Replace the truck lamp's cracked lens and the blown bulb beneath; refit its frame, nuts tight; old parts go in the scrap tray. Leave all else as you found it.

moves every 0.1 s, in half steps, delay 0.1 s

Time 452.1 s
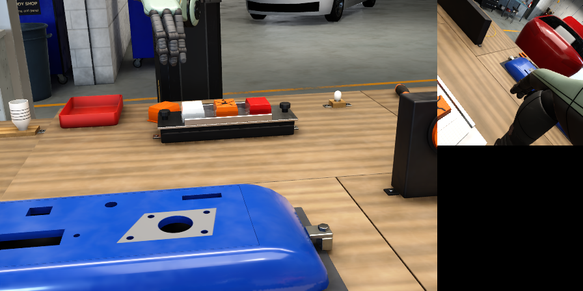C520 R468552548500600500538500408115t519487648i527625649m505626650r484626645e471538646

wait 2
Ri501500500m501500500r500488501
Ri502500500m502500500r500451492
Ri503500500m502500500r502429465
Rm502500500r503438437
Rr503470443
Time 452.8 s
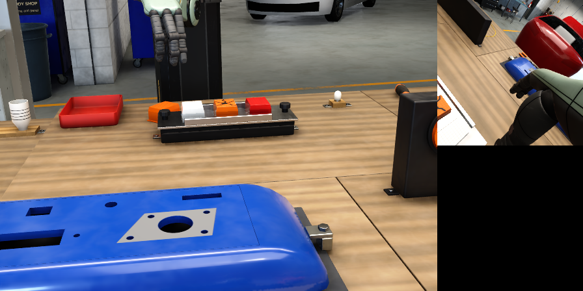C520 R468552548500600500538500408115t519487648i530625649m507626650r484564626e471538646

hold
Rr500500491
Ri500499500r500500498
R497502506500510500500t500504501i500494501m500496500
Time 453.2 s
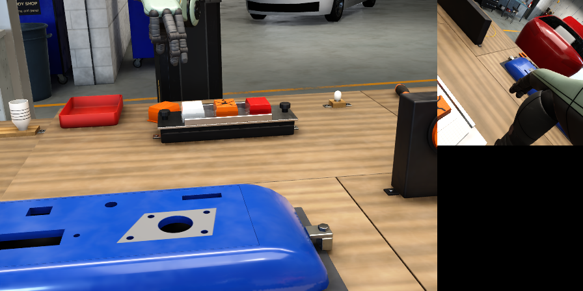C520 R468552548500600500538500408115t519487647i530625649m508626650r486548580e471538646

R494506513500524500500t500507501i500491501m500493500
R493510517500534500500t500510501i500489500m500490500
R492512519500536500500t500510500i500489500m500489500
R492512519500536500500t500511500i500489500m500489500
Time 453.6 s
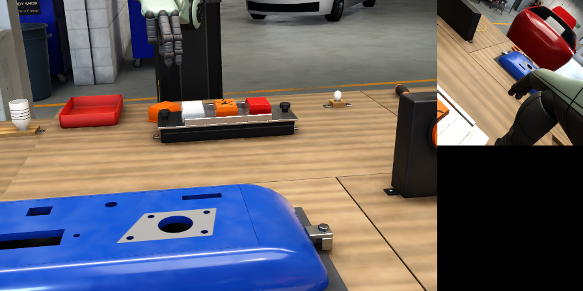C520 R466554551500600500520500402101t520496649i530613650m508617650r486548580e474542651

R493514517500536500500t500511500i501490500m500489500
R493514517500536502500t500511500i501489500m500489500
R493514517502536502500t500511500i500489500m500489500
R493516517502536500500t500511500i500489500m500489500
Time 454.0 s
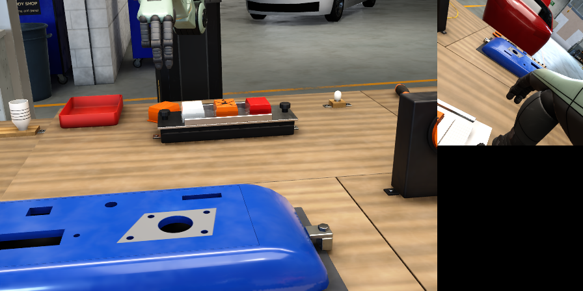C520 R464557555500600500492500400074t520509649i531600650m508603650r486548580e477546657

R493516515500536500500t500510500i500489500m500489500
R493516515500536500500t500510500i500494500m500489500
R494516513500536500500t500509500i500495500m500490500
R494518513500536502500t500508500i500496500m500495500
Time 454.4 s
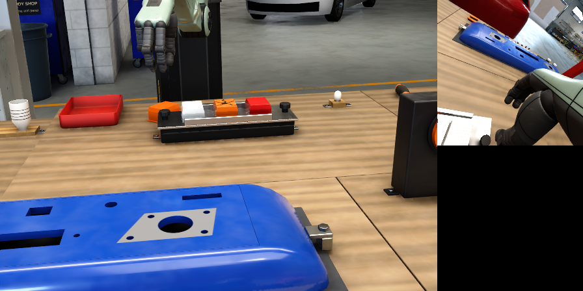C520 R463560558501600500464500407049t520521649i531589650m508590650r486548580e481549661

R494518513502536502500t500503500m500497500
R496518511502536500500t500499500i500499500
R496520509500536500500t500509498i499494499m500494498r500500498
R496522509500534500500t500501500i500499500m500499500r500501500
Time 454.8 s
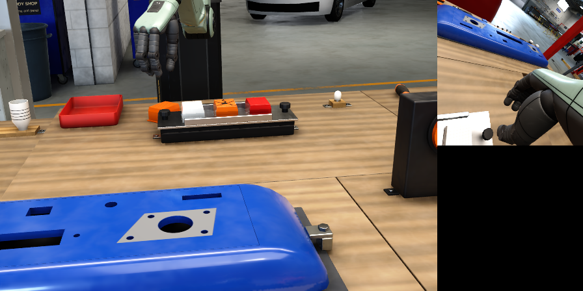C520 R462564561501600500439500420041t520525649i531585650m508585650r486548580e484550662

R496522509502536502500t500506499i500497499m500497499r500500499
R497522508502536502500t500497501i500503500m500502501r500500501
R497522506500536500500i500502500
R499522504500536500500
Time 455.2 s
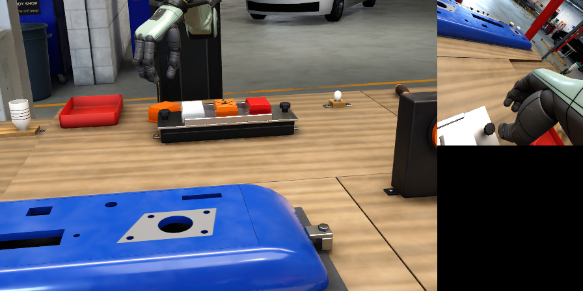C520 R461569563500600500420500440035t520529648i531583649m508583649r486548579e486550662

R500522502500534500500
R500524502500530500500
R500526502500524500500
R500520500500514500500
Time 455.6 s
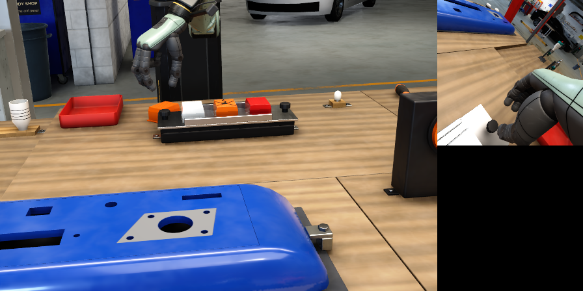C520 R460574564500600500408500462038t520528649i531585650m508584650r486548580e488549659

hold
hold
R496500501
R482500507
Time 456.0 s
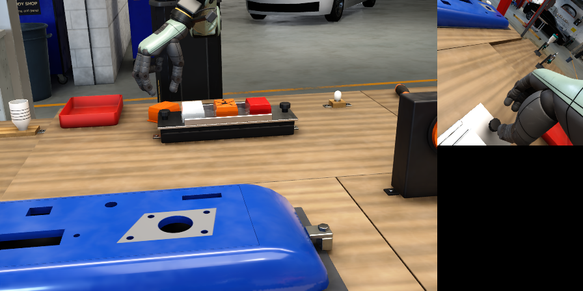C520 R460576563500600500406500466038t520528649i531585650m508584650r486548580e488548659

R467504512
R458528517
R456554516
R472560511
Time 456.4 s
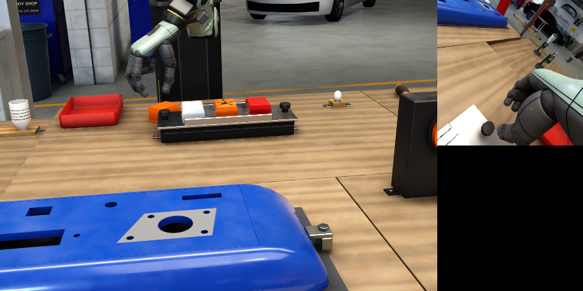C520 R453581566501600500406501465038t520528649i531585650m508584650r486548580e485551663

R487550504
R498536502500500502500
R502526502
R502512500
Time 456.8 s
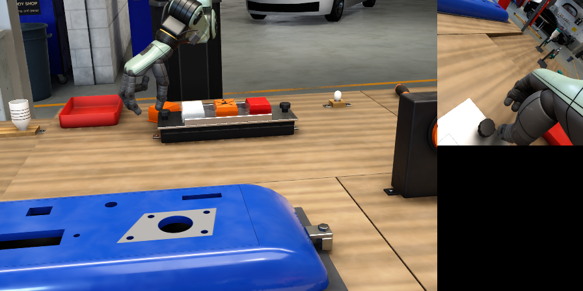C520 R450591567500600500406500465038t520528649i531585650m508584650r486548580e484552666

R500504500
hold
hold
R505498493
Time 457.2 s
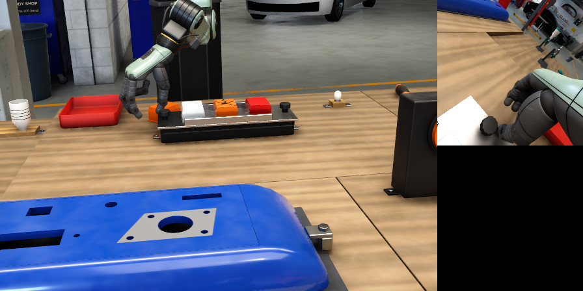C520 R450592567500600500406500465038t520528649i531585650m508584650r486548580e485552666

R509498485
R507500483
R503500484
R501500486
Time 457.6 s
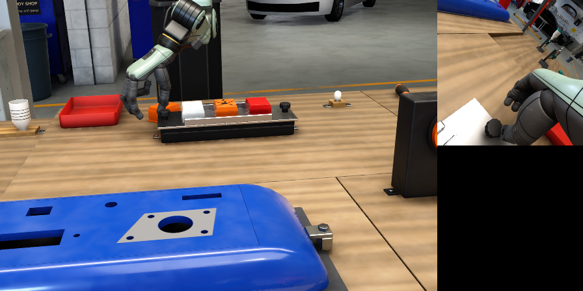C520 R451592565500600500406500465038t515527648i531585650m508584650r486548580e485551663

R499500486t506500500
R499500486t508501500
R499500484t510502500
R501500484t512503500
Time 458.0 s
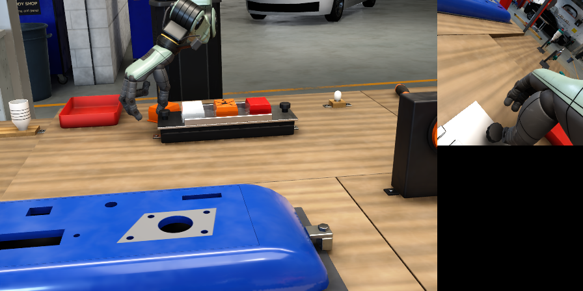C520 R450592563500600500406500465039t511526648i531585650m508584650r486548580e484550662

R503500484t514503501
R507500483t515500501
R511500484t514497502
R512502488t512492502
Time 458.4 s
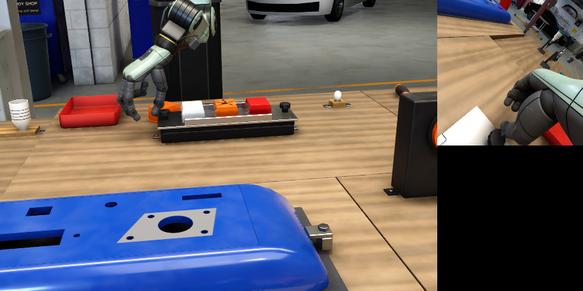C520 R450591560500600500406500465029t522537647i531585650m508584650r486548580e484549660

R512504492t507489502
R511504496t502488502
R511502498t498488501
R511502498t496488501
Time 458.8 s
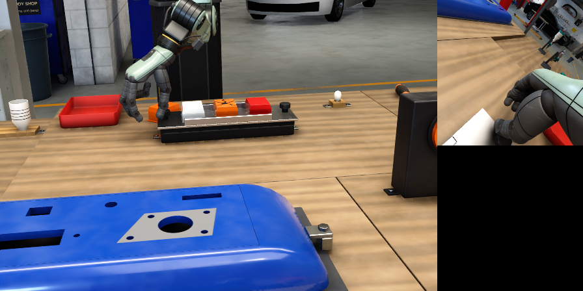C520 R452591558500600500406500465034t530531648i531585650m508584650r486548580e485548658

R510502500t494489501
R510502502t493491501
R510502502t491494501
R509500504t490496500
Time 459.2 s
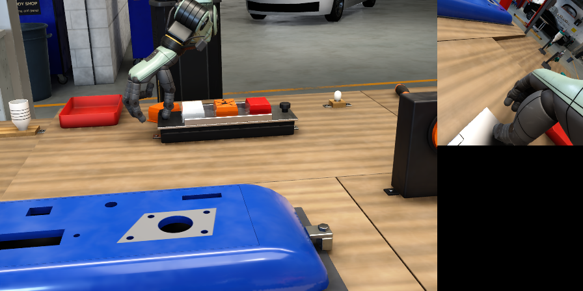C520 R454592558500600500406500466042t526523649i531585650m508584650r486548580e486547657

R509500504t490498500
R509502506t489499499
R508500510t489500499
R506500511t490501499
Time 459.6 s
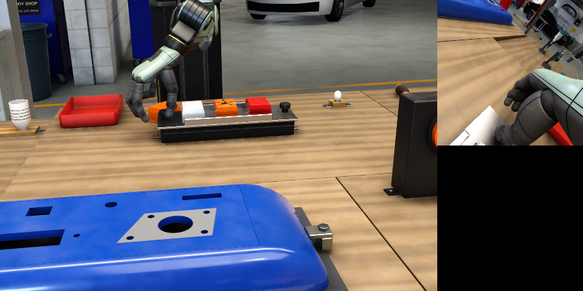C520 R456592558500600499406500466042t522523649i531585650m508584650r486548580e486548658

R504500511
R502500513t491503499
R501500514t491504499
R501500514t492505499
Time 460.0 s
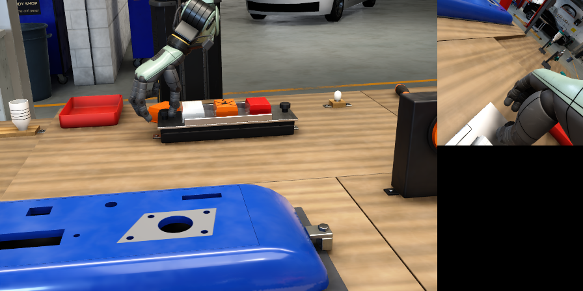C520 R458591559500600499406500466043t519522649i531585650m508584650r486548580e487548659

R499500514t493507499
R498500512t494508499
R496500511t496509499
R494500511t497510498
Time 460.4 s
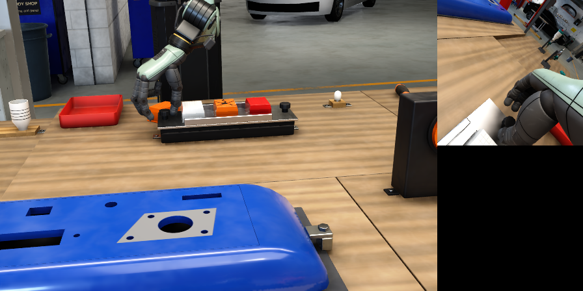C520 R459591561500600500406500466043t515523649i531585650m508584650r486548580e487549661

R494500511t498510498
R492500511t500511498
R490500510t500511498
R488500508t501511498
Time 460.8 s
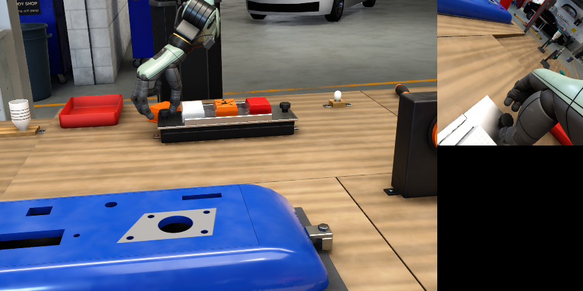C520 R458592563500600500406500465041t515524649i531585650m508584650r486548580e487550663

R489500506t502512498
R487498506t503512498
R487498504t505511499
R487498502t506511499
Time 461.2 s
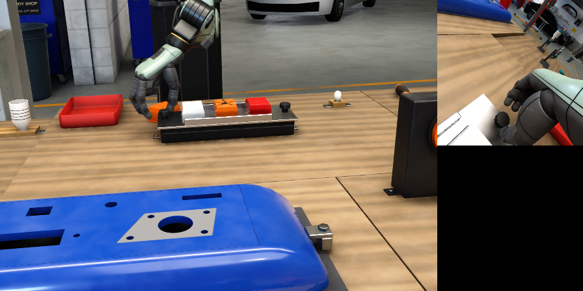C520 R456592565500600500406500465039t515526648i531585650m508584650r486548580e486551664

R486498499t506511499
R486500497t507511499
R487500496t508511498
R489498494
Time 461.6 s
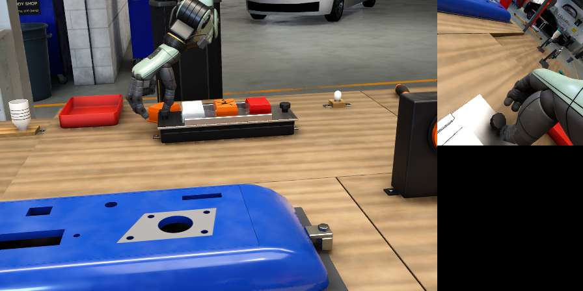C520 R454592566500600500406500465036t515529648i531585650m508584650r486548580e486551664

R489498492t510509499
R492498490t510506499
R494498491t510502500
R494498489t510499501
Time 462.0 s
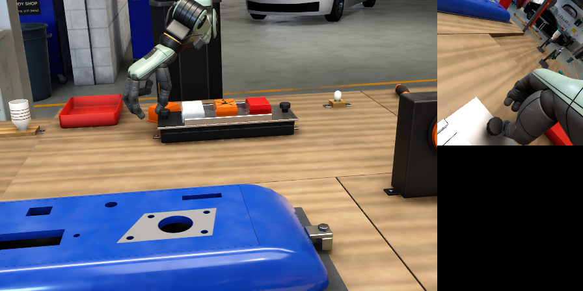C520 R452592565500600500406500465029t518537647i531585650m508584650r486548580e485551664

R496500487t509496501
R499500486t509494501
R501500486t509492502
R503500486t508490502
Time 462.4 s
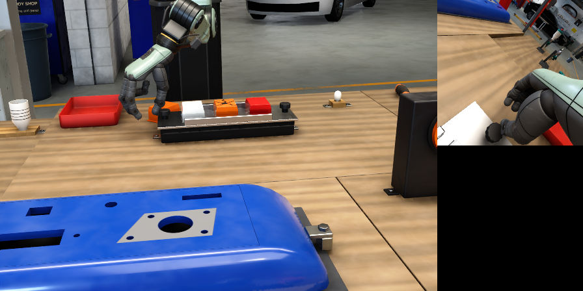C520 R450591563500600500406500465028t521537647i531585650m508584650r486548580e484550662

R504502489t507488502
R508502491t505486502
R510502492t504485502
R510504490t503483503
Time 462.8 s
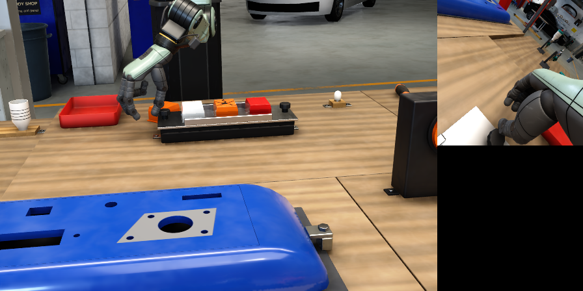C520 R450591561500600500406500465029t524536647i531585650m508584650r486548580e484549660

R512504492t502482503
Rt500481502
Rt496482502
R507506505t494482501
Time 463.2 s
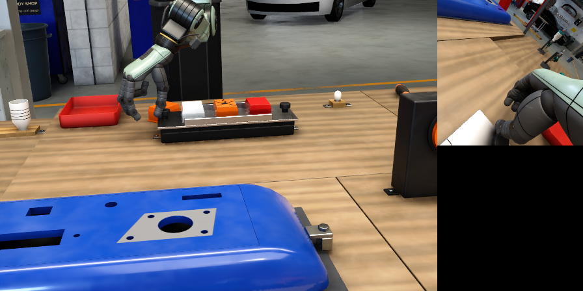C520 R450591559500600499406500466034t528532648i531585650m508584650r486548580e484548659

Rt492481501
Rt491481501
R511506506t489481501
R513506504t488480501
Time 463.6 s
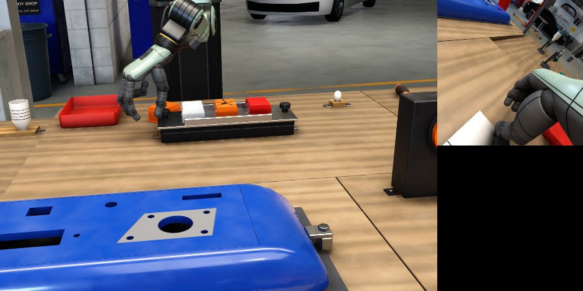C520 R450591558500600499406500466035t525531648i531585650m508584650r486548580e484548658

R514506503t488480500
R515506505t488479500
R517506505t489478500
R517506507t488479500
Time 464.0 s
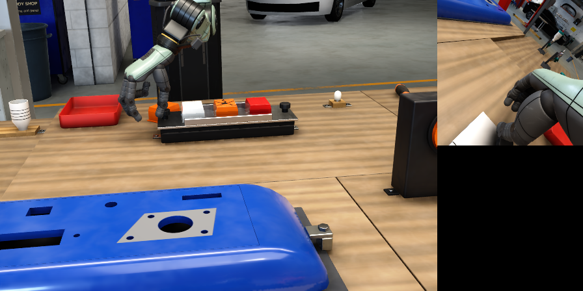C520 R452591557500600499406500466036t523529648i531585650m508584650r486548580e485547657

R516506511t487479500
R514506513
R508504512t487491499
R506504509t490500499
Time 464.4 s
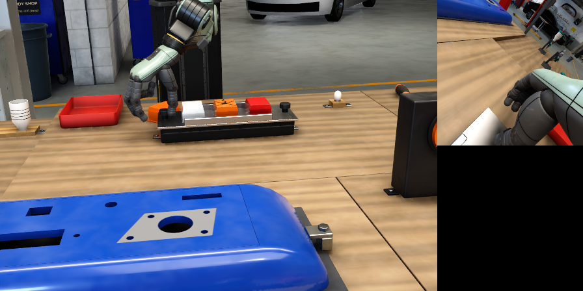C520 R455591558500600500406500466057t515508649i531585650m508584650r486548580e486547657

R505502507t494507499
R505500505t498511500
R505500507t500514500
R505500507t502516500
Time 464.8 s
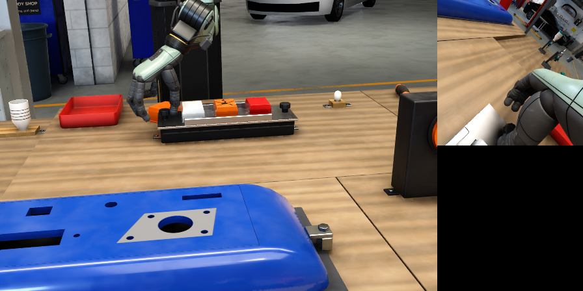C520 R457591559500600500406500466052t512513649i531585650m508584650r486548580e487548658

R502500509t503516499
R501500508t504516499
R501500508t504516498
R499500508t503516498
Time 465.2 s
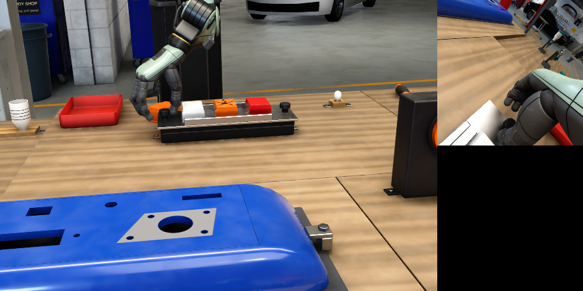C520 R458591560500600500406500465044t517522649i531585650m508584650r486548580e487549660

R496500509t502516498
R494498509t502515497
R492498509t500515497
R490498510
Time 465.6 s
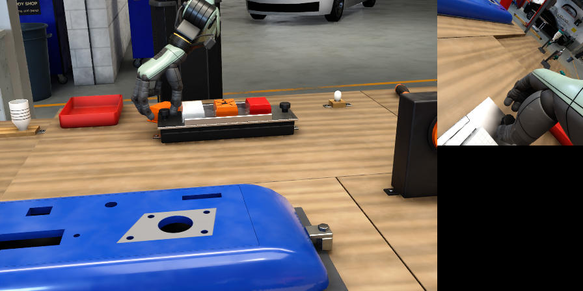C520 R459591562500600500406500465040t522526649i531585650m508584650r486548580e487550661

R490498510t498514497
R488498512t496514497
R486498512t495515497
R484498509t495515497
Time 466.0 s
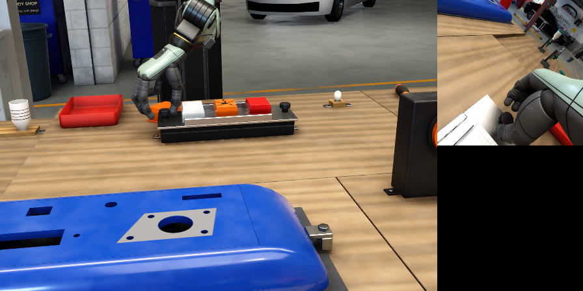C520 R458591564500600500406500465039t521526649i531585650m508584650r486548580e487550663

R483498505
R482498501t500515497
R484498499
R486498497t506512498
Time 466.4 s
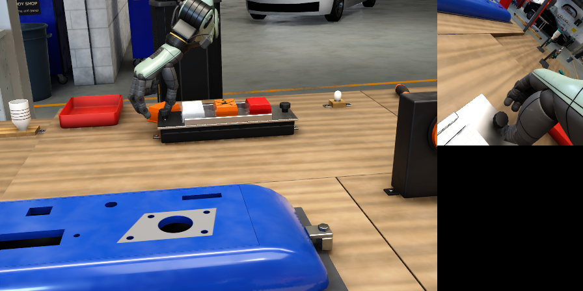C520 R455592566500600500406500465034t513532647i531585650m508584650r486548580e486551664

R489496496t508509499
R491496496t509506499
R492498497t508502500
R491500492t509499501
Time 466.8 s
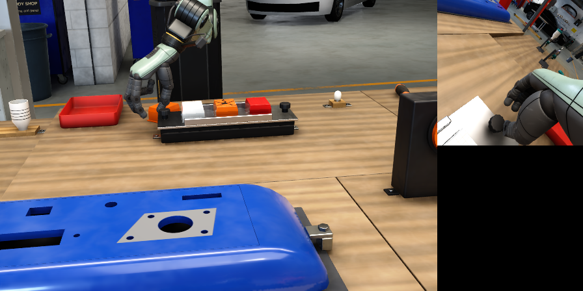C520 R453591566500600500406500465028t516538647i531585650m508584650r486548580e485551664

R492500490t508497501
R494500491t509495501
R496500489t509494501
R498500487t509493502
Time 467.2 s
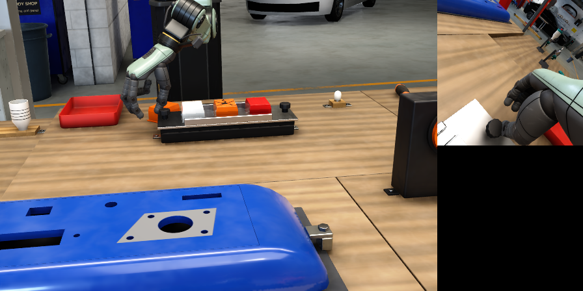C520 R451591565500600500406500465031t517535647i531585650m508584650r486548580e485550663

R500500488t510493502
R501500486t510492502
R503500484t511493502
R505500483t512492501
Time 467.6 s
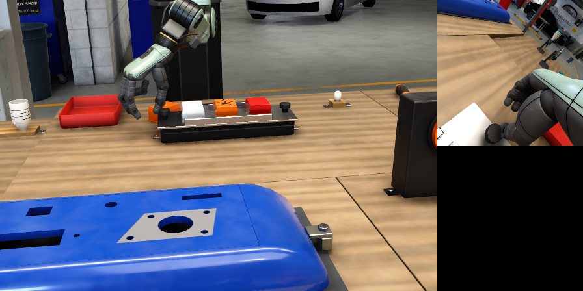C520 R450591563500600500406500465033t517532648i531585650m508584650r486548580e484550662

R509502483t512491501
R511502486t511489501
R512502490t508486502
R514504492t505484502
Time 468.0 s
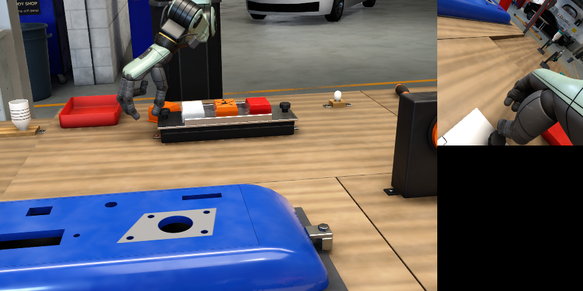C520 R450590560500600500406500465031t527534647i531585650m508584650r486548580e484548659

R513506494t500484502
R513506496t497484502
R510504500t495485502
R510504502t493487501
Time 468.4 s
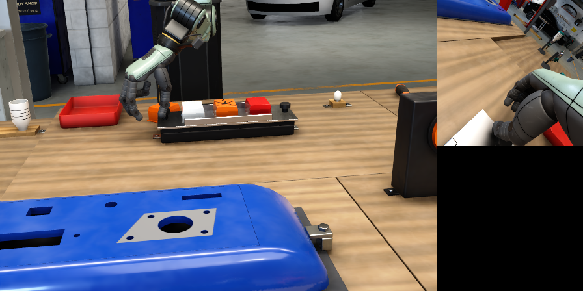C520 R452591558500600500406500466041t531524649i531585650m508584650r486548580e485548658

R510502502t492491501
R510502502t490495500
R510502502t489499500
R509500504t488501499
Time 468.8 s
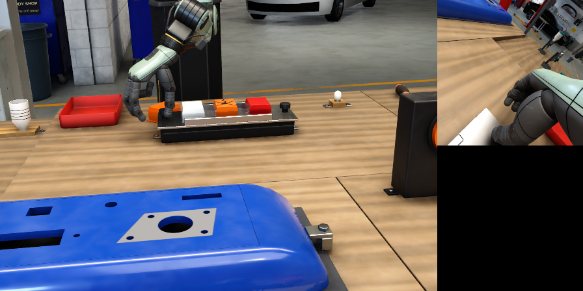C520 R454591557500600500406500466046t526519650i531585650m508584650r486548580e486547657

R507500497t488503499
R504500487t488503499
R503500484t490505499
Rt494506499
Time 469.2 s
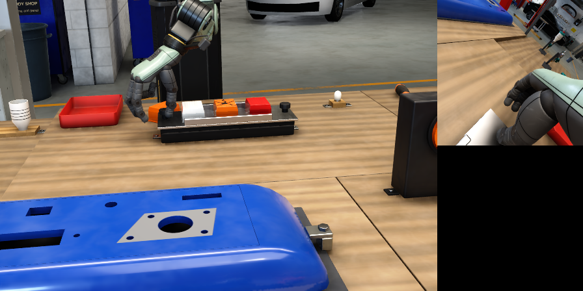C520 R456591555500600500406500466044t515521649i531585650m508584650r486548580e486546655

Rt498507499
Rt500506499
Rt501506499
R497500506t501505499
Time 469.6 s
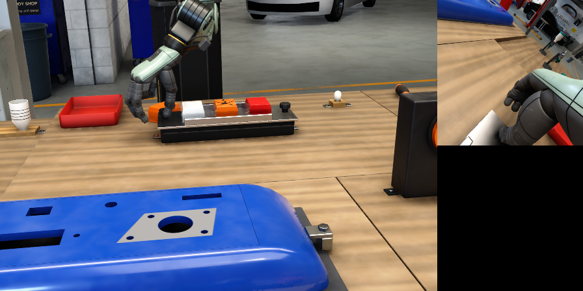C520 R456591555500600500406500466039t515527648i531585650m508584650r486548580e486546655

R498500512t501504499
R499500516t501502500
R503500519t500501500
R505502517
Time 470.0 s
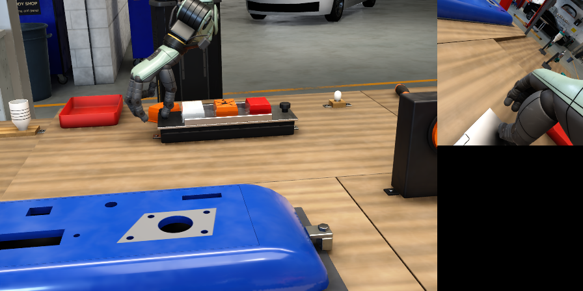C520 R456591557500600499406500466033t522532648i531585650m508584650r486548580e486547657

R506502513t496497500
R506502511t493495501
R508502512t492493501
R506502513t491492501
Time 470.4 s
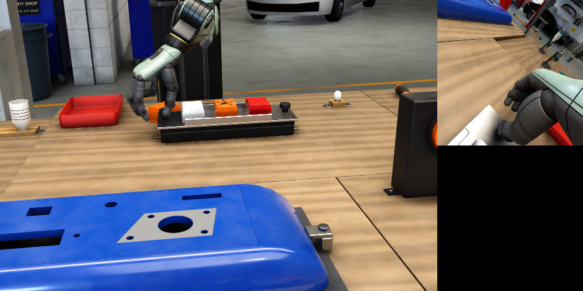C520 R457591558500600499406500466032t524533648i531585650m508584650r486548580e487548658

R505502515t490491501
R503502517t489493500
R501504516t488496499
R499504514
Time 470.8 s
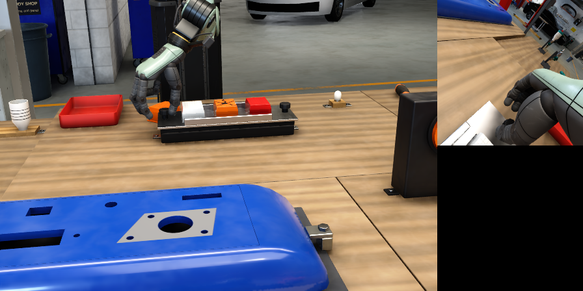C520 R458591561500600500406500466044t519522649i531585650m508584650r486548580e487549660

R498502510t493503499
R497500508t496505499
R496500509t499507500
R502500511t501508500
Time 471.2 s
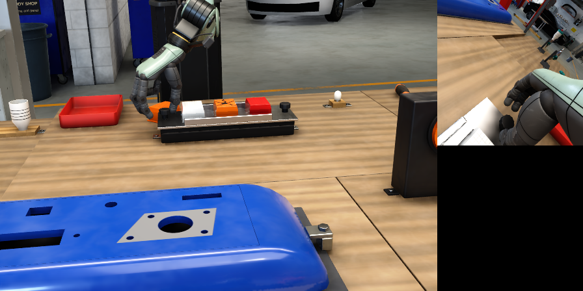C520 R458591563500600500406500465044t513522649i531585650m508584650r486548580e487550662

R510500510t502508500
R515498505t503507499
R516498501t504504499
R510498500500522500500t504500500
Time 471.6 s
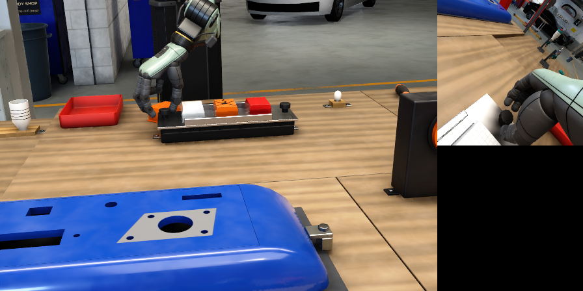C520 R460591564500600500406500465035t516530648i531585650m508584650r486548580e488550663

R504500501500556500500t503497501
R500500498500574500500t502497501
R500500498502580500500
R500498500502572500500
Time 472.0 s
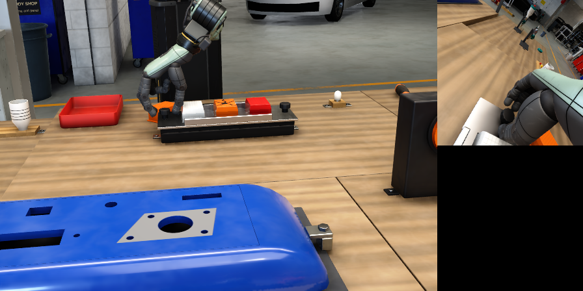C520 R461591564500600500401500515038t519528649i531585650m508584650r486548580e490542649

R500496500502540500500
hold
hold
hold
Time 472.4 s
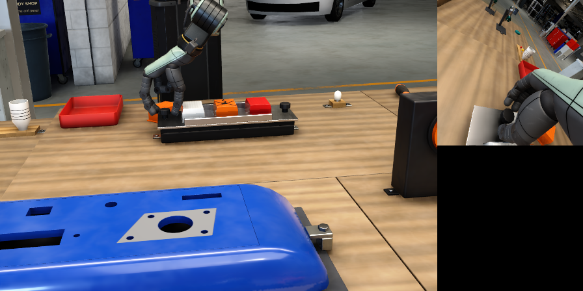C520 R461590564500600500405499532038t519528649i531585650m508584650r486548580e490538644

Rt500503500i500499500m500498500
R500502500t500506500i500496500m500495500
R500502500498498500500
R500500500t500505500i500496500m500495500
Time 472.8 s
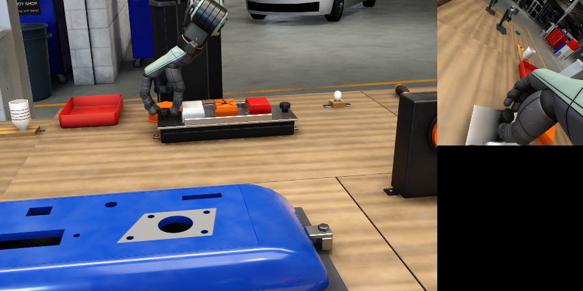C520 R461591564500600500405500532030t519532649i531582650m508580650r486548580e490539644

R500498500500498500500t500505500i500496500m500495500
R500500500500496500500i500496500m500495500
R500500500t500500499i500496500m500495500
R500500500500498500500i500496500m500498500
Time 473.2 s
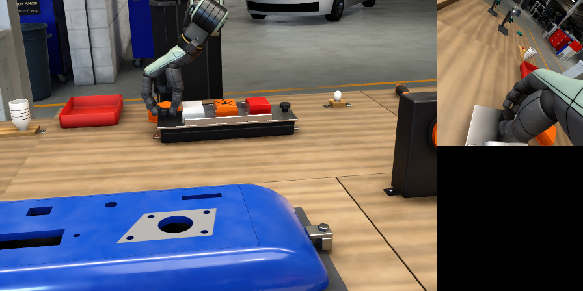C520 R461590564500600500405500530023t519535649i531577650m508575650r486548580e490539645

Rt500499500i500496501m501500500
R500500500500492500500i500496500
R500500500500464500500i500499500m500499499
R502500500500436500500t501508498i499497498m500495498r500500499
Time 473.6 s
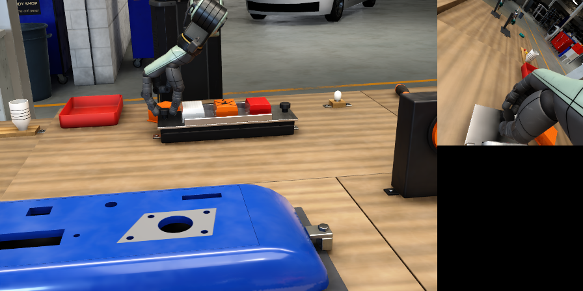C520 R461590564500600500402500518022t519533649i531574650m508575650r486548580e490542648

R502500502500422500500t502516496i499494498m499492497r500500496
R500498502500420500500t502520494i499490497m499489496
R500498500500422500500r500500496
R500498500498426500500t500519494i498489496m500490496r500500497
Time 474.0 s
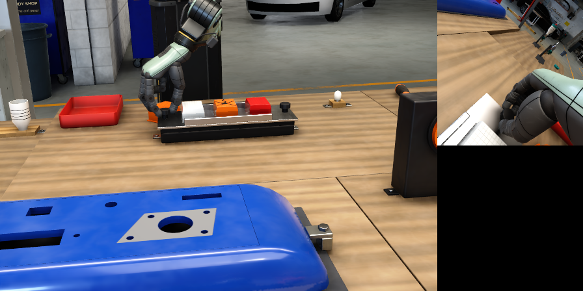C520 R461591564500600501409500459018t521536648i531574650m507573649r486548576e488551664

R500498500498428500500r500500497
R500498500498430500500i498490497r500501497
R500498500498432500500t500519494r500501497
R500498500498434500500
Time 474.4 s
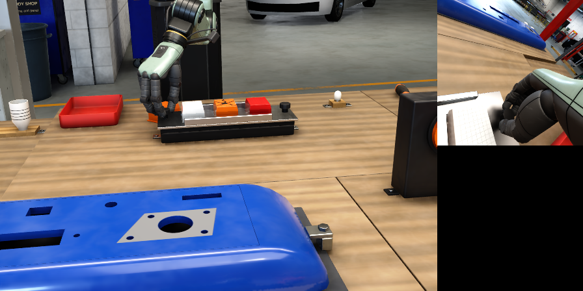C520 R461590564499600500443500418018t520536648i531573650m508573649r486549572e484555674

R500498500500434498500r500501497
R500498500500436498500
R500496500500436500500
R502496500500436500500t500519494r500501498
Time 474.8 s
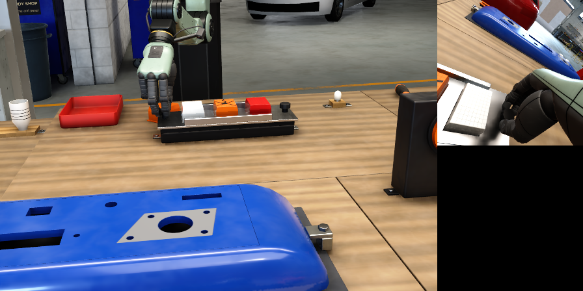C520 R461590564499600500489500401018t520536648i531573650m508573650r486550569e480555675

R500496500500436498500
R500496500500434498500
R500496500500432500500
R500496500500430500500
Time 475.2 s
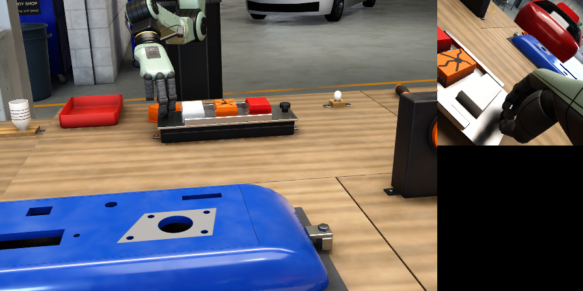C520 R461590564499600500539500408018t520536648i531573650m508573650r486551568e474552669

R500496500500434498500
R500494500500460498500
R500492502
hold
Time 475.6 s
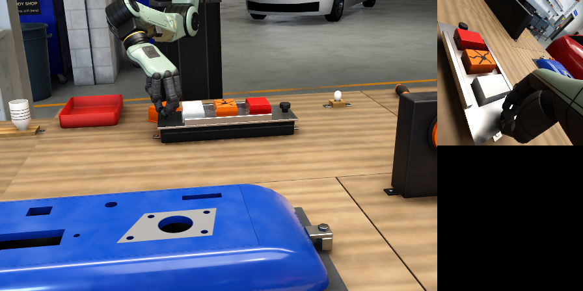C520 R461589564500600500566500425018t519536648i531573650m508573650r486551568e469548662

Rt500513497i499493498m500492498r500501500
hold
hold
R500490500t500514496i499494498m499492497
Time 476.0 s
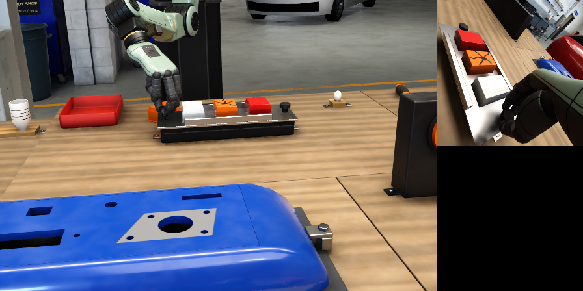C520 R461589564500600500565500424019t519535649i531573650m509573650r486552567e469548662

R500476500
R498468500500502500500
R492468501500508500500
R462472497500518500500
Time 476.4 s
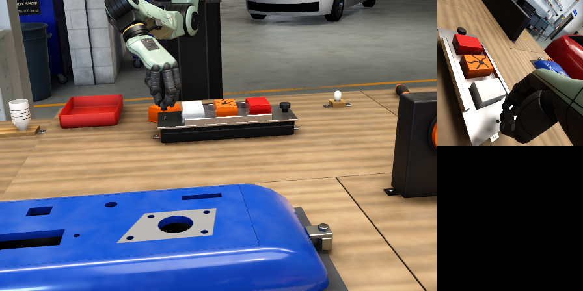C520 R460583564500600500563500423018t519536649i531573650m508573650r486552568e469547661

R432482494500528500500
R414508492500536500500
R414538494500538500500t501515496m500492496
R430564495500538500500t501517495i498493497m500491495
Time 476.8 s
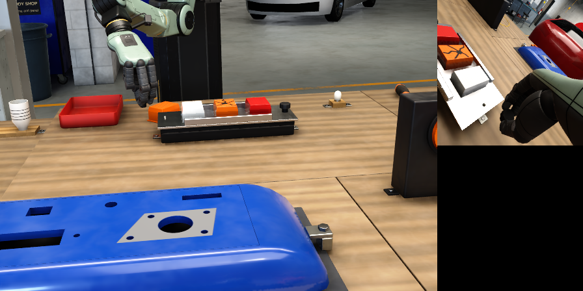C520 R443585562501600500542500409018t519536649i531573650m508573650r486552568e464547662

R448578497500536502500t502519494i498492497m500490495
R472574499500528502500t502520494i498491497
R488560500500522502500
R496542499
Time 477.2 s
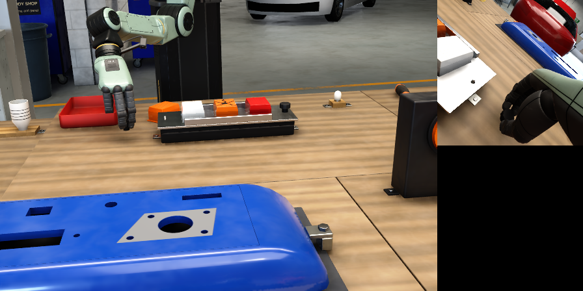C520 R435600562501600501521500402018t519536648i531573649m508573650r486552568e465549665

R500526500500504502500
R502512500t502516495i499493498m499491496
Rt501513497i499494499m499492497
Rt501514496i499494498
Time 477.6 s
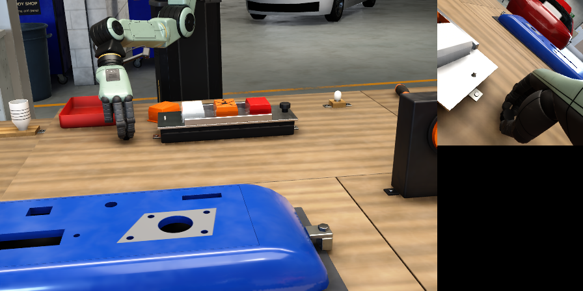C520 R435603562500600500519500402018t519536648i531573650m508573650r486552568e465549666

Rt501513496
R500502500t501510498i499495499m500494498
Rt500504499i500499500m500498499
Rt500500501i500501500m500501500
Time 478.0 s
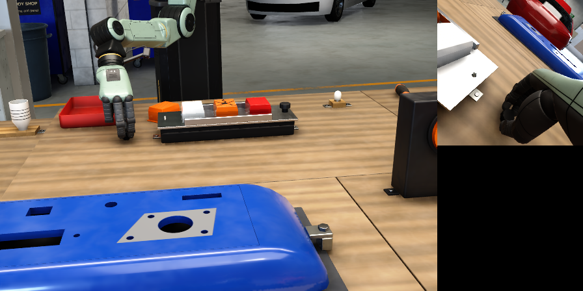C520 R435603562500600500519500402019t519535649i531573650m507573650r486552568e465549666

Rt500499500i500501500
Ri500501500m500501500
Rt500499499i500501500m500501500
Rt500498499i500504500m500504500
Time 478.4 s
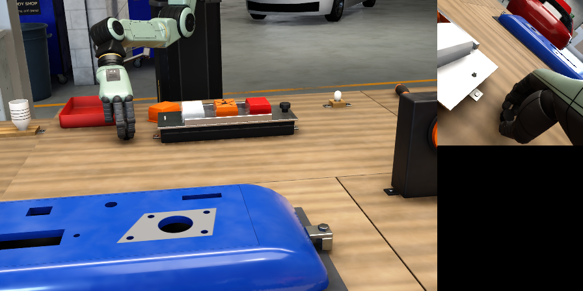C520 R435603562500600500519500402022t519533649i531574650m507574650r486552568e465549666

Rt500494500i500509500m500509500r500499503
Rt501493500i500510500m500510500r500499506
Rt501496500i500506500r500499506
Rt501499500m501503500r500499507
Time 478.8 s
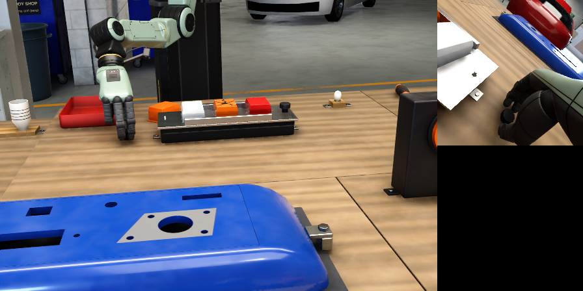C520 R435604562500600500519500402038t519527648i531584650m507584650r486551573e465549666

Rt500501500r500499505
Rr500498505
hold
Rr500499502
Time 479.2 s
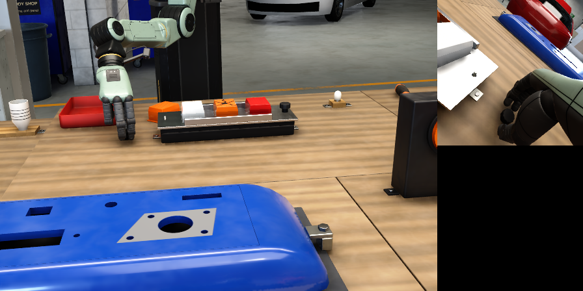C520 R435603562500600500519500402038t519528648i531584650m508585650r486548579e465549666

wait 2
R500476500i500501500
R504450501
R525432498
R551428499500500500500
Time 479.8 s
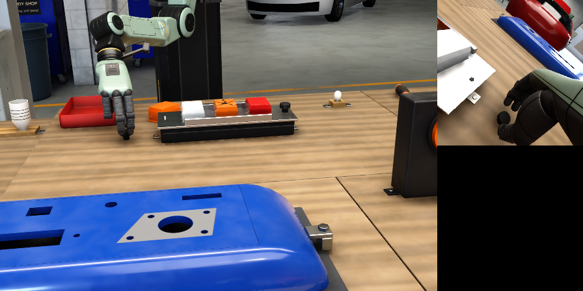C520 R436596562500600500519500402038t519528648i531585650m508585650r486548580e466549666

R576438498
R592454498
R600466498
R602472496
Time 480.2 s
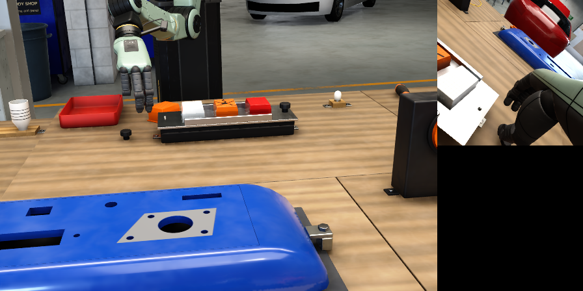C520 R454583561500600500519500402038t519528648i531585650m508585650r486548580e474551667

R604480497
R604484497
R604488497
R606492497
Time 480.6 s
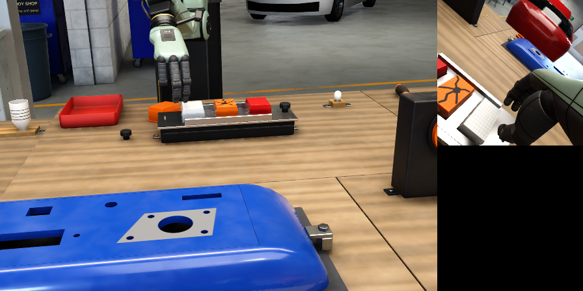C520 R477579561499600500519500402038t519528648i531585650m508585650r486548580e482553668

R606494497
R605496495
R607498495
R606502497
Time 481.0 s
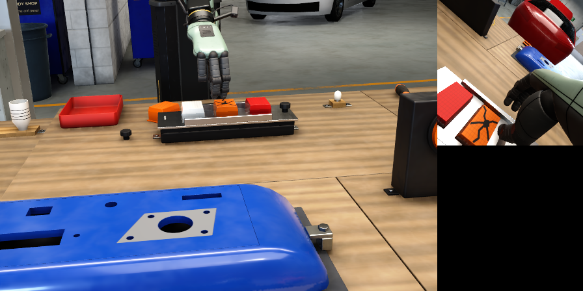C520 R500578560500600500519500402038t519528648i531585650m508585650r486548580e490553668

R606506497
R604512497
R602520496
R594526497
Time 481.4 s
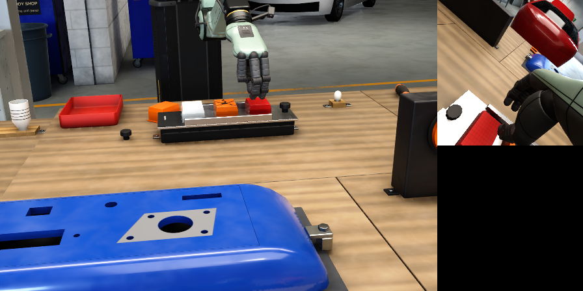C520 R524580559500600500519500402038t519528648i531585650m508585650r486548580e498552667

R563538499
R531548499
R508544501
R500530502
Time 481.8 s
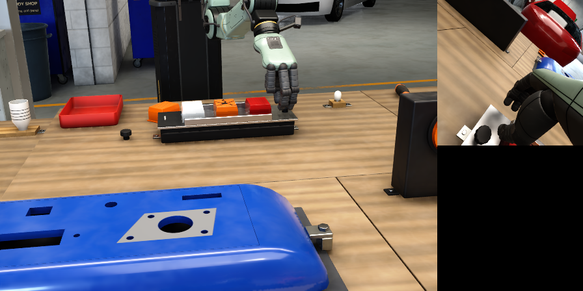C520 R536589559499600501519501402038t519528648i531585650m508585650r486548580e501552667

R498516502
R500504500
hold
hold
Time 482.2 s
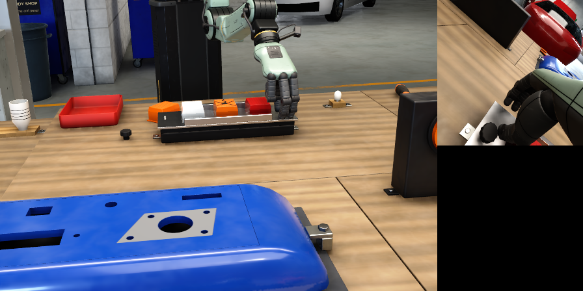C520 R536592559500600500519500402038t519528648i531585650m508585650r486548580e500552668

R505500505
R510500510
R514500511
R517500507
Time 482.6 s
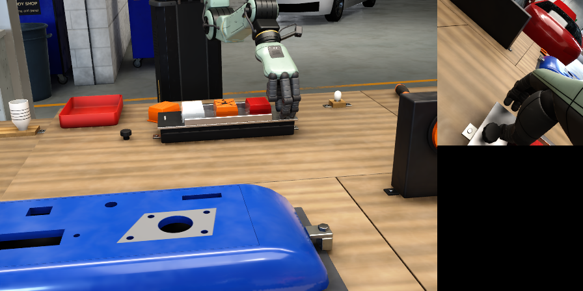C520 R537592560500600500519500402036t517530648i531585650m508585650r486548580e501552669

R517500505t505497501
R516500503t508496501
R516500501t510496502
R518500501t512495502
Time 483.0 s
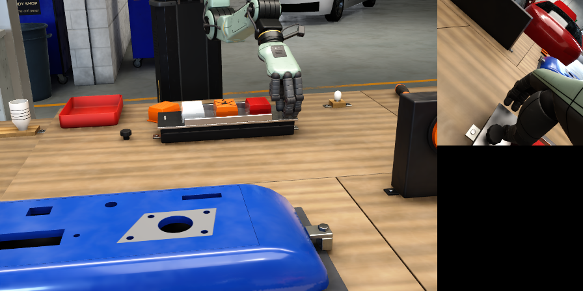C520 R539592560500600500519500402036t512530648i531585650m508585650r486548580e502552668

R519500506t513494502
R519502509t514492502
R514504511t514489502
R510504512t510486502
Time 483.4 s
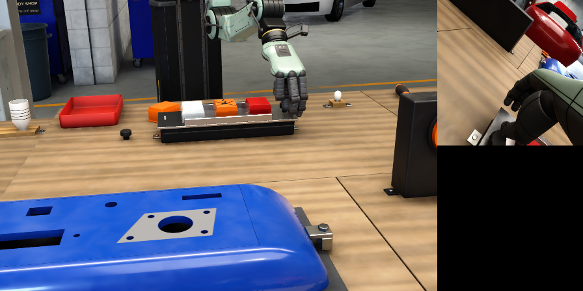C520 R542591560500600500520500402031t521535648i531585650m508585650r486548580e503551668

R508506514t505485501
R504504511t501486501
R502504511
R501502508t494494500
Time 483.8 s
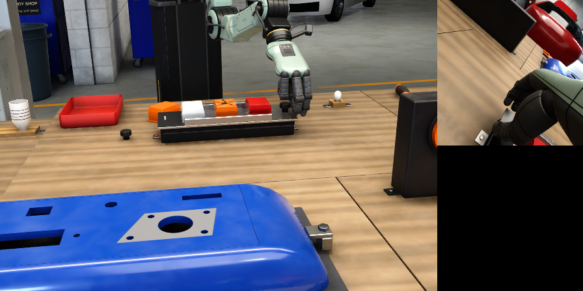C520 R544592562500600500519500402043t530523649i531585650m508585650r486548580e503552669

R501500506t492498500
R501498508t495501500
R500498510t493502500
R498500510t492503500
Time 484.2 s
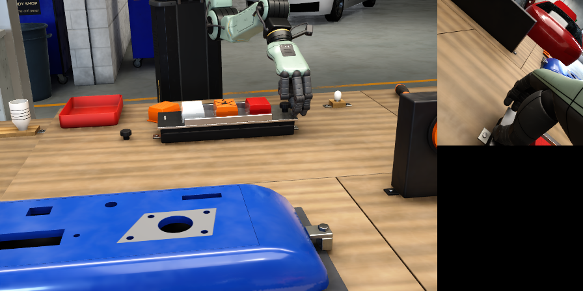C520 R544592563500600500519500402044t527522649i531585650m508585650r486548580e503553671

R496500509t491503500
R494500509t490502499
R495500507t490501499
R493498507t490500499
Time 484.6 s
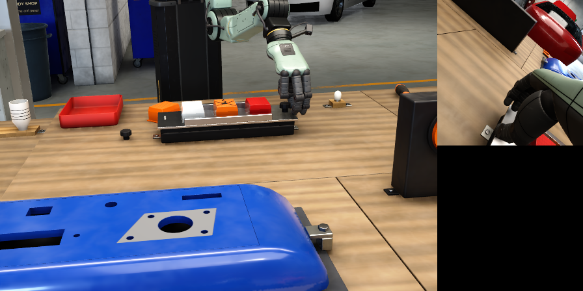C520 R544592566500600500519500402039t523527649i531585650m508585650r486548580e502553672

R489498506t490500499
R487500506t490500499
R485498503t490501499
R486498501t490502499
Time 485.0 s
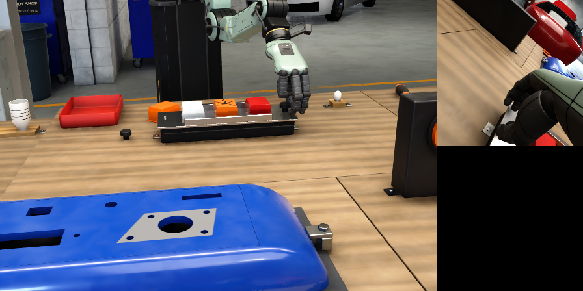C520 R544592567500600500519500402041t521525649i531585650m508585650r486548580e502554674

R486500499t491504499
R486500497t493506499
R487498496t495507499
R489498494t497508499
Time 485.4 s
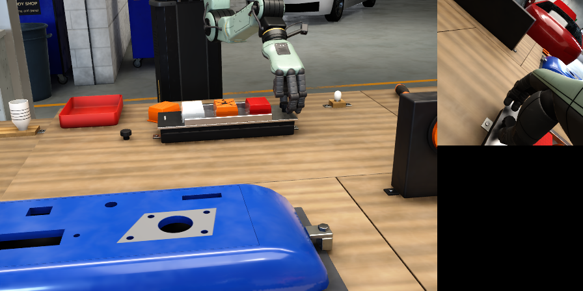C520 R541592568500600500519500402043t514523649i531585650m508585650r486548580e501554675

R489500494t499509499
R491498492t501510499
R492498490t503510499
R494498491t504510499
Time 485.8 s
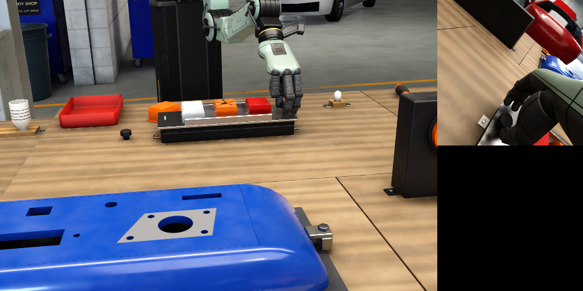C520 R539592568500600500519500402041t513525649i531585650m508585650r486548580e500554674

R494498489t505510499
R496498489t505510499
R498498487t506510499
R501498486
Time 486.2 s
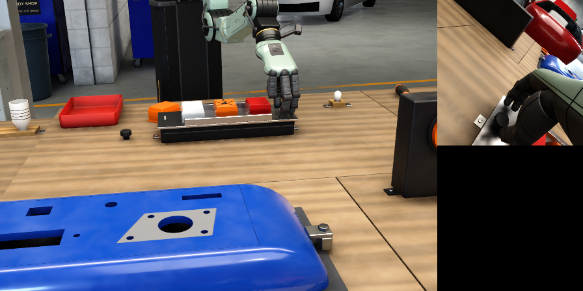C520 R537592566500600500519501402040t515526649i531585650m508585650r486548580e500554674

R503498486t507511498
R503498486
R504498487t508511498
R508498489t509509499
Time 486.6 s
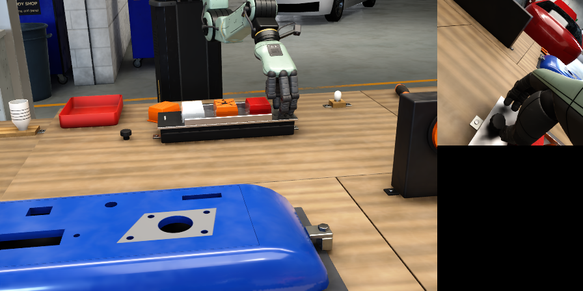C520 R536592564500600500519500402037t516529648i531585650m508585650r486548580e500554672

R510498490t509507499
R510498492t509504500
R512498492t510502500
R514498492t510500500
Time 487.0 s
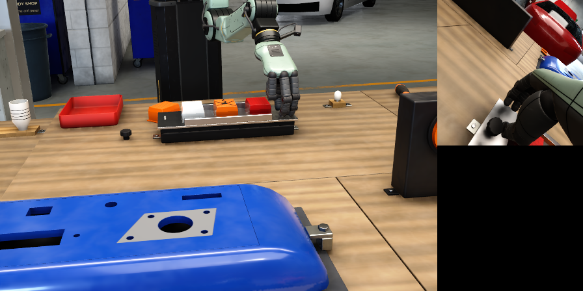C520 R537592562500600500519500402031t517534647i531585650m508585650r486548580e501553670

R515500495t510498501
R514500499t509495501
R514502501t508492502
R516502503t507489502
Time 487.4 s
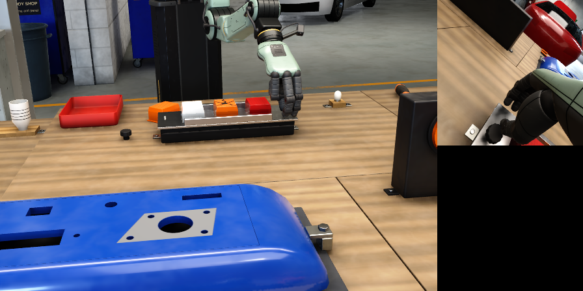C520 R538591560500600500519500402028t521538647i531585650m508585650r486548580e501552668

R515502505t506487502
R513504504t505485503
R511504508t503483503
R510504510t501483502
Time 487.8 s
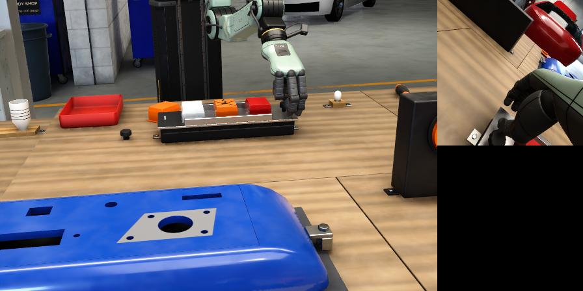C520 R541591560500600500519500402030t525536647i531585650m508585650r486548580e503551668

R508506510t499482502
R506506511t496482502
R504506513t495483502
R502506513t493484501
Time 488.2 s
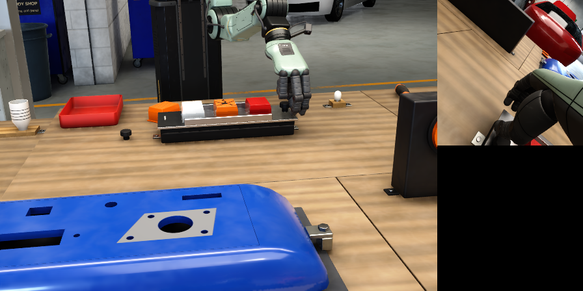C520 R544591561500600500519500402036t528529649i531585650m508585650r486548580e503552668

Rt492485501
R495506505t491488500
Rt490492500
Rt489495499
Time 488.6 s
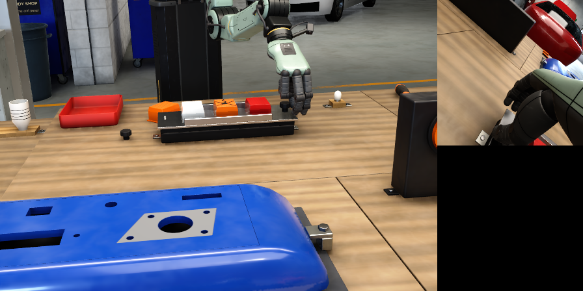C520 R544591562500600500519500402046t527520650i531585650m508585650r486548580e503552669

R494504501t488498499
R494504501t487500499
R495504503t485502499
R495502507t485504499
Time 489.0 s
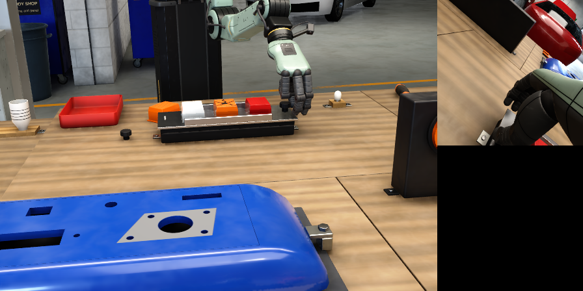C520 R545591562500600500518500402047t524519649i531585650m508585650r486548580e503552669

R492502509t485505499
R493502507t486504499
R491502506t486503499
R490502508t487503498
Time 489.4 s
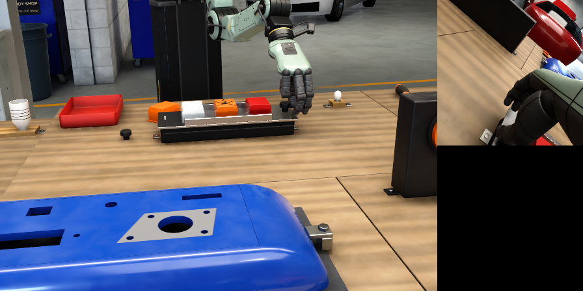C520 R546591564500600500518500402040t521526649i531585650m508585650r486548580e503553671

R488502508t487502498
R486502508t487500498
R484502507
R484500507t486497499
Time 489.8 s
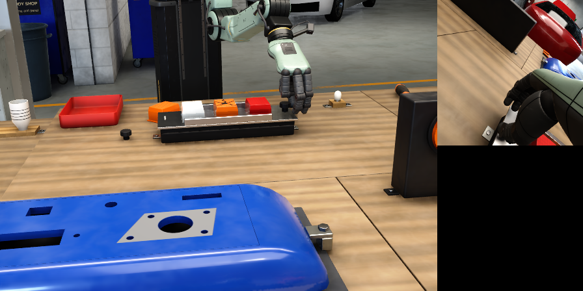C520 R545591566500600500518500402035t520531648i531585650m508585650r486548580e503553672

R483500505t486496499
R481502503t486496499
R482502501
R484502499t490504498
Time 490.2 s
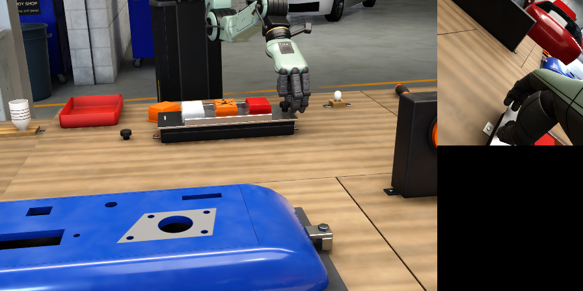C520 R543591568500600500518500402044t514521649i531585650m508585650r486548580e502554674

R486502497t495507499
R489500496t499508499
R491498496t501508499
R491498496t503509499
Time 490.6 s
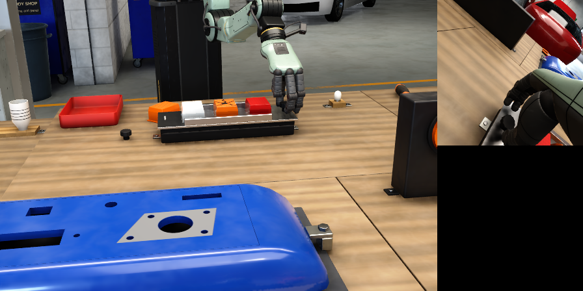C520 R540591568500600500519500402042t508523648i531585650m508585650r486548580e501554675

R493498495t504508500
R493498493t506508500
R494498491t507508500
R494498491t508508500
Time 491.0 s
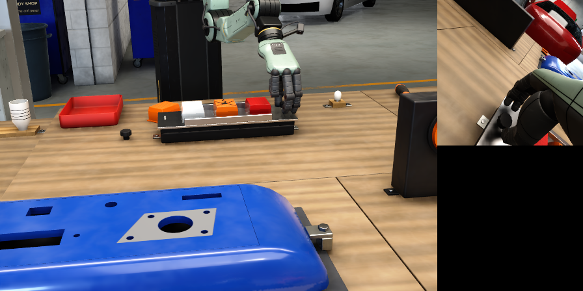C520 R538591567500600500519500402040t512526648i531585650m508585650r486548580e500554674

R496500489t508508499
R498500487t507509499
R499498486t507510499
R501500486
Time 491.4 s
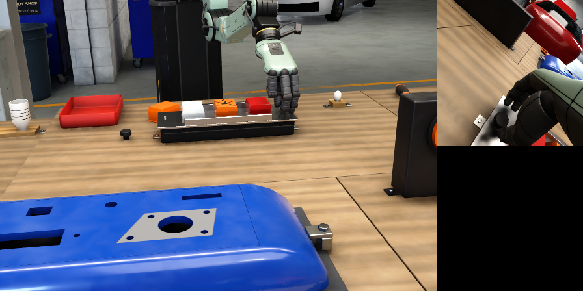C520 R537591566500600501519501402042t517524649i531585650m508585650r486548580e500554673

R503500484t506512498
R505498485t507513498
R508500487
R510500488t509512498
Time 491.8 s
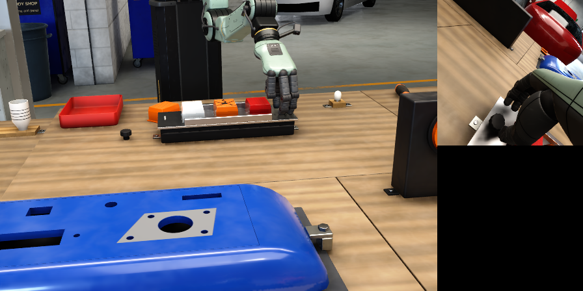C520 R536591564500600500519501402039t516527648i531585650m508585650r486548580e500553672

R512498490t510510499
R512498492
R514498492t510502500
R513498494t509498501
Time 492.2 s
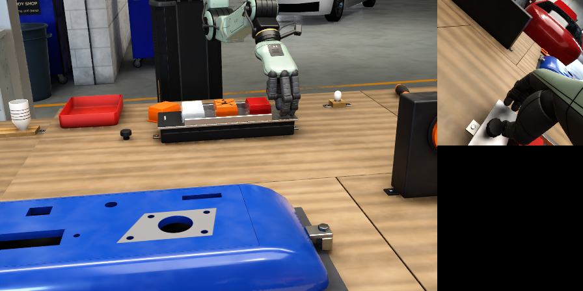C520 R537591561500600500519500402028t519538647i531585650m508585650r486548580e501552670

R513500498t508494501
R512502500t506490502
R512502500t505488502
R514504503t503486503
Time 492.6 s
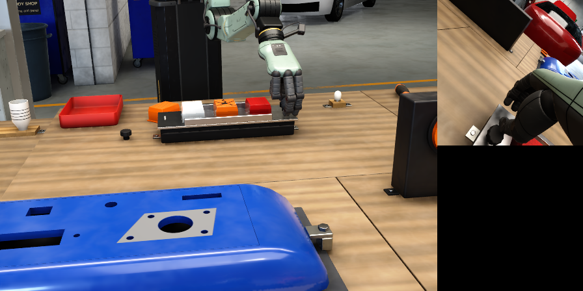C520 R539591560500600500519500402027t523539647i531585650m508585650r486548580e502552668

R513504504t502485503
R511504506t501483503
R511504508t501482502
R510506512t499482502
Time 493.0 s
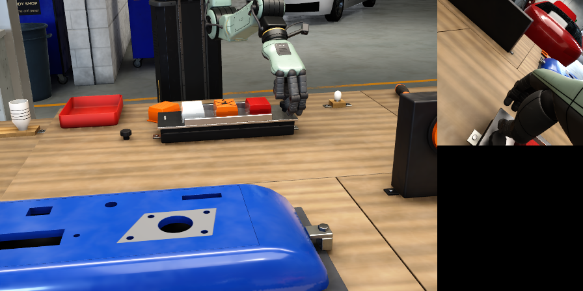C520 R542590559500600500519500402031t524535648i531585650m508585650r486548580e503551668

R506506511t497482501
R504506513t496482501
R503506515t494481501
R501506514t492483501
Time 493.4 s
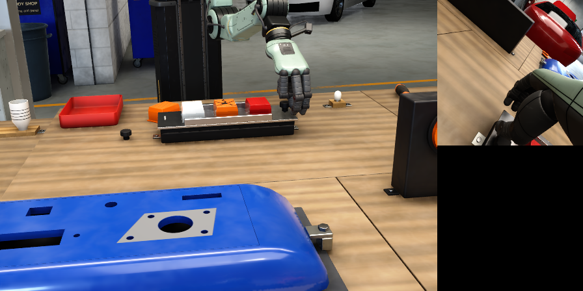C520 R544590561500600500519500402037t527529648i531585650m508585650r486548580e503552668

R497506514t490485501
R496506511t489489500
R496504509t489494500
R496504509t489499499
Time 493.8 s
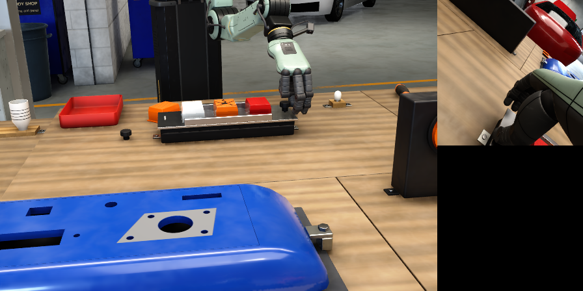C520 R545591563500600500518500402049t523516650i531585650m508585650r486548580e503552670

R494504509t490503499
R492502509t491506499
R493502507t492507499
R493502507t492508499
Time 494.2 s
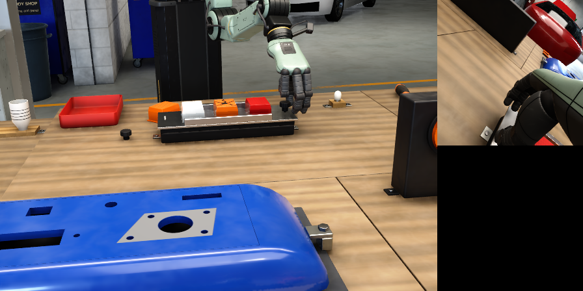C520 R545591565500600500518500402048t519518649i531585650m508585650r486548580e503553672

R491502504t493509499
R489502504t493509499
R487500502t494509499
R491500504t494509499
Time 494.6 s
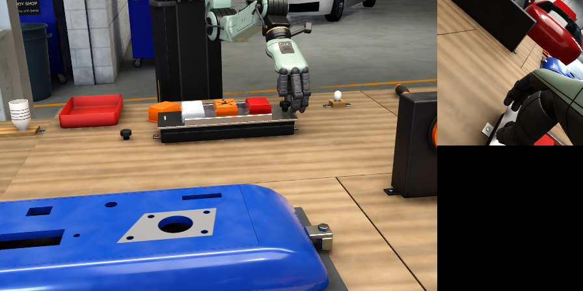C520 R544591567500600500518500402043t518523649i531585650m508585650r486548580e502554673

R500500512t494509498
R505500515t495509498
R504500509
Rt499504499
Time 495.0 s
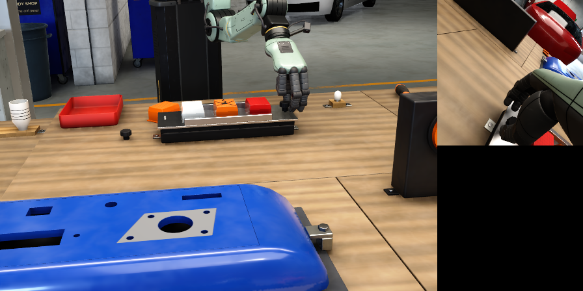C520 R544591570500600500519500402036t514530648i531585650m508585650r486548580e502555676

Rt501502500
Rt502501500
R497500495t503500500
R496500491t503500500
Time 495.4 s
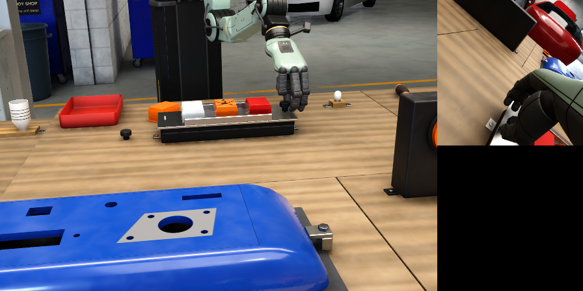C520 R544591570500600500519500402036t516530648i531585650m508585650r486548580e502555675

R492500488t503500500
R488500488t502501500
R488500490t501502500
R487502494
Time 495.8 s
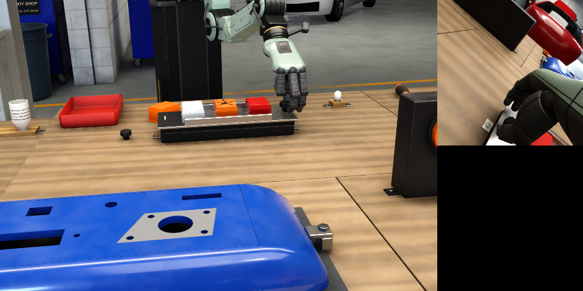C520 R542591568500600500519500402040t522526649i531585650m508585650r486548580e501554674

R487502496
R487502496t495505499
R487502496t493506499
R487502494t492507499
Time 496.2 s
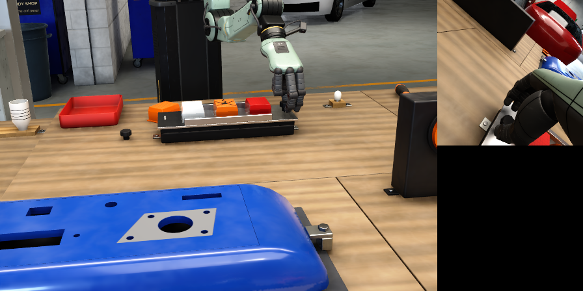C520 R540591568500600500519500402042t524524649i531585650m508585650r486548580e501554674

R489502492t492508499
R490502490t493510498
R489502494t496511498
R487500502t498512498
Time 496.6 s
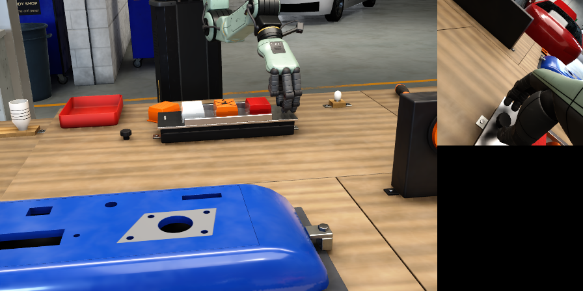C520 R538591567500600500519500402041t515525649i531585650m508585650r486548580e500554674

R492500511t501510498
R499498516t502507499
R507498518t503504500
R514498513t503500500
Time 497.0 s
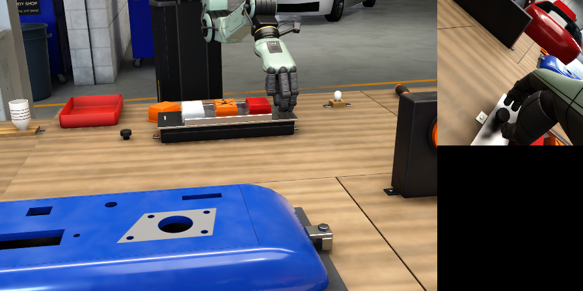C520 R537590570500600500519500402031t516535647i531585650m508585650r486548580e499555677

R515500507500512500500t503498501
R508502501500538500500t503497501
R502502500500556500500t502496501
R500500500500564500500t501495501
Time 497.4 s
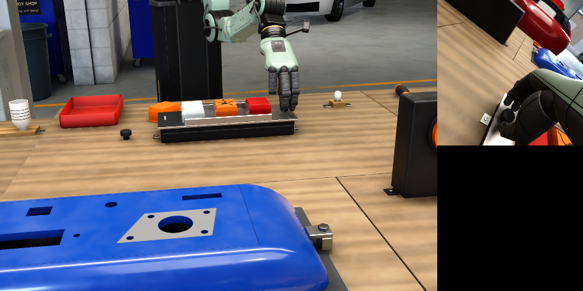C520 R539591571500600500494500400034t520532648i531585650m508585650r486548580e502555677

R500498500500568500500
R500500500500570502500
R500500498500550502500
hold
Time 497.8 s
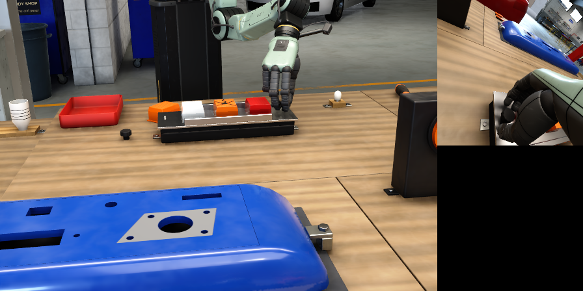C520 R539591571500600499450500414038t520528649i531585650m508585650r486548580e509552672

hold
R500498502502500500500
hold
Rt500502500i500499500
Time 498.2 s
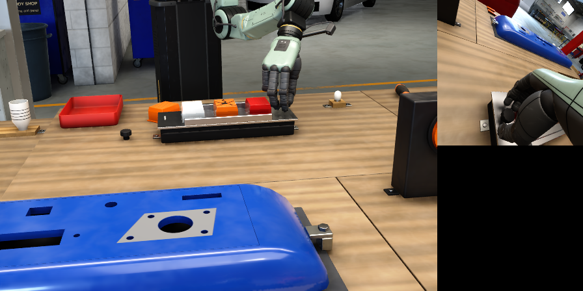C520 R539590571500600500448500414038t520528649i531585650m508585650r486548580e509552672

Rt500505500i500496500m500496500
R498500500500498500500t500506500i500495500m500495500
R498500500t500506500i500495500m500495500
R500500500500498500500t500505500i500495500m500495500
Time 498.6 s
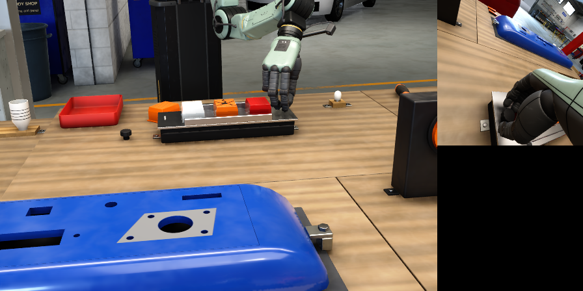C520 R539591571500600500449500414028t520534649i531580650m508580650r486548580e509552672

R500500500500498500500t500505500i500495500m500495500
R500500500500498500500t500499500i500495500m500495500
R500500500500498500500i500495500m500495500
R500500500500496500500i500494500m499500500
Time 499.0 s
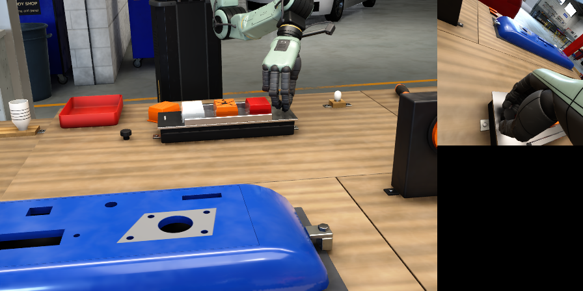C520 R539590571500600500450500413022t520534649i531575650m508576650r486548580e509552672

Rt500508498i499498499m500498499
R500500500500496500500t501516496i499495498m500495497r500500497
R502500500500476500500t501517496i498495498m500494498r500500496
R500500500500450500500t501514497i499494498
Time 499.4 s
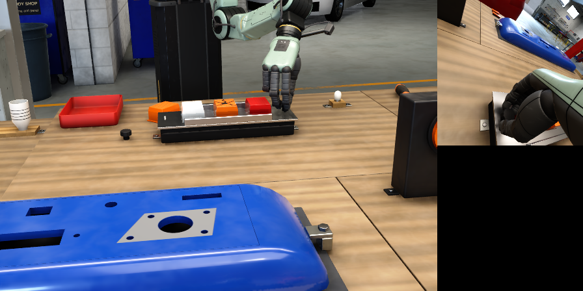C520 R539591571500600500459500409019t520536649i531574650m508575649r486549577e507553673

R498498500500434500500t501515496i499493498m499493498r500500497
R498500500498432498500t501516495i499492497m500492497r500500497
R500500498498434498500t501518494i498491497r500500497
R500498500500436500500t501520494i498490497m500491496r500501497
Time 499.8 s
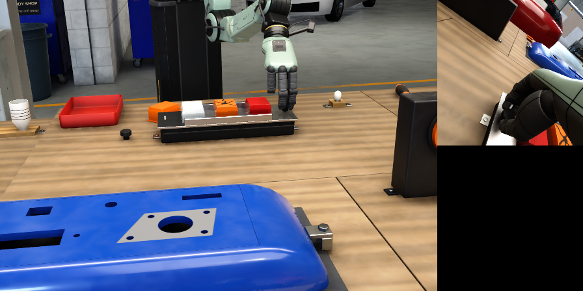C520 R539590571500600500508500400018t520537649i531574650m508574650r486549573e501555678

R500498498500438500500r500501497
R500498498500438498500r500501497
R500498500500436498500i499491497r500501497
R500498498500434498500
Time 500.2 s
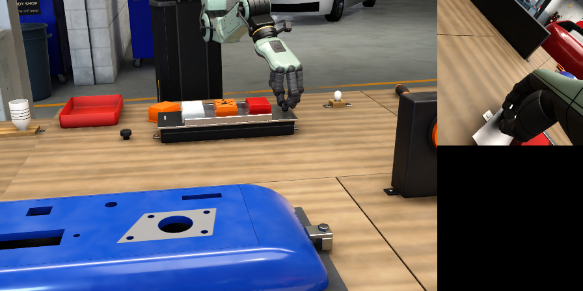C520 R539590571500600500554500416018t520537649i531574650m508574649r486550570e497555674

R500498498500432500500
R500500500500430500500t500521493r500502498
R500500500500428500500
R500500498502426500500
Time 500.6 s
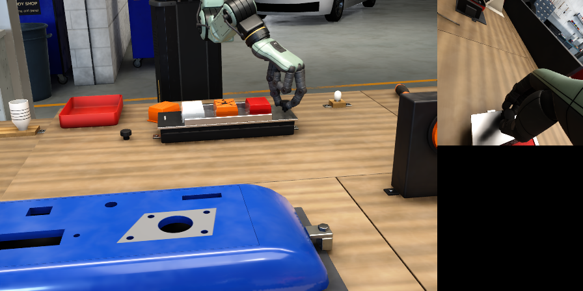C520 R539590571500600499589500455018t520537649i531573650m508574649r486552567e496550664

R500500498502422500500
R500498498502418500500
R502498500502418500500
R502498500502422500500
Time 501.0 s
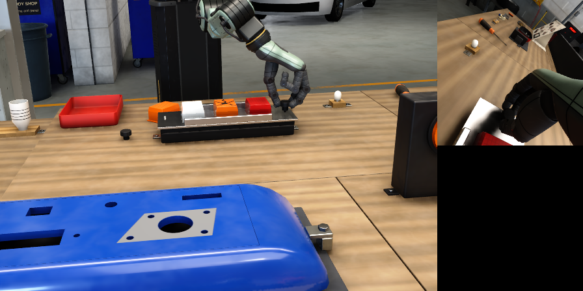C520 R539590571500600499599500514018t520537649i531573650m508574649r486552567e497540646

R502498500502428500500
R502496500502452500500
R502494500
hold
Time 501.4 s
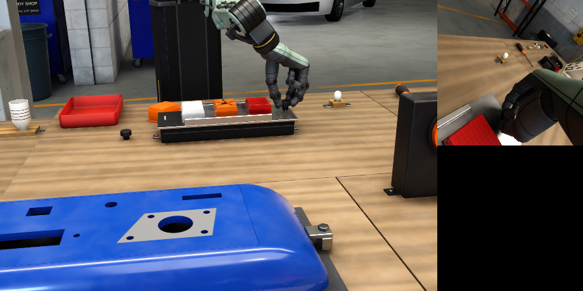C520 R539590571501600500588499548018t520537649i531573650m508574650r486552567e500530636

hold
Rt500517495i499493498m500492497
hold
hold
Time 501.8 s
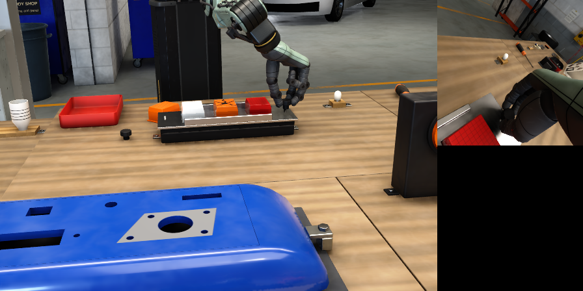C520 R539589571500600500588500548018t520537649i531574650m508575650r486552567e500530636

R500490502500498500500
R500480502
R502472500500502500500
R506468499500508500500
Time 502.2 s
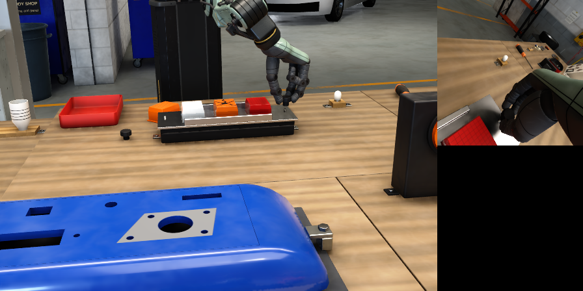C520 R540585571500600500588500548018t520537649i532574650m508575650r486552567e500530636

R532470502500516500500t501518495m499491496
R564478506500526500500i498492497
R584504509500534500500t501520494i498491497m499490496
R588532508500538500500
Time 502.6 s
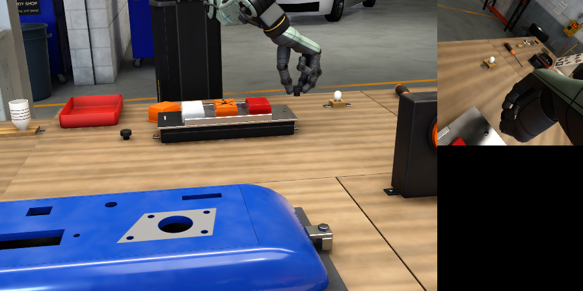C520 R552582572500600500595500531018t520537649i531574650m508574650r486552567e504534641

R574558507500538500500
R556576504500536500500
R532576504498532498500
R514564503498524498500
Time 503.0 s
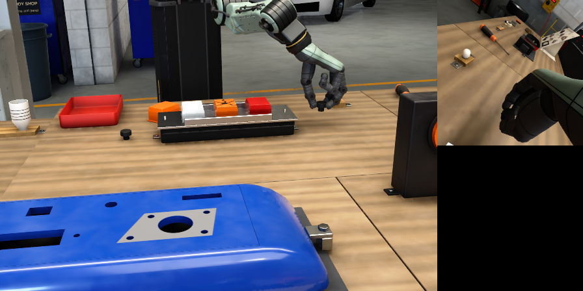C520 R565596573500600501600500504018t520537649i531574650m508574650r486552567e508539648

R502546500498514500500
R500530500
R500516500
hold
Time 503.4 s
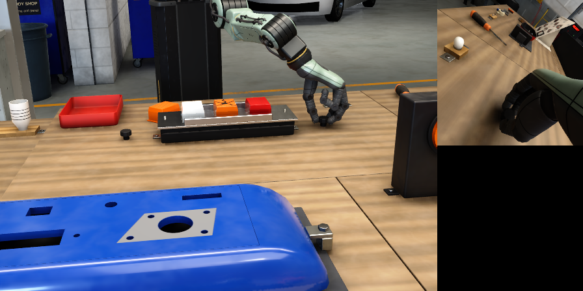C520 R565603573500600500600500498018t520537649i531574650m508574650r486552567e508540650

hold
Rt501517495i499493498m500492497
Rt500507498i499497499m500497498
Rt500499500i500501500m500501500
hold
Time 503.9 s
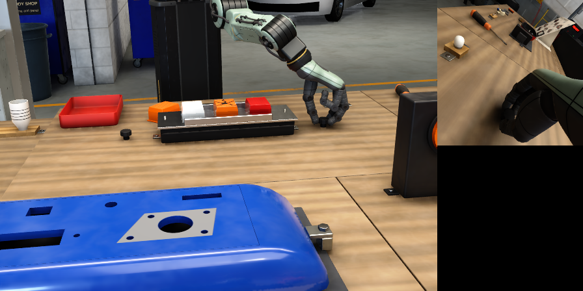C520 R565603573500600500600500498020t519536649i531574650m508575650r486552567e507540650

Rt500499500i500501500
Rm500501500
Rt500498500i500502500m500502500
Rt500494500i500507500m500507500r500499502
Rt500492500i500510500m500509500r500498506
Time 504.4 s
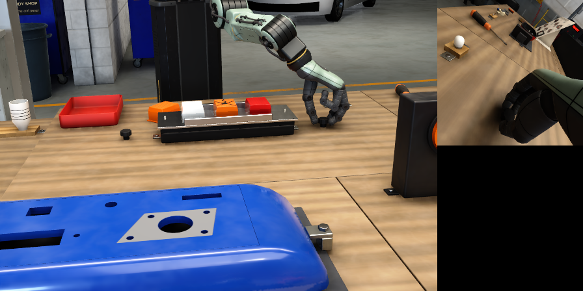C520 R565603573500600500600500498024t520534649i531576650m508577650r486552567e507540650

Rt500495500i500507500m500506500
Rr500499506
Rr500499506
Rr500499506
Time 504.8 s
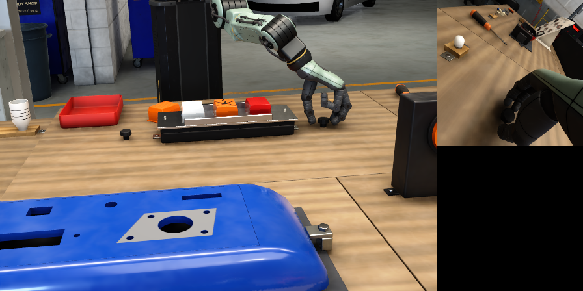C520 R565603573500600500600500498038t519528649i531585650m508585650r486550574e507540650

Rr500499505
hold
hold
R500476500
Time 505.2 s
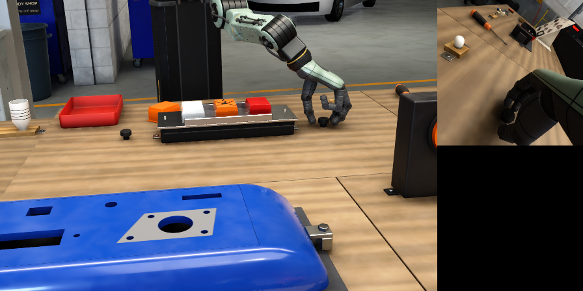C520 R565603573500600500600500498038t519528649i531585650m508585650r486549580e507540650

R498452500500502500500
R494440501500516500500
R486438499500530500500
R474440499500536500500
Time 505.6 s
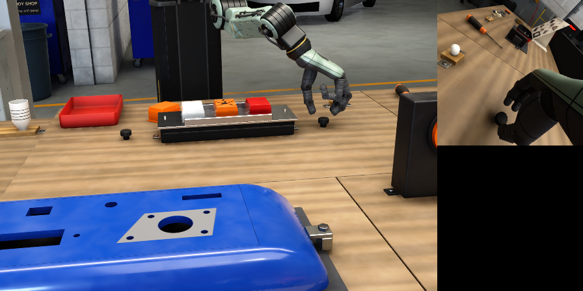C520 R564593573500600500599500490038t519528649i531585650m508585650r486549580e506543653

R462446497502536500500
R452456495502536500500
R446462494500536500500
R442468495500536500500
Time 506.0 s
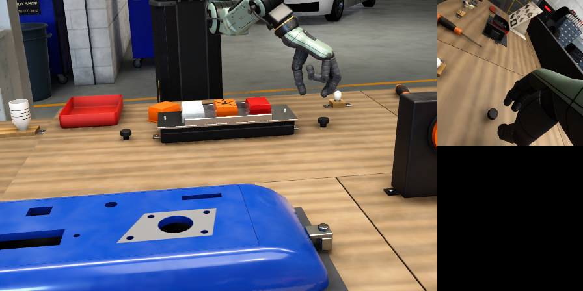C520 R555581572500600500593500463038t519528649i531585650m508585650r486549580e502548659

R438474497500536500500
R436478494502536500500
R436482494502536502500
R434488494500536502500
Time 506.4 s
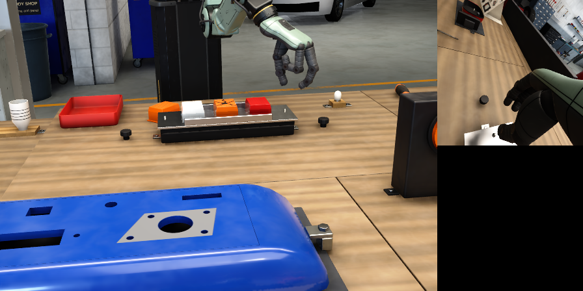C520 R541576571501600500579500438038t519528649i531585650m508585650r486549580e497551664

R434490494500536500500
R434492494500536500500
R434494494500536502500
R434500494500536502500
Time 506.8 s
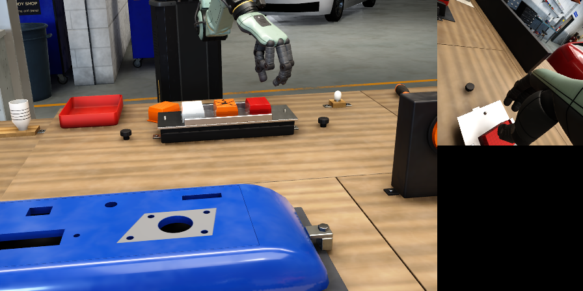C520 R526573570501600500558499419038t519528649i531585650m508585650r486549580e493553669

R434502494500536502500
R434506494502536502500
R434510494500536500500
R436518494500536500500
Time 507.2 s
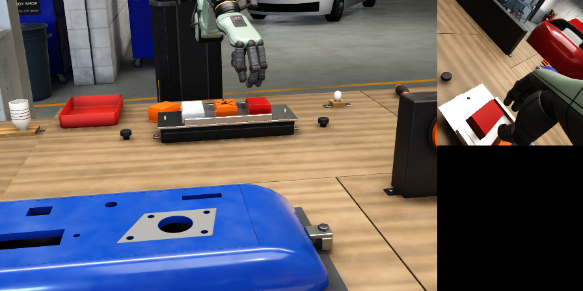C520 R511574568500600500533500406038t519528649i531585650m508585650r486549580e490555673

R442526495500534502500
R462534497500526502500
R482536499500516502500
R494524499500508502500
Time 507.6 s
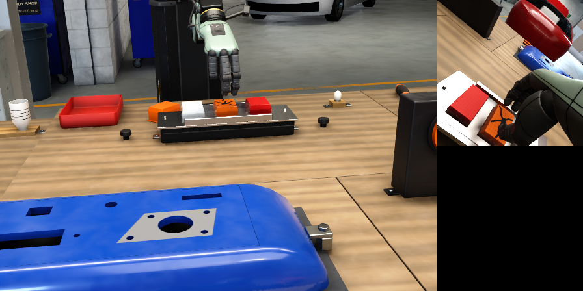C520 R501580568501600500511500401038t519528649i531585650m508585650r486549580e489556677

hold
hold
hold
Rt500498500i500504500
Rt500482502i500523499m500512500r500500506
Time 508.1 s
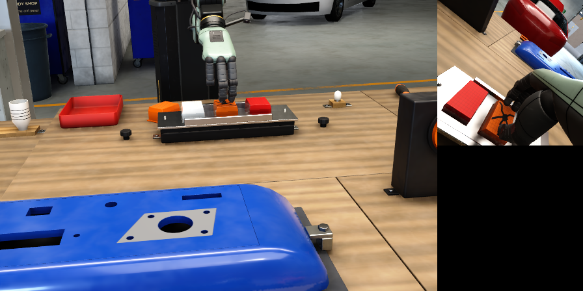C520 R500582567500600500509500400038t519528649i531585650m508585650r486549580e489556677

Rt500455496i499545492m500536496r498512533
Rt500439483i497560480m499555487r496557554
Rt500450479i496544481m497557478r497598538
Rt498469479i497525485r498589512
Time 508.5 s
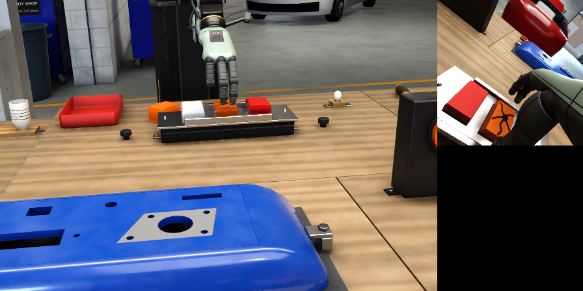C520 R500582567500600500509500400115t520477642i530637639m507628643r483577627e489556677

Rt500487488i498511491r502552491
Rm500506495r501519491
Rr501510494
R500512502t500504503i500496504m500496504r500500502
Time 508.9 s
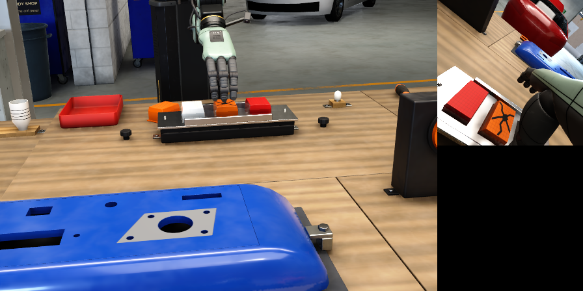C520 R500582567500600500509500400115t519457626i527655626m505655627r484651625e489556677

R500532502t500507508i500492508m500492508r500494507
R500544500t500511510i500489510m500489510r500489511
R500542498t500511509i500489510m500489510r500489510
R500536500t500510507m500496504r500495504
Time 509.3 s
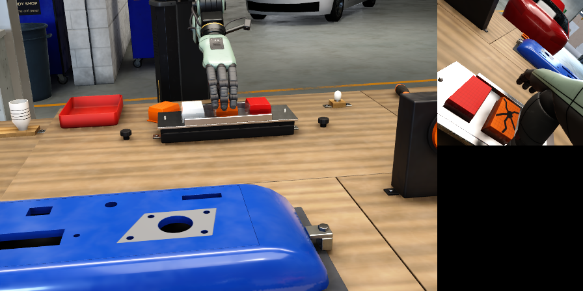C520 R500590567500600500509500400115t519465634i527646635m505646636r484646632e489557680

R500526502t500502501i500499500m500500499r500497502
R500516502t500494496i500499501m500498501r500498501
Rt500497497i500497502m500495503r500497502
Rt500501500m500496504
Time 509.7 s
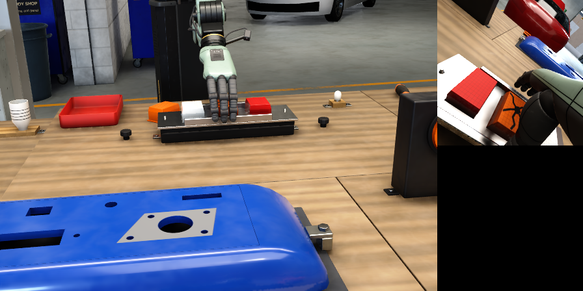C520 R500595568500600500509500400115t519467636i527642638m505643638r484641636e489557681

Rt500503502m500497502
Rt500502501m500499501
Rt500503501i500499501m500498501r500499501
Rt500506504i500496504m500495504r500496503
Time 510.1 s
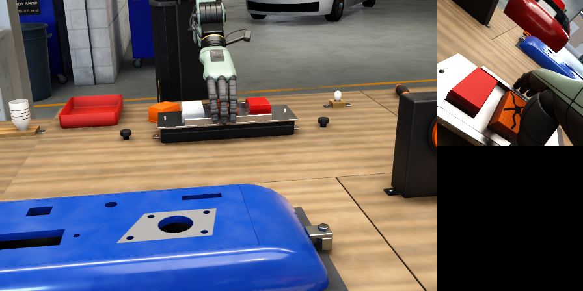C520 R500595568500600500509500400115t520470637i527638641m505639642r484639637e489557681

Rt500509506i501492505m500492505r500492505
Rt500511507i501489507m500490507r500490506
Rt500510506i500489506m500489505r500489505
Rt500507504i500499500m500489503r500489503
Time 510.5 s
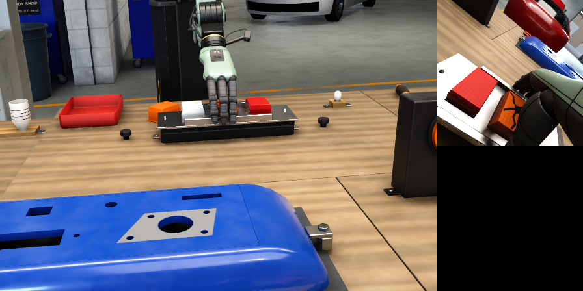C520 R500594567500600500509500400115t519479644i528632646m505630648r484630643e489557681

Rt500507502i500493503m500499500r500501500
Rt501520504i500488504m500497500r500501500
Rt501532506i499480506m500493501r500499500
Rt501535505i499476506m500490501r500495501
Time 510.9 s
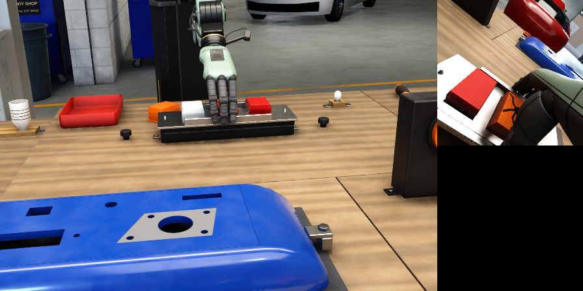C520 R500594567500600500509500400115t519481645i528632647m505629649r484629644e489557681

Rm500489501
R500492500m500490501r500497501
R500476500t500533505r500497501
R500460500
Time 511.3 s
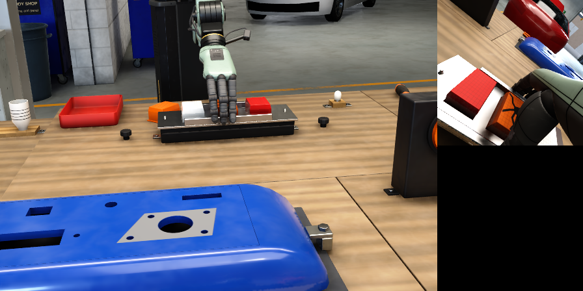C520 R500593567500600500509500400115t520482645i528631647m505628649r484628644e489557680

R500454502
R500456498t501532505i500488502m500491502r500493502
R502458490t501533503i500487498m500488500
R508458481i500488498m500489500
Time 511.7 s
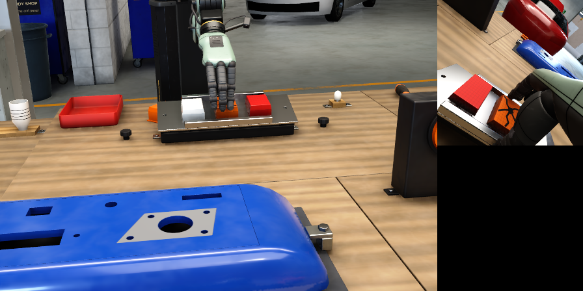C520 R500583568500600499509499400083t520508651i527603654m505616651r484623646e489556678

R509468481t501515499r500497500
R505486493t499473497i501521497m500507500r500496499
Rr500497499
Rt499473498
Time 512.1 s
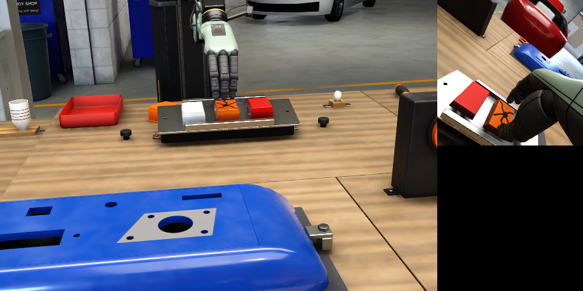C520 R502578565500600500509500400075t520515651i527605651m505611650r484617646e490555674

hold
Rt500497500i500502500
Rt500495500i500504500m500504500r500504500
Rt500493500i500504501m500508500r500507500
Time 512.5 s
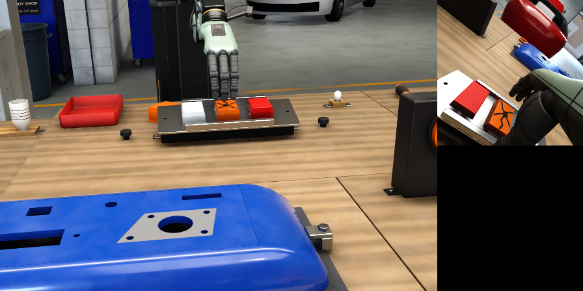C520 R501578565500600500509500400101t519496649i527616650m505616650r484616645e490555674

Rt500491498i500509499m500510499r500510499
Rt500490496i500510496m500511497r500511497
Rt500489494i500512494m500511495r500511495
Rt500488494i500515492m500511494r500511494
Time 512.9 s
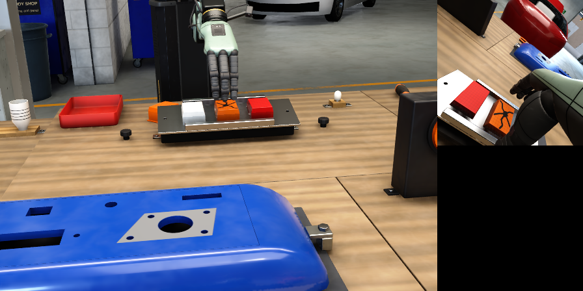C520 R501578565500600500509500400115t519486646i527626649m505628648r484628644e490555674

Rt500489493i500513492m500511493r500511493
Rt500492495i500513492
Ri500508494
Ri500502497
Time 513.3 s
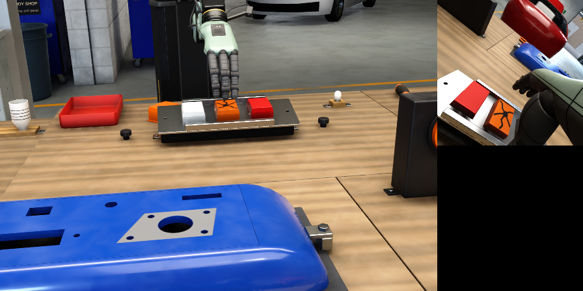C520 R501578565500600500509500400115t519473639i527640641m505640641r484640636e490555674

hold
R501500496502500500500
R500504478516500501500
R499512461528500503500
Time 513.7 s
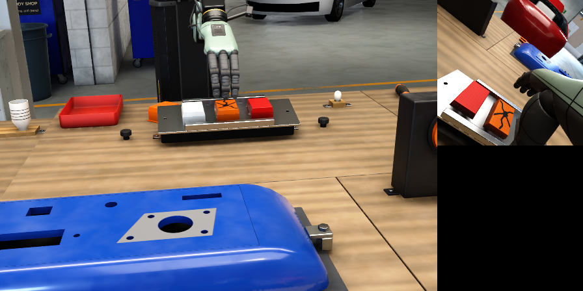C520 R501579565500600502509502400115t519472638i527640640m505640641r484641636e490553669

R499528463530500503500
R500544480526500503500
R498546498514500501500
R498542510
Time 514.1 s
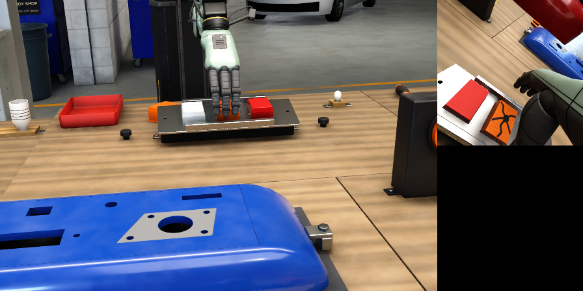C520 R501586559498597524509524403115t519472638i527640640m505640640r484641636e491547657

R498532512
R499524506
hold
R500504500
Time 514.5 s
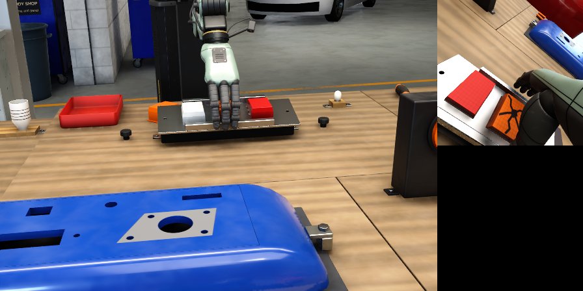C520 R501593561498597524509524403115t519472638i527640640m505640640r484641636e490549660

hold
hold
hold
hold
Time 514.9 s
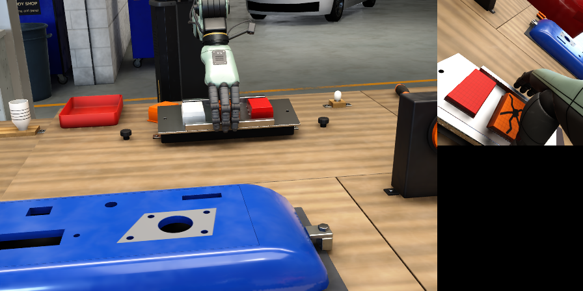C520 R501593561498597523509523403115t519472638i527640640m505640640r484641636e490549660

R500504500t500504502i500497502m500497502r500497502
R500506500t500507505i500494505m500493505r500493505
Rt500510507i500491507m500490507r500490507
Rt500510506i500489507m500489507r500489507
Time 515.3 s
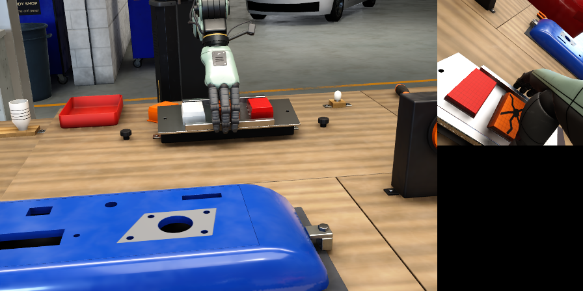C520 R501594561498597523509523403115t519476641i527637643m505636644r484637639e490549660

Rt500504503i500488506m500489505r500489505
Rt501495495i500496501m500489502r500489503
Rt501518505i500488504m500497500r500499500
Rt500537508i499482505m500497500r500497501
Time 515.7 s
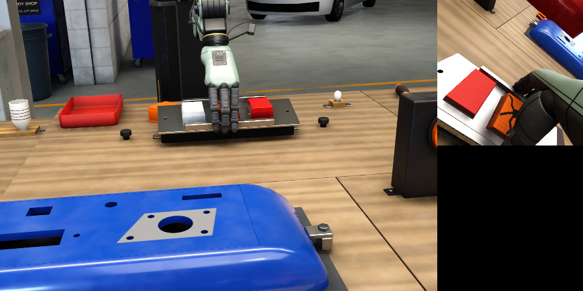C520 R501593561498597523509523403115t520474641i527630647m505625649r484625645e490549660

Rt500533509i500487503m500501499r500499500
Ri500488503r500495501
Ri500487504
Ri499486504m500498500
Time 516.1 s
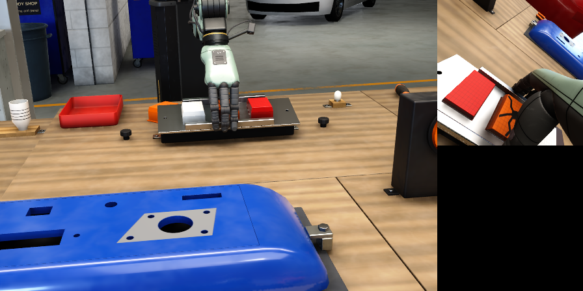C520 R501593561498597523509523403115t519479644i528631647m505627648r484626645e490549660

R502504502t500530506i499485504m500497500
R499498504492500501500
R499492504482500499500t500532507i500483505m500496501r500494502
R499490506478500498500
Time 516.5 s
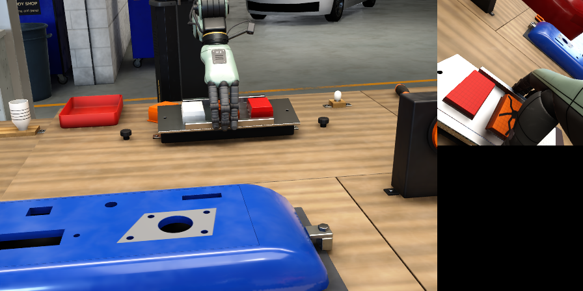C520 R501592561499599517509517402115t519479644i527631647m505627648r484626645e490551664

R498488510476500498500t500534506i500482505
R497492514480500498500
R499494514484500499500t500536506m500495500
R499496514490500500500
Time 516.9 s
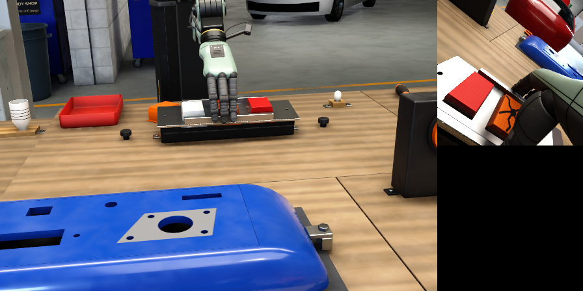C520 R500590563501600501509501400115t520481645i527630647m505627648r484626645e489555675

R499498516494500501500t498537506i499482505m500493501
R499496514
R500498512t497538505i500480505m501492501
R498498510t497540505i500480505r501494502
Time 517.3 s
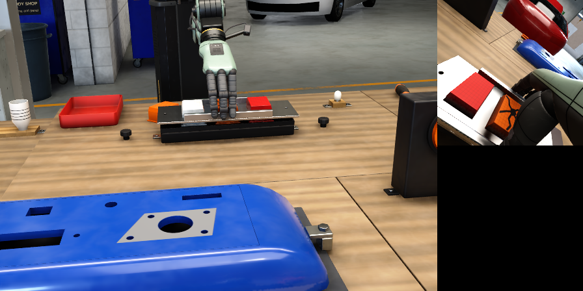C520 R500590566501600498509498400115t520481645i527630647m505628648r483627645e489557679

R499500508
Rt497541505i500479505m500491501r501492502
Rt497542505i500478506m500490501r501491502
hold
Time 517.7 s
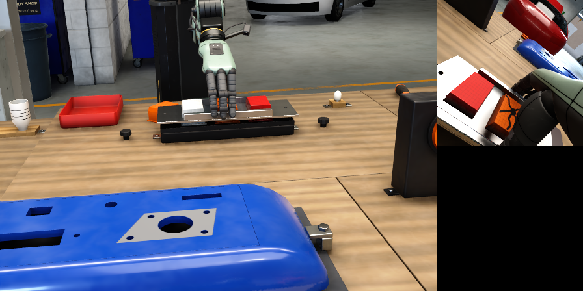C520 R500590567501600499509499400115t520481645i527630647m505628648r484627645e489557680

Rt497543505i500477506
R500498502
R499498504496498501500
R499496504492498501500
R499494504
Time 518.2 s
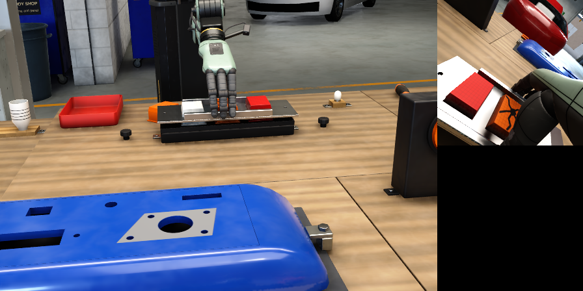C520 R500590567501600497510497401115t519481645i528629648m505628648r484628645e489557682

R497494504i499480505
hold
hold
hold
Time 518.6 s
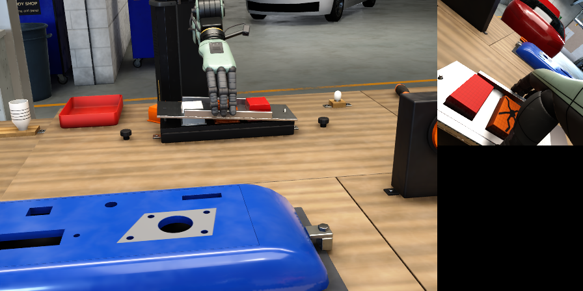C520 R500590567501600495510495401115t519482645i528629648m505628648r484628645e489558683

R498504500
R498510500
R500512500
R500512500
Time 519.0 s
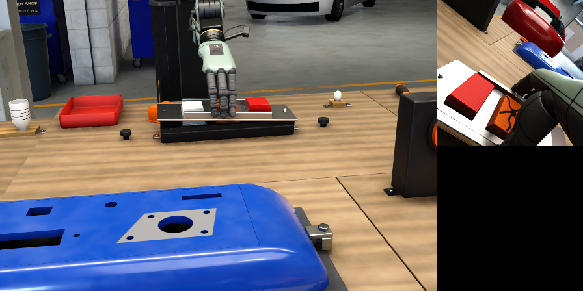C520 R500591567501600495510495401115t519482645i527629648m505628648r484628645e489558683

R500512502
R500510502
R500506500
hold
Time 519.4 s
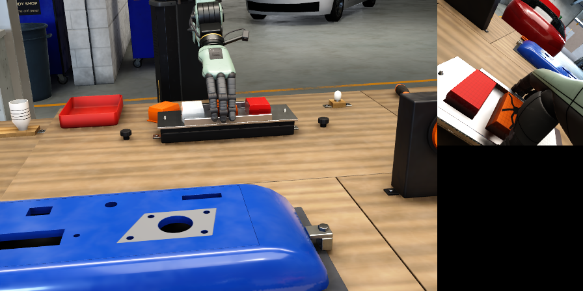C520 R500593567501600495510495401115t519482645i527629647m505628648r484628645e489558683

hold
R500504500502500500500t498521504i500490503m501495500r500495501
Rt500501500i500501500m500500501r499500500
Rt500499500m500501500r500501500
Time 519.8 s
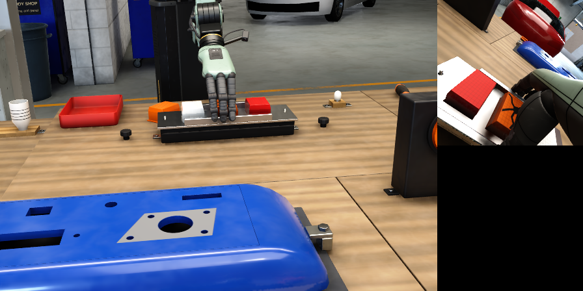C520 R500593567502600494510494401115t519482645i527629647m505629648r484628645e489558684

Rt500499499i500501500m500500499
Rt500500499m500500499r500501499
Rt500500499i500501499m500501498
Rt500496497i500505497m500505497r500505496
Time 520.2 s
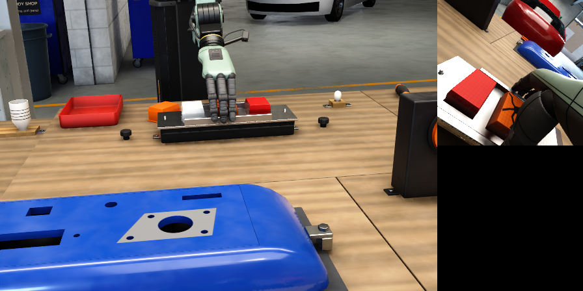C520 R500594567501600495510495401115t519479644i527632647m505630647r484630645e489558683

Rt497493495i500509493m500509494r500509494
Rt505492494i500510492m500511493r500511492
Rt502494496r500509494
Rt501498498i500503498
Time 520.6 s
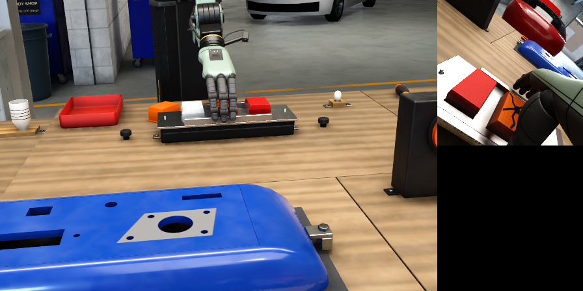C520 R500594567501600495510495401115t521472639i527640640m505640641r484639637e489558683

Rr500502499
R504502501500494500500
R510504500504486501500i500499500
R514504499506482501500
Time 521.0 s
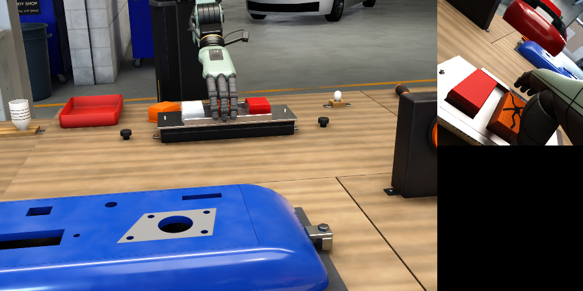C520 R501594568501600496513496401115t520471638i527642639m505642639r484643636e489558682

R514504499506480503500
R510504500506484503500
hold
hold
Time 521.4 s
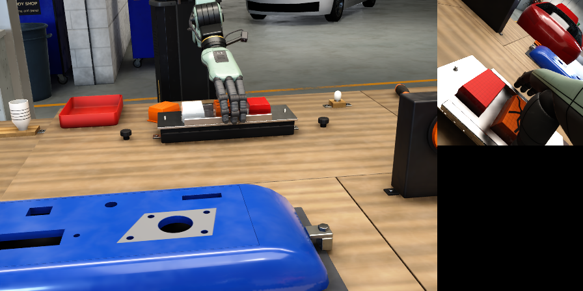C520 R503595567499600500526500403115t520471638i527641639m505642639r484643636e489557679

hold
hold
Rt485503502m500491506r500488506
Rt486515507m500486505r499482506
Rt487520508m500486505r499482506
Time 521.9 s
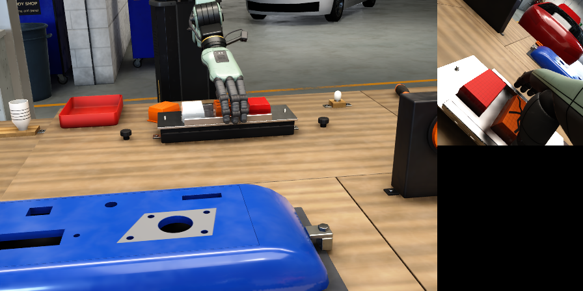C520 R503595567500600500526500403115t512472639i527641639m505638642r484637639e489557679

Rt491524506m500484504r500481504
Rt487527503m500486504r501483503
R500502498t486528501m500485503r501481502
Rt486528501
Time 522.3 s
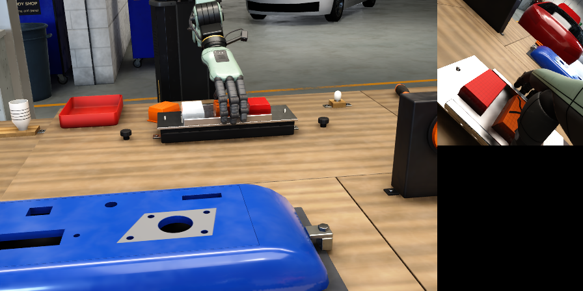C520 R503595568500600500525500403115t504480642i527641639m504629646r482625642e489557680

Rt486530501m501487502
Rt488530502r502483502
Rt489529502r502482502
hold
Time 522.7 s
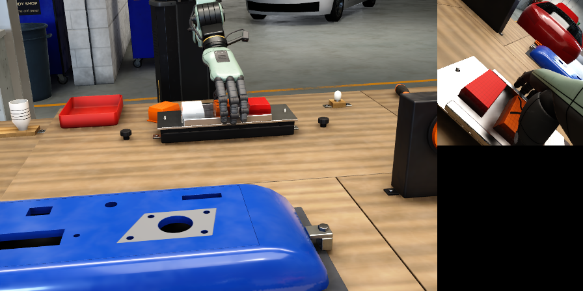C520 R504595568500600500524500403115t501482641i527641639m504629646r482625642e489557680

hold
R500500500498498500500
R502498502494500499500
R502494502
R500490500
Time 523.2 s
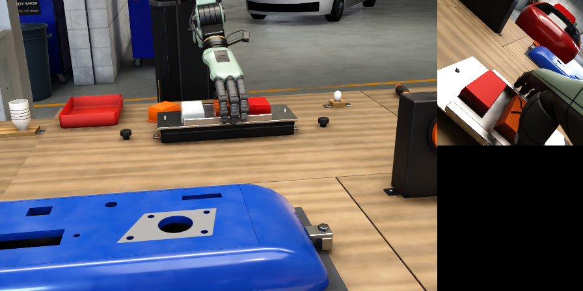C520 R504595568500600497522497403115t499482641i527641639m504629646r482626642e489558682

R500488498
R500488498
hold
hold
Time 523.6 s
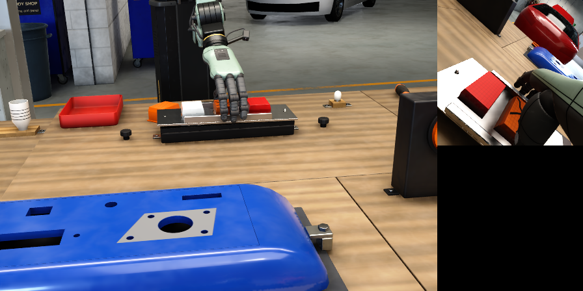C520 R504594568501600497522497403115t499482641i527641639m504629646r482626642e489557682

hold
R500490500500498498500
R500482500499500496500
R498476500499498496500
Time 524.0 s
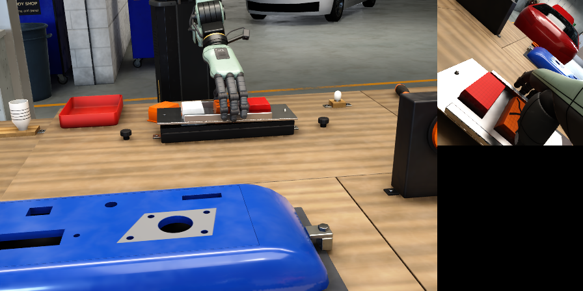C520 R504592568502600497522497402115t498483640i527641639m504630646r482626642e489557682

R498474500500498498500
R500472500
R498470500
R498472502
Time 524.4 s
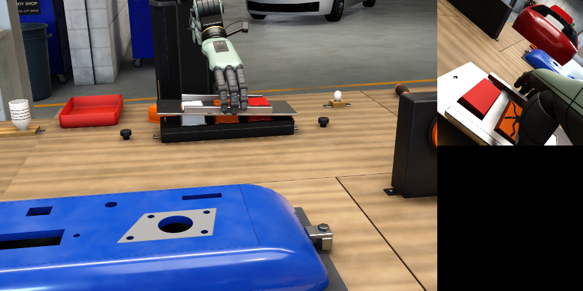C520 R504587568503600497522497402115t496483640i527641639m505630647r483627642e489557680

R498472502
R500472500
R500474500
R502484500
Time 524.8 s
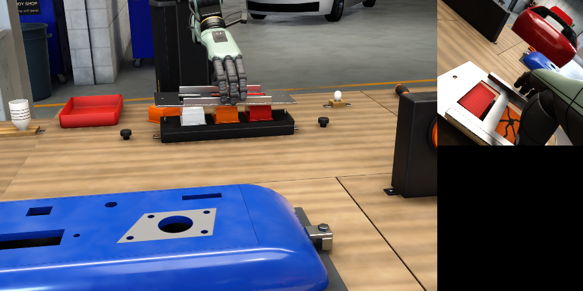C520 R504581568503600497522497403115t494483640i527641639m505630646r483627641e489556678

hold
hold
hold
R506478489
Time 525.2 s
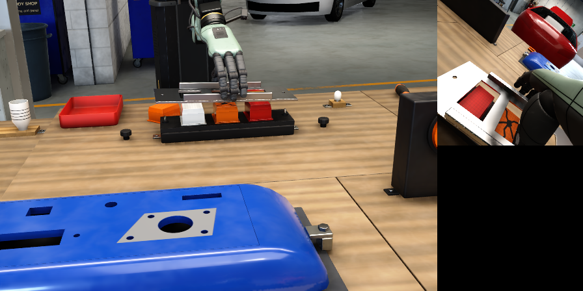C520 R504580568503600497522497403115t494483640i527641639m505630646r483627641e489556678

R513462474500498500500
R526466448
R538482424500498498500
R546496413500498498500
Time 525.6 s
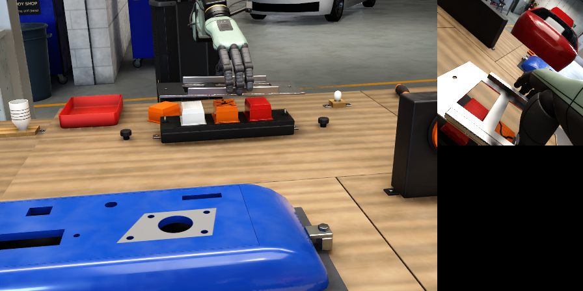C520 R510574557504600498524497403115t494483640i527641639m505630646r483627641e491552666

R547510411500498498500
R546522413498498498500
R544528416496498497500
R538536426496498497500
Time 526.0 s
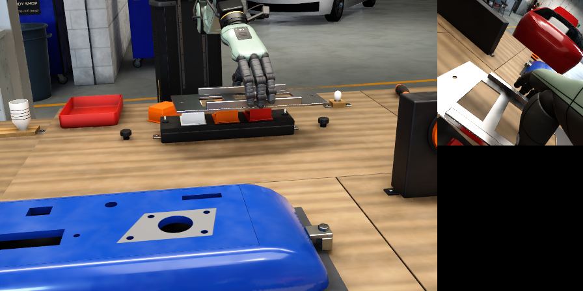C520 R520579538506600499525498403115t494483640i527641639m505630646r483627641e495542650

R535542433
R528548444498498500500
R522550457
R519552465496500497500
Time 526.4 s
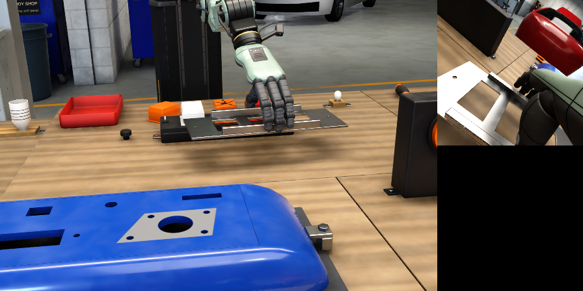C520 R526590525507600500527498404115t494483640i527641639m505630646r483627641e498533639

R515554474496500497500
R509556483
R503550492498498500500
R500534498
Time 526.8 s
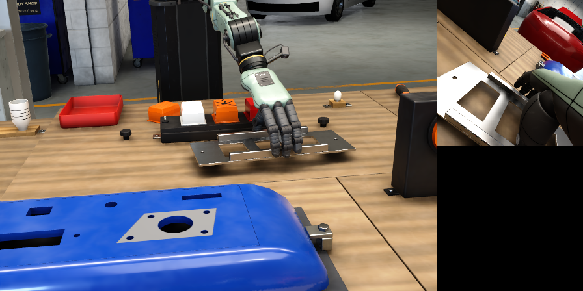C520 R529602521508600499528497404115t494483640i527641639m505630646r483627641e499526632

R500522500
R500516502
R500510500
hold
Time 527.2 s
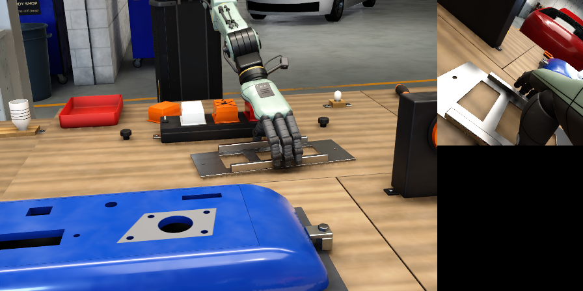C520 R529606521508600498528496404115t494483640i527641639m505630646r483627641e499524630

hold
R500500502t496525503r501485502
R500502502t498512502m500493501r500491502
Rt500499500m500499500r500499500
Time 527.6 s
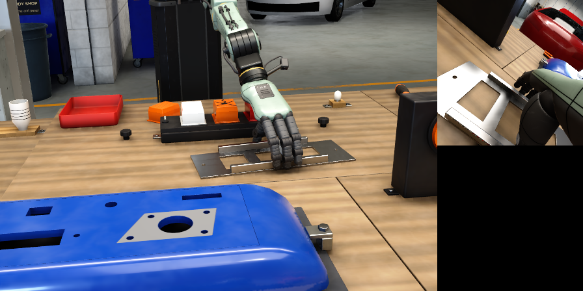C520 R529606521508600498528496404115t493484639i527641639m505630646r483628641e499524630

Ri500501500m500500499r500500499
Rt500499500i500501499m500500499
Rt500499499i500502498m500501499r500500499
Ri500502497m500501499r500501499
Rt497497497i500504497m500504498r500504498
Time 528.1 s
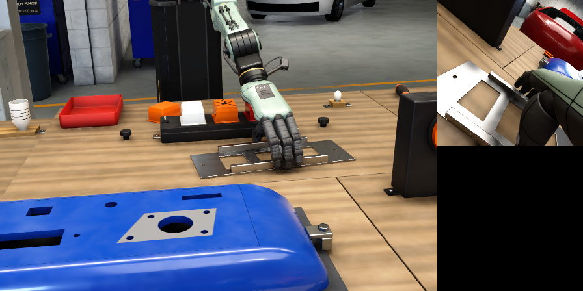C520 R529606521508600499528496404115t494481638i527643637m505633645r483630640e499524630

Rt497497497i500502498m500503498r500504498
Rt500497498i500501500
Rt510496500i500499501m500505497r501504499
Rt520495502i500498502r501505499
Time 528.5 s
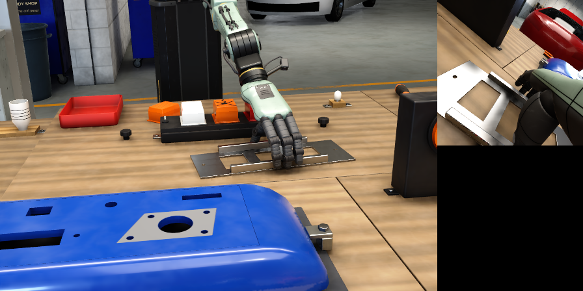C520 R529606521508600498528496404115t494477637i527645636m505636642r483634638e499524630

Rt520496501i500497502r501506499
Rt516498500i500497502
Rt510499500i500497502r500503499
Ri500498502
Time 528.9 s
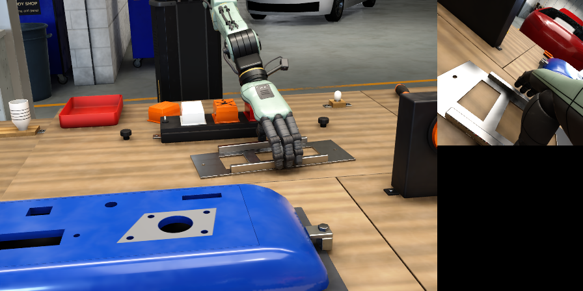C520 R529606521508600498528496404115t516473638i527641638m505640641r484640637e499524630

Rm501501500
Rt502499500
hold
hold
R500484500
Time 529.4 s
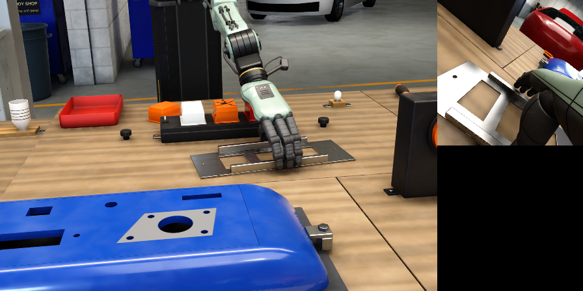C520 R529606521508600498528496404115t520472638i527640639m506641641r483641636e499524630

R500462500
R499444504500502500500
R494434511500504500500
R491432517502506502500
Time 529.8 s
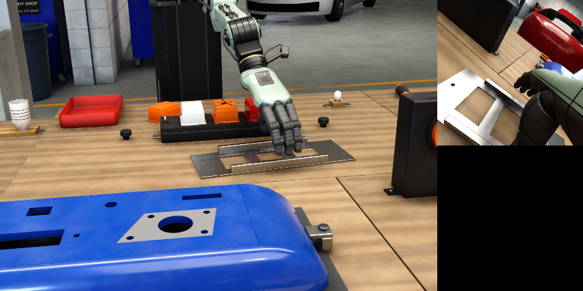C520 R528595522508600498526496404115t520472638i527640639m506641641r483641636e499530635

R483438527502506502500
R477442538502506502500
R471448550502506502500
R465452559504506503500
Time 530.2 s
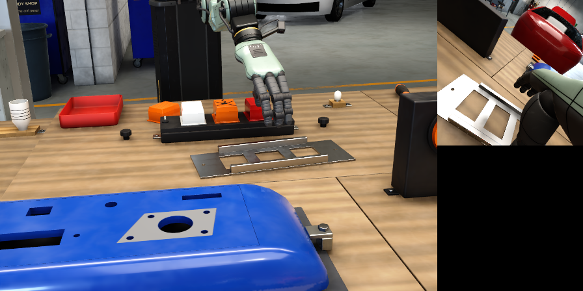C520 R523581530506600498522496402115t520472638i527640639m506641641r483641636e497538644

R457458567503506505500
R451464577503508505500
R448474584503508505500
R447484588504508503500
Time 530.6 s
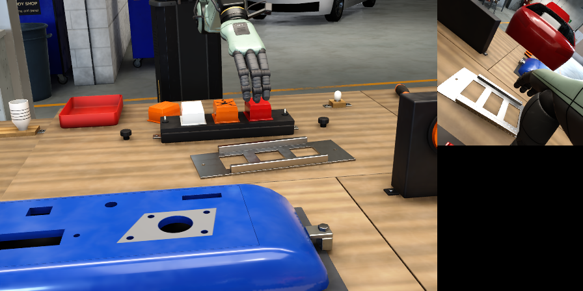C520 R513573546503600498516497401115t520472638i527640639m506641641r483641636e493547657

R447494588504508503500
R448510582503508505500
R455524571503506505500
R469534545504504503500
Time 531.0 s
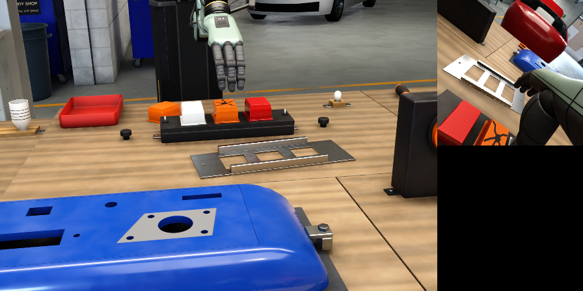C520 R502574564501600498510498401115t520472638i527640639m506641641r483641636e490555673

R486538522
R497526506504502503500
R500510500
hold
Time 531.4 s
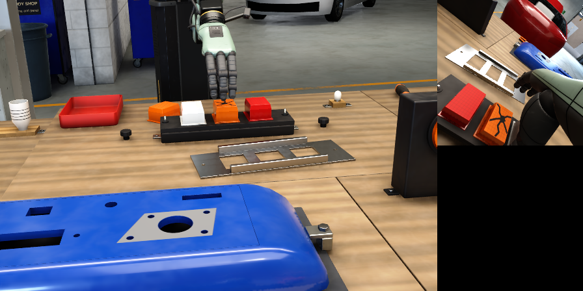C520 R500580567500600500509500400115t520472638i527640639m506641641r483641636e489556676

hold
hold
Rt500502501i501498502m500499500r500498501
Rt503506505i502493506m501495503r499478503
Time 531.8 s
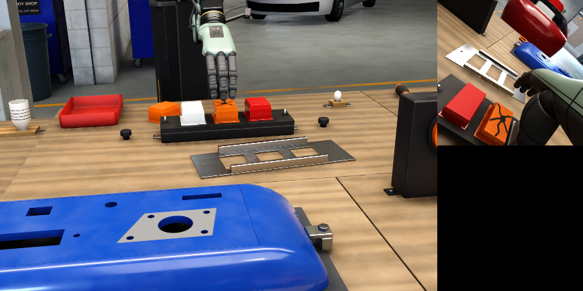C520 R500580567500600500509500400115t520472638i527640640m506641641r483641636e489556676

Rt502510507i503491507m502490506r501428491
Rt498514508i503489507m502487508r502414460
Rt500511506i502490505m502489507r503435442
Rt500506503m501494504r502474457
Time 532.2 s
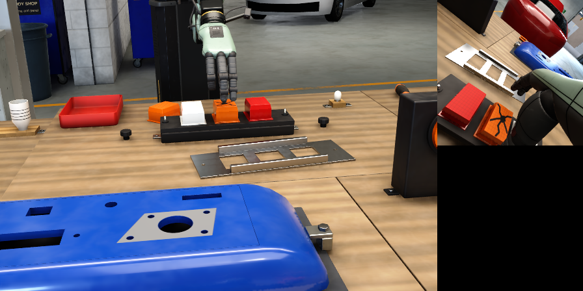C520 R500580567500600500509500400115t519485647i531629648m508628648r485553602e489556676

Rt500502501
Rr501500493
R500504500t499502501i500498501m500498500
R500522502t500505501i500495501m500494500
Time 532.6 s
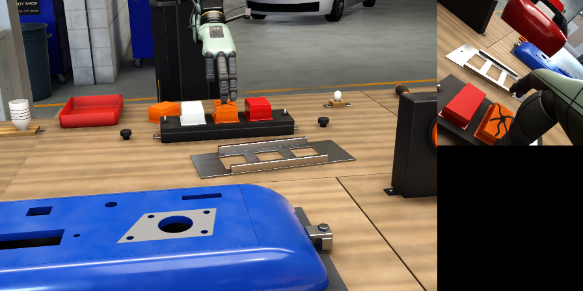C520 R500580567500600500509500400115t520487648i531625649m508626650r487548581e489556676

R498542502500500498500t500508501i500492501m500491500
R498548500t500507501i500490500m500490500
R500544500t499506500i500491500m500495500
R500534500t500504500i500497500m500495500
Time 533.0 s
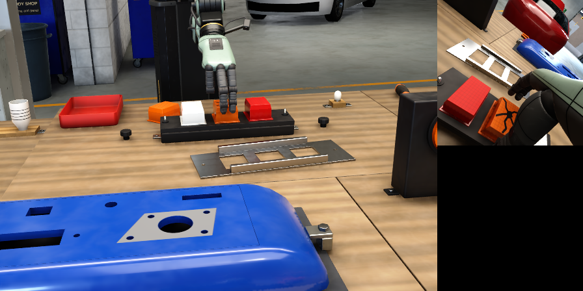C520 R500590567500600500509500400099t520496649i531613650m508615650r487549580e489557679

R500524500t500504500i500498500m500496500
Rt500503501m500498500r500500499
R500502502t500518501i499490500m500492499r500500497
Rt500502500i500499500m500499500r500500499
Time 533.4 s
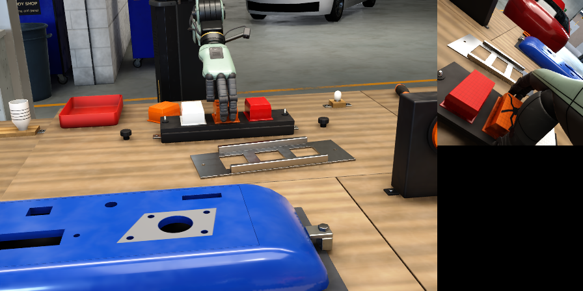C520 R500593567500600500509500400089t520503650i531610650m508611650r487549579e489557680

R500500500t500513500i500495500m500493500r500500499
Rt500493499i500501500m500498501r500500502
Rt500498499i500495500m500494500
Rt500499499i500493500m500493500
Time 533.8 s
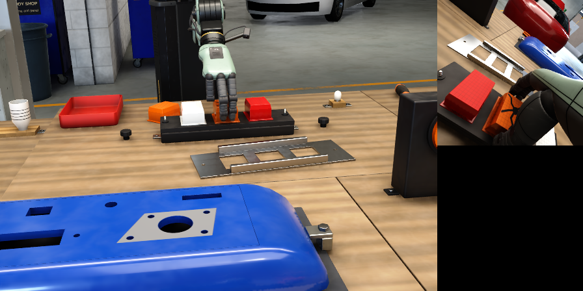C520 R500593567500600500509500400081t520506649i530606650m508606650r487549580e489557680

Rt500506500i500490500m500491500
Rt500510500i500490500m500490500
Rt500511500i500500499m500498500
Rt500502500i500500499r500500499
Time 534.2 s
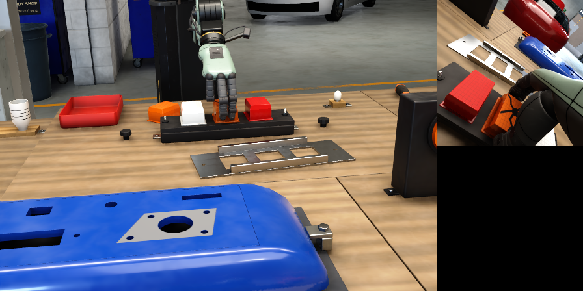C520 R500593567500600500509500400070t520510649i531599650m508599650r487549580e489557680

Rt500507500i500498500m500497499r500500497
Rt500510499i500493500m500492498r500500496
Rt500511499
R500496500t501513500i499492500m500492499r500500497
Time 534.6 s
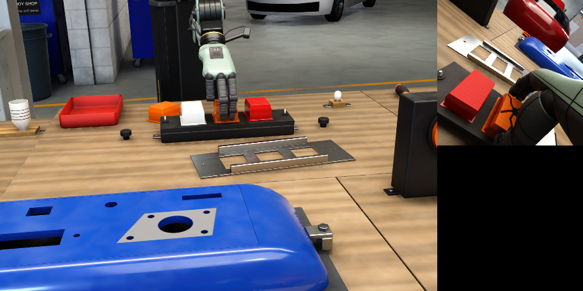C520 R500593567500600500509500400070t520510649i531599650m508599650r487549576e489557680

R500478500r500500497
R500456500r500500497
R500444502t500514499r500500497
R493444503i500494499r500501497
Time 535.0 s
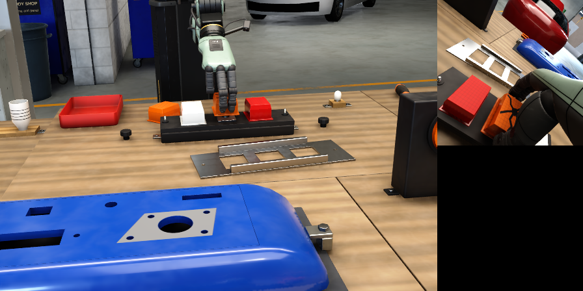C520 R500585567500600500509500400069t520510649i530598650m508598650r487549573e489556678

R467450514
R436460529500500500500r500501497
R414474539
R405482544r500501497
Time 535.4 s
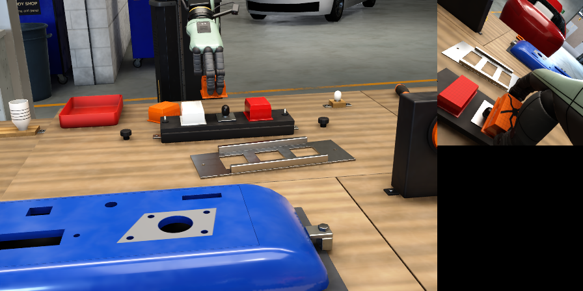C520 R488576573500600499509499400069t519510649i531598650m508598650r487550569e486557680

R402488545
R403494543
R403498543
R403500543
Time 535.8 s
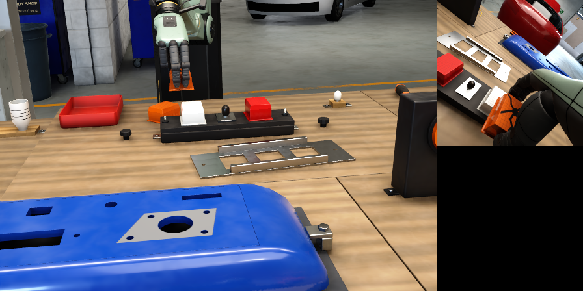C520 R466574583501600499509499400069t519510649i531598650m508598650r487551568e481558685

R403502543
R403504543
R405506544
R405508544502502502500
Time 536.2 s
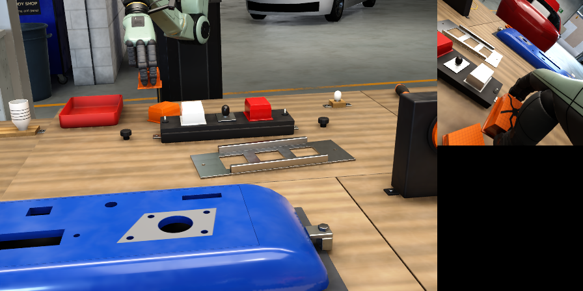C520 R444575592501600499509499400069t519510649i531598650m508598650r487551568e476558688

R403512543
R403514543
R405518542t502514499r500501500
R407522542
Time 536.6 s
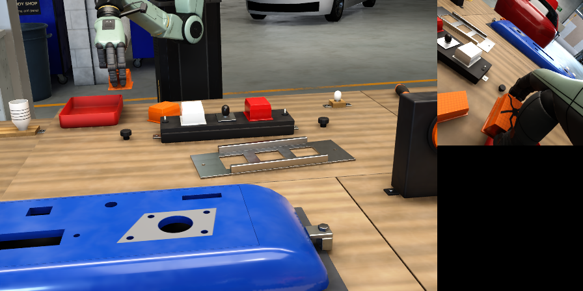C520 R423578602501600500508500400069t520510649i531598650m508598650r487551568e469557688

R409528542
R411536541
R418550536
R433562531500502500500
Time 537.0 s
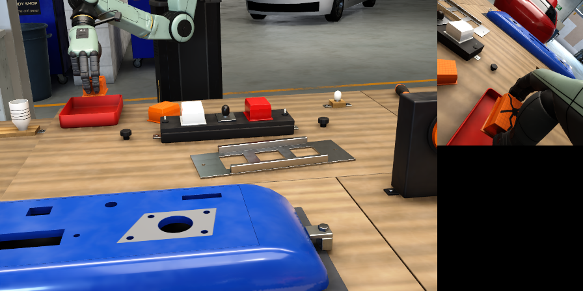C520 R403587611501600500508500400069t521510649i531599650m508598650r487552568e461555689

R462568518
R487564506t500513500
R500548500
R502530498
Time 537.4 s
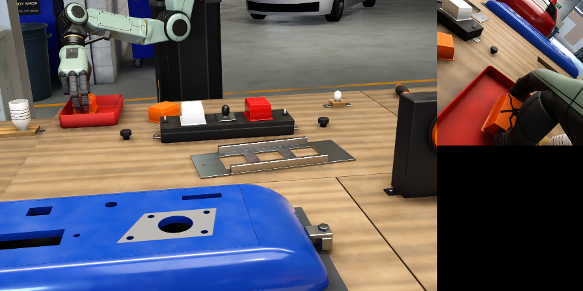C520 R398600613501600500507500400069t521510649i531598650m508598650r487552568e461555690

R502514500
hold
hold
hold
Rt500507500i500497500m500496500
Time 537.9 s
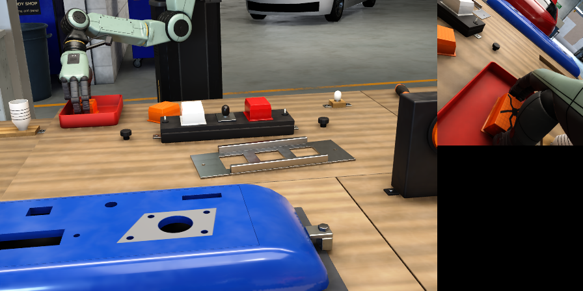C520 R398602613501600500507500400069t520510649i531598650m508598650r487552568e461556690

Rt501500500i500500501m500499500
Rt500499500i500501500m500501500
hold
Rt500499500i500501499m500501500
Ri500502500m500501500
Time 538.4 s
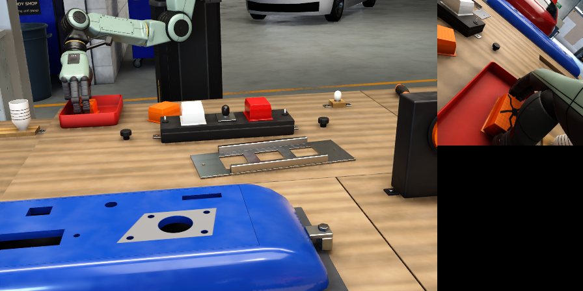C520 R398602613501600500507500400074t521508649i531600650m508600650r487552568e461556690

Rt500495500i500505500m500506500r500500501
Rt499492500i500509500m500510500r500498505
Rt499491500i500510500m500511500r500497508
Rt499495500r500497508
Rt500499500r500499506
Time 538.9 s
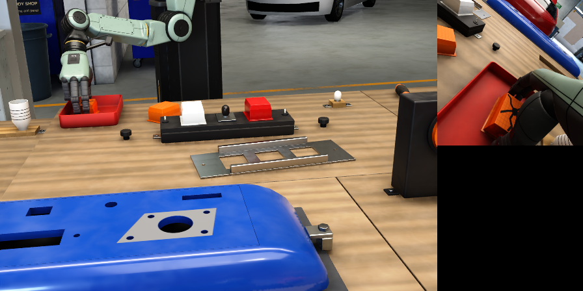C520 R398602613501600500507500400093t520499649i531611650m508611650r487549575e461556690

Rr500500504
Rr500500503
hold
hold
R500474500t500502500i500496500m500497500
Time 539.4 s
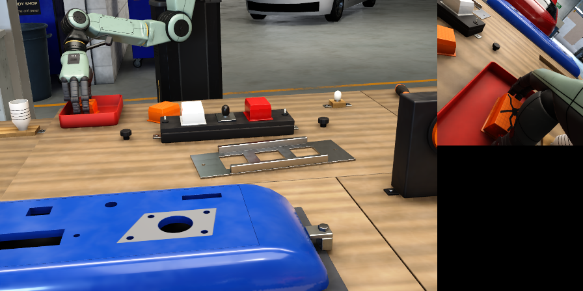C520 R398602613501600500507500400093t520500649i531612650m508612650r487548579e461556690

R502448498t500506500i500492500m500493500
R509434496t500509500i500490500m500490500
R522434490t500511500i500489500m500489500
R551444477t500510500i500489500m500489500
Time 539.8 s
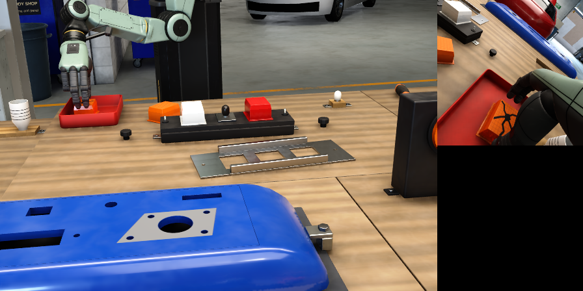C520 R399591613500600499507499400078t520506649i531603650m508604650r487548580e461555689

R580456464t500510500i500489500m500489500
R595468458t500509500i500489500m500489500
R599478457t500509500i500489500m500489500
R600486455500498500500t500509500i500495500m500494500
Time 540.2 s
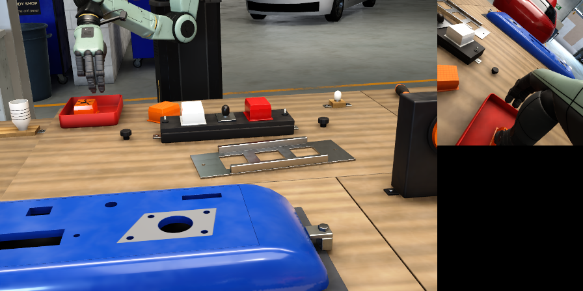C520 R417582605500600500507500400053t520518649i531589650m508590650r487548580e469557689

R598490455t500510500i500495500m500494500
R598492455t500500499i500498500m500498500
R600492455t500504499i499495500m500495499r500500498
R600494455t499501500i500499500m500498500r500500501
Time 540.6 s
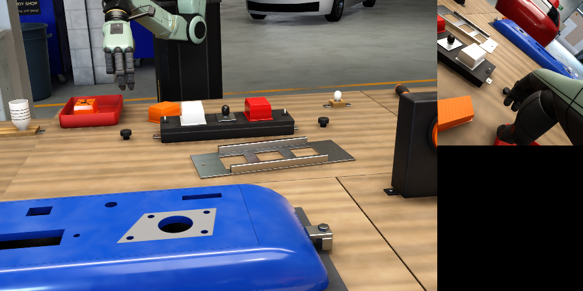C520 R439579595499600500508500400039t520526649i531583650m508584650r487548580e476558689

R600498455t500504500m500499500r500500501
R600500455t500499500i500501500r500500501
R600502455t500504499i500498499m500498499r500500499
R600504455t500501500i499500500m500501500r500500499
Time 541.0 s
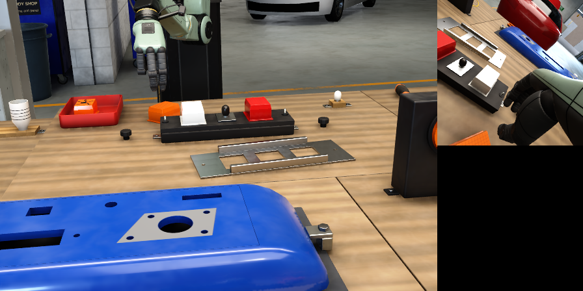C520 R461579585499600501508501400036t520528648i531582650m508582650r487548580e481558687

R599506457t500502500i500499500m500499500
R599508457498498498500t500505499i500498500m500497499r500500498
R600512455t501511498i500494499m500495498r500500496
R595520456t500500501i500501500m500501500r500500501
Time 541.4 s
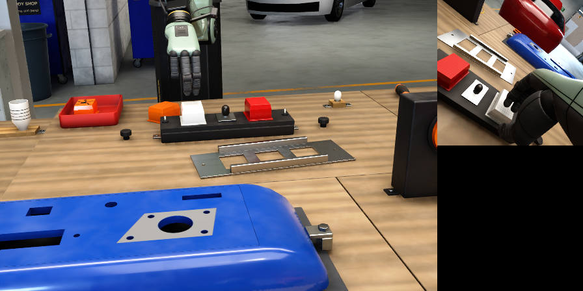C520 R484580575500600500509500400029t520532648i531580650m508580649r487548578e486557682

R588528461
R558540472
R527550487
R507544497
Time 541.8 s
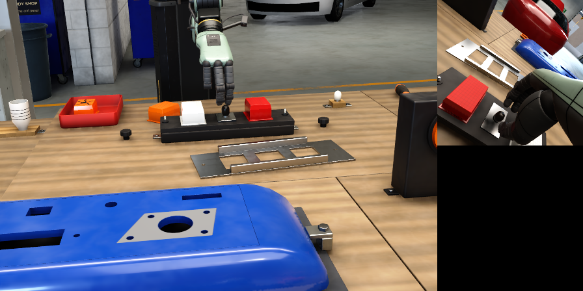C520 R500588568500600500509500400032t520531649i531582650m508582650r487548580e489557679

R500532502
R498518502
hold
hold
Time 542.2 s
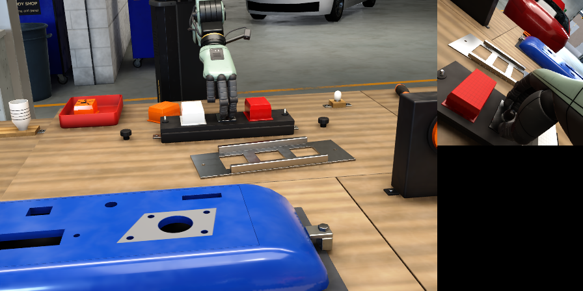C520 R500594568500600500509500400032t520530649i531582650m508582650r487548580e489557681

Rt500503499i500499500m500499500
Rt500507499i500496500m500496500
hold
Rt500504500i500496500m500496500
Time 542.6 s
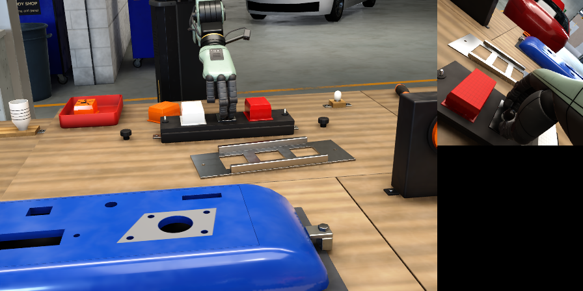C520 R500594568501600500509500400024t520535648i531579650m508579650r487548580e489557681

Rt500502500i500496500m500496500
Rt500502500i500496500m500496500
Rt500503500i500496500m500495500
Ri500496500m500495500
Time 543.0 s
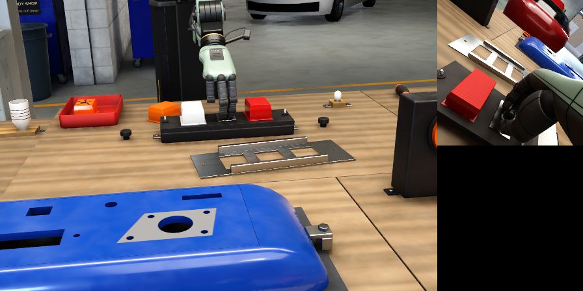C520 R500594568501600500509500400018t520538648i531574650m508574650r487548580e489557681

Rt500499500i500496500m500495500
Ri500496500m500501500
Ri500495500m500501500
Rt501513496i499495498m499494497r500500499
Rt502525492i498490496m499487495r500500496
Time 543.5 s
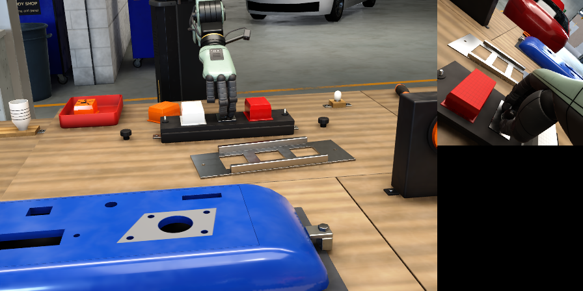C520 R500594567501600500509500400016t520537648i531570650m508573650r487548580e489557681

Rt501518495i498493497m499491497
Rt501519494i498491496m500491496r500500496
Rt502522493i498490496m500489495r500500497
R500498498t502524492i498489496m500488495r500500497
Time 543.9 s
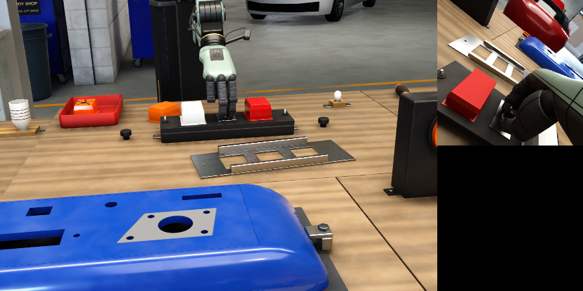C520 R500594568501600500509500400011t520540648i530570649m508571649r487548575e489557681

R500496498r500500497
R500492500r500501497
R500488498t502527490i498487495m499486494r500501497
R500484498t503530488i498485494m498484492r500501497
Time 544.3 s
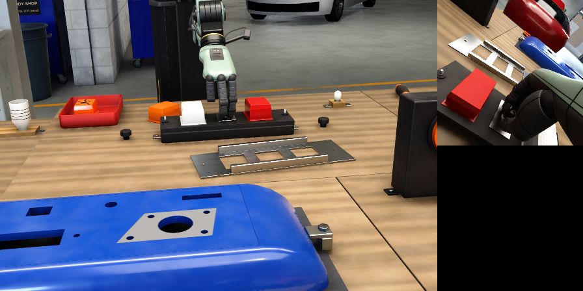C520 R500594568500600500509500400011t520540648i530570650m509571650r487549571e489557681

R500480498t503534485i497483493m498483491r500501497
R500478500i497484493
R500484500r500502499
R500488500t503530487i497485494m500485492r500502499
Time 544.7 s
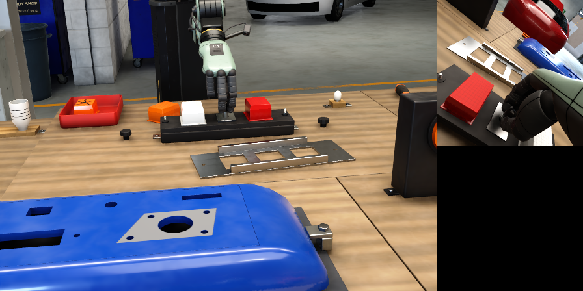C520 R500590567501600499509499400009t520541648i531569649m507570649r487550568e489557680

R500486500t502523492i498489496m501488494
R500482502t502522492
hold
R500496500
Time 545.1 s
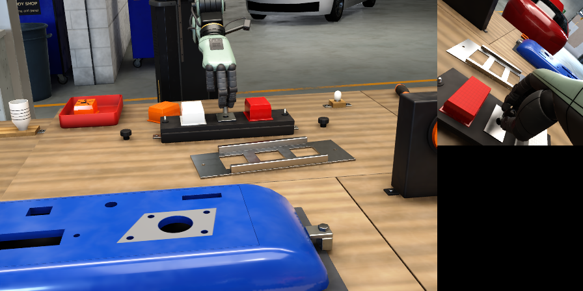C520 R500586567501600500509500400010t520541648i531569649m508571650r487552567e489557679

R500500500
hold
R498498502
R486480508
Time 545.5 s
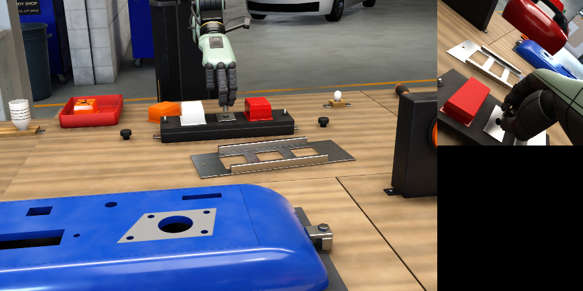C520 R500586567501600500509500400010t520541648i531569649m508571650r487552567e489557679

R469464517
R440464528
R418472540t503526490i497488495m499485493
R406480546t503530488i497486494m499484492
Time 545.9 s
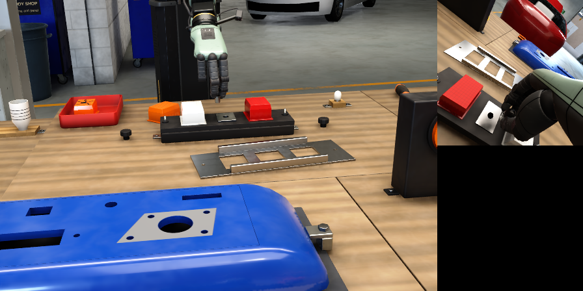C520 R490580572501600499509499400010t520541648i531569649m508571650r487552567e486557682

R404488546t504533486i496484494m498482491
R404494546
R405498544
R405500544502502502500i497484493
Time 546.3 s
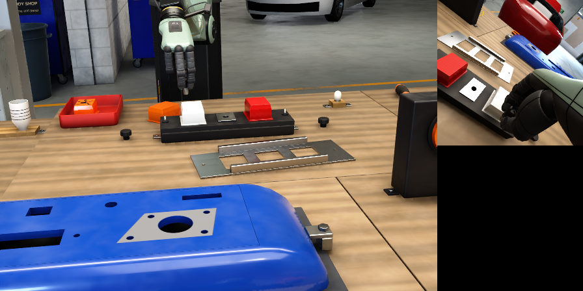C520 R469577582501600499509499400010t520541648i530570650m506570649r487552567e481558687

R404504546
R404506548
R404510546
R407514544
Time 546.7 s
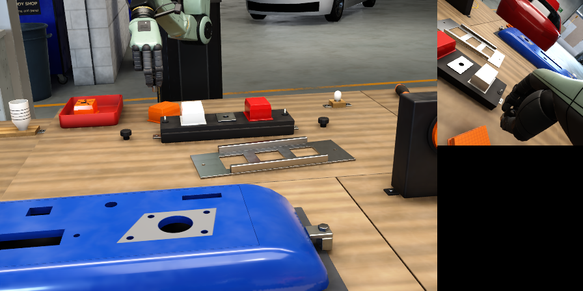C520 R448578593500600499508499400009t520541648i530570649m506570649r487552567e477559690

R407518544
R407524544
R409532544
R418544540
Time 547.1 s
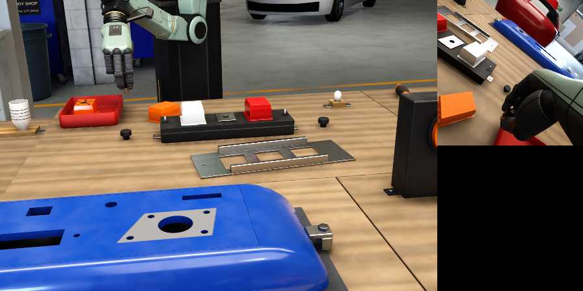C520 R427583602501600499508499400009t520541648i530570649m506570649r487552567e472558691

R431556534t503532486
R458560521
R482558507
R498544502500502502500
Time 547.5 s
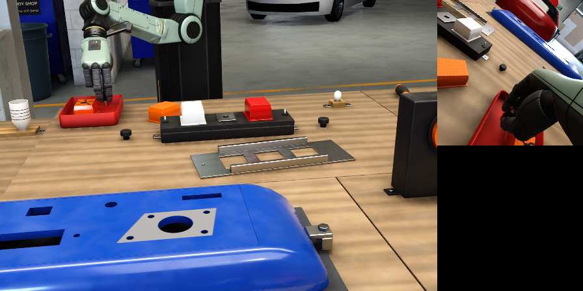C520 R414595608501600500508500400009t520541648i530570649m506570649r487552567e470558693

R502528500
R502514500t502530488i498485494m501484492
Rt501523492i498489496m501487494
Rt501522492m501488494
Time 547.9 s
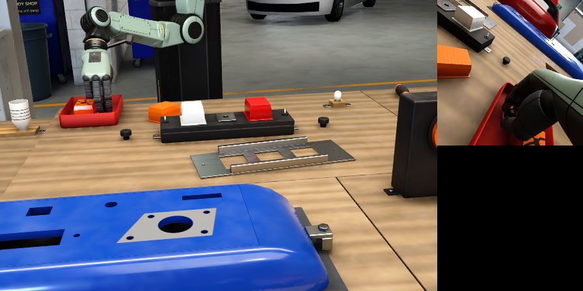C520 R414600609500600499507499400010t520541648i531569649m507570650r487552567e471558694

hold
Rt500518494i498492497m500490495
Rt500506498i500497499m500496498
Rt500499500i501500500m499500500
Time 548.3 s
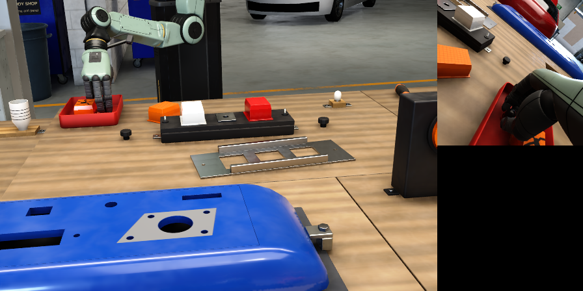C520 R414600609500600499507499400011t519540648i531569649m508571650r487552567e471558694

Ri500501500
Rm500501500
Rt500500499i499502500
Rt500498500i500503500m500503500
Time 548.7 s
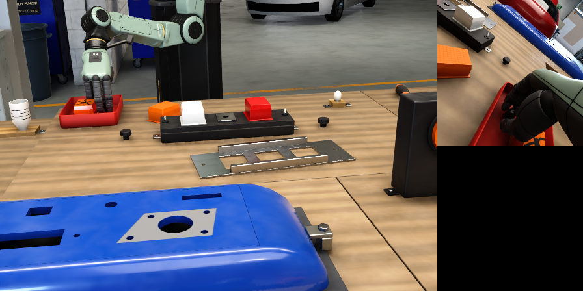C520 R414600609500600499507499400014t519538648i531571650m508572650r487552567e471558694

Rt500494500i500508500m500508500r500498503
Rt500490501i500512500m500512500r500497507
Rt500493500i500508500m500508500r500497508
Rt500497500m500503500r500498508
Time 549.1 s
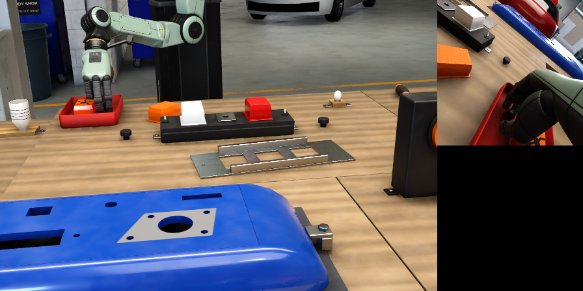C520 R414600609500600500507500400031t519531649i531581650m508581650r487549572e471558694

Rr500499506
Rr500500504
hold
hold
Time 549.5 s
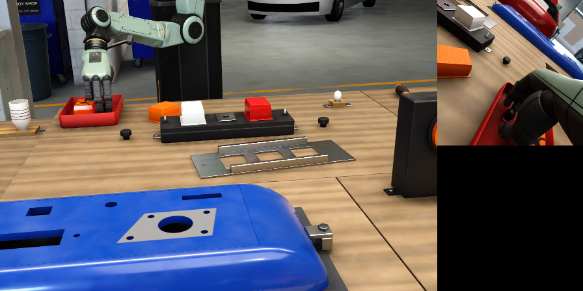C520 R414600609500600500507500400033t519530648i531582650m508582650r487548579e471558694

R500476500t500499500i500501500m500501500
R504452501
R524442500
R550444503
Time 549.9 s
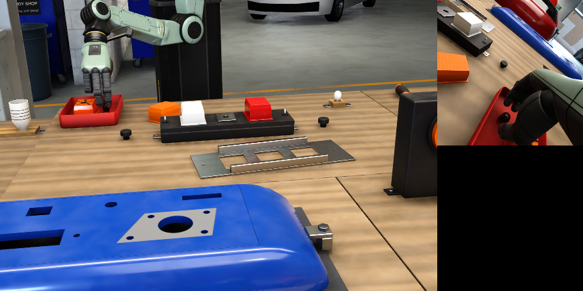C520 R416592609500600499507499400035t519529648i531583650m508583650r487548580e471558693

R576456506
R594468507
R602478507
R604484507
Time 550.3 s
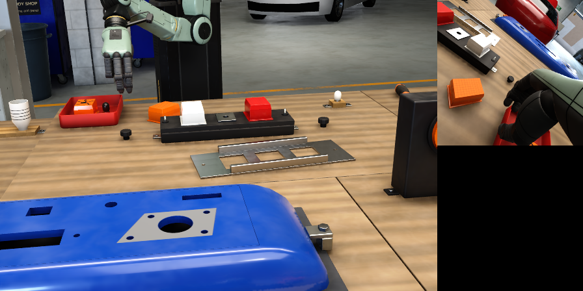C520 R436584610499600499507499400035t519529648i531583650m508583650r487548580e481560700

R602486507500498498500
R602488507
R602490507
R602492507
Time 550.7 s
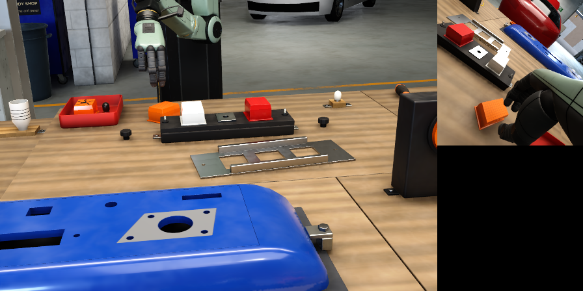C520 R459581612499600500508500400035t519529648i531583650m508583650r487548580e489561710

R602494507
R602494507
R599494506
R597496505
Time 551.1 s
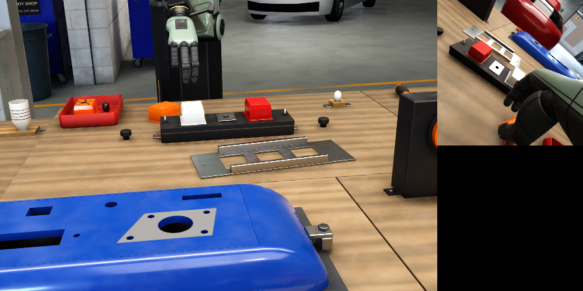C520 R481580613499600500508500400035t519529648i531583650m508583650r487548580e490560718

R592498507
R590498506
R590498506
R590500506
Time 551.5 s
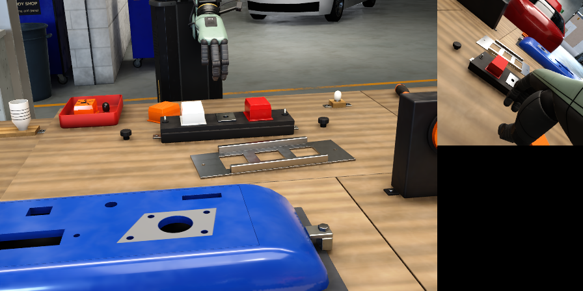C520 R502579615499600500508500400035t519529648i531583650m508583650r487548580e487560721

R589500504
R593500505
R595500505
R599502506500498498500
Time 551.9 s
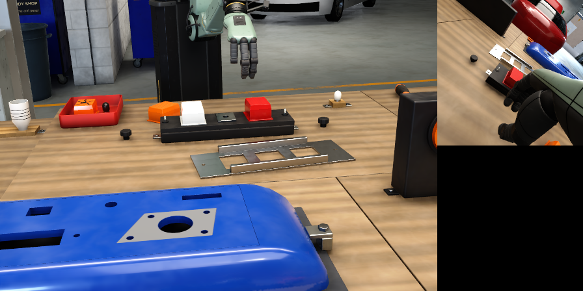C520 R522579616499600499508499400035t519529648i531583650m508583650r487548580e485561716

R602502508
R602502507
R602504507
R604506507
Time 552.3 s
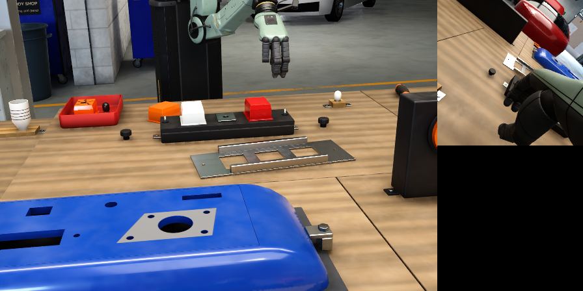C520 R545580617499600499508499400035t519529648i531583650m508583650r487548580e489561707

R604508507
R602510507
R601512506
R597516505
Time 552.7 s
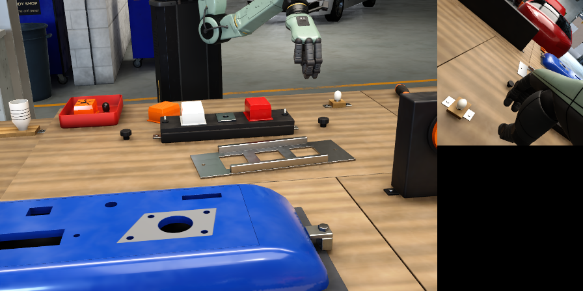C520 R568582619499600500508500400035t519529648i531583650m508583650r487548580e500560698

R584520505
R558528505
R528530501
R508520501
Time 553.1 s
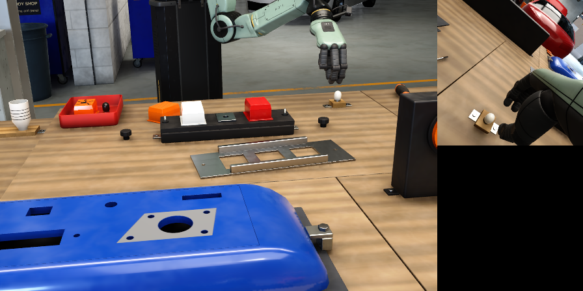C520 R582588620499600500508500400035t519529648i531583650m508583650r487548580e507558695

hold
hold
hold
R512516500
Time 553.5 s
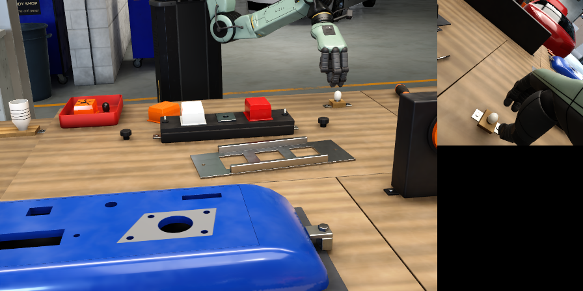C520 R582589620500600500508500400035t519529648i531583650m508583650r487548580e507558695

R524532502
R520538502
R510536500
R502530500
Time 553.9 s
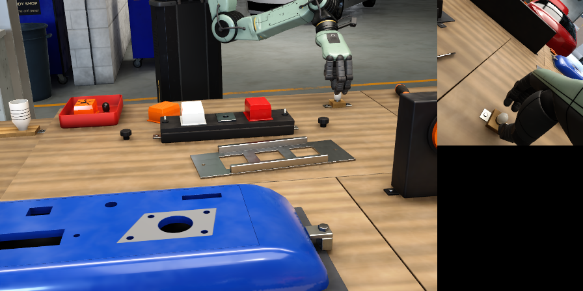C520 R586597620500600500508500400035t519529648i531583650m508583650r487548580e508558695

R498520502
R498510500
hold
hold
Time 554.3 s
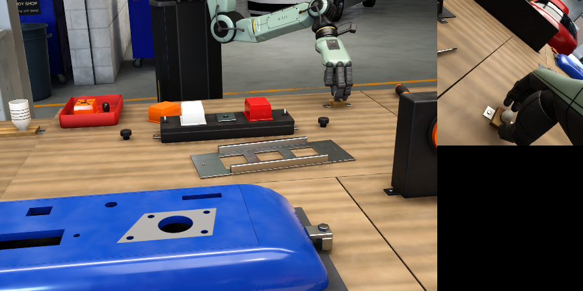C520 R586599620500600500509500400035t519529648i531583650m508583650r487548580e507558696

hold
Rt500503500i500497500m500497500
Rt500504500i500496500m500495500
hold
Rt500504500i500496500m500495500
Ri500496500m500495500
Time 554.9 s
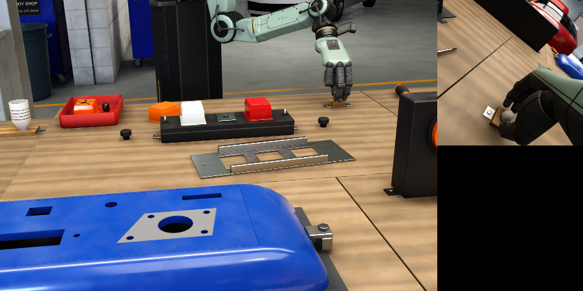C520 R586599620500600500508500400027t519533648i531580650m508579650r487548580e507558696

Rt500503500i500496500m500495500
Rt500503500i500496500m500495500
Rt500503500i500496500m500495500
Rt500503500i500496500m500495500
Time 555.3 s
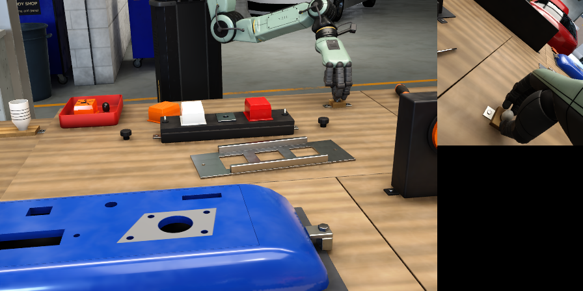C520 R586599620500600500508500400018t519536648i531575650m508573650r487548580e507558696

Rt500504500i500496500m500495500
Rt500499500i500496500m500500499
Ri500495500m500501499
Rt500502500i499500500m500498499
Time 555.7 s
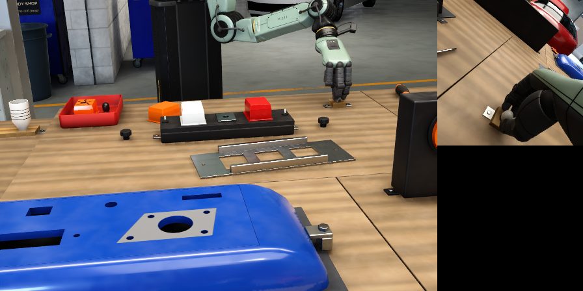C520 R586599620500600500508500400015t520536649i531570650m508570650r487548580e507558696

Rt501514497i499496499m500492498r500500498
Rt502521494i498494497m500489496r500500496
Rt502522493i498491497m499489496
R500492500t502522492i498490496m499489495r500500496
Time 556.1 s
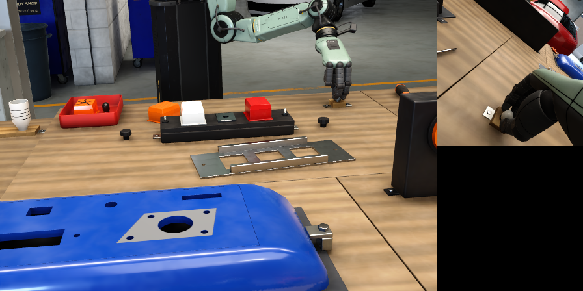C520 R586599620500600500508500400012t520539649i531570650m508569650r487548577e507558696

R500476500r500500497
R496458497t502522492m500488494r500500497
R487444492i498489496r500501497
R469438480t501523492r500501497
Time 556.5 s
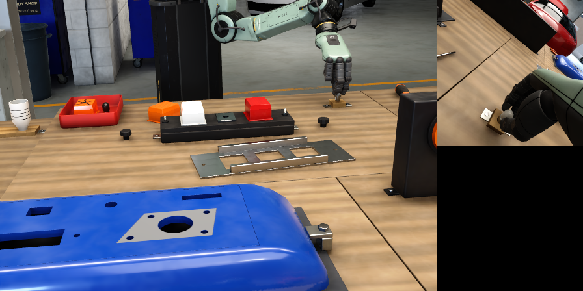C520 R585593620500600500509500400011t520540648i531570650m508569650r487549573e508558695

R445440466t501525491i498488495m499487493r500501497
R427448454t502528490i498486495m498485493r500501497
R420460451t502530488i497486494m498485492
R416470450r500501498
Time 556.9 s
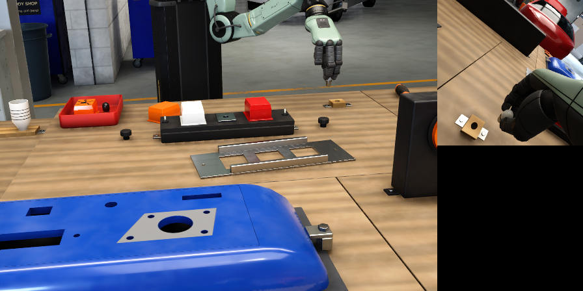C520 R572580612501600500509500400010t521540648i531570650m508568650r487550569e505558693

R414476448r499502499
R412482445i498485494
R412486445
R412488445
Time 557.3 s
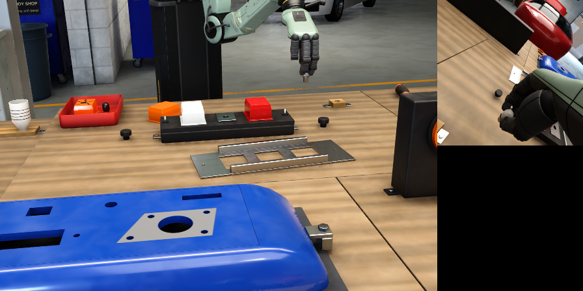C520 R553575600501600500509500400009t521541648i531570650m507568649r486552568e500559691

R412492445t501528489m500486493
R412496447
R412498447
R412502445
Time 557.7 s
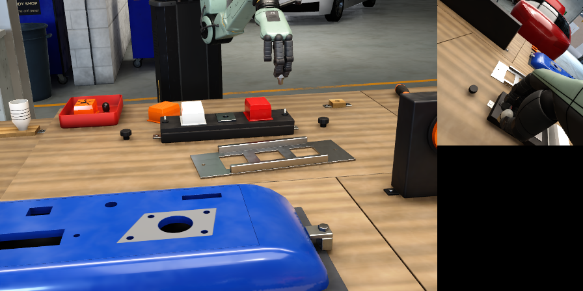C520 R533574588501600500509500400010t521540648i532570650m508568649r486552568e496558686

R412506445
R412508445
R412514447
R418524450
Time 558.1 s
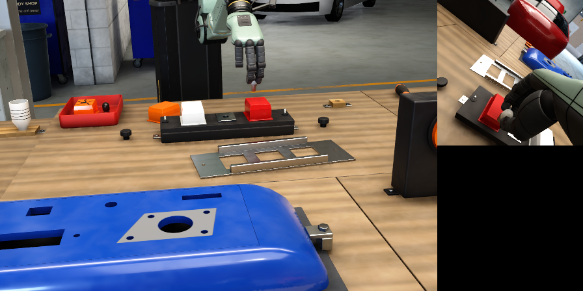C520 R514576576501600500509500400010t521540648i532570650m508568649r486552568e492557680

R429536456
R450544471
R478546486
R498536498
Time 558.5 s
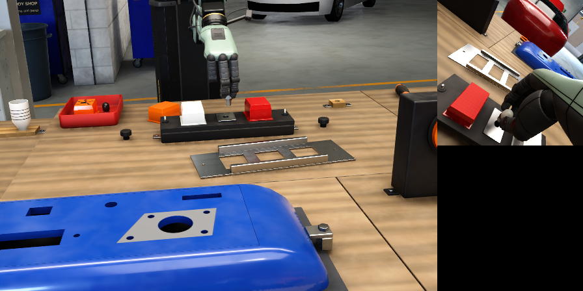C520 R500584567501600500509500400010t521540648i532570650m508568649r486552568e489556678

hold
R502502502
hold
hold
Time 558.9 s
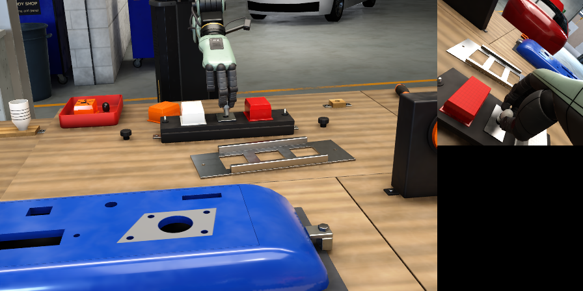C520 R500587567500600500509500400010t521540648i532570650m508568649r486552568e489557679

R500506500
R498514502t500528489
R498516502
R500516502
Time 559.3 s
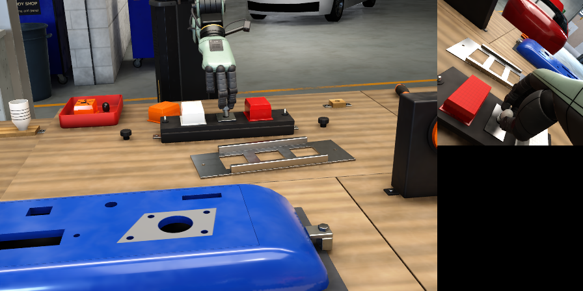C520 R500589568500600500508500400010t521540648i532570650m508568649r486552568e489557680

R500516500
R500516500
R500510500
hold
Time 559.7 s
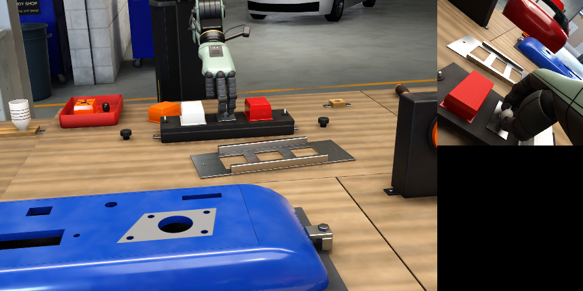C520 R500592568500600500509499400010t521540648i532570649m508568649r486552568e489557680

R500506500502498500500
hold
hold
R500512502
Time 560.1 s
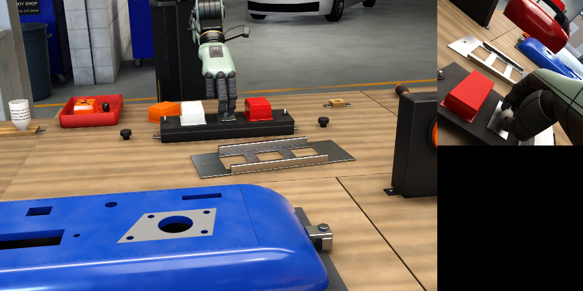C520 R500592567500600500509500400009t521540648i532570649m508568649r486552568e489557680

R500520502
R500528502
R500534502
R500542502t502530488i496487495
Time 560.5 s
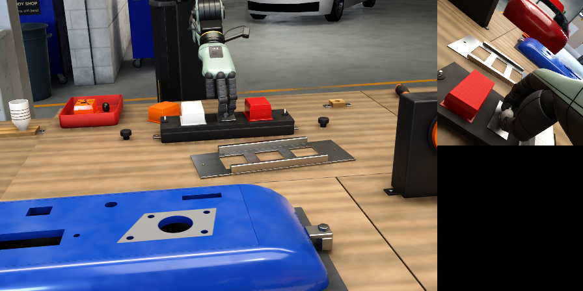C520 R500592567500600499509499400009t521540648i532569649m508567649r486552568e489557680

R500548502
R500548502
R500544502
R500534502
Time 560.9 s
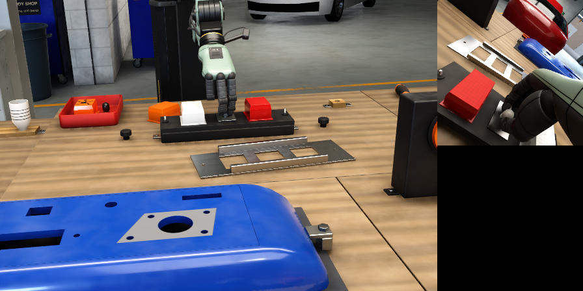C520 R500593567501600498509498400009t520539648i531569649m508566648r486552568e489557680

R500522502
R500514502
R500506502
R500506502
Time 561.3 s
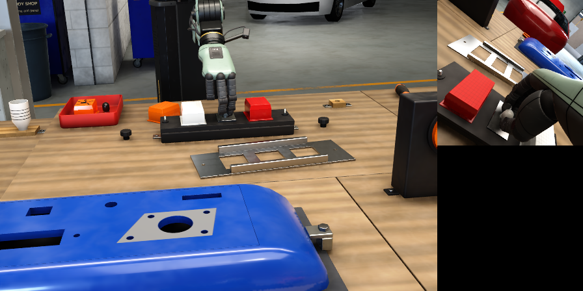C520 R500593567500600500509499400010t521539648i531569649m508567648r486552568e489557680

R500506502
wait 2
R500500502
R500496502
hold
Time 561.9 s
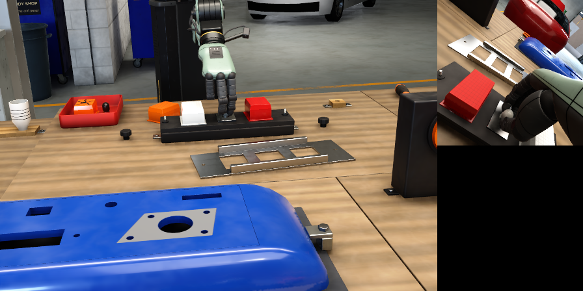C520 R500592567500600500509500400010t521540648i531570649m508567649r486552568e489557680

hold
R500498502t501516495i499493498m499493497
R500500502t500499500i500499500m500499500
Ri500501500m500501500
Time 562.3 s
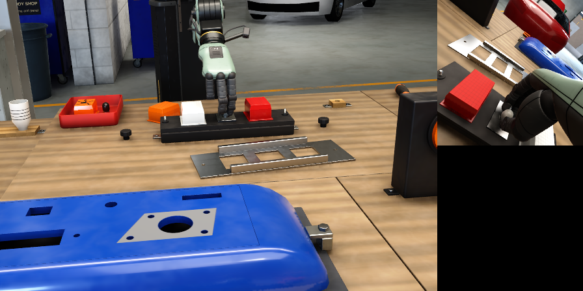C520 R500592567500600500509500400010t521539648i531570650m508567649r486552568e489557680

Rt500499500
Ri499501500m500501500
Rt500499500m500501500
Rt500495500i499504500m500505500r500500501
Rt499492500i500509499m500513500r500498505
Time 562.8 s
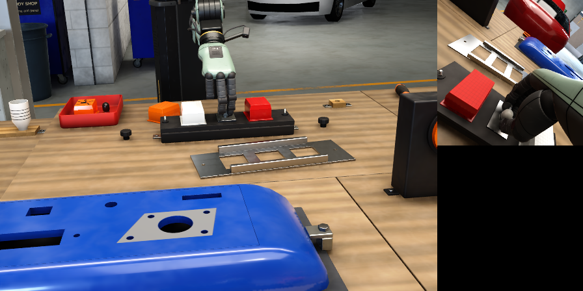C520 R500592568500600500509500400017t521536648i531574650m508570649r486552568e489557680

Rt499490500i500514499m500518500r500499506
R500488500500502500500t499500500i500503500m500506500r500499506
R500466500t499500500i500501501m500501501r501499506
R488448510500508500500t500498500i500501501m500500501r501498505
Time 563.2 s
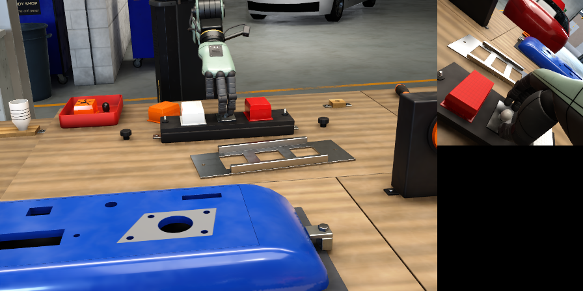C520 R500589568500600500508500400032t520531649i531582650m508582649r486550575e489557680

R462446532500522500500t500492500i500507500m500506500r501498504
R438456550500532500500t500489500i500510500m500510500
R426472562500536500500t500488500i500511500m500511500
R421486567502538500500t500488500i500511500m500511500r500500501
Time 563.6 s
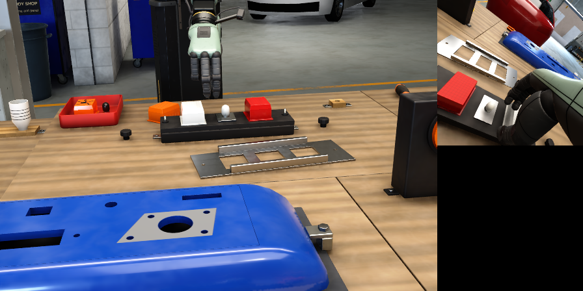C520 R488579577500600499487499401052t519521649i531591650m508591650r487548579e488559686

R416496568502538500500t500488500i500511500m500511500
R416504568502538500500t500489500i500511500m500511500
R416510568502538502500t500489500i500511500m500511500
R421518565502538502500t500490500i500510500m500510500
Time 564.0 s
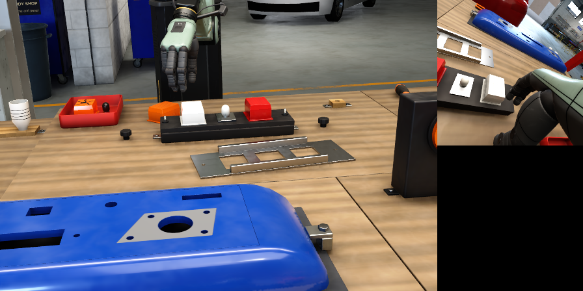C520 R470579592501600500459500409079t519507649i531605650m508605650r487548580e487560699

R428532560502536500500
R443542546502530502500t500497500
R467544526502520502500
R488536510500510502500
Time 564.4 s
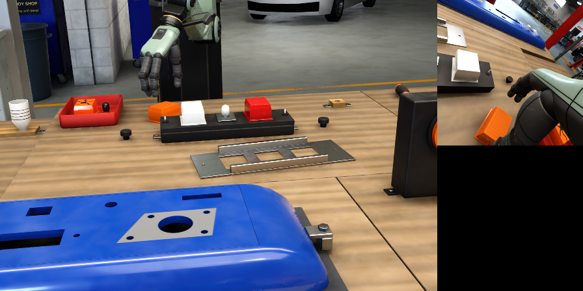C520 R457587602501600500440500420092t519500649i531612650m508611650r487548580e488561708

R498520502500504502500
hold
R500500500
hold
R500510500
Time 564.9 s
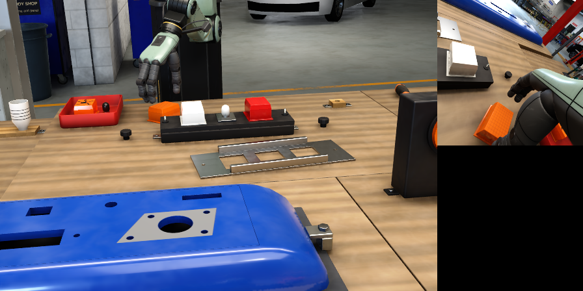C520 R457590603500600500439500421092t519501649i531612650m508611650r487548580e488561709

R500532500
R500546500
R500546502
R500540502
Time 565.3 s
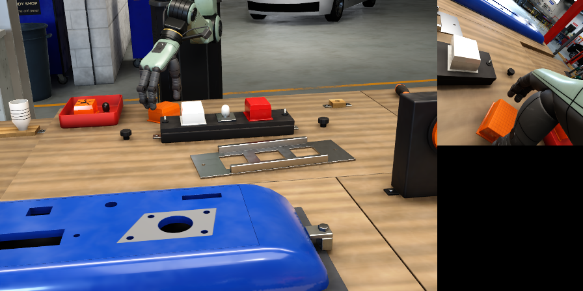C520 R457597603500600500439500421092t519501649i531612650m508611650r487548580e489561711

R500530500
R500518500
R500508500
hold
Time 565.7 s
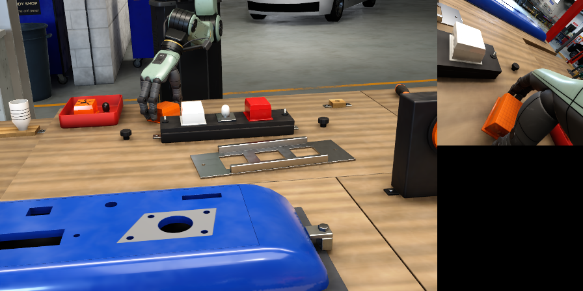C520 R457603603500600500439500421092t519501649i531612650m508611650r487548580e489561713

hold
Rt500502500m500499500
Rt500505500i500496500m500495500
Rt500508500i500493500m500492500
Rt500510500i500490500m500489500
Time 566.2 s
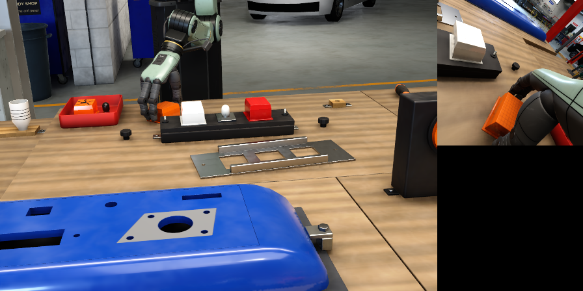C520 R457603603500600500439500421084t519505649i531608650m508607650r487548580e489561713

Rt500511500i500489500m500489500
Rt500511500i500489500m500489500
Rt500498500i500494500m500501500
Rt500504500i500501500m500499499r500500499
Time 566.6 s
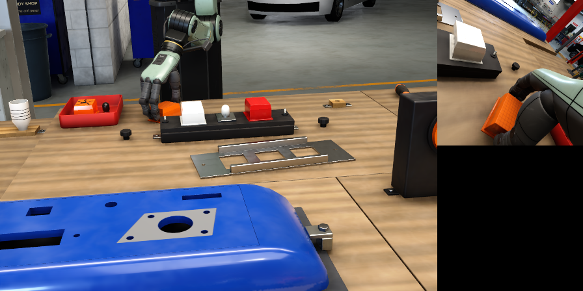C520 R457603603500600500439500421071t519510649i531599650m508599650r487548580e489561713

Rt501510500i500499500m500497499r500500497
Rt501516500i499497500m500494499r500500496
R500496500t501513499
R500478498500496500500t501513499i499494499m500492499r500500496
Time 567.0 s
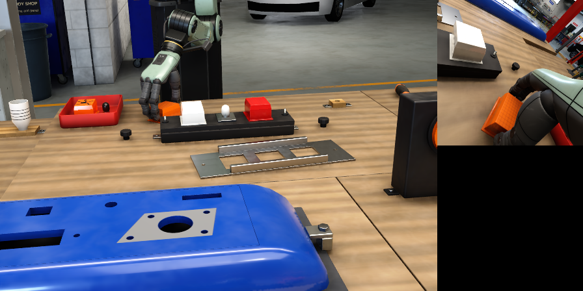C520 R457603603500600500439500421070t520512649i530601650m508600650r487548576e489561713

R505454497500490500500i500493499
R515432486500482500500r500500497
R529422477500474500500t500513499i500494500r500500497
R543424463500470500500
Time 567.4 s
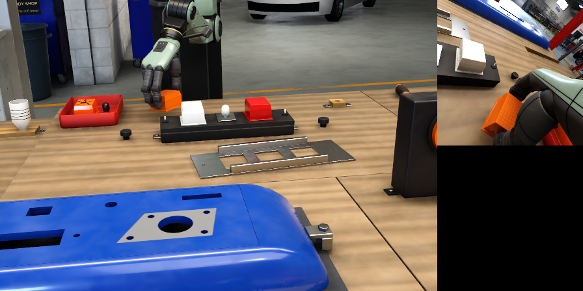C520 R460589600500600499450499413069t520511649i531600650m508600650r487549572e488561708

R555436453502470498500r500501497
R562448448502470498500
R569458444500470500500
R572468442500470500500r499501498
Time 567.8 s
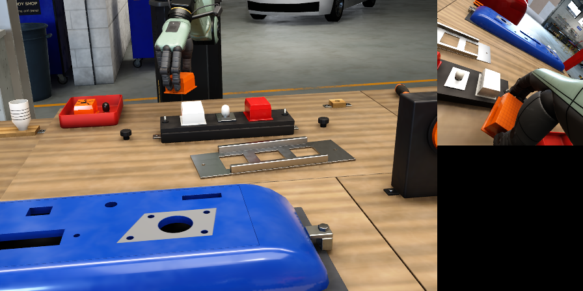C520 R474577589499600500471500404069t520511649i531600650m508600650r487549570e487560695

R574476440500470498500
R574486438498470498500
R574496438498472498500r500502499
R572512440500472498500
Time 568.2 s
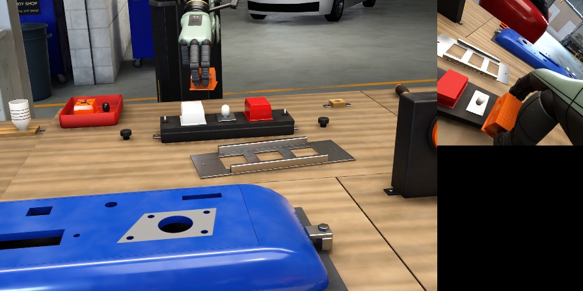C520 R491574575500600500494500400069t520511649i531600650m508600650r486551568e488557681

R565528447500472500500
R543546467498480500500
R517560487498490498500
R502560498
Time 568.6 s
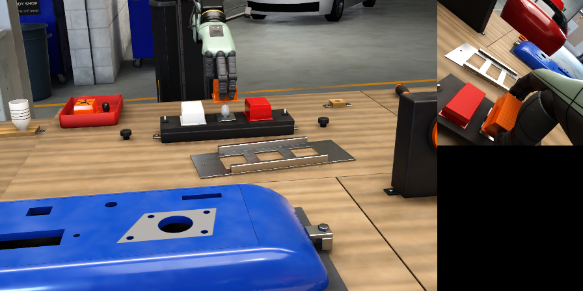C520 R501583567499600501509501400069t520511649i531600650m508600650r486552567e489556677

R498548502
R498528502
hold
hold
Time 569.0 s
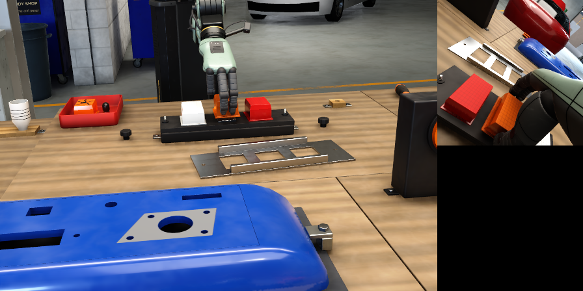C520 R500589567500600501509501400069t520511649i531600650m508600650r486552567e489557679

hold
R500508502498500502500
R498514500498498502500
R500518500
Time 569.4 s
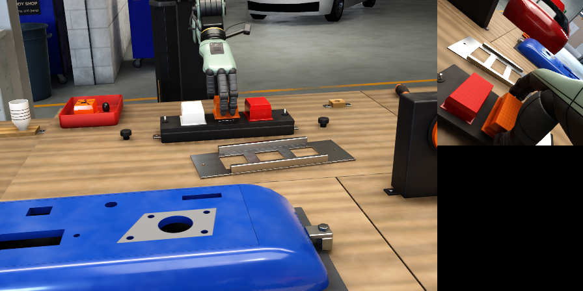C520 R500591567499600499510500400069t520511649i531600650m508600650r486552567e489557680

R500518500
R500512500
hold
hold
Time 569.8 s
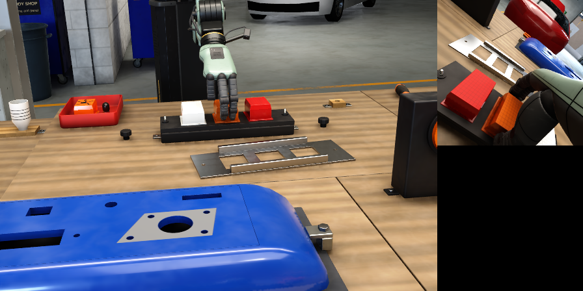C520 R500593567499600499510499401069t520511649i531600650m508599650r486552567e489557680

Rt500507500i500497500m500496500
R500502500t500501500i500500501m500499500
Rt500499500i500501500m500501500
R500500500i500501500
Rt500499500m500501500
Rt500499500i500501500m500501500
Rt500495500i500505500m500506500r500500501
Rt500492500i500508500m500509500r500498505
Rt500490500i500510500m500511500r500499506
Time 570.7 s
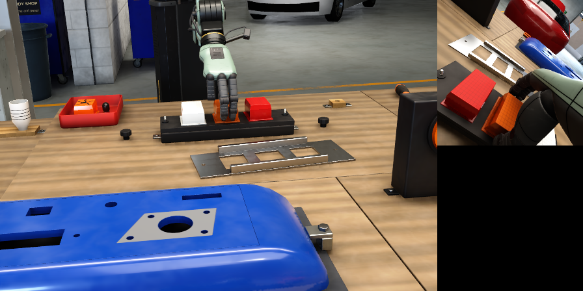C520 R500593567499600499510500401078t520507649i531604650m508604650r486552568e489557681

Rt500491500i500510500m500510500r500499506
Rr500499506
R500498500r500498505
R500480500r500498505
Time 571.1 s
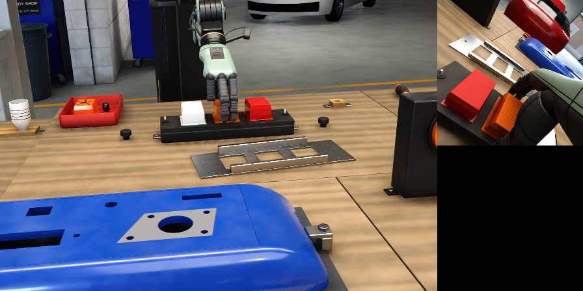C520 R500593567499600499510500401100t519497649i531615650m508615650r486550576e489557680

R500458500
R505442493
R511438482500498500500
R529448454500494500500
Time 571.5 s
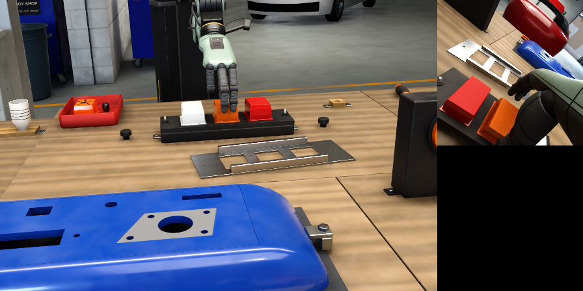C520 R501583566499600499510499401101t519496649i531616650m508616650r486548580e490556676

R545464429502492500500
R554480416502494500500
R555490412500494500500
R555498412498492500500
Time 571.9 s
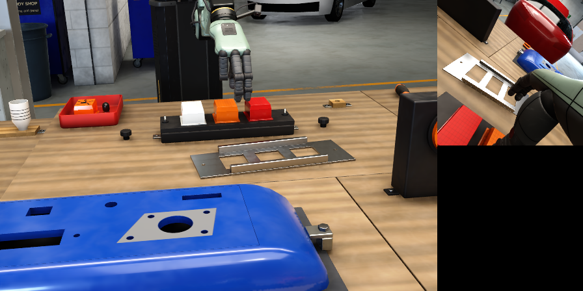C520 R511576551499600500515500401101t519496649i531616650m508616650r486548580e494547658

R556506415498492498500
R551516420498494498500
R546522425498494500500
R540530436498494500500
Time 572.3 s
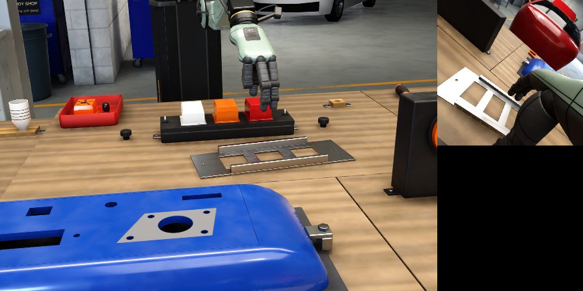C520 R523578532500600501521501402101t519496649i531616650m508616650r486548580e499536642

R534538447
R528544458496496499500
R517546473496496499500
R506546487498498498500
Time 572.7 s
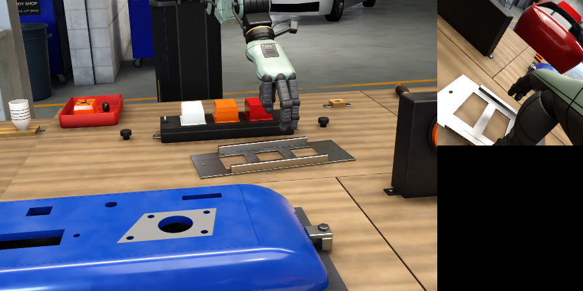C520 R530587521499600501525501403101t519496649i531616650m508616650r486548580e502526633

R501532496
R498512500498500500500
hold
R500500502
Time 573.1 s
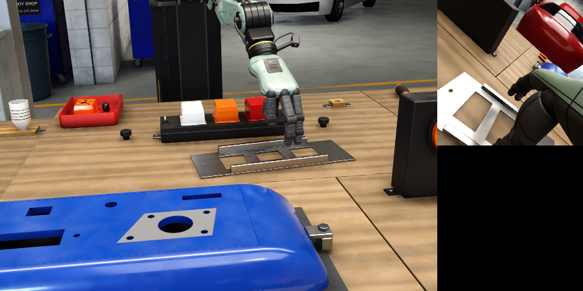C520 R530592520500600501525501403101t519496649i531616650m508616650r486548580e502526632

hold
Rt500497500i499505498m500501500
Rt500485496i499517492m499511496r500501513
Rt500472489i497527486m498524489r498521541
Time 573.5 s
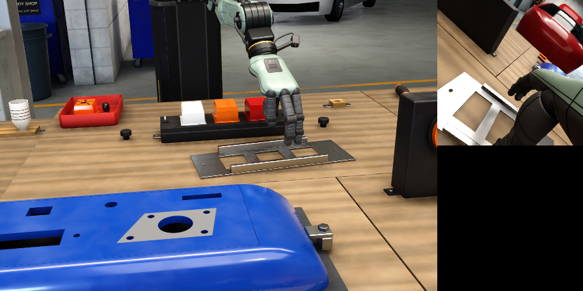C520 R530592520500600500525500403104t519494648i531618649m508616650r486548580e502526632

Rt498467482i497532480m497533482r496572553
Rt498474481i497521485m498524485r496602530
Rt499487488i499514489m499514490r500588501
Rt501493493m499509493
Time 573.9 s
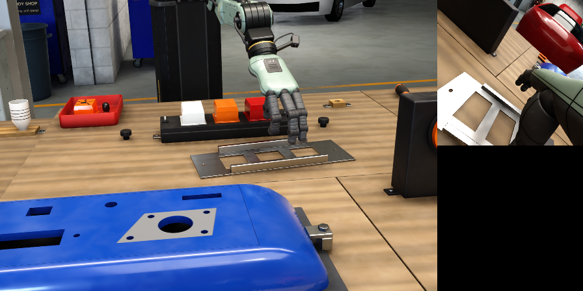C520 R530592520500600500525500403115t518461632i527651630m506649632r482629635e502526632

Rt502498496
Rt501499498
R500508500t500503501i500496503m500496504r500498503
R500532500t500506506i500493507m500491508r500494507
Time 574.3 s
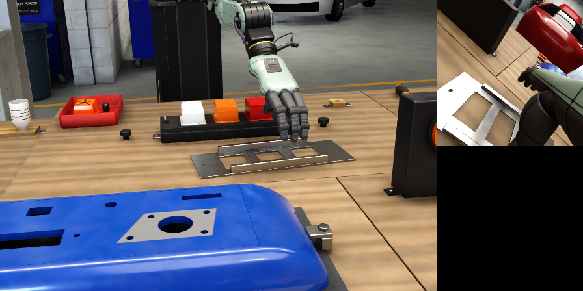C520 R530592520500600500525500403115t519457626i527655626m505656627r484656623e502526632

R500550500t500509509i500490509m500488510r500490509
R500552500t500511510i500489510m500494505r500489510
R500544500t500504504i500494504m500495504r500494505
R500534502t500502502i500496504m500497503r500496503
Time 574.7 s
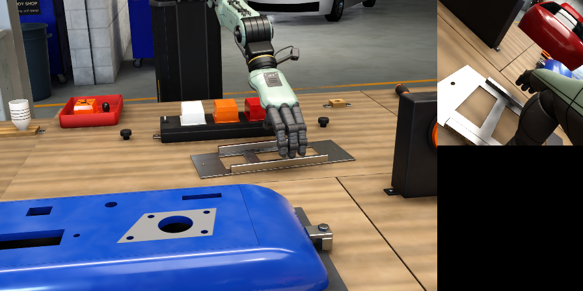C520 R530602520500600501525501403115t519467636i527644637m505645637r484645633e503522629

R500520500i500498501
R500508500t500501500
Rt500502500
Rt500502500
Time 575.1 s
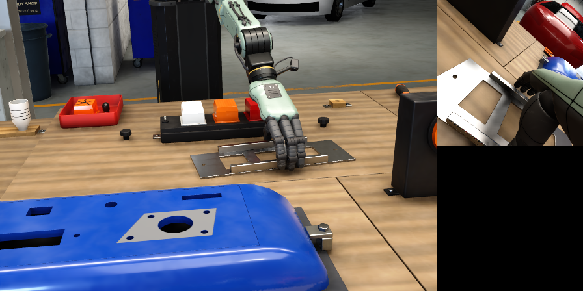C520 R530606520500600500525500403115t519469637i527641639m505642640r484643635e503521628

Rt500503502i500497502m500498501
Rt486501501m500492506r499494506
Rt485512506m500486505r499482506
Rt484524508m500485504r499482506
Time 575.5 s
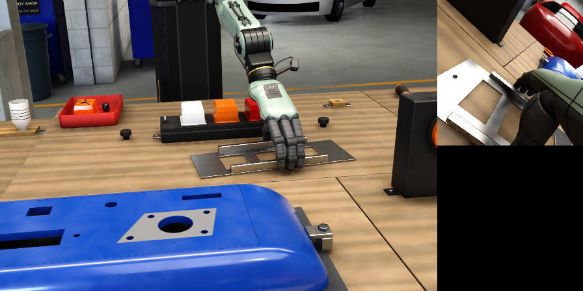C520 R530606520500600500525500403115t508472639i527638640m505635644r483636639e503521628

Rt490523506m500483504r500481505
Rt493525504m500485503r500483503
Rt491524502r500481503
R500502502t490524501
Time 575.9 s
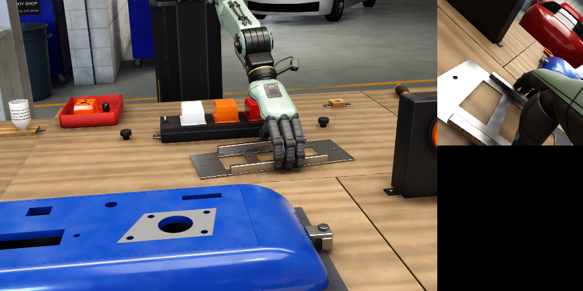C520 R530606520500600500525500403115t500481641i527638641m504628646r482627642e503521628

Rt491527502
Rt494526503
Rt496525504
hold
hold
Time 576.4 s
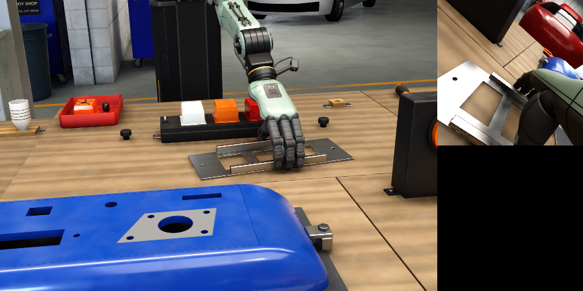C520 R530606520500600499525499403115t497483640i527638641m504629646r482628641e503522629

R500488500
R500472500
R500452502
R497438508500502500500
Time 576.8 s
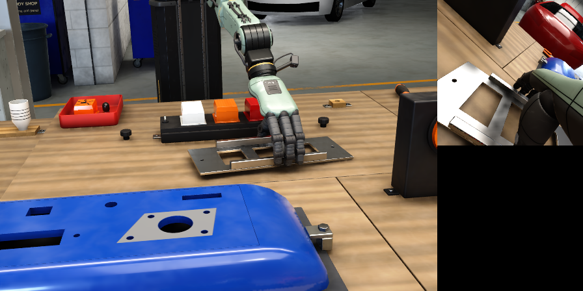C520 R530601521500600500525500403115t497483640i527638641m504629646r482628641e502525631

R491438519500504500500
R487442528498504500500
R484446534500504502500
R480450541500504502500
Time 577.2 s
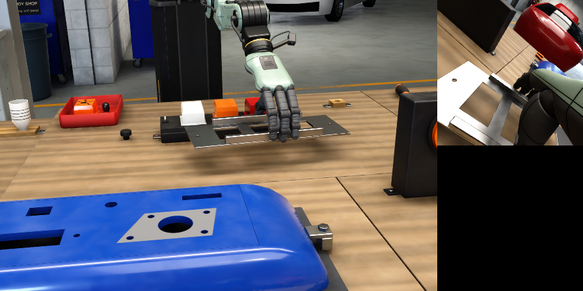C520 R527588526500600499522499402115t497483640i527638641m504629646r482628641e500534640

R477454551500504500500
R471458560500506500500
R465460569500506500500
R461466582502506500500
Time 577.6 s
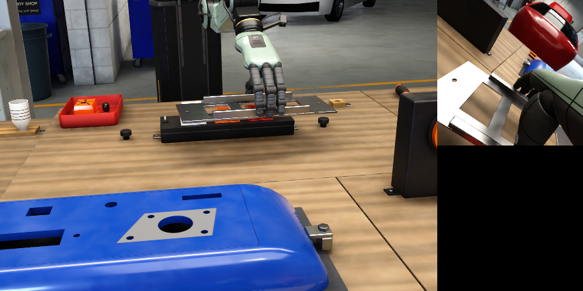C520 R521579539501600498518498402115t496483640i527638641m504629646r482628641e497544652

R457476590502506500500
R455486593500506500500
R455500589500506502500
R458514584502506502500
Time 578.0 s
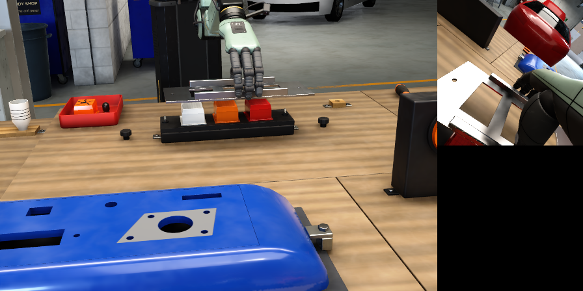C520 R512576559501600497513496401115t496483640i527638641m504629646r482628641e493553669

R471528560
R484534532502502500500
R494524511
hold
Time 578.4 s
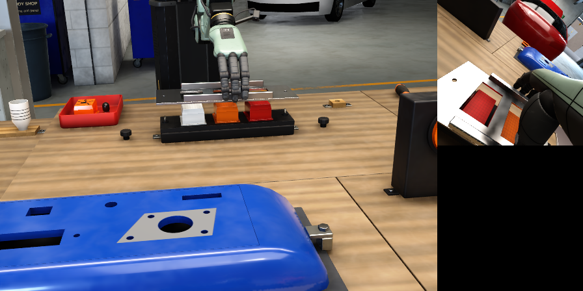C520 R507582568501600497511497401115t496483640i527638641m504629646r482628641e491557679

R500500500
hold
hold
R500506500500502500500
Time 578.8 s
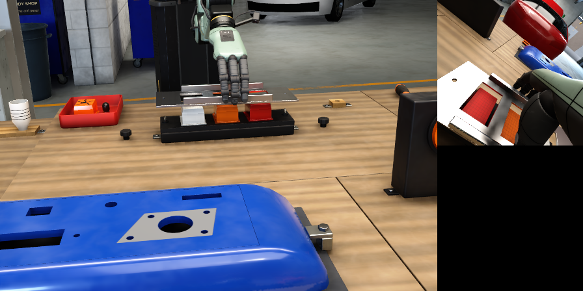C520 R507582568501600498511498401115t496483640i527638641m504629646r482628641e491557679

R500518500498502498500
R500526502
R500528502
R500524502
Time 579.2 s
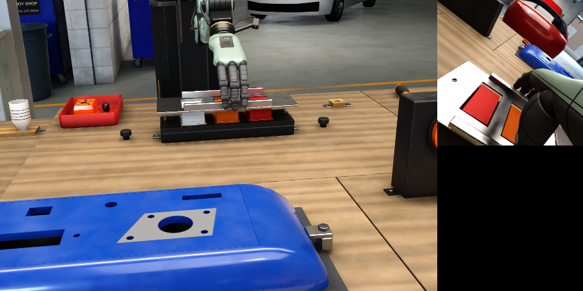C520 R507588568502600497510497401115t496483640i527638641m504629646r482628641e491557681

R500522500
R500514500500500500500
hold
hold
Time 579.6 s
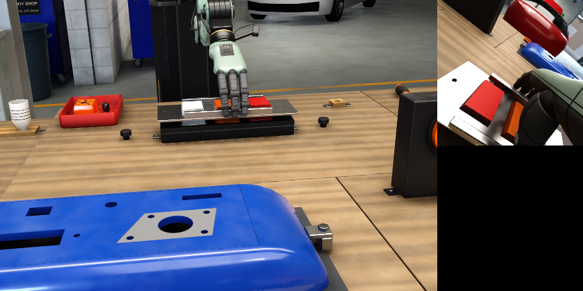C520 R507591568502600497510497401115t496483640i527638641m504629646r482628641e490557682

R500498502498500500500
R500500500
R500502500
R500504500
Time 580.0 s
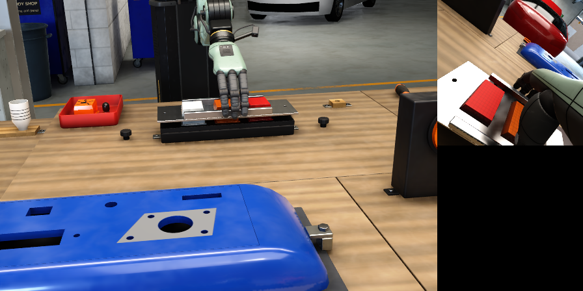C520 R507592568503600496510496401115t496483640i527638641m504629646r482628641e490558683

R500510500
R500514500
R500516502
R500514502
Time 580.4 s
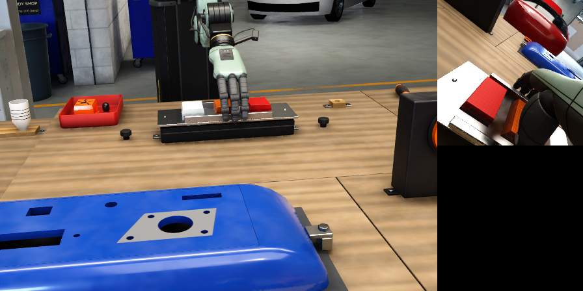C520 R507595568503600497510496401115t496483640i527638641m504629646r482628641e490558683

hold
hold
R500502500
hold
R500504500500500498500t497518503m501490501r500488502
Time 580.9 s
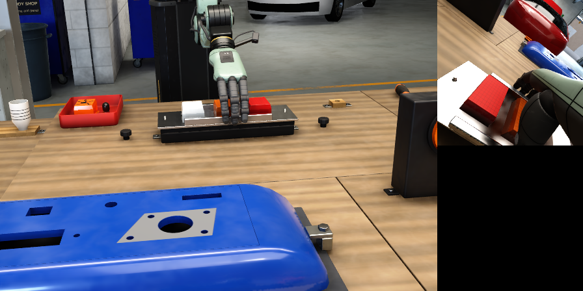C520 R507596568502600496510496401115t496483640i527638641m504629646r482628641e490558683

Rt499506502m500496501r500495501
Rt500499500m500501500r500501500
Rt500499499i500501499
Rt500500499i500502499m500501499r500500499
Rt500499499i500502498r500500499
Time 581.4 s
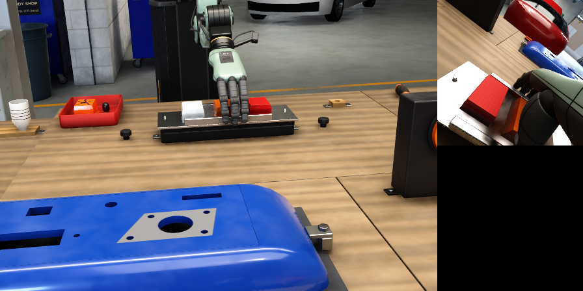C520 R507596568503600497510496401115t496481639i527639640m504631646r482630640e490558683

Rt500498499i500502498m500501498r500501498
Ri500501499
Ri500499501r500501499
Ri500498502
Rt508497500m500504499r501503500
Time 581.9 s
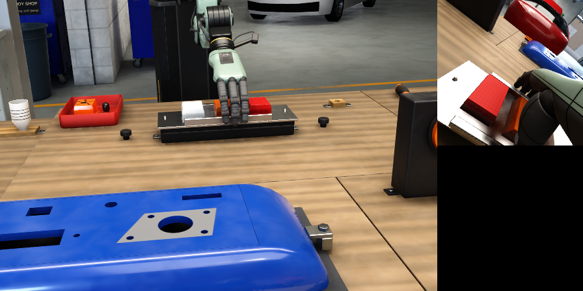C520 R507596568503600497510496401115t496479638i527639639m504632644r482631638e490558683

Rt514496501m501505498r501505500
Rt517496501i500499501m501505498r501505500
R500494500t514498501i500499501m501503499r501504500
R500472500t509499501
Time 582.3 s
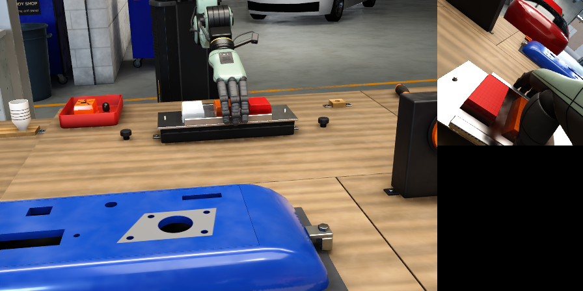C520 R507596568503600497510496401115t513475640i527638641m505637642r483637638e490558683

R500450500t505500500m500501500r501502499
R500446500t503500500
R500454500
R500472500
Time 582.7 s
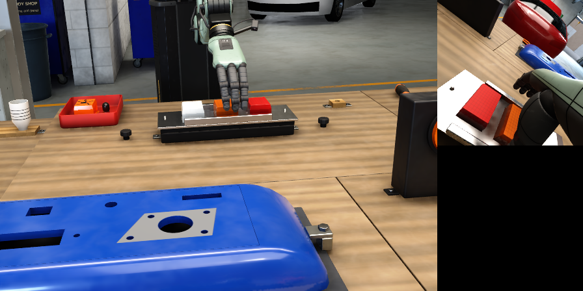C520 R507585568503600496510496401115t519475640i527637641m505638642r484639638e490557681

hold
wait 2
Ri500500501
Rt500502502i501497503m501499501r500489503
Rt502507505i503491506m502495504r500450501
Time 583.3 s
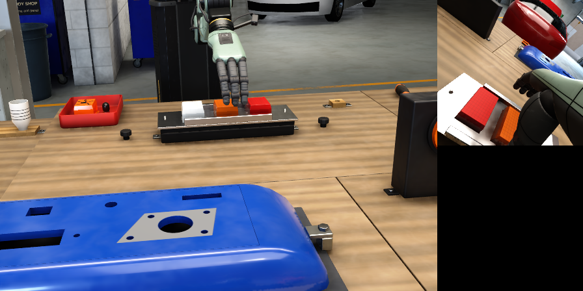C520 R507584568503600497510496401115t519475640i527638642m505638642r484639638e490557680

Rt502511507i503486508m502490507r501417472
Rt502511506m502489507r502427448
Rt499507503i501495502r502459444
hold
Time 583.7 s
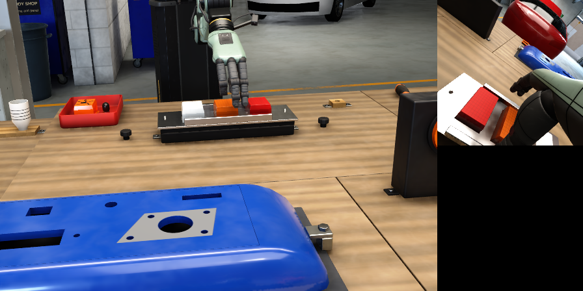C520 R507584568503600497510496401115t521485647i530625649m507628649r485553602e490557680

Rr501498488
Rr501500496
hold
hold
hold
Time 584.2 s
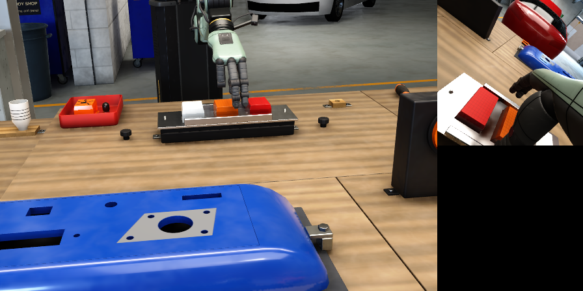C520 R507584568503600497510496401115t520487647i530625649m508626650r487548580e490557680

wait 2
R514482499500486500500t500506501i500496501m500499500
R531466499500472502500t500509501i500492501m500496500
R547468498500464502500t500512501i500489501m500492500
R557478498500462500500t500511501i500489501m500490500
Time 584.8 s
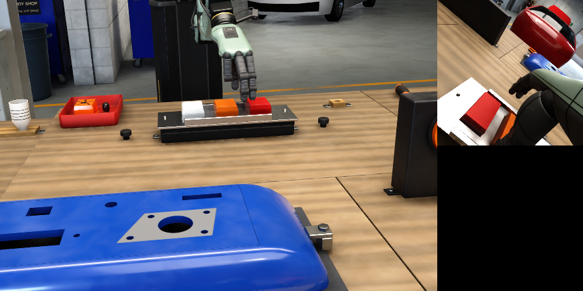C520 R513579568503600497527496404104t520496649i530617650m508622650r487548580e491556676

R561484501502462500500t500511500i500489500m500489500
R563488499502462500500t499511500i500489500m500489500
R563494499500462500500t500512500i500490500m500489500
R561498499500462500500t500512500i500490500m500489500
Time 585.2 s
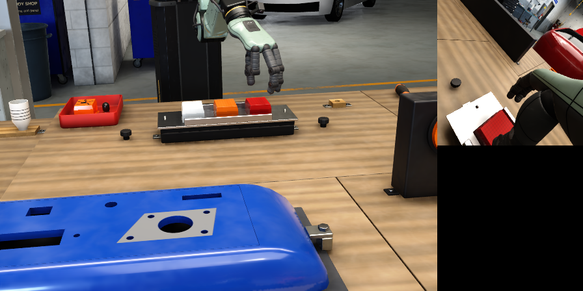C520 R527576568502600498554497416077t519510649i530604650m508608650r487548580e494553670

R563500501500462500500t500511500i500490500m500489500
R563502499500464500500t500509500i500489500m500489500
R563506499500464500500t500508500i500489500m500489500
R561508499500462500500t500508500i500495500m500488500
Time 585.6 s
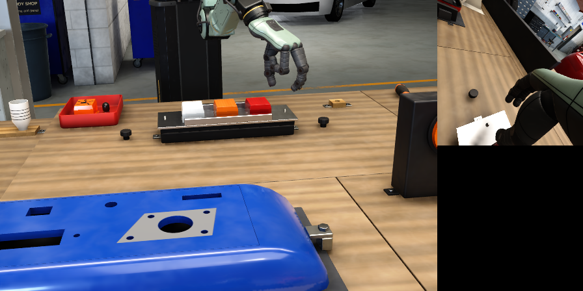C520 R541577568502600499576498435052t520521649i530591650m508594650r487548580e497550663

R561510501500462500500t500502500i500495500m500495500
R561514501500464500500t500502500m500495500
R561518501500462500500t500503499i500496499m500498499
R557524498500462502500t501517496i500491498m500491497r500500497
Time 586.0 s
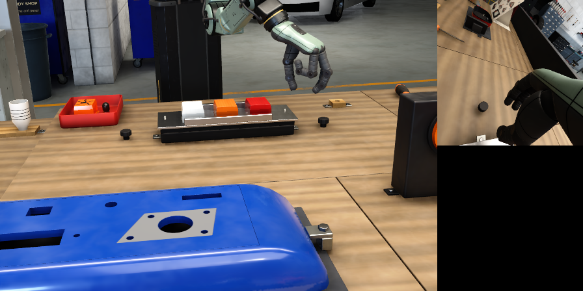C520 R555580568501600500592499460041t520526649i530586650m508587650r487548580e502545656

R551534499500464502500t500501500i501500500m500499500r499500500
R541540499500466500500t501509498i500496499m500495499r500500498
R526544501500470500500t499492502i500504501m500503502r500500501
R512542500500480500500
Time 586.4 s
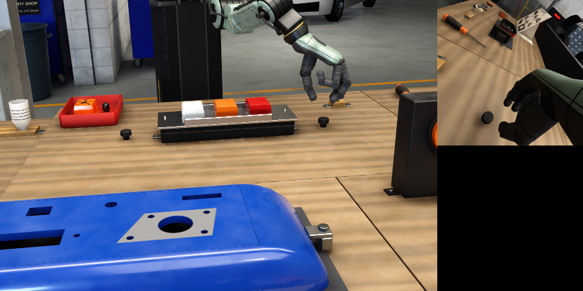C520 R564589568499600500599501486029t520534647i531582649m508582649r487548579e507540649

R502526500500490498500
hold
hold
hold
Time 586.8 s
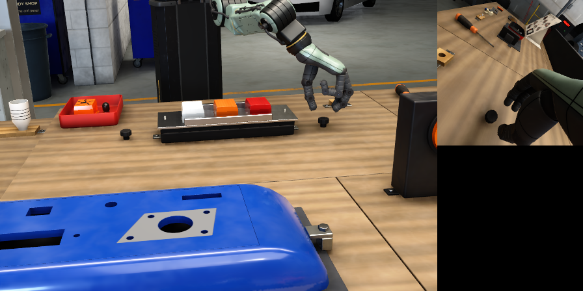C520 R564592568500600500600500490038t519527649i531585650m508585650r487548579e507539648

R503514517
R506530532
R505542527
R502542511
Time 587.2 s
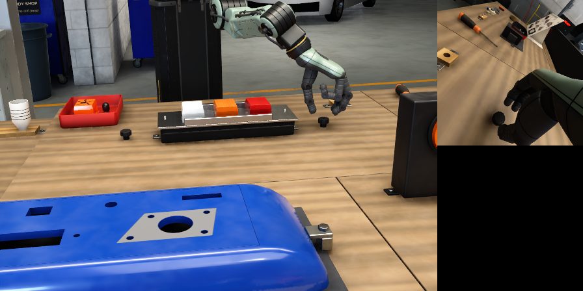C520 R565598573500600500600500490038t519527649i531585650m508585650r487548579e507542652

R501536504
R500522500
R500510500
hold
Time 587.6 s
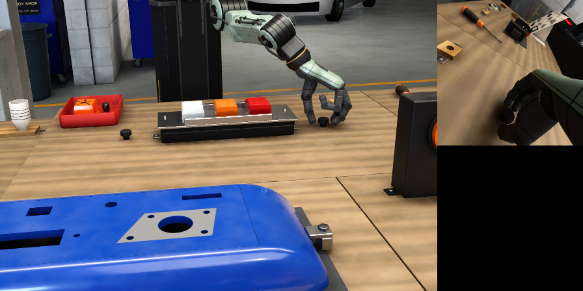C520 R565604573500600500600500490038t519527649i531585650m508585650r487548579e507542652

hold
hold
Rt500503500i500499500m500498500
Rt500507500i500495500m500494500
hold
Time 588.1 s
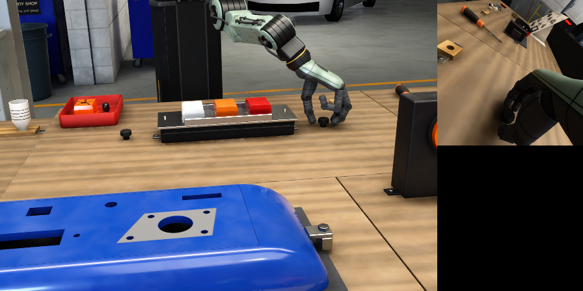C520 R565604573500600500600500490037t519528649i531584650m508584650r487548579e507542652

Rt500505500i500495500m500494500
R500500500t500504500i500495500m500494500
Rt500504500i500495500m500494500
Rt500504500i500495500m500494500
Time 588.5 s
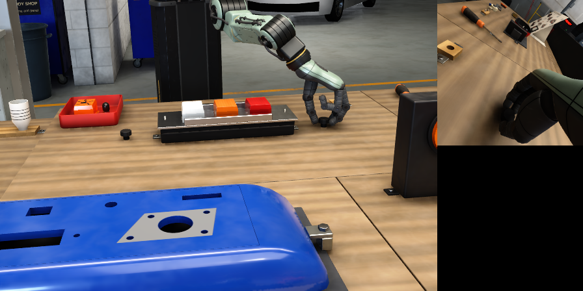C520 R565604573500600500600500490023t519535649i531577650m508576650r487548579e507542652

Rt500499500i500495500m500500499
Rt500504499i500499500m500497499
Rt501512496i499496498m500494497r500500498
Rt502520495i499494498m500491497r500500496
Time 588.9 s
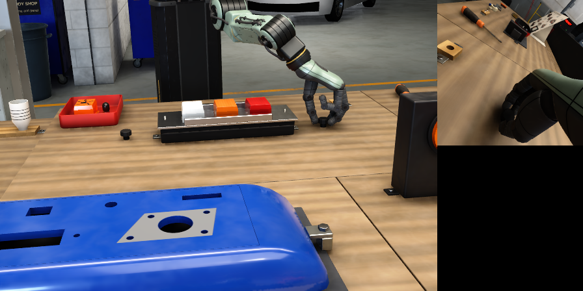C520 R565603573500600500600500490021t519535649i531575650m508575650r487548579e507542652

Rt501515496i499494498m500493497
R500496500m500492497r500500496
R498474500500492500500r500500497
R494450499500482500500r500500497
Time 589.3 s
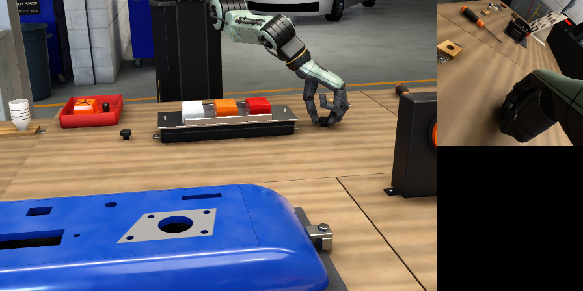C520 R565603573500600500600500491019t520537649i531575650m508575650r487549575e507542652

R484432497500474500500t501514496i499493498r500501497
R470428499500468500500t501516495m499491496r500501497
R454432496500466500500t501518495i499491497m499490496r500501497
R442442495502464500500t501519494r500501497
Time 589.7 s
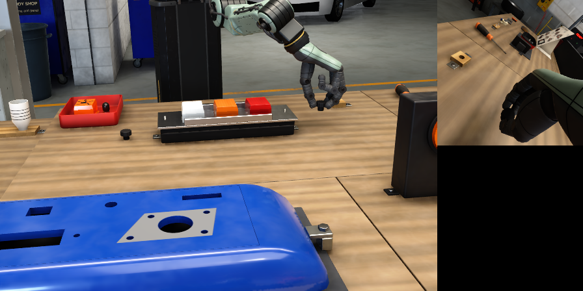C520 R560588573501600499599500512019t520537648i531575650m508575650r487549571e506538646

R430454493502464502500
R426472493502464502500m500490496r499501498
R430502493502466500500
R440526493502470500500
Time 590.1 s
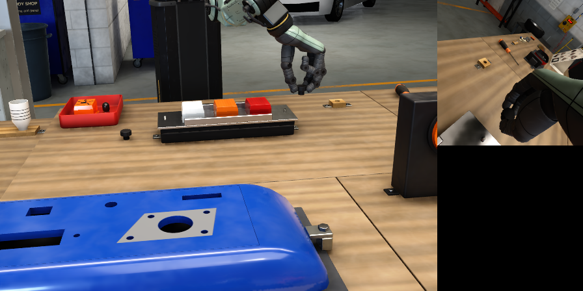C520 R546580571500600499592500538018t520537648i531574650m508574650r486551568e501532638

R466540498502480502500
R490540498
R500526500t501515496i498493498m500491497r500501500
Rt501517495i498492498m500490496
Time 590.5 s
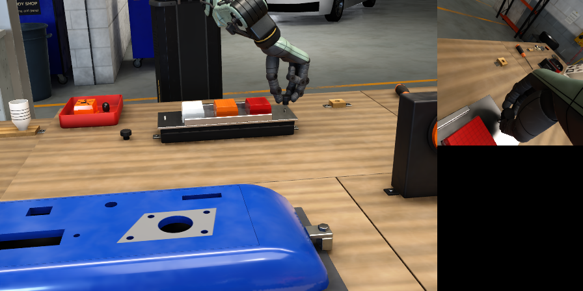C520 R539588571500600500587500549018t520537648i531574650m508574650r486551568e500530636

Rt501516496i498493498m500491497
Rt501513496i499494498m500492497
hold
R498504500
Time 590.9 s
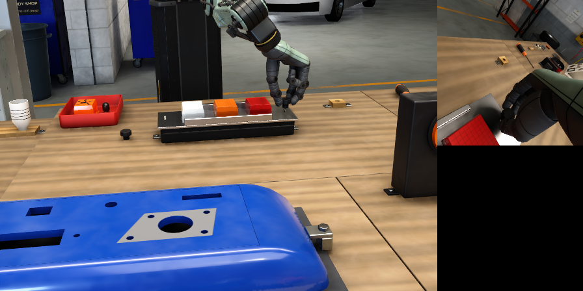C520 R539588571500600500587500549019t520537649i531575650m508575650r486552568e500530636

R498506500
R498506500
R498506500
R500508500
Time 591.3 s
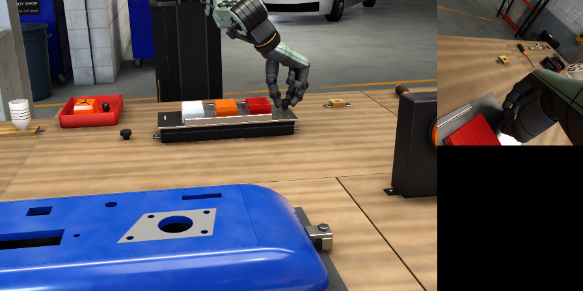C520 R539590571500600500587500549019t520537648i531575650m508575650r486552568e500530636

R500508500
hold
Rt500514496
Rt500516496i499493498m499491497
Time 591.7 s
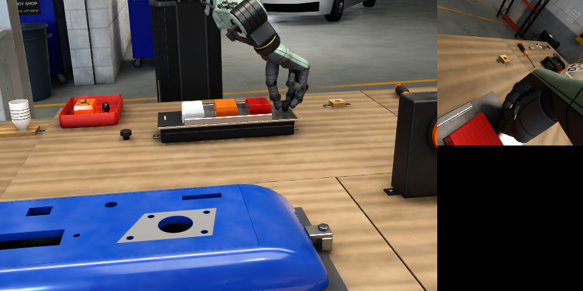C520 R539591571500600500587500549019t520537648i531575650m508574650r486552568e500530636

Rt501518495i499492498m499490496
R500504500500506500500t501519495
R500504500500530500500t501519494i498491497
R500504500500558500500
R500504502500572500500
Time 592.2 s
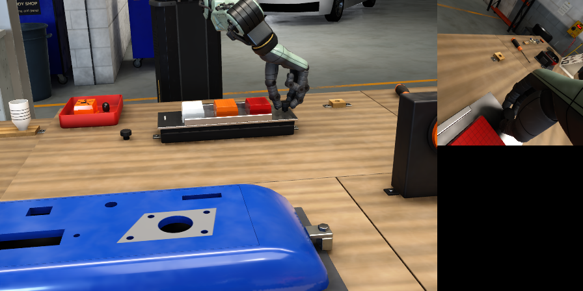C520 R539591571500600500596500528018t520537649i531574650m508574650r486552568e498536642

R500504502500580500500
R500504500500582500500
R500504502500580500500
R500504502500578500500
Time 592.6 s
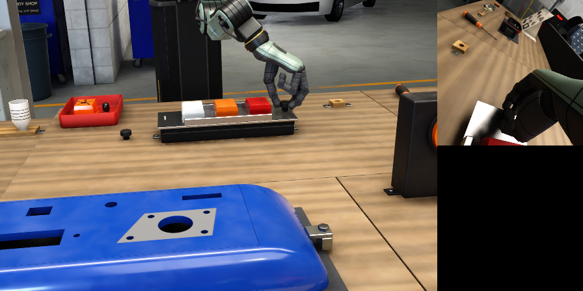C520 R539591571500600501595500469018t520537649i531574650m508574650r486552568e496548659

R500502502498576500500
R502502502498570500500
R502504502500568500500
R502500500500552500500
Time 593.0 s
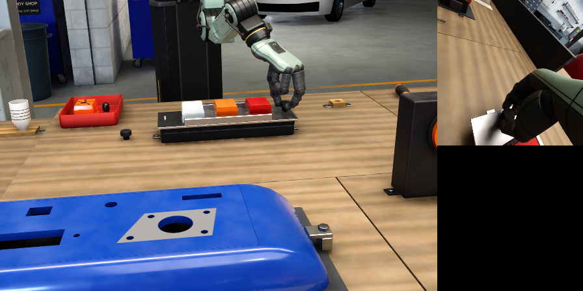C520 R539591571501600500565500424018t519537648i531574649m508574650r486552568e496554672

R500496500500526502500
R500496500
hold
hold
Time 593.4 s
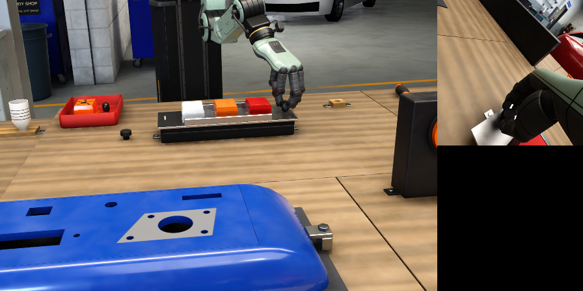C520 R539591571500600500556500417018t519537648i531574650m508574650r486552568e497555674

R500498500t500509498i499496499m500495498
R502500498t500499500i500499500m500499500
Ri500501500m500501500
R500502498
R505502493t500500499i500502500m500502500
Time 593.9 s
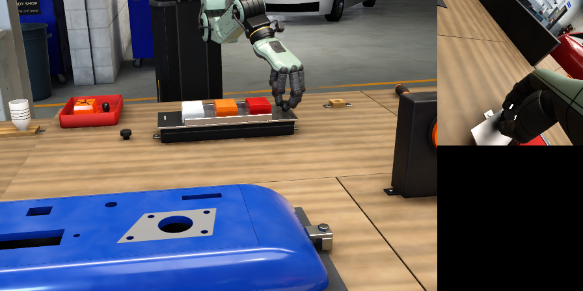C520 R539591571500600500556500417022t519534649i531575650m508575650r486552568e497554674

R510502488i500502500
R515502484500498500500t500498499i500505500m500505500r500500501
R519502487500496500500t501497499i500508500m500509499r500498505
R518502491498496500500r501497508
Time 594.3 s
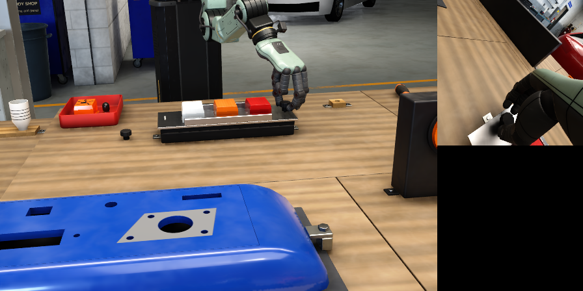C520 R542591569499600501557501418038t518523649i531580650m508580650r486551569e498553671

R515502495498496498500r501497508
R514502499500496498500t503508499r500499506
R513502498500496500500t503511499r500500504
R513502494t503512499r500500503
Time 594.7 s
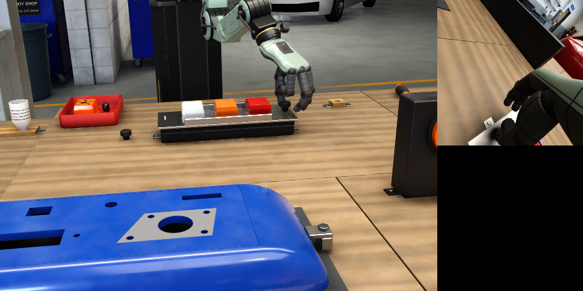C520 R544591569500600501559501420046t520519649i531584650m508585649r486549578e499553670

R512502492498496500500t501514499
R510502490t500515499
R508502489500496500500t497514499
R504502489500494500500t495512498m501500500
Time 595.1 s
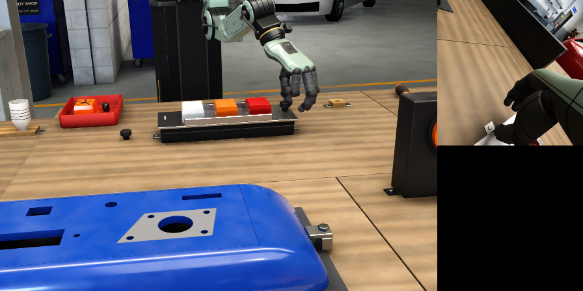C520 R547591568500600500561501421037t525529649i531584650m508585649r487548579e500552668

R502502488t493508498
R500500488500496500500t493504499
R498500487498494500500t491502500
R496500489t491499500
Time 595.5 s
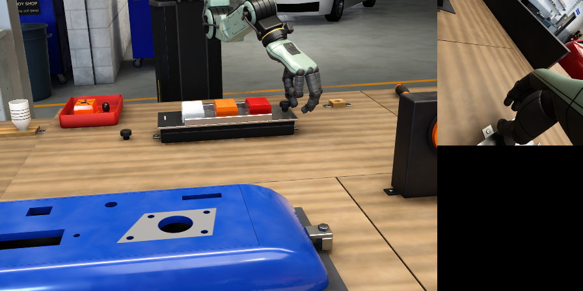C520 R548591565500600500564500423029t523537647i531584650m509585649r487548579e500551666

R494502491500496500500t491495500
R492502490500496500500t492492501
R489502492500496500500t493489501
R487504494500494500500t494487502
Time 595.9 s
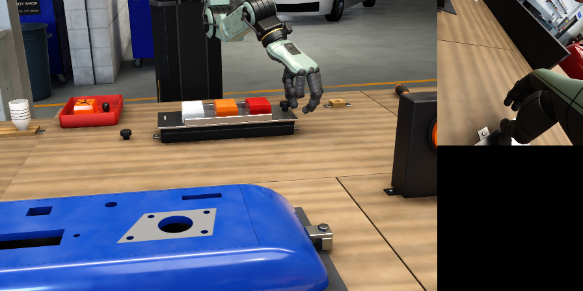C520 R547591563500600500566500425027t519538647i531584650m509585649r487548579e500550664

R487504496t494485502
R486504499502496500500t495483502
R486506501502494500500t497482502
R487506506t499481502
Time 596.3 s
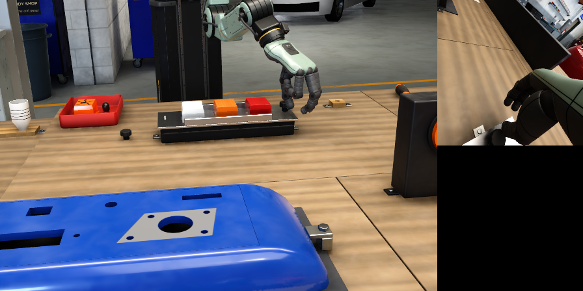C520 R546590562500600500568500427031t514534647i531584650m509585649r487548579e500549662

R486506508500496500500t501481502
R488506510500496500500t505483502
R490506510500496500500t507487501
R494504511t509492501
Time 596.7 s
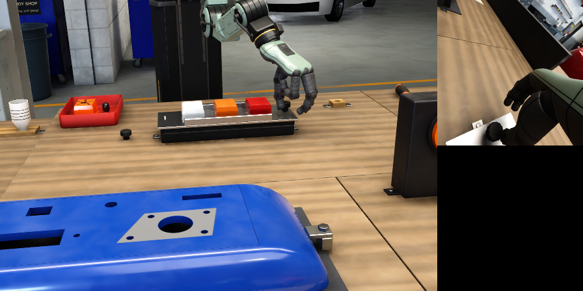C520 R543591562500600499571500429047t512519649i531584650m509585649r487548579e499550663

R494504511502498500500t510497501
R496504511502496500500t510501501
R498502512500496498500t509504500
R497502514500496498500t508507500
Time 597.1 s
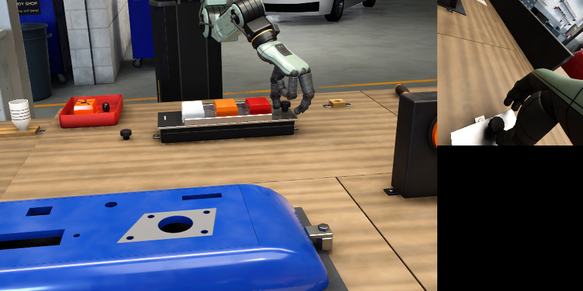C520 R541591564500600500573500431049t517516649i531584650m509585649r487548579e498550664

R499502514t508508500
R502502513502498500500t507509499
R504502513502496500500t507510499
R506502511500496500500t506511499
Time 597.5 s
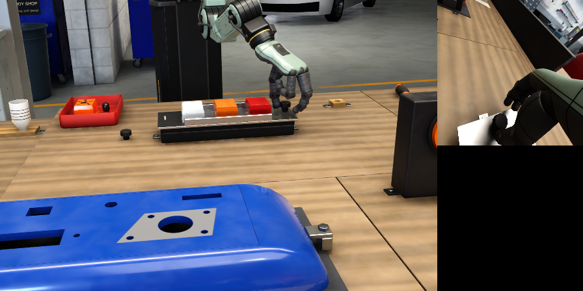C520 R541591566500600500575500433045t520520649i531584650m509585649r487548579e497551665

R508500512t506512499
R510500512500498500500t505512499
R512500510500496500500t505513499
R515500507500496498500t504514498
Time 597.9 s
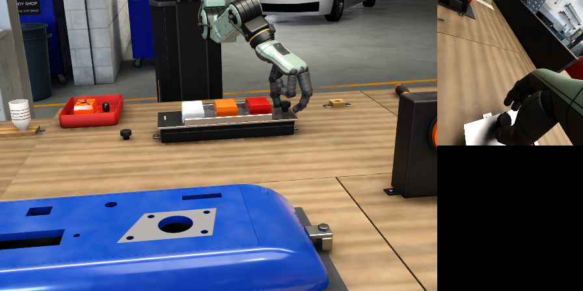C520 R542591569499600500576500435044t522522649i531584650m509585649r487548579e497551666

R513500504500496498500t503515498
R510500502t501515498
Rt499515498
Rt497515497
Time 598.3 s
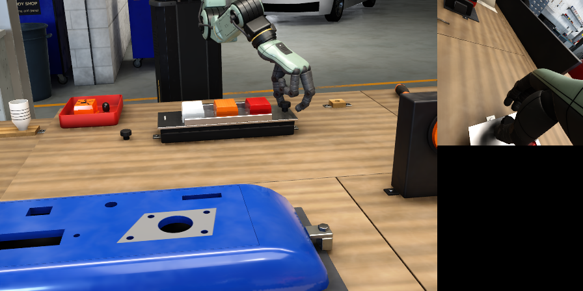C520 R543591570500600500577500437040t526525649i531584650m509585649r487548579e498552667

R503500494t495514497
Rt494514497
R505500495t493513497
R509500496500498500500t492513497
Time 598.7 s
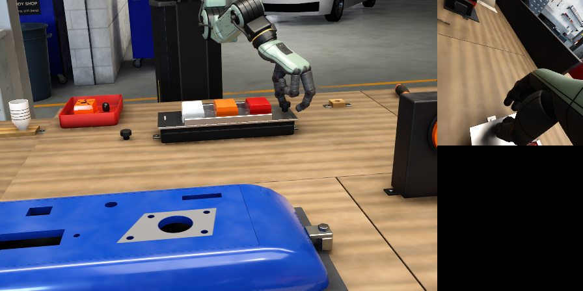C520 R544591570500600501577500436038t525527649i531584650m509585649r487548579e498552667

R511500494498496500500t491513497
R512498492498494500500t491512497
R512498492t490512497
R510500490500496500500t490512497
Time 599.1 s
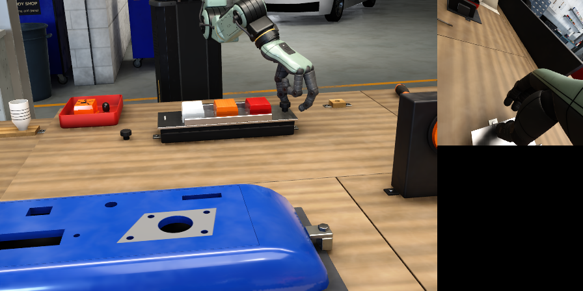C520 R546591571500600501579500438036t523530648i531584650m509585649r487548579e498551666

R508498487498494500500t489510497
R504498487498494500500t489506498
R502498488t488501499
R500498488500496502500t489496500
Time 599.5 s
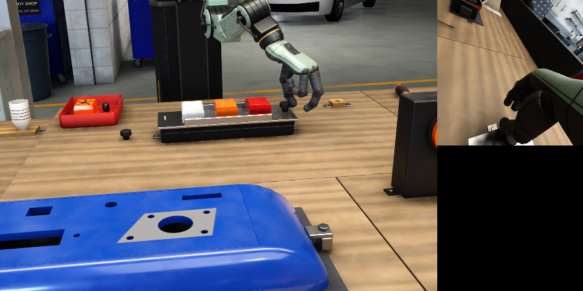C520 R548591569500600500580500440025t520541646i531584650m509585649r487548579e499550665

R498500487500494502500t490491501
R496502489500494500500t492488502
R496504491t494486502
R493504493500496500500t495484502
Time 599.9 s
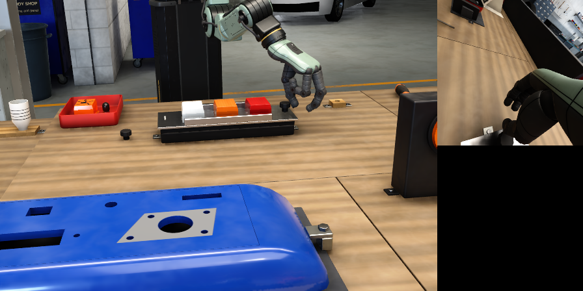C520 R549591567500600500582500443026t516539646i531584650m509585649r487548579e500549662

R491504492500494500500t496482502
R489504492t497481502
R487506494500496500500t498480502
R485506495500494500500t498479502
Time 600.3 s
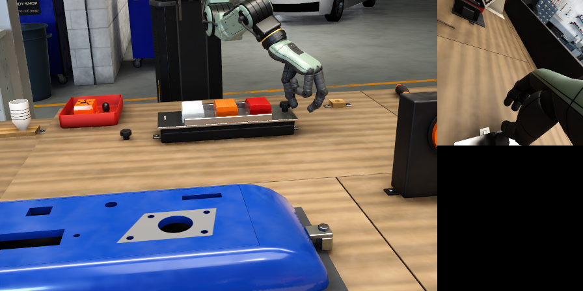C520 R549591565500600500584500445030t517535647i531584650m509585649r487548579e500548660

R484506497t498478502
R486506501502496500500t501478502
R485508505502496500500t503478502
R486508508502496500500t506480502
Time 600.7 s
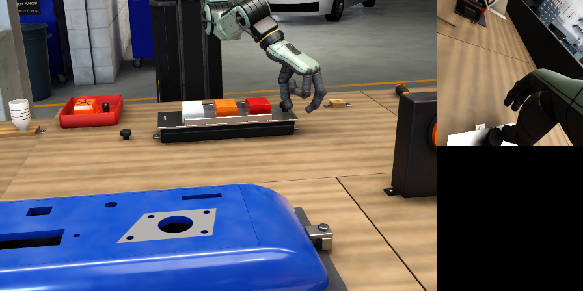C520 R547591563500600500586500448041t511525648i531584650m509585649r487548579e499547658

R486506508500496500500t509485502
R490506508t511492502
R492504509500498498500t510499501
R494502509502496498500t509504501
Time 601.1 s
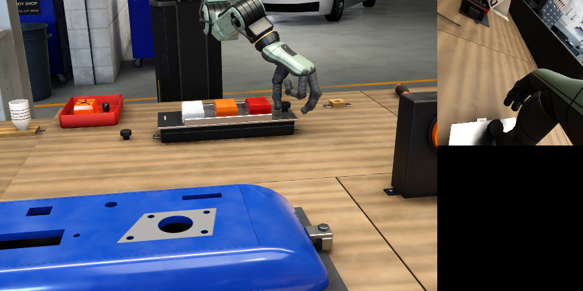C520 R544591564500600500587500451055t517511650i531584650m509585649r487548579e498547658

R494502509502496500500t508508500
R494502509t507511500
R496502511500498500500t506512499
R497502514500496500500t506512499
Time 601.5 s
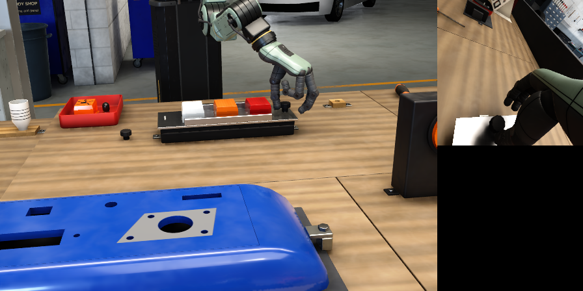C520 R543591565500600500588500453048t519517650i531584650m509585649r487548579e498547658

R499502514500496500500t506513499
R502502513t506513499
R506502513502498498500t506513499
R507500516502496498500t506513498
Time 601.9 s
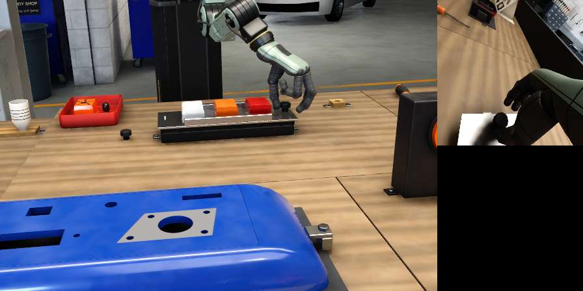C520 R542591567500600500590500456044t519522649i531584650m509585649r487548579e497548659

R509500516500496500500t507514498
R510502512500496500500t506515498
R512500510t506515498
R515500509500498498500t504516498
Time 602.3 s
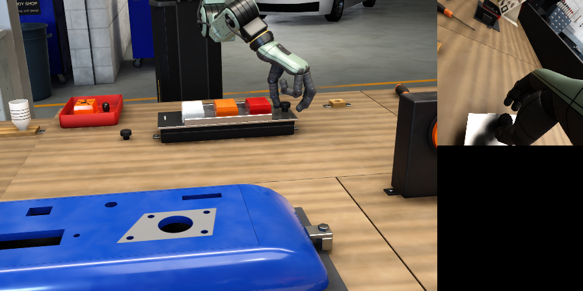C520 R542591570500600500591500458043t522523649i531584650m509585649r487548579e497549661

R515502507500496500500t503517497
R513500504500496500500t499517497
R514500501500496500500t497515497
R514500499500496500500t494512497
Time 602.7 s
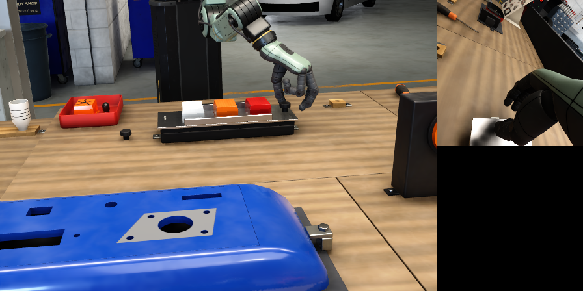C520 R545592572500600501592501461034t528532648i531584650m509585649r487548579e498549661

R513498496498496500500t492508498
R509500496500496500500t492503499
R507500495500496500500t491499500
R507500493500494500500t491498500
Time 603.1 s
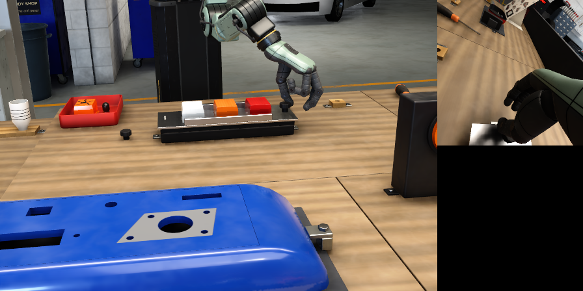C520 R547592572500600501593501463029t525537647i531584650m509585649r487548579e499548660

R505500493t490496500
Rt489495500
Rt489494500
Rt488493500
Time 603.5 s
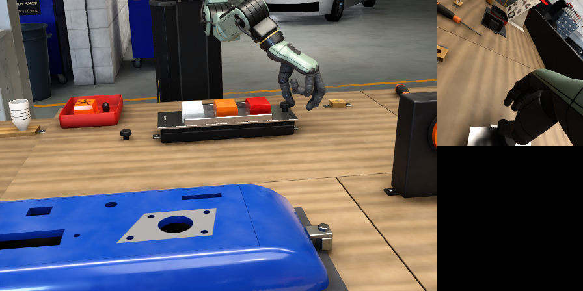C520 R549592572500600501593501464031t523535647i531584650m509585649r487548579e499548660

Rt487491500
R498500491498498500500t487490501
R498500489498496500500t486489501
R498500487t486489500
R497500483500494500500t485489500
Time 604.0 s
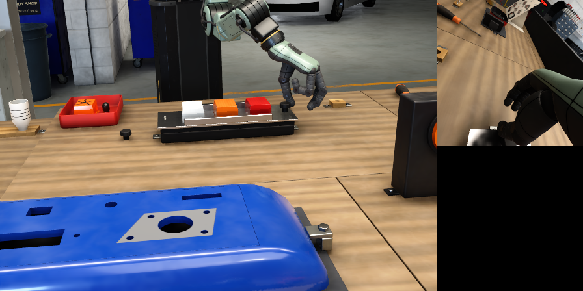C520 R550592572500600501594500465034t522531648i531584650m509585649r487548579e500548659

R495500481
R493500480498494500500t483491499
R491500484498494502500t483488499
R486502485498494502500t483487500
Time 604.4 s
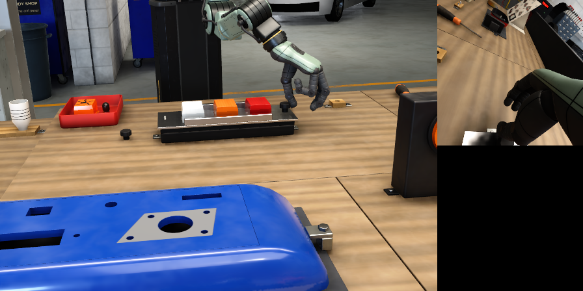C520 R551591569500600500595500468033t520533648i531584650m509585649r487548579e500546656

R484502487500494500500t487484500
R485504491502494500500t493481501
R487506496500494500500t499483501
R490504498500496500500t504490502
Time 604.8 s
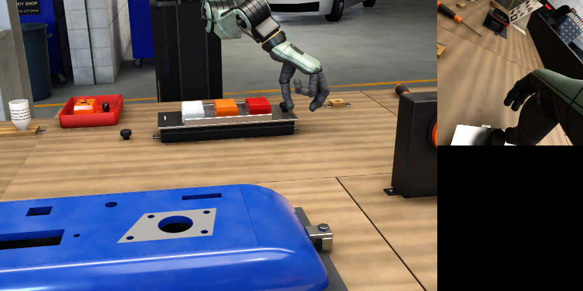C520 R549591566500600500596500471044t504522647i531584650m509585649r487548579e500544654

R494500499500496500500t508496502
R494500499500496500500t511501502
R492500499500496500500t512504501
R492500501500496498500t513506501
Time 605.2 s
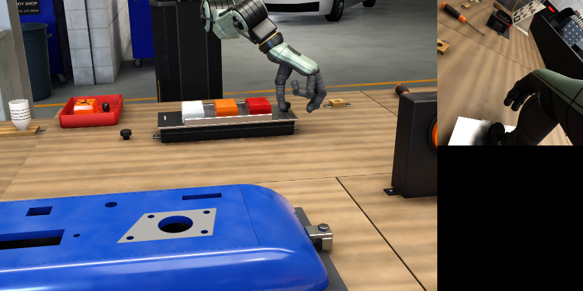C520 R547592566500600500597500474049t510517649i531584650m509585649r487548579e499544652

R491502504500496498500t512506500
R490502508t511507500
R492502511502498500500t511506500
R494500511502498500500t512505500
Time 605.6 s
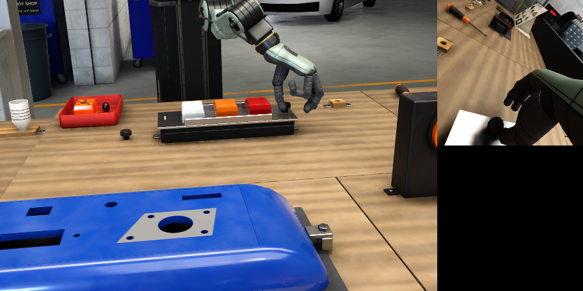C520 R545592565500600499597499477041t515524649i531584650m509585649r487548579e498543652

R496500513502498500500t512504500
R495500515502496500500t512504500
R499500518t512505500
R501502518500498500500t512506499
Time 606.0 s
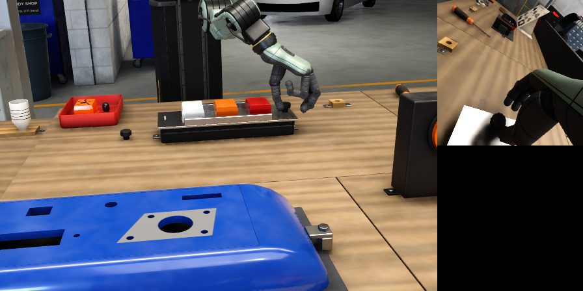C520 R543592567500600500598500480042t518524649i531584650m509585649r487548579e498544652

R503502517500498500500t511508499
R505500515500496500500t509510498
R508500514t506511498
R510502514502498500500t503512498
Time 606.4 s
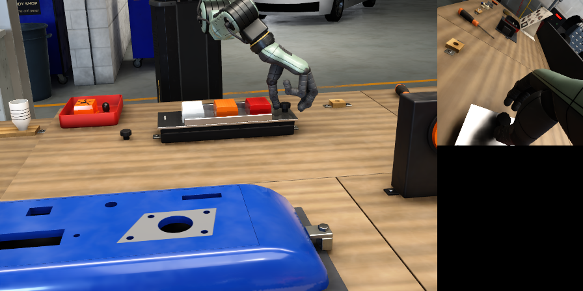C520 R542592570500600499599500483043t526522649i531584650m509585649r487548579e497545654

R510500512502496500500t500512498
R510500510500496498500t498512498
R513500508500496498500t496512498
R513500506500496500500t496513498
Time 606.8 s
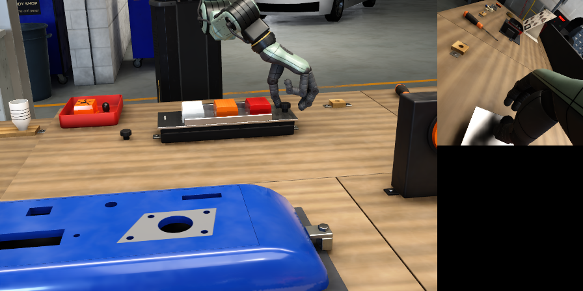C520 R543592572500600500599500485041t526525649i531584650m509585649r487548579e498545655

R515500505t496513498
R518498503500496500500t495514498
R518498501t495515498
R516500499498496498500t495516497
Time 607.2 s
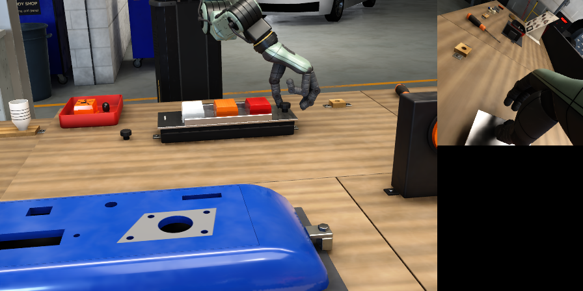C520 R545592573499600501599501488043t523523649i531584650m509585649r487548579e498545655

R518500503498496498500t494518497
R516500511
R514486513t494520496
R507464505
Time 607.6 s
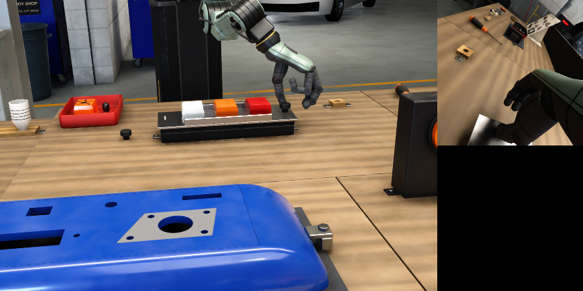C520 R547591575500600500599500489030t519536648i531584650m509585649r487548579e499546657

R483462491t499497500
R450480473t502488502
R447508470t503487503
R473534483t502491502
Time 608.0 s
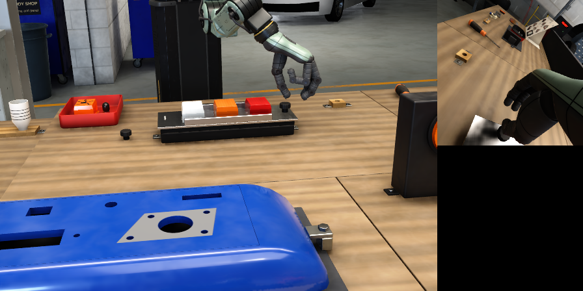C520 R541586572500600500599500490032t518534647i531584650m509585649r487548579e496544653

R496538497
Rt500498500
R502502502
hold
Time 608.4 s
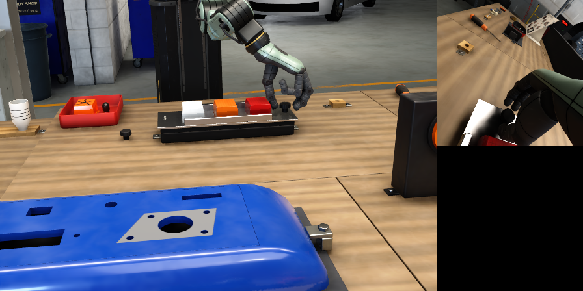C520 R540591571500600500599500490038t519528649i531584650m509585649r487548579e496545653

hold
hold
R502500500500476500500
R500500500500452500500
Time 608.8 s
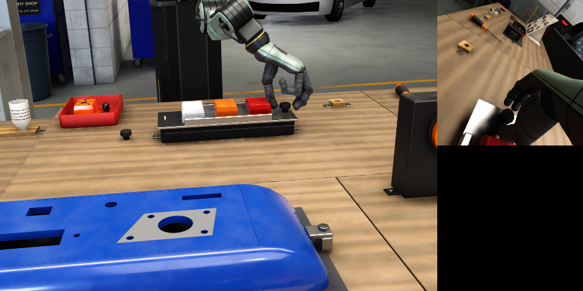C520 R539592571500600500600500492038t519528648i531584650m509585649r487548579e496543651

R498500498500444500500
R500500498502446500500
R500500500502466500500
hold
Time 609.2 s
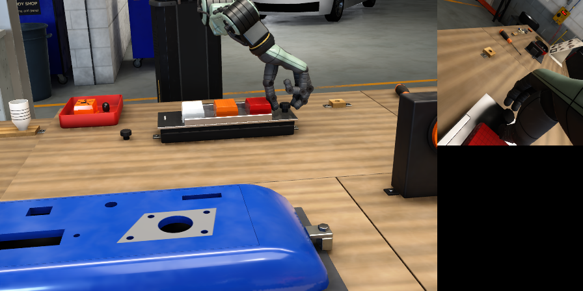C520 R540591571500600500595500531038t519528648i531584650m509585649r487548579e499535641

hold
hold
Rt500501500i500499500m500499500
R500500498500502500500t500505500i500496500m500496500
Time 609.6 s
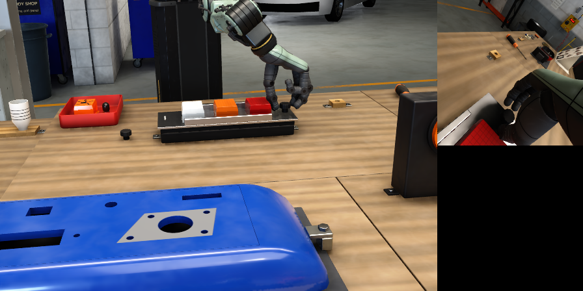C520 R539591571500600500594500533038t519528648i531584650m509585649r487548579e499535641

hold
R500500500500504500500i500496500m500496500
Rt500503500i500496500m500496500
Rt500503500i500496500m500496500
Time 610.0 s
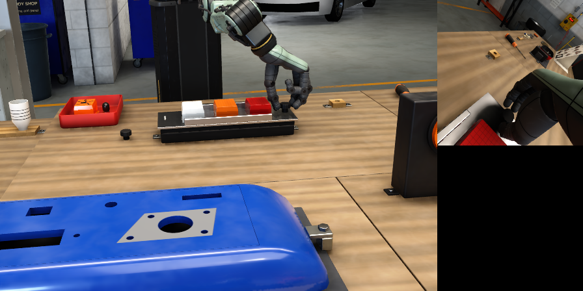C520 R539591571500600500595500531029t519532648i531580650m509581649r487548579e499535641

R500500500500502500500t500503500i500496500m500496500
Rt500499500i500496500m500496500
R500500502500502500500i500496500m500496500
R500500502500508500500i500496500m500496500
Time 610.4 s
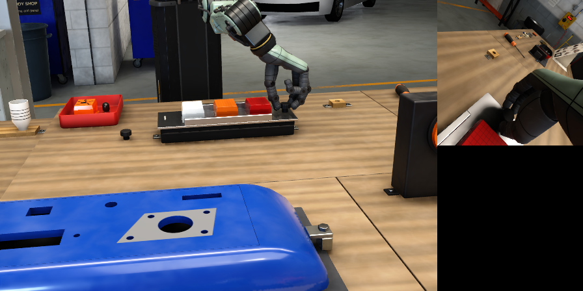C520 R539591571500600500595500530023t519533649i531575650m509576649r487548579e498535641

R500500500500536500500i500498500m500499500
R500500500500566500500t501512497i499495498m499496498r500500499
R498500500498578500500t502524493i498490496m499491496r500500496
R500500500498578500500t504533488i497486494m499486493
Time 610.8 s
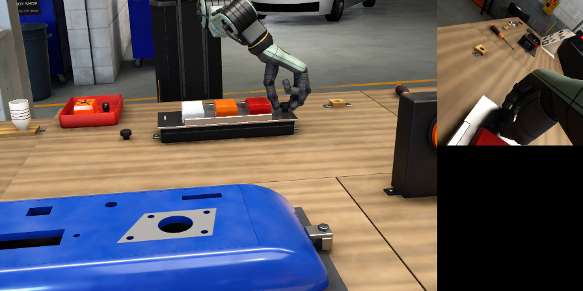C520 R539592571500600501600500496020t518534648i531573650m508574649r487548579e496545653

R502500500498576500500t505530490r500500496
R500498498500574500500t507527491i498487496m499486494r500500497
R500498498500570500500t509527491r500500497
R500500498498568500500t510526491i498488496r500500497
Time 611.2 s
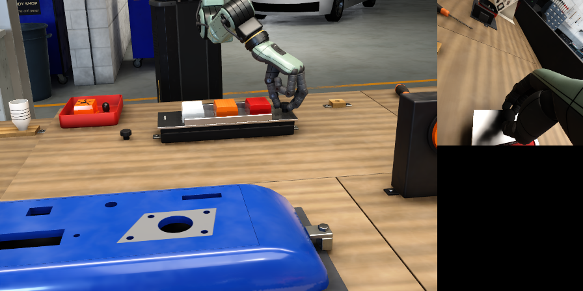C520 R539592571500600501582500442017t514537648i531571649m508574649r487548574e496552668

R498500498498568502500t511530489i497487495m499484493r500501497
R498500498500566502500t512530489r500501497
R498500498500564500500r500501497
R498500498500564500500t514530489r500501497
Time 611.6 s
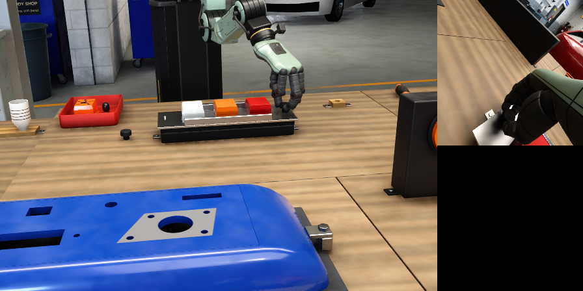C520 R540592571500600500544500410016t512537647i531570649m508574649r487549570e498555676

R498498498500564500500
R496498499500566502500t518530489r500502499
R496498499500566502500
R498498500502568502500t521530489
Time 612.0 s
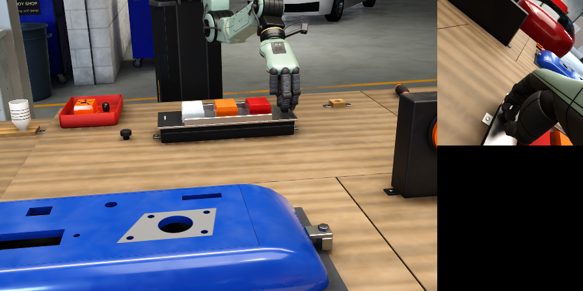C520 R540592571501600500498500400015t509538647i531569649m508574649r487551568e502555678

R496498501502572500500
R496500501502568500500t523530489m499482492
R496498501502544502500
R495498503502518502500t526530489m499481491
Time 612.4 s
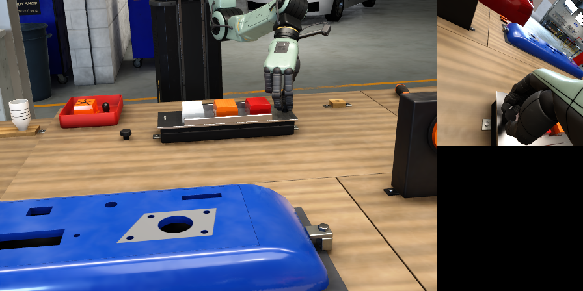C520 R540592571501600499453500412013t508539646i531567648m507575650r487552568e508552673

hold
hold
Rt515515497i498495498m500490496
Rt499500500i500499500m501500500
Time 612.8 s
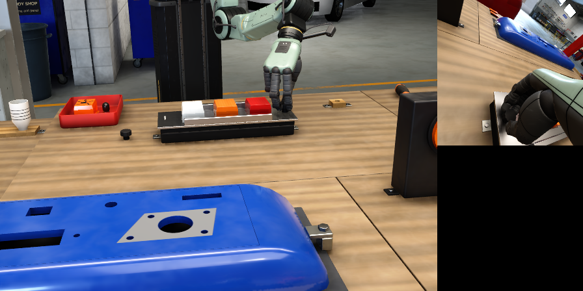C520 R540592571500600499450499413013t508539646i532567648m507575650r487552568e509552673

Rt500499500i500501500
Rm500501500
Rt501499500i499501500
Ri499500500m499501500
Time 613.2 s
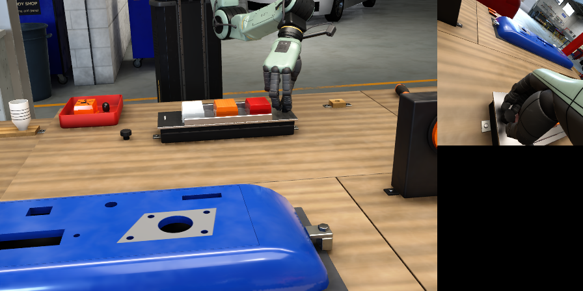C520 R540591571500600499449499414018t507536647i532570649m508577650r487552568e509552672

R498502502t501496500i499504500m500504500r500500501
Rt507491501i500512500m500508500r500498505
Rt510492502i500515500r500499506
Rt509495502i499512501m501503500r500499506
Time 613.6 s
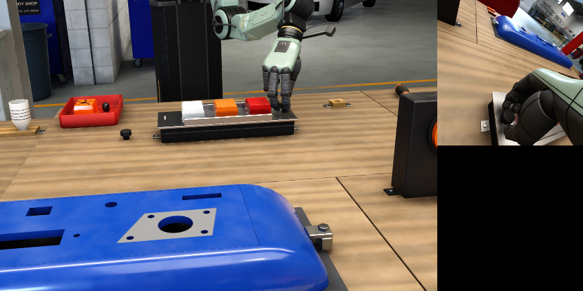C520 R539591571500600500449500414034t513529648i532581649m507583650r487550572e509552672

Rt506499501i499504501r500499506
Ri499499500r500498505
Ri500498500r500499504
Rr500499502
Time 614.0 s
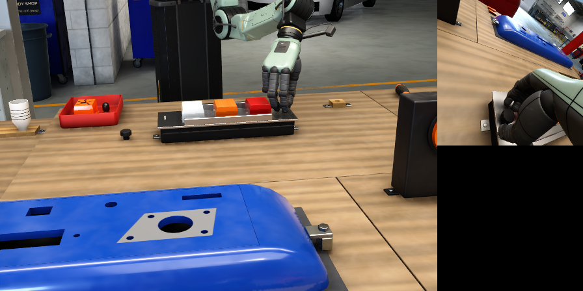C520 R539591571500600500449500414037t519528649i531584650m508584650r487549579e509552672

hold
Rr500500501
hold
R500488500t501499500i500501500m500502500
R500464500
R486448499500498500500
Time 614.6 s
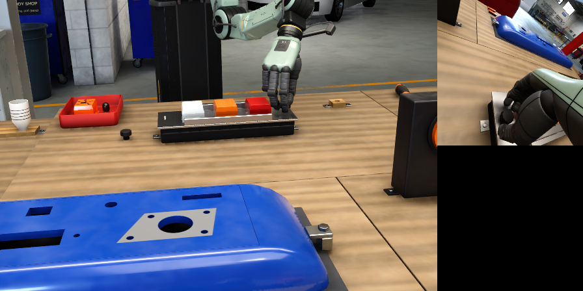C520 R539588571500600500449500414038t519528649i531585650m508585650r487549580e509552671

R462448497500492500500
R434458494500488500500
R410470492500486500500
R398482492502484500500
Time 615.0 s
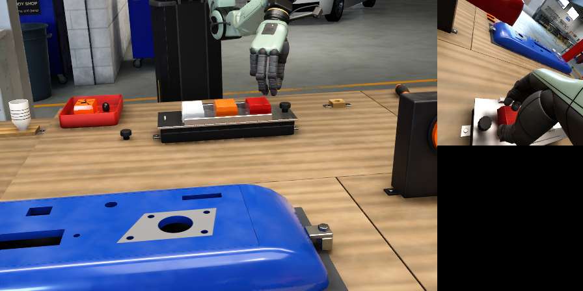C520 R526578570500600500456500410039t520527649i531585650m508585650r487549580e504553672

R396488491500482500500
R396492491500482500500
R396494491500484500500
R396498491500484500500
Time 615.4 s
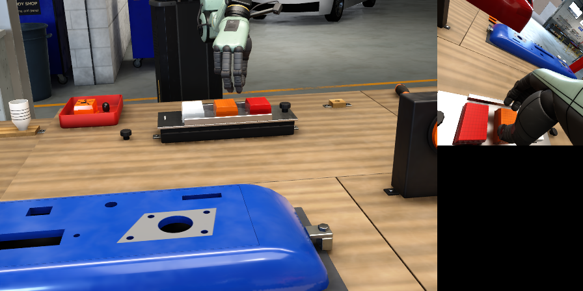C520 R503576568501600500469501405039t520527649i531585650m508586650r487549580e494555674

R396500491500484502500
R396502491500484502500
R396502491498484500500
R396504491500484500500
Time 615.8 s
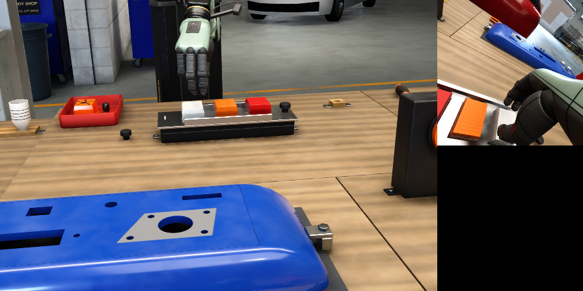C520 R479577566501600500482500402039t520527649i531585650m508586650r487549580e486555674

R396508491500484502500
R396510491500484502500
R396512491500484500500
R398516492500484500500
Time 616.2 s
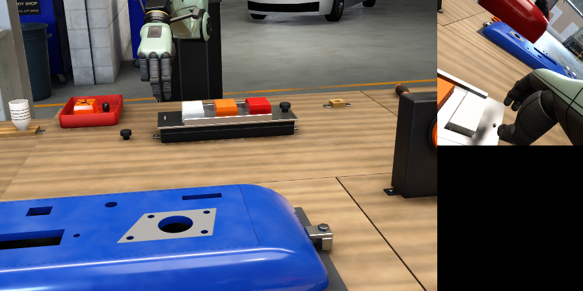C520 R456579563501600501494501400039t520527649i531585650m508586650r487549580e476553670

R398522492498484502500
R404530493498484502500
R414538492500486500500
R436542494500488500500
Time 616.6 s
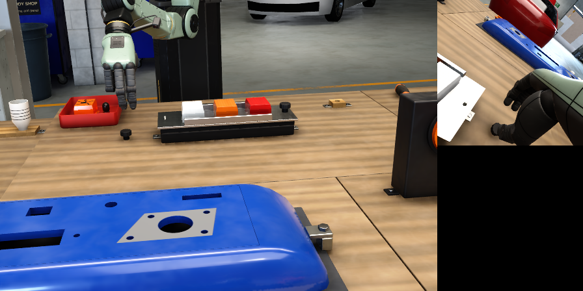C520 R435585562501600500507500400039t520527649i531585650m508586650r487549580e466549665

R466544498500492502500
R490534500
hold
R502502500
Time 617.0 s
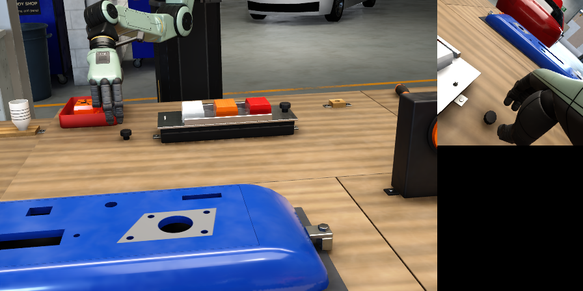C520 R430592561500600500511500401039t520527649i531585650m508586650r487549580e464548665

hold
hold
R518514503
R533530508
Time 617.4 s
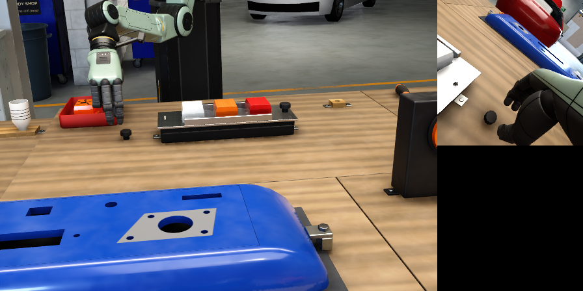C520 R432594561500600500510500401039t520527649i531585650m508586650r487549580e465549665

R527540507
R514540503
R504534501
R500524500
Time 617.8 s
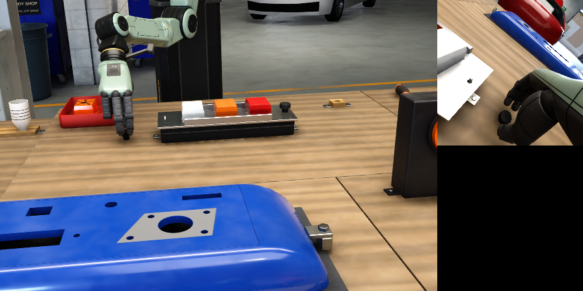C520 R436602562500600500510500401039t520527649i531585650m508586650r487549580e467550668

R498512500
hold
hold
hold
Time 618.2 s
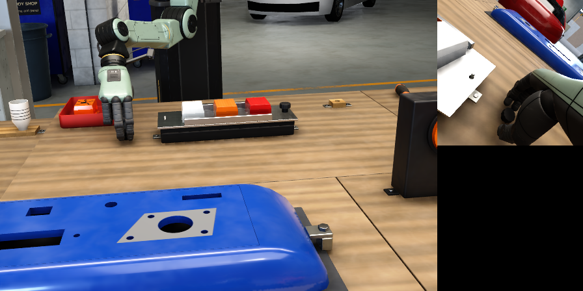C520 R435604562500600500510500401039t520527649i531585650m508586650r487549580e467550668

hold
Rt500504500i500497500m500496500
Rt500505500i500495500m500495500
Rt500505500m500495500
Rt500504500i500495500m500495500
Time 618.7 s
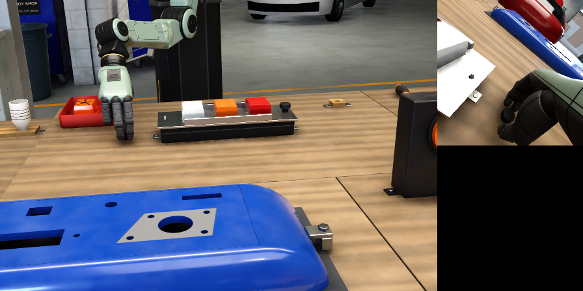C520 R435604562500600500510500401032t520531649i531582650m508582650r487549580e467550668

Rt500504500i500495500m500495500
Rt500504500i500495500m500495500
Rt500504500i500495500m500495500
Rt500499500i500495500m500494500
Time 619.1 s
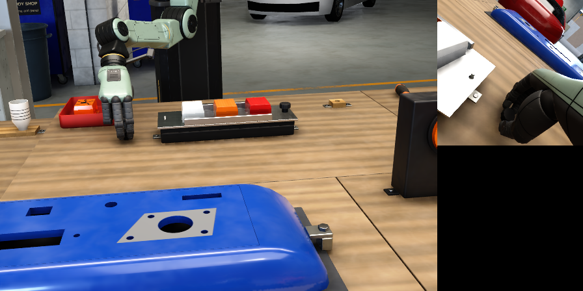C520 R435604562500600500510500401022t520535649i531576650m508576650r487549580e467550668

Rt500503499i499498499m500498499
Rt501511497i499496499m500496498r500500497
Rt501520495i499495498m499495497r500500496
Rt501520494i499492497m499492496
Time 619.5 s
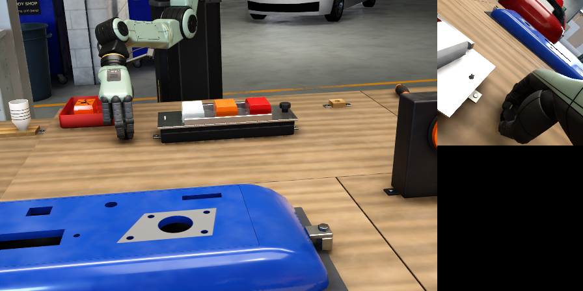C520 R435604562500600500510500401020t520535648i531574650m508574650r487549578e467550668

R502486500500494500500t501519494i499490497m499491496r500500496
R504462501500486500500m500490496
R510440500500478500500r500500497
R522430502500470500500t501518495r500501497
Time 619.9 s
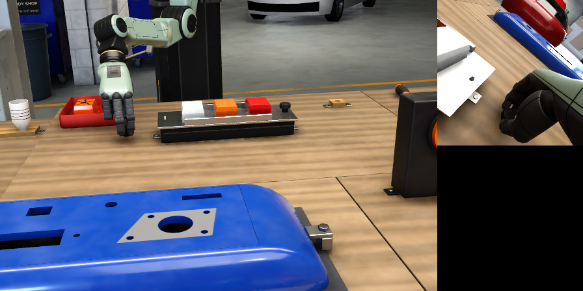C520 R436598562500600500518500402018t520537648i531574650m508574650r487549574e466549666

R538430503500466498500
R552436503500466498500r500501497
R562448503502464500500
R573462503502464500500i498491497r500501497
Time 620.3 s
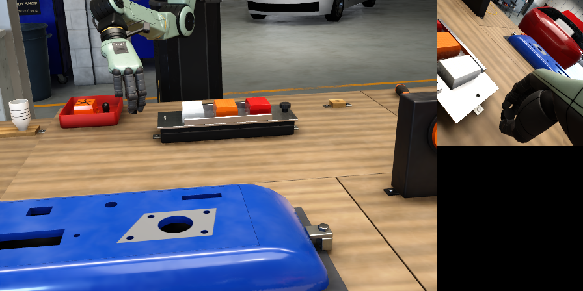C520 R445584563500600499542500409018t520537648i531574650m508574650r487550570e466547663

R573484503500464498500
R566514504500466498500
R546536504502474498500r500501499
R520544504
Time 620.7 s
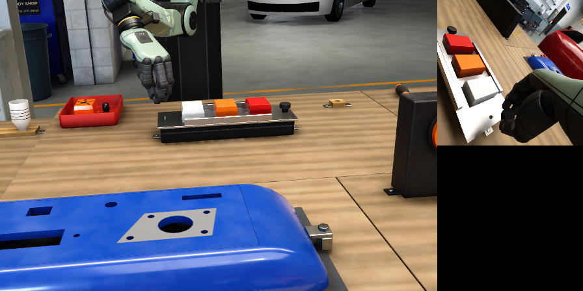C520 R460583564499600500564500423018t520537648i531574650m508574650r487551568e469547661

R504532501500498498500
R500516500
hold
hold
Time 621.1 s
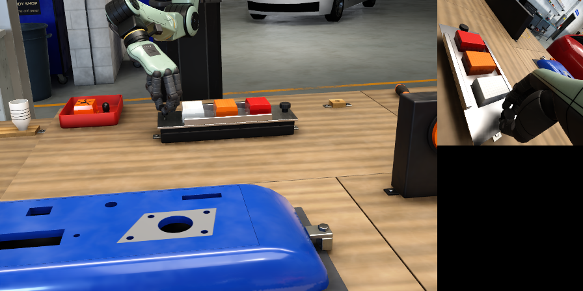C520 R461589564500600500566500425018t520537648i531574650m508574650r487552568e469548661

hold
R500502502
R500506502
R500506502
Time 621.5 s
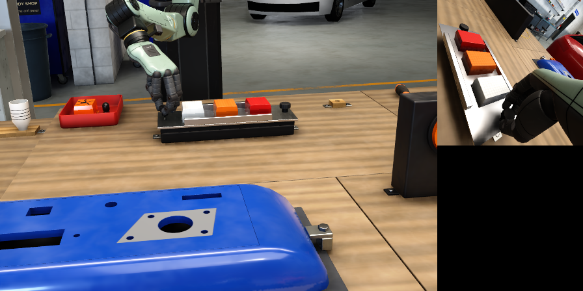C520 R461589564500600500566500425018t520537648i531574650m508574650r487552568e469548662

R500506500
R500508500
R500508500
hold
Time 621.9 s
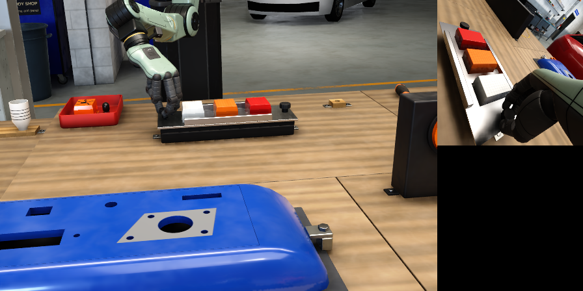C520 R461591564500600500566500425018t520537648i531574650m508574650r487552568e469548662

R502502502
hold
hold
R502502500500532500500
R502502500500562500500
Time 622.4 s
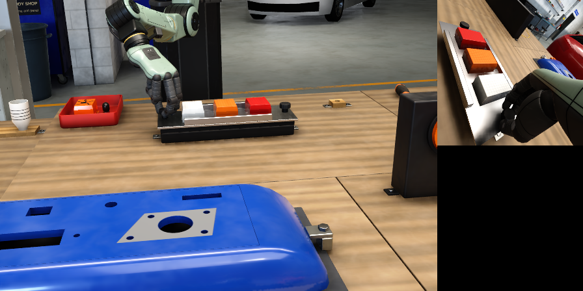C520 R461591564500600500558500419018t520537648i531573650m508574650r487552568e470549664

R502502502500572500500
R502502500500570500500
R500502500500568502500
R502502500500568502500
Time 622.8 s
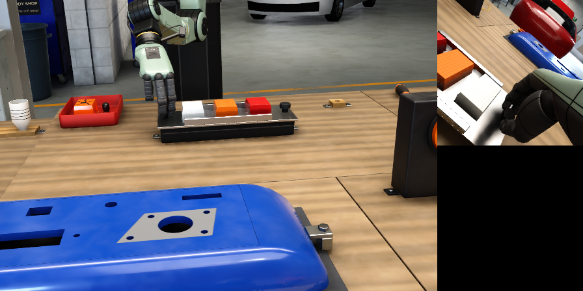C520 R461591564500600500509500400018t519537648i531574650m508574650r487552568e477554673

R502502500500566500500
R502502500500564500500
R502502500500566502500
R502502500500566502500
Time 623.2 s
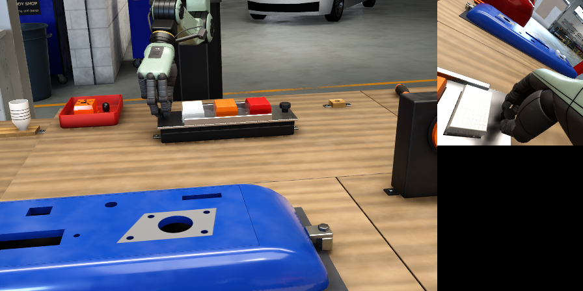C520 R461591564501600500460500408018t519537648i531574650m508574650r487552568e483555676

R502502500500566500500
R502500500500550500500
R502496500502524502500
hold
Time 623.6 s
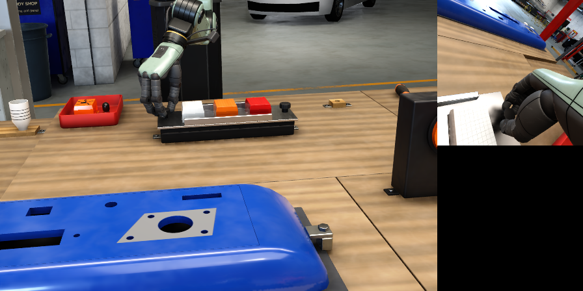C520 R461591564500600500431500428018t519537648i531574650m508575650r487552568e485554673

R500496500
hold
Rt503518494
hold
Rt502509498i499495499m500495499
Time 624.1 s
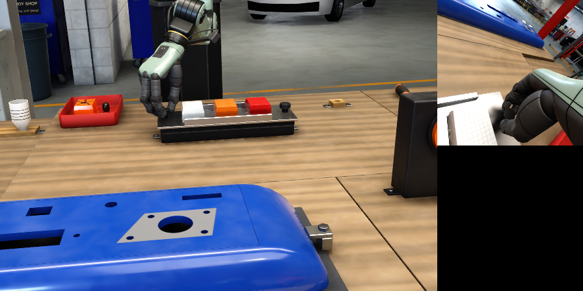C520 R461591564500600500431500428018t519537648i531574650m508575650r487552568e485554672

R500498500t499500500i500500501m500500501
R500500500i500501500m500501500
R500502500t500500499
R496502497t500500499i500501499m500501499
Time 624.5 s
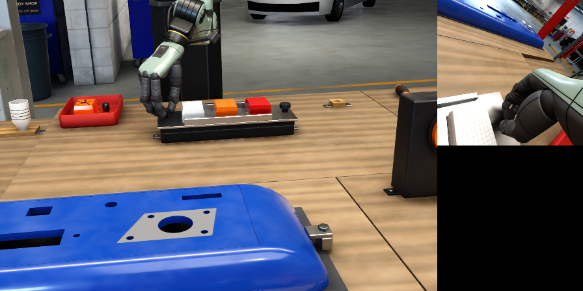C520 R461591564500600500431500428021t519535649i531575650m508576651r487552568e485554672

R492502490t500499500i500501500m500501500
R488502486t500496500i500506500m500506500r500500501
R489502482500498500500t500494500i500509500m500509500r500498505
R493504480t501497499r500499506
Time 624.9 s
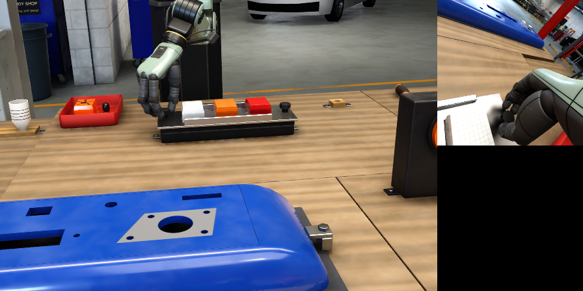C520 R460591562500600500431500428033t518527649i531578650m508579650r487551568e485553670

R497504483500498500500m500504500r500499506
R500502488500496500500t503505499r500499506
R500502488498496500500t503508499i499500500r500499506
R498502487t503510499i499500500r500499504
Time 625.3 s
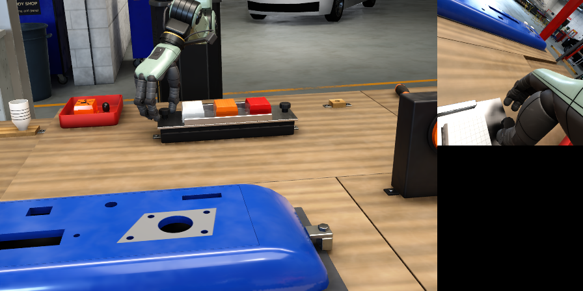C520 R460591559500600501433500426046t518519649i531584650m508585650r487549576e484553668

R496502489500498500500t502511499r500499502
R494502491500496500500t501512499
R492502490t500513499r500500501
R489502492500498502500t498513499
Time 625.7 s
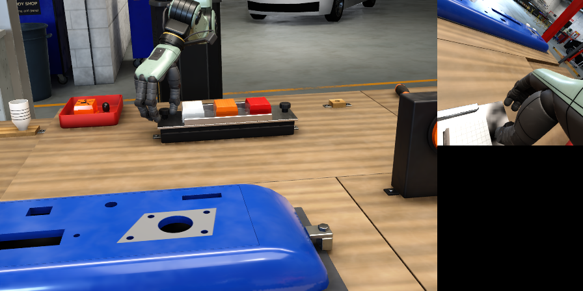C520 R460591557501600500435500424043t523523649i530584650m508585650r487548579e484552666

R487502494500496502500t496512499
R487502496500496500500t494509499
R488502498500496500500t493505499
R487502502500496500500t492502499
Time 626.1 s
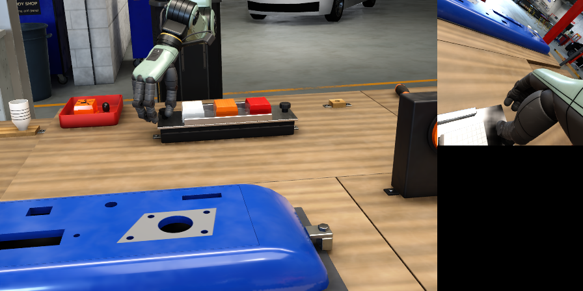C520 R458591555500600500436500423032t525534648i530584650m508585650r487549580e483551665

R487502504500496500500t491499500
R487502506500496500500t490495500
R488504508502496500500t490492501
R490506510502496500500t491490501
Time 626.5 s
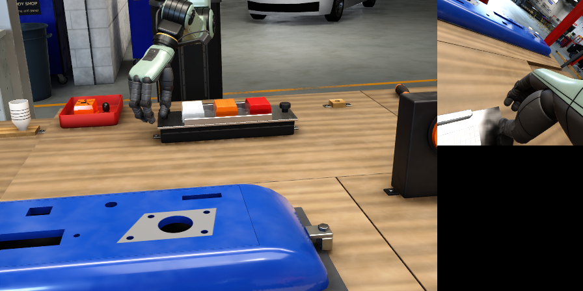C520 R456590554500600499438500422027t521538647i530584650m508585650r487549580e482551665

R492506513500496500500t492487501
R494506513500496500500t493485502
R496506513502496500500t495483502
R499506516502496500500t497481502
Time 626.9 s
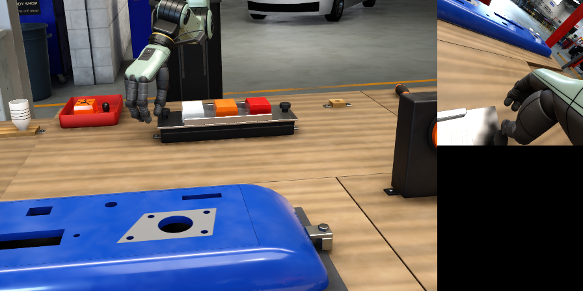C520 R454590555500600499440500420029t515537647i530584650m508585650r487549580e481552666

R501506516500496500500t500481502
R503506515500496500500t502481502
R508506514500496500500t506483502
R508506512t508488501
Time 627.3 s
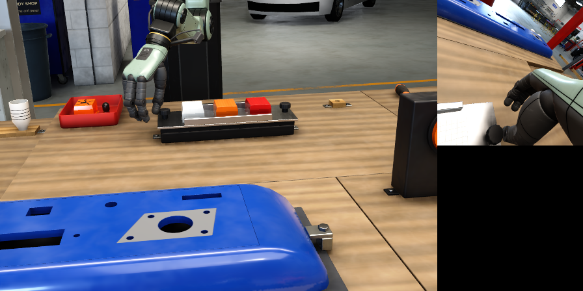C520 R453590558500600500442500418042t511524648i530584650m508585650r487549580e481553668

R508506510500498500500t510492501
R509504508500496500500t510497501
R511502506t510502501
R511502506500498500500t509505500
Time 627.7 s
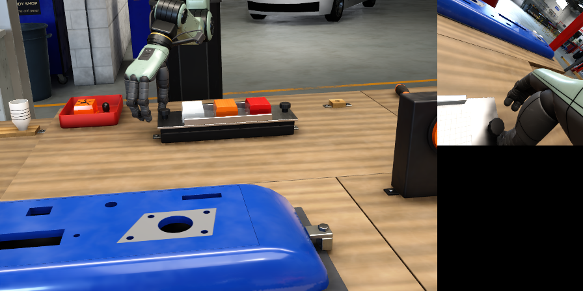C520 R454591560500600500445500417051t516515649i530584650m508585650r487549580e482554671

R511502504500498500500t508508500
R512502502500498498500t507509500
R514502501500498498500t507510500
R513500498500496500500t507511499
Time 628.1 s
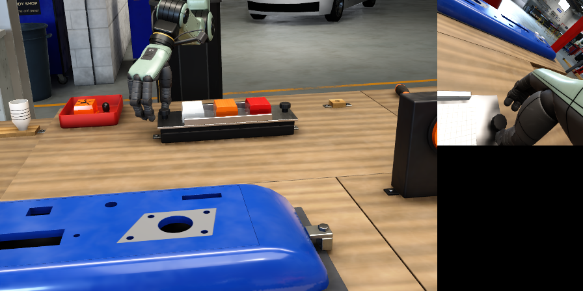C520 R456591561500600500446500416047t519519649i530584650m508585650r487549580e482554672

R513500496t506511499
R511500496500498500500t505512499
R509500494500498500500t505513499
R510500492498498500500t504513498
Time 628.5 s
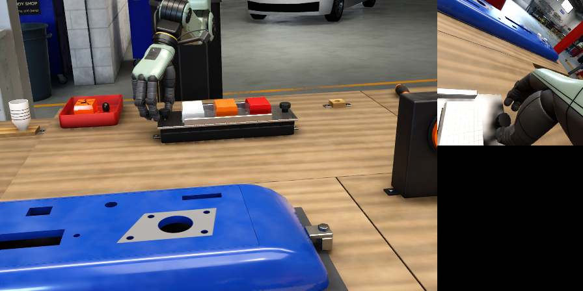C520 R458591562500600501449500414044t521522649i530584650m508585650r487549580e483554672

R508500489498498500500t504513498
R506500489500498500500t503514498
Rt501514498
Rt499514498
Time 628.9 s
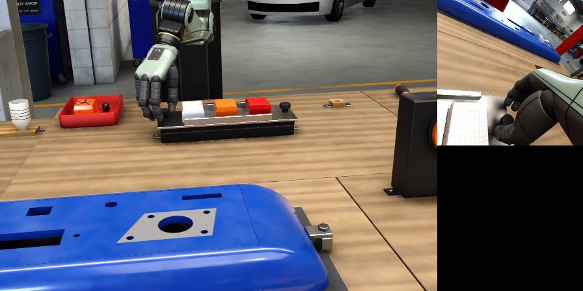C520 R460591560500600500450501413041t524524649i530584650m508585650r487549580e483554671

Rt497514498
hold
Rt496514497
R497500493t495514497
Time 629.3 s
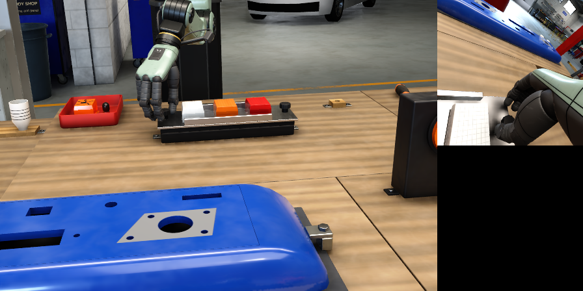C520 R461591560500600500450501413040t524526649i530584650m508585650r487549580e483554671

R498500489500498500500t494514497
R498500487498496500500
R497500485498496502500t495514497
R494500487500496502500t494514496
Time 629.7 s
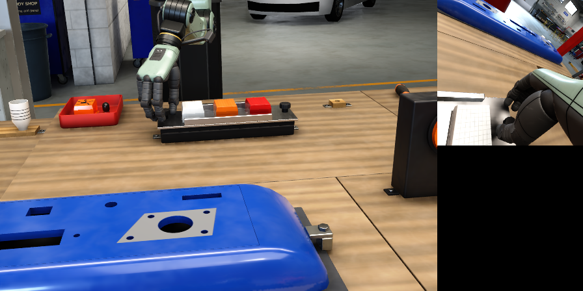C520 R462591559501600500451500413039t522526649i530584650m508585650r487549580e483554670

R492500488500496500500
R490498488500496500500t493513497
R488498490t492510497
R487498492500496502500t491506498
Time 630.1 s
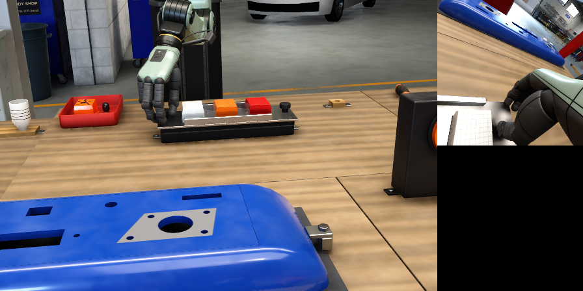C520 R462592556501600500453500412030t523535647i530584650m508585650r487549580e483553668

R487498496t490502499
R488500498500496500500t489498500
R488500500500494500500t490494501
R487502502t492490502
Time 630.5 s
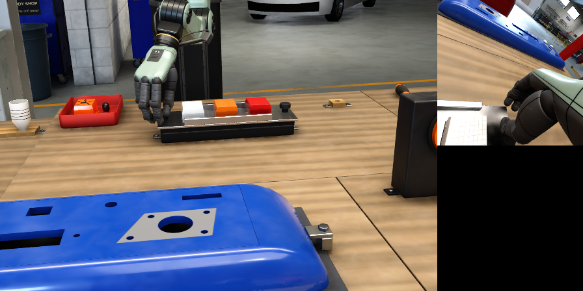C520 R460591554500600500455500410025t519541646i530584650m508585650r487549580e482552667

R489504504502496500500t493487502
R489504506502496500500t494485502
R488506508500496500500t495483502
R490506510500496500500t496482503
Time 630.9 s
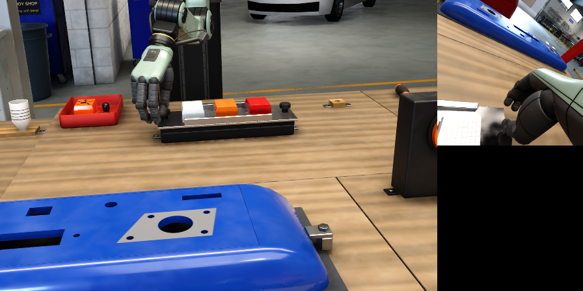C520 R458591553500600500458500409028t517538646i530584650m508585650r487549580e481552666

R492506511t496481503
R494508513502496498500t497479503
R497508516t500479502
R499508516500496500500t502479502
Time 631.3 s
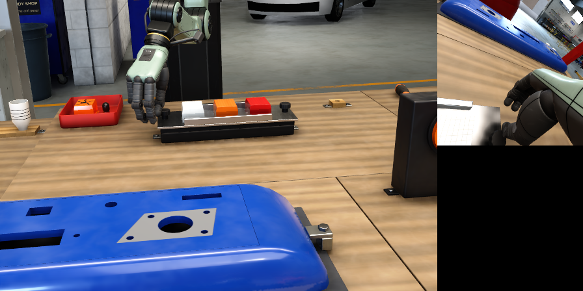C520 R455590554500600500460500408033t514533648i530584650m508585650r487549580e480552666

R503508517500496500500t504479501
R507508516500496500500t508483501
R506506513t510488501
R506504511500498500500t512495501
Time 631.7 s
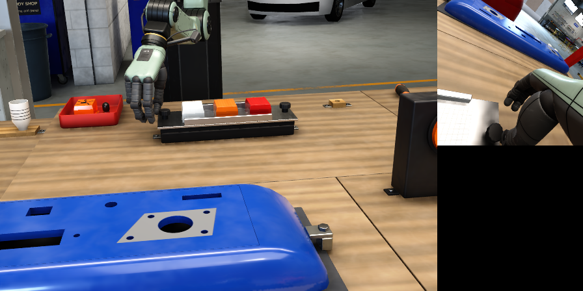C520 R455591557500600500463500407050t512516648i530584650m508585650r487549580e479553669

R506504509500498500500t511501501
R507504507500498500500t510505501
R509502508500498500500t508509500
R511502506500498500500t508511500
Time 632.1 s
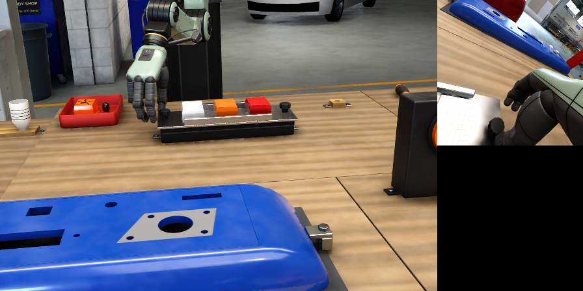C520 R455591559500600500465500406052t519514649i530584650m508585650r487549580e480554671

R511504506500498498500t507512500
R511502504500498498500t507512499
R512502502500498500500t506513499
R514502499500496500500t506513499
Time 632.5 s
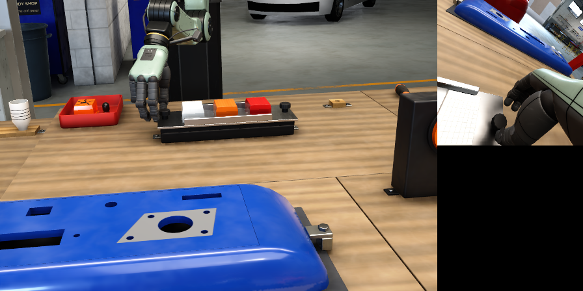C520 R457591561500600500467500406046t520520649i530584650m508585650r487549580e480554672

R515502497t506513499
R513502496500498500500t506513498
R513500494t506514498
R512500490498498500500t505514498
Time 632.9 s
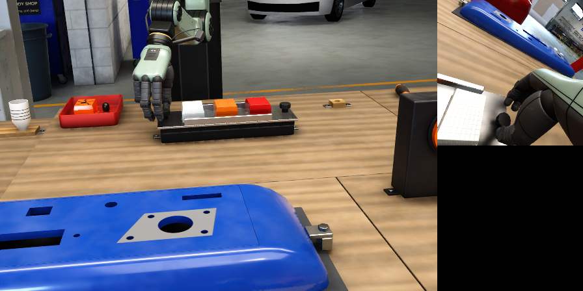C520 R459591561500600501470501405043t521523649i530584650m508585650r487549580e481554673

R510500490498496500500t504515498
R508500489
R506500487500498500500t500515497
R504500487500496500500t498514497
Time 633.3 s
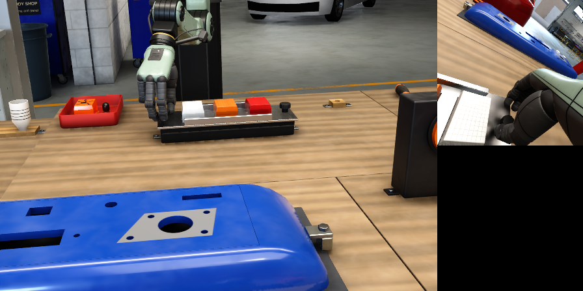C520 R462591560500600500472500404040t526526649i530584650m508585650r487549580e481554672

R502500488t495513497
R500500490498498500500t494511498
R498498489498496500500t492508498
R496498489500496500500t491505499
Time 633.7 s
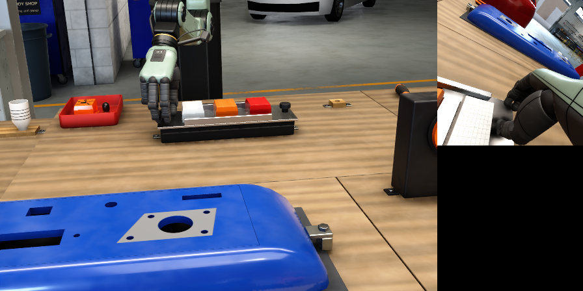C520 R463592558501600500474500403031t526534648i530584650m508585650r487549580e481553670

R494500491t491501499
R495500495500498500500t491499500
R494500499t490497500
Rt489496500
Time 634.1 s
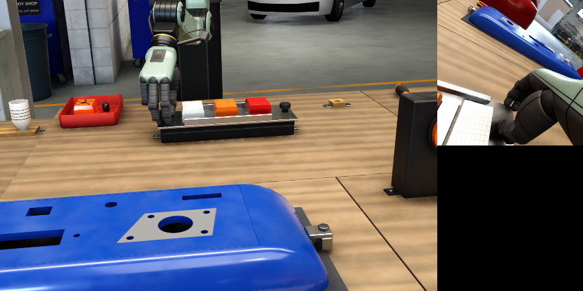C520 R463592556501600500475500403030t524536647i530584650m508585650r487549580e481553669

Rt489494500
Rt488493500
R490502500t487492500
R488502498502496502500t487491500
R486502497502494502500t486492500
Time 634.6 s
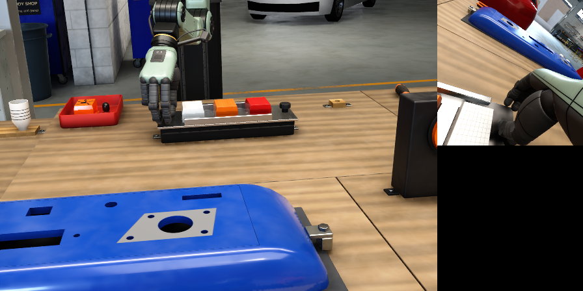C520 R463591555501600500475500403034t523531648i530584650m508585650r487549580e481552668

R484502499500494500500t486493499
R482502501t485494499
R479502502500496500500t484495499
R477502502502494500500
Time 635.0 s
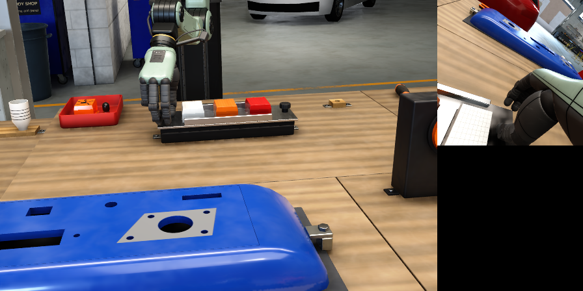C520 R463591554501600500477500403039t523527648i530584650m508585650r487549580e480552667

R475502504502494502500t482495499
R474502507500494502500t481494499
R477502512500492500500t480491499
R483506515t485486500
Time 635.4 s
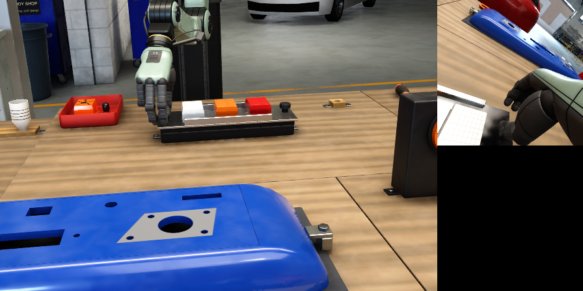C520 R460591552500600499480499402031t515535647i530584650m508585650r487549580e479551666

R491506515502494500500t494485501
R498504510
R499502506500496500500t506496501
R499502506500496500500t511503501
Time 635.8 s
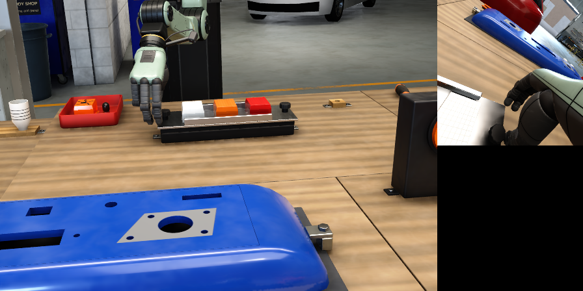C520 R458592555500600500483500401045t504521647i530584650m508585650r487549580e478552668

R497500508500496500500t513505501
R498500510t515505501
R502500511500498500500t514505501
R504500509500498500500t513504501
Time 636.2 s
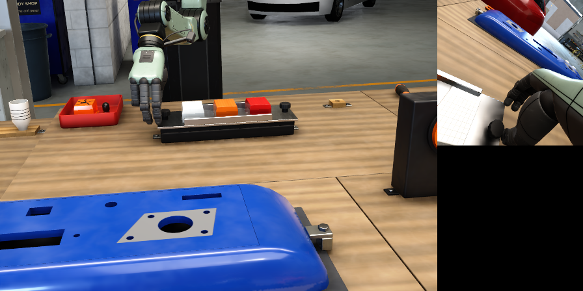C520 R456592557500600500486500401040t513526648i530584650m508585650r487549580e478553669

R506500509500498498500t513502501
R511502508500498498500t513501501
R515502509500498500500t513499501
R517500507500498500500t513499500
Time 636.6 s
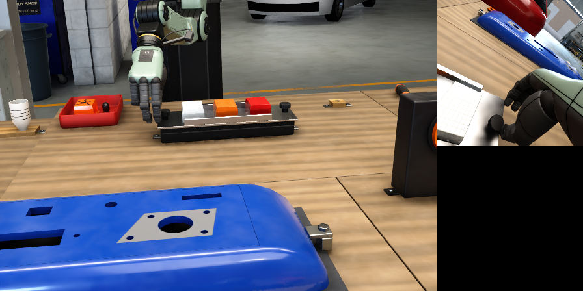C520 R456592559500600500488500401036t516529648i530584650m508585650r487549580e478553670

R519502506500498498500t514498500
R520502504500498498500t514500500
R518502501500498500500t513504500
R517502497500498500500t510507499
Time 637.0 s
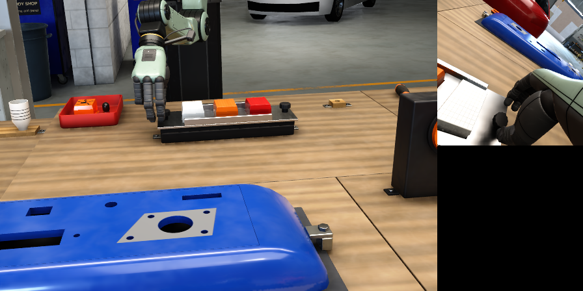C520 R459592560500600500491500400044t522521649i530584650m508585650r487549580e478554672

R515502497500498500500t507509499
R513500496500498500500t502510499
R511500496500498500500t500510499
R507498495500498500500t498508499
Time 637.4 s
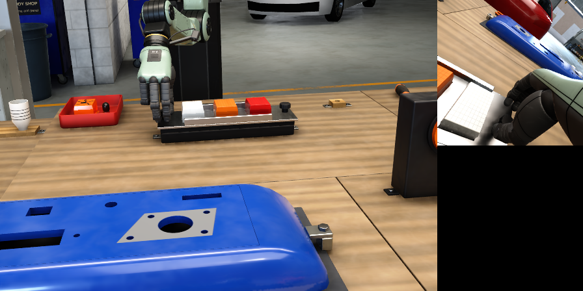C520 R462592560500600500493500400041t530525649i530584650m508585650r487549580e479554672

R505498493500498500500t496507499
R506500491498498500500t494507499
R508500489498496500500t493507499
R506500489500496500500t492507498
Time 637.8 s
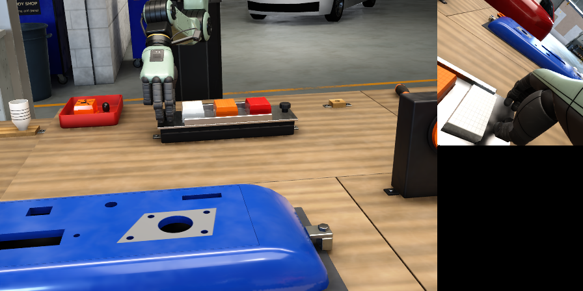C520 R463592559500600500495500400040t527526649i530584650m508585650r487549580e479553671

R502500488500496500500t492508498
R501500486t492509498
R501498484498498500500t492510498
R506498487t492512498
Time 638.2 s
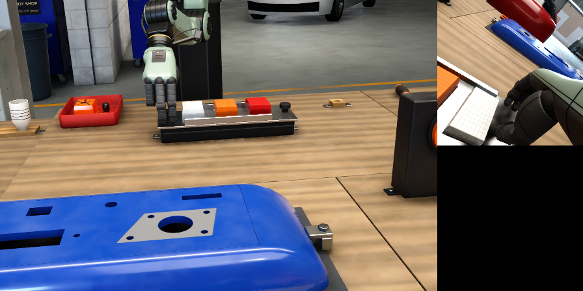C520 R465592558500600501498501400043t522523649i530584650m508585650r487549580e479553669

R512496488t493514497
R510478490t494515497
R500458498
R479466527500498500500t498504499
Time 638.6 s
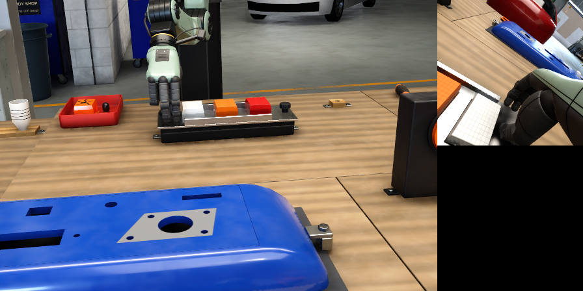C520 R467589556500600500498500400031t516535647i530584650m508585650r487549580e480552668

R462490552t503495502
R470518543t504492502
R489538516t504492502
R500532500t502495501
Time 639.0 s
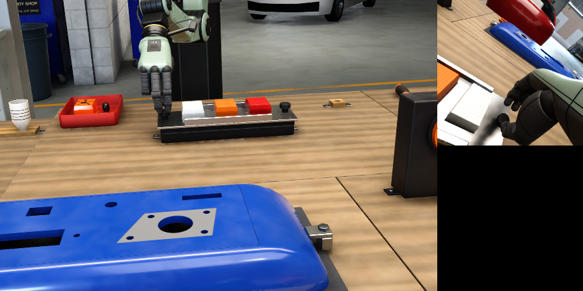C520 R461588564501600499498499400034t518531648i530584650m508585650r487549580e479555675

R502514498
hold
hold
hold
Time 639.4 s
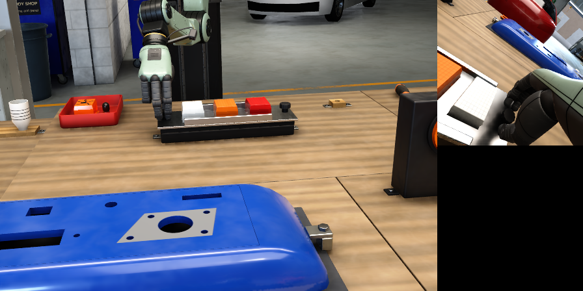C520 R461592564500600500499500400038t519528649i530584650m508585650r487549580e479555675

hold
R500500498500472500500
R500500498500444500500
R498498500500432500500
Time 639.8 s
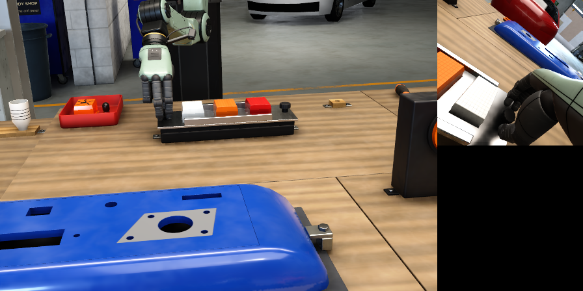C520 R461592564500600500513500401038t519528649i530584650m508585650r487549580e476554672

R498498500500430500500
R498498500500452500500
hold
hold
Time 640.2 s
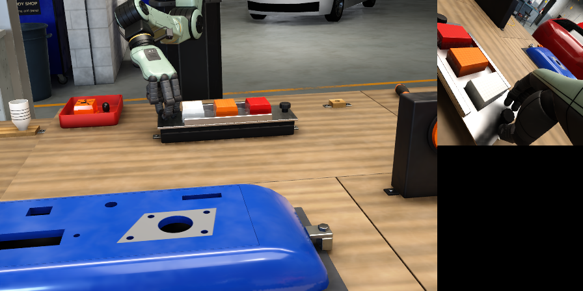C520 R461592564500600500552500414038t519528649i530584650m508585650r487549580e472550666

hold
Rt500502500m500498500
Rt500505500i500496500m500495500
R500500498500502500500t500505500m500494500
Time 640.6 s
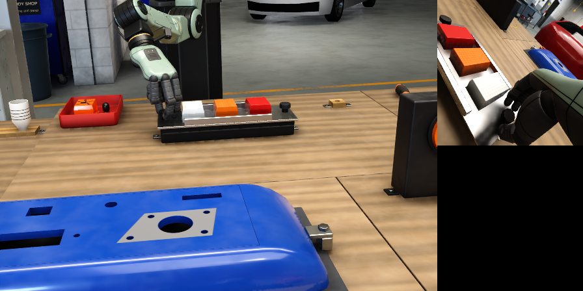C520 R461591564500600500551500414036t519529649i530584650m508584650r487549580e472550666

Rt500505500i500496500m500494500
R500500500500502500500t500504500i500496500m500494500
R500500502500504500500t500504500i500496500m500494500
Rt500499500i500496500m500494500
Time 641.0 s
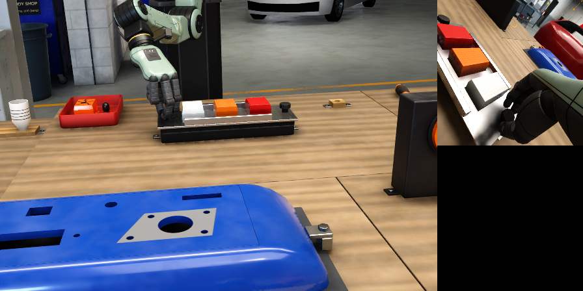C520 R461591564500600500550500413025t519534649i530579650m508576650r487549580e472551666

R500500500500502500500i500496500m500499500
Ri500496500
R500502500500506500500i500495500m500500499
R500500500500530500500i500498500
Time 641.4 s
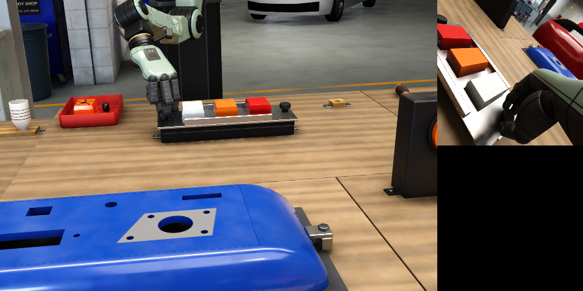C520 R461591564500600500548500412023t519533649i531575650m508575651r487549580e472551667

R502500502500554500500t501512497i499496498m500493497r500500498
R502500502500566500500t502523493i498491496m499488495r500500496
R500500500500566500500t504533488i498486494m499483492
R498500500500564502500i498486495m499482492r500500496
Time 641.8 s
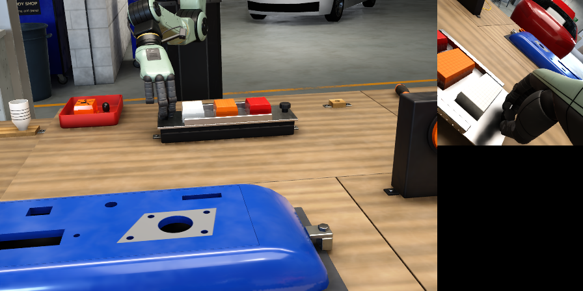C520 R461592564501600501509501400018t518536648i530572649m508575650r487549577e478555674

R498498500500564502500t505524492i498490497m499485494r500500497
R498498500500564500500t505520494i498492498m499487495r500500497
R498498500500562500500r500500497
R498500502500564502500t507522493i498491497m499485494r500501497
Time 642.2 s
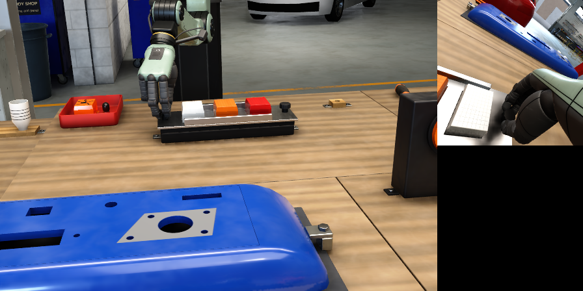C520 R461592564501600500462500408018t516536648i531572649m509575650r487549573e483555675

R498500502500566502500t508527491i498489496m498483493r500501497
R498500502500568500500t509530489i498488495m498481491r500501497
R497500504502570500500t510530489r500501497
R497500504502572500500
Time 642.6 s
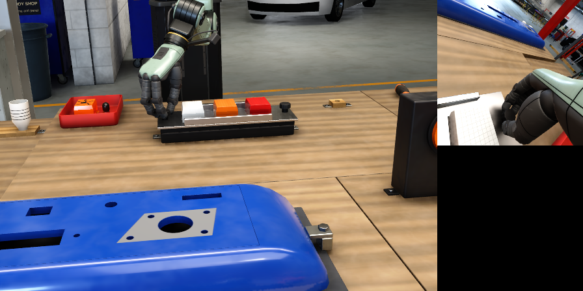C520 R462592564500600499422500437016t514537647i531570649m508575650r487550569e487553669

R497500504502576500500t513530489r500501498
R497498504502580500500
R499498506502584498500
R499498506502584498500t518530490i497491497m498479491r500501500
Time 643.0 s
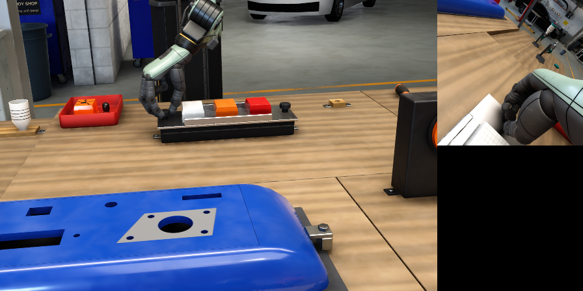C520 R461592563500600499401500489015t510538647i532569648m509576650r487551567e489546655

R499498506502576498500
R501498508502546498500t522529489m498479490
Rt524529489
R501498508502506498500
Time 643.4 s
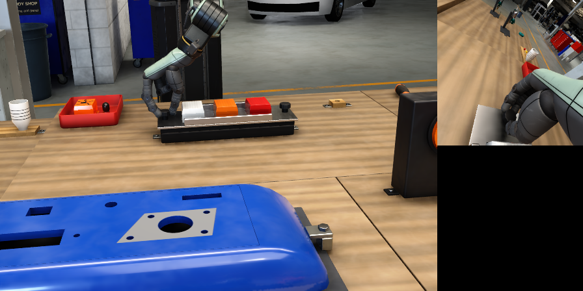C520 R461592563499600499405500531013t507539646i531567648m508576650r487552567e490539645

Rt526529489i497492496
hold
Rt517521493i498494497m500485493
Rt506506499i499498499m500495498
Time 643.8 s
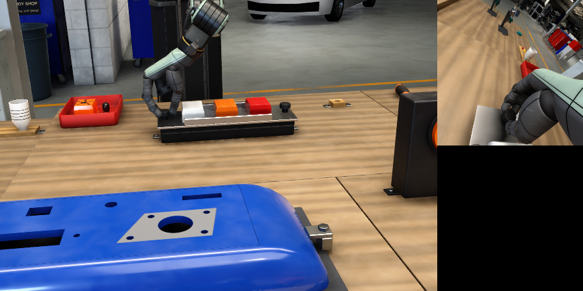C520 R461592563499600499405499531013t508539646i532568648m508576650r487552567e490539645

Rt500499500i500500501m499500500
Ri500501500m499500500
Rt500499500m500501500
Ri499501500
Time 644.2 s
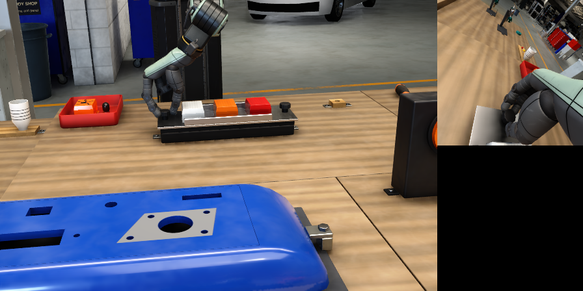C520 R461591564499600499405499532018t507537647i533570649m507577650r487552567e490539644

Rt500498500i499502500m500504500
Rt505493501i500509501m500506500r500498504
Rt509490501i500514500m500507499r500499506
Rt509493501i499514500m501504499r500499506
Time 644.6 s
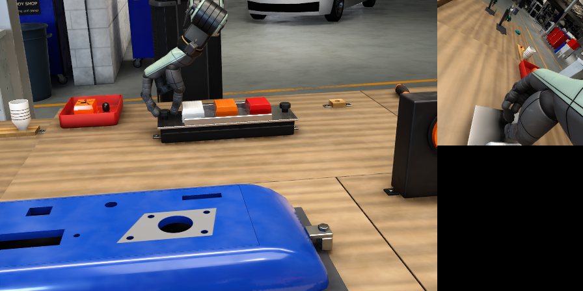C520 R461591564499600499405500533031t512531648i533578649m507582650r487550571e490539644

Rt507498501i498506501r500499507
Rr500499506
Ri499498501r500498505
Rt501500500
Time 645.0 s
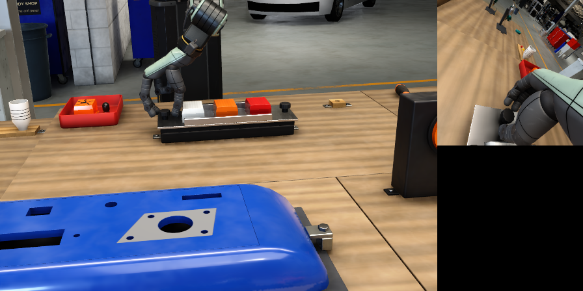C520 R461591564500600500405500533037t518528648i531585650m508584649r487549578e490539644

Rt501500500
Rr500500501
hold
R500494500t500499500i500501499m500501500
R502474500500498500500
R502456500500494500500i500501500
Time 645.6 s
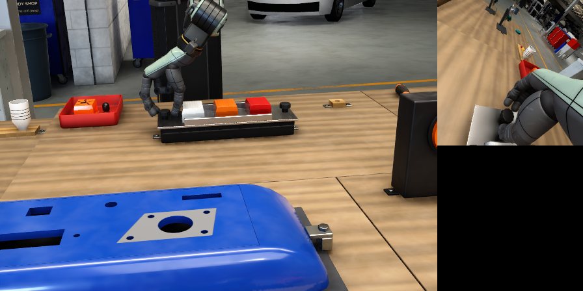C520 R461589564500600500405500532038t519528648i530584650m508585649r487548580e490539644

R502452502500482500500
R501456506500470500500
R501458514500466500500
R504458521500466500500
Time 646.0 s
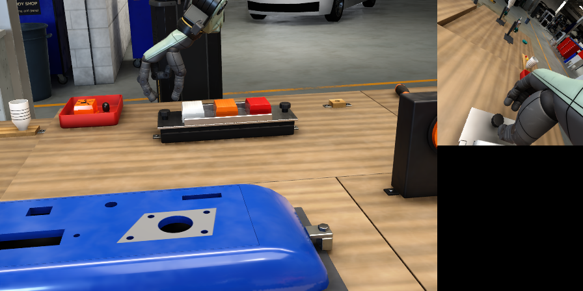C520 R461579565500600499401500513038t519528648i530585650m508585649r487548580e490542650

R506458532502466500500
R507458538502466500500
R508458546500466500500
R509462550500468500500
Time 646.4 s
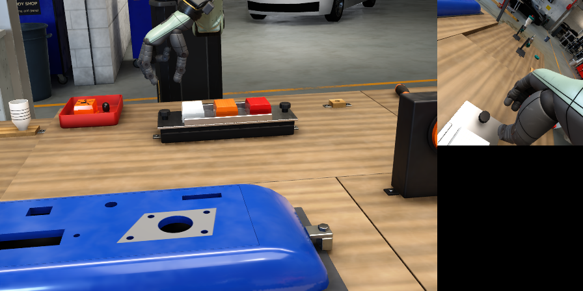C520 R463569574500600500401500487038t519527648i530585650m508585649r487548580e490549660

R508470546500474500500
R506478534502482500500
R505490517502490500500
hold
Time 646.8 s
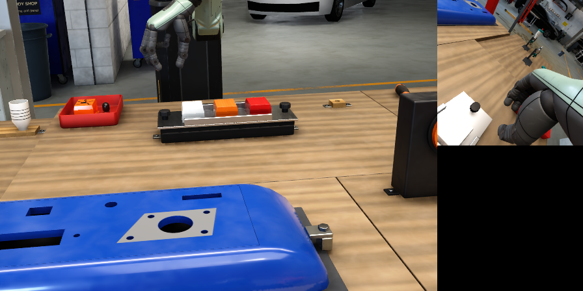C520 R464564581500600500404500472038t519527648i530585650m508585649r487548580e490552667

R500500500
hold
hold
hold
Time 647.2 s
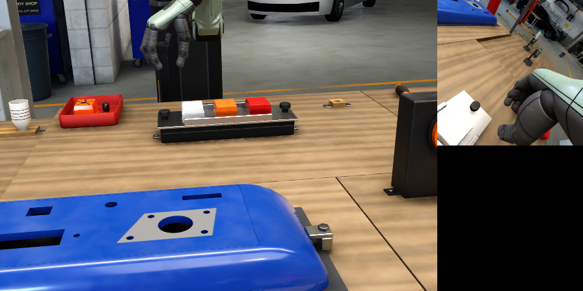C520 R464564581500600500404500472038t519527648i530585650m508585649r487548580e490552667

hold
hold
hold
R500500500
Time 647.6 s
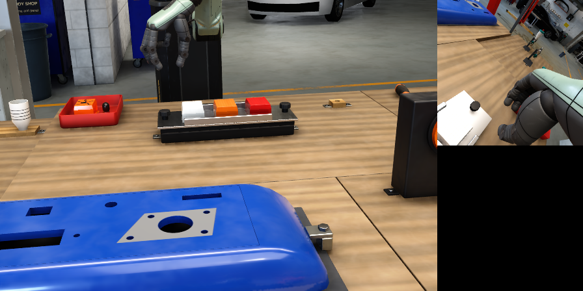C520 R464564581500600500404500472038t519527648i530585650m508585649r487548580e490552667

hold
hold
hold
hold
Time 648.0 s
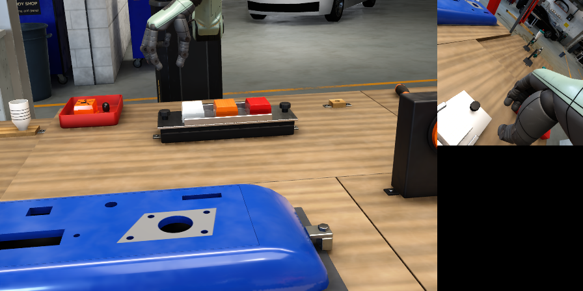C520 R464564581500600500404500472038t519527648i530585650m508585649r487548580e490552667

done
